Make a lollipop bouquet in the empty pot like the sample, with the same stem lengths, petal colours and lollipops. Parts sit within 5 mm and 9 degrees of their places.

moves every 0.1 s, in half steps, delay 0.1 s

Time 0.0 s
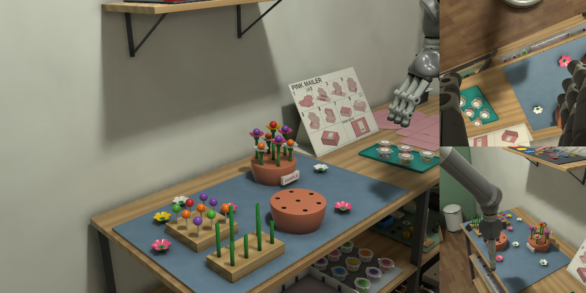C521 R640600557500600500404500473152t500408676i530590678m500590678r470590678e651468481

hold
B502500504
B506500513
B512500526
B519501538
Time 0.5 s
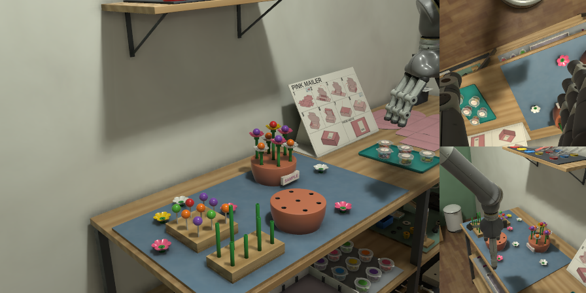C521 R637600558500600500404500471152t500408676i530590678m500590678r470590678e649468482

R496500501 B524501549
B528501558
R498500499 B532502566
B535502572
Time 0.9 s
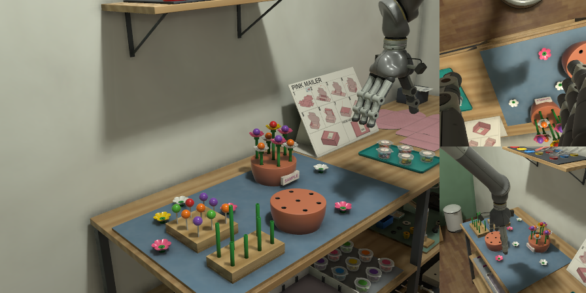C521 R612600562500600500410500456152t500408676i530590678m500590678r470590678e638468489

B536502574
B536503574
B536503574
B534502568
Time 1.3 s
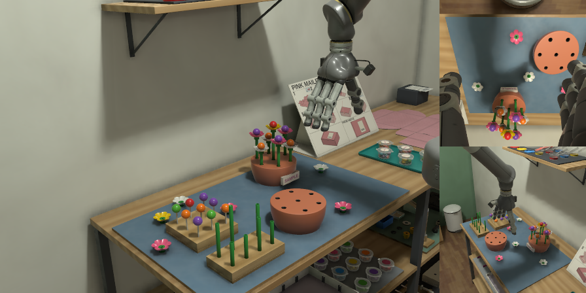C521 R576600562500600500423500437152t500408676i530590678m500590678r470590678e619468496

B531502562
B528502556
B523501547
B517501534
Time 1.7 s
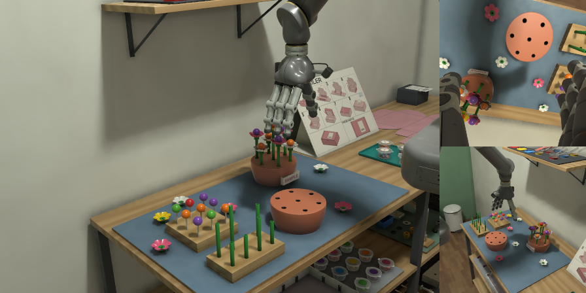C521 R547600556500600500436500423152t500408676i530590678m500590678r470590678e600468499

B511501523
R504498501 B505501511
R504500501
hold
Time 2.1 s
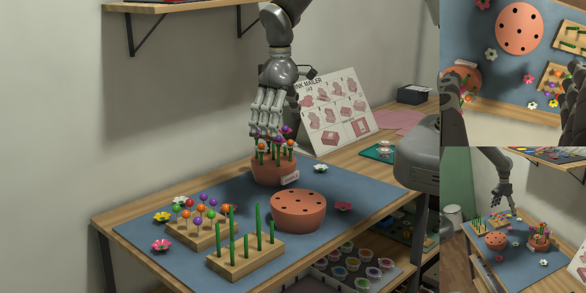C521 R538600553500600500440500420152t500408676i530590678m500590678r470590678e593468500

hold
hold
B500500500
Ri500504498r500504498
Ri500515493r500515493
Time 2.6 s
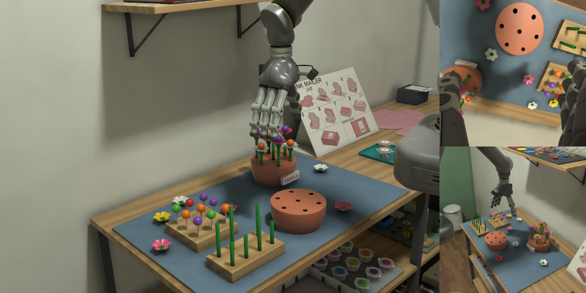C521 R539600553500600500440500420152t500408676i530590678m500590678r470590678e594468500

Ri500524487r500524487
Ri500527483r500527483
Ri500521485r500521485
hold
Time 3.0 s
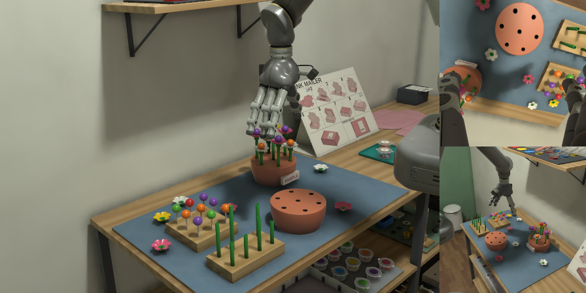C521 R539600553500600500440500420152t500407676i530613667m500590678r470613667e594468500

hold
hold
R494494484500502500500t500503500m500498500
R486490463500506500500t500511500m500489500
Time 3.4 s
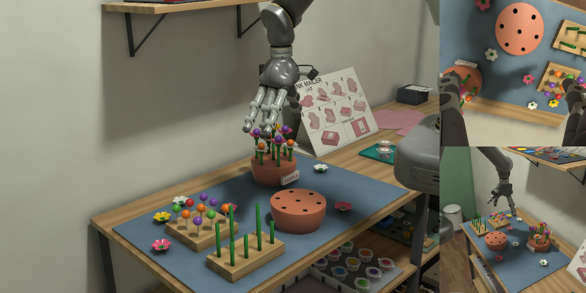C521 R539600553500600500440500420152t500407676i530624657m500590678r470624657e594468500

R474494432500528500500t500512500m500488500
R466500411498554501500t500510499m500489499
R464504404497568503500t500508499m500490499
R465508406499572504500t500507500m500489500
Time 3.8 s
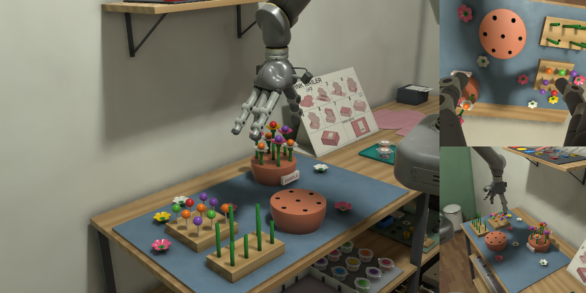C521 R534599539499600499424499435135t500419676i530624657m500577678r470625657e594466493

R468512411499572504500t500507500m500495500
R467516413497570503500t500507500m500495500
R468520416497568503500t500501500m500497500
R470522418499568502500t500496500m500499500
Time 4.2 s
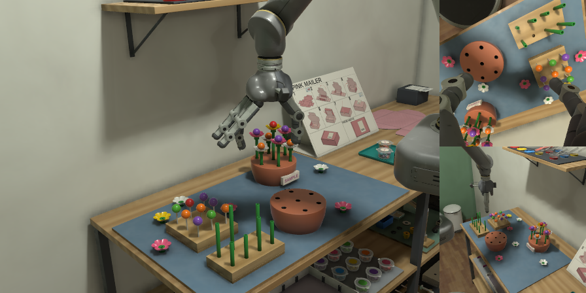C521 R526601519497600500401497484118t500427676i530625657m500568678r470625657e592465486

R470524418501568504500t500502499m500499500
R468528416501566504500t500505499
R471534423499558504500t500509501i500499501m500487501r500499501
R473542429499546502500t500503500i500500499m500499500r500500499
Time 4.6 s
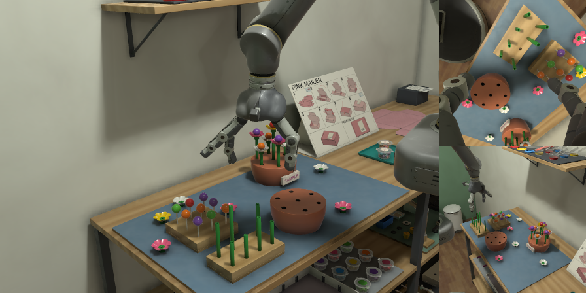C521 R519607501495600502407495535114t500429676i530625657m500566678r470625657e587466478

R480540448501530502500m500502500
R488532469499512502500i500501499r500501499
R497520489
R500508500i500503497r500503497
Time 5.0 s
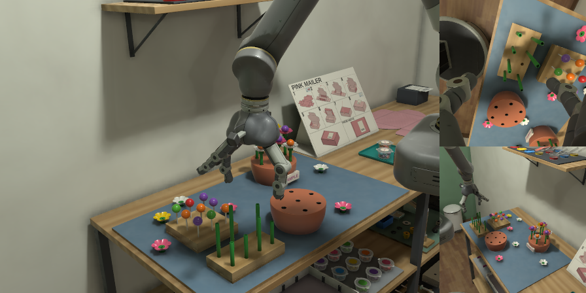C521 R515615489495600504418494556110t500432676i530621661m500565678r470621661e579470473

R500502500500500500500i500504496r500504496
hold
Ri500503497r500503497
R501498502t500509500i500504497m500492500r500504497
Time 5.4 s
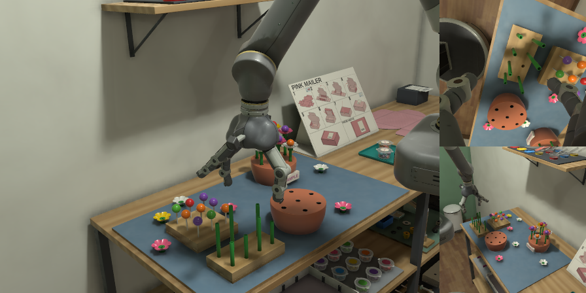C521 R514616489495600504418494557110t500432676i530621660m500565678r470621660e578470473

R501496502t500512500m500489500
R498494501m500489500
R496494501t500507500m500488500
R494494505t500504500m500488500
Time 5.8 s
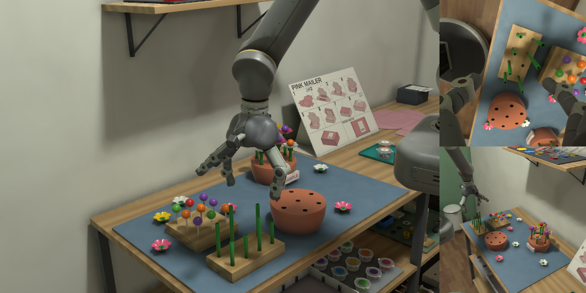C521 R514616489495600504418494557091t500442676i530624658m500556678r470624658e579470473

R491492508500502500500t500505500m500488500
R486494511500504500500t500507500m500488500
R482498511500504500500t500510500m500488500
R480502513500506500500t500511500m500489500
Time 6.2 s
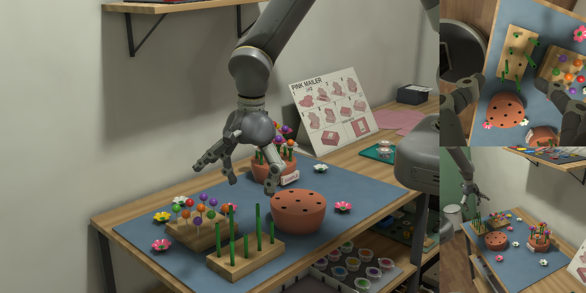C521 R512614491495600504419494558072t500447676i530625657m500542678r470625657e578470473

R477506516500506500500t500512500m500494500
R477512516500506500500t500512500m500496500
R479516515500506500500t500501500
R481516513499506502500t500505498i500497502m500489497r500497502
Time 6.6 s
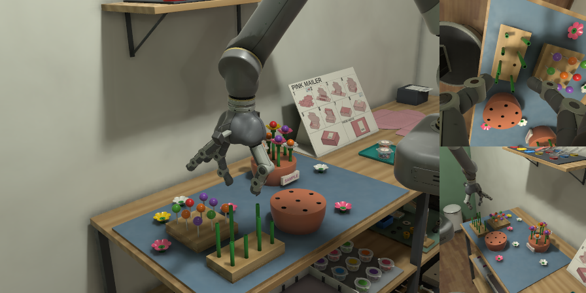C521 R507616494495600504421494561050t500459676i530625657m500532678r470625657e574473474

R484516512501506502500t500504500i500500499m500499500r500500499
R487518509502506501500t500505500i500501499r500501499
R488518507500504500500t500504500m500505501
R490516505499504502500t500503500
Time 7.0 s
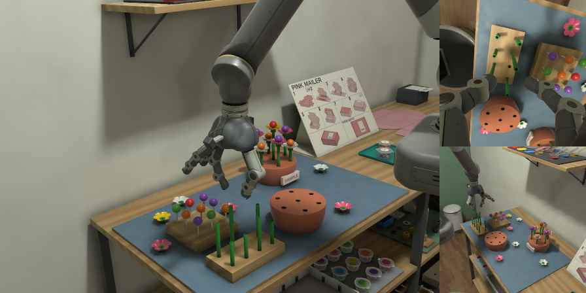C521 R504620496495600505424493565041t500464676i530624657m500529678r470624657e569476475

R496516505
R497514503500502500500
R498512501
R498510501
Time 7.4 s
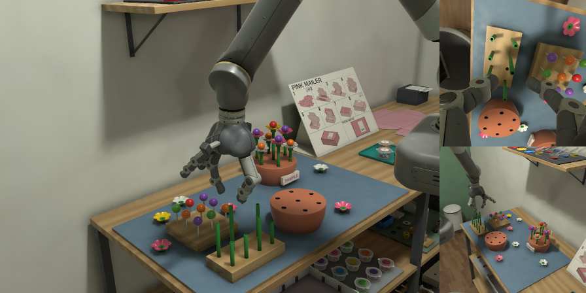C521 R502623497495600504426493566041t500466676i530625656m500531678r470625656e566478475

R500508500
R500506500
hold
hold
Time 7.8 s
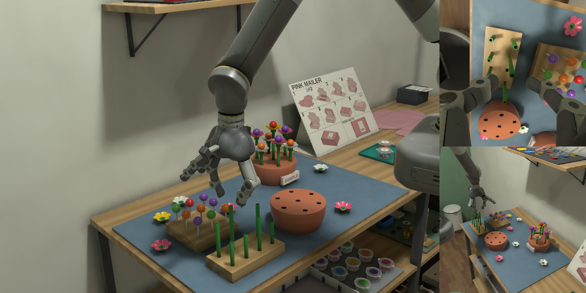C521 R502625497495600504426494567041t500467676i530625657m500531678r470625657e565479476

hold
R502514501t500504500m500496500
R502528501t500507500m500493500
R501532502t500503500i500498502m500494499r500498502
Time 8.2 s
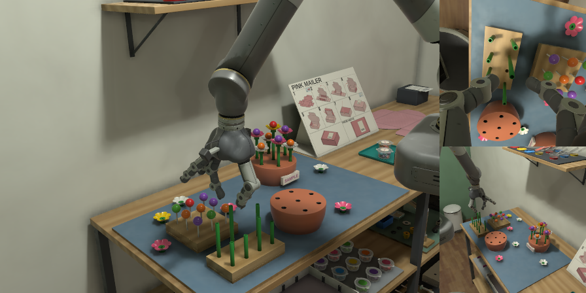C521 R502627497495600504426493567038t500468676i530625657m500530678r470625657e564480476

R499530502t500502500i500500501m500498500r500500501
R500524500t500504500m500496500
R500518500
R500508500t500504500m500496500
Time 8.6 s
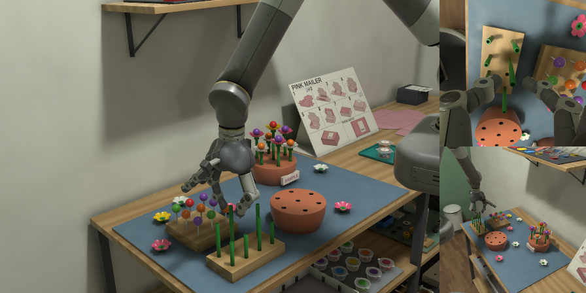C521 R502633498495600504426494567028t500473676i530624657m500524678r470624657e560484477

Rt500504500m500496500
Rt500504500i500501499m500496500r500501499
Rt500504500m500496500
Rt500504500m500496500
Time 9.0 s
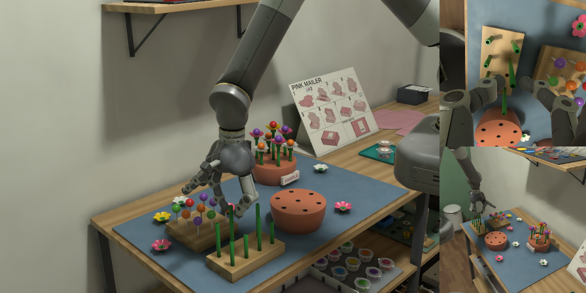C521 R502634498495600504426493567019t500477676i530623658m500519678r470623658e559484477

Rt500504500m500496500
Rt500504500m500496500
Rt500504500m500496500
Rt500504500m500496500
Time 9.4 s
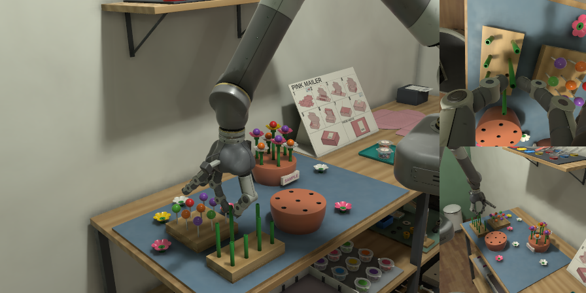C521 R502634498495600504426493567010t500482676i530623659m500515678r470623659e559484477

Rt500504500m500495500
Rt500502499m500496498
Rt500506497i500498501m500488495r500498501
Rt500511495i500494505m500482491r500494505
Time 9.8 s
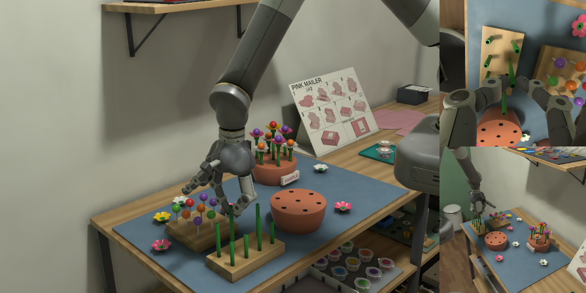C521 R502634498495600504426493567006t500483676i530623659m500513678r470623659e559484477

R500498500t500512495i500492507m500481491r500492507
R500484500t500512495i500493505r500493505
R504464501i500495504r500495504
R519440508500502500500i500495503r500495503
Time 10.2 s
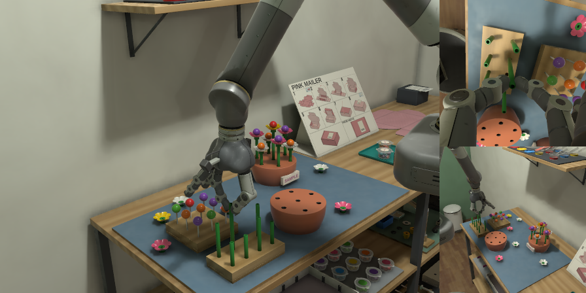C521 R502632498495600504426493567004t500484675i530612667m500511677r470612667e560483477

R537424515500504500500i500494504r500494504
R565426525500510500500
R589440539498516499500i500495503r500495503
R597454552499518498500
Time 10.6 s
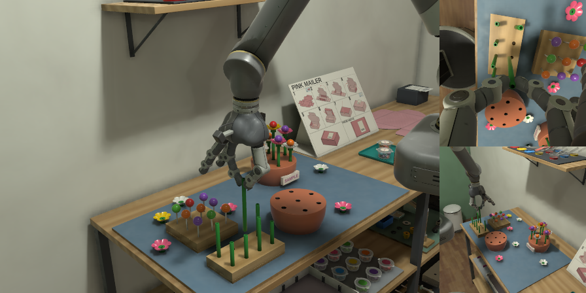C521 R513616502494600505430493571004t500485675i530606671m500511677r470606671e574473476

R598466564499520498500
R593478573501520498500i500497501r500497501
R588486584501520498500
R577496592499518498500i500497501r500497501
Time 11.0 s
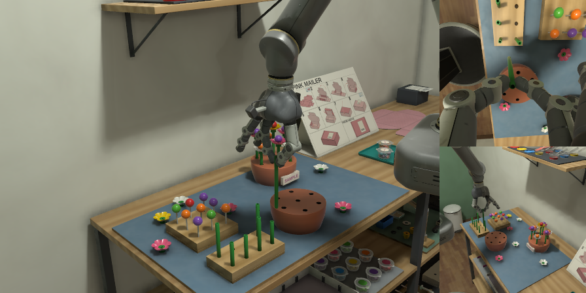C521 R534610516495600505441493580004t500485675i530602673m500511677r470602673e590465480

R568506595499516498500i500496502r500496502e501502525
R552518586501514498500i500495502r500495502e484510527
R535526566502510499500
R519526541i500496501r500496501
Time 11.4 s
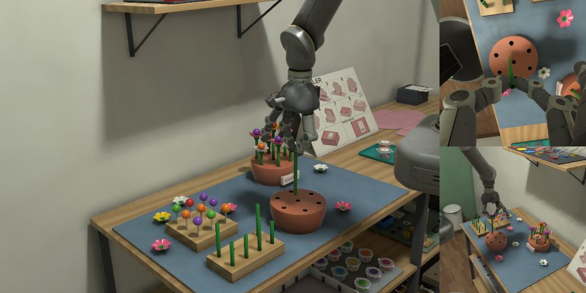C521 R547612536496600504450494587004t500485675i530597675m500511677r470597675e592465486

R509522519
R505512506
hold
R501500498
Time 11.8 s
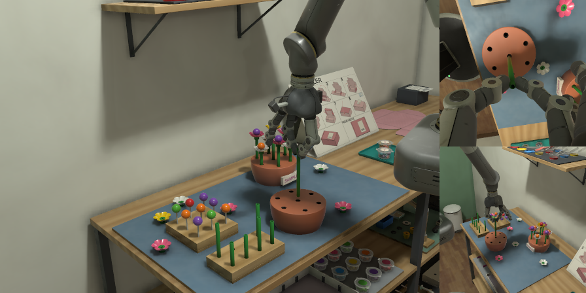C521 R549616540497600505451494587004t500485675i530594676m500511677r470594676e588467490

hold
R500502500
R500506500
R500508500498500499500
R499510502
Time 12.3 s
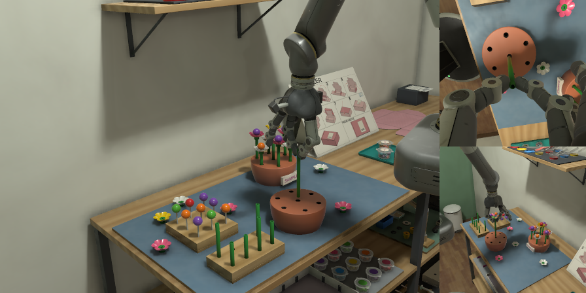C521 R549616540497600505451494587004t500485675i530594676m500511677r470594676e588468490

R499512502
R500512500
R500510500
R500508500
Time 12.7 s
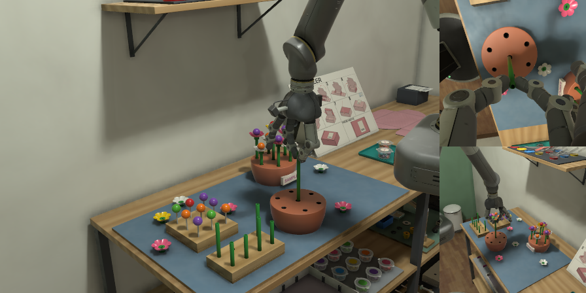C521 R549619540497600504451495587004t500485675i530594676m500511677r470594676e586469492

R500508500
R500506500
hold
hold
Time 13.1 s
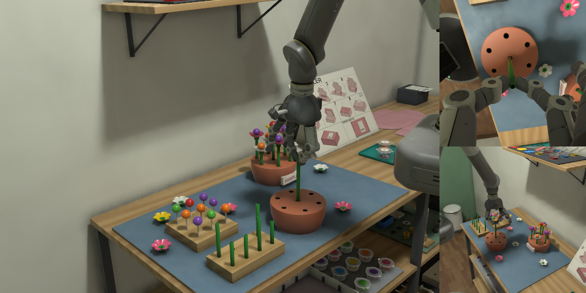C521 R549620540497600504451495587004t500485675i530594676m500511677r470594676e585470493

R500508500
R500518500
R500524500
R501526498
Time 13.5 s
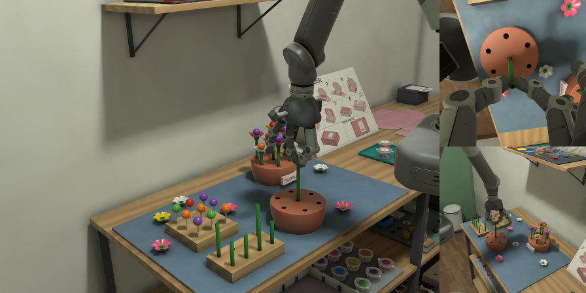C521 R549622540497600505451495587004t500485675i530594676m500511677r470594676e583470494

R502520499
R502514499t500509496m500486494
R500508500t500503499m500495498
Rt500499500m500501500
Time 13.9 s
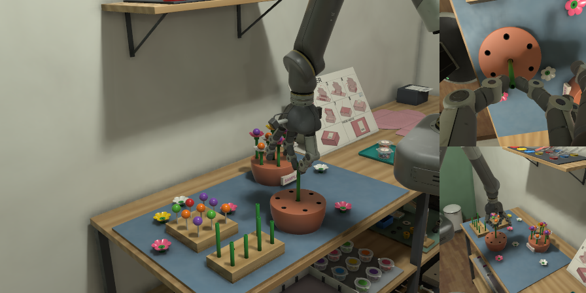C521 R549627540497600505451495587004t500485675i530594676m500512677r470594676e581473496

Rt500498500m500502500
Rt500497500m500503500
Rt500497500
Rt500497500i500504498m500503500r500504498
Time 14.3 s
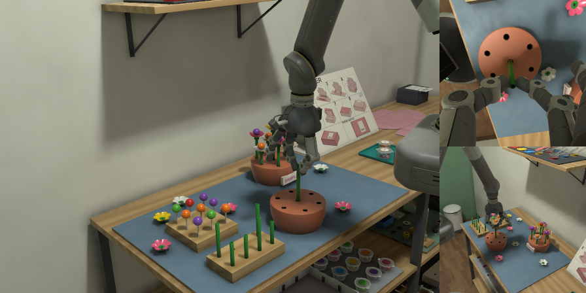C521 R549627540497600505451495587009t500482675i530594676m500514678r470594676e580473497

Ri500516492m500503500r500516492
R500496500t500497500i500520489m500505500r500520489
R500484500i500516490r500516490
R497470497t500498500i500515489r500515489
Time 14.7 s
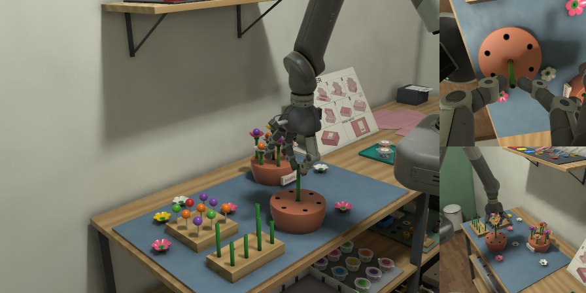C521 R549627540497600505451495587015t500479675i530607670m500518678r470607670e581473496

R480466482500502500500
R461474463500504500500i500509494r500509494
R435490443500510500500
R419506428502516499500
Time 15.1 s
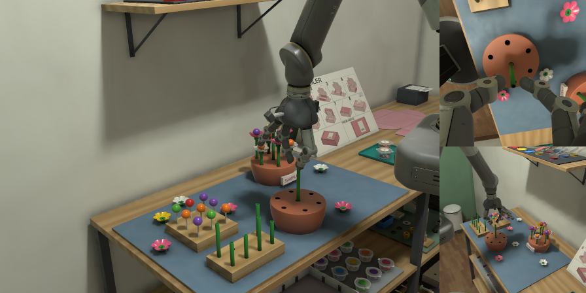C521 R545621536497600505453494588020t500478675i530622659m500521678r470622659e583470490

R413522420502518499500i500501499r500501499
R417532421500518500500
R433538439499514502500
R449540454499510502500
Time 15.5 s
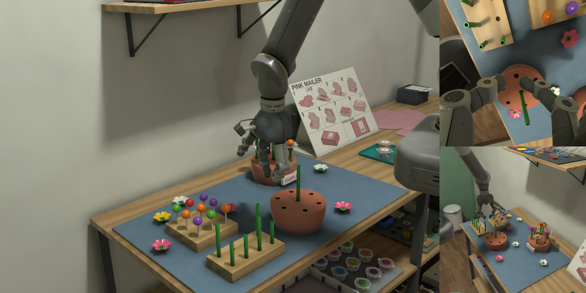C521 R527625519499600506464494593020t500478675i530624657m500521678r470624657e572475480

R471536473499506502500
R487526488
R497512497
hold
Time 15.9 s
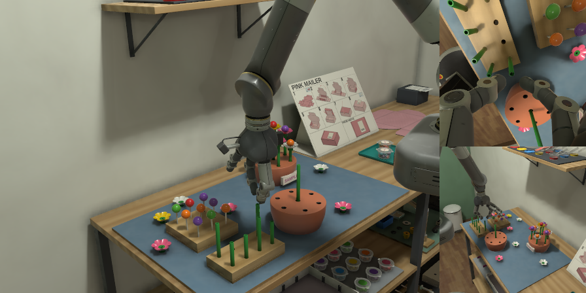C521 R519632512498600506469494595020t500478675i530625657m500521678r470625657e564480477

R502500501
hold
R499502502
R499512502
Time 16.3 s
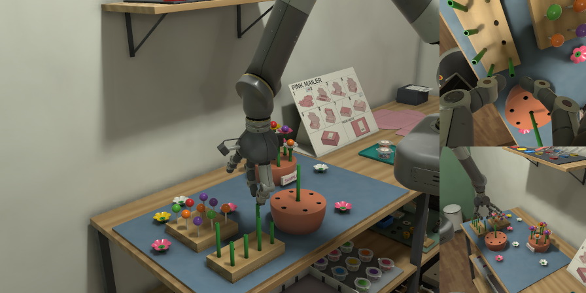C521 R519633512498600506469494595020t500478675i530625657m500521678r470625657e563480477

R498526499
R498532499
R500530500
R500524500
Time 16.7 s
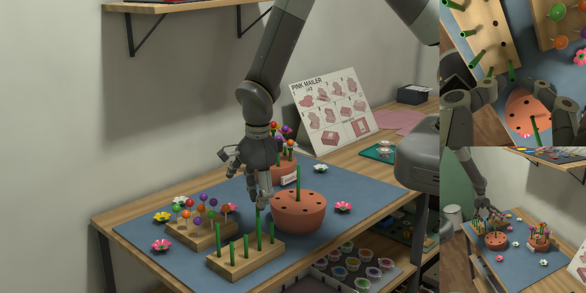C521 R519638512498600506469494595020t500478675i530625657m500521678r470625657e560483478

R500518500t500503500m500497500
R500508500t500504500m500496500
hold
Rt500504500m500496500
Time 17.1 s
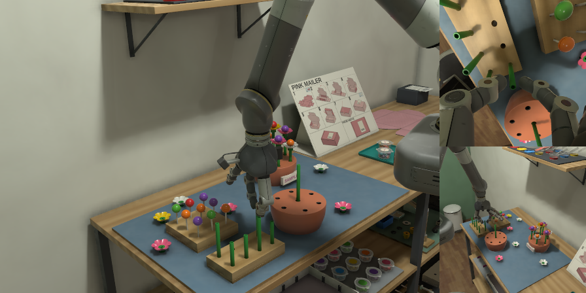C521 R519642512498600506469494595016t500479675i530625657m500519678r470625657e558486480

R500500500t500504500m500496500
Rm500496500
Rt500504500m500496500
Rt500499500m500499500
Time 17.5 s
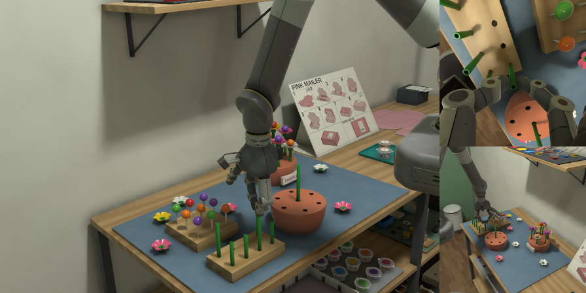C521 R519642512498600506469494595007t500484676i530625657m500514678r470625657e558486480

Rt500504498i500497503m500493497r500497503
Rt500508496i500493506m500485493r500493506
R500498500t500512495i500493506m500481491r500493506
R500484500i500492506m500483492r500492506
R501466502t500512495i500492506r500492506
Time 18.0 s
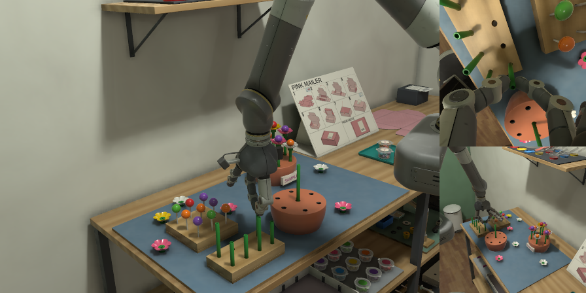C521 R519642512498600506469494595004t500485675i530619661m500512677r470619661e558486480

R507446512500502500500i500492506r500492506
R515432527500504500500i500492505r500492505
R528434554500510500500i500492505r500492505
R541444581501516498500i500492505r500492505
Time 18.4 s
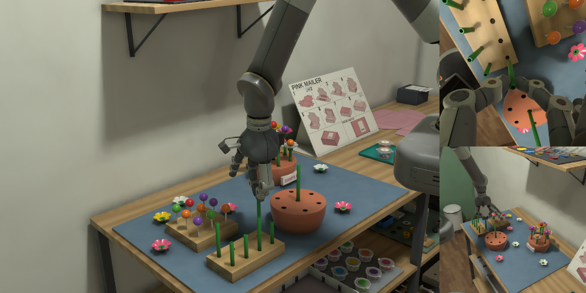C521 R520631515497600506471493595004t500485675i530610668m500512677r470610668e565479478

R547460595501518498500i500492505r500492505
R549474596500518500500i500493504r500493504
R542488583500516500500
R535502566501510498500
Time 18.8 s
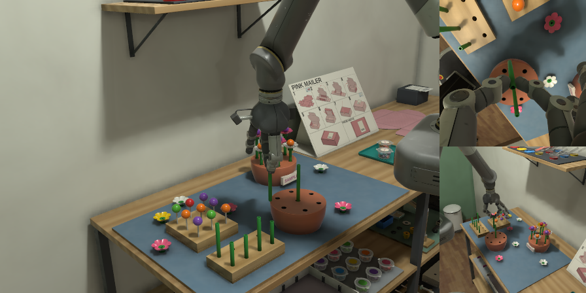C521 R530621534498600506483493598004t500485675i530601674m500512677r470601674e573474485

R521512542501504498500
R511516520i500498501r500498501
hold
R500502500502500501500
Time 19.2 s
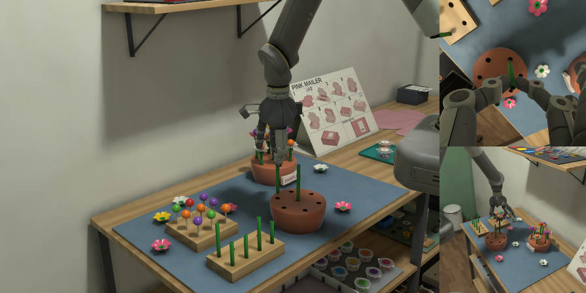C521 R535623544499600506488494599004t500485675i530599675m500512677r470599675e572476491

hold
hold
R500504500
R500508500
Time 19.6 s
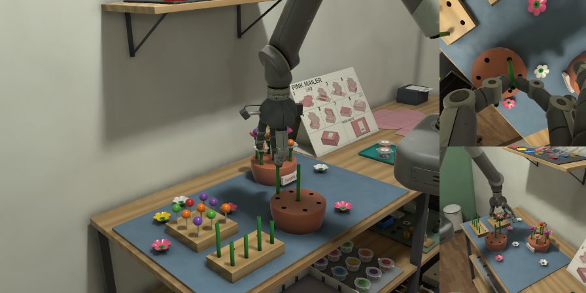C521 R535623544499600507488493599004t500485675i530597676m500512677r470597676e572476491

R498510499
R498510501
R499510502
R500512500
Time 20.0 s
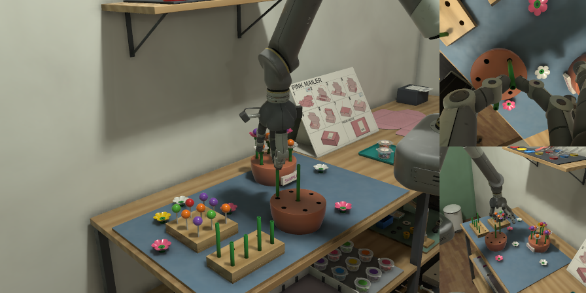C521 R535625544499600507488493599004t500485675i530597676m500512677r470597676e571477492

R500512500
R502510501
R502506501
hold
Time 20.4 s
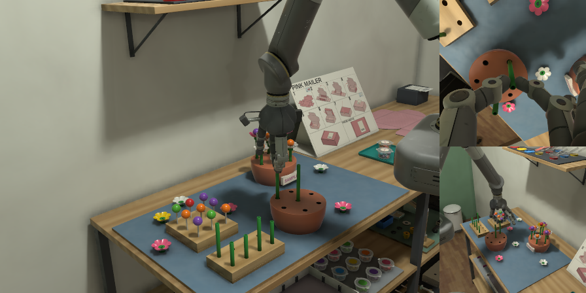C521 R535628545499600507488493599004t500485675i530597676m500512677r470597676e569478493

hold
hold
hold
R500510500
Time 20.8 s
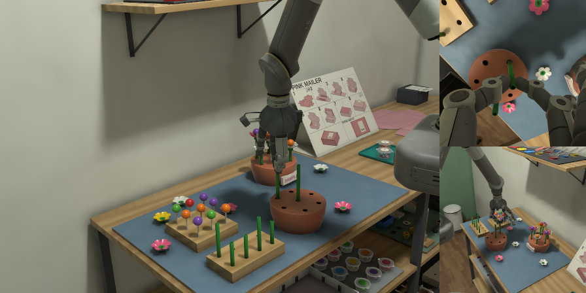C521 R535628545499600507488493599004t500485675i530597676m500512677r470597676e569479493

R500518500
R498524499
R498526499
R500520500
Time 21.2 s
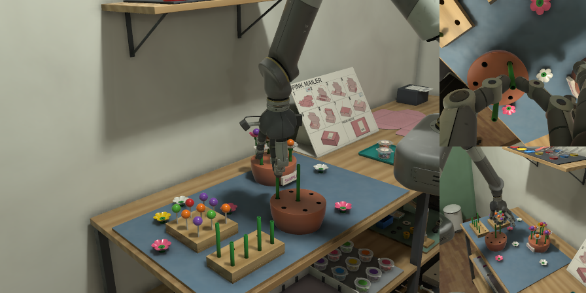C521 R535631544499600507488493599004t500485675i530597676m500512677r470597676e567480495

R500514500t500509497m500487495
Rt500503499m500496498
R501502498t500499500m500501500
Rt500498500m500502500
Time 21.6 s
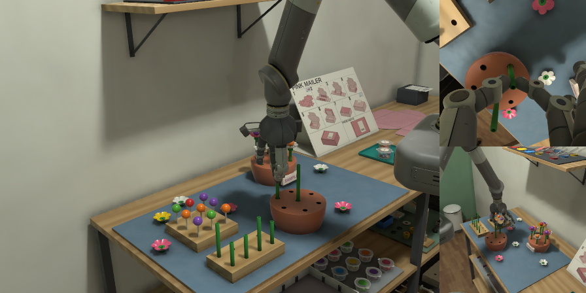C521 R535635544499600507488493599004t500485675i530597676m500512677r470597676e566482496

Rt500497500m500502500
hold
hold
Rt500498500i500511494m500502500r500511494
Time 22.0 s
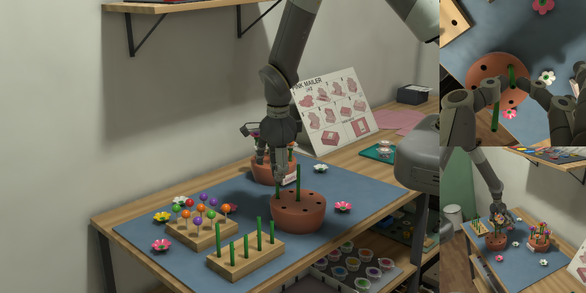C521 R535635544499600507488493599010t500482675i530597676m500515677r470597676e566482496

R500498500t500496500i500516490m500505500r500516490
R500484500t500496501i500516490r500516490
R499470498i500514490m500504501r500514490
R494458477500502500500t500498501i500512490r500512490
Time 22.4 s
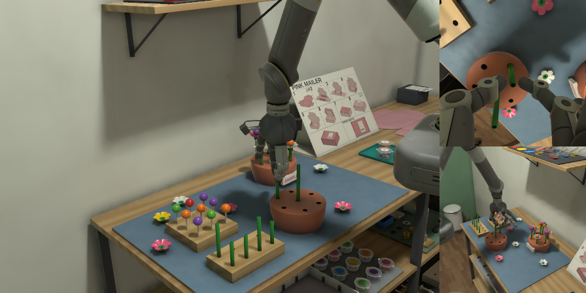C521 R535633544499600507488493599017t500479675i530613666m500519677r470613666e566481495

R486454454498508499500i500509492r500509492
R473466423498514499500t500499500i500506495r500506495
R464484402501520498500
R463498391501522498500
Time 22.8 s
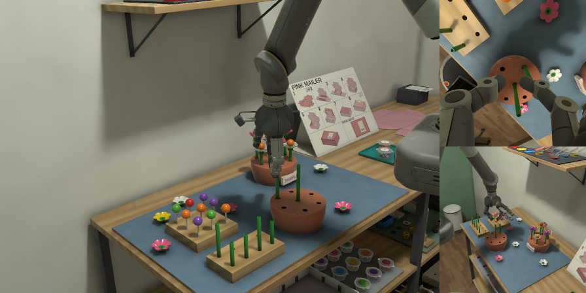C521 R531624532499600506496494600020t500477676i530624657m500521678r470624657e570476486

R464508389500524500500
R465516394500524500500e480514425
R465522400500520500500
R468526416500516500500
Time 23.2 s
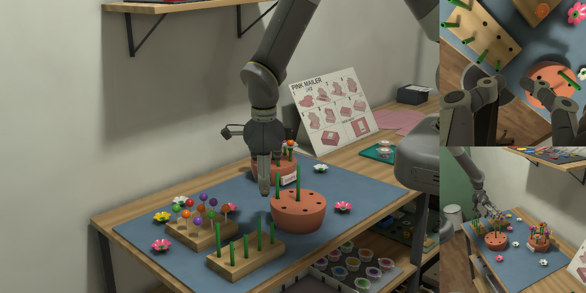C521 R523627508501600507514493599020t500477676i530625657m500521678r470625657e568477468

R479526437498510499500
R488524463498504499500
R495520482
R498510493499500502500
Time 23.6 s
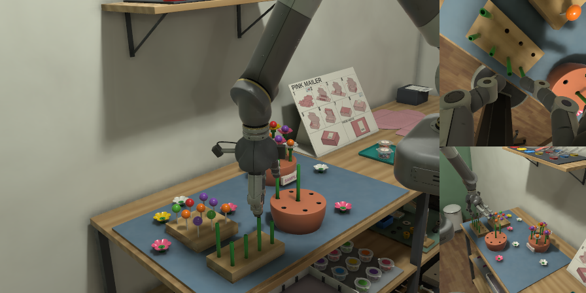C521 R518632496502600507521493598020t500477676i530624657m500521678r470624657e563481459

hold
hold
hold
R500514500
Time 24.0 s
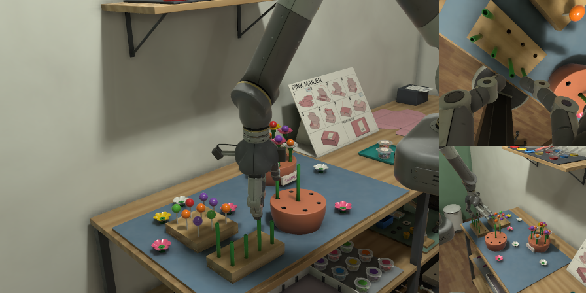C521 R518633495501600507521493598020t500477676i530624657m500521678r470624657e563482459

R502528501
R501532502
R500530500
R500524500
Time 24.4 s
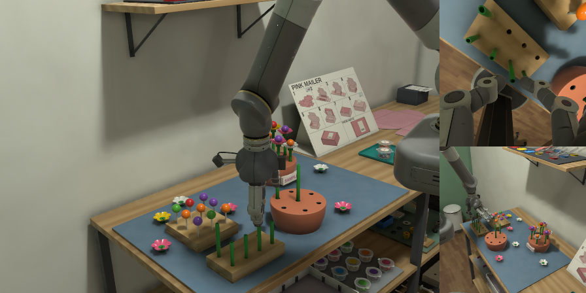C521 R518639495502600507521493598020t500477676i530624657m500521678r470624657e559485460

R500518500t500504500m500495500
Rt500505500
Rt500505500m500494500
Rt500505500m500494500
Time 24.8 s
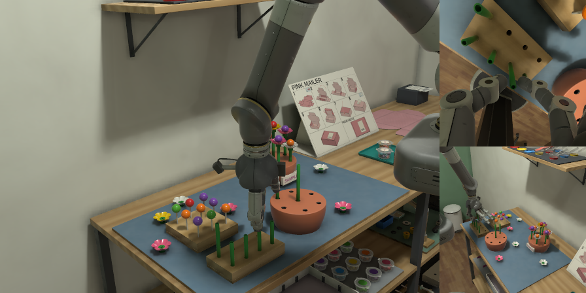C521 R518642495501600507521493598013t500480676i530624657m500517678r470624657e557487461

Rt500505500m500494500
Rt500505500m500494500
Rt500503499m500495498
Rt500507497i500495505m500487494r500495505
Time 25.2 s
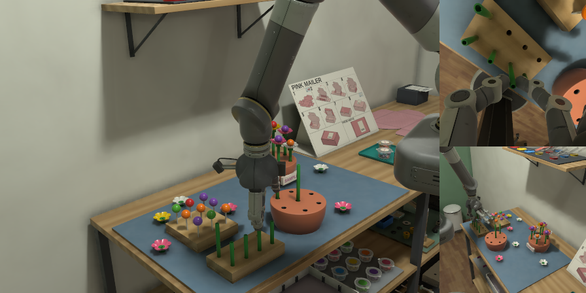C521 R518642495501600507521493598006t500484676i530624657m500513679r470624657e557487461

Rt500512494i500493506m500480490r500493506
Rt500513494i500493506m500480490r500493506
R500498500t500514494i500492506m500479490r500492506
R500484500i500492506r500492506
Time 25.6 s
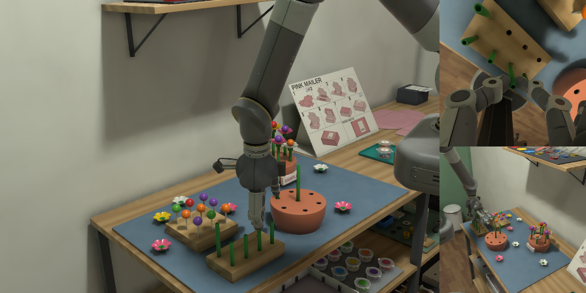C521 R518642495501600507521493598003t500485675i530618663m500512678r470618663e557487461

R502464501i500492506r500492506
R507432504500502500500i500492505r500492505
R516408511500506500500i500492505r500492505
R533402529500512500500
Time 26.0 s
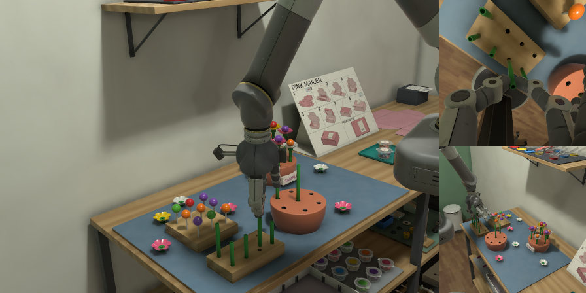C521 R519631496501600507522493597003t500485675i530608670m500512678r470608670e563482460

R550412548501516498500i500494503r500494503
R569440564501518498500
R582472574501518498500i500496502r500496502
R587502580501518498500i500495502r500495502
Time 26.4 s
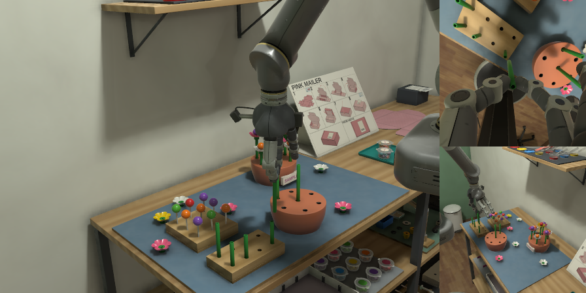C521 R532615507501600506533493594003t500485675i530601674m500512678r470601674e579470463

R584522577501518498500
R569532564502514499500
R553534547502510499500i500497501r500497501
R533528529
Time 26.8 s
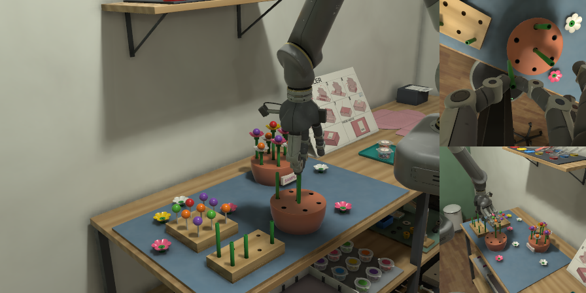C521 R548619522502600507544493589003t500485675i530596676m500512678r470596676e581469472

R516522515
hold
R502504501
hold
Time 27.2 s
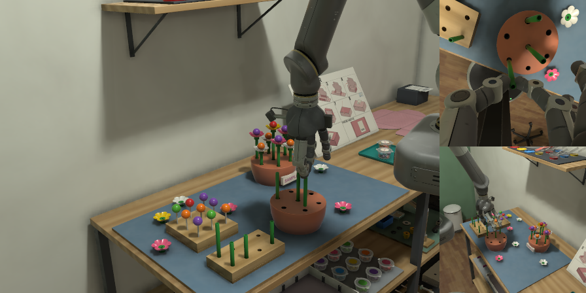C521 R551623525503600507545493589003t500485675i530594676m500512678r470594676e578471476

hold
hold
R500504500
R502508501
R501510502
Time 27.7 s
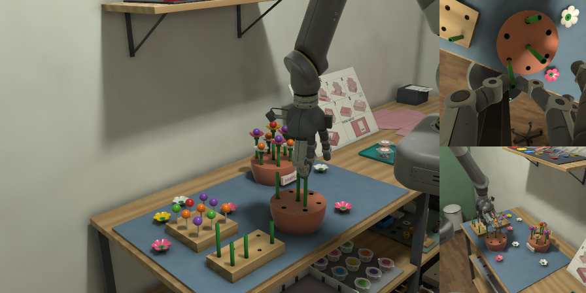C521 R552624525503600507545492589003t500485675i530594676m500512678r470594676e577471476

R499510502
R500510500
R500512500
R500510500
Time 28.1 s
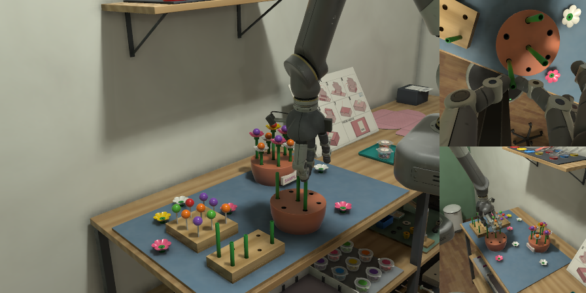C521 R552626526503600507545492589003t500485675i530594676m500512678r470594676e575472477

R500508500498500501500
hold
hold
hold
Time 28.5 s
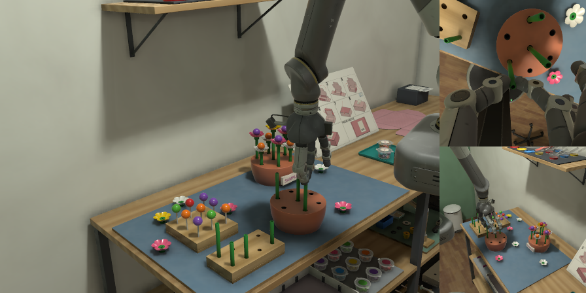C521 R552628525503600506545493589003t500485675i530594676m500512678r470594676e574473479

hold
hold
hold
hold
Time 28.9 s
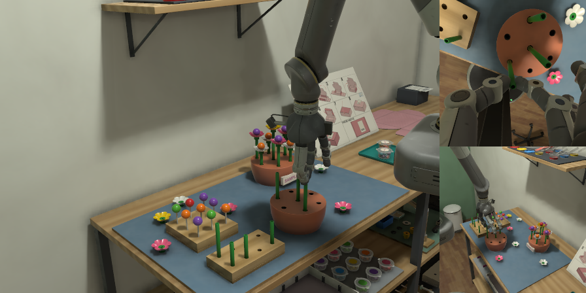C521 R552628525503600506545493589003t500485675i530594676m500512678r470594676e574473479

hold
R500510500
R500518500
R500524500
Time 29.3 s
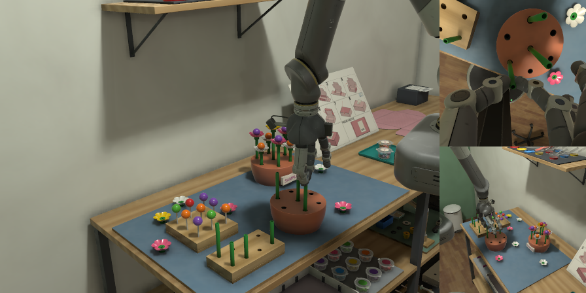C521 R552629525503600506545493589003t500485675i530594676m500512678r470594676e574473479

R501526498
R501520498
R501514498t500510496m500484493
R500508500t500503499m500494498
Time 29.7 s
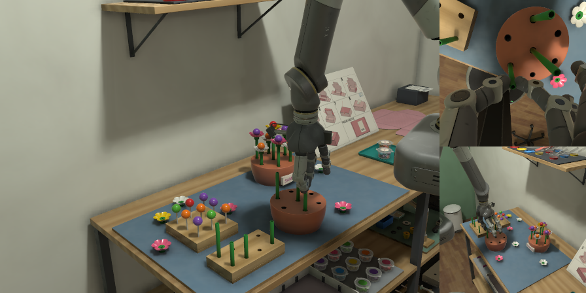C521 R552634525503600506545493589003t500485675i530594676m500512678r470594676e570476482

R500502500t500499500m500501500
Rt500498500m500502500
Rt500497500m500503500
Rt500496500m500503500
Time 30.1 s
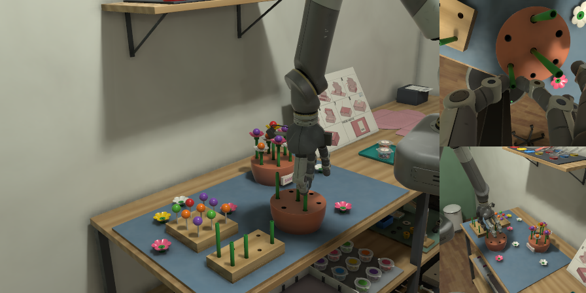C521 R552635525503600506545493589008t500483676i530594676m500514679r470594676e569477483

Rt500495500i500514493m500505500r500514493
Rt500497500i500517491r500517491
Ri500521488r500521488
Ri500517488m500501500r500517488
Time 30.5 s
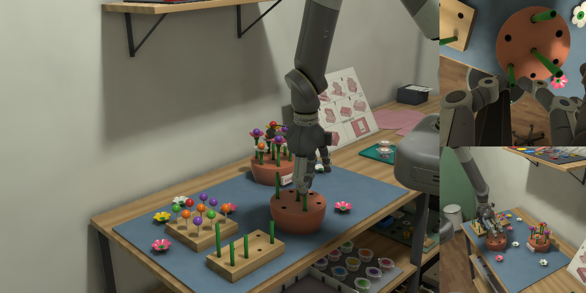C521 R552635525503600506545493589017t500479676i530608669m500519679r470608669e569477483

R500496500t500498500i500512490m500502500r500512490
R500484500
R497470497
R477460487i500509492r500509492
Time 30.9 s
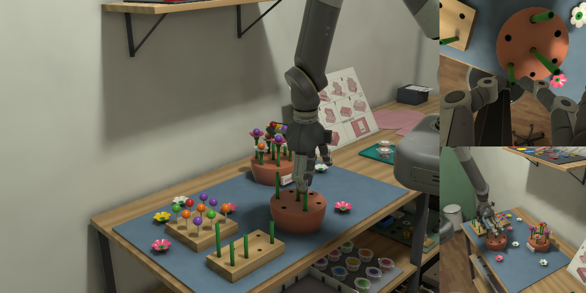C521 R551632525502600506545494589020t500477676i530618663m500521679r470618663e570476482

R452456471501498498500
R426468455501496498500i500505496r500505496
R406482445500494500500i500502498r500502498
R399494441500492500500
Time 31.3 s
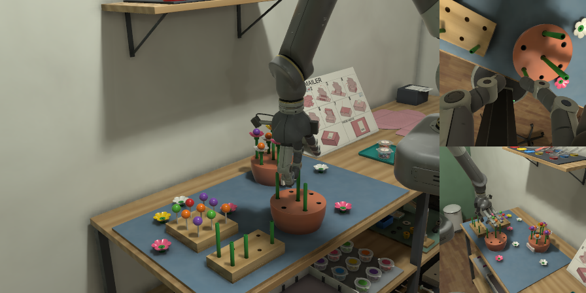C521 R539624518503600506543493590021t500477676i530624657m500521679r470624657e573473472

R399502439500492500500
R397508439500492500500
R397512439500492500500
R400518442498492501500e457544462
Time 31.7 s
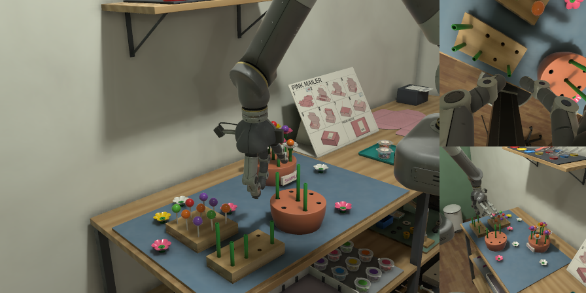C521 R516625504503600507538492592021t500477676i530625657m500521679r470625657e566479461

R406520445498492501500e458546467
R420522454
R436524462499498502500
R461522478
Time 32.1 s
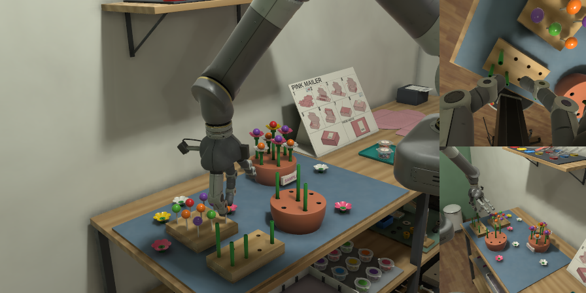C521 R497630493503600506534493594021t500477676i530625657m500521679r470625657e556490453

R483518489
R495510496
hold
hold
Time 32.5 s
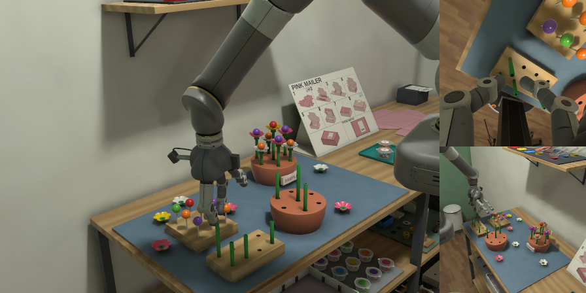C521 R493633490503600506534493594021t500477676i530625657m500521679r470625657e552494452

hold
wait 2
R501498502
hold
R499500502
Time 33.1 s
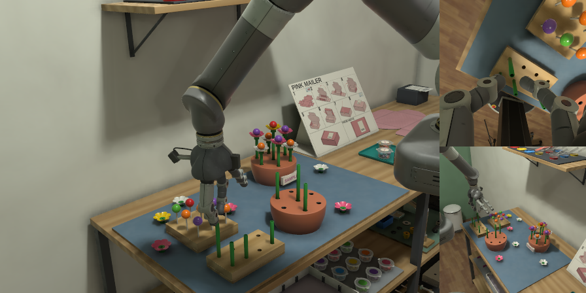C521 R493633490502600506534493594021t500477676i530625657m500521679r470625657e553494452

hold
R500500500
R500506500
R500520500
R500530500
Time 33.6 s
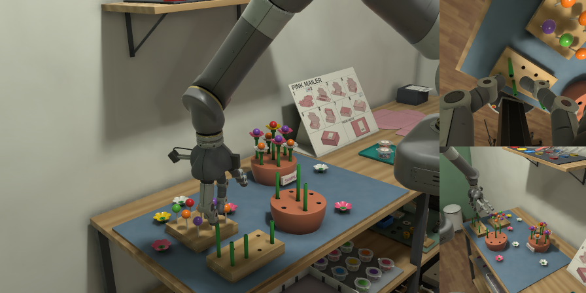C521 R493633490502600506534493594021t500477676i530625657m500521679r470625657e552494452

R500532500
R501528498
R500522500
R500512500t500505500m500494500
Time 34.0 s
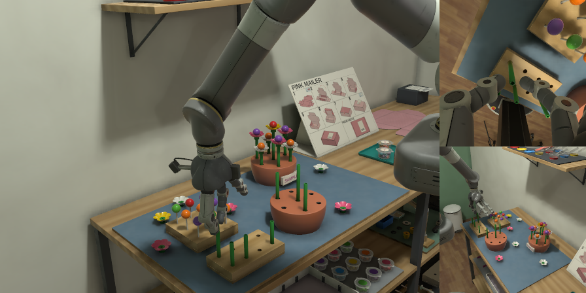C521 R493640490503600506534493594021t500477676i530625657m500521679r470625657e549498453

R500504500
Rt500505500m500494500
Rt500505500m500494499
Rt500505500m500494500
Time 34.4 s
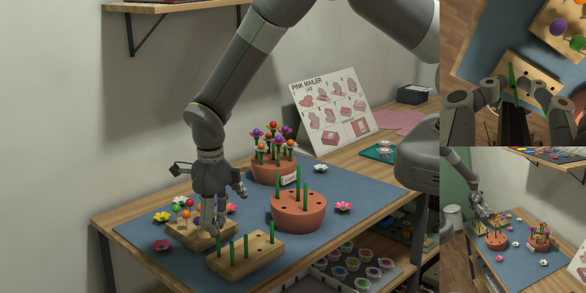C521 R493642490502600506534493594011t500481676i530625657m500516679r470625657e548499453

Rt500505500m500494500
Rt500503499i500499501m500495498r500499501
Rt500507496i500495505m500487493r500495505
Rt500512494i500493506m500480490r500493506
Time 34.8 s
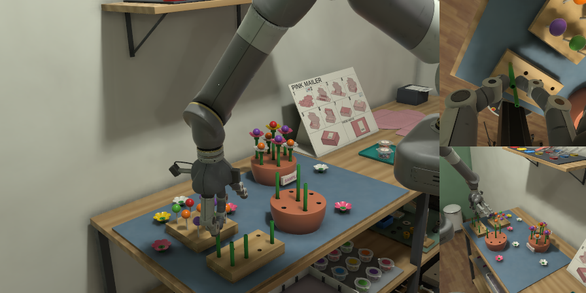C521 R493642490502600506534493594006t500484677i530625657m500513679r470625657e548499453

Rt500513494i500493506m500480490r500493506
R500492500i500492506r500492506
R500476500t500513495i500492506r500492506
R508454507i500492506m500480491r500492506
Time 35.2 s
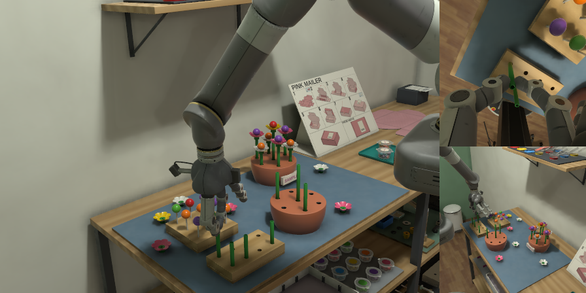C521 R493641490502600506534493594003t500485675i530617664m500511678r470617664e549499453

R522434519500498500500i500492505r500492505
R538424534i500492505r500492505
R555422547500496500500
R565424557500494500500i500494503r500494503
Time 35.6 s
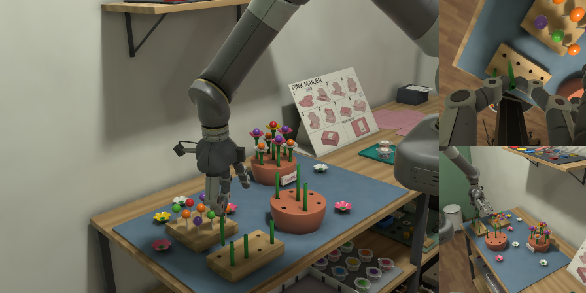C521 R497628494502600506533494594003t500485675i530606671m500512678r470606671e556489454

R569426562501494498500
R571430563501494498500i500496502r500496502
R573432565499494498500i500495502r500495502
R576436568499492498500
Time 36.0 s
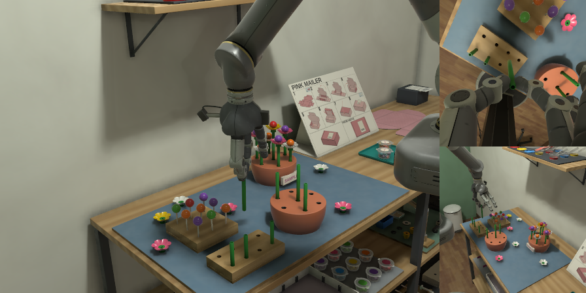C521 R512612507501600506529494596003t500485675i530601674m500512678r470601674e571475461

R579442571501492498500
R581448572501494498500i500497501r500497501
R583454572501494498500
R584468575501492498500
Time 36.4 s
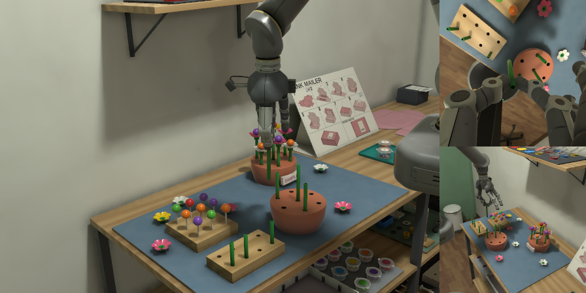C521 R529599522501600506523494597003t500485675i530596676m500512678r470596676e587466470

R588484578501492498500
R584508577501494498500
R579536571501494498500
R565566557501494498500
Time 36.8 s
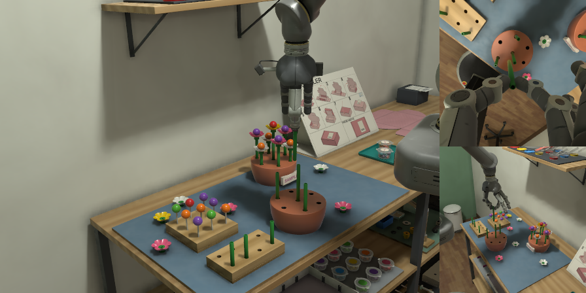C521 R548595539500600506518494598003t500485675i530594676m500512678r470594676e597463477

R546588541501496498500
R528594527
R515586513
R505564504
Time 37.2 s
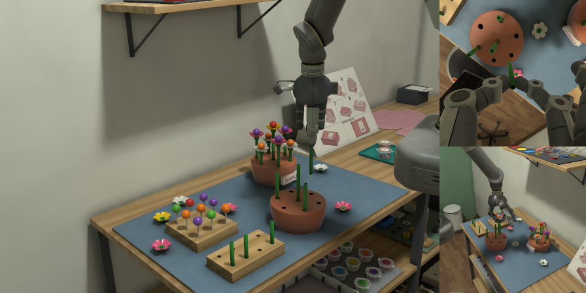C521 R559613548501600505515495599003t500485675i530594676m500512678r470594676e584468486

R500540500
R501522498e483510508
hold
hold
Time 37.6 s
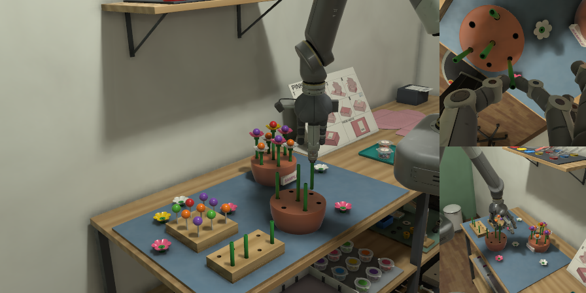C521 R560623549501600505515494599003t500485675i530594676m500512678r470594676e577473491

hold
hold
R498500501
hold
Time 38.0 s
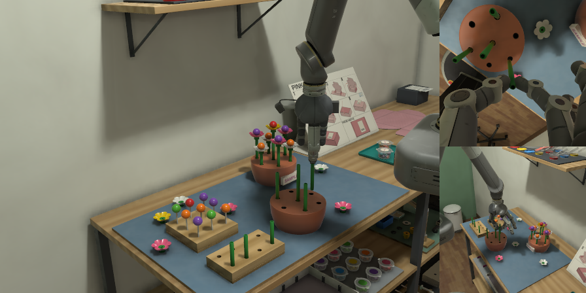C521 R560623549501600506515494599003t500485675i530594676m500512678r470594676e577473491

R500504500
R500510500502498501500
R498512499
R498510499502500499500
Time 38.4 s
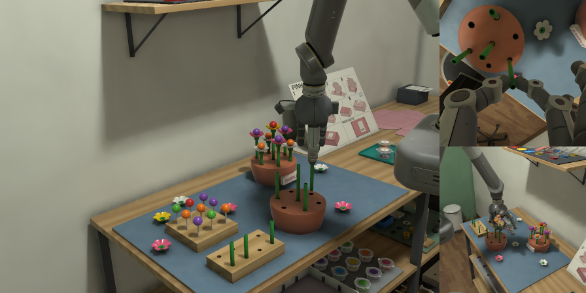C521 R560624549501600506514494599003t500485675i530594676m500512678r470594676e577473492

R500510500
R500512500500500500500
R500512500
R499508502
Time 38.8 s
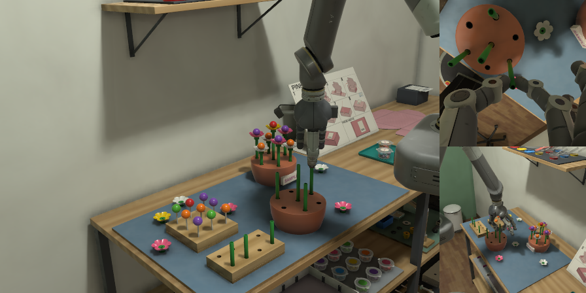C521 R560627549502600507514493599003t500485675i530594676m500512678r470594676e575475492

R500504500
hold
hold
hold
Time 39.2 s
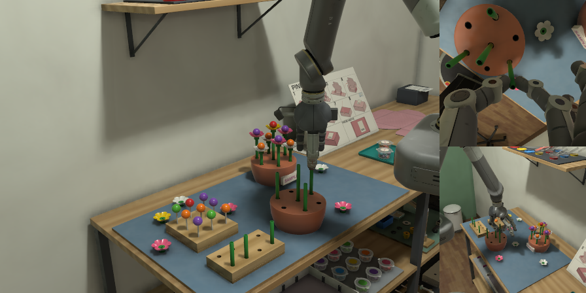C521 R560628549501600507514493599003t500485675i530594676m500512678r470594676e574475493

hold
R500502500
R500510500
R500518500
R500524500
R500526500
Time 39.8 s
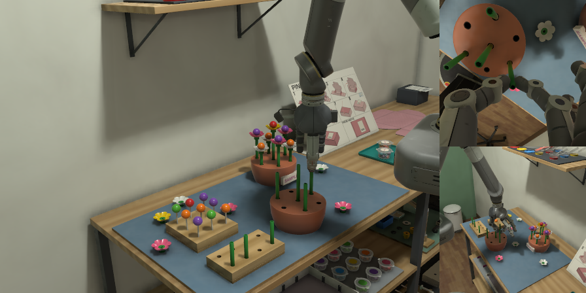C521 R560630549501600507514493599003t500485675i530594676m500512678r470594676e573477495

R502520501
R502514501t500509496m500485493
R500506500t500503499m500495498
Rt500499500m500501500
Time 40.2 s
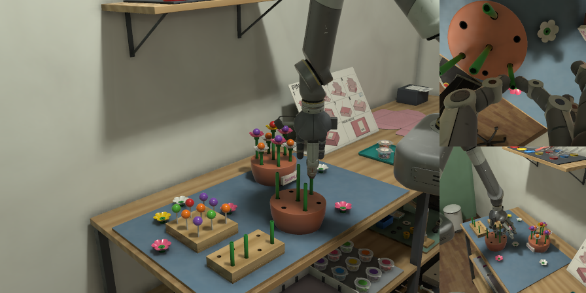C521 R560635549501600507514493599003t500485675i530594676m500512678r470594676e571479498

Rt500498500m500502500
Rt500497500m500503500
Rt500496500m500503500
Rt500495500i500514493m500505500r500514493
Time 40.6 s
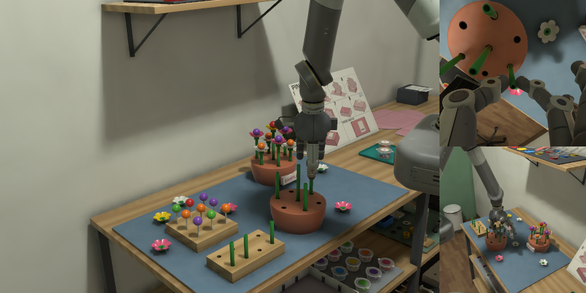C521 R560635549501600507514493599009t500483676i530594676m500515678r470594676e571479498

Rt500497500i500517491r500517491
Ri500521488m500502500r500521488
Ri500517488r500517488
R500498500t500498500i500512490m500502500r500512490
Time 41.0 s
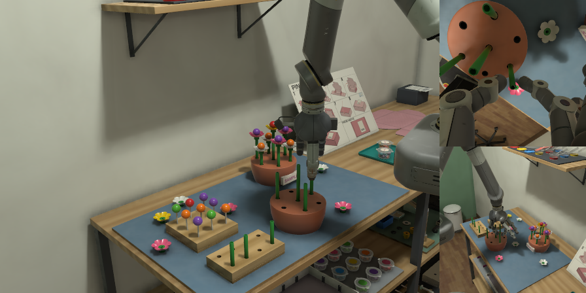C521 R560635549501600507514493599017t500479676i530611668m500519678r470611668e571479498

R500486500
R499468498r500503497
R491442487500496500500i500505496r500503498
R480426469500492500500
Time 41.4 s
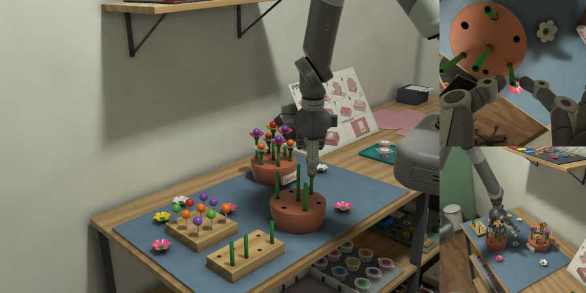C521 R560631549501600507514493599020t500477676i530618663m500520678r470618663e573477496

R460438444500484500500r500505496
R445464423500478500500i500504496r500505495
R436494412499476498500
R435516408499474498500r500503497
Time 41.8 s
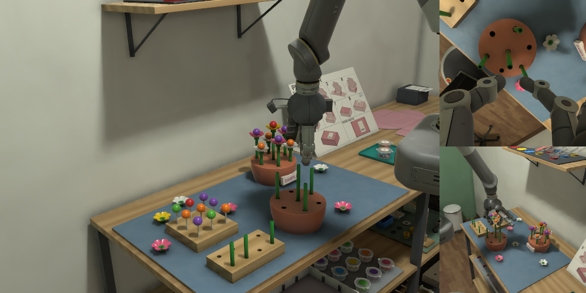C521 R552619538500600508503492600020t500477676i530623659m500521678r470622659e580470482

R435534410498472499500i500504496r500503497
R440544414499474502500r500503497
R443552419499476502500r500503497
R447556424498476501500r500503497
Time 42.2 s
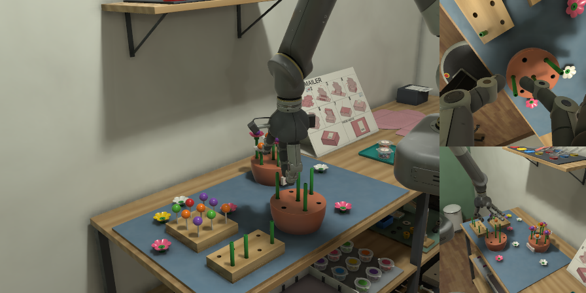C521 R538625518499600507483493598020t500477676i530621660m500521678r470620661e574473474

R455556439498482501500r500503497
R467550455499490502500r500503497
R481536473499496502500r500503497
R493524490r500503497
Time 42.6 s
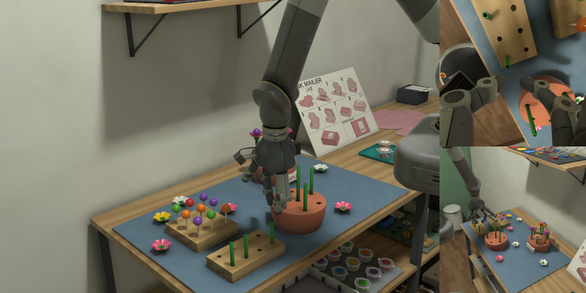C521 R528637504499600507470493595021t500477676i530621660m500521678r470617663e563480470

R499512498
Rr500505496
Rr500506495
hold
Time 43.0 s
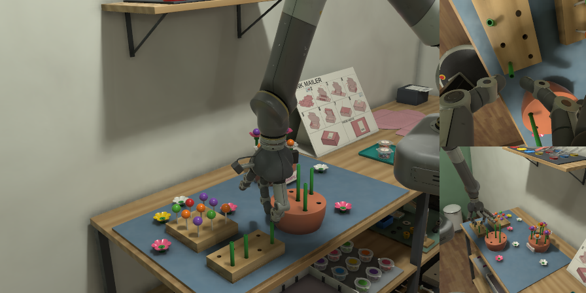C521 R527641503498600506469493595021t500477676i530621660m500521678r470616665e561482471

R499502502r500505496
R501512502r500505496
R502524501r500505496
R500530500r500503497
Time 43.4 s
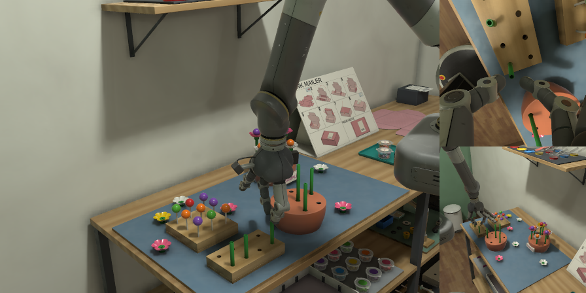C521 R527642503498600506469493595021t500477676i530621660m500521678r470621660e560483472

R500530500
R499524502
R500518500t500504500i500503497m500495500
Rt500505500m500494500
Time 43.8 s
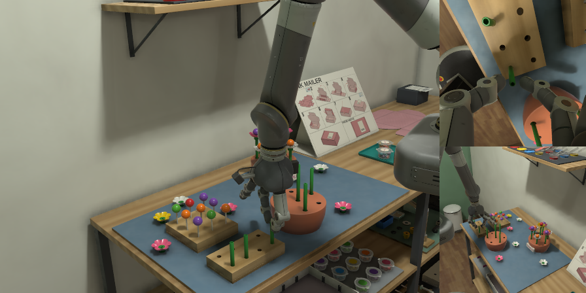C521 R527648503498600506469493595021t500477676i530621660m500521678r470624657e556487475

R502502501t500505500m500494500
Rt500505500m500494500
Rt500505500m500494500
Rt500505500m500494500
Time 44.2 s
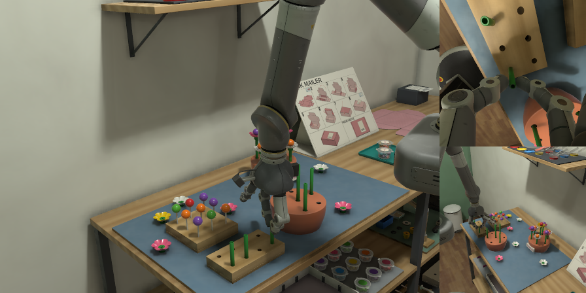C521 R527649503498600506470493595009t500482676i530620661m500514678r470624657e555488476

Rt500502499m500495498
Rt500507497i500501499m500488494r500495504
Rt500511495i500497502m500481490r500493506
Rt500513494i500494505m500480490r500492506
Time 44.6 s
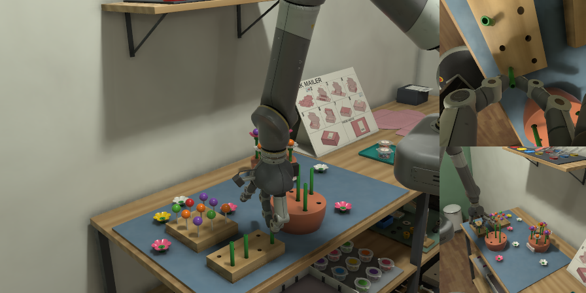C521 R527649503498600506469493595005t500484676i530620661m500512679r470623658e555488476

R500496500t500514494i500494505m500480490r500492506
R500482500i500496503r500492506
R501462502500498500500i500496503r500492505
R507436519500492500500r500492505
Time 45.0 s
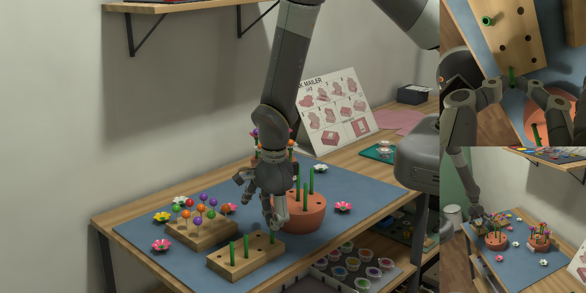C521 R527648503498600506469493595003t500484675i530612668m500511678r470614666e556487475

R517420541500484500500i500497502r500492505
R530428574500472500500r500492505
R538446597502464501500m500480491r500492505e553466553
R538470599500466500500r500492504e536482556
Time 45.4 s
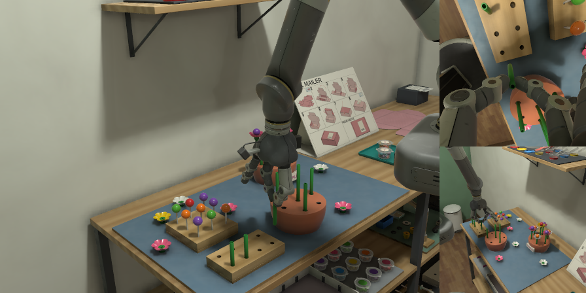C521 R531632512496600506457493590003t500484675i530608670m500511678r470604672e569476477

R534490583501474498500e521496556
R522506552502486499500
R509514526r500497501
R502512507
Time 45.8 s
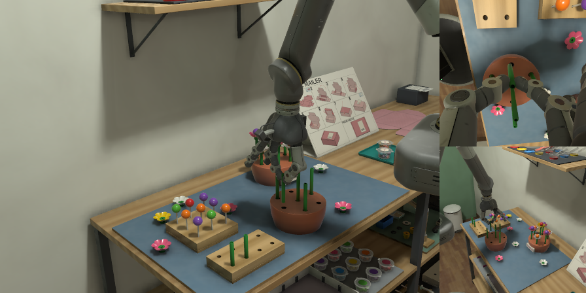C521 R538629529495600506441492580003t500485675i530608670m500511678r470596676e574474489

R499506502500500500500
hold
hold
hold
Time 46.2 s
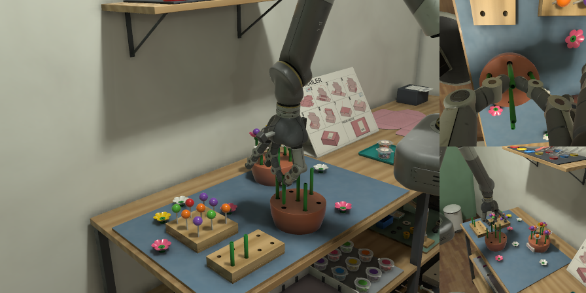C521 R538631530495600506440492580003t500485675i530608670m500511678r470594676e573475491

hold
hold
hold
R499500498
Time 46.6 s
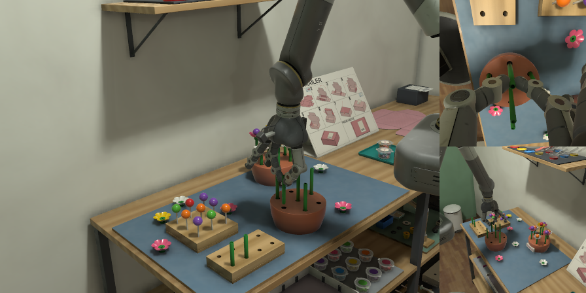C521 R538631530495600506440492580003t500485675i530608670m500511678r470594676e573475490

hold
R500500500
hold
R501502502
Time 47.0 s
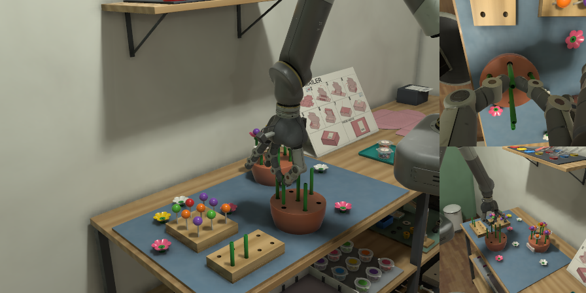C521 R538631530495600506440492580003t500485675i530608670m500511678r470594676e573475490

R501506502
R499510502
R500510500
R500512500
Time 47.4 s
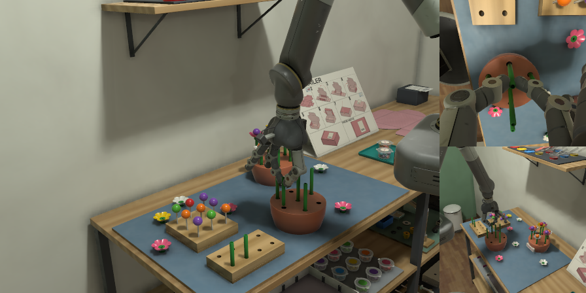C521 R538632530495600506440492580003t500485675i530608670m500511678r470594676e573476491

R502512501
R502510501
R500508500
R500506500
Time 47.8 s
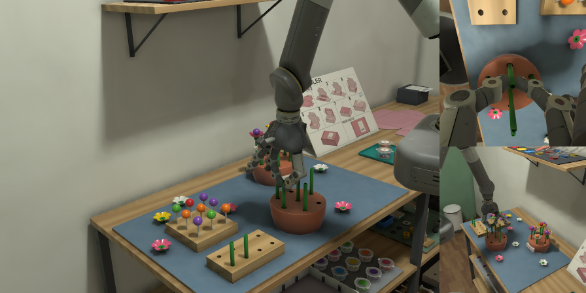C521 R538635530495600506440492580003t500485675i530608670m500511678r470594676e571477493

hold
hold
hold
R501510498
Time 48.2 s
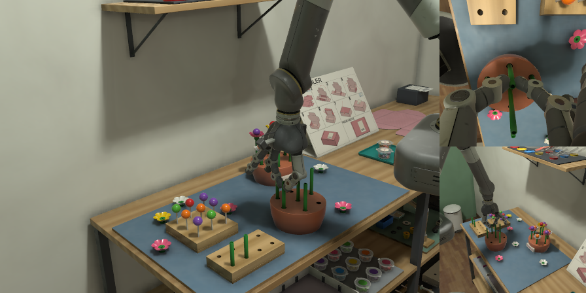C521 R538635531495600506440492580003t500485675i530608670m500511678r470594676e571478493

R501520498
R500524500
R500524500
R500520500
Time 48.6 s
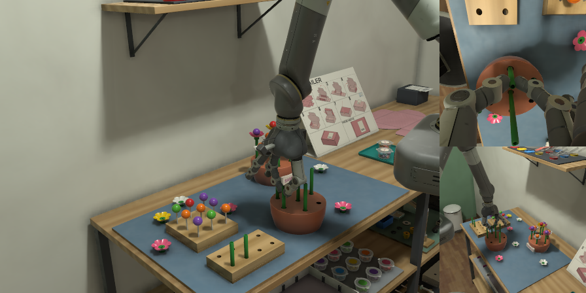C521 R538639530495600506440492580003t500485675i530608670m500511678r470594676e568480495

R500514500t500510496m500485493
R500508500t500503499m500495498
Rt500499500m500501500
Rt500498500m500502500
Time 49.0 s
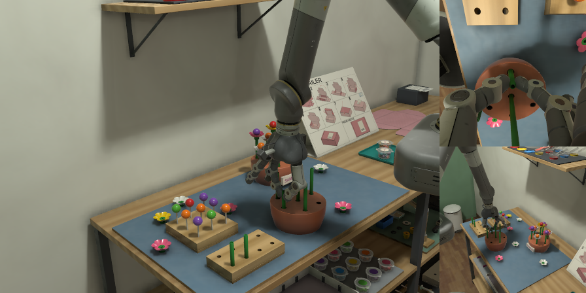C521 R538642530495600506440492580005t500484676i530608670m500512678r470594676e567482497

Rt500497500m500503500
Rt500496500m500503500
Rt500495500i500508494m500505500r500514493
Rt500498500i500509493r500517491
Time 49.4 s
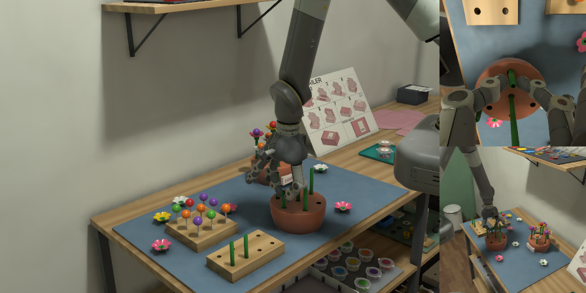C521 R538642530495600506440492580012t500481676i530608670m500516678r470595676e567482497

Rt500499500i500509493r500517490
Ri500510491r500516489
R500496500t500498500i500508493m500502500r500513490
R500484500i500506495r500510492
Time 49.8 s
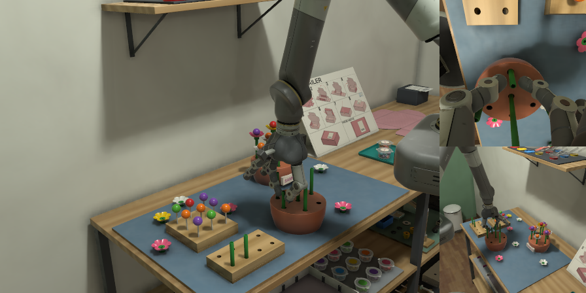C521 R538642530495600506440492580017t500479676i530619661m500519678r470616664e567482498

R499472498i500504497r500506495
R491468483500502500500
R477472464500506500500
R457480440499516498500e491492439
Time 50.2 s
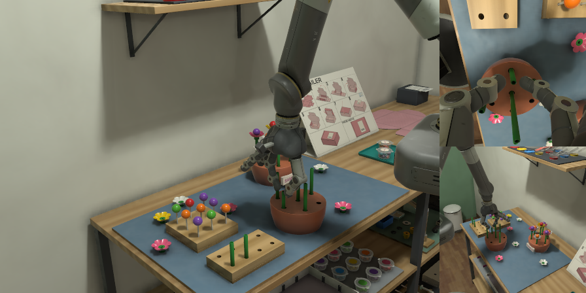C521 R536636528495600506441492581020t500477676i530625657m500521678r470624657e569479493

R443488419499526498500e479502423
R438496407501532498500e472510412
R436502404500534500500e470516410
R438508405500536500500e472522412
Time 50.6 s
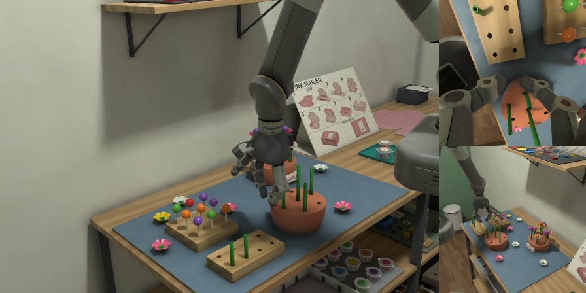C521 R524634510497600506459493591020t500477676i530625657m500521678r470625657e565479477

R441512410500532500500e474528419
R449516425500524500500e477528437
R461520443499516502500e480526455
R477520466
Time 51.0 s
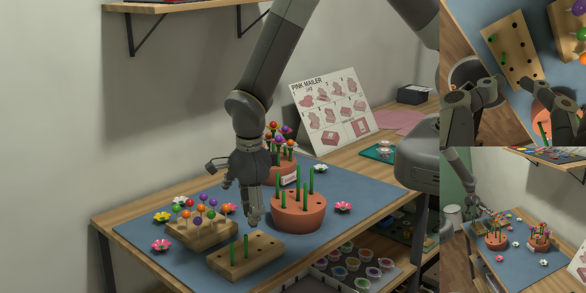C521 R512637491499600507480493598020t500477676i530625657m500521678r470625657e559485460

R490518485
R497510495498500499500
R500504500
hold
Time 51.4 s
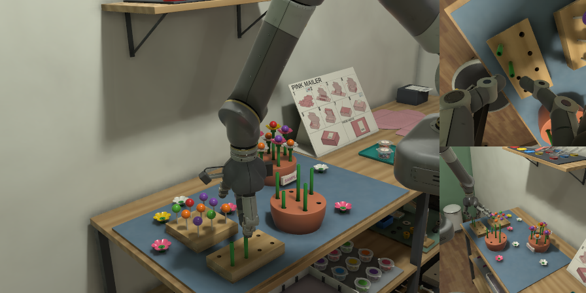C521 R510640488499600506482494598020t500477676i530625657m500521678r470625657e556488456

hold
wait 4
R501498502
hold
hold
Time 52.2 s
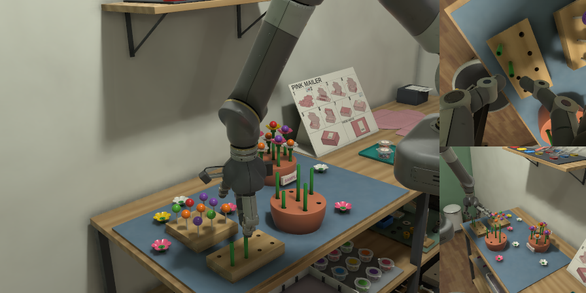C521 R510640488499600506482494598020t500477676i530625657m500521678r470625657e556488457

hold
R500514500
R500528500
R500532500
R501530498
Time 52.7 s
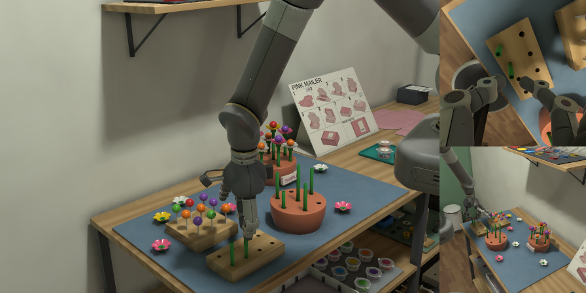C521 R510643488499600506482494598020t500477676i530625657m500521678r470625657e555490457

R500524500
R500518500t500504500m500495500
Rt500505500m500494500
R500502500t500505500m500494500
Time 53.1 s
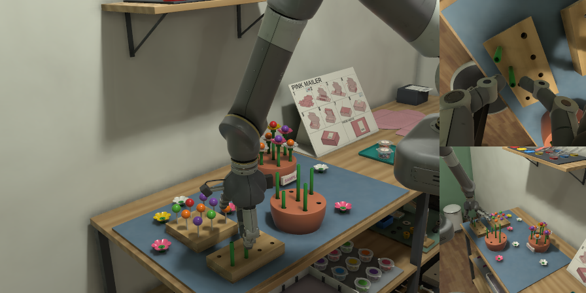C521 R510649488500600506482494598019t500478676i530625657m500520678r470625657e551494458

Rt500505500m500494499
Rt500505500m500494500
Rt500505500m500494500
Rt500502499i500499501m500495498
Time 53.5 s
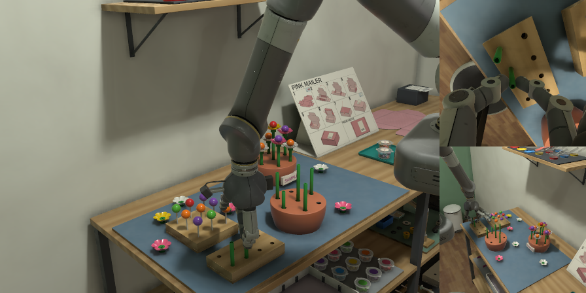C521 R510649488499600506482494598007t500483676i530625657m500513678r470625657e551494458

Rt500507497i500495504m500488494r500494505
Rt500512494i500493506m500481490r500493506
Rt500513494i500493506m500481490r500492506
R500496500t500514494i500492506m500480490r500492506
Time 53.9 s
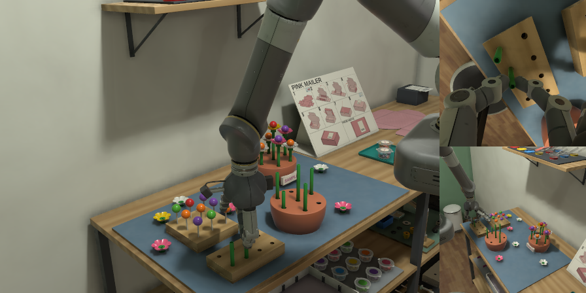C521 R510649488499600506482494598004t500484676i530621660m500511678r470620660e551494458

R500482500i500492506m500480491r500492506
R504466501t500513495i500492506r500492505
R514444510i500492505r500492505
R528426525500504500500i500492505r500492505
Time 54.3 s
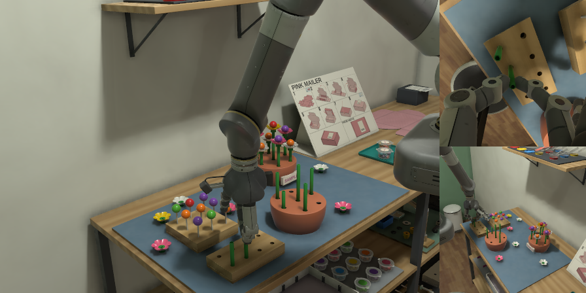C521 R510645488499600506482494598003t500485675i530612667m500511678r470611667e553491458

R546418543500510500500i500493504r500492505
R561420553500514500500i500493504r500492505
R569426562501518498500i500494503r500492504
R575430566501520498500
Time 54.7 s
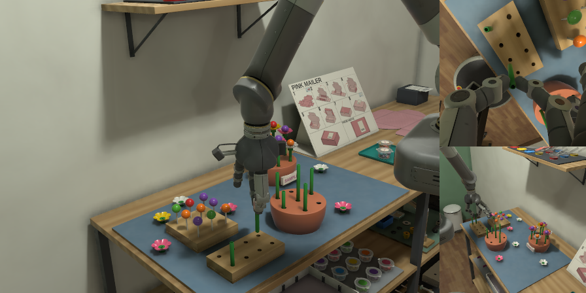C521 R519628496498600506488494599003t500485675i530603673m500511678r470601673e567478461

R576434568501522498500i500496502
R579440571501522498500
R581450572501522498500i500497501r500498501
R584462575501522496500
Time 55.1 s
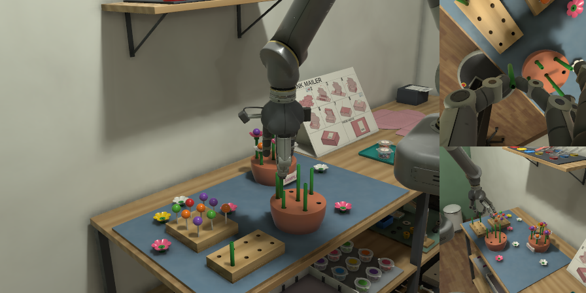C521 R536614511499600506504494600003t500485675i530598675m500511678r470596676e584468467

R585484579501522496500
R584508577501522498500i500499500
R571546565501518498500e455518524
R554576549502514499500e414538525
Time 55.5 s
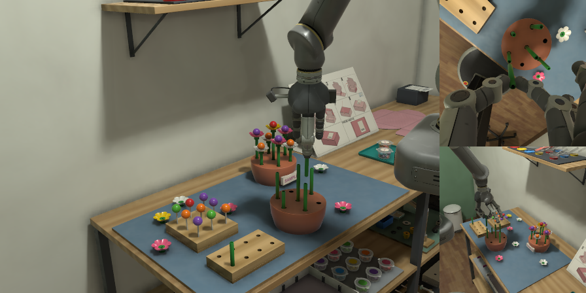C521 R555610528501600506520494598003t500485675i530595676m500511678r470595677e592464474

R529584529502508499500e415542535
R513574512
R507554504
R502532501
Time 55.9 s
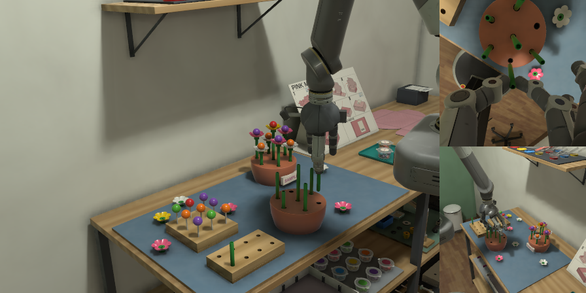C521 R562626535502600506527494596003t500485675i530595676m500511678r470594677e576472482

R501514498
R500504500
hold
hold
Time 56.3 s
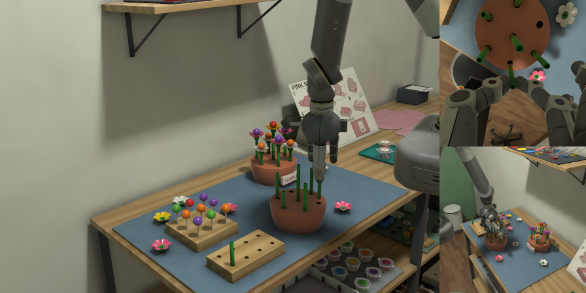C521 R563631535502600506527493596003t500485675i530595676m500511678r470594677e573474485

hold
hold
R500502500
R500506500
R500510500
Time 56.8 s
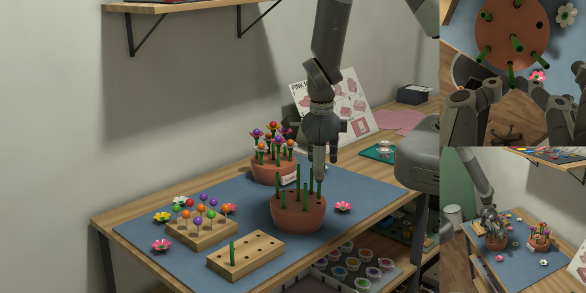C521 R563631535502600506527493596003t500485675i530595676m500511678r470594677e573475486

R500512500
R500512500
R502510501
R502510501
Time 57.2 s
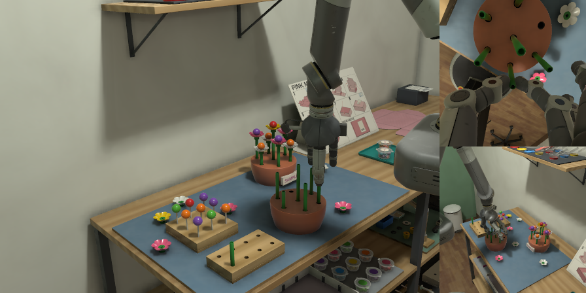C521 R563634535502600506527493596003t500485675i530595676m500511678r470594677e571476488

R500510500
hold
R500502500
hold
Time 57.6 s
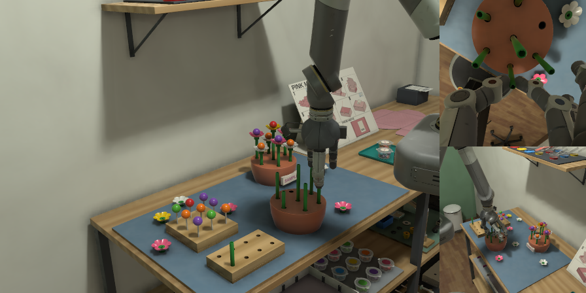C521 R563635535502600506527493596003t500485675i530595676m500511678r470594677e570477489

hold
hold
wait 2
R500508500
R500518500
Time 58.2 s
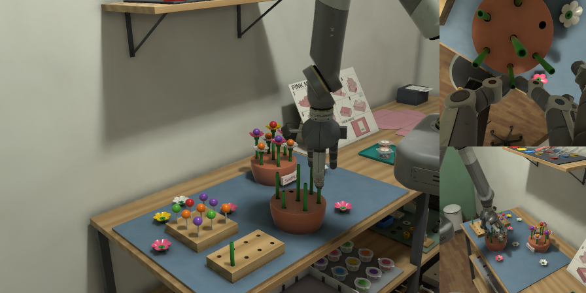C521 R563635535502600506527493596003t500485675i530595676m500511678r470594677e571477490

R500524500
R498526499
R499520498
R500514500t500510496m500484493
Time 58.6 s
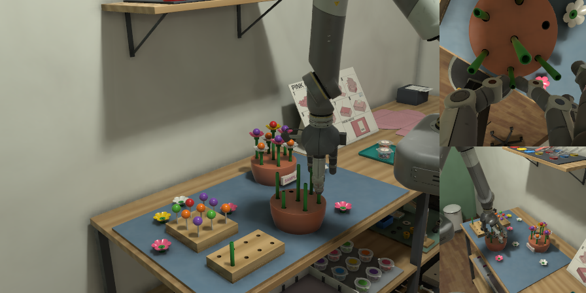C521 R563640535502600506527493596003t500485675i530595676m500511678r470594677e568480494

Rt500503499m500495498
Rt500499500m500501500
R500500500t500498500m500502500
Rt500497500m500503500
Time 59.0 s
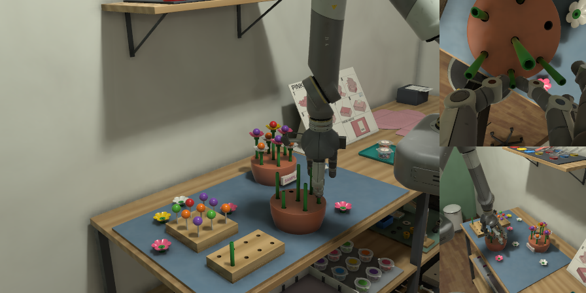C521 R563642535502600506527493596006t500484676i530595676m500513678r470594677e568481496

Rt500496500m500503500
Rt500495500i500514493m500505500r500515492
Rt500497500i500517491r500517491
Rt500499500i500520488r500517490
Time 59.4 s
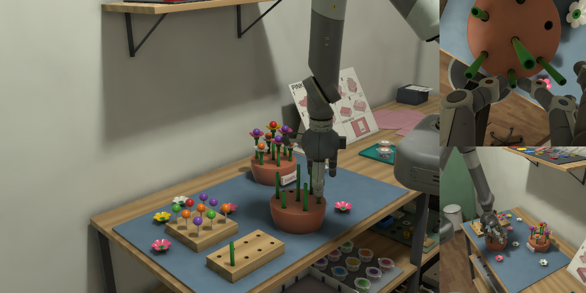C521 R563642535502600506527493596015t500479676i530602673m500517678r470602673e568481496

Ri500516489r500515489
R500496500t500498500i500513490m500502500r500513490
R500484500r500510492
R501468498i500504496r500506495
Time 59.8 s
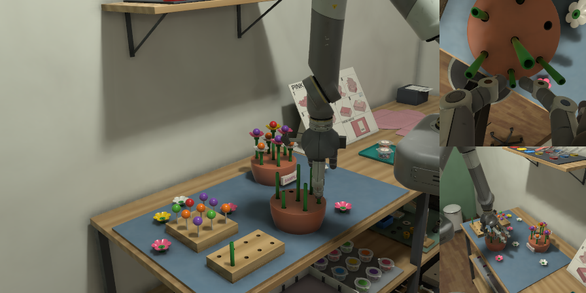C521 R563642535502600506527493596018t500478676i530621660m500520678r470620660e568480496

R497444495i500502498
R488426490
R463430468501506498500i500501499e533466422
R439446447501514498500e529476431
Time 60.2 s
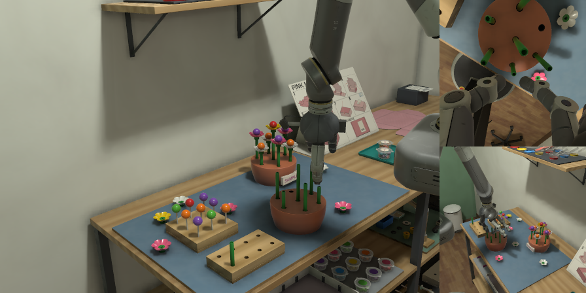C521 R561628533501600507528493596020t500477676i530624657m500521678r470624657e573474485

R422468433499520498500
R414486425498524499500
R410498422500526500500
R412506422500528500500
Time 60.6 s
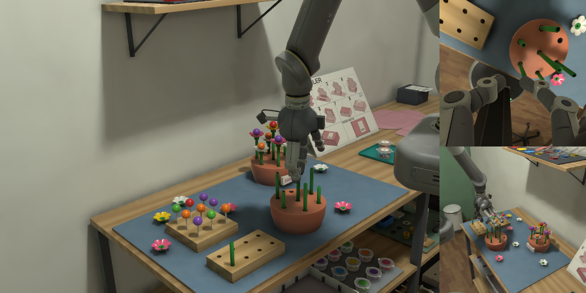C521 R543622518503600506543493590021t500477676i530624657m500521678r470624657e575472469

R412514424500528500500
R412520424500526500500
R416524425499526502500
R416530425499528502500
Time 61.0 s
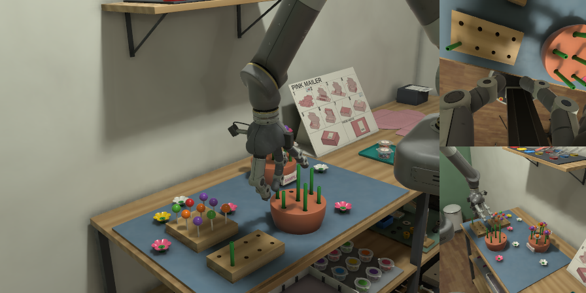C521 R524626501505600506561492579021t500477676i530624657m500521678r470624657e567480454

R418536430499526502500
R424540434499520502500
R437542444498514501500
R454540459498508501500
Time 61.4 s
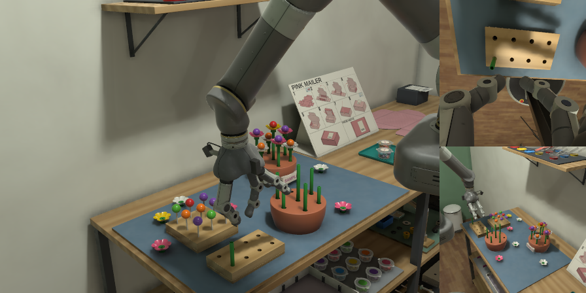C521 R507634485506600505574492567021t500477676i530624657m500521678r470624657e558492441

R473532479499504502500
R488522490
R499510498
hold
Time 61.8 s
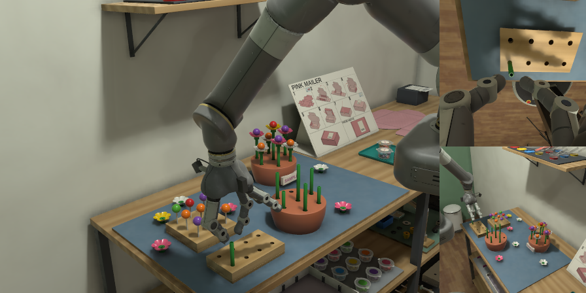C521 R501640480506600505576492565021t500477676i530624657m500521678r470624657e553500438

hold
R500500500
R500502500
R500514500
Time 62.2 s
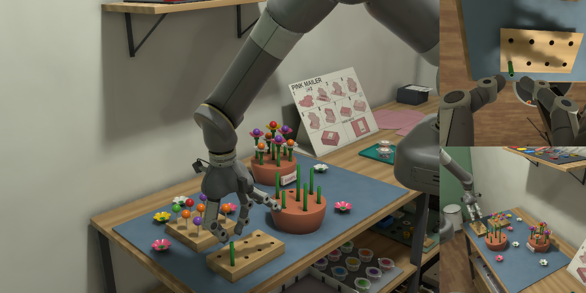C521 R501640481505600504576493565021t500477676i530624657m500521678r470624657e553500438

R499526502
R499530502
R500530500
R500524500
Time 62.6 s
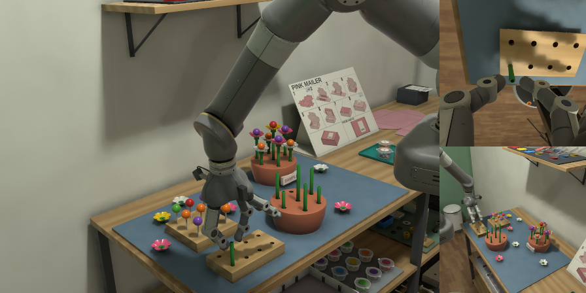C521 R501646481506600504576493565021t500477676i530624657m500521678r470624657e550503439

R502518501t500504500m500495500
Rt500505500m500494500
R500502500t500505500m500494500
Rt500505500m500494500
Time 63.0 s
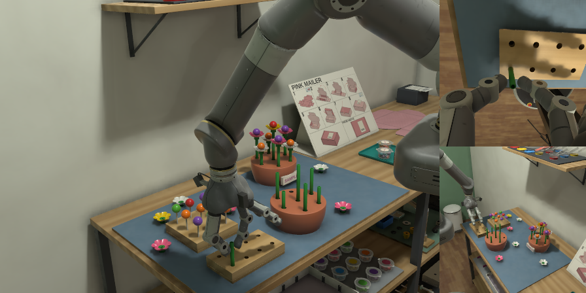C521 R501649481506600504576493565013t500480676i530624657m500517679r470624657e549505439

Rt500505500m500494500
Rt500505500m500494500
Rt500503498i500499501m500494497
Rt500507496i500496504m500487493r500494505
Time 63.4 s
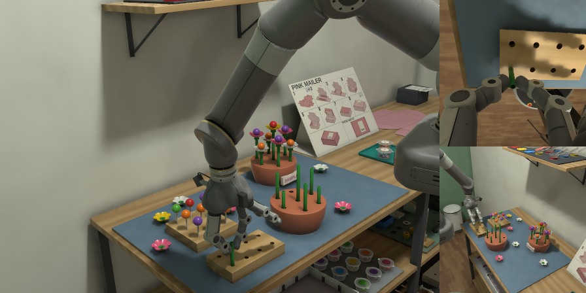C521 R501649481505600504576493565006t500484676i530624657m500513680r470624657e549505439

Rt500512494i500493506m500480489r500493506
Rt500513494i500492506m500480490r500492506
R500496500i500492506r500492506
R500482500i500492506m500481491r500492506
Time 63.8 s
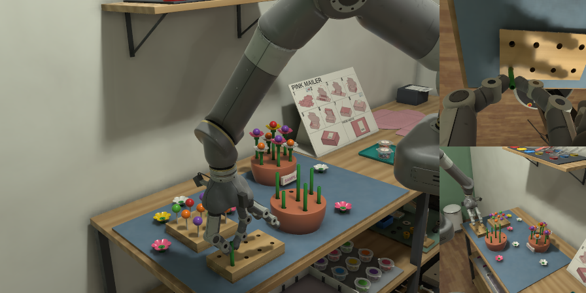C521 R501649481505600504576493565004t500484675i530617663m500511678r470617663e549505439

R503464503t500512495i500492505r500492505
R515442513500502500500i500492505r500492505
R531426528500504500500i500492505r500492505
R552424549500510500500i500492505r500492505
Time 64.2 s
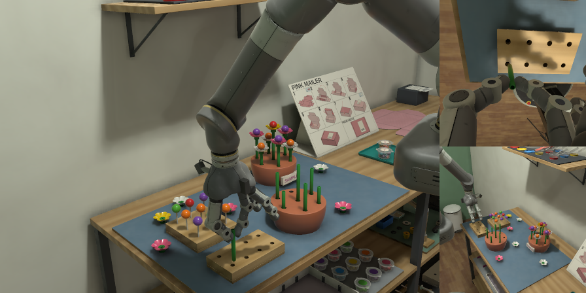C521 R503639483505600504576493564004t500484675i530607669m500511678r470607670e552500439

R568432566500518500500i500492505r500492505
R576444576501522498500i500491504r500493503
R576452583499524498500
R572458590499526498500
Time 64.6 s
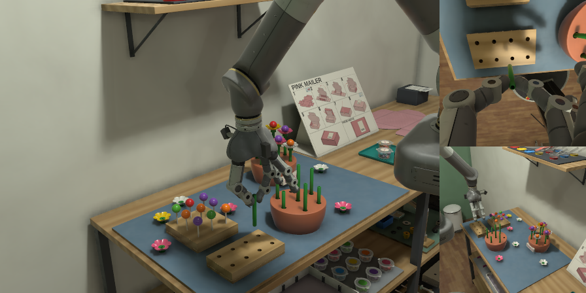C521 R518625497505600504584494553004t500484675i530597675m500511678r470597675e562486445

R569464597501526498500i500499501r500498501
R564472600501526498500
R559480603501526498500
R553490609501526498500
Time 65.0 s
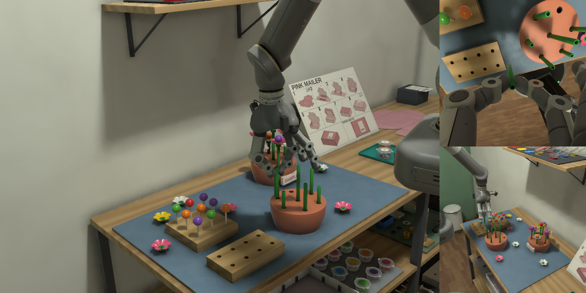C521 R533618519506600502593494535004t500484675i530595676m500511678r470595676e566480456

R548500612501526498500
R540516612501524498500
R532532605502520499500
R524546582502514501500e455546562
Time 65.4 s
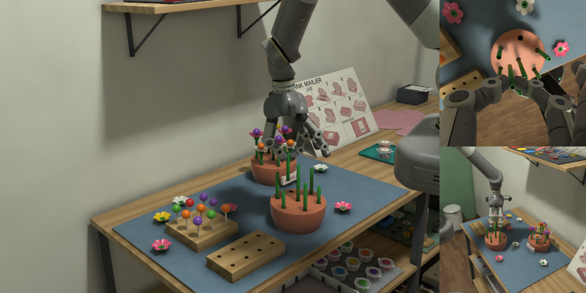C521 R543619543507600500598493517004t500484675i530595676m500511678r470595676e560483471

R517552555502508501500e463544549
R509544528
R503530511
R501514502
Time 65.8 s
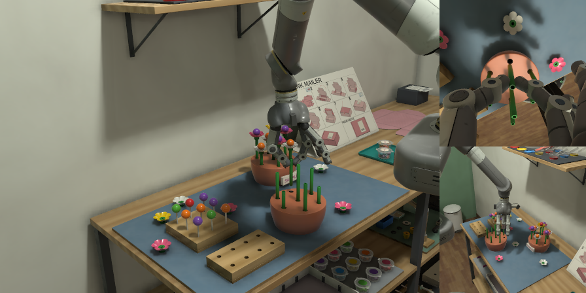C521 R546630554508600500599493512004t500484675i530595676m500511678r470595676e552492482

hold
R501500498500500500500
hold
hold
R499504502
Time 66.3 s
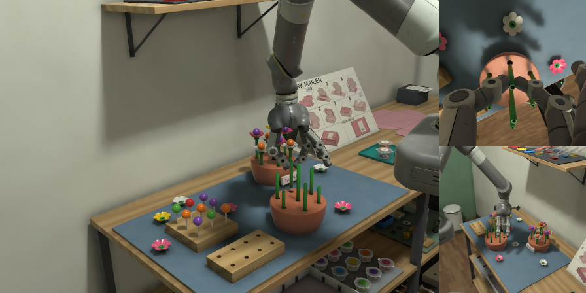C521 R546631554507600500599493512004t500484675i530595676m500511678r470595676e551493483

R499510502
R499512502
R500510500
R502510501
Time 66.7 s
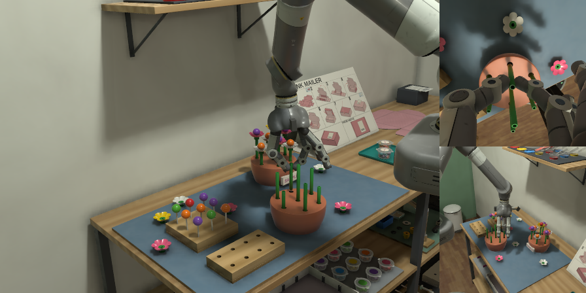C521 R546633554507600500599493512004t500484675i530595676m500511678r470595676e551494484

R502510501
R500510500
R500508500
R500506500
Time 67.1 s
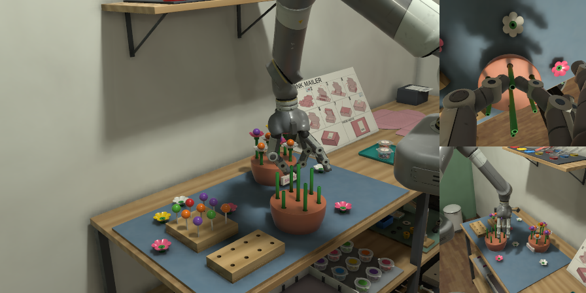C521 R546635554507600500599493512004t500484675i530595676m500511678r470595676e550495485

R500502500
hold
hold
R500508500
R500518500
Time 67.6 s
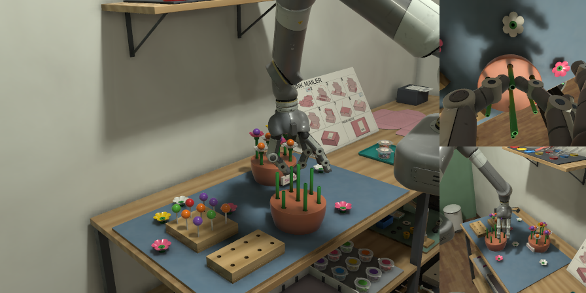C521 R546635554507600501599493512004t500484675i530595676m500511678r470595676e549496485

R500524500
R500526500
R500522500
R500514500t500509496m500486494
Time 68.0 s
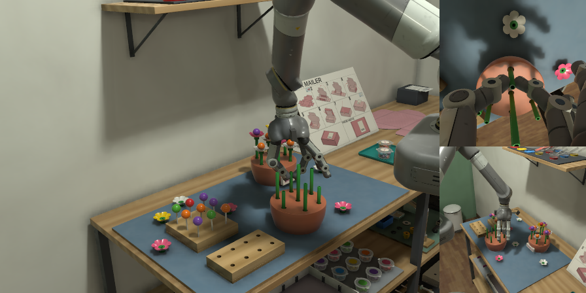C521 R546640554507600500599493512004t500484675i530595676m500511678r470595676e548499487

R500506500t500503499m500495498
Rt500499500m500501500
Rt500498500m500502500
Rt500497500m500503500
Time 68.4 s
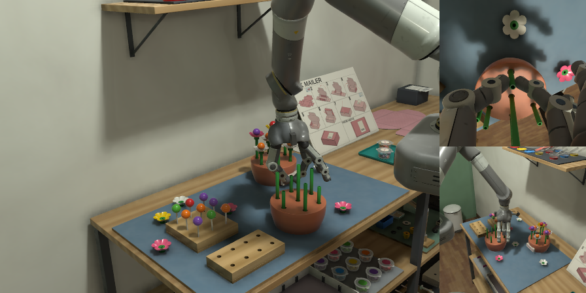C521 R546642554507600501599493512006t500483675i530595676m500513678r470595676e547500488

Rt500496500
Rt500497500
Rt500499500i500513493m500503500r500514493
R500498500t500497500i500517491m500505500r500517491
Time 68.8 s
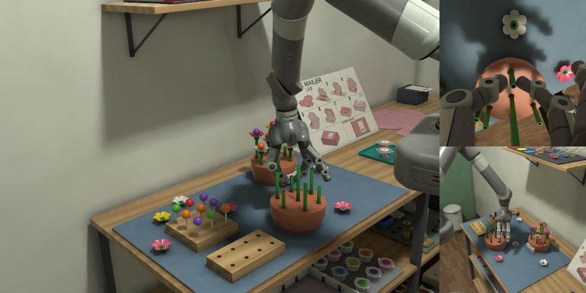C521 R546642554507600501599493512013t500480675i530595676m500516678r470595676e547500488

R500484500t500489500i500520487m500513500r500520487
R503470503t500481500i500516489m500520500r500514490
R512462522t500481500i500513490m500519500r500513490
R524460547i500508493r500509493
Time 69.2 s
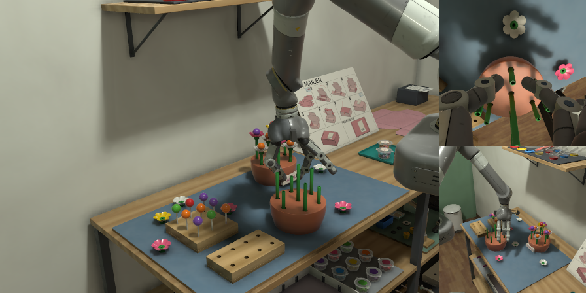C521 R546639554507600501599493512033t500471676i530616664m500527678r470615664e548498487

R536462575499500502500t500493500
R548464593499498502500i500503497
R554468601499496502500r500501499
R555474604i500505496
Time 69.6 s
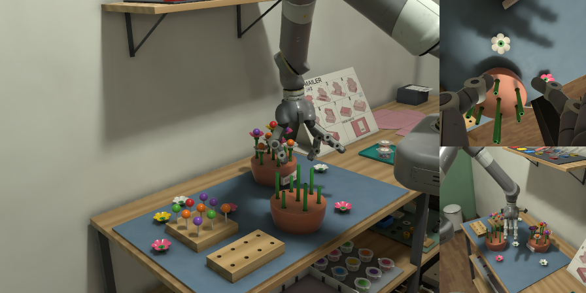C521 R554630569506600501599494513058t500458676i530620661m500540678r470624658e553495496

R554484606499498502500i500505496
R554494606499498504500
R554506606501498504500i500501499
R554520601501496502500i500501499
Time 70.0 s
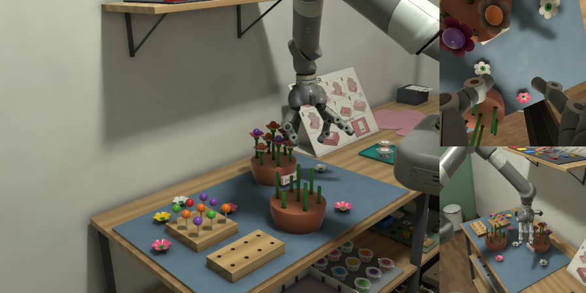C521 R566627592505600500599495515058t500458676i530624658m500540678r470624657e558498514

R551540596
R545558588501498502500i500502498
R539578574503498503500
R529590557503498503500
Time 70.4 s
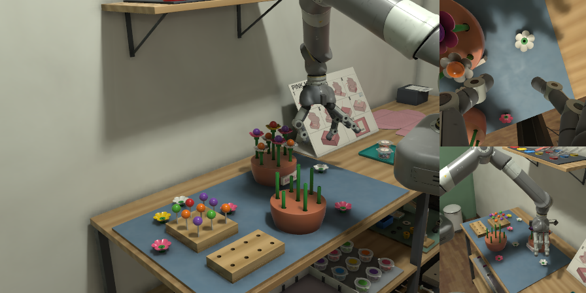C521 R577635614504600499598497517058t500458676i530623659m500540678r470624657e565510533

R516584536
R509572519i500503497
R502552507
R501534502
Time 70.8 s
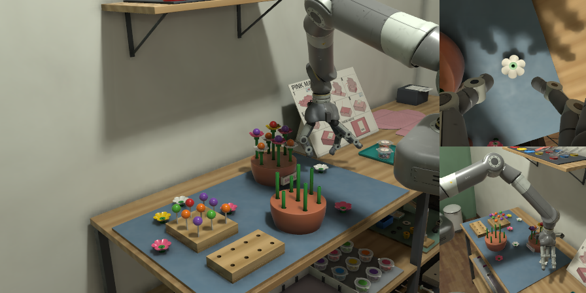C521 R582653623502600499598498518058t500458676i530623659m500540678r470624657e568524545

R499516502
hold
R498500499
hold
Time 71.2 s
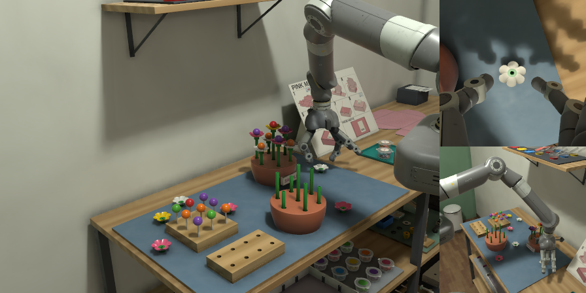C521 R582657623502600500598498518058t500458676i530622659m500540678r470624657e568527546

hold
hold
R500510500
R500520500
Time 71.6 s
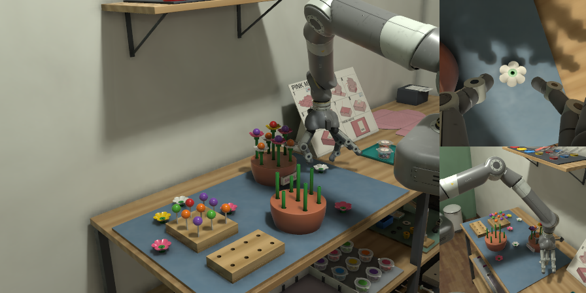C521 R582658623502600501598498518058t500458676i530622659m500540678r470624657e568527546

R502526499
R502524499
R500520500
R498514501t500504500i500502498m500496500
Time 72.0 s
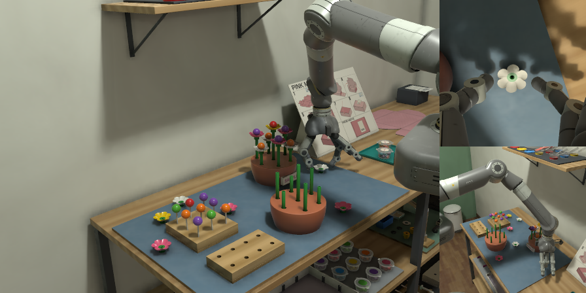C521 R583663623502600500598498518058t500458676i530622659m500540678r470624657e569531547

Rt500505500m500495500
Rm500495500
Rt500505500i500503497m500495500
Rt500505500m500495500
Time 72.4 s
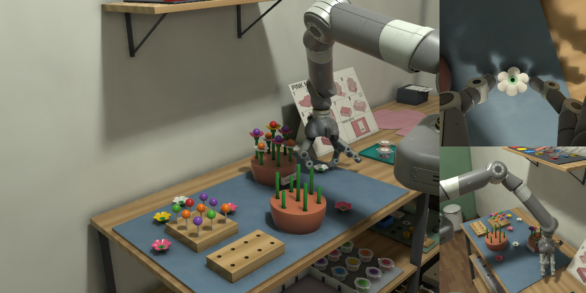C521 R582664623502600501598498518050t500462676i530621660m500535678r470624657e569532548

Rt500505500
Rt500502500i500503497m500496499r500499501
Rt500504499i500500499m500491498r500494505
R500498500t500506498i500496504m500487496r500493506
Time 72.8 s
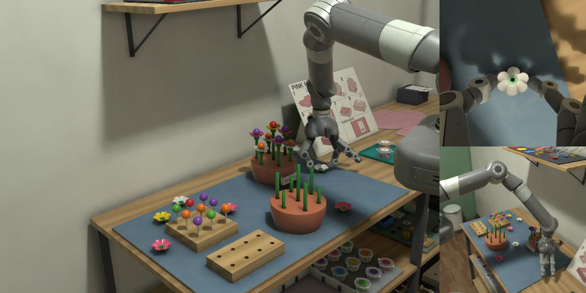C521 R582664623502600501598498518045t500465676i530620661m500533678r470624658e568532548

R500484500t500507498i500493505m500488497r500492506
R501466498t500508498i500493505m500488497r500492506
R496438491i500492506r500492506
R491414481i500492505r500492505e489438466
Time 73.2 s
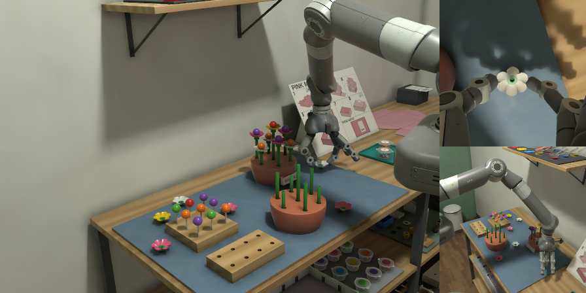C521 R582659623502600501598498518043t500465676i530612667m500531678r470614665e568529547

R482404463r500492505e482426449
R469408441i500497501r500492505e479420436
R461418426i500495502r500492505e478422427
R458430415i500494503r500492505e478428420
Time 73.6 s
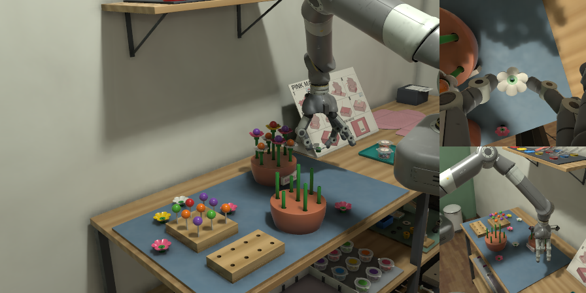C521 R577639613502600501598498518043t500465676i530605671m500531678r470605672e565513536

R454442409i500492504r500494503e479436417
R453452405i500493503e483442416
R450460402e488448413
R450464400r500498500e490454412
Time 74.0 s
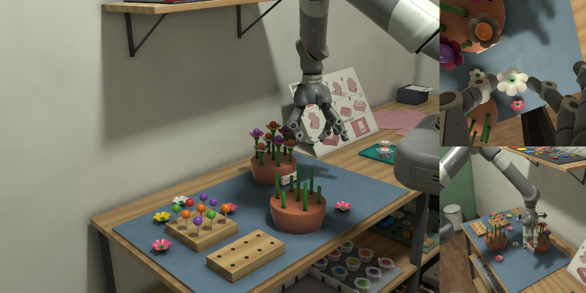C521 R567627593502600501598498518043t500465676i530596675m500531678r470597675e561498517

R449470397e492460412
R447476397r500498501e496464413
R448484399e499470418
R452490402e501476425
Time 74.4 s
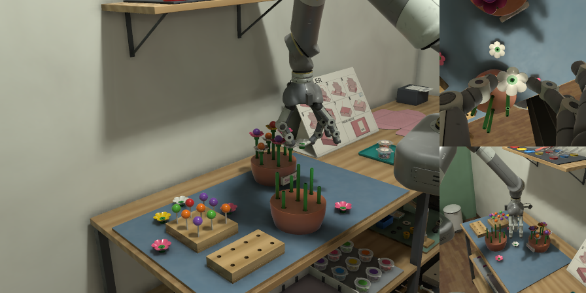C521 R556621571502600501598498518043t500465676i530595676m500531678r470595676e560488497

R458498417e502484438
R467506434e499492454
R479510458e495500474
R489512480
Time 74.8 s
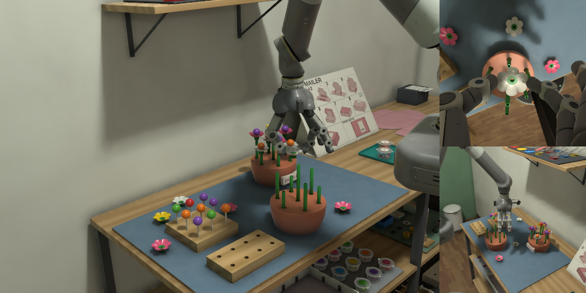C521 R547620554502600501598498518043t500465676i530595676m500531678r470595676e560484483

R498510493
hold
hold
hold
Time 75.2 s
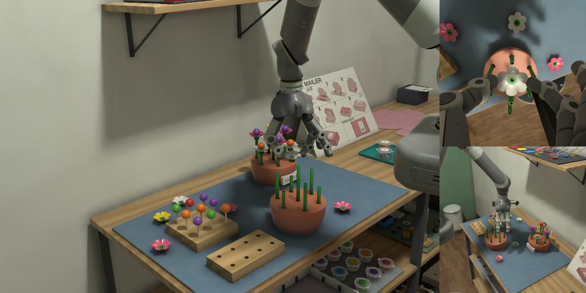C521 R547622552502600501598498518043t500465676i530595676m500531678r470595676e559484482

R499514504499500502500
R498528506501500502500
R500536506
R501534504501498502500
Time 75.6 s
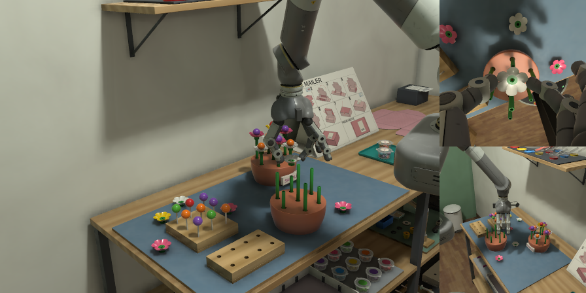C521 R546626553501600501598499518043t500465676i530595676m500531678r470595676e558486484

R501526504
R501520504
R501518502
R500518500
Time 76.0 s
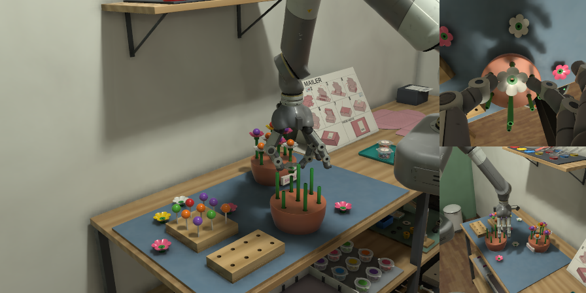C521 R546632554500600501598499519043t500465676i530595676m500531678r470595676e556489487

R500516500
R500514500
R501508498
hold
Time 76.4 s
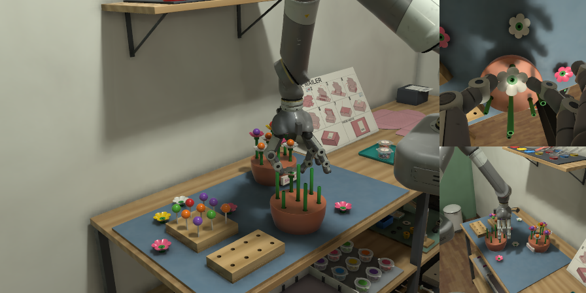C521 R546635554500600501598500519043t500465676i530595676m500531678r470595676e554491489

hold
hold
R500506500
R500510500t500506499m500492499
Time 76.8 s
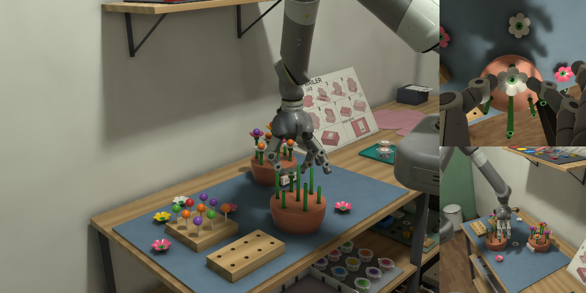C521 R546636554500600501598500519043t500465676i530595676m500531678r470595676e554491489

Rt500502500m500497500
R500502500t500499500m500501500
R500500500t500498500m500502500
Rt500496500m500503500
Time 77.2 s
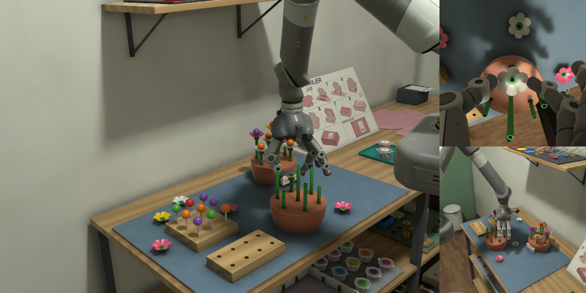C521 R547637554500600501598499519046t500464676i530595676m500533678r470595676e554492490

Rt500495500m500504500
Rt500497500i500504498r500504498
Rt500498500i500515492m500503500r500516491
Ri500517491r500519489
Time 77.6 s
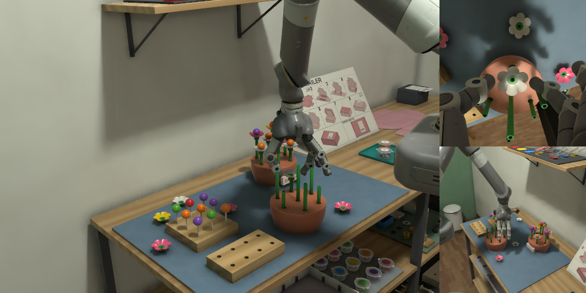C521 R546637554500600501598499519053t500460676i530597675m500537678r470597676e554492490

Ri500520487r500519488
R500498500t500498500i500516489m500502500r500515489
R500482500i500511491m500502500r500511492
R499466502500496500500t500498500i500506495m500502500
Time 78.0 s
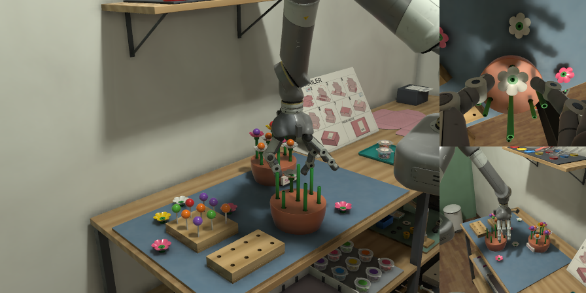C521 R546636554500600501598499519056t500459676i530620661m500538678r470619661e554492490

R501460502500476500500i500503497r500503497
R501462504500454500500
R500464508500438500500r500503497
R499466510500430500500
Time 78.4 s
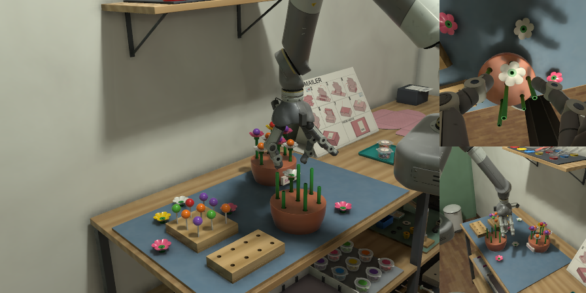C521 R547628555500600502591500542058t500458676i530624657m500540678r470621661e559486488

R500470513501428498500
R500474515501430498500r500505496
R499480518498430499500
R498486522498430499500r500502498
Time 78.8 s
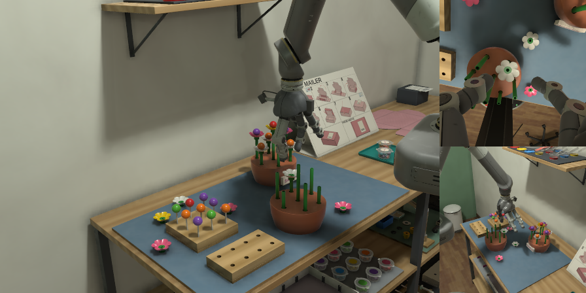C521 R546621557499600502556499583058t500458676i530624657m500540678r470624658e567480492

R498494527500428500500
R498502527500428500500
R499508525500430500500
R500514523500430500500
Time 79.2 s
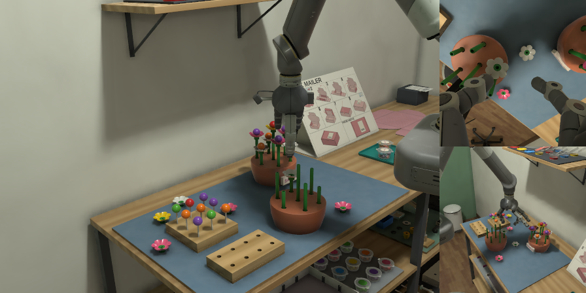C521 R546621563499600501503499600058t500458676i530624657m500540678r470625657e572479500

R500518523500428500500
R500520521500428500500
R499522518502430501500
R499522516502430501500
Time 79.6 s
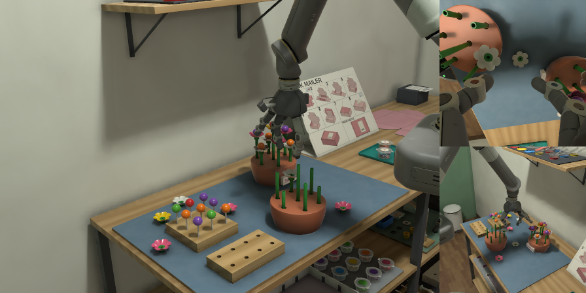C521 R546625568499600500450499587058t500458676i530624657m500540678r470625657e575481509

R500522515500428500500
R500524515500428500500
R500526513500430500500
R499526510500430500500e509516532
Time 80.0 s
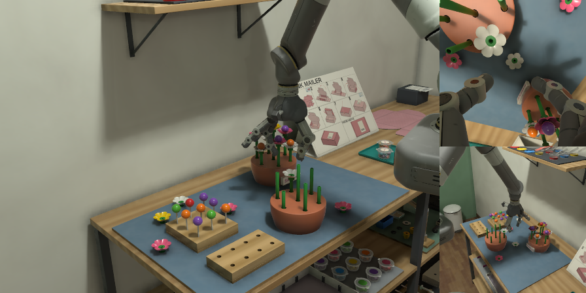C521 R546630571499600500412499547058t500458676i530624657m500540678r470625657e578483517

R499528510501430502500e509518534
R499536512501432502500
R501554511500442500500
R500572508500458500500
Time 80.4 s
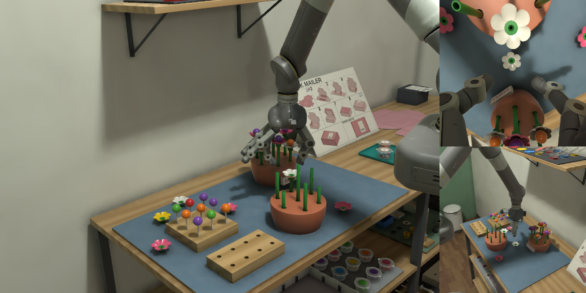C521 R545638573498600500400498496058t500458676i530624657m500540678r470625657e580488525

R499580504500478500500
R500576500
R500556500501500502500
R502534501
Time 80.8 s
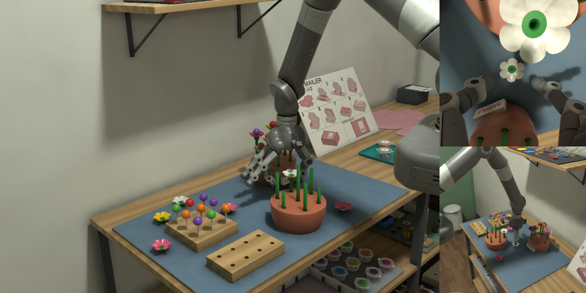C521 R545655574499600499402499481058t500458676i530624657m500540678r470625657e576499534

R502514501
hold
hold
hold
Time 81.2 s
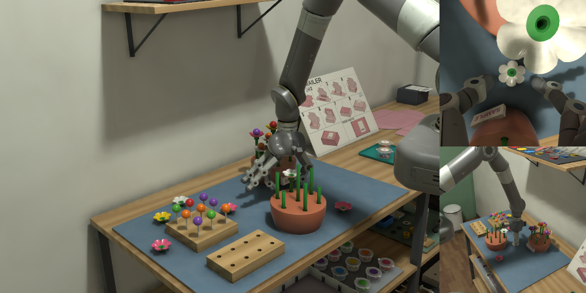C521 R545657574498600500402498482058t500458676i530624657m500540678r470625657e576502537

R500510500
R502520501
R502526501
R500524500
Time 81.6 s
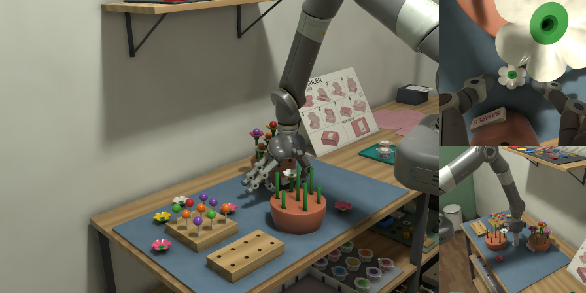C521 R546660574498600499402498482058t500458676i530624657m500540678r470625657e575503537

R500520500
R501514498t500504500m500496500
R500508500t500505500m500495500
Rm500495500
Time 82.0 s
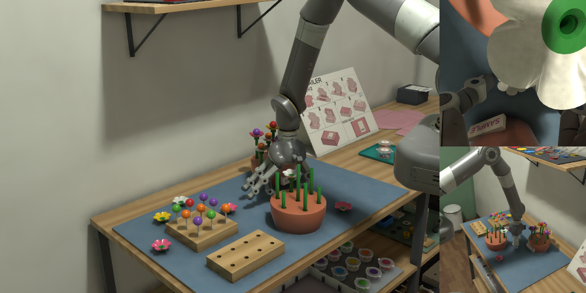C521 R546664574498600499402498482055t500459676i530624657m500538678r470625657e574507539

Rt500505500m500495500
Rt500505500m500495500
Rt500501500m500498500
Rt500503499i500498502m500494498r500498502
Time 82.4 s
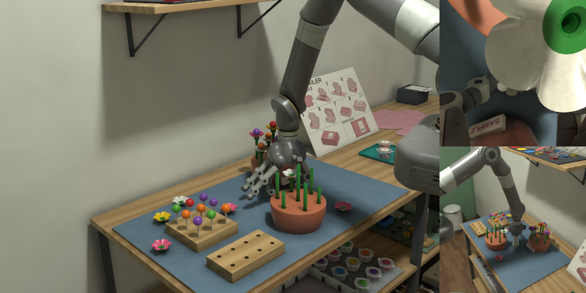C521 R546664574498600500402498482045t500464676i530624657m500533678r470625657e574507539

Rt500506498i500494505m500489497r500493506
R500496500t500508498i500493506m500488497
R500484500i500492506r500492506
R501466498i500492506r500492506
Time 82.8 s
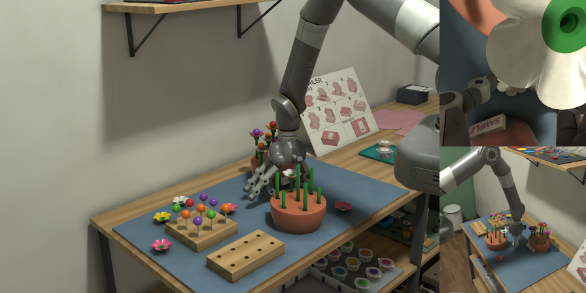C521 R546664574498600500402498482043t500465675i530619662m500531678r470619662e574507539

R501436496i500492506r500492506
R502410492i500492505r500492505
R506394485i500492505r500492505
R511390476i500492505r500492505
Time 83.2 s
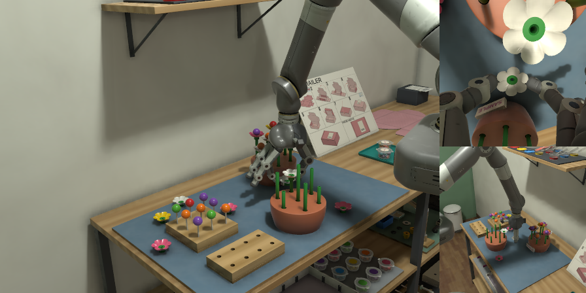C521 R546648573498600500402498482043t500465675i530609669m500531678r470609669e578497534

R517392463i500492505r500492505
R523400450i500492504r500493504
R530416432i500493503r500496502
R535434416
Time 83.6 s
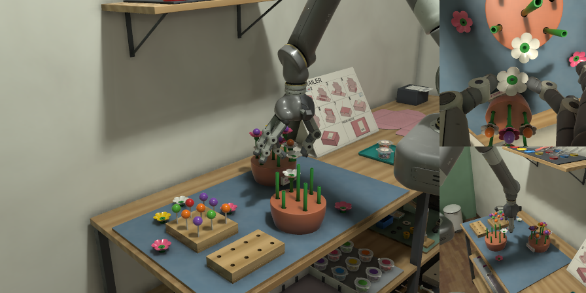C521 R550625564497600500402497482043t500465675i530599674m500531678r470600674e588479519

R540458406i500497502r500498500
R543482404
R537504415i500498501r500497501
R528518433
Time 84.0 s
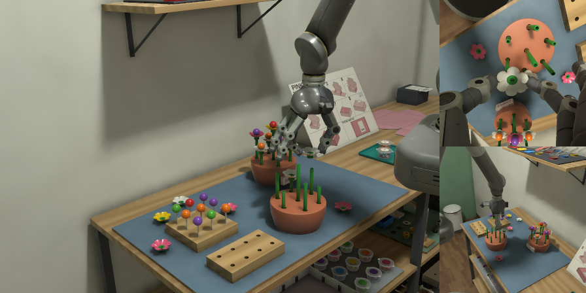C521 R559618544497600500402498482043t500465675i530596676m500531678r470597675e598468503

R518522461
R509520484
R504512493
hold
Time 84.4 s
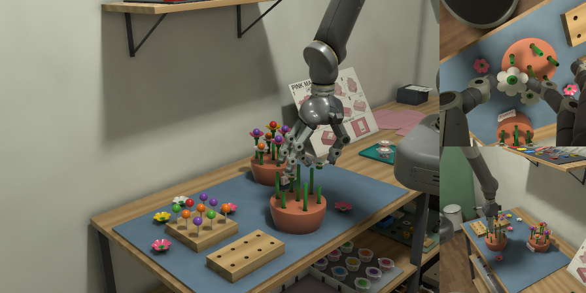C521 R562622536498600500402498482043t500465675i530594676m500531678r470595676e598467501

hold
hold
R500514500498500499500
R499530498
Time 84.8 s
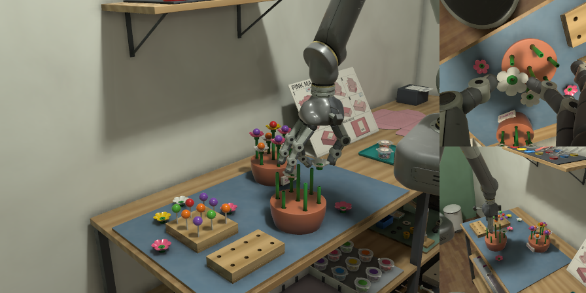C521 R562622536498600500402498482043t500465675i530594676m500531678r470595676e598467501

R499536496498500499500
R499534496498500499500
R501528498
R501522498
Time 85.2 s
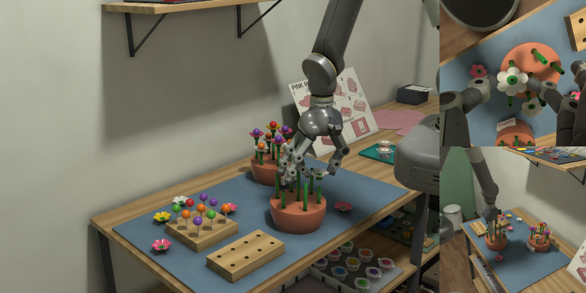C521 R562630535499600498402498482043t500465675i530594676m500531678r470595676e593471507

R501518498e487510509
R502516499e487510509
R500516500e490510512
R500514500e492510512
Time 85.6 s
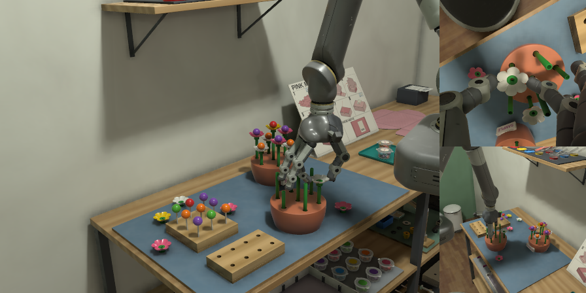C521 R562634535499600498402498482043t500465675i530594676m500531678r470595676e590473510

R500508500e494506507
R500502500e498502501
hold
hold
R500504500
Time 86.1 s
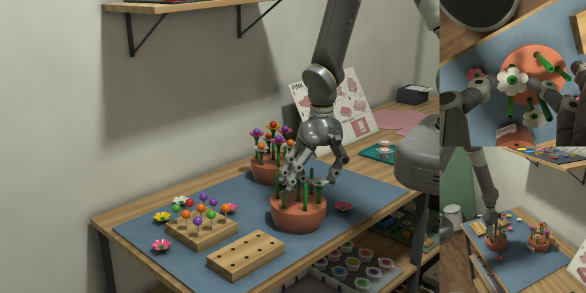C521 R562636535499600498402498482043t500465675i530594676m500531678r470595676e589474511

R501510498t500506499m500492498r500499500
Rt500502500m500497500r500499500
Rt500499500m500501500r500501500
Rt500498500m500502500r500501500
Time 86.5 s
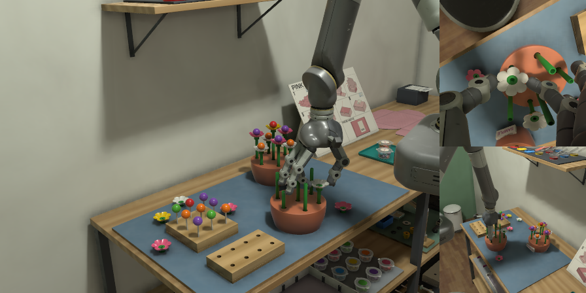C521 R562637535499600498402498482043t500465675i530594676m500531678r470594676e588475512

Rt500496500m500503500
Rt500496500m500504500
Ri500504498m500504500r500503498
Ri500516491r500516491
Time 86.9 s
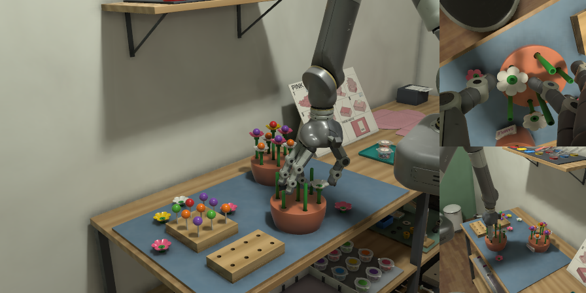C521 R562637535499600498402498482050t500462676i530594676m500535678r470596676e588475512

Ri500517491m500502500r500520489
Rt500499500i500516490r500519488
R500498500t500498500i500514490m500503500r500514490
R500484500i500513490r500506495
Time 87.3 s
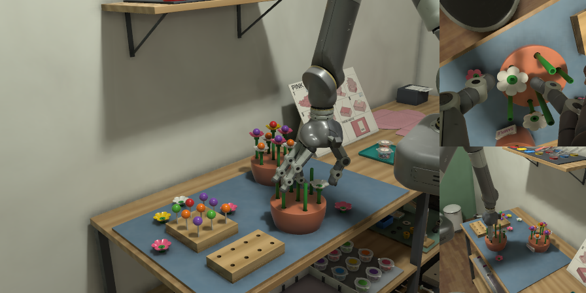C521 R562637535499600498402498482054t500460676i530611668m500538678r470616665e588475512

R498466501t500498500m500502500
R491440504i500505496r500505496
R474422509498502499500r500504496
R441430522498514499500
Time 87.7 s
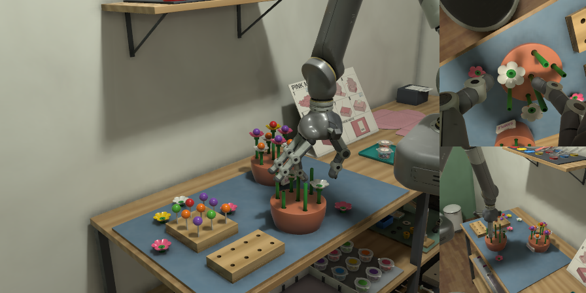C521 R561629535498600498402498482058t500458676i530623658m500540678r470621660e592471507

R410450536496528499500i500501499r500502498
R391476543496538499500
R388496542496544501500
R390508541496548501500
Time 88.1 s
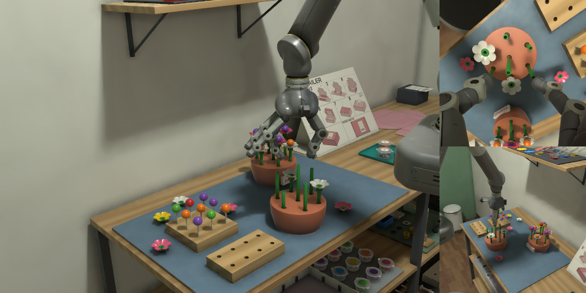C521 R544618542498600496400498500058t500458675i530624657m500540678r470624657e590471503

R390516543498548501500e423550519
R390526543497550503500
R390532541497550503500
R396538542499550504500
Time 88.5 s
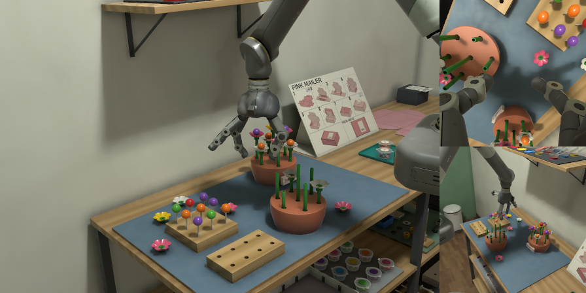C521 R520621551497600494407499537058t500458675i530625657m500540678r470625657e573482508

R396542542499550504500
R396546540498550506500
R397550539498550506500
R403556540498550506500
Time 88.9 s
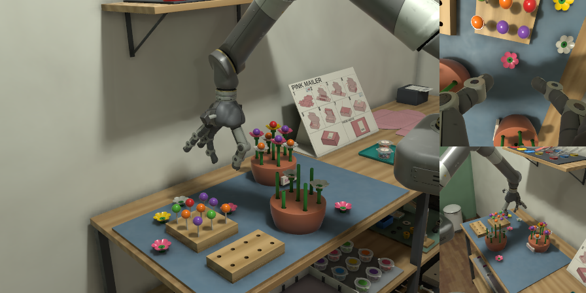C521 R496630560493600493428500569058t500458675i530625657m500540678r470625657e558498513

R403560538500548506500
R410566538500544506500
R415568533500536506500
R434568526501524504500
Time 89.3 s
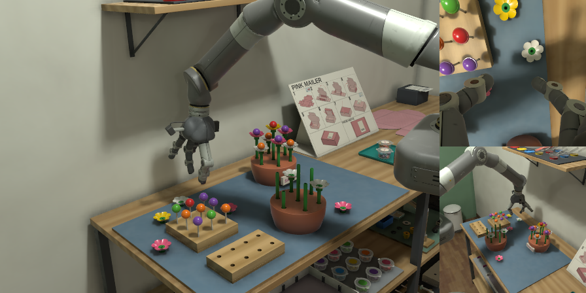C521 R475643568489599495457500590058t500458675i530625657m500540678r470625657e545521516

R452560521503514505500
R473546515
R489530509501502502500
R496514505
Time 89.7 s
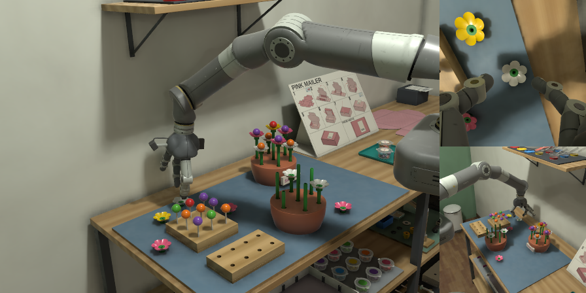C521 R464656572487599497469499595058t500458675i530625657m500540678r470625657e540542518

hold
hold
hold
R502510501
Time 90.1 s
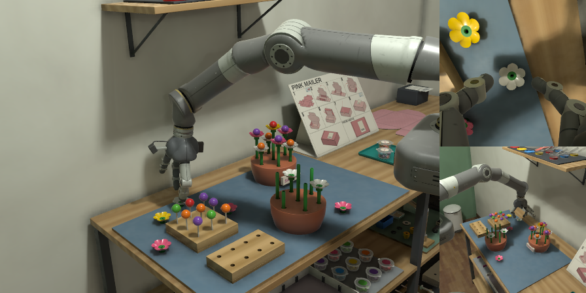C521 R463657573487599497469499595058t500458675i530625657m500540678r470625657e540544519

R502522501
R502526501
R502524501
R502520501
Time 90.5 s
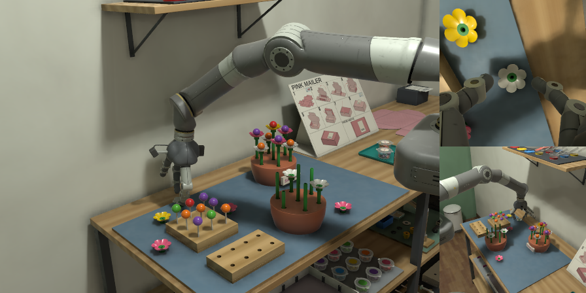C521 R463661573487599497469499595058t500458675i530625657m500540678r470625657e540546520

R500514500t500504500m500496500
R501508498m500495500
Rt500504500
Rt500504500m500495500
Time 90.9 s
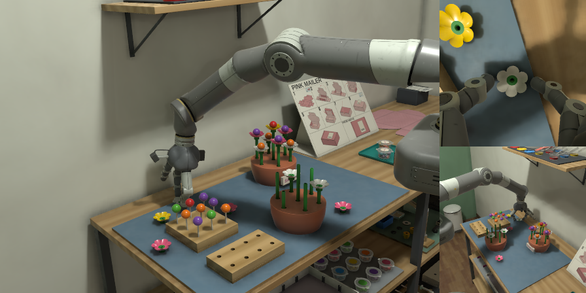C521 R464665573487599497469499595054t500460676i530625657m500537678r470625657e540549520

Rt500504500m500495500
Rt500504500
Rt500502500i500499501r500499501
Rt500504499i500494505m500492498r500495505
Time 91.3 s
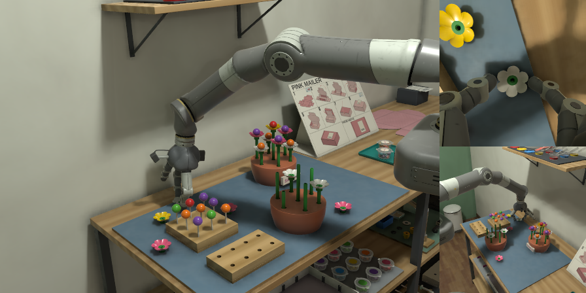C521 R464664573486599497469499595048t500463676i530625657m500534678r470624657e540549520

R500498500t500507499i500493506m500488497r500493506
R502484499t500507498i500492506r500493506
R507466496t500509498i500492506m500488497r500492506
R525442486500496500500i500492506r500492506
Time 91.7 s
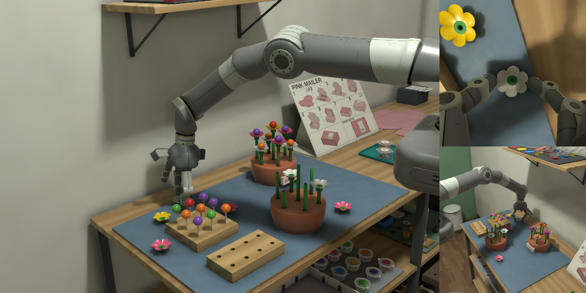C521 R464662572486599497469499595046t500464676i530617663m500533678r470618663e540547520

R547426476500494500500i500492505r500492506
R566418467500490500500i500492505r500492505
R580424461500486500500i500492505r500493505
R588432457499486498500i500492505
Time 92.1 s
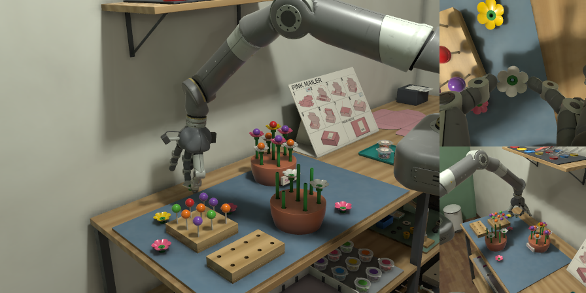C521 R475646567485599497464498593046t500464676i530607670m500533678r470608670e544524516

R592440456499484498500i500492505r500496502e548396472
R593446452499482498500i500492504r500502499
R596450451499484498500r500502498
R600454452499484498500r500499500
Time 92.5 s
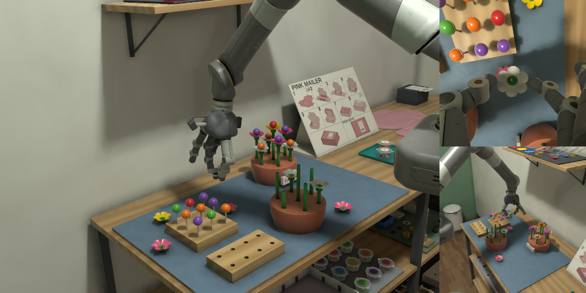C521 R495634556486599496453497588046t500464676i530598675m500533678r470605672e555500510

R600458450499484498500
R601462448499484498500i500498501r500495503
R603466449497484497500r500495503
R602472451497484497500
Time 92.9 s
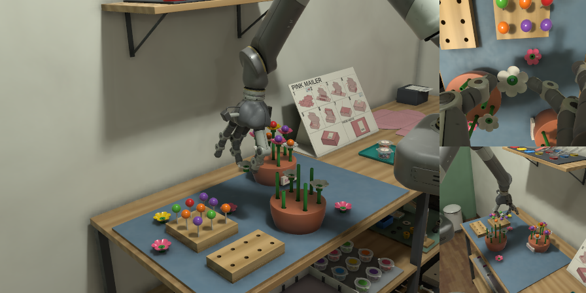C521 R517625545487599494442497582046t500464676i530595676m500533678r470602673e570482505

R598478452499486498500
R583486458499492498500
R568496466499496498500
R544506479
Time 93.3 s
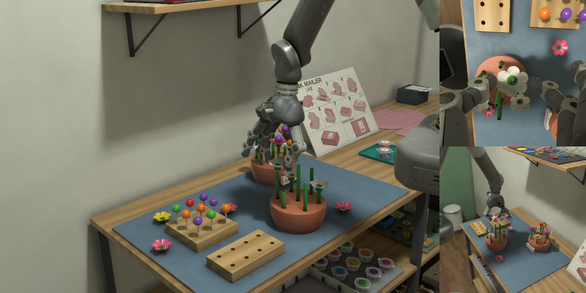C521 R537620535487599493436497577046t500464676i530594677m500533678r470599675e584472500

R521510492
R507508496
hold
hold
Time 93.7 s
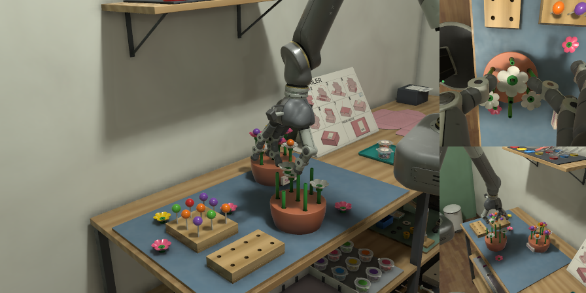C521 R541622533488599492435498576046t500464676i530594677m500533678r470599675e587470500

hold
R495514496
R492530493
R488536492
R488534492
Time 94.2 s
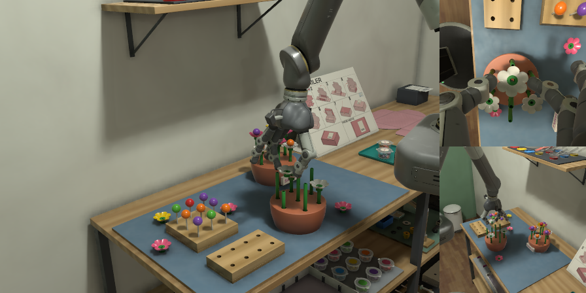C521 R540625532489599492435499576046t500464676i530594677m500533678r470599675e584472502

R492528493
R495520496
R499516498
R500516500
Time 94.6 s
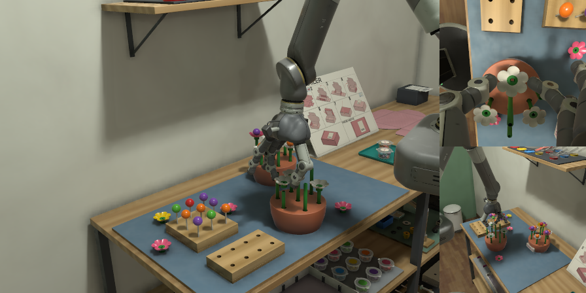C521 R538632531489599492435499576046t500464676i530594677m500533678r470599675e580476505

R500518500
R499516502
hold
hold
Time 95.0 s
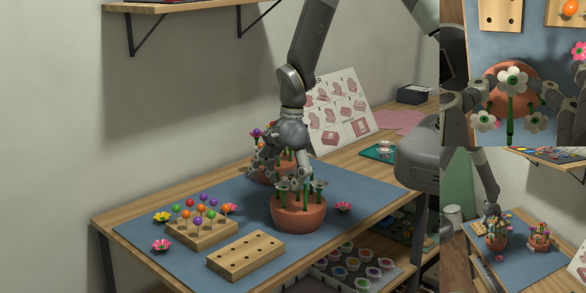C521 R538635531489599492435499576046t500464676i530594677m500533678r470599675e578478507

R501500498
hold
hold
hold
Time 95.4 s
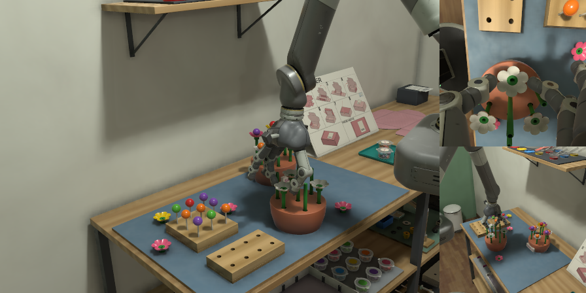C521 R538636531488599492435498576046t500464676i530594677m500533678r470599675e578478508

R502504501
R502508501t500506499m500491498
R500508500t500502500m500497500
Rt500499500m500501500
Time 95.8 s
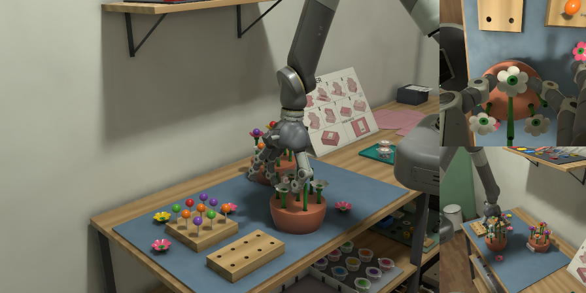C521 R538637531488599492435499576046t500464676i530594677m500533678r470599675e578479508

Rt500498500m500502500
Rt500497500m500503500
Rt500497500
hold
Ri500515492m500502500r500512492
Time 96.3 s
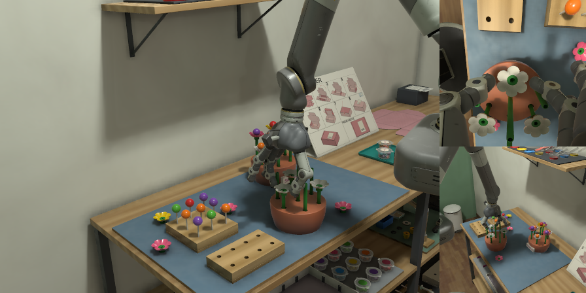C521 R538637531488599492435498576053t500461676i530594677m500537678r470599675e577479508

R500498500i500517491r500519488
R500486500i500517490r500519487
R494476498i500515489r500514490
R468474497501510498500i500513490
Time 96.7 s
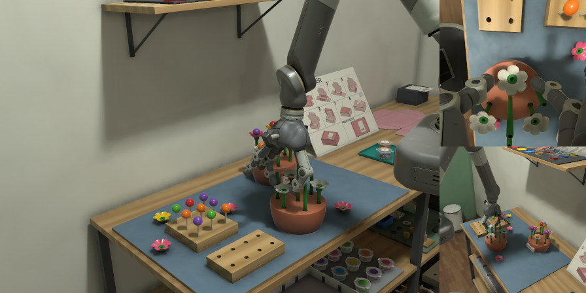C521 R538635531488599492435498576055t500460676i530612667m500538678r470618663e578478508

R438480497503522497500t500504500i500511491m500495500r500507494
R420492497504534493500t500510500
R414500496505542491500t500505500m500495500
R407508496507548492500t500505500m500495500r500502498
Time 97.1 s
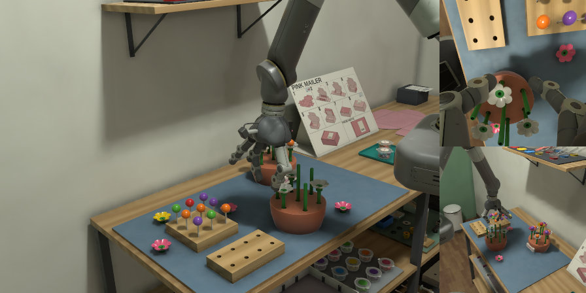C521 R524632530491600496452499588046t500465676i530624657m500534678r470623658e572479499

R401516496507554490500t500504500m500495500
R405524497505550489500t500503499i500499501m500496499
R420530497504538493500t500502500i500501500m500498500
R446530499503524497500t500502500i500499501m500496499r500502498
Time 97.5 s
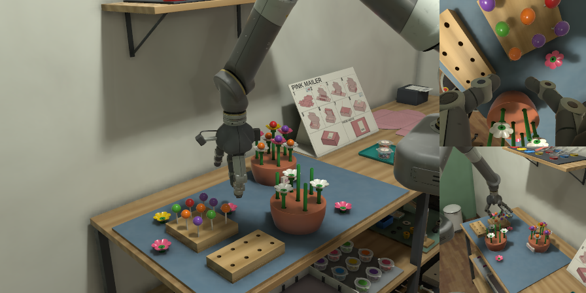C521 R504636529499600502487498599037t500469675i530624657m500529678r470622659e554490485

R475526499t500501500i500500499m500499500
R492518500t500502500i500499501m500497500r500502498
R498508501499500502500t500500501i500504497m500501500r500504496
Rr500504496
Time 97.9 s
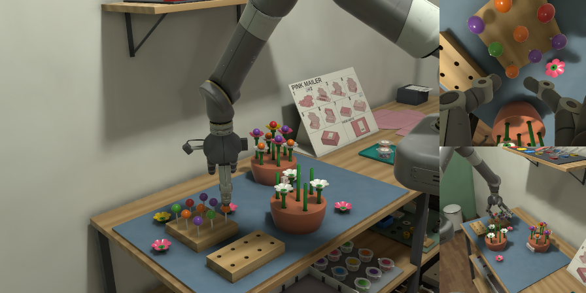C521 R498641529500600503495497600033t500470676i530622660m500527678r470622660e547498482

Rt500499500i500502498
hold
R502506501i500501499r500503497
R502518501
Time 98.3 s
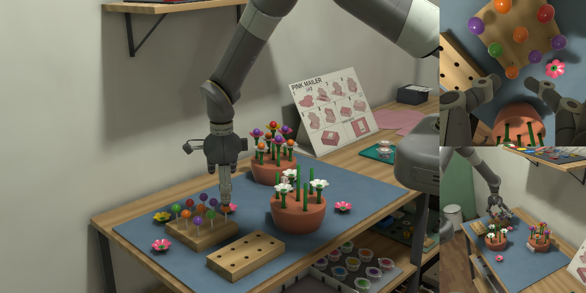C521 R498641529500600503495497600035t500470676i530623659m500528678r470622660e547498483

R500528500
R500532500
R502530501r500505496
R500524500
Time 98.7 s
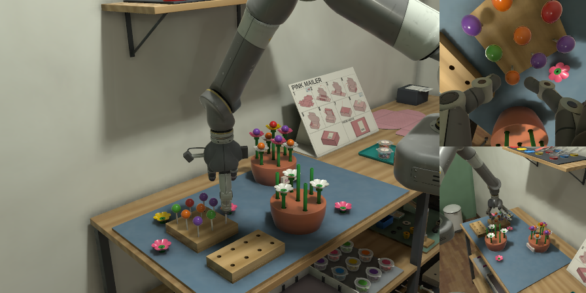C521 R498647529500600502495498600035t500469676i530623658m500528678r470621660e545502484

R500516500t500507500m500494500r500503497
Rt500502500m500499500
Rt500504499i500500499m500494499r500498502
Rt500505500i500501498m500496500r500501500
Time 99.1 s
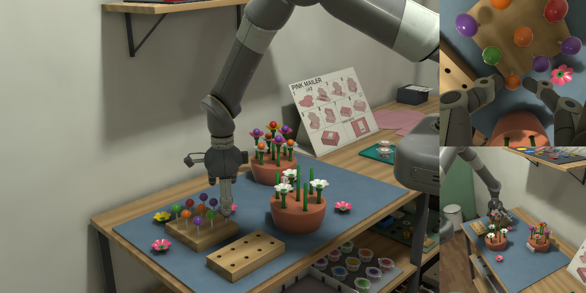C521 R498650529500600502495498600029t500473676i530623658m500525678r470625657e543504485

Rt500504500
Rt500504501m500497501
Rt500499500m500500501
Rt500504499i500504497m500493498r500499501
Rt500508497i500499500m500486495r500495504
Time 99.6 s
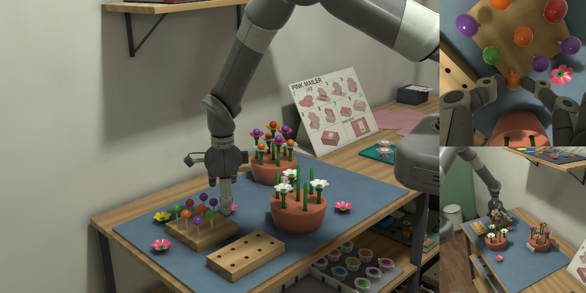C521 R498650529500600503495497600023t500476676i530619662m500522678r470624657e544504485

Rt500511496i500495504m500483493r500491508
R500494500i500492506m500485494
R500478500t500512496i500492506m500484494r500492506
R504456499500498500500i500492506r500492506
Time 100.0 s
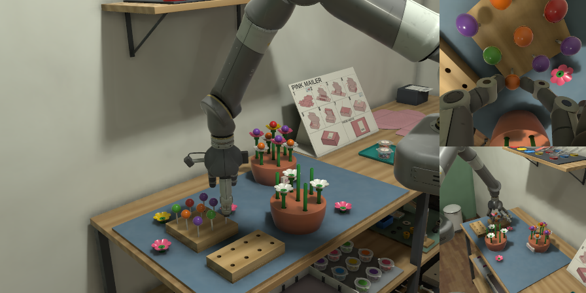C521 R498649529500600502495498600020t500477675i530616664m500520677r470617664e544503485

R515430498500492500500i500492505r500492505
R534412499500482500500i500493504r500493505
R555408504500468500500e565424492
R574416503499458498500i500495503r500496502e575424499
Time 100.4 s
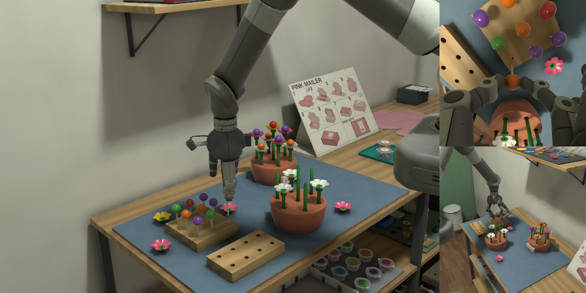C521 R502635529499600503488497599019t500477675i530606671m500520677r470608670e552493483

R585424502499452498500i500494503r500501499
R593436502501452498500r500502499
R599450502501452498500r500498501
R593470502499458498500i500497501r500497502
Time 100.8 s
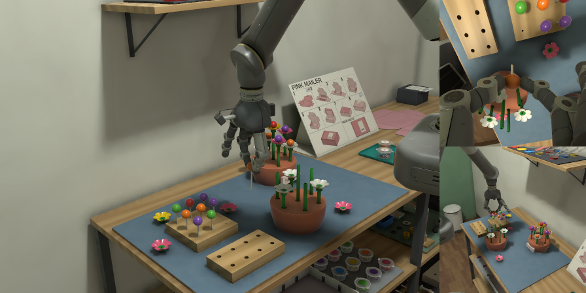C521 R520618530498600503455497589019t500477675i530599675m500520677r470607671e570476483

R579496502499472498500i500497501r500498501
R556514502499484498500i500497501r500499501
R529522500
R510518501501498498500r500499500
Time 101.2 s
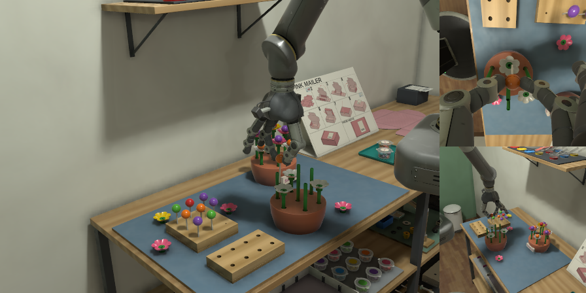C521 R537616530498600502436497576019t500477675i530596676m500520677r470604672e582469486

Rr500503498
hold
hold
R499508502501500498500
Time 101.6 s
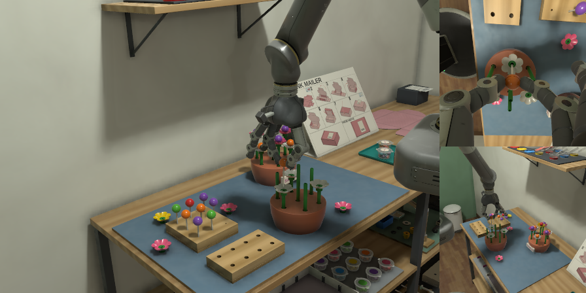C521 R538618530498600502435497576019t500477675i530595676m500520677r470603673e581470487

R499514502499500496500
R499516502499500496500
R499516502
R500512500
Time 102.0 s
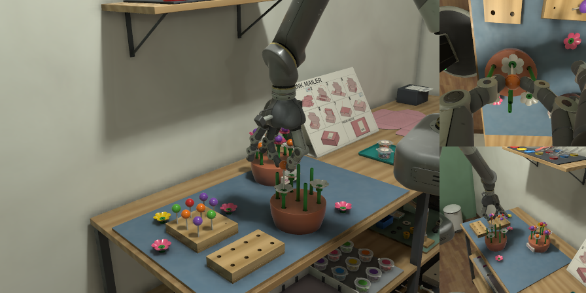C521 R538621530501600502435499576019t500477675i530595676m500520677r470605672e578472487

R500508500
hold
hold
R500500500
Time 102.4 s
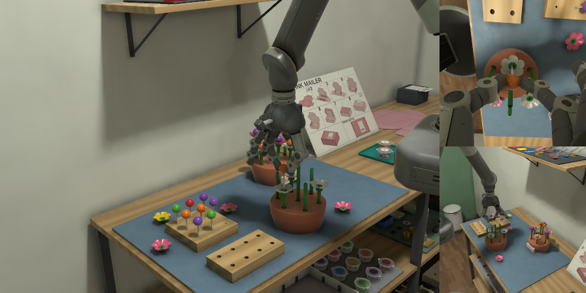C521 R538623530501600502435499576019t500477675i530595676m500520677r470605672e577473488

hold
R500502500
R500510500
R500518500
R500526500
R500532500
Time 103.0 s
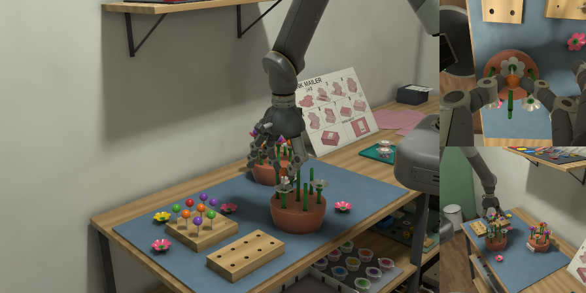C521 R538626530501600502435499576019t500477675i530595676m500520677r470605672e575474489

R501532498
R500528500
R502520501
R500512500t500508497m500488496
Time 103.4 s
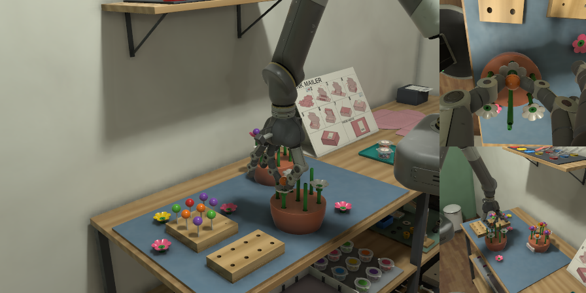C521 R538632530501600502435499576019t500477675i530595676m500520677r470605672e571477492

R501506498t500503499m500496499r500501499
Rt500499500m500501500r500501500
Rt500498500m500502500r500501500
Rt500497500m500503500
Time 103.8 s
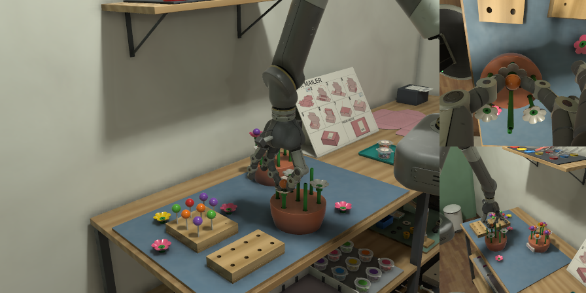C521 R538634530501600502435499576022t500476676i530595676m500522678r470604673e570478493

Rt500497500
Ri500502499r500501499
Rt500498500i500515492m500502500r500508494
R499498502t500497500i500517491m500504500r500515489
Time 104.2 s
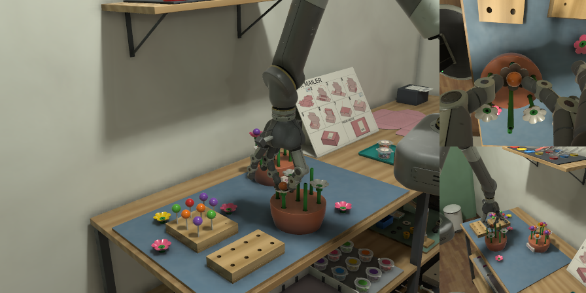C521 R538634530501600502435499576027t500473676i530596676m500524678r470603673e570478493

R500486500t500497500i500516490r500514490
R496474499i500515489
R472472496502496501500i500513490r500513489
R441478495500490500500
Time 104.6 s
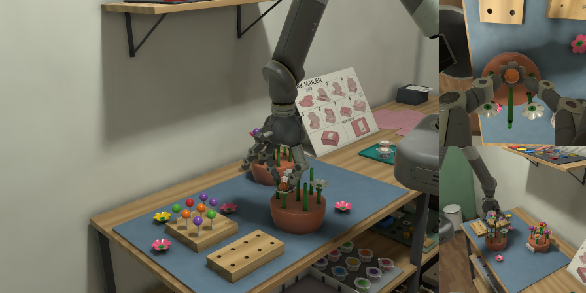C521 R537630530501600502435499576034t500471676i530617663m500528678r470614666e571477491

R410490492500476500500i500505496
R391500489500464500500r500508493
R385506487499458502500r500505496
R383510486499454502500r500505496
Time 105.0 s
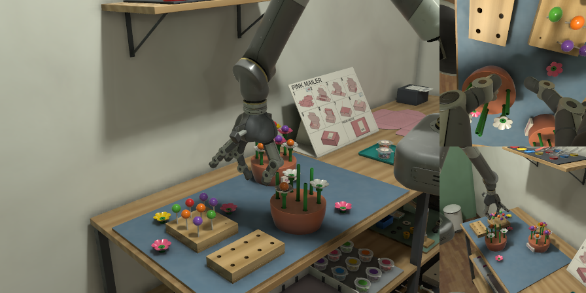C521 R517628528500600502420499560034t500470676i530624658m500528678r470622659e566480489

R383514488499452502500r500501499
R383518488499452504500
R386522490499456504500r500501499
R395528490499460502500e450564508
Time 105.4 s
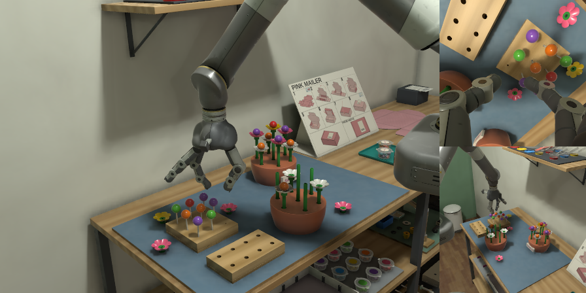C521 R490632525499600501404499528034t500470676i530624657m500528678r470623659e555491492

R411532491499470502500e455564505
R431534492499480504500e465554506
R459528498e477538506
R483522501e488520505
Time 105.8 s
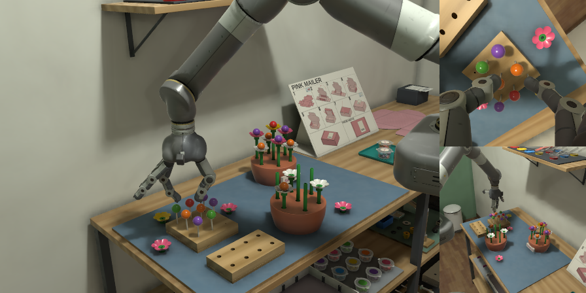C521 R473639523498600500400498508034t500470676i530624657m500528678r470623658e545505493

R496512501501500502500
hold
hold
hold
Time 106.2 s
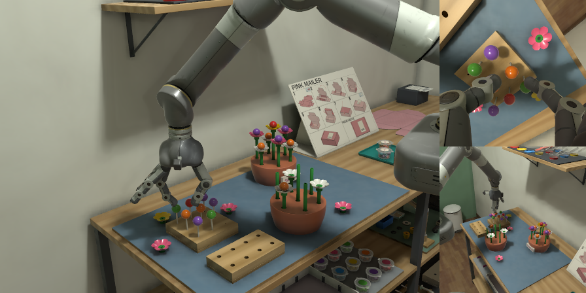C521 R471641523497600500400497508034t500470676i530624657m500528678r470623658e543508494

R500514500
R500528500
R502534501
R502530501
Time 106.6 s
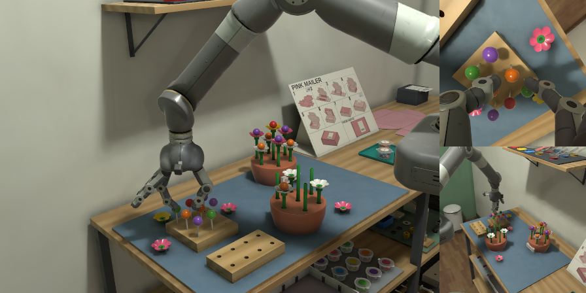C521 R471645523497600500400497508034t500470676i530624657m500528678r470623658e542510494

R502526501
R500518500t500504500m500496500
R500508500t500510500m500489500
R500502500t500503499i500499501m500496499r500501499
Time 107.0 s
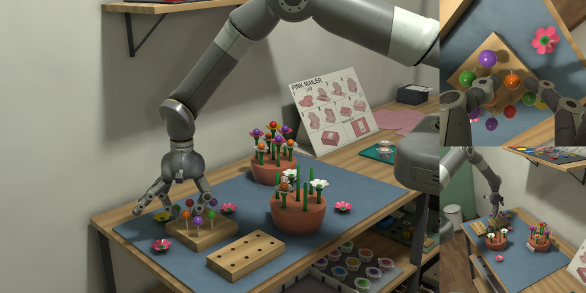C521 R471650523497600500400497508031t500472676i530624657m500526678r470623658e540513495

Rt500502500i500501499m500498500
Rt500502500m500497499
Rt500507498i500496503m500489497r500499500
Rt500511497i500493506m500483495r500495504
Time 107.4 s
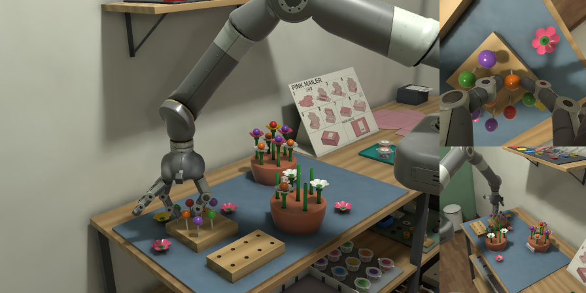C521 R471650523497600500400497508023t500476676i530624657m500521678r470622659e540513495

Rt500511496i500493506m500483494r500492506
R500496500t500511496i500492506r500493505
R500484500i500492506m500484494r500496503
R502464501i500492506r500499500
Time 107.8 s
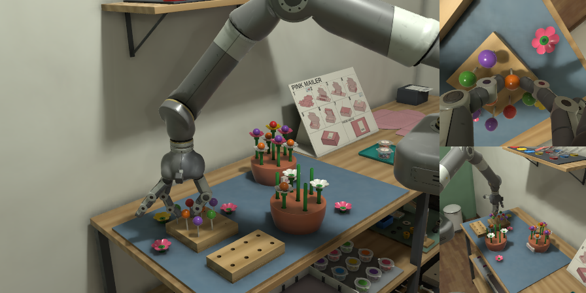C521 R471649523497600500400497508019t500477675i530615664m500520677r470608670e540513495

R512434503i500492505r500501499
R526410510500498500500i500492505r500501499
R548404520498494499500i500492505
R567410528498492499500i500492505
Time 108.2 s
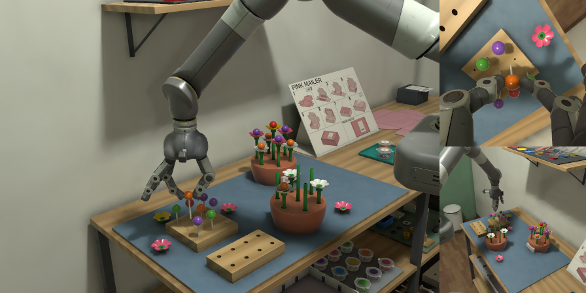C521 R475634525497600501400497507019t500477675i530606671m500520677r470604673e546503494

R580422534501490498500
R591432537501490498500
R599444539499490498500
R604454543499488498500
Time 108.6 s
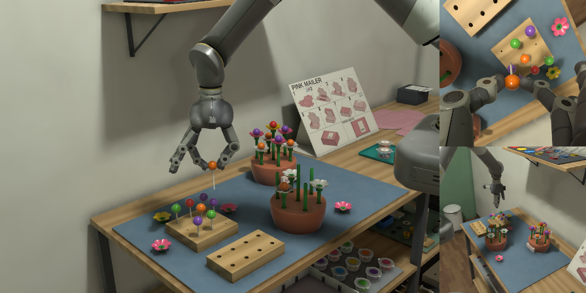C521 R493617532496600500400496499019t500477675i530599675m500520677r470603673e561486496

R606464544499488498500
R608470544500488500500
R610480545500488500500
R612490545499490498500
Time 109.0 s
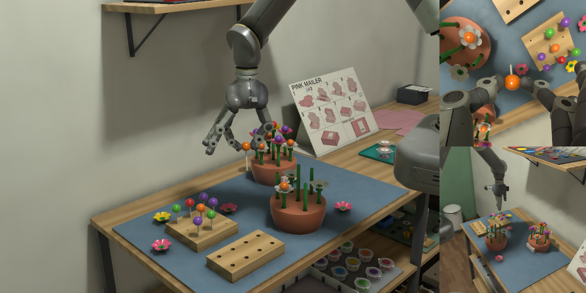C521 R517609542495600500401495490019t500477675i530599675m500520677r470603673e577475499

R610504545499490498500
R602518543501492498500
R582530532501494498500
R560538524
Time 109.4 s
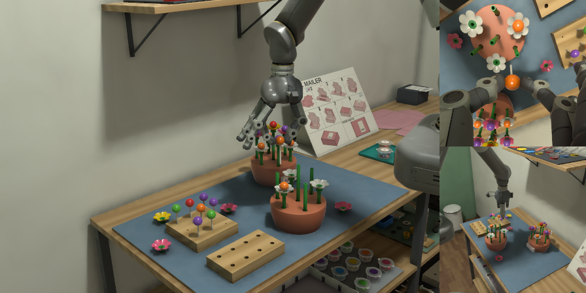C521 R540611551496600499402496483019t500477675i530599675m500520677r470603673e589470502

R533536514
R515528506
R504514501
hold
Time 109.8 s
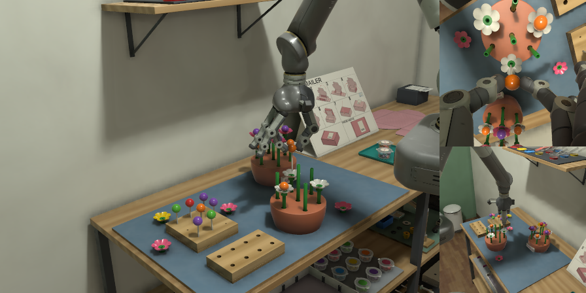C521 R547618554497600499402496482019t500477675i530599675m500520677r470603673e590472507

hold
R500506500501500502500
R499512502503500505500
R499516502503500505500e495504503
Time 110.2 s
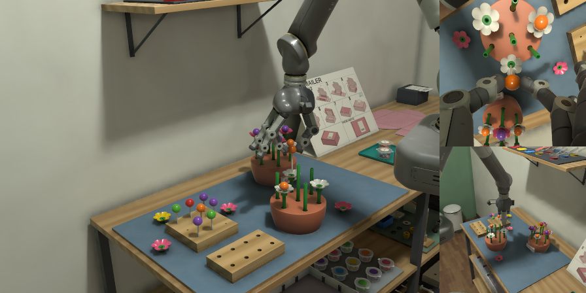C521 R546619554495600500402495482019t500477675i530599675m500520677r470603673e589472508

R500516500
R501512498
R500508500
hold
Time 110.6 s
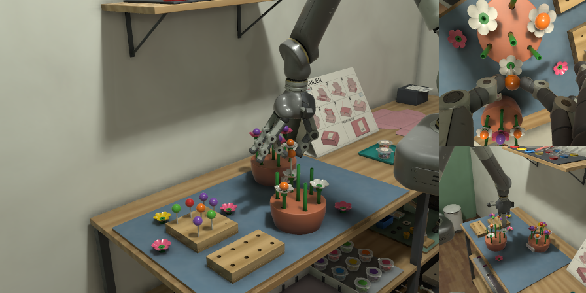C521 R546622554494600501402494482019t500477675i530599675m500520677r470603673e588473509

R500502500
hold
hold
R500508500
R500518500
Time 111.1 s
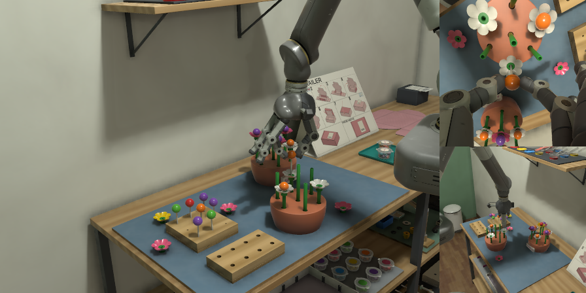C521 R546623554494600501402494482019t500477675i530599675m500520677r470603673e588474509

R500528500
R500534500
R500532500
R500528500
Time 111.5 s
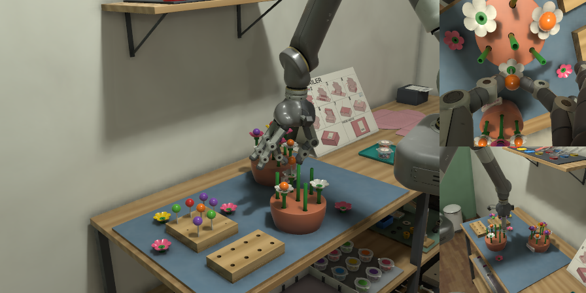C521 R546629554494600501402494482019t500477675i530599675m500520677r470603673e585477512

R500520500
R501512498t500508498m500487496r500504498
R500506500t500503499m500496499r500501499
Rt500499500m500501500r500499500
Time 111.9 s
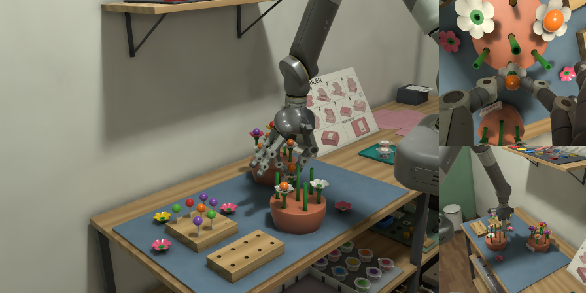C521 R546633554494600501402494482020t500477675i530599675m500520678r470604673e583479515

Rt500498500m500502500r500499501
Rt500497500m500503500r500496502
Rt500497500
Ri500503498m500503500r500501500
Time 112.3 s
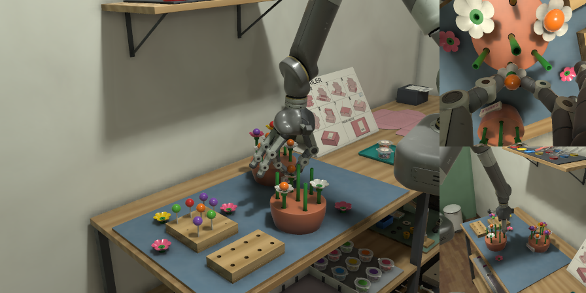C521 R546634554494600501402494482025t500475676i530599675m500522678r470603673e583479515

Ri500513492r500513492
R501496498t500497500i500515490m500504500r500516489
R501484498i500516489r500515489
R494470498i500514489r500512490
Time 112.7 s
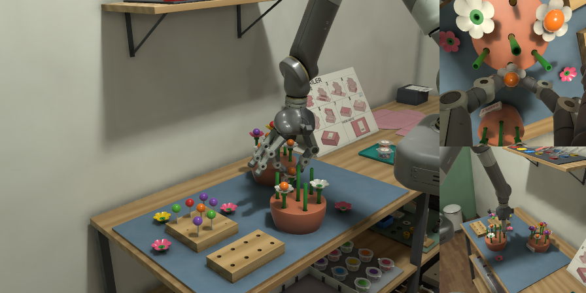C521 R546633554494600501402494482030t500472676i530609669m500526678r470611668e583479515

R470464489i500511492r500509493
R437464479500504500500r500506495
R408478467499510498500i500503497
R392494462499512498500i500501499
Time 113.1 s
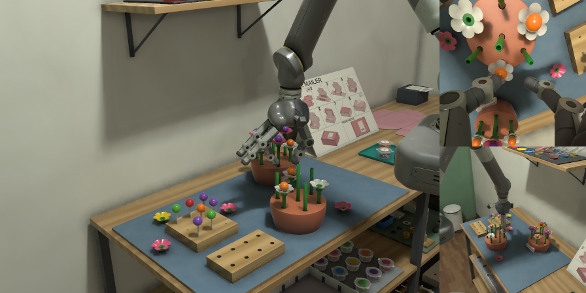C521 R539626551493600501402494483034t500470676i530624658m500528678r470624658e583476509

R387508460499514498500
R387514460499514498500
R388518461501514498500
R388524461500516500500
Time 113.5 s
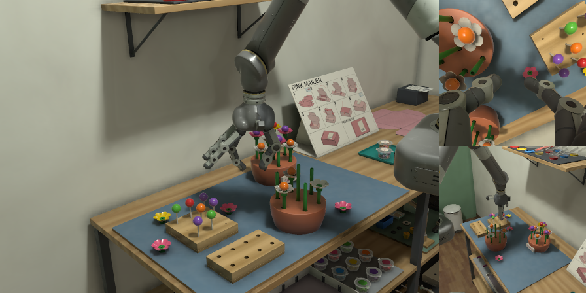C521 R515627543496600500400496494034t500470676i530625657m500528678r470625657e569483503

R392530462500514500500e429556473
R398536464500512500500e433560474
R413538468500510500500e445558482
R436538477499506502500e457552490
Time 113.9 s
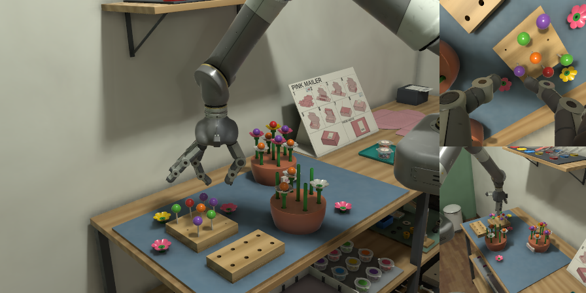C521 R491633534498600500400498505034t500470676i530625657m500528678r470625657e553495497

R464532489499502502500
R484522497
R494510498
hold
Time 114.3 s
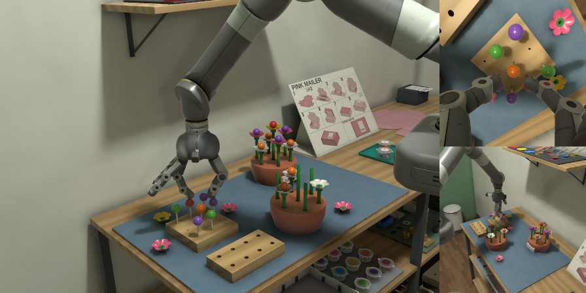C521 R482640531498600500400498508034t500470676i530625657m500528678r470625657e546504496

R502500501
hold
hold
hold
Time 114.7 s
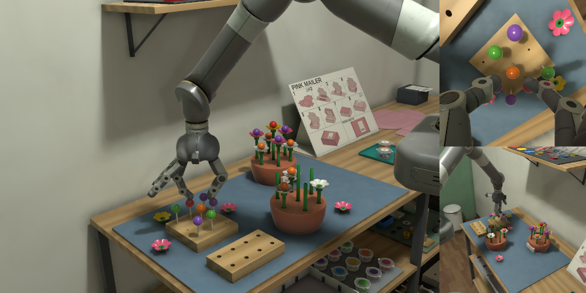C521 R481641531498600500400498508034t500470676i530625657m500528678r470625657e546504496

R500512500
R498526501
R498534501
R499534502
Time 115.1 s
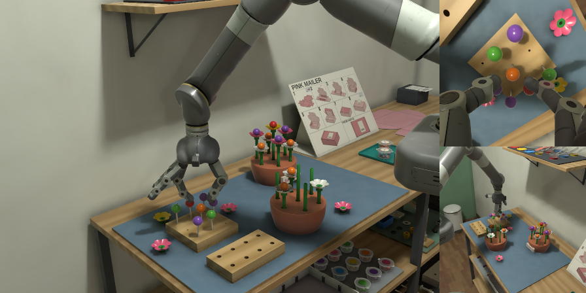C521 R481643531498600500400498508034t500470676i530625657m500528678r470625657e545506496

R502526501
R502518501t500504500m500496500
R500508500t500508500m500493500
R500502500t500503499i500499501m500494498r500499501
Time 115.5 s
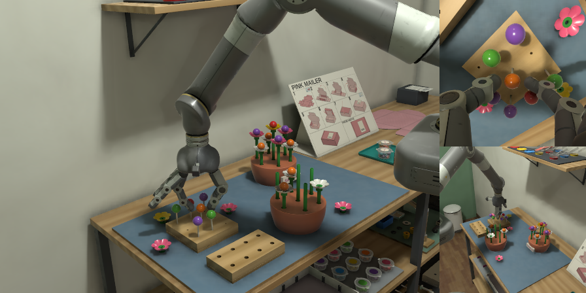C521 R481649531498600500400498508033t500471676i530625657m500527678r470625657e543510497

Rt500502500i500501500m500497500r500500499
Rt500504500m500496500
Rt500504501r500501499
Rt500499500m500499500
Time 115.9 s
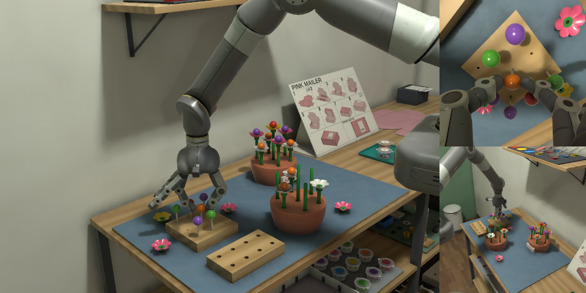C521 R481650531498600500400498508023t500475675i530625656m500522678r470622660e543510498

Rt500503498i500499501m500493497r500503498
Rt500507497i500495504m500486495r500498502
Rt500511496i500491507m500483493r500493506
R500498500i500492507r500492506
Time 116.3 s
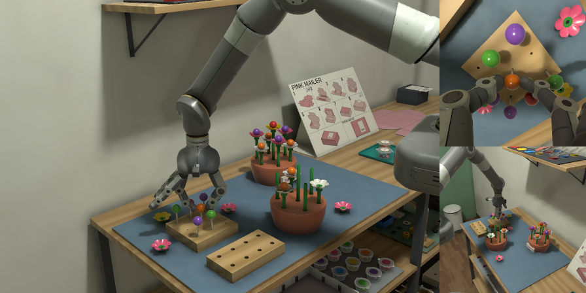C521 R481650531498600500400498508021t500476675i530623659m500520677r470622659e543510498

R500482500t500511496i500492506r500492506
R504462501500502500500i500492506r500492506
R523436500500508500500i500492505m500485495r500492505
R546418501500518500500i500492505r500493505
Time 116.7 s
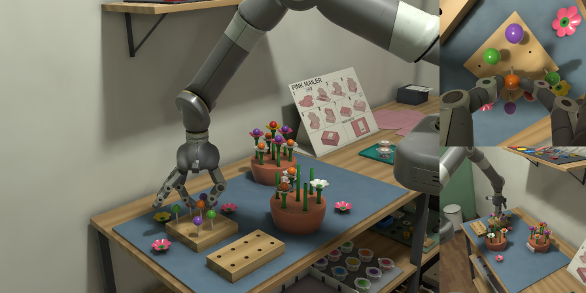C521 R481646531497600500400497508019t500476675i530612667m500519677r470613667e545507497

R570416504500538500500i500493504
R589426503500558500500i500493504r500496502
R595440503498570499500i500494503m500484494r500501500
R595448503499574498500
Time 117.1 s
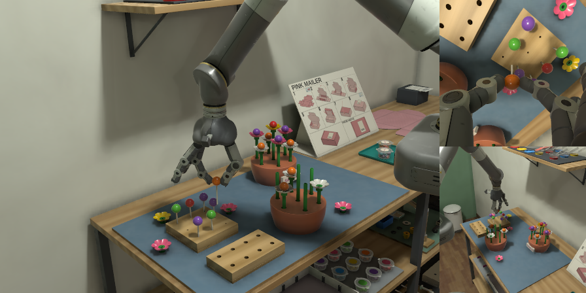C521 R495629532497600501406496535019t500477675i530603673m500519677r470605672e556490492

R597456503499574498500i500496502r500498501
R599460504499574498500i500496502
R599464504499574498500
R599466504501574498500r500497502
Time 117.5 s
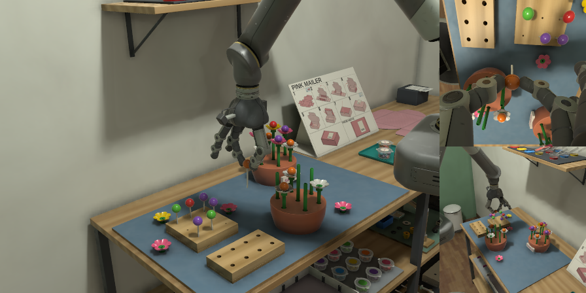C521 R517618533497600502440497580019t500477675i530598675m500519677r470604672e569477485

R601472505501574498500e547468468
R605478506499574498500
R609488505499572498500i500498500r500500499
R611498505501566498500
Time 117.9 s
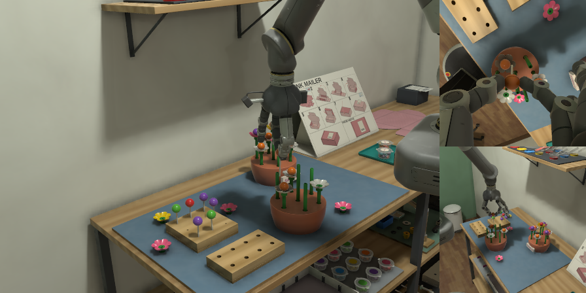C521 R539612534499600503492497600019t500477675i530596676m500519677r470601674e580469479

R596516505501550498500r500500499
R576530504501534498500r500496502
R545534503501518496500r500494503
R520528502
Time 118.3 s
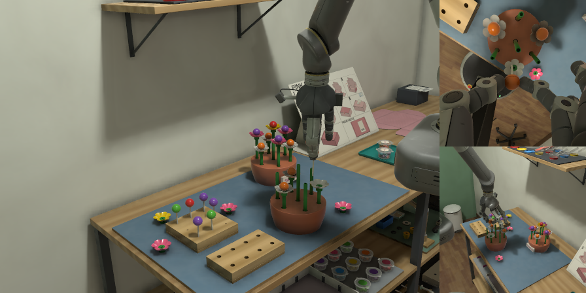C521 R560614534500600503531497595019t500477675i530594676m500519677r470600674e587466479

R506516500
hold
hold
hold
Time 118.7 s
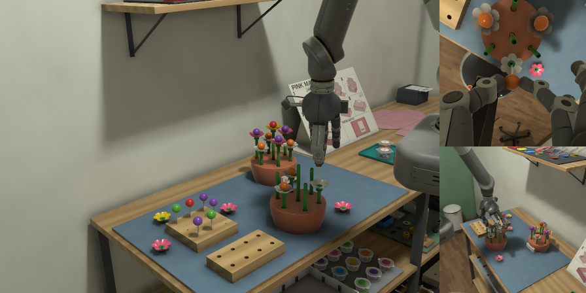C521 R563618535501600503533497594019t500477675i530594676m500519677r470595676e584468481

hold
hold
R498500499
hold
hold
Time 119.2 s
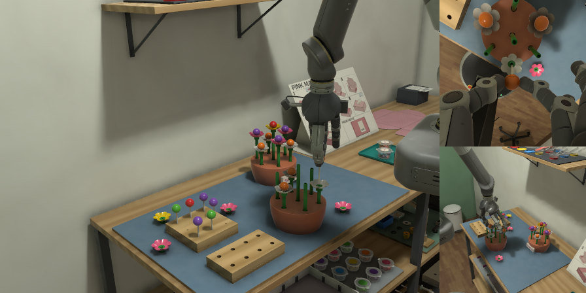C521 R562618534501600503533496594019t500477675i530594676m500519677r470595676e584468481

hold
R501506502496500501500
R503514503493500502500
R501516504496500501500
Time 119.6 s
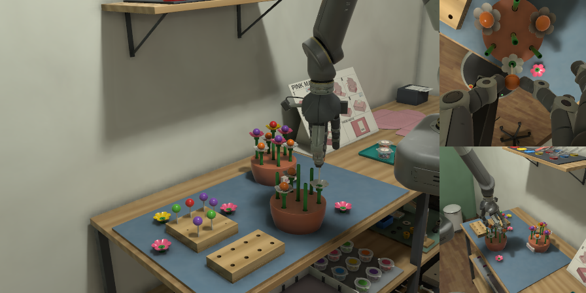C521 R563619535501600501533499594019t500477675i530594676m500519677r470595676e583468482

R499514502
R500512500
R500508500
hold
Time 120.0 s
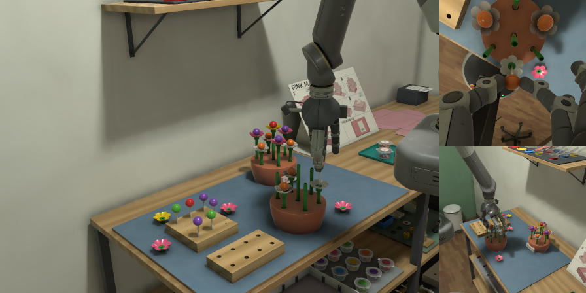C521 R563623535501600500533500594019t500477675i530594676m500519677r470595676e581470485

hold
hold
hold
hold
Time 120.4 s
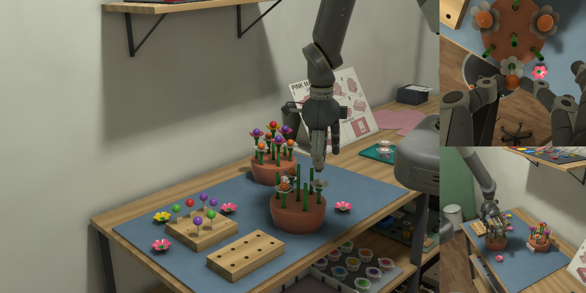C521 R563623535501600500533500594019t500477675i530594676m500519677r470595676e580470485

R502510501
R502520501
R500530500
R500534500
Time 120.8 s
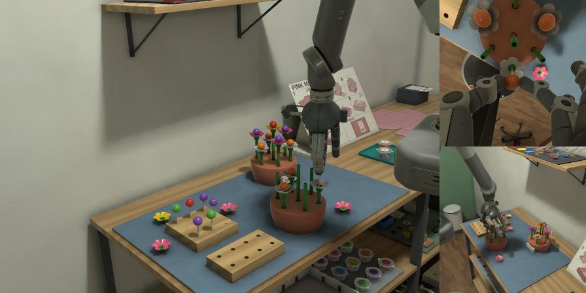C521 R563626535501600500533500594019t500477675i530594676m500519677r470595676e579471486

R500532500
R500526500
R502520501
R502512501t500508498m500488496
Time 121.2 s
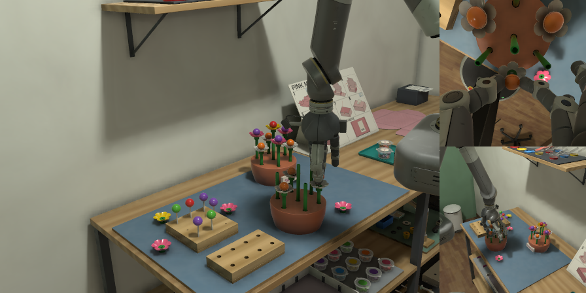C521 R563632535501600500533500594019t500477675i530594676m500519677r470595676e574475491

R500506500t500503499m500496499
Rt500499500m500501500
Rt500498500m500502500
Rt500497500m500503500
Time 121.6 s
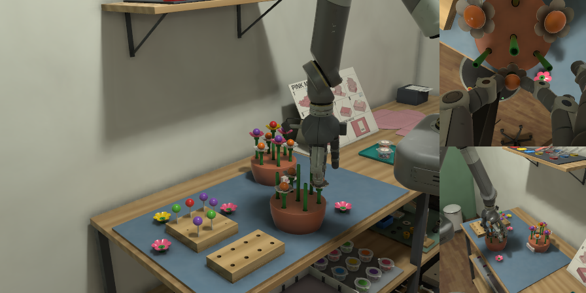C521 R563634535501600500533500594022t500475675i530594676m500521678r470595676e573476493

hold
Ri500502499m500502500r500502499
Ri500513493m500502500r500513493
R500496500t500496500i500517491m500505500r500519489
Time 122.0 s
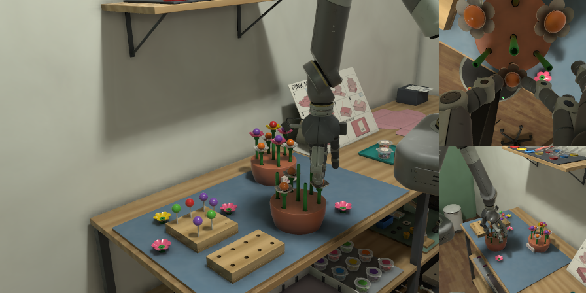C521 R563634535501600500533500594027t500473675i530595675m500524678r470596676e573476493

R500484500t500488500i500521487m500513500r500522486
R503468503t500485500i500517489m500515500r500516489
R517446513i500513491r500510492
R536430527500502500500i500507494r500505495
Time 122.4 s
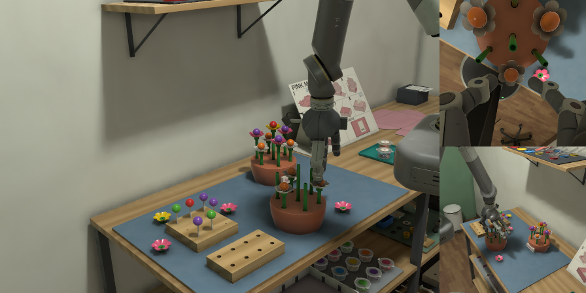C521 R564628536501600500533500594051t500462676i530619661m500536678r470621661e576474490

R551434540500506500500t500497500i500503497r500503497
R559454547500506500500i500502498r500505496
R557500548501506498500i500505496r500505496
R552544542501508498500r500504496
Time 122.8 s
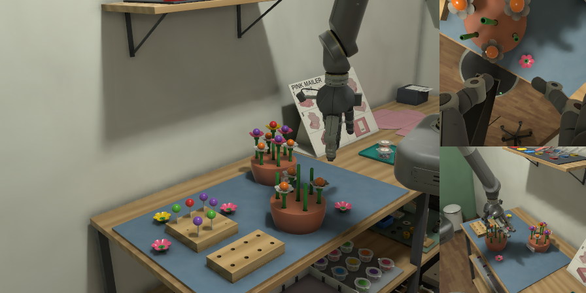C521 R575617544500600501537500593059t500458675i530621660m500540678r470623659e588467487

R538580532501508498500i500503497r500501499
R527600522502508499500r500502498
R519606514502508501500
R512604508502506501500
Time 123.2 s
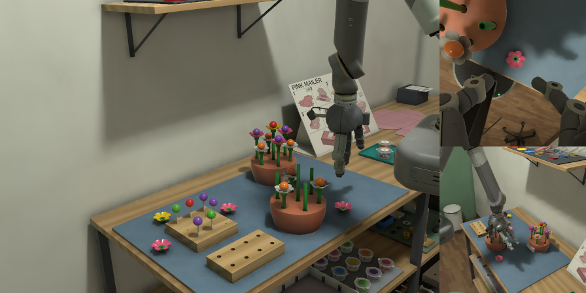C521 R583635551501600501542499591059t500458675i530625657m500540678r470623659e580476504

R507592504502504501500
R503574503502504501500
R502552501
R500534500
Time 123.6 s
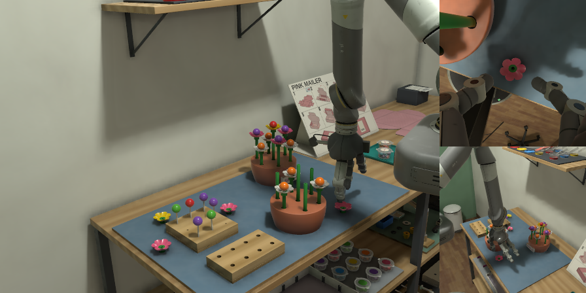C521 R584654552502600501545499589059t500458675i530625657m500540678r470623659e579488525

R498516499
hold
R500500500
hold
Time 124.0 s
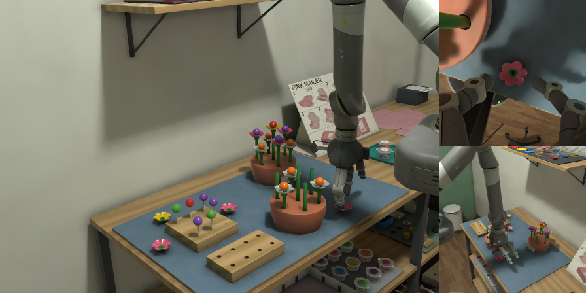C521 R584657552501600501545498589059t500458675i530625657m500540678r470623659e582491531

hold
R500508500
R500518500
R499524502
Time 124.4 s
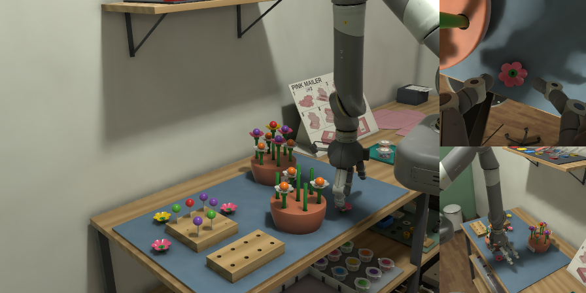C521 R584659552501600501545498589059t500458675i530625657m500540678r470623659e583492532

R501526502
R500520500
R500514500t500503500m500497500r500502498
Rt500504500m500495500
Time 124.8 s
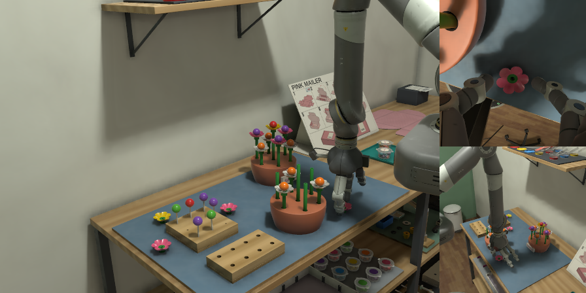C521 R584664552501600501545498589059t500458675i530625657m500540678r470623659e585496538

R500502500t500504500
Rt500505500m500495500r500502498
Rm500495500
Rt500504500m500495500
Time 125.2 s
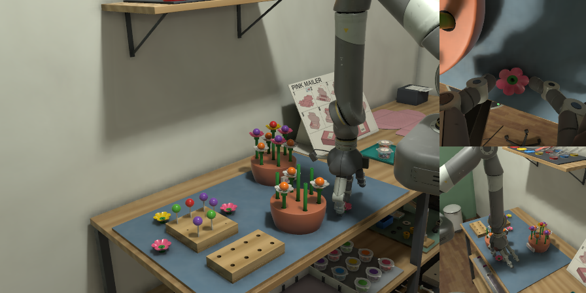C521 R584664552501600501545498589049t500462676i530625657m500534678r470622659e586497539

Rt500500501m500499500
Rt500503500i500498502m500495499r500502498
Rt500506499i500493506m500491498r500498501
Rt500508498i500493506m500489497r500494505
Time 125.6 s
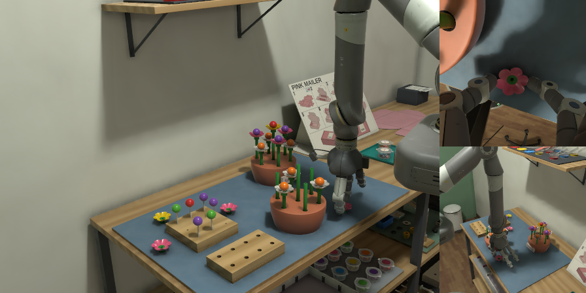C521 R584664552501600501545498589045t500464676i530624658m500532678r470621660e586497539

R500498500i500492506r500493506
R500486500t500509498i500492506m500488497r500494504
R498470499i500492506r500495504
R494442498502494501500i500492505r500495503
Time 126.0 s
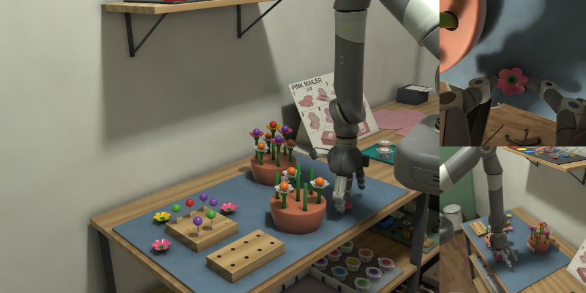C521 R584662552501600501545498589042t500465676i530614665m500531678r470611668e586496538

R490418499500488500500i500492505r500494504
R484404497500482500500i500492505e473434392
R474398495500476500500i500492505r500495503e494434392
R470396495499474498500i500492504r500497501e502440392
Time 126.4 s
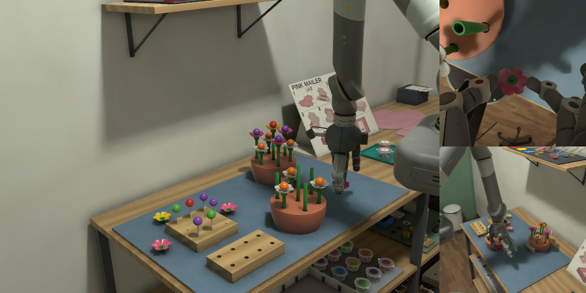C521 R581644552500600502535498593042t500465676i530604672m500531678r470606672e581483520

R460396494499472498500e511448397
R450402494501472498500i500496502r500498501e521456408
R443410494501476498500i500496502r500495502
R443430494498482499500
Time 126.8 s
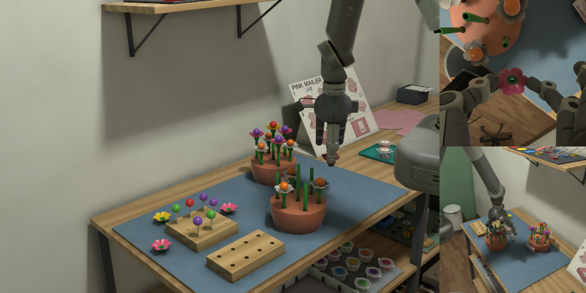C521 R572622550500600503516498599042t500465676i530597675m500531678r470602673e584471498

R445454494498488499500
R461482497499492498500i500499500r500496502
R480504498
R492510500500500500500
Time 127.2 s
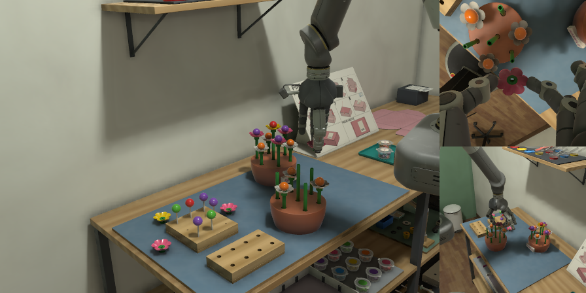C521 R562614549500600502507498600042t500465676i530594677m500531678r470596676e587468490

hold
R500500500
hold
hold
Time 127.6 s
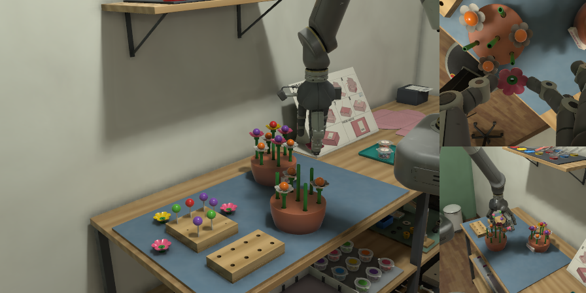C521 R562615549500600502508498600042t500465676i530594676m500531678r470595677e585469490

R498512501
R496526501
R495534503
R495534503
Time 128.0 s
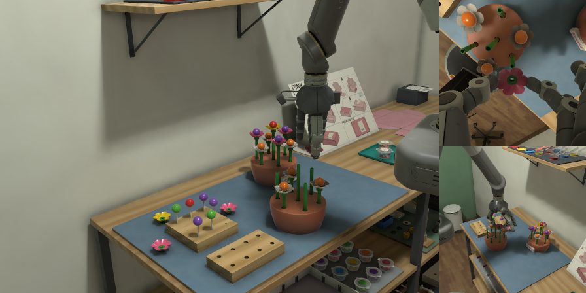C521 R561618549500600502508498600042t500465676i530594676m500531678r470595677e583470492

R498528501499500502500
R498522499
R500518500
R500516500
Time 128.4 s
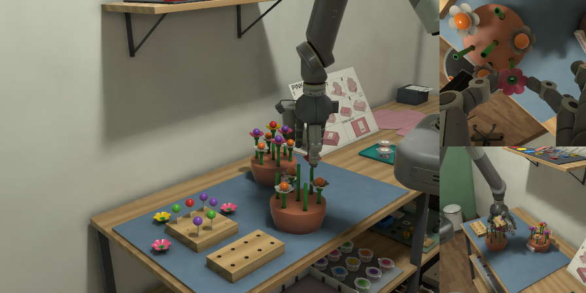C521 R560624549500600501508499600042t500465676i530594676m500531678r470595677e579473496

R500516500
R500516500
R500510500
hold
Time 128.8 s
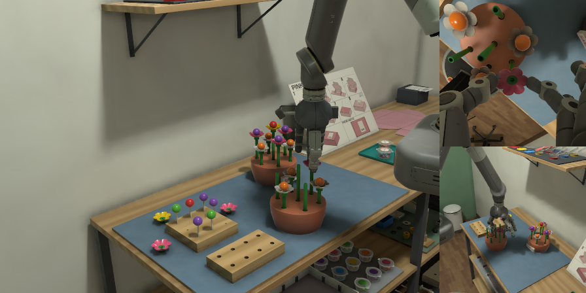C521 R560628549500600501508499600042t500465676i530594676m500531678r470595677e577475498

hold
hold
R500506500
R499510498t500506498m500491498
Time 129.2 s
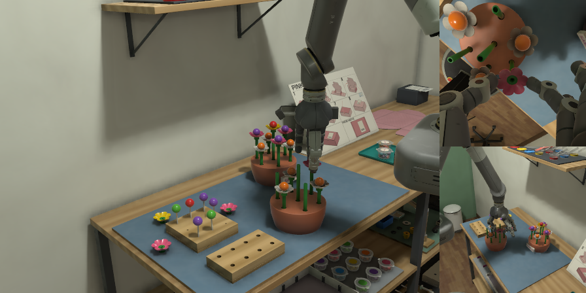C521 R560628549499600502508499600042t500465676i530594676m500531678r470595677e577475498

Rt500502500m500497500
R500502500t500499500m500501500
Rt500498500m500502500
Rt500496500m500503500
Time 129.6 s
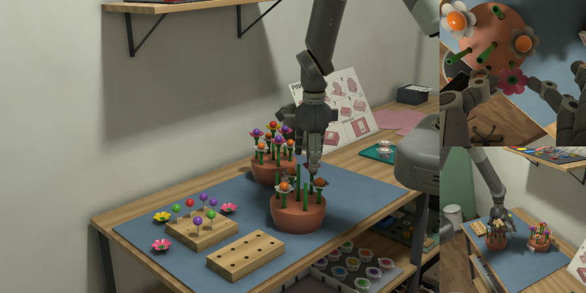C521 R560629549500600501508499600045t500464676i530594676m500533678r470595677e576476499

Rt500495500m500504500
Ri500514492m500505500r500515492
Ri500520489r500517491
Rt500499500i500520488r500517490
Ri500517488r500515489
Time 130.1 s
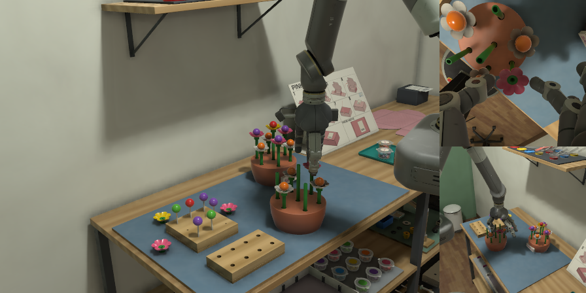C521 R560629549500600501508499600054t500460676i530605671m500538678r470606671e576476499

R500498500t500498500i500511491m500502500r500513490
R500484500i500508494r500510492
R496468501
R479450502500498500500i500502499
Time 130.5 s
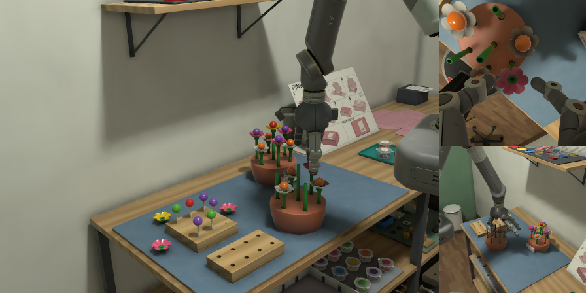C521 R560628549500600502508499600057t500459676i530623658m500539678r470622659e577475498

R455442505500496500500r500501499
R426462510501492498500r500501499
R402492513501490498500i500501499
R394522515498488499500
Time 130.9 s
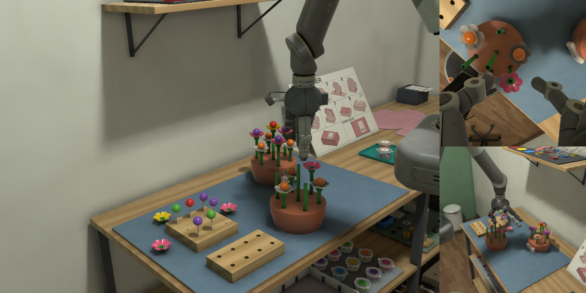C521 R550618550499600502504498600058t500458676i530623658m500540678r470624658e578473492

R395540515500488500500i500502498
R402554515500488500500
R405564512499486502500
R411572513501486502500
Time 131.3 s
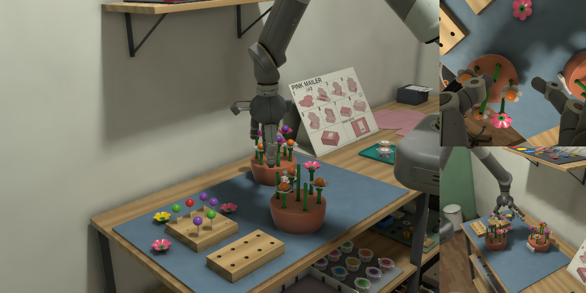C521 R528625553501600501495499600058t500458676i530623659m500540678r470624657e563484495

R415576513501488502500
R422582510501488502500
R433584509501490502500
R450576508501494502500
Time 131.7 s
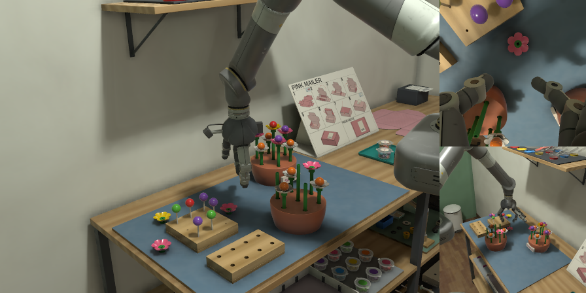C521 R509642556501600501485499599058t500458676i530623659m500540678r470624657e549501501

R465564504501496502500i500503497e470558510
R482546503
R493528502
R499512502
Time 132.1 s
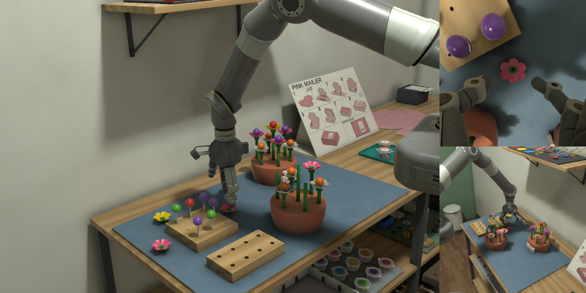C521 R500656557501600501482499598058t500458676i530623659m500540678r470624657e542515503

hold
R500502500
hold
hold
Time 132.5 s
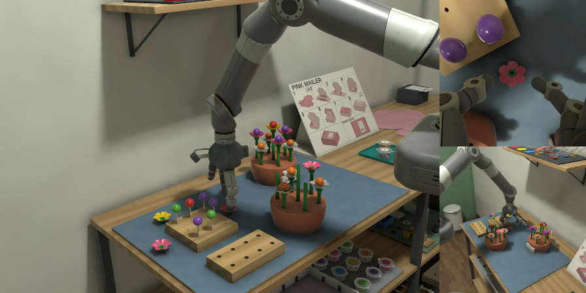C521 R500657557500600502482498598058t500458676i530622659m500540678r470624657e542516504

R502510501
R502520499
R501526498
R498524499
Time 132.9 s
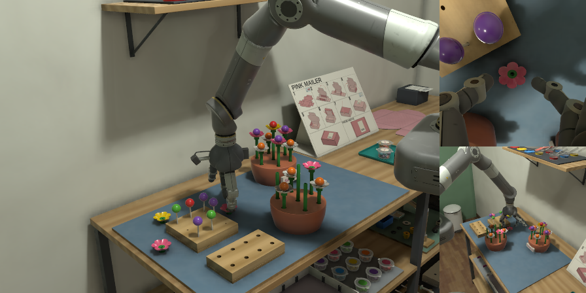C521 R500660557500600502482498598058t500458676i530622659m500540678r470624657e542517504

R500520500
R502514501t500504500i500502498m500496500
Rt500505500m500495500
Rm500495500
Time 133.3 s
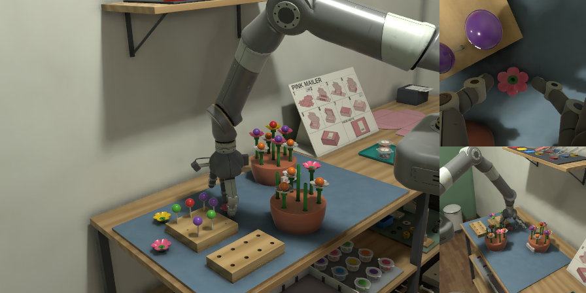C521 R500664557500600502482498598058t500458676i530622659m500539678r470624657e541520506

Rt500505500m500495500
R500500500t500505500m500495500
Rt500501500m500499500
Rt500503500i500502498m500495499r500499501
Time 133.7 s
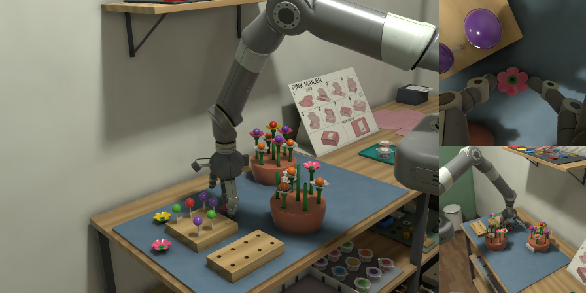C521 R500664557500600502482498598046t500464676i530621660m500533678r470624657e541520506

Rt500505499i500499501m500490498r500494505
R500498500t500508498i500495504m500487497r500493506
R502482501i500492506m500489497r500492506
R504460499t500509498i500492506m500488497r500492506
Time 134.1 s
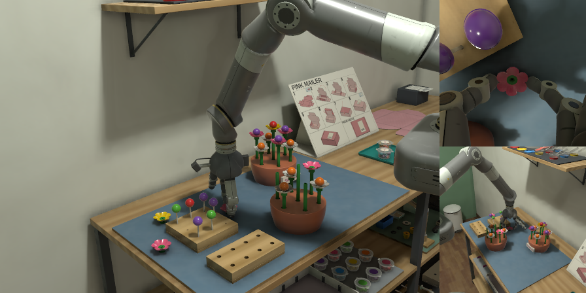C521 R500664557500600502482498598043t500465676i530619662m500531678r470620661e541520506

R514430496500508500500i500492506r500492506
R526406489500518500500i500492505r500492505
R540392485500528500500i500495504r500492505
R554392480498534499500r500492505
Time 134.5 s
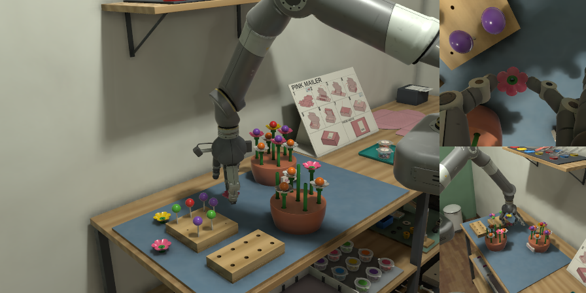C521 R503650556499600502488498599043t500465676i530609669m500531678r470611668e545509501

R563398477498534499500i500497502r500492505
R571402473499534498500i500498501r500492505
R580410469499534498500
R584420468499532498500
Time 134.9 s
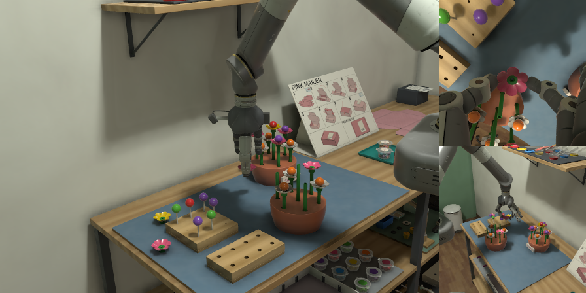C521 R517627551499600502514498599043t500465676i530605672m500531678r470601674e557489491

R579440471499524498500i500498501r500499500
R569462477499516498500
R546488484499508498500
R523504492i500497501r500498501
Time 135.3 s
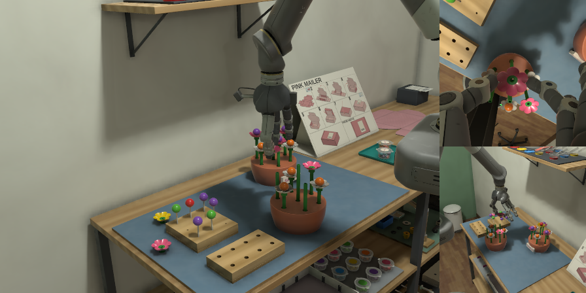C521 R534614545499600502532498595043t500465676i530603673m500531678r470598675e571476483

R509508496
Ri500497501r500497501
Ri500496502
Ri500495502
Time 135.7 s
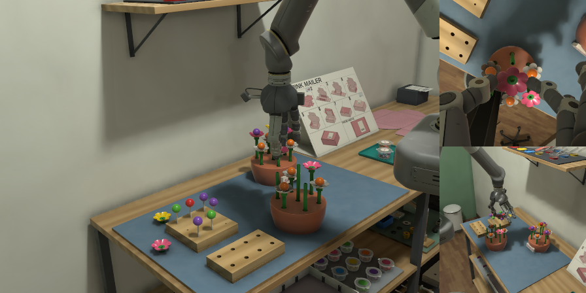C521 R537615544500600502533498594043t500465676i530600674m500531678r470596676e572475483

R499504502
R498516501
R495528503
R494534505
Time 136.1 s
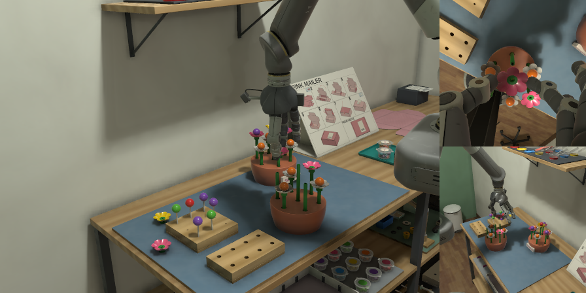C521 R537616544500600501533498594043t500465676i530595676m500531678r470595676e571476484

R494534505e475520507
R497528503
R498520501
R500516500
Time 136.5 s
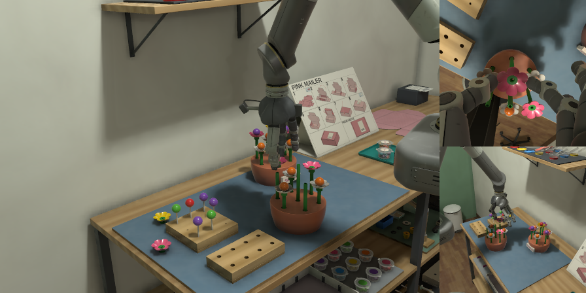C521 R535623545501600501533498594043t500465676i530595676m500531678r470595676e565480486

R500516500
R500516500
R498516499
hold
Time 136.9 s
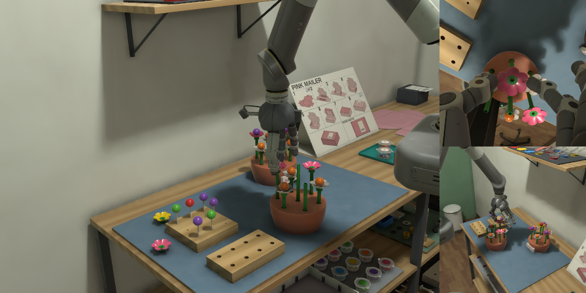C521 R535627545501600501533498594043t500465676i530595676m500531678r470595676e563482487

hold
hold
R502500501
hold
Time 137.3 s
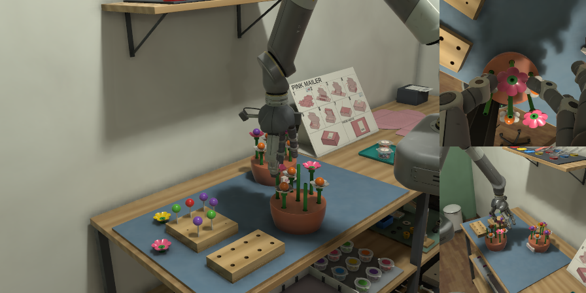C521 R535628545500600502533498594043t500465676i530595676m500531678r470595676e563482488

R500506500
R501510498t500506499m500491498
Rt500502500m500497500
Rt500499500m500501500
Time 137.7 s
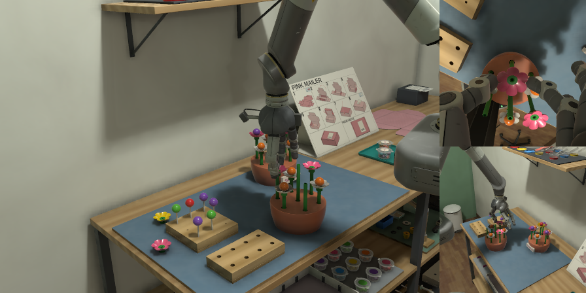C521 R535629545500600502533498594043t500465676i530595676m500531678r470595676e562483488

Rt500498500m500502500
Rt500497500m500503500
Rt500496500m500504500
Rt500496500i500514492m500505500r500515492
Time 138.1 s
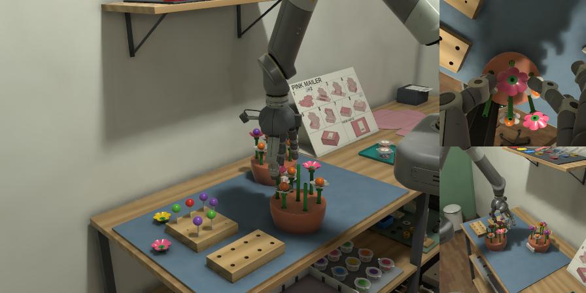C521 R535629545500600502533498594047t500463676i530595676m500534678r470595676e562483488

Ri500520489r500517491
Ri500520488r500517490
Ri500516489r500516489
R500498500t500498500i500511492m500502500r500513490
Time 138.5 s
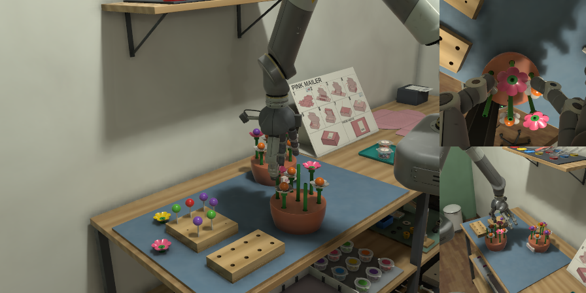C521 R535629545500600502533498594055t500460676i530613666m500538678r470610668e562483488

R498486499i500507494r500509492
R490474497i500503497r500505496
R463472485500494500500i500503498
R433478472500484500500
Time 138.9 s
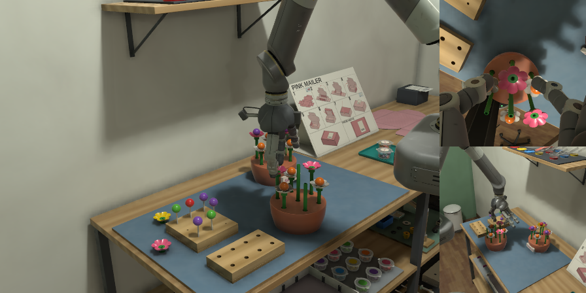C521 R534627544500600502533498594058t500458676i530621660m500540678r470623658e564482487

R409492461500470500500
R398506456500458500500i500501499
R395518454500452500500
R395524454500448500500
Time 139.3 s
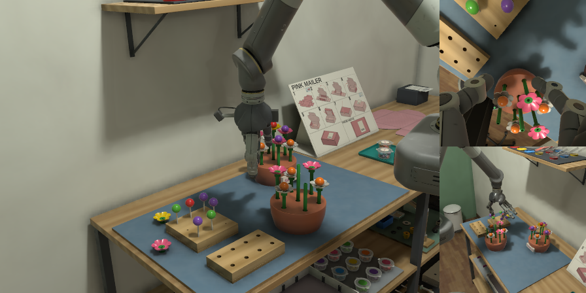C521 R516624536500600502512498599058t500458676i530625657m500540678r470625657e559484482

R396528457500444500500
R398532457499444502500
R400538458499444502500
R402542459499446502500
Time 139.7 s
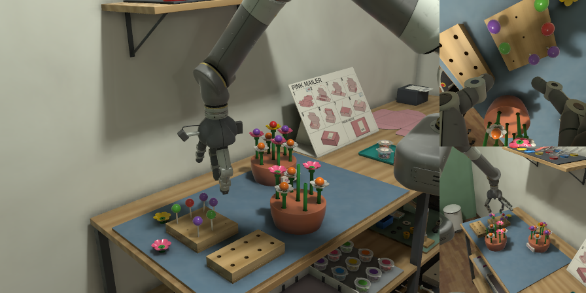C521 R493631527500600502470498596058t500458676i530624657m500540678r470624657e550494481

R402546459499446502500
R404552459499446502500
R409558461499450502500
R418562466499458502500
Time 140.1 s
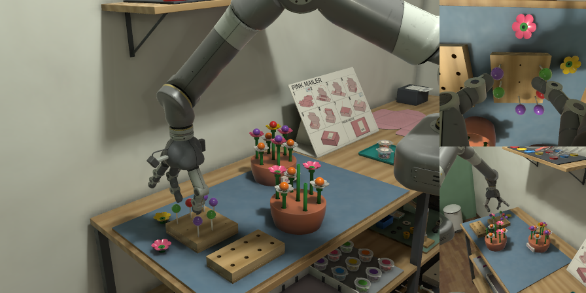C521 R471641517500600501434499575059t500458676i530624657m500540678r470624657e540509482

R435560475501472504500
R453554482501484504500
R474542490499492502500
R490528497
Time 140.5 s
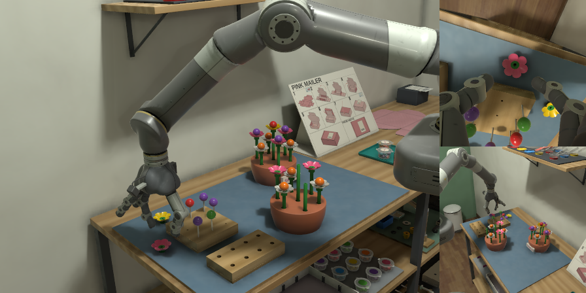C521 R456654511499600501418499557059t500458676i530624657m500540678r470624657e533527483

R498512501
hold
hold
hold
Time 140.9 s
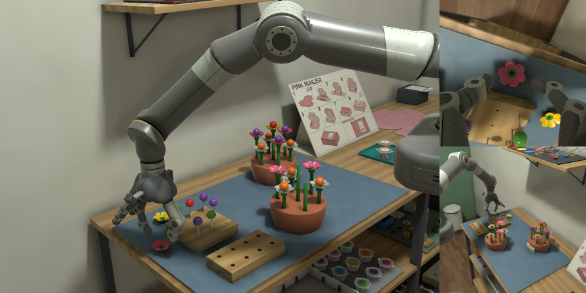C521 R455657510499600501417499556059t500458676i530624657m500540678r470624657e531531483

hold
hold
hold
R502500501
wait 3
R500510500
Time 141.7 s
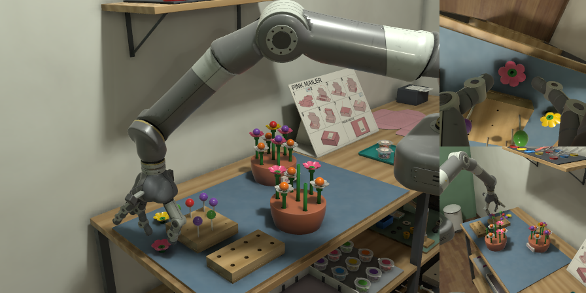C521 R455657510499600501417499556059t500458676i530624657m500540678r470624657e532530484

R502522501
R502526501
R500524500
R500520500
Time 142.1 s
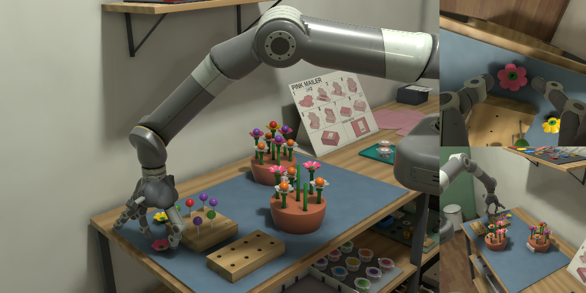C521 R455662510499600501417499556059t500458676i530624657m500540678r470624657e531533484

R500514500t500504500m500495500
Rt500505500
Rt500505500m500494500
R500500500t500505500m500494500
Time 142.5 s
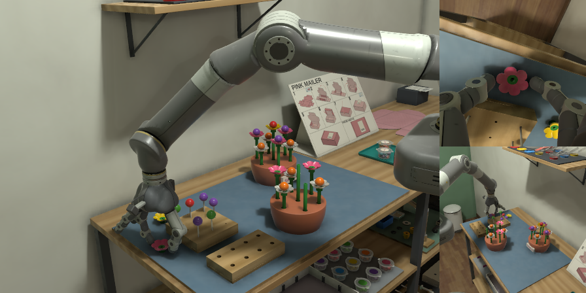C521 R455664510499600501417499556052t500461676i530624657m500536678r470624657e530535484

Rt500505500
Rt500502500m500496499
Rt500504499i500496503m500492498r500498502
Rt500507498i500493506m500487496r500493506
R502498501i500492506r500492507
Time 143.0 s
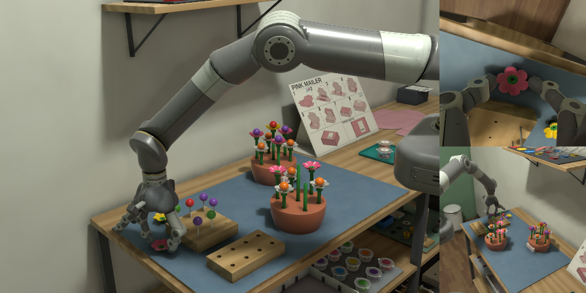C521 R455664510499600501417499556047t500463676i530623658m500534678r470624657e530535484

R504484501t500509498i500492506m500487497r500492507
R508464502i500492506r500492506
R524436505500496500500i500492505r500492506e518434489
R544418507500492500500i500492505r500493505
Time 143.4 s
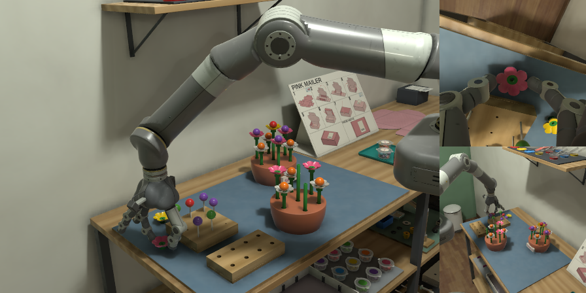C521 R456661511499600501417498556046t500464676i530614665m500533678r470615666e531532484

R564410510500488500500i500492505r500495504
R579414515500484500500i500492505r500498501
R589424518501482498500i500492505
R597430518499480498500i500492504r500501499
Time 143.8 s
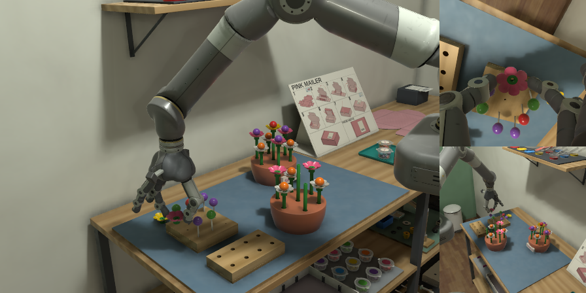C521 R469642513497600501413497549046t500464676i530604672m500533678r470607671e540509483

R601438517499478498500
R605444518499478498500
R609450519499478496500i500497501
R611454520501478496500
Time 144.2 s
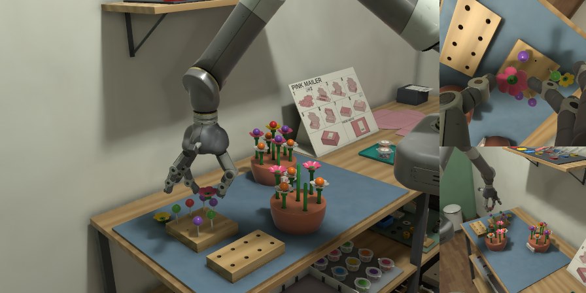C521 R490628517497600500406497534046t500464676i530596675m500533678r470603673e556489487

R611458520501478498500
R613462521499480498500
R614466523499480498500
R615470521499480498500
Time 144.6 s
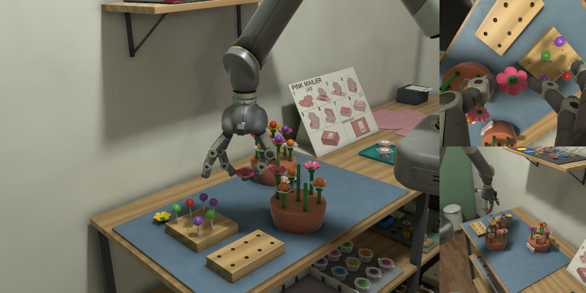C521 R515619521497600500402497518046t500464676i530594676m500533678r470603673e573475489

R615476521499480498500
R611482520501484496500
R597490518501490496500
R577498514499494498500
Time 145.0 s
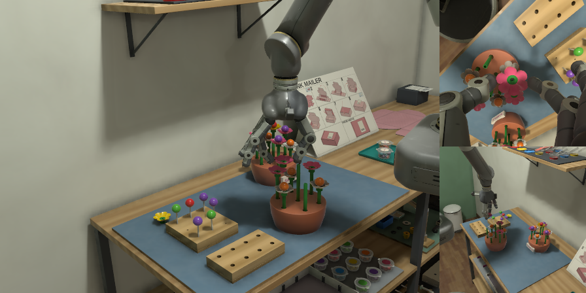C521 R540613525497600500400497504046t500464676i530594676m500533678r470603673e591466490

R548508508
R524512505
R510508503501500498500
hold
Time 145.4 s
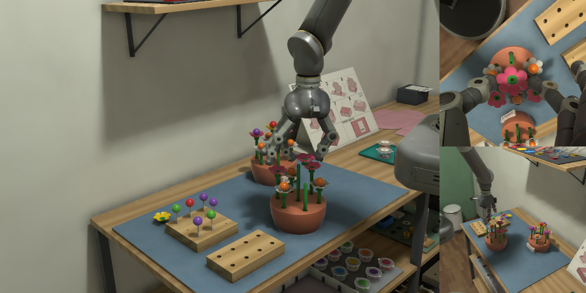C521 R551614527498600499400498501046t500464676i530594676m500533678r470603673e596465490

hold
hold
R499514498
R498530493498500499500
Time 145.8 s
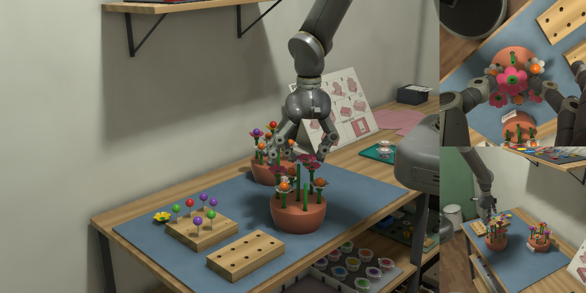C521 R552615527498600500400498501046t500464676i530594676m500533678r470603673e596465490

R498536493
R498534493
R500528494498500499500
R501520496
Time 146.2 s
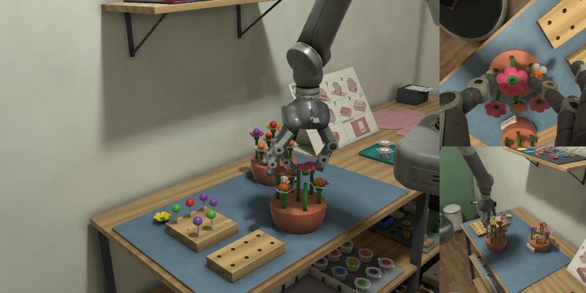C521 R551622526499600499400499501046t500464676i530594676m500533678r470603673e590467494

R500518500
R500518500
R500516500
R500514500
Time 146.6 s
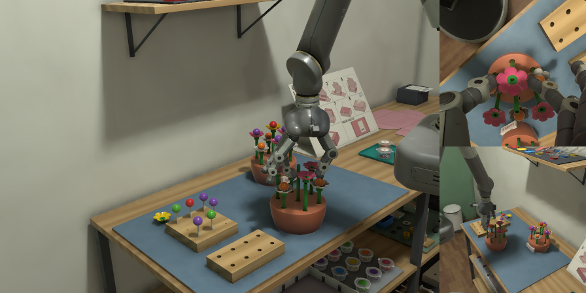C521 R551626525499600498400499501046t500464676i530594676m500533678r470603673e587470497

hold
R500502500
hold
hold
R500504500
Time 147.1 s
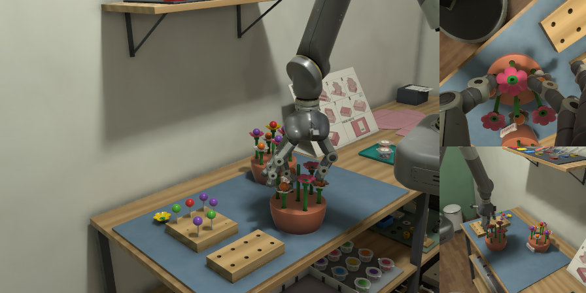C521 R551628525499600498400499501046t500464676i530594676m500533678r470603673e585471498

R500510500t500507498m500491498r500504498
Rt500502500m500497500r500501499
Rt500499500m500501500r500499500
Rt500497500m500502500r500499501
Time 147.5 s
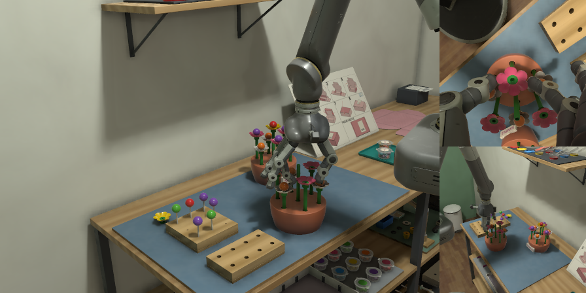C521 R551629525499600498400499501046t500464676i530594676m500534678r470604673e584471499

Rt500496500m500503500r500496502
Rt500496500
Rt500498500i500509496m500503500r500506497
Ri500519490r500515490
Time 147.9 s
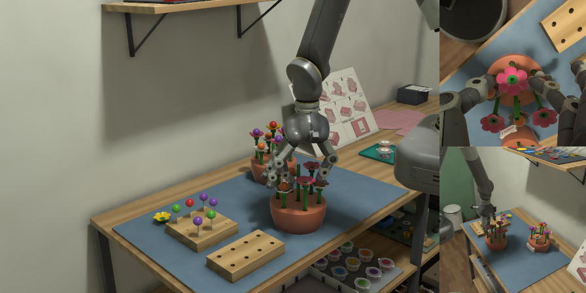C521 R551629525499600498400499501053t500460676i530594676m500536678r470600675e584471499

R500498500i500520489r500519487
R498484501i500516489r500514490
R489470503500504500500i500512491r500510492
R460466509500522500500i500509492r500506495
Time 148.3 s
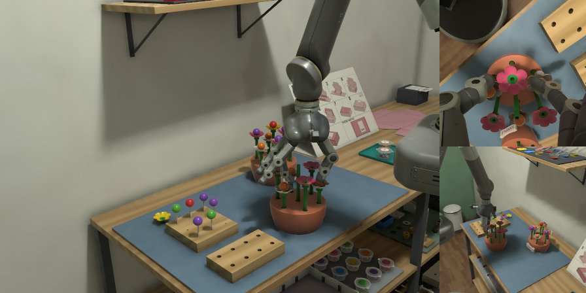C521 R551628526499600498400499501055t500460676i530615665m500538678r470618663e585471498

R429472515500540500500t500504500i500507494m500495500r500504496
R413486518500558500500t500505500e452518478
R415500519502570501500t500505500m500495500
R418508518502574501500t500505500m500494500
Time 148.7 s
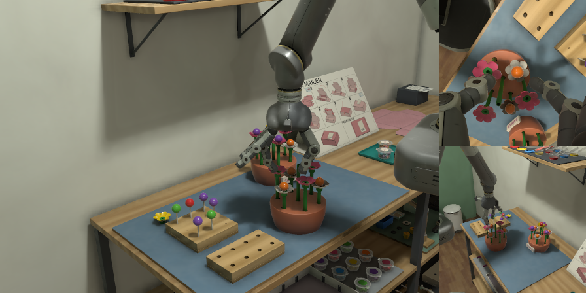C521 R538622529498600498404499530050t500462676i530622659m500535678r470622660e581471493

R420512516502574501500t500505500i500502498m500495500
R422516517502572501500t500505500m500496500
R422518517502574501500i500501499m500495499r500503497
R425522515502574501500i500502498m500499500r500504496
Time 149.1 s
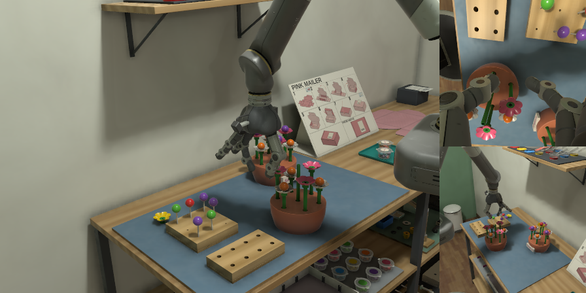C521 R520625532499600500435499576039t500467676i530622659m500529678r470621660e567479489

R425524515502574501500i500504496r500503497
R424530517502572501500i500504496
R424534517502570501500r500503497
R431540515502558501500i500504496r500503497
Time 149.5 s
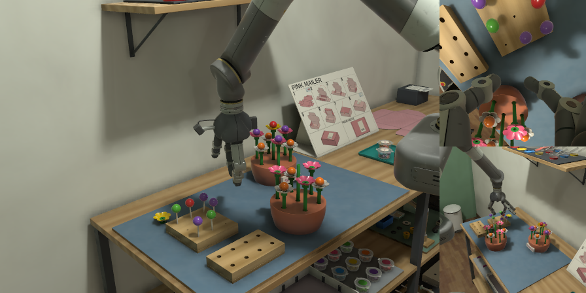C521 R503630536500600502487498599035t500469676i530622660m500528678r470620661e552492484

R442542512502542501500r500503497
R462536508501522502500i500503497r500503497
R482526505r500503497
R495514503501500502500r500503497
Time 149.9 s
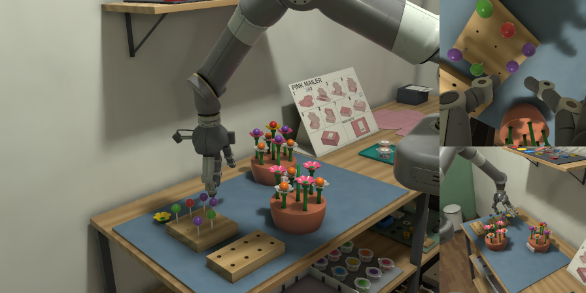C521 R490639538502600502521498598035t500469676i530622660m500528678r470618663e542506482

hold
Ri500503497r500505496
Rr500506495
R501502502
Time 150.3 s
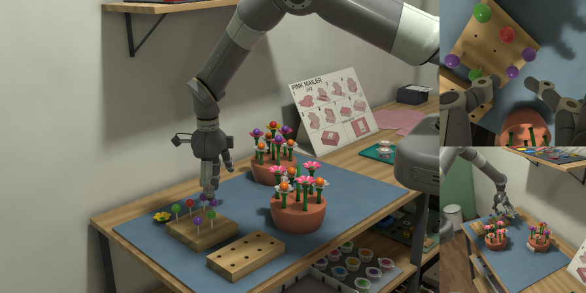C521 R490641539501600502521497598035t500469676i530621660m500528678r470616665e541507483

R499512502i500503497r500505496
R500526500r500505496
R500532500r500505496
R500532500i500503497r500503497
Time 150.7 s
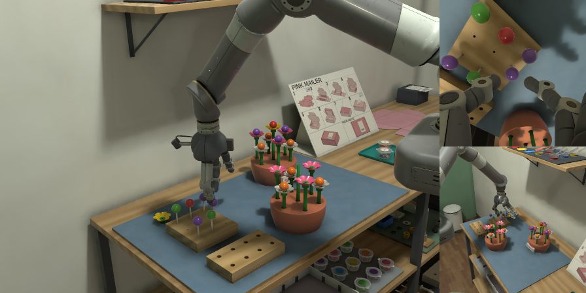C521 R490644539501600503521497598035t500469676i530619662m500528678r470622660e540509483

R501526498
R501518498t500504500i500506495m500496500
R500508500t500511500m500489500
Rt500503499i500505495m500495498r500499501
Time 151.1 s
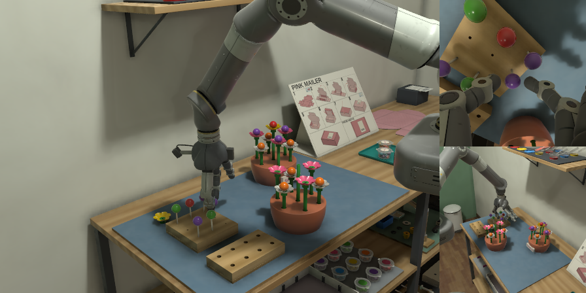C521 R490649539501600503521497598034t500470676i530619662m500528678r470624657e538513484

Rt500502500i500503497m500497500r500501500
Rt500502499m500497499
Rt500507498i500498502m500490497r500497503
Rt500511497i500493506m500484495r500493506
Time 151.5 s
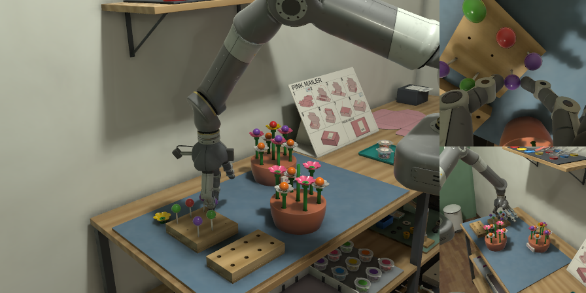C521 R490650539501600503521497598024t500475676i530624657m500522678r470625657e538513484

Rt500512496m500483494r500490508
R500498500i500492506r500491507
R500482500i500492506r500492506
R504460501i500492506r500492505
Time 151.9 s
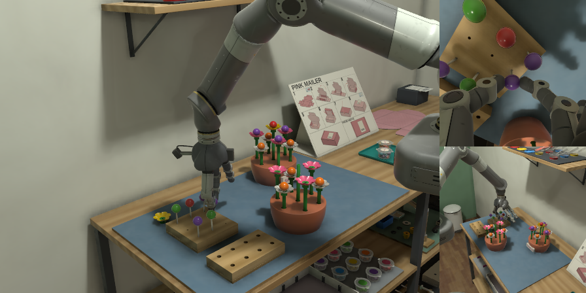C521 R490650539501600503521497598020t500477675i530617663m500519677r470615665e538513484

R515428500500502500500i500492505r500492505
R530404503500506500500i500492505r500492505
R552396507500512500500i500492505r500492505
R572400509500516500500i500492504r500493504e555422475
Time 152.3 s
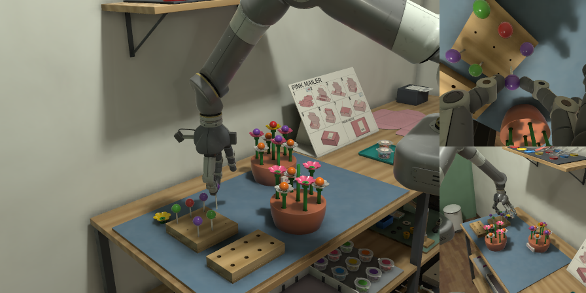C521 R493635539500600503523497597019t500477675i530607670m500519677r470606671e544502482

R588410511499518498500e561426476
R597420512499518498500
R604432514501518498500i500495502r500498501
R609446513501518498500
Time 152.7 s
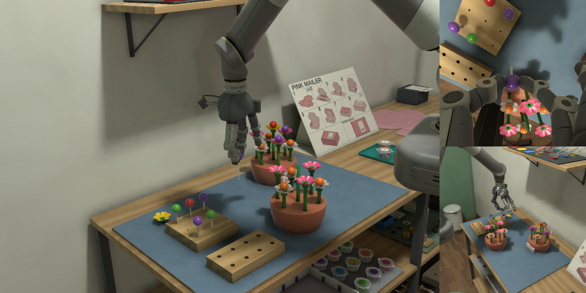C521 R511615541500600503535497594019t500477675i530599674m500519677r470600675e558485478

R599472510499514498500
R583494510499510496500
R552512509
R524520505
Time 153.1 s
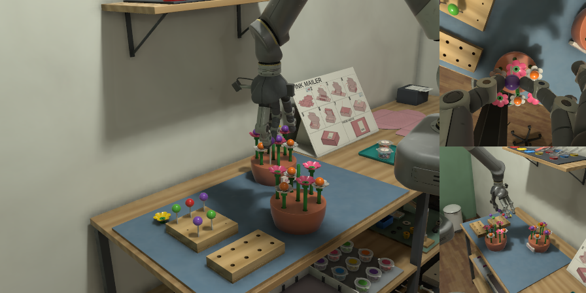C521 R532608544501600503545497589019t500477675i530595676m500519677r470598675e571475477

R508516500
hold
R500500500
hold
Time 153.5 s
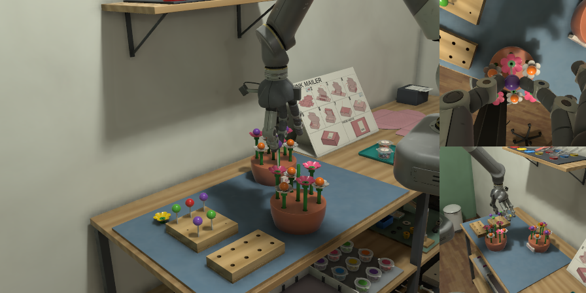C521 R535611544502600503545497589019t500477675i530595676m500519677r470598675e570476478

hold
hold
R500506500501500502500
R502514501501500504500
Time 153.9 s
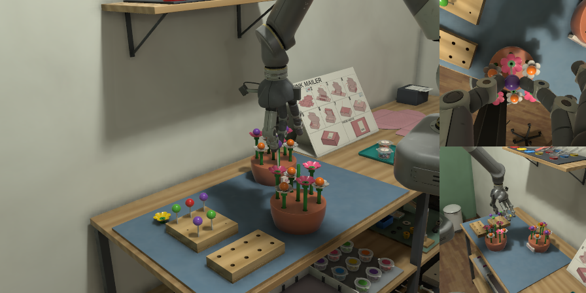C521 R535611544502600503545496589019t500477675i530595676m500519677r470598675e570476478

R502516501
R499514502
R500512500
R500510500
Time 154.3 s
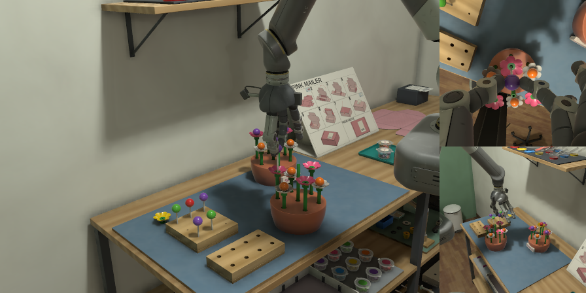C521 R535614545500600503545497589019t500477675i530595676m500519677r470598675e569476479

hold
hold
hold
R500508500
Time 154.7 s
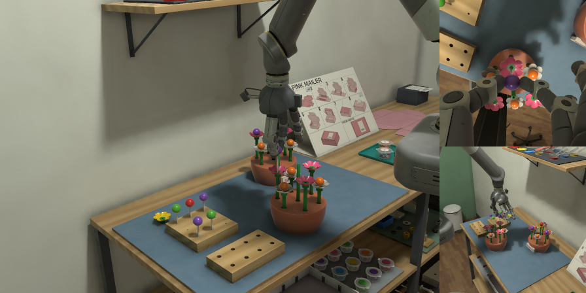C521 R535615545500600503545497589019t500477675i530595676m500519677r470598675e568477480

R500520500
R500530500
R500534500
R502532501
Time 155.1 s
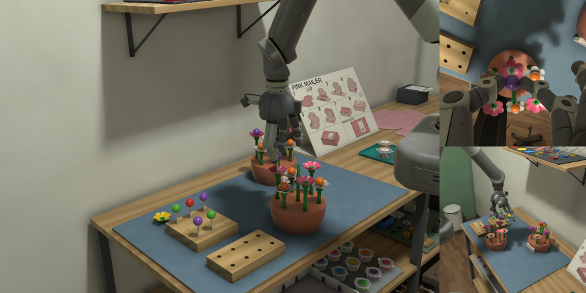C521 R535620545500600503545497589019t500477675i530595676m500519677r470598675e566479481

R500526500
R500518500501500502500
R500512500t500508498m500488496
R500506500500500500500t500503499m500496499
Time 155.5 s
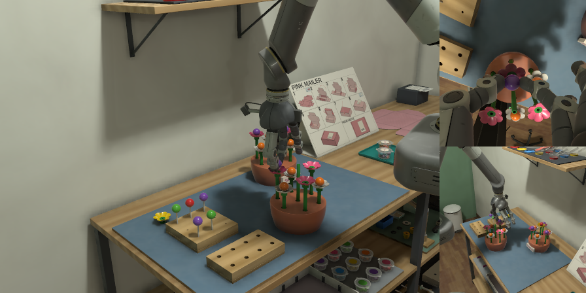C521 R535626545499600504545497589019t500477675i530595676m500519677r470598675e563481484

R500502500t500499500m500501500
Rt500498500m500502500
Rt500497500m500503500
Rt500497500
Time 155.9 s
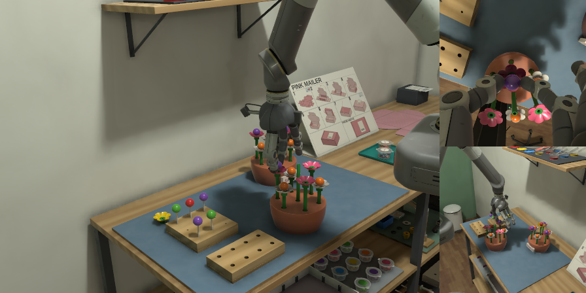C521 R535626545500600504545497589024t500475676i530595676m500522678r470598675e563482484

hold
Rt500499500i500514493m500502500r500513492
R500498500t500497500i500520489m500504500r500519488
R500484500i500522486m500504500r500520487
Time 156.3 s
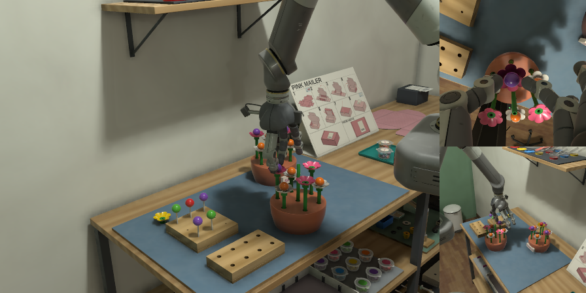C521 R535626545500600504545497589028t500473676i530602673m500524678r470604672e563482484

R496472501i500515489r500514489
R471474500500496500500i500511492r500508493
R439486503500490500500i500507495r500505495
R406500508501478498500
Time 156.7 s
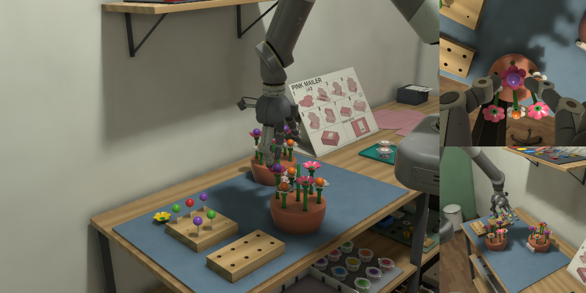C521 R531621545499600504543497590034t500470676i530622659m500528678r470622659e564480482

R388514507499468498500i500501499r500502498
R383524507498464499500i500501499
R383532507500462500500
R388542507500462500500
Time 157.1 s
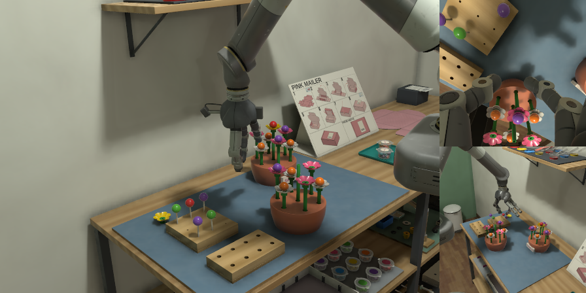C521 R507625546500600503521497598034t500470676i530623659m500528678r470624657e554490484

R394548504500464500500
R415552506499472502500
R440552505499482502500
R466542502
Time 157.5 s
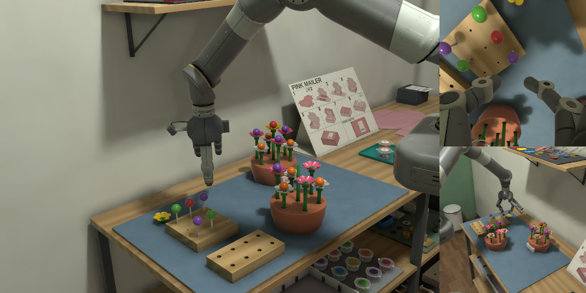C521 R486635547501600502497498600034t500470676i530623658m500528678r470624657e543506489

R485528502
R496514501
R500504500501500502500
R502500501
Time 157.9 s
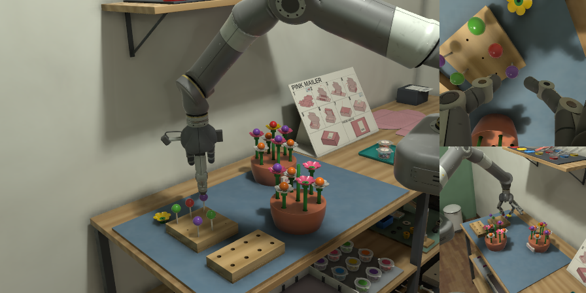C521 R482641548501600502495498600034t500470676i530623658m500528678r470624657e540513491

hold
R502502501
R500514500e495510496
R500526500e490518499
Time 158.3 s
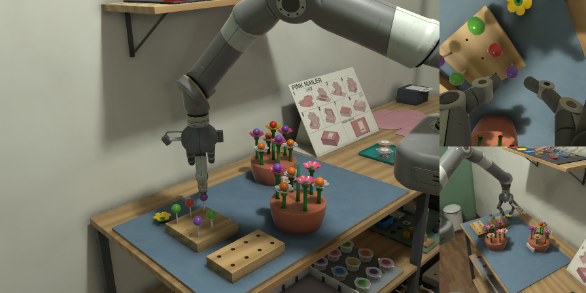C521 R483641548500600503495497600034t500470676i530623658m500528678r470624657e540512491

R500532500e491520504
R500532500e493518504
R500526500
R500518500t500504500m500496500
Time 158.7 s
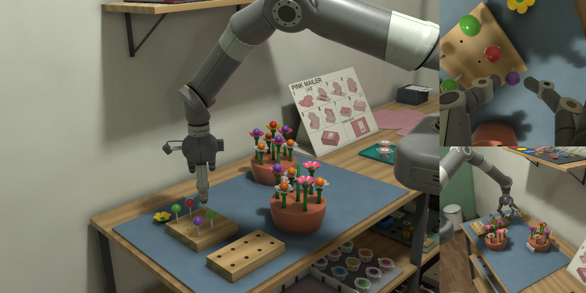C521 R483648547500600503495497600034t500470676i530623658m500528678r470624657e538517492

Rt500511500m500489500
Rt500503500i500501499m500495499r500499501
Rt500502500m500498500r500501500
Rt500502499m500496499r500500501
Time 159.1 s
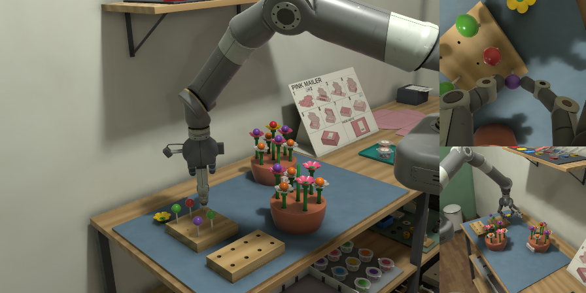C521 R483650548500600503495497600023t500475676i530623659m500522678r470624657e537518492

Rt500507498i500499501m500489497r500495504
R500500500t500511496i500495504m500483494r500493506
Rt500512496i500492507m500483494r500490508
R500498500i500491507r500493505
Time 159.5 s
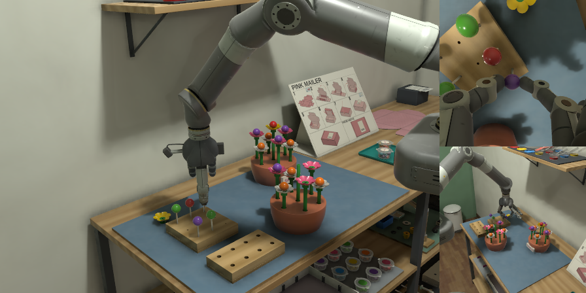C521 R483650548500600503495497600020t500476675i530619662m500519677r470617664e537518492

R500484500i500492506r500495504
R502466501i500492505r500498501
R513436500i500494504
R525412499500502500500i500494503r500501499
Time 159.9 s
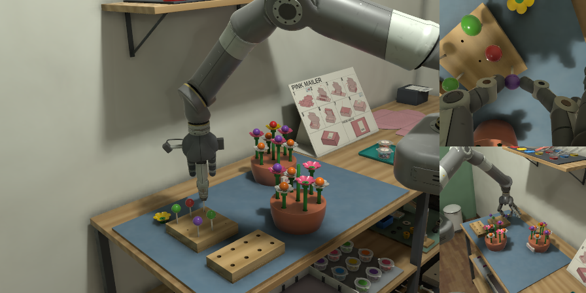C521 R483645548500600503495497600019t500477675i530609670m500519678r470606671e538516491

R548406501500506500500i500494504
R570410502498510499500
R585418502498512499500i500495503
R591426502499514498500i500499500
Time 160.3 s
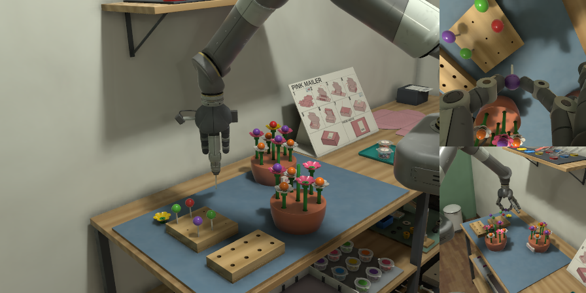C521 R495624548499600503500497600019t500477675i530603673m500519678r470603673e547499488

R598436502499514498500
R601444503499514498500i500499500
R608450502499514498500i500497501
R612456504499516498500i500496502
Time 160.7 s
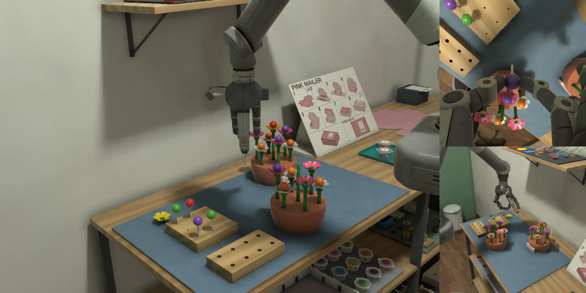C521 R517611548499600503511498599019t500477675i530601674m500519678r470603673e562482484

R614466502499516498500i500496502
R616474503499514498500e564460488
R614486502501512498500e559468492
R608502502501512498500
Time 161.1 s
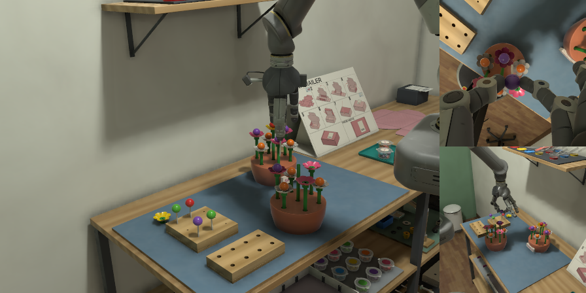C521 R541604549499600502522498598019t500477675i530597676m500519678r470603673e578471482

R591520504499508498500
R566532503499504498500
R537532501
R517526499501502498500
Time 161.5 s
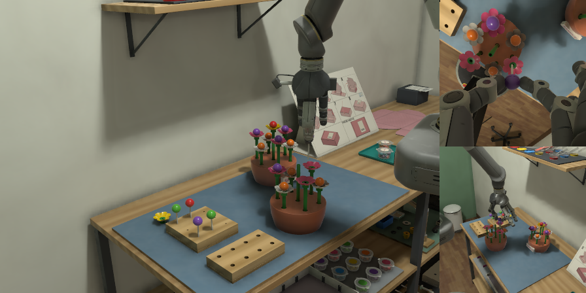C521 R559608549500600502527498596019t500477675i530596676m500519678r470603673e585467484

hold
hold
R500500500
hold
hold
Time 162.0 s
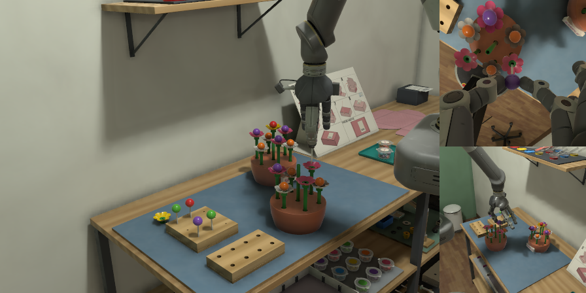C521 R560611549500600502527498596019t500477675i530596676m500519678r470603673e584468485

hold
R499506502498500499500
R499514504496500499500
R499518504497500497500
R499514502
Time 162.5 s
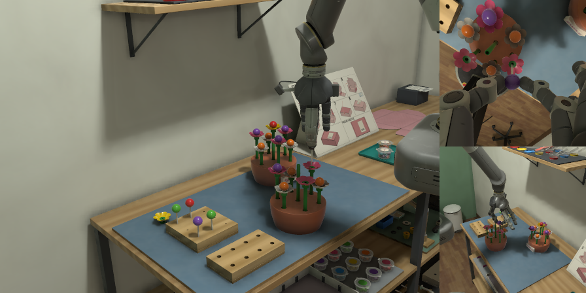C521 R560612549501600501527499596019t500477675i530596676m500519678r470603673e582470487

R502510501
R502508499
R500506500
hold
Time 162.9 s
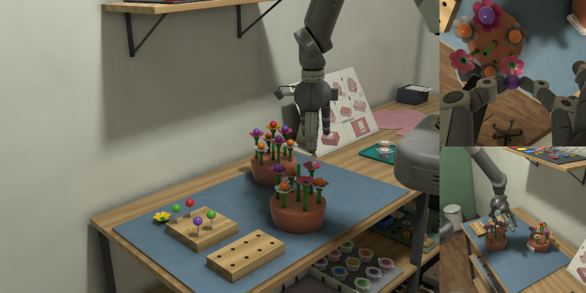C521 R560615549502600500527499596019t500477675i530596676m500519678r470603673e579471488

hold
hold
R500508500
R500518500
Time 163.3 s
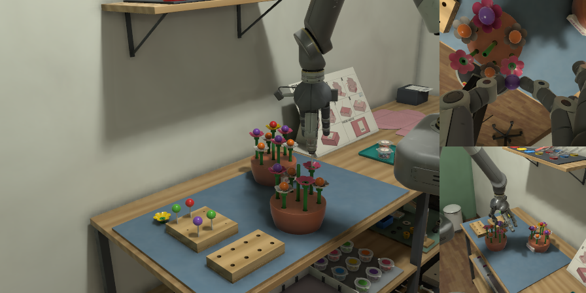C521 R560616549502600500527499596019t500477675i530596676m500519678r470603673e579471488

R500528500
R500532500
R501532498
R502528499
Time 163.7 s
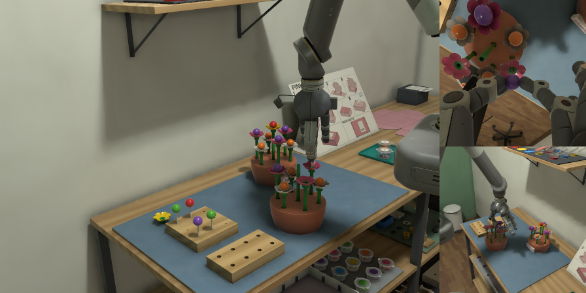C521 R560622549502600500527499596019t500477675i530596676m500519678r470603673e576474491

R500520500
R500512500t500508498i500499500m500487496r500504498
R500506500t500503499m500496499r500501499
Rt500499500i500501500m500501500r500499500
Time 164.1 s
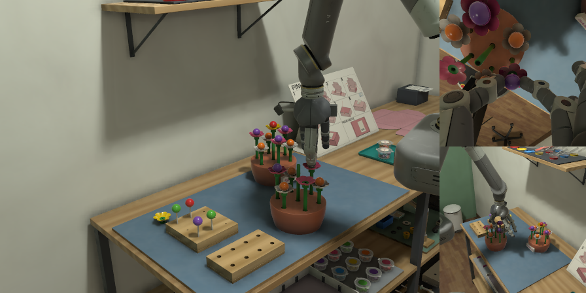C521 R560626549502600500527499596020t500477675i530595676m500520678r470605672e573476494

Rt500498500i500501500m500502500r500499501
Rt500497500m500503500r500496502
Rt500497500r500497502
Ri500503498m500503500r500501500
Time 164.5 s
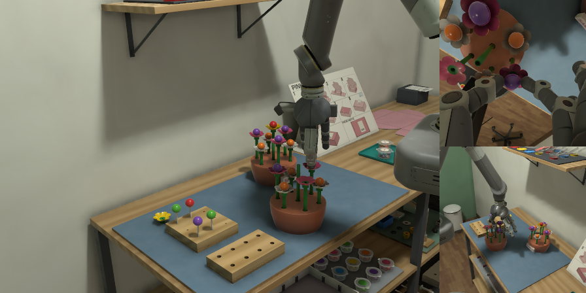C521 R560626549502600500527499596025t500474676i530597676m500523678r470602674e573476494

Ri500515491r500513491
R500498500t500497500i500517490m500504500r500512492
R500484500i500518488r500516488
R497470497i500515489
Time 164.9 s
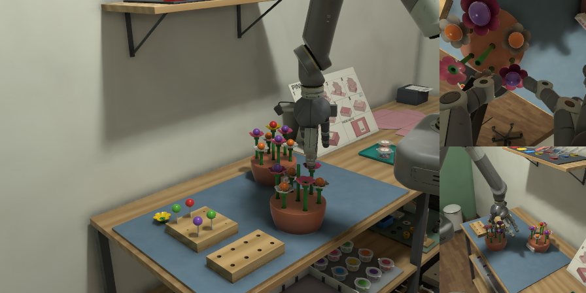C521 R560626549502600500527499596031t500472676i530611668m500526678r470609669e573476494

R473456486500506500500r500508493
R445452475500516500500i500507495r500505496
R416466465500532500500r500505496
R400484456500548500500
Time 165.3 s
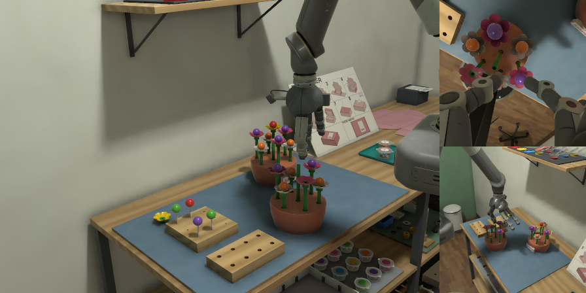C521 R552616545501600500536499593034t500470676i530624658m500528678r470617663e576473486

R393500452500558500500r500505496
R393510452502562501500i500501498r500504496
R395518454502562501500
R396524455500564500500i500503497r500504497e432560440
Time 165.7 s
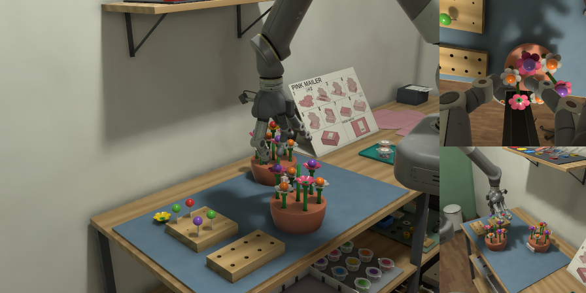C521 R529617535502600501573498569034t500470676i530622659m500528678r470622660e565479474

R398530456500564500500r500505496
R398534456502564501500r500503497
R400538456502564501500
R402542457501562502500i500504496r500501499
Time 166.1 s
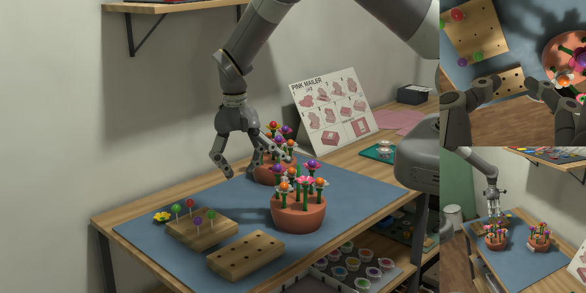C521 R506623525503600500597497525034t500470676i530622659m500528678r470624658e551494461

R406546460501556502500
R413548462500548500500
R430548469499534502500
R448546478501520502500r500502498
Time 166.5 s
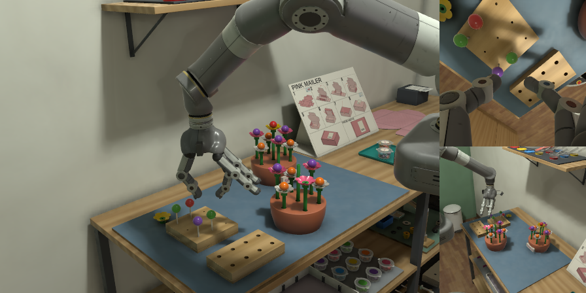C521 R486634516504600499599496486034t500470676i530622659m500528678r470624658e540512453

R470534489501508502500
R487522496499502502500
R498510501
hold
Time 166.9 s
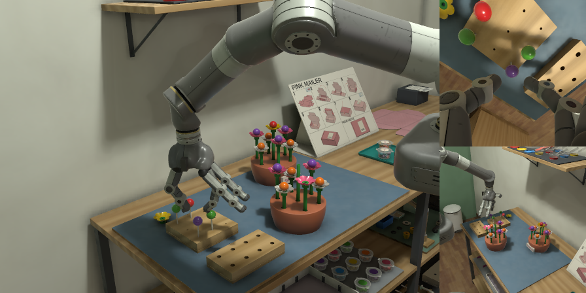C521 R480641513503600500598497479034t500470676i530622659m500528678r470623658e536521452

hold
hold
R499514502
R499528502
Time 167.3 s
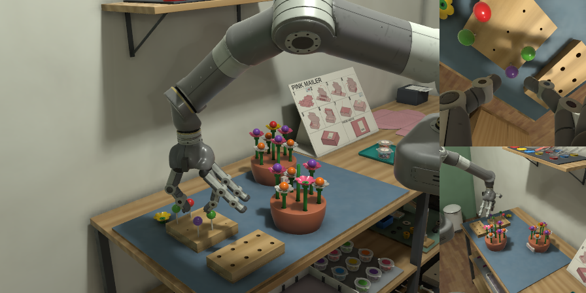C521 R480641514503600500598497479034t500470676i530622659m500528678r470623659e536521452

R499534502
R499530502
R500526500
R500518500t500504500i500503497m500495500r500502498
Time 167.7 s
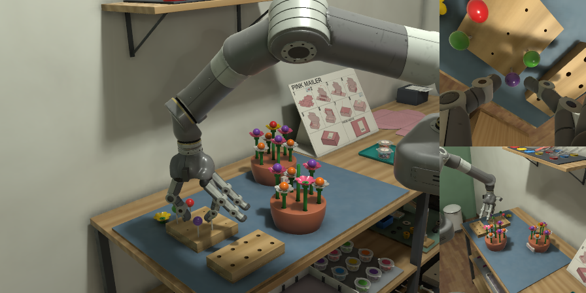C521 R480648514503600500598497480034t500470676i530622659m500528678r470623659e534525453

R500508500t500508500m500493500
Rt500503499i500502498m500494498r500501499
Rt500502500i500503497m500497500r500502498
R500500500t500504500m500495500
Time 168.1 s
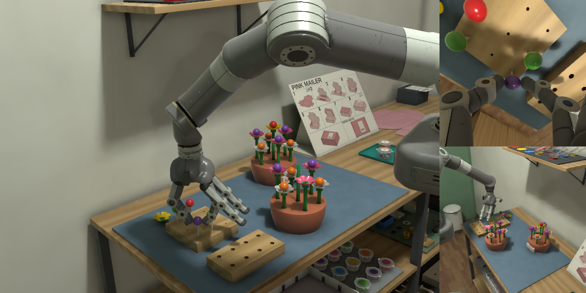C521 R480650514503600500598497480024t500475675i530621660m500522677r470622659e534527453

Rt500499501m500497501
Rt500500501m500499500
Rt500504498i500503498m500493497r500501499
Rt500509496i500499501m500487494r500498502
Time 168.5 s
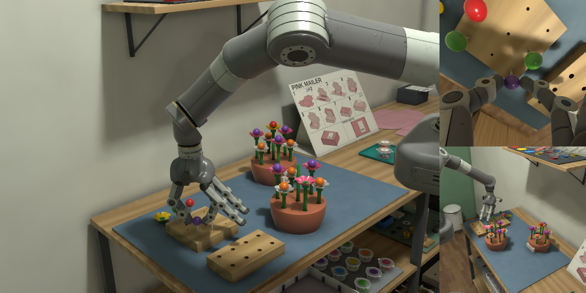C521 R480650514503600500598497480023t500474676i530620661m500521678r470622660e534527453

Rt500512495i500494505m500484493r500494505
R500498500t500511496i500492506m500485494r500492506
R500482500i500491507m500484495r500491507
R502462501i500493505r500493505
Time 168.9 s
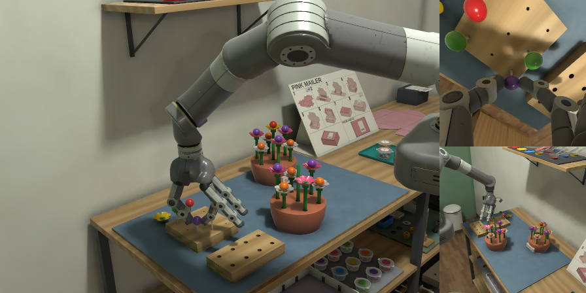C521 R480649514503600500598497480019t500476675i530615665m500519677r470614666e534527453

R514432502i500493505m500484494r500494504
R530408505500496500500i500496503r500497502
R556402508500492500500i500497502r500497502
R578408512500488500500i500499500r500496502
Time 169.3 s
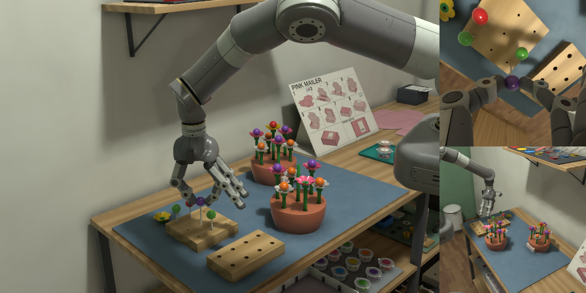C521 R484633515502600500598498482019t500476675i530608670m500519678r470608670e538516451

R591420516499486498500
R599430517499484498500e557422496
R608442517501482498500r500496502e561426499
R612450516501484498500r500495502
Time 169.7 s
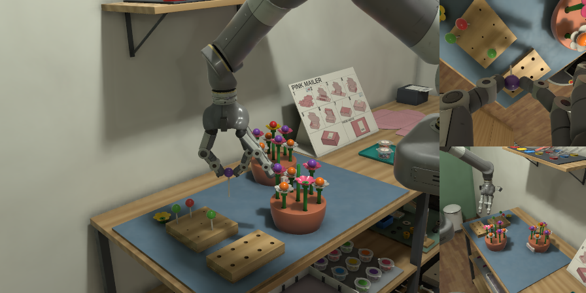C521 R505616518502600500600498493019t500476675i530602674m500519678r470604672e551497450

R615456519499484498500
R617464520499484496500r500495502
R619476520501484496500r500495502
R616486517501486498500
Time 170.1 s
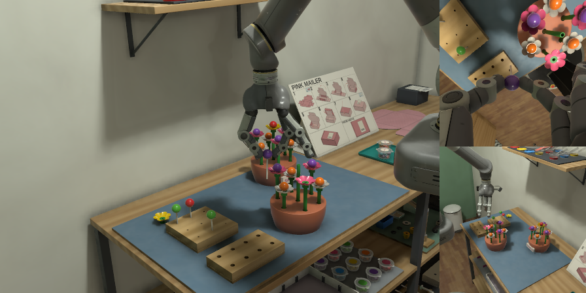C521 R530608522502600500600498505019t500476675i530601674m500519678r470598675e566481453

R601500517501490498500
R581514515501494496500
R548522508
R522520504
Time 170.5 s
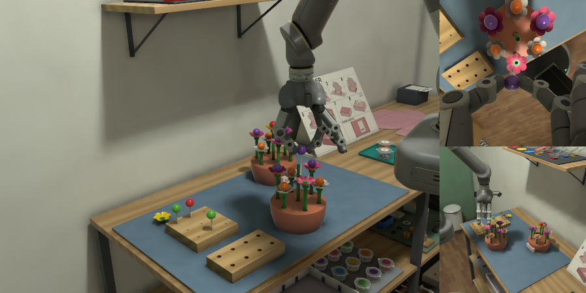C521 R550609525502600501599498512019t500476675i530601674m500519678r470595676e577472458

R508512502
hold
hold
R500500500
R500502500
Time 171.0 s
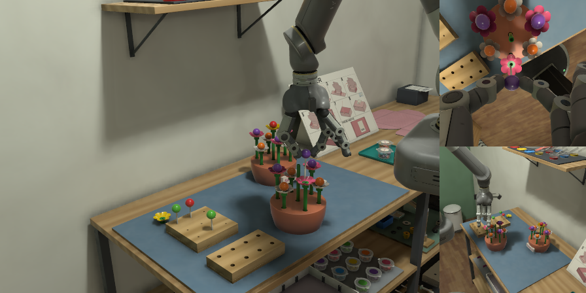C521 R552611525503600501599497512019t500476675i530601674m500519678r470595676e576473459

R500506500499500498500
R500512500
R500516500499498498500
R500516500
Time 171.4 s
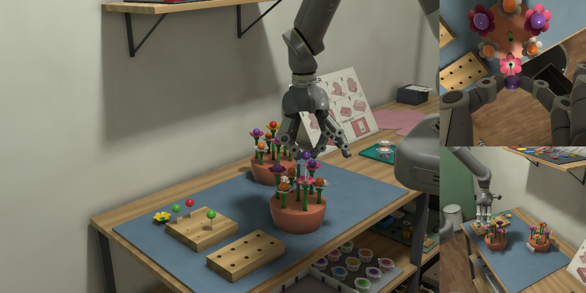C521 R552612525504600500599496512019t500476675i530601674m500519678r470595676e574474459

R500512500
R500508500
R502504501
hold
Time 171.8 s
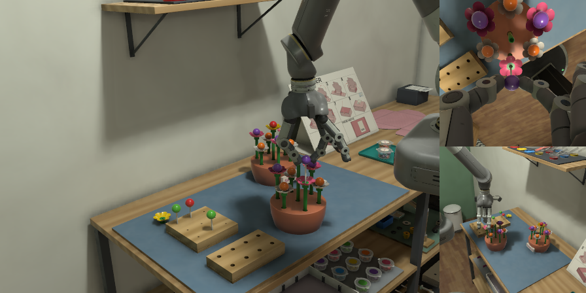C521 R552615525505600500599495513019t500476675i530601674m500519678r470595676e571475460

R500500500
hold
hold
hold
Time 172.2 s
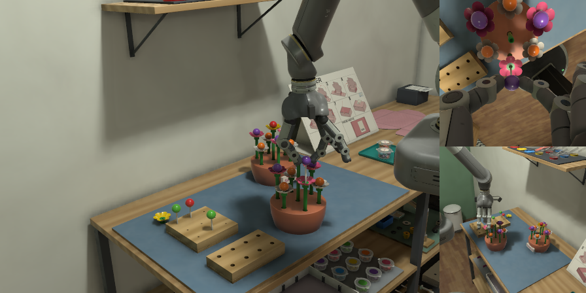C521 R552615525505600500599495512019t500476675i530601674m500519678r470595676e571475460

R502510501
R502520501
R499528502
R499532502
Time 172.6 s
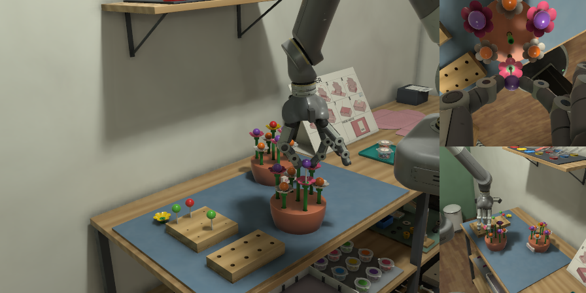C521 R552618525505600500599495513019t500476675i530601674m500519678r470595676e569476461

R500532500
R502528499
R502518501
R500512500t500508498i500505497m500488496
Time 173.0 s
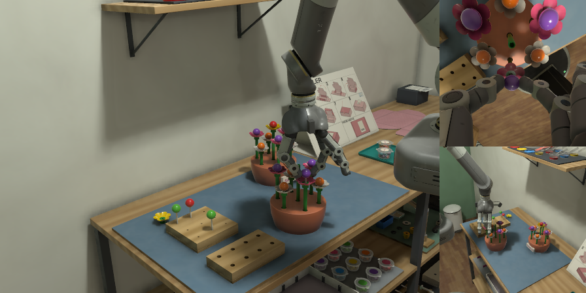C521 R552625525505600500599495512019t500476675i530601674m500519678r470595676e564480464

R500506500t500503500i500502499m500496499
Rt500499500i500501500m500501500
Rt500498500i500499500m500502500
Rt500497499m500503499
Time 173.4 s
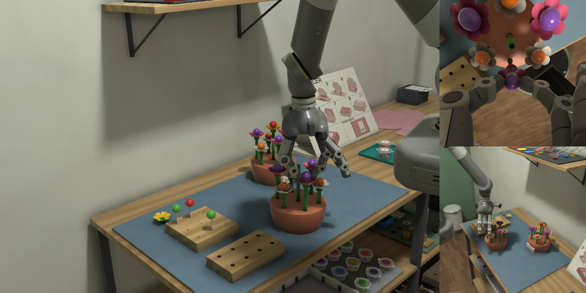C521 R552626525505600500599495513022t500475676i530602674m500521678r470595676e563481465

Rm500502500
Rt500498500i500505497m500504500r500505497
Rt500499500i500514491r500517491
R500498500t500496501i500516489m500506500r500520488
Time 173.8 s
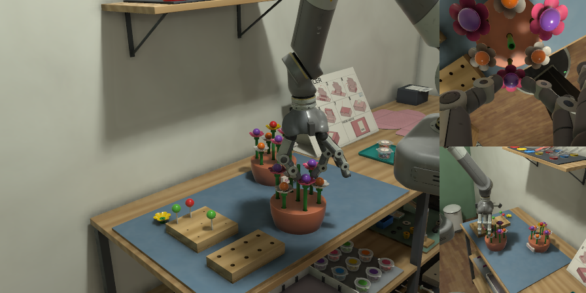C521 R552626526505600500599495512028t500473675i530604673m500524678r470597675e563481465

R498484499t500488501i500514490m500513500r500517490
R493470502t500486500i500511491m500514500r500513491
R464466508500498500500t500489500i500507494r500510493
R428472517500496500500i500504496r500506495
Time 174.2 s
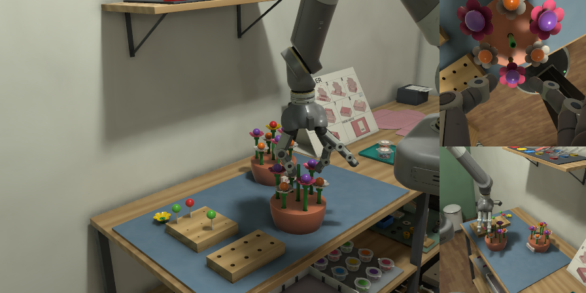C521 R550622526505600500599495513051t500462676i530621661m500537678r470619662e566479463

R400486521502488501500t500497500i500505496m500502500r500503497
R386500525504482501500r500502498
R382510526505476504500r500504496
R382516526505474504500i500501499
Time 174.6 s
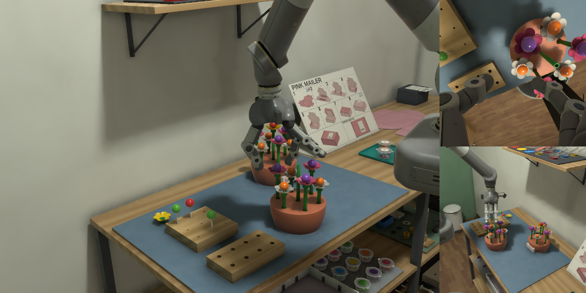C521 R528619531505600503597495523058t500458676i530624658m500540678r470621660e559485462

R382520526505474506500
R384526526505472506500
R384530526505472506500
R386536525505472506500
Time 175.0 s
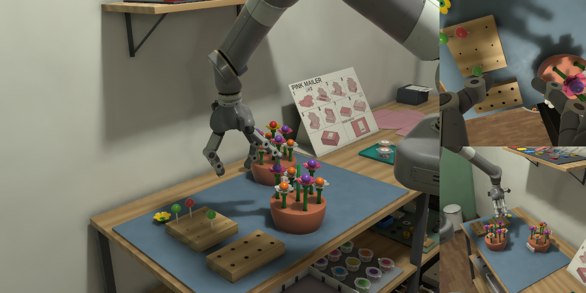C521 R502624536502600506590495542058t500458676i530625657m500540678r470622660e548496465

R386540525504472507500
R388544526504474507500
R393550525504474507500
R395558525504474507500
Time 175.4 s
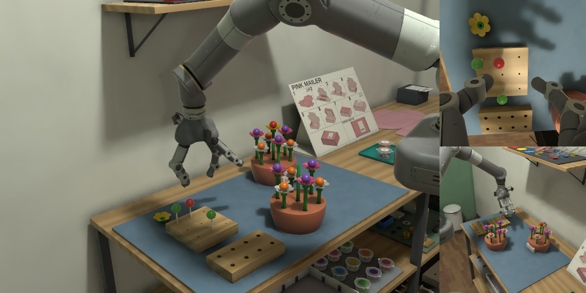C521 R477633542498600509580496560058t500458676i530625657m500540678r470622660e538511473

R401566523504476507500
R412572522504478507500
R430570517502484507500
R450564513500492506500
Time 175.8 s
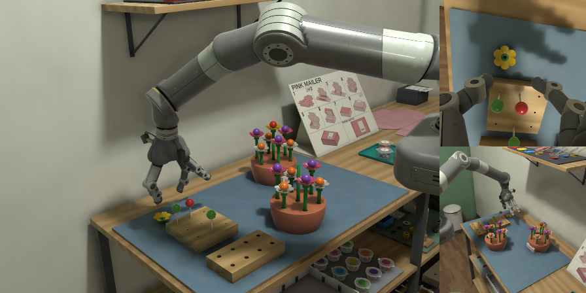C521 R457648546493599511569497573058t500458676i530625657m500540678r470622660e531532483

R472548509
R488532505
R497514503
R500504500
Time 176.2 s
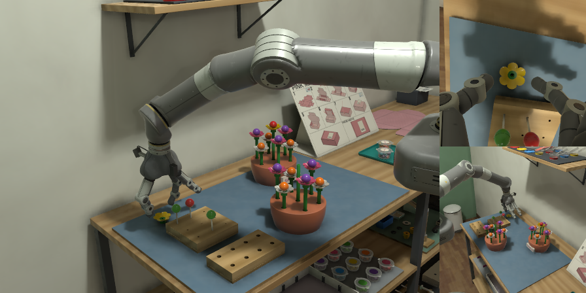C521 R451657548492599510567498574058t500458676i530625657m500540678r470622660e530545489

R500500500
hold
hold
R500510500
R502520501
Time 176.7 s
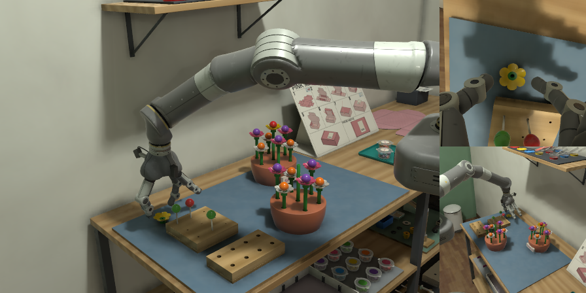C521 R451658548491599510567498574058t500458676i530625657m500540678r470622660e530545489

R502526501
R501524498
R501520498
R500512500t500504500m500496500r500503497
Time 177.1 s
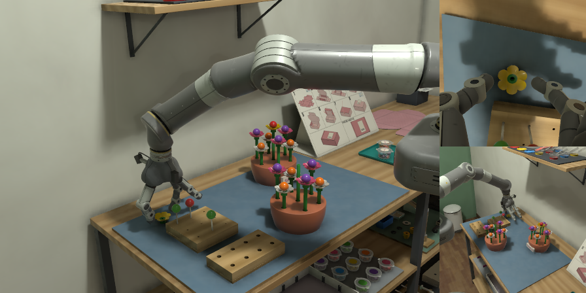C521 R452663548491599510567498574058t500458676i530625657m500540678r470622660e529549489

R502508501t500505500m500495500
hold
Rt500505500m500495500
Rt500505500m500495500
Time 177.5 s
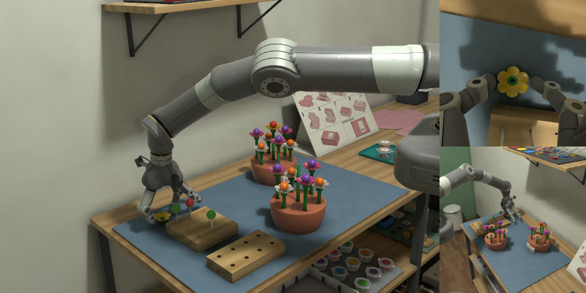C521 R452665548491599510567498574051t500462676i530625657m500536678r470621660e529550490

Rt500501500m500499500
Rt500503499i500498501m500496499r500503497
Rt500505499i500495504m500491498r500499500
R500496500t500507498i500493506m500488497r500495504
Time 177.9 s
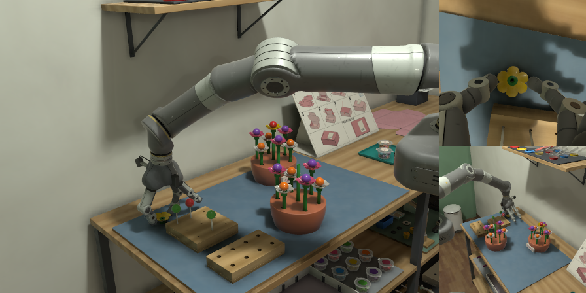C521 R452664548491599510567498574045t500465676i530623658m500533678r470620661e529550490

R504482501i500492506r500494505
R510462501t500508498i500492506m500489497r500495504
R528434498500498500500i500492506r500496503
R548414493500494500500i500492505e511400464
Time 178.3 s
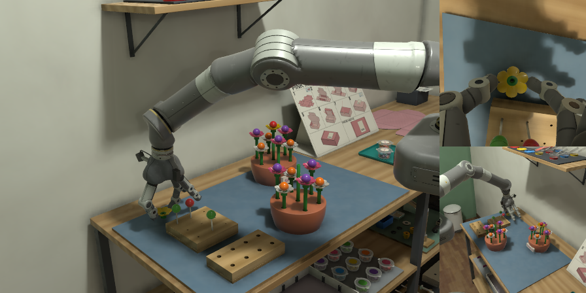C521 R453659548491599510567499574043t500465675i530614665m500531678r470612668e529546489

R569408491500490500500i500492505r500497502e522384461
R586412492501488498500i500492505e534380470
R596420493501488498500i500492505
R600426492501486498500i500492504r500499500
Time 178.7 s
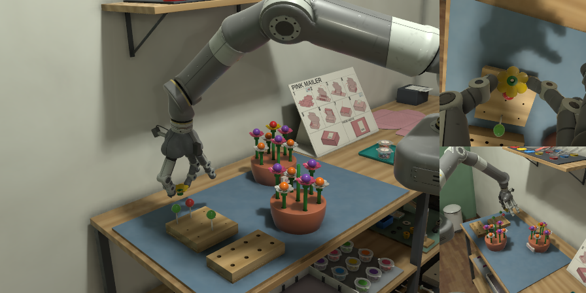C521 R469639546489599510561499579043t500465675i530605671m500531678r470608670e535521481

R605432489499486498500
R609436490499486496500i500495502r500497501
R611442491499486496500i500496502r500494503
R612446489499486498500r500493504
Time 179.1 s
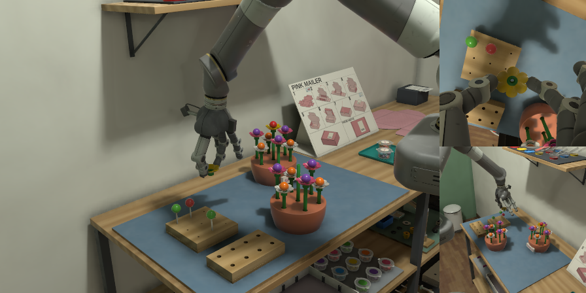C521 R492625544488599509552498585043t500465675i530597675m500531678r470606671e548496479

R615448490499486498500r500493504
R617452493499486498500
R617456491501486498500
R617460491501486498500
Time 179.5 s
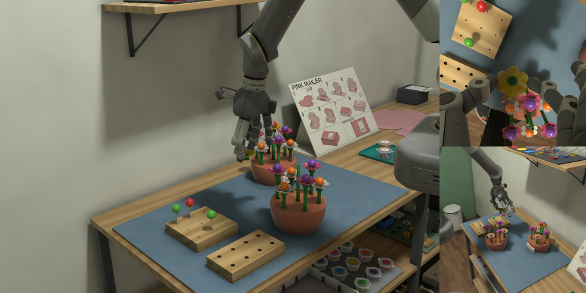C521 R517614541487599508543499590043t500465675i530594676m500531678r470598675e566478479

R620464489499488498500
R617470491499488498500
R602480493
R583490493499496496500
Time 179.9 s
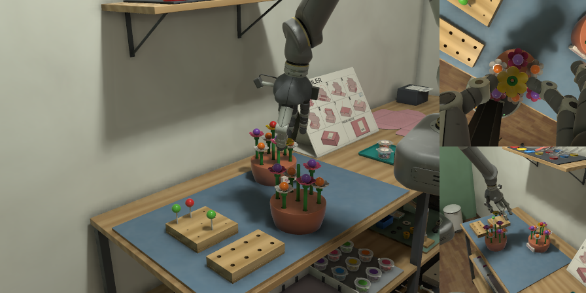C521 R543606539486599507534498594043t500465675i530594676m500531678r470598675e588466480

R553502497
R529510500
hold
R504502501
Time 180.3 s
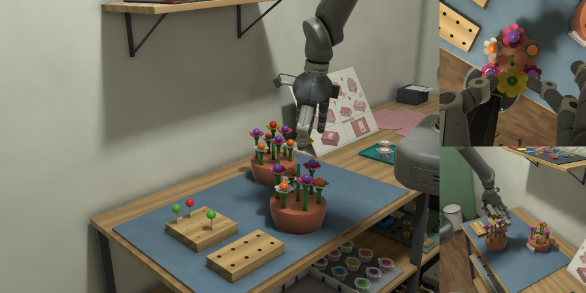C521 R553607538487599506534498594043t500465675i530594676m500531678r470598675e597463480

hold
R500500500
hold
hold
R495514503
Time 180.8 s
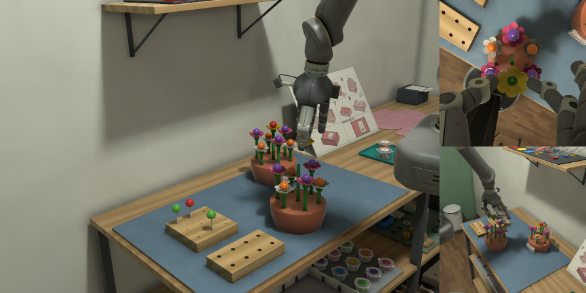C521 R553607538488599506534498594043t500465675i530594676m500531678r470598675e596463480

R488530505
R486538506
R486534506
R491526504499500502500
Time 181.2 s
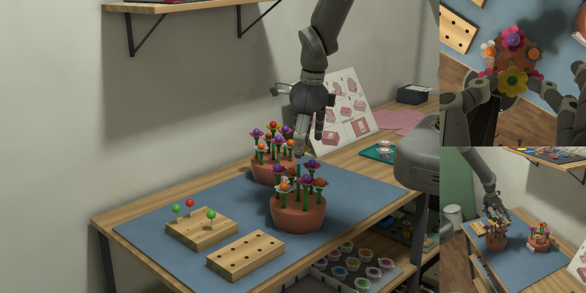C521 R551614539488599506534498594043t500465675i530594677m500531678r470598675e590466483

R493520502
R498518501
R500516500
R500516500
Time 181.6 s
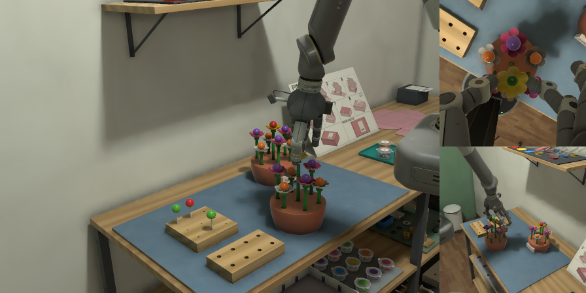C521 R549618540487599506533499594043t500465675i530594677m500531678r470598675e585468486

R500514500
R500508500
hold
hold
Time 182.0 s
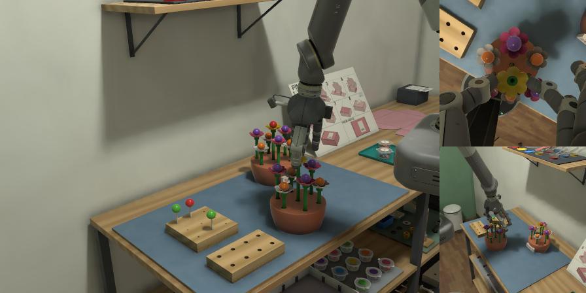C521 R549621540487599506533499594043t500465675i530594677m500531678r470598675e583469487

hold
hold
hold
hold
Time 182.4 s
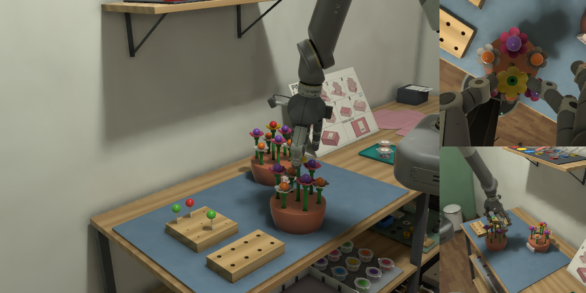C521 R549621540487599506533499594043t500465675i530594677m500531678r470598675e583469488

hold
hold
hold
R500506500
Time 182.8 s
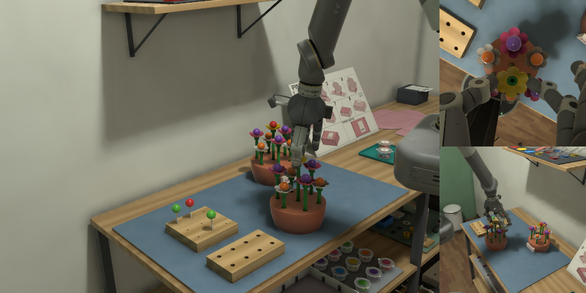C521 R549621540487599506533499594043t500465675i530594677m500531678r470598675e583469488

R500510500t500506499m500492498r500499500
R500508500t500502500m500497500
Rt500499500m500501500r500501500
Rt500498500m500502500r500501500
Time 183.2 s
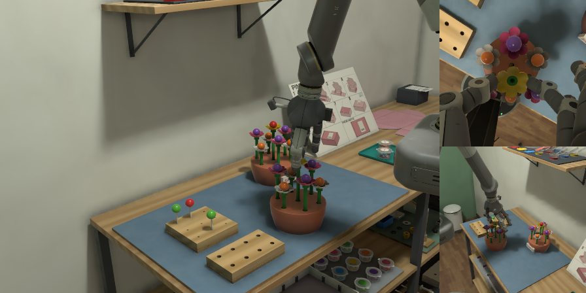C521 R549622540487599506533499594044t500465675i530594677m500532678r470597676e582470488

Rt500497500m500503500
Rt500496500m500503500
Ri500502499m500504500r500501499
Ri500515492r500514492
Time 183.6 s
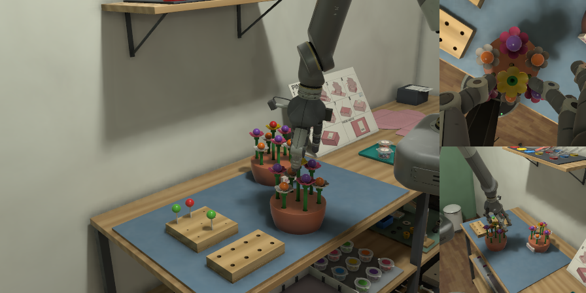C521 R549622540487599506533499594050t500462675i530594676m500535678r470598675e582470488

Ri500517491r500516490
Rt500499500i500516490r500515490
R500498500i500516489m500501500r500511492
R498488501i500513490r500511491
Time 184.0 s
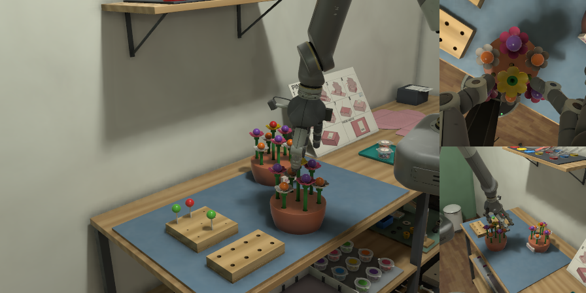C521 R549622540487599506534499594054t500460675i530612667m500538678r470614666e582470488

R492478500i500510492r500508493
R465480500500498500500r500504496
R434488499501494498500t500503500m500496500
R404498501499486496500t500506500m500494500
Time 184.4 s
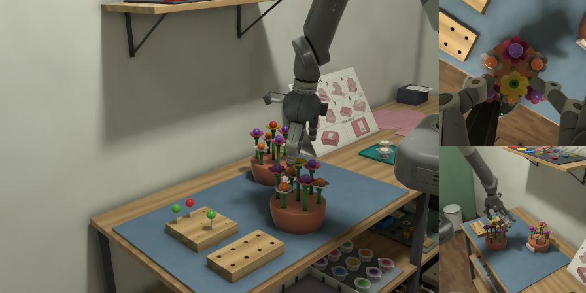C521 R544618540487599506532499595055t500460675i530622660m500538678r470620661e582469486

R389508501498480493500t500503500i500502498m500495499r500504496e429540487
R385514502500476494500t500502500i500503497m500498500r500505495e424550490
R385518500500474494500t500504500m500496500e428552496
R388520498499474496500e431556501
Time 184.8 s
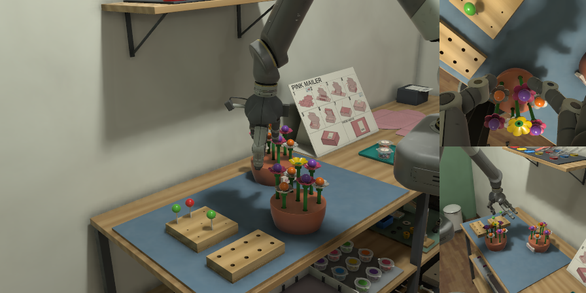C521 R520620540492600504517498599046t500464675i530621660m500533678r470619662e568478483

R387526500499474496500t500504500m500496500e432560503
R387530500502474494500t500500501m500499500r500505495e435568508
R391534501502474494500t500503500i500502498m500495499r500504496e439572509
R398540501501476496500i500503497m500499500r500505495
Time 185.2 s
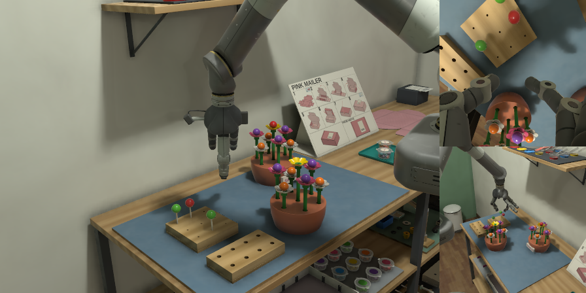C521 R495626539497600502497498600039t500467676i530621660m500529678r470619662e552492484

R404546501501478498500i500503497m500497500r500505495
R422548502501484498500t500499500i500504496m500501501r500506495
R444544500502492501500t500503499i500503497m500496499r500505495
R468534501t500501500i500505496m500501500r500505496
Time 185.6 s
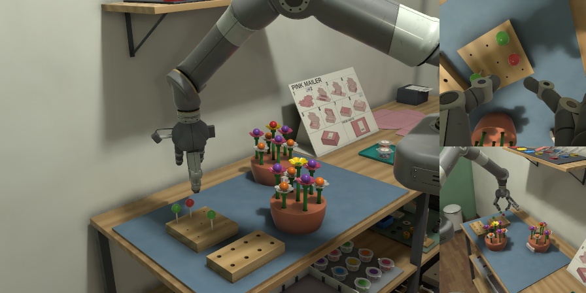C521 R476636539501600502482498598035t500469676i530620661m500527678r470621661e540510487

R487524502r500503497
R497512503499500502500m500502501
Ri500504496
hold
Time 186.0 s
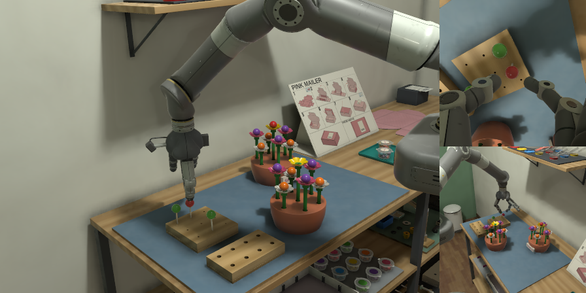C521 R473641540500600502482498598034t500470675i530623659m500528678r470624657e537516488

hold
R500512500i500504496
R501526498
R501534498
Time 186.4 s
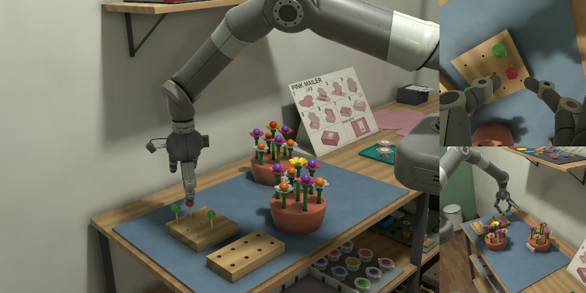C521 R473643539500600502482498598035t500470675i530622660m500528678r470625657e537516488

R500532500
R500526500
R500516500t500503500i500503497m500496500
R500508500t500511500m500489500
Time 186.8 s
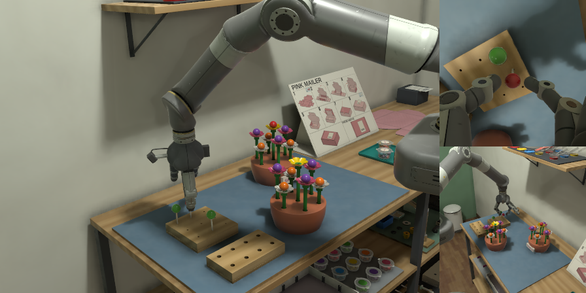C521 R473649539500600502482498598034t500470675i530622659m500528678r470625657e536521489

Rt500502500i500502498m500495499r500499501
R500500500t500501500i500503497m500497500r500500501
Rt500501500m500496499
Rt500507498i500501499m500489497r500496503
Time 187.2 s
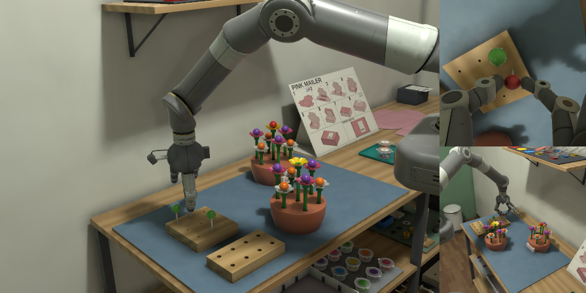C521 R473650539500600502482498598024t500474676i530621661m500522678r470625657e535521489

Rt500511497i500497502m500484494r500493506
Rt500512496i500494505m500483493r500491507
R500496500i500493505r500493505
R500482500i500495503r500495504
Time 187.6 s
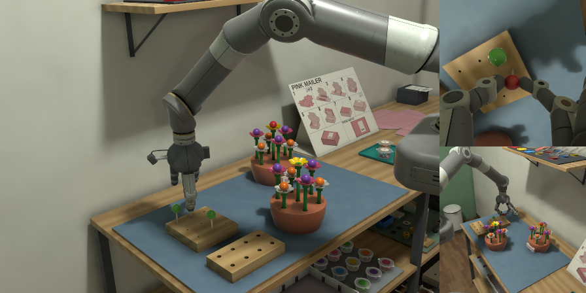C521 R473650539500600502482498598019t500476675i530614666m500519677r470613667e535521489

R504460501i500496503r500498501
R519428499i500493504
R538404499500504500500
R563400500500508500500i500497502r500503498
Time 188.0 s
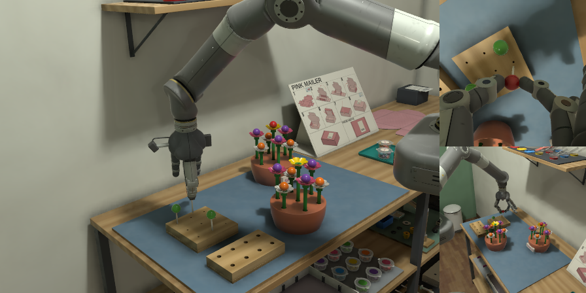C521 R475638539499600503482497598019t500476675i530607671m500519677r470604673e538514488

R583406501501512498500i500495502
R596416501501516498500
R604424499499516498500
R611432499499516498500i500495502m500484494
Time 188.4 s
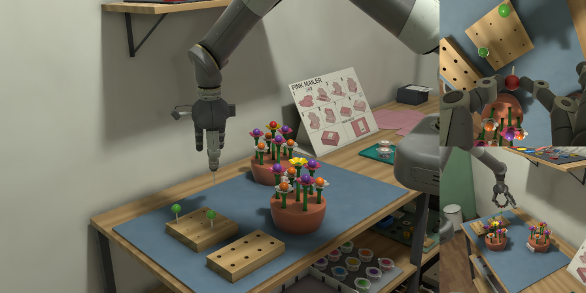C521 R494618539499600503492497600019t500476675i530600674m500519677r470604673e551493483

R614438502499516498500i500495502e573430478
R616446501499516498500
R619452500499516498500
R623460501501516498500
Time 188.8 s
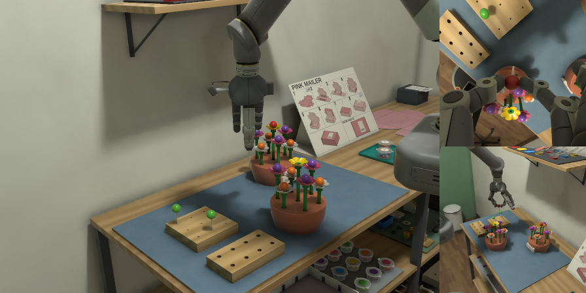C521 R519605539499600503504497600019t500476675i530596676m500519677r470605672e568477479

R622470503501514498500
R606488500499510498500
R588504499499508496500
R556516502
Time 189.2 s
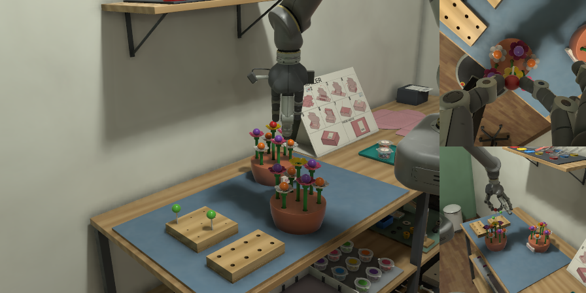C521 R543600539499600503513497599019t500476675i530595676m500519677r470605672e587466478

R527518502
R508514500
hold
R502500501
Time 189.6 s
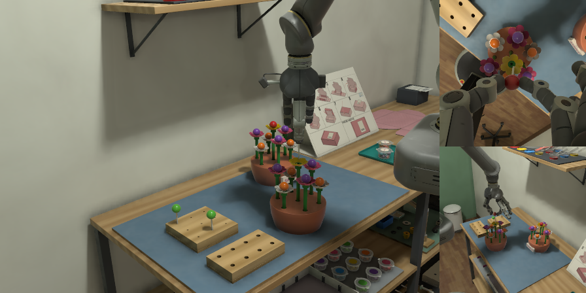C521 R549603539500600503514497599019t500476675i530595676m500519677r470605672e589465479

hold
R500500500498500501500
R499506504491500504500
R500512506486500506500
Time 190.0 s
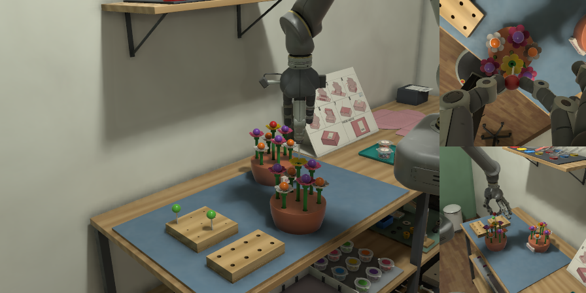C521 R549604539500600502514498599019t500476675i530595676m500519677r470605672e589465479

R501516504488500505500
R501516502
R501512498
R501508498
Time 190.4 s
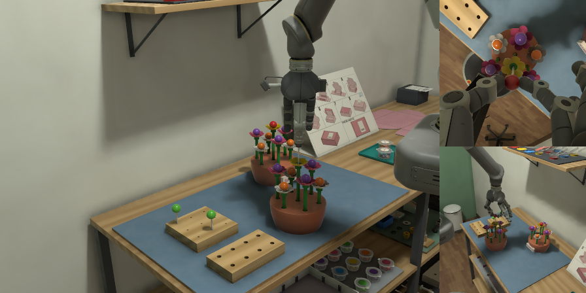C521 R549607540497600495514505599019t500476675i530595676m500519677r470605672e586467483

hold
hold
R500500500
hold
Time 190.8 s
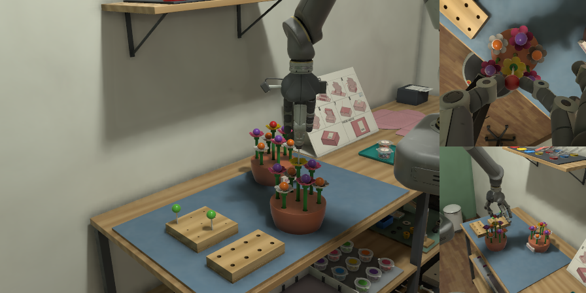C521 R549608540497600495514505599019t500476675i530595676m500519677r470605672e585468484

hold
hold
hold
R500510500
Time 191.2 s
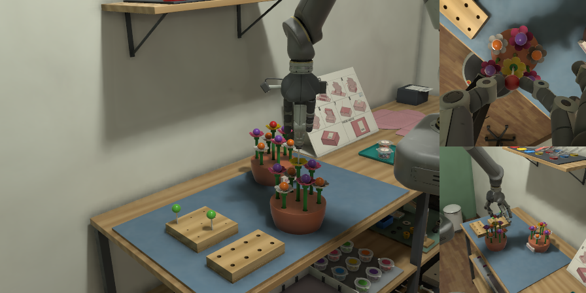C521 R549608540497600495514505599019t500476675i530595676m500519677r470605672e585468484

R500520500
R500528500
R500532500
R502532501
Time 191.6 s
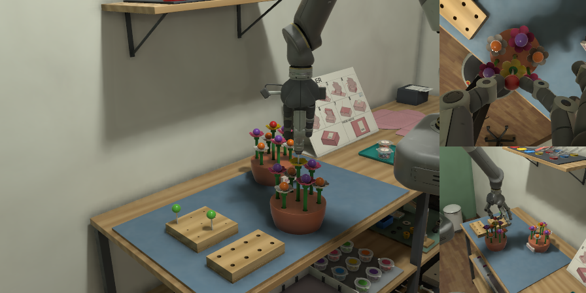C521 R549613540497600495514505599019t500476675i530595676m500519677r470605672e582469485

R502528501
R500520500
R500512500t500509497m500488496r500502499
R500506500t500503499m500496499r500501499
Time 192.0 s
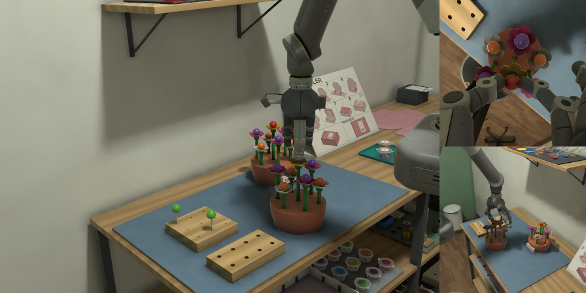C521 R549618540497600495514505599019t500476675i530595676m500519677r470605672e578472487

Rt500499500m500501500r500501500
Rt500498500m500502500
Rt500496500m500503500r500499500
hold
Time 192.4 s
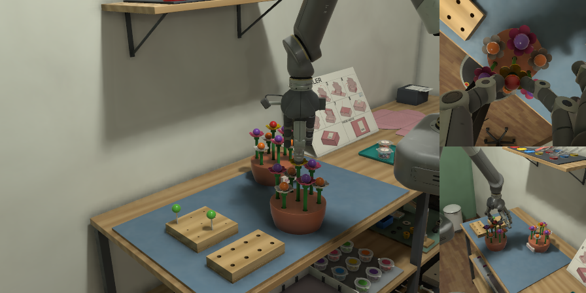C521 R549619540497600495514505599024t500475676i530595676m500522678r470606672e577472488

Ri500504498m500503500r500503498
Rt500499500i500514493r500512492
R500496500t500497500i500520489m500505500r500519486
R500480500t500489500i500519488m500513500r500515489
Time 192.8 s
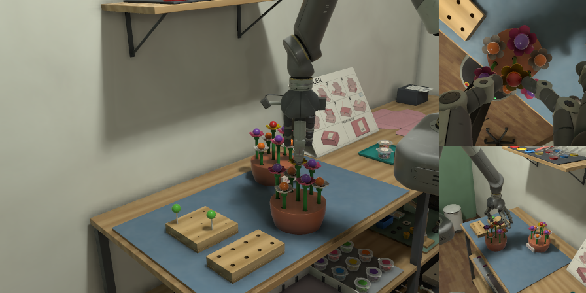C521 R549618540497600495514505599029t500472676i530604672m500525678r470606672e577472488

R500458500t500486500i500515489m500515500
R498422499502500499500t500488500i500510492
R497394497506500495500
R497392497507500496500i500503497r500511490
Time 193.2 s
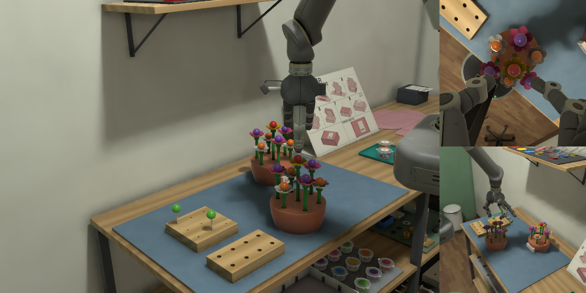C521 R549606540498600497514504599056t500460676i530622659m500539678r470615666e584468484

R494410498506500495500i500502498
R493452502r500510491
R494490500r500508493
Rr500505496
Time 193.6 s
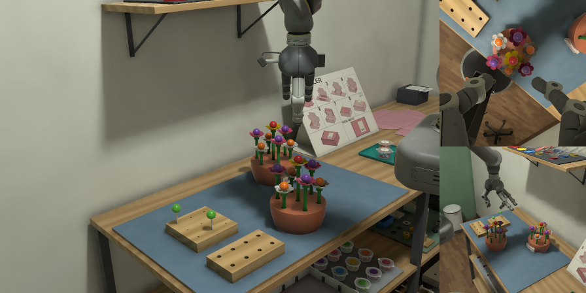C521 R548590540499600500514500599059t500458676i530624657m500540678r470620661e598462478

R500502500r500505496
Rr500501499
hold
Rr500501499
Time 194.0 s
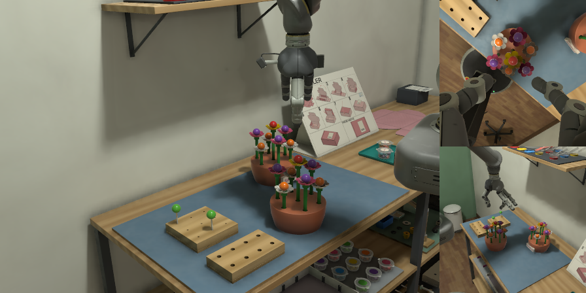C521 R548591540500600500514500599059t500458676i530624657m500540678r470624658e597462478

hold
hold
hold
hold
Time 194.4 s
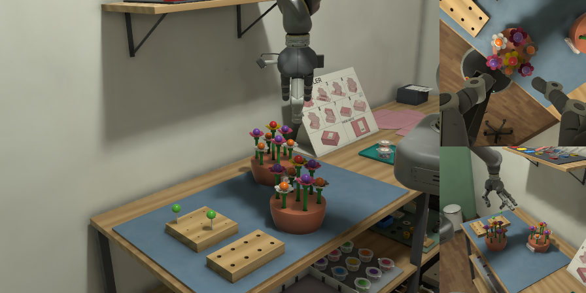C521 R548591540500600500514500599059t500458676i530624657m500540678r470623658e597462478

hold
R500500500
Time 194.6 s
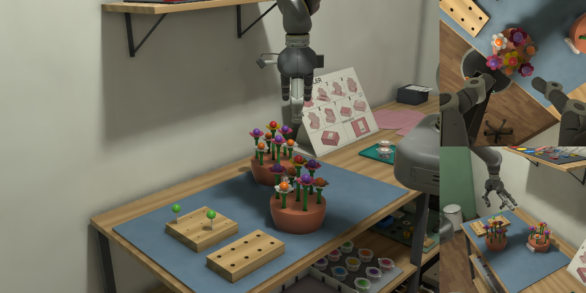C521 R548591540500600500514500599059t500458676i530624657m500540678r470623658e597462478

done
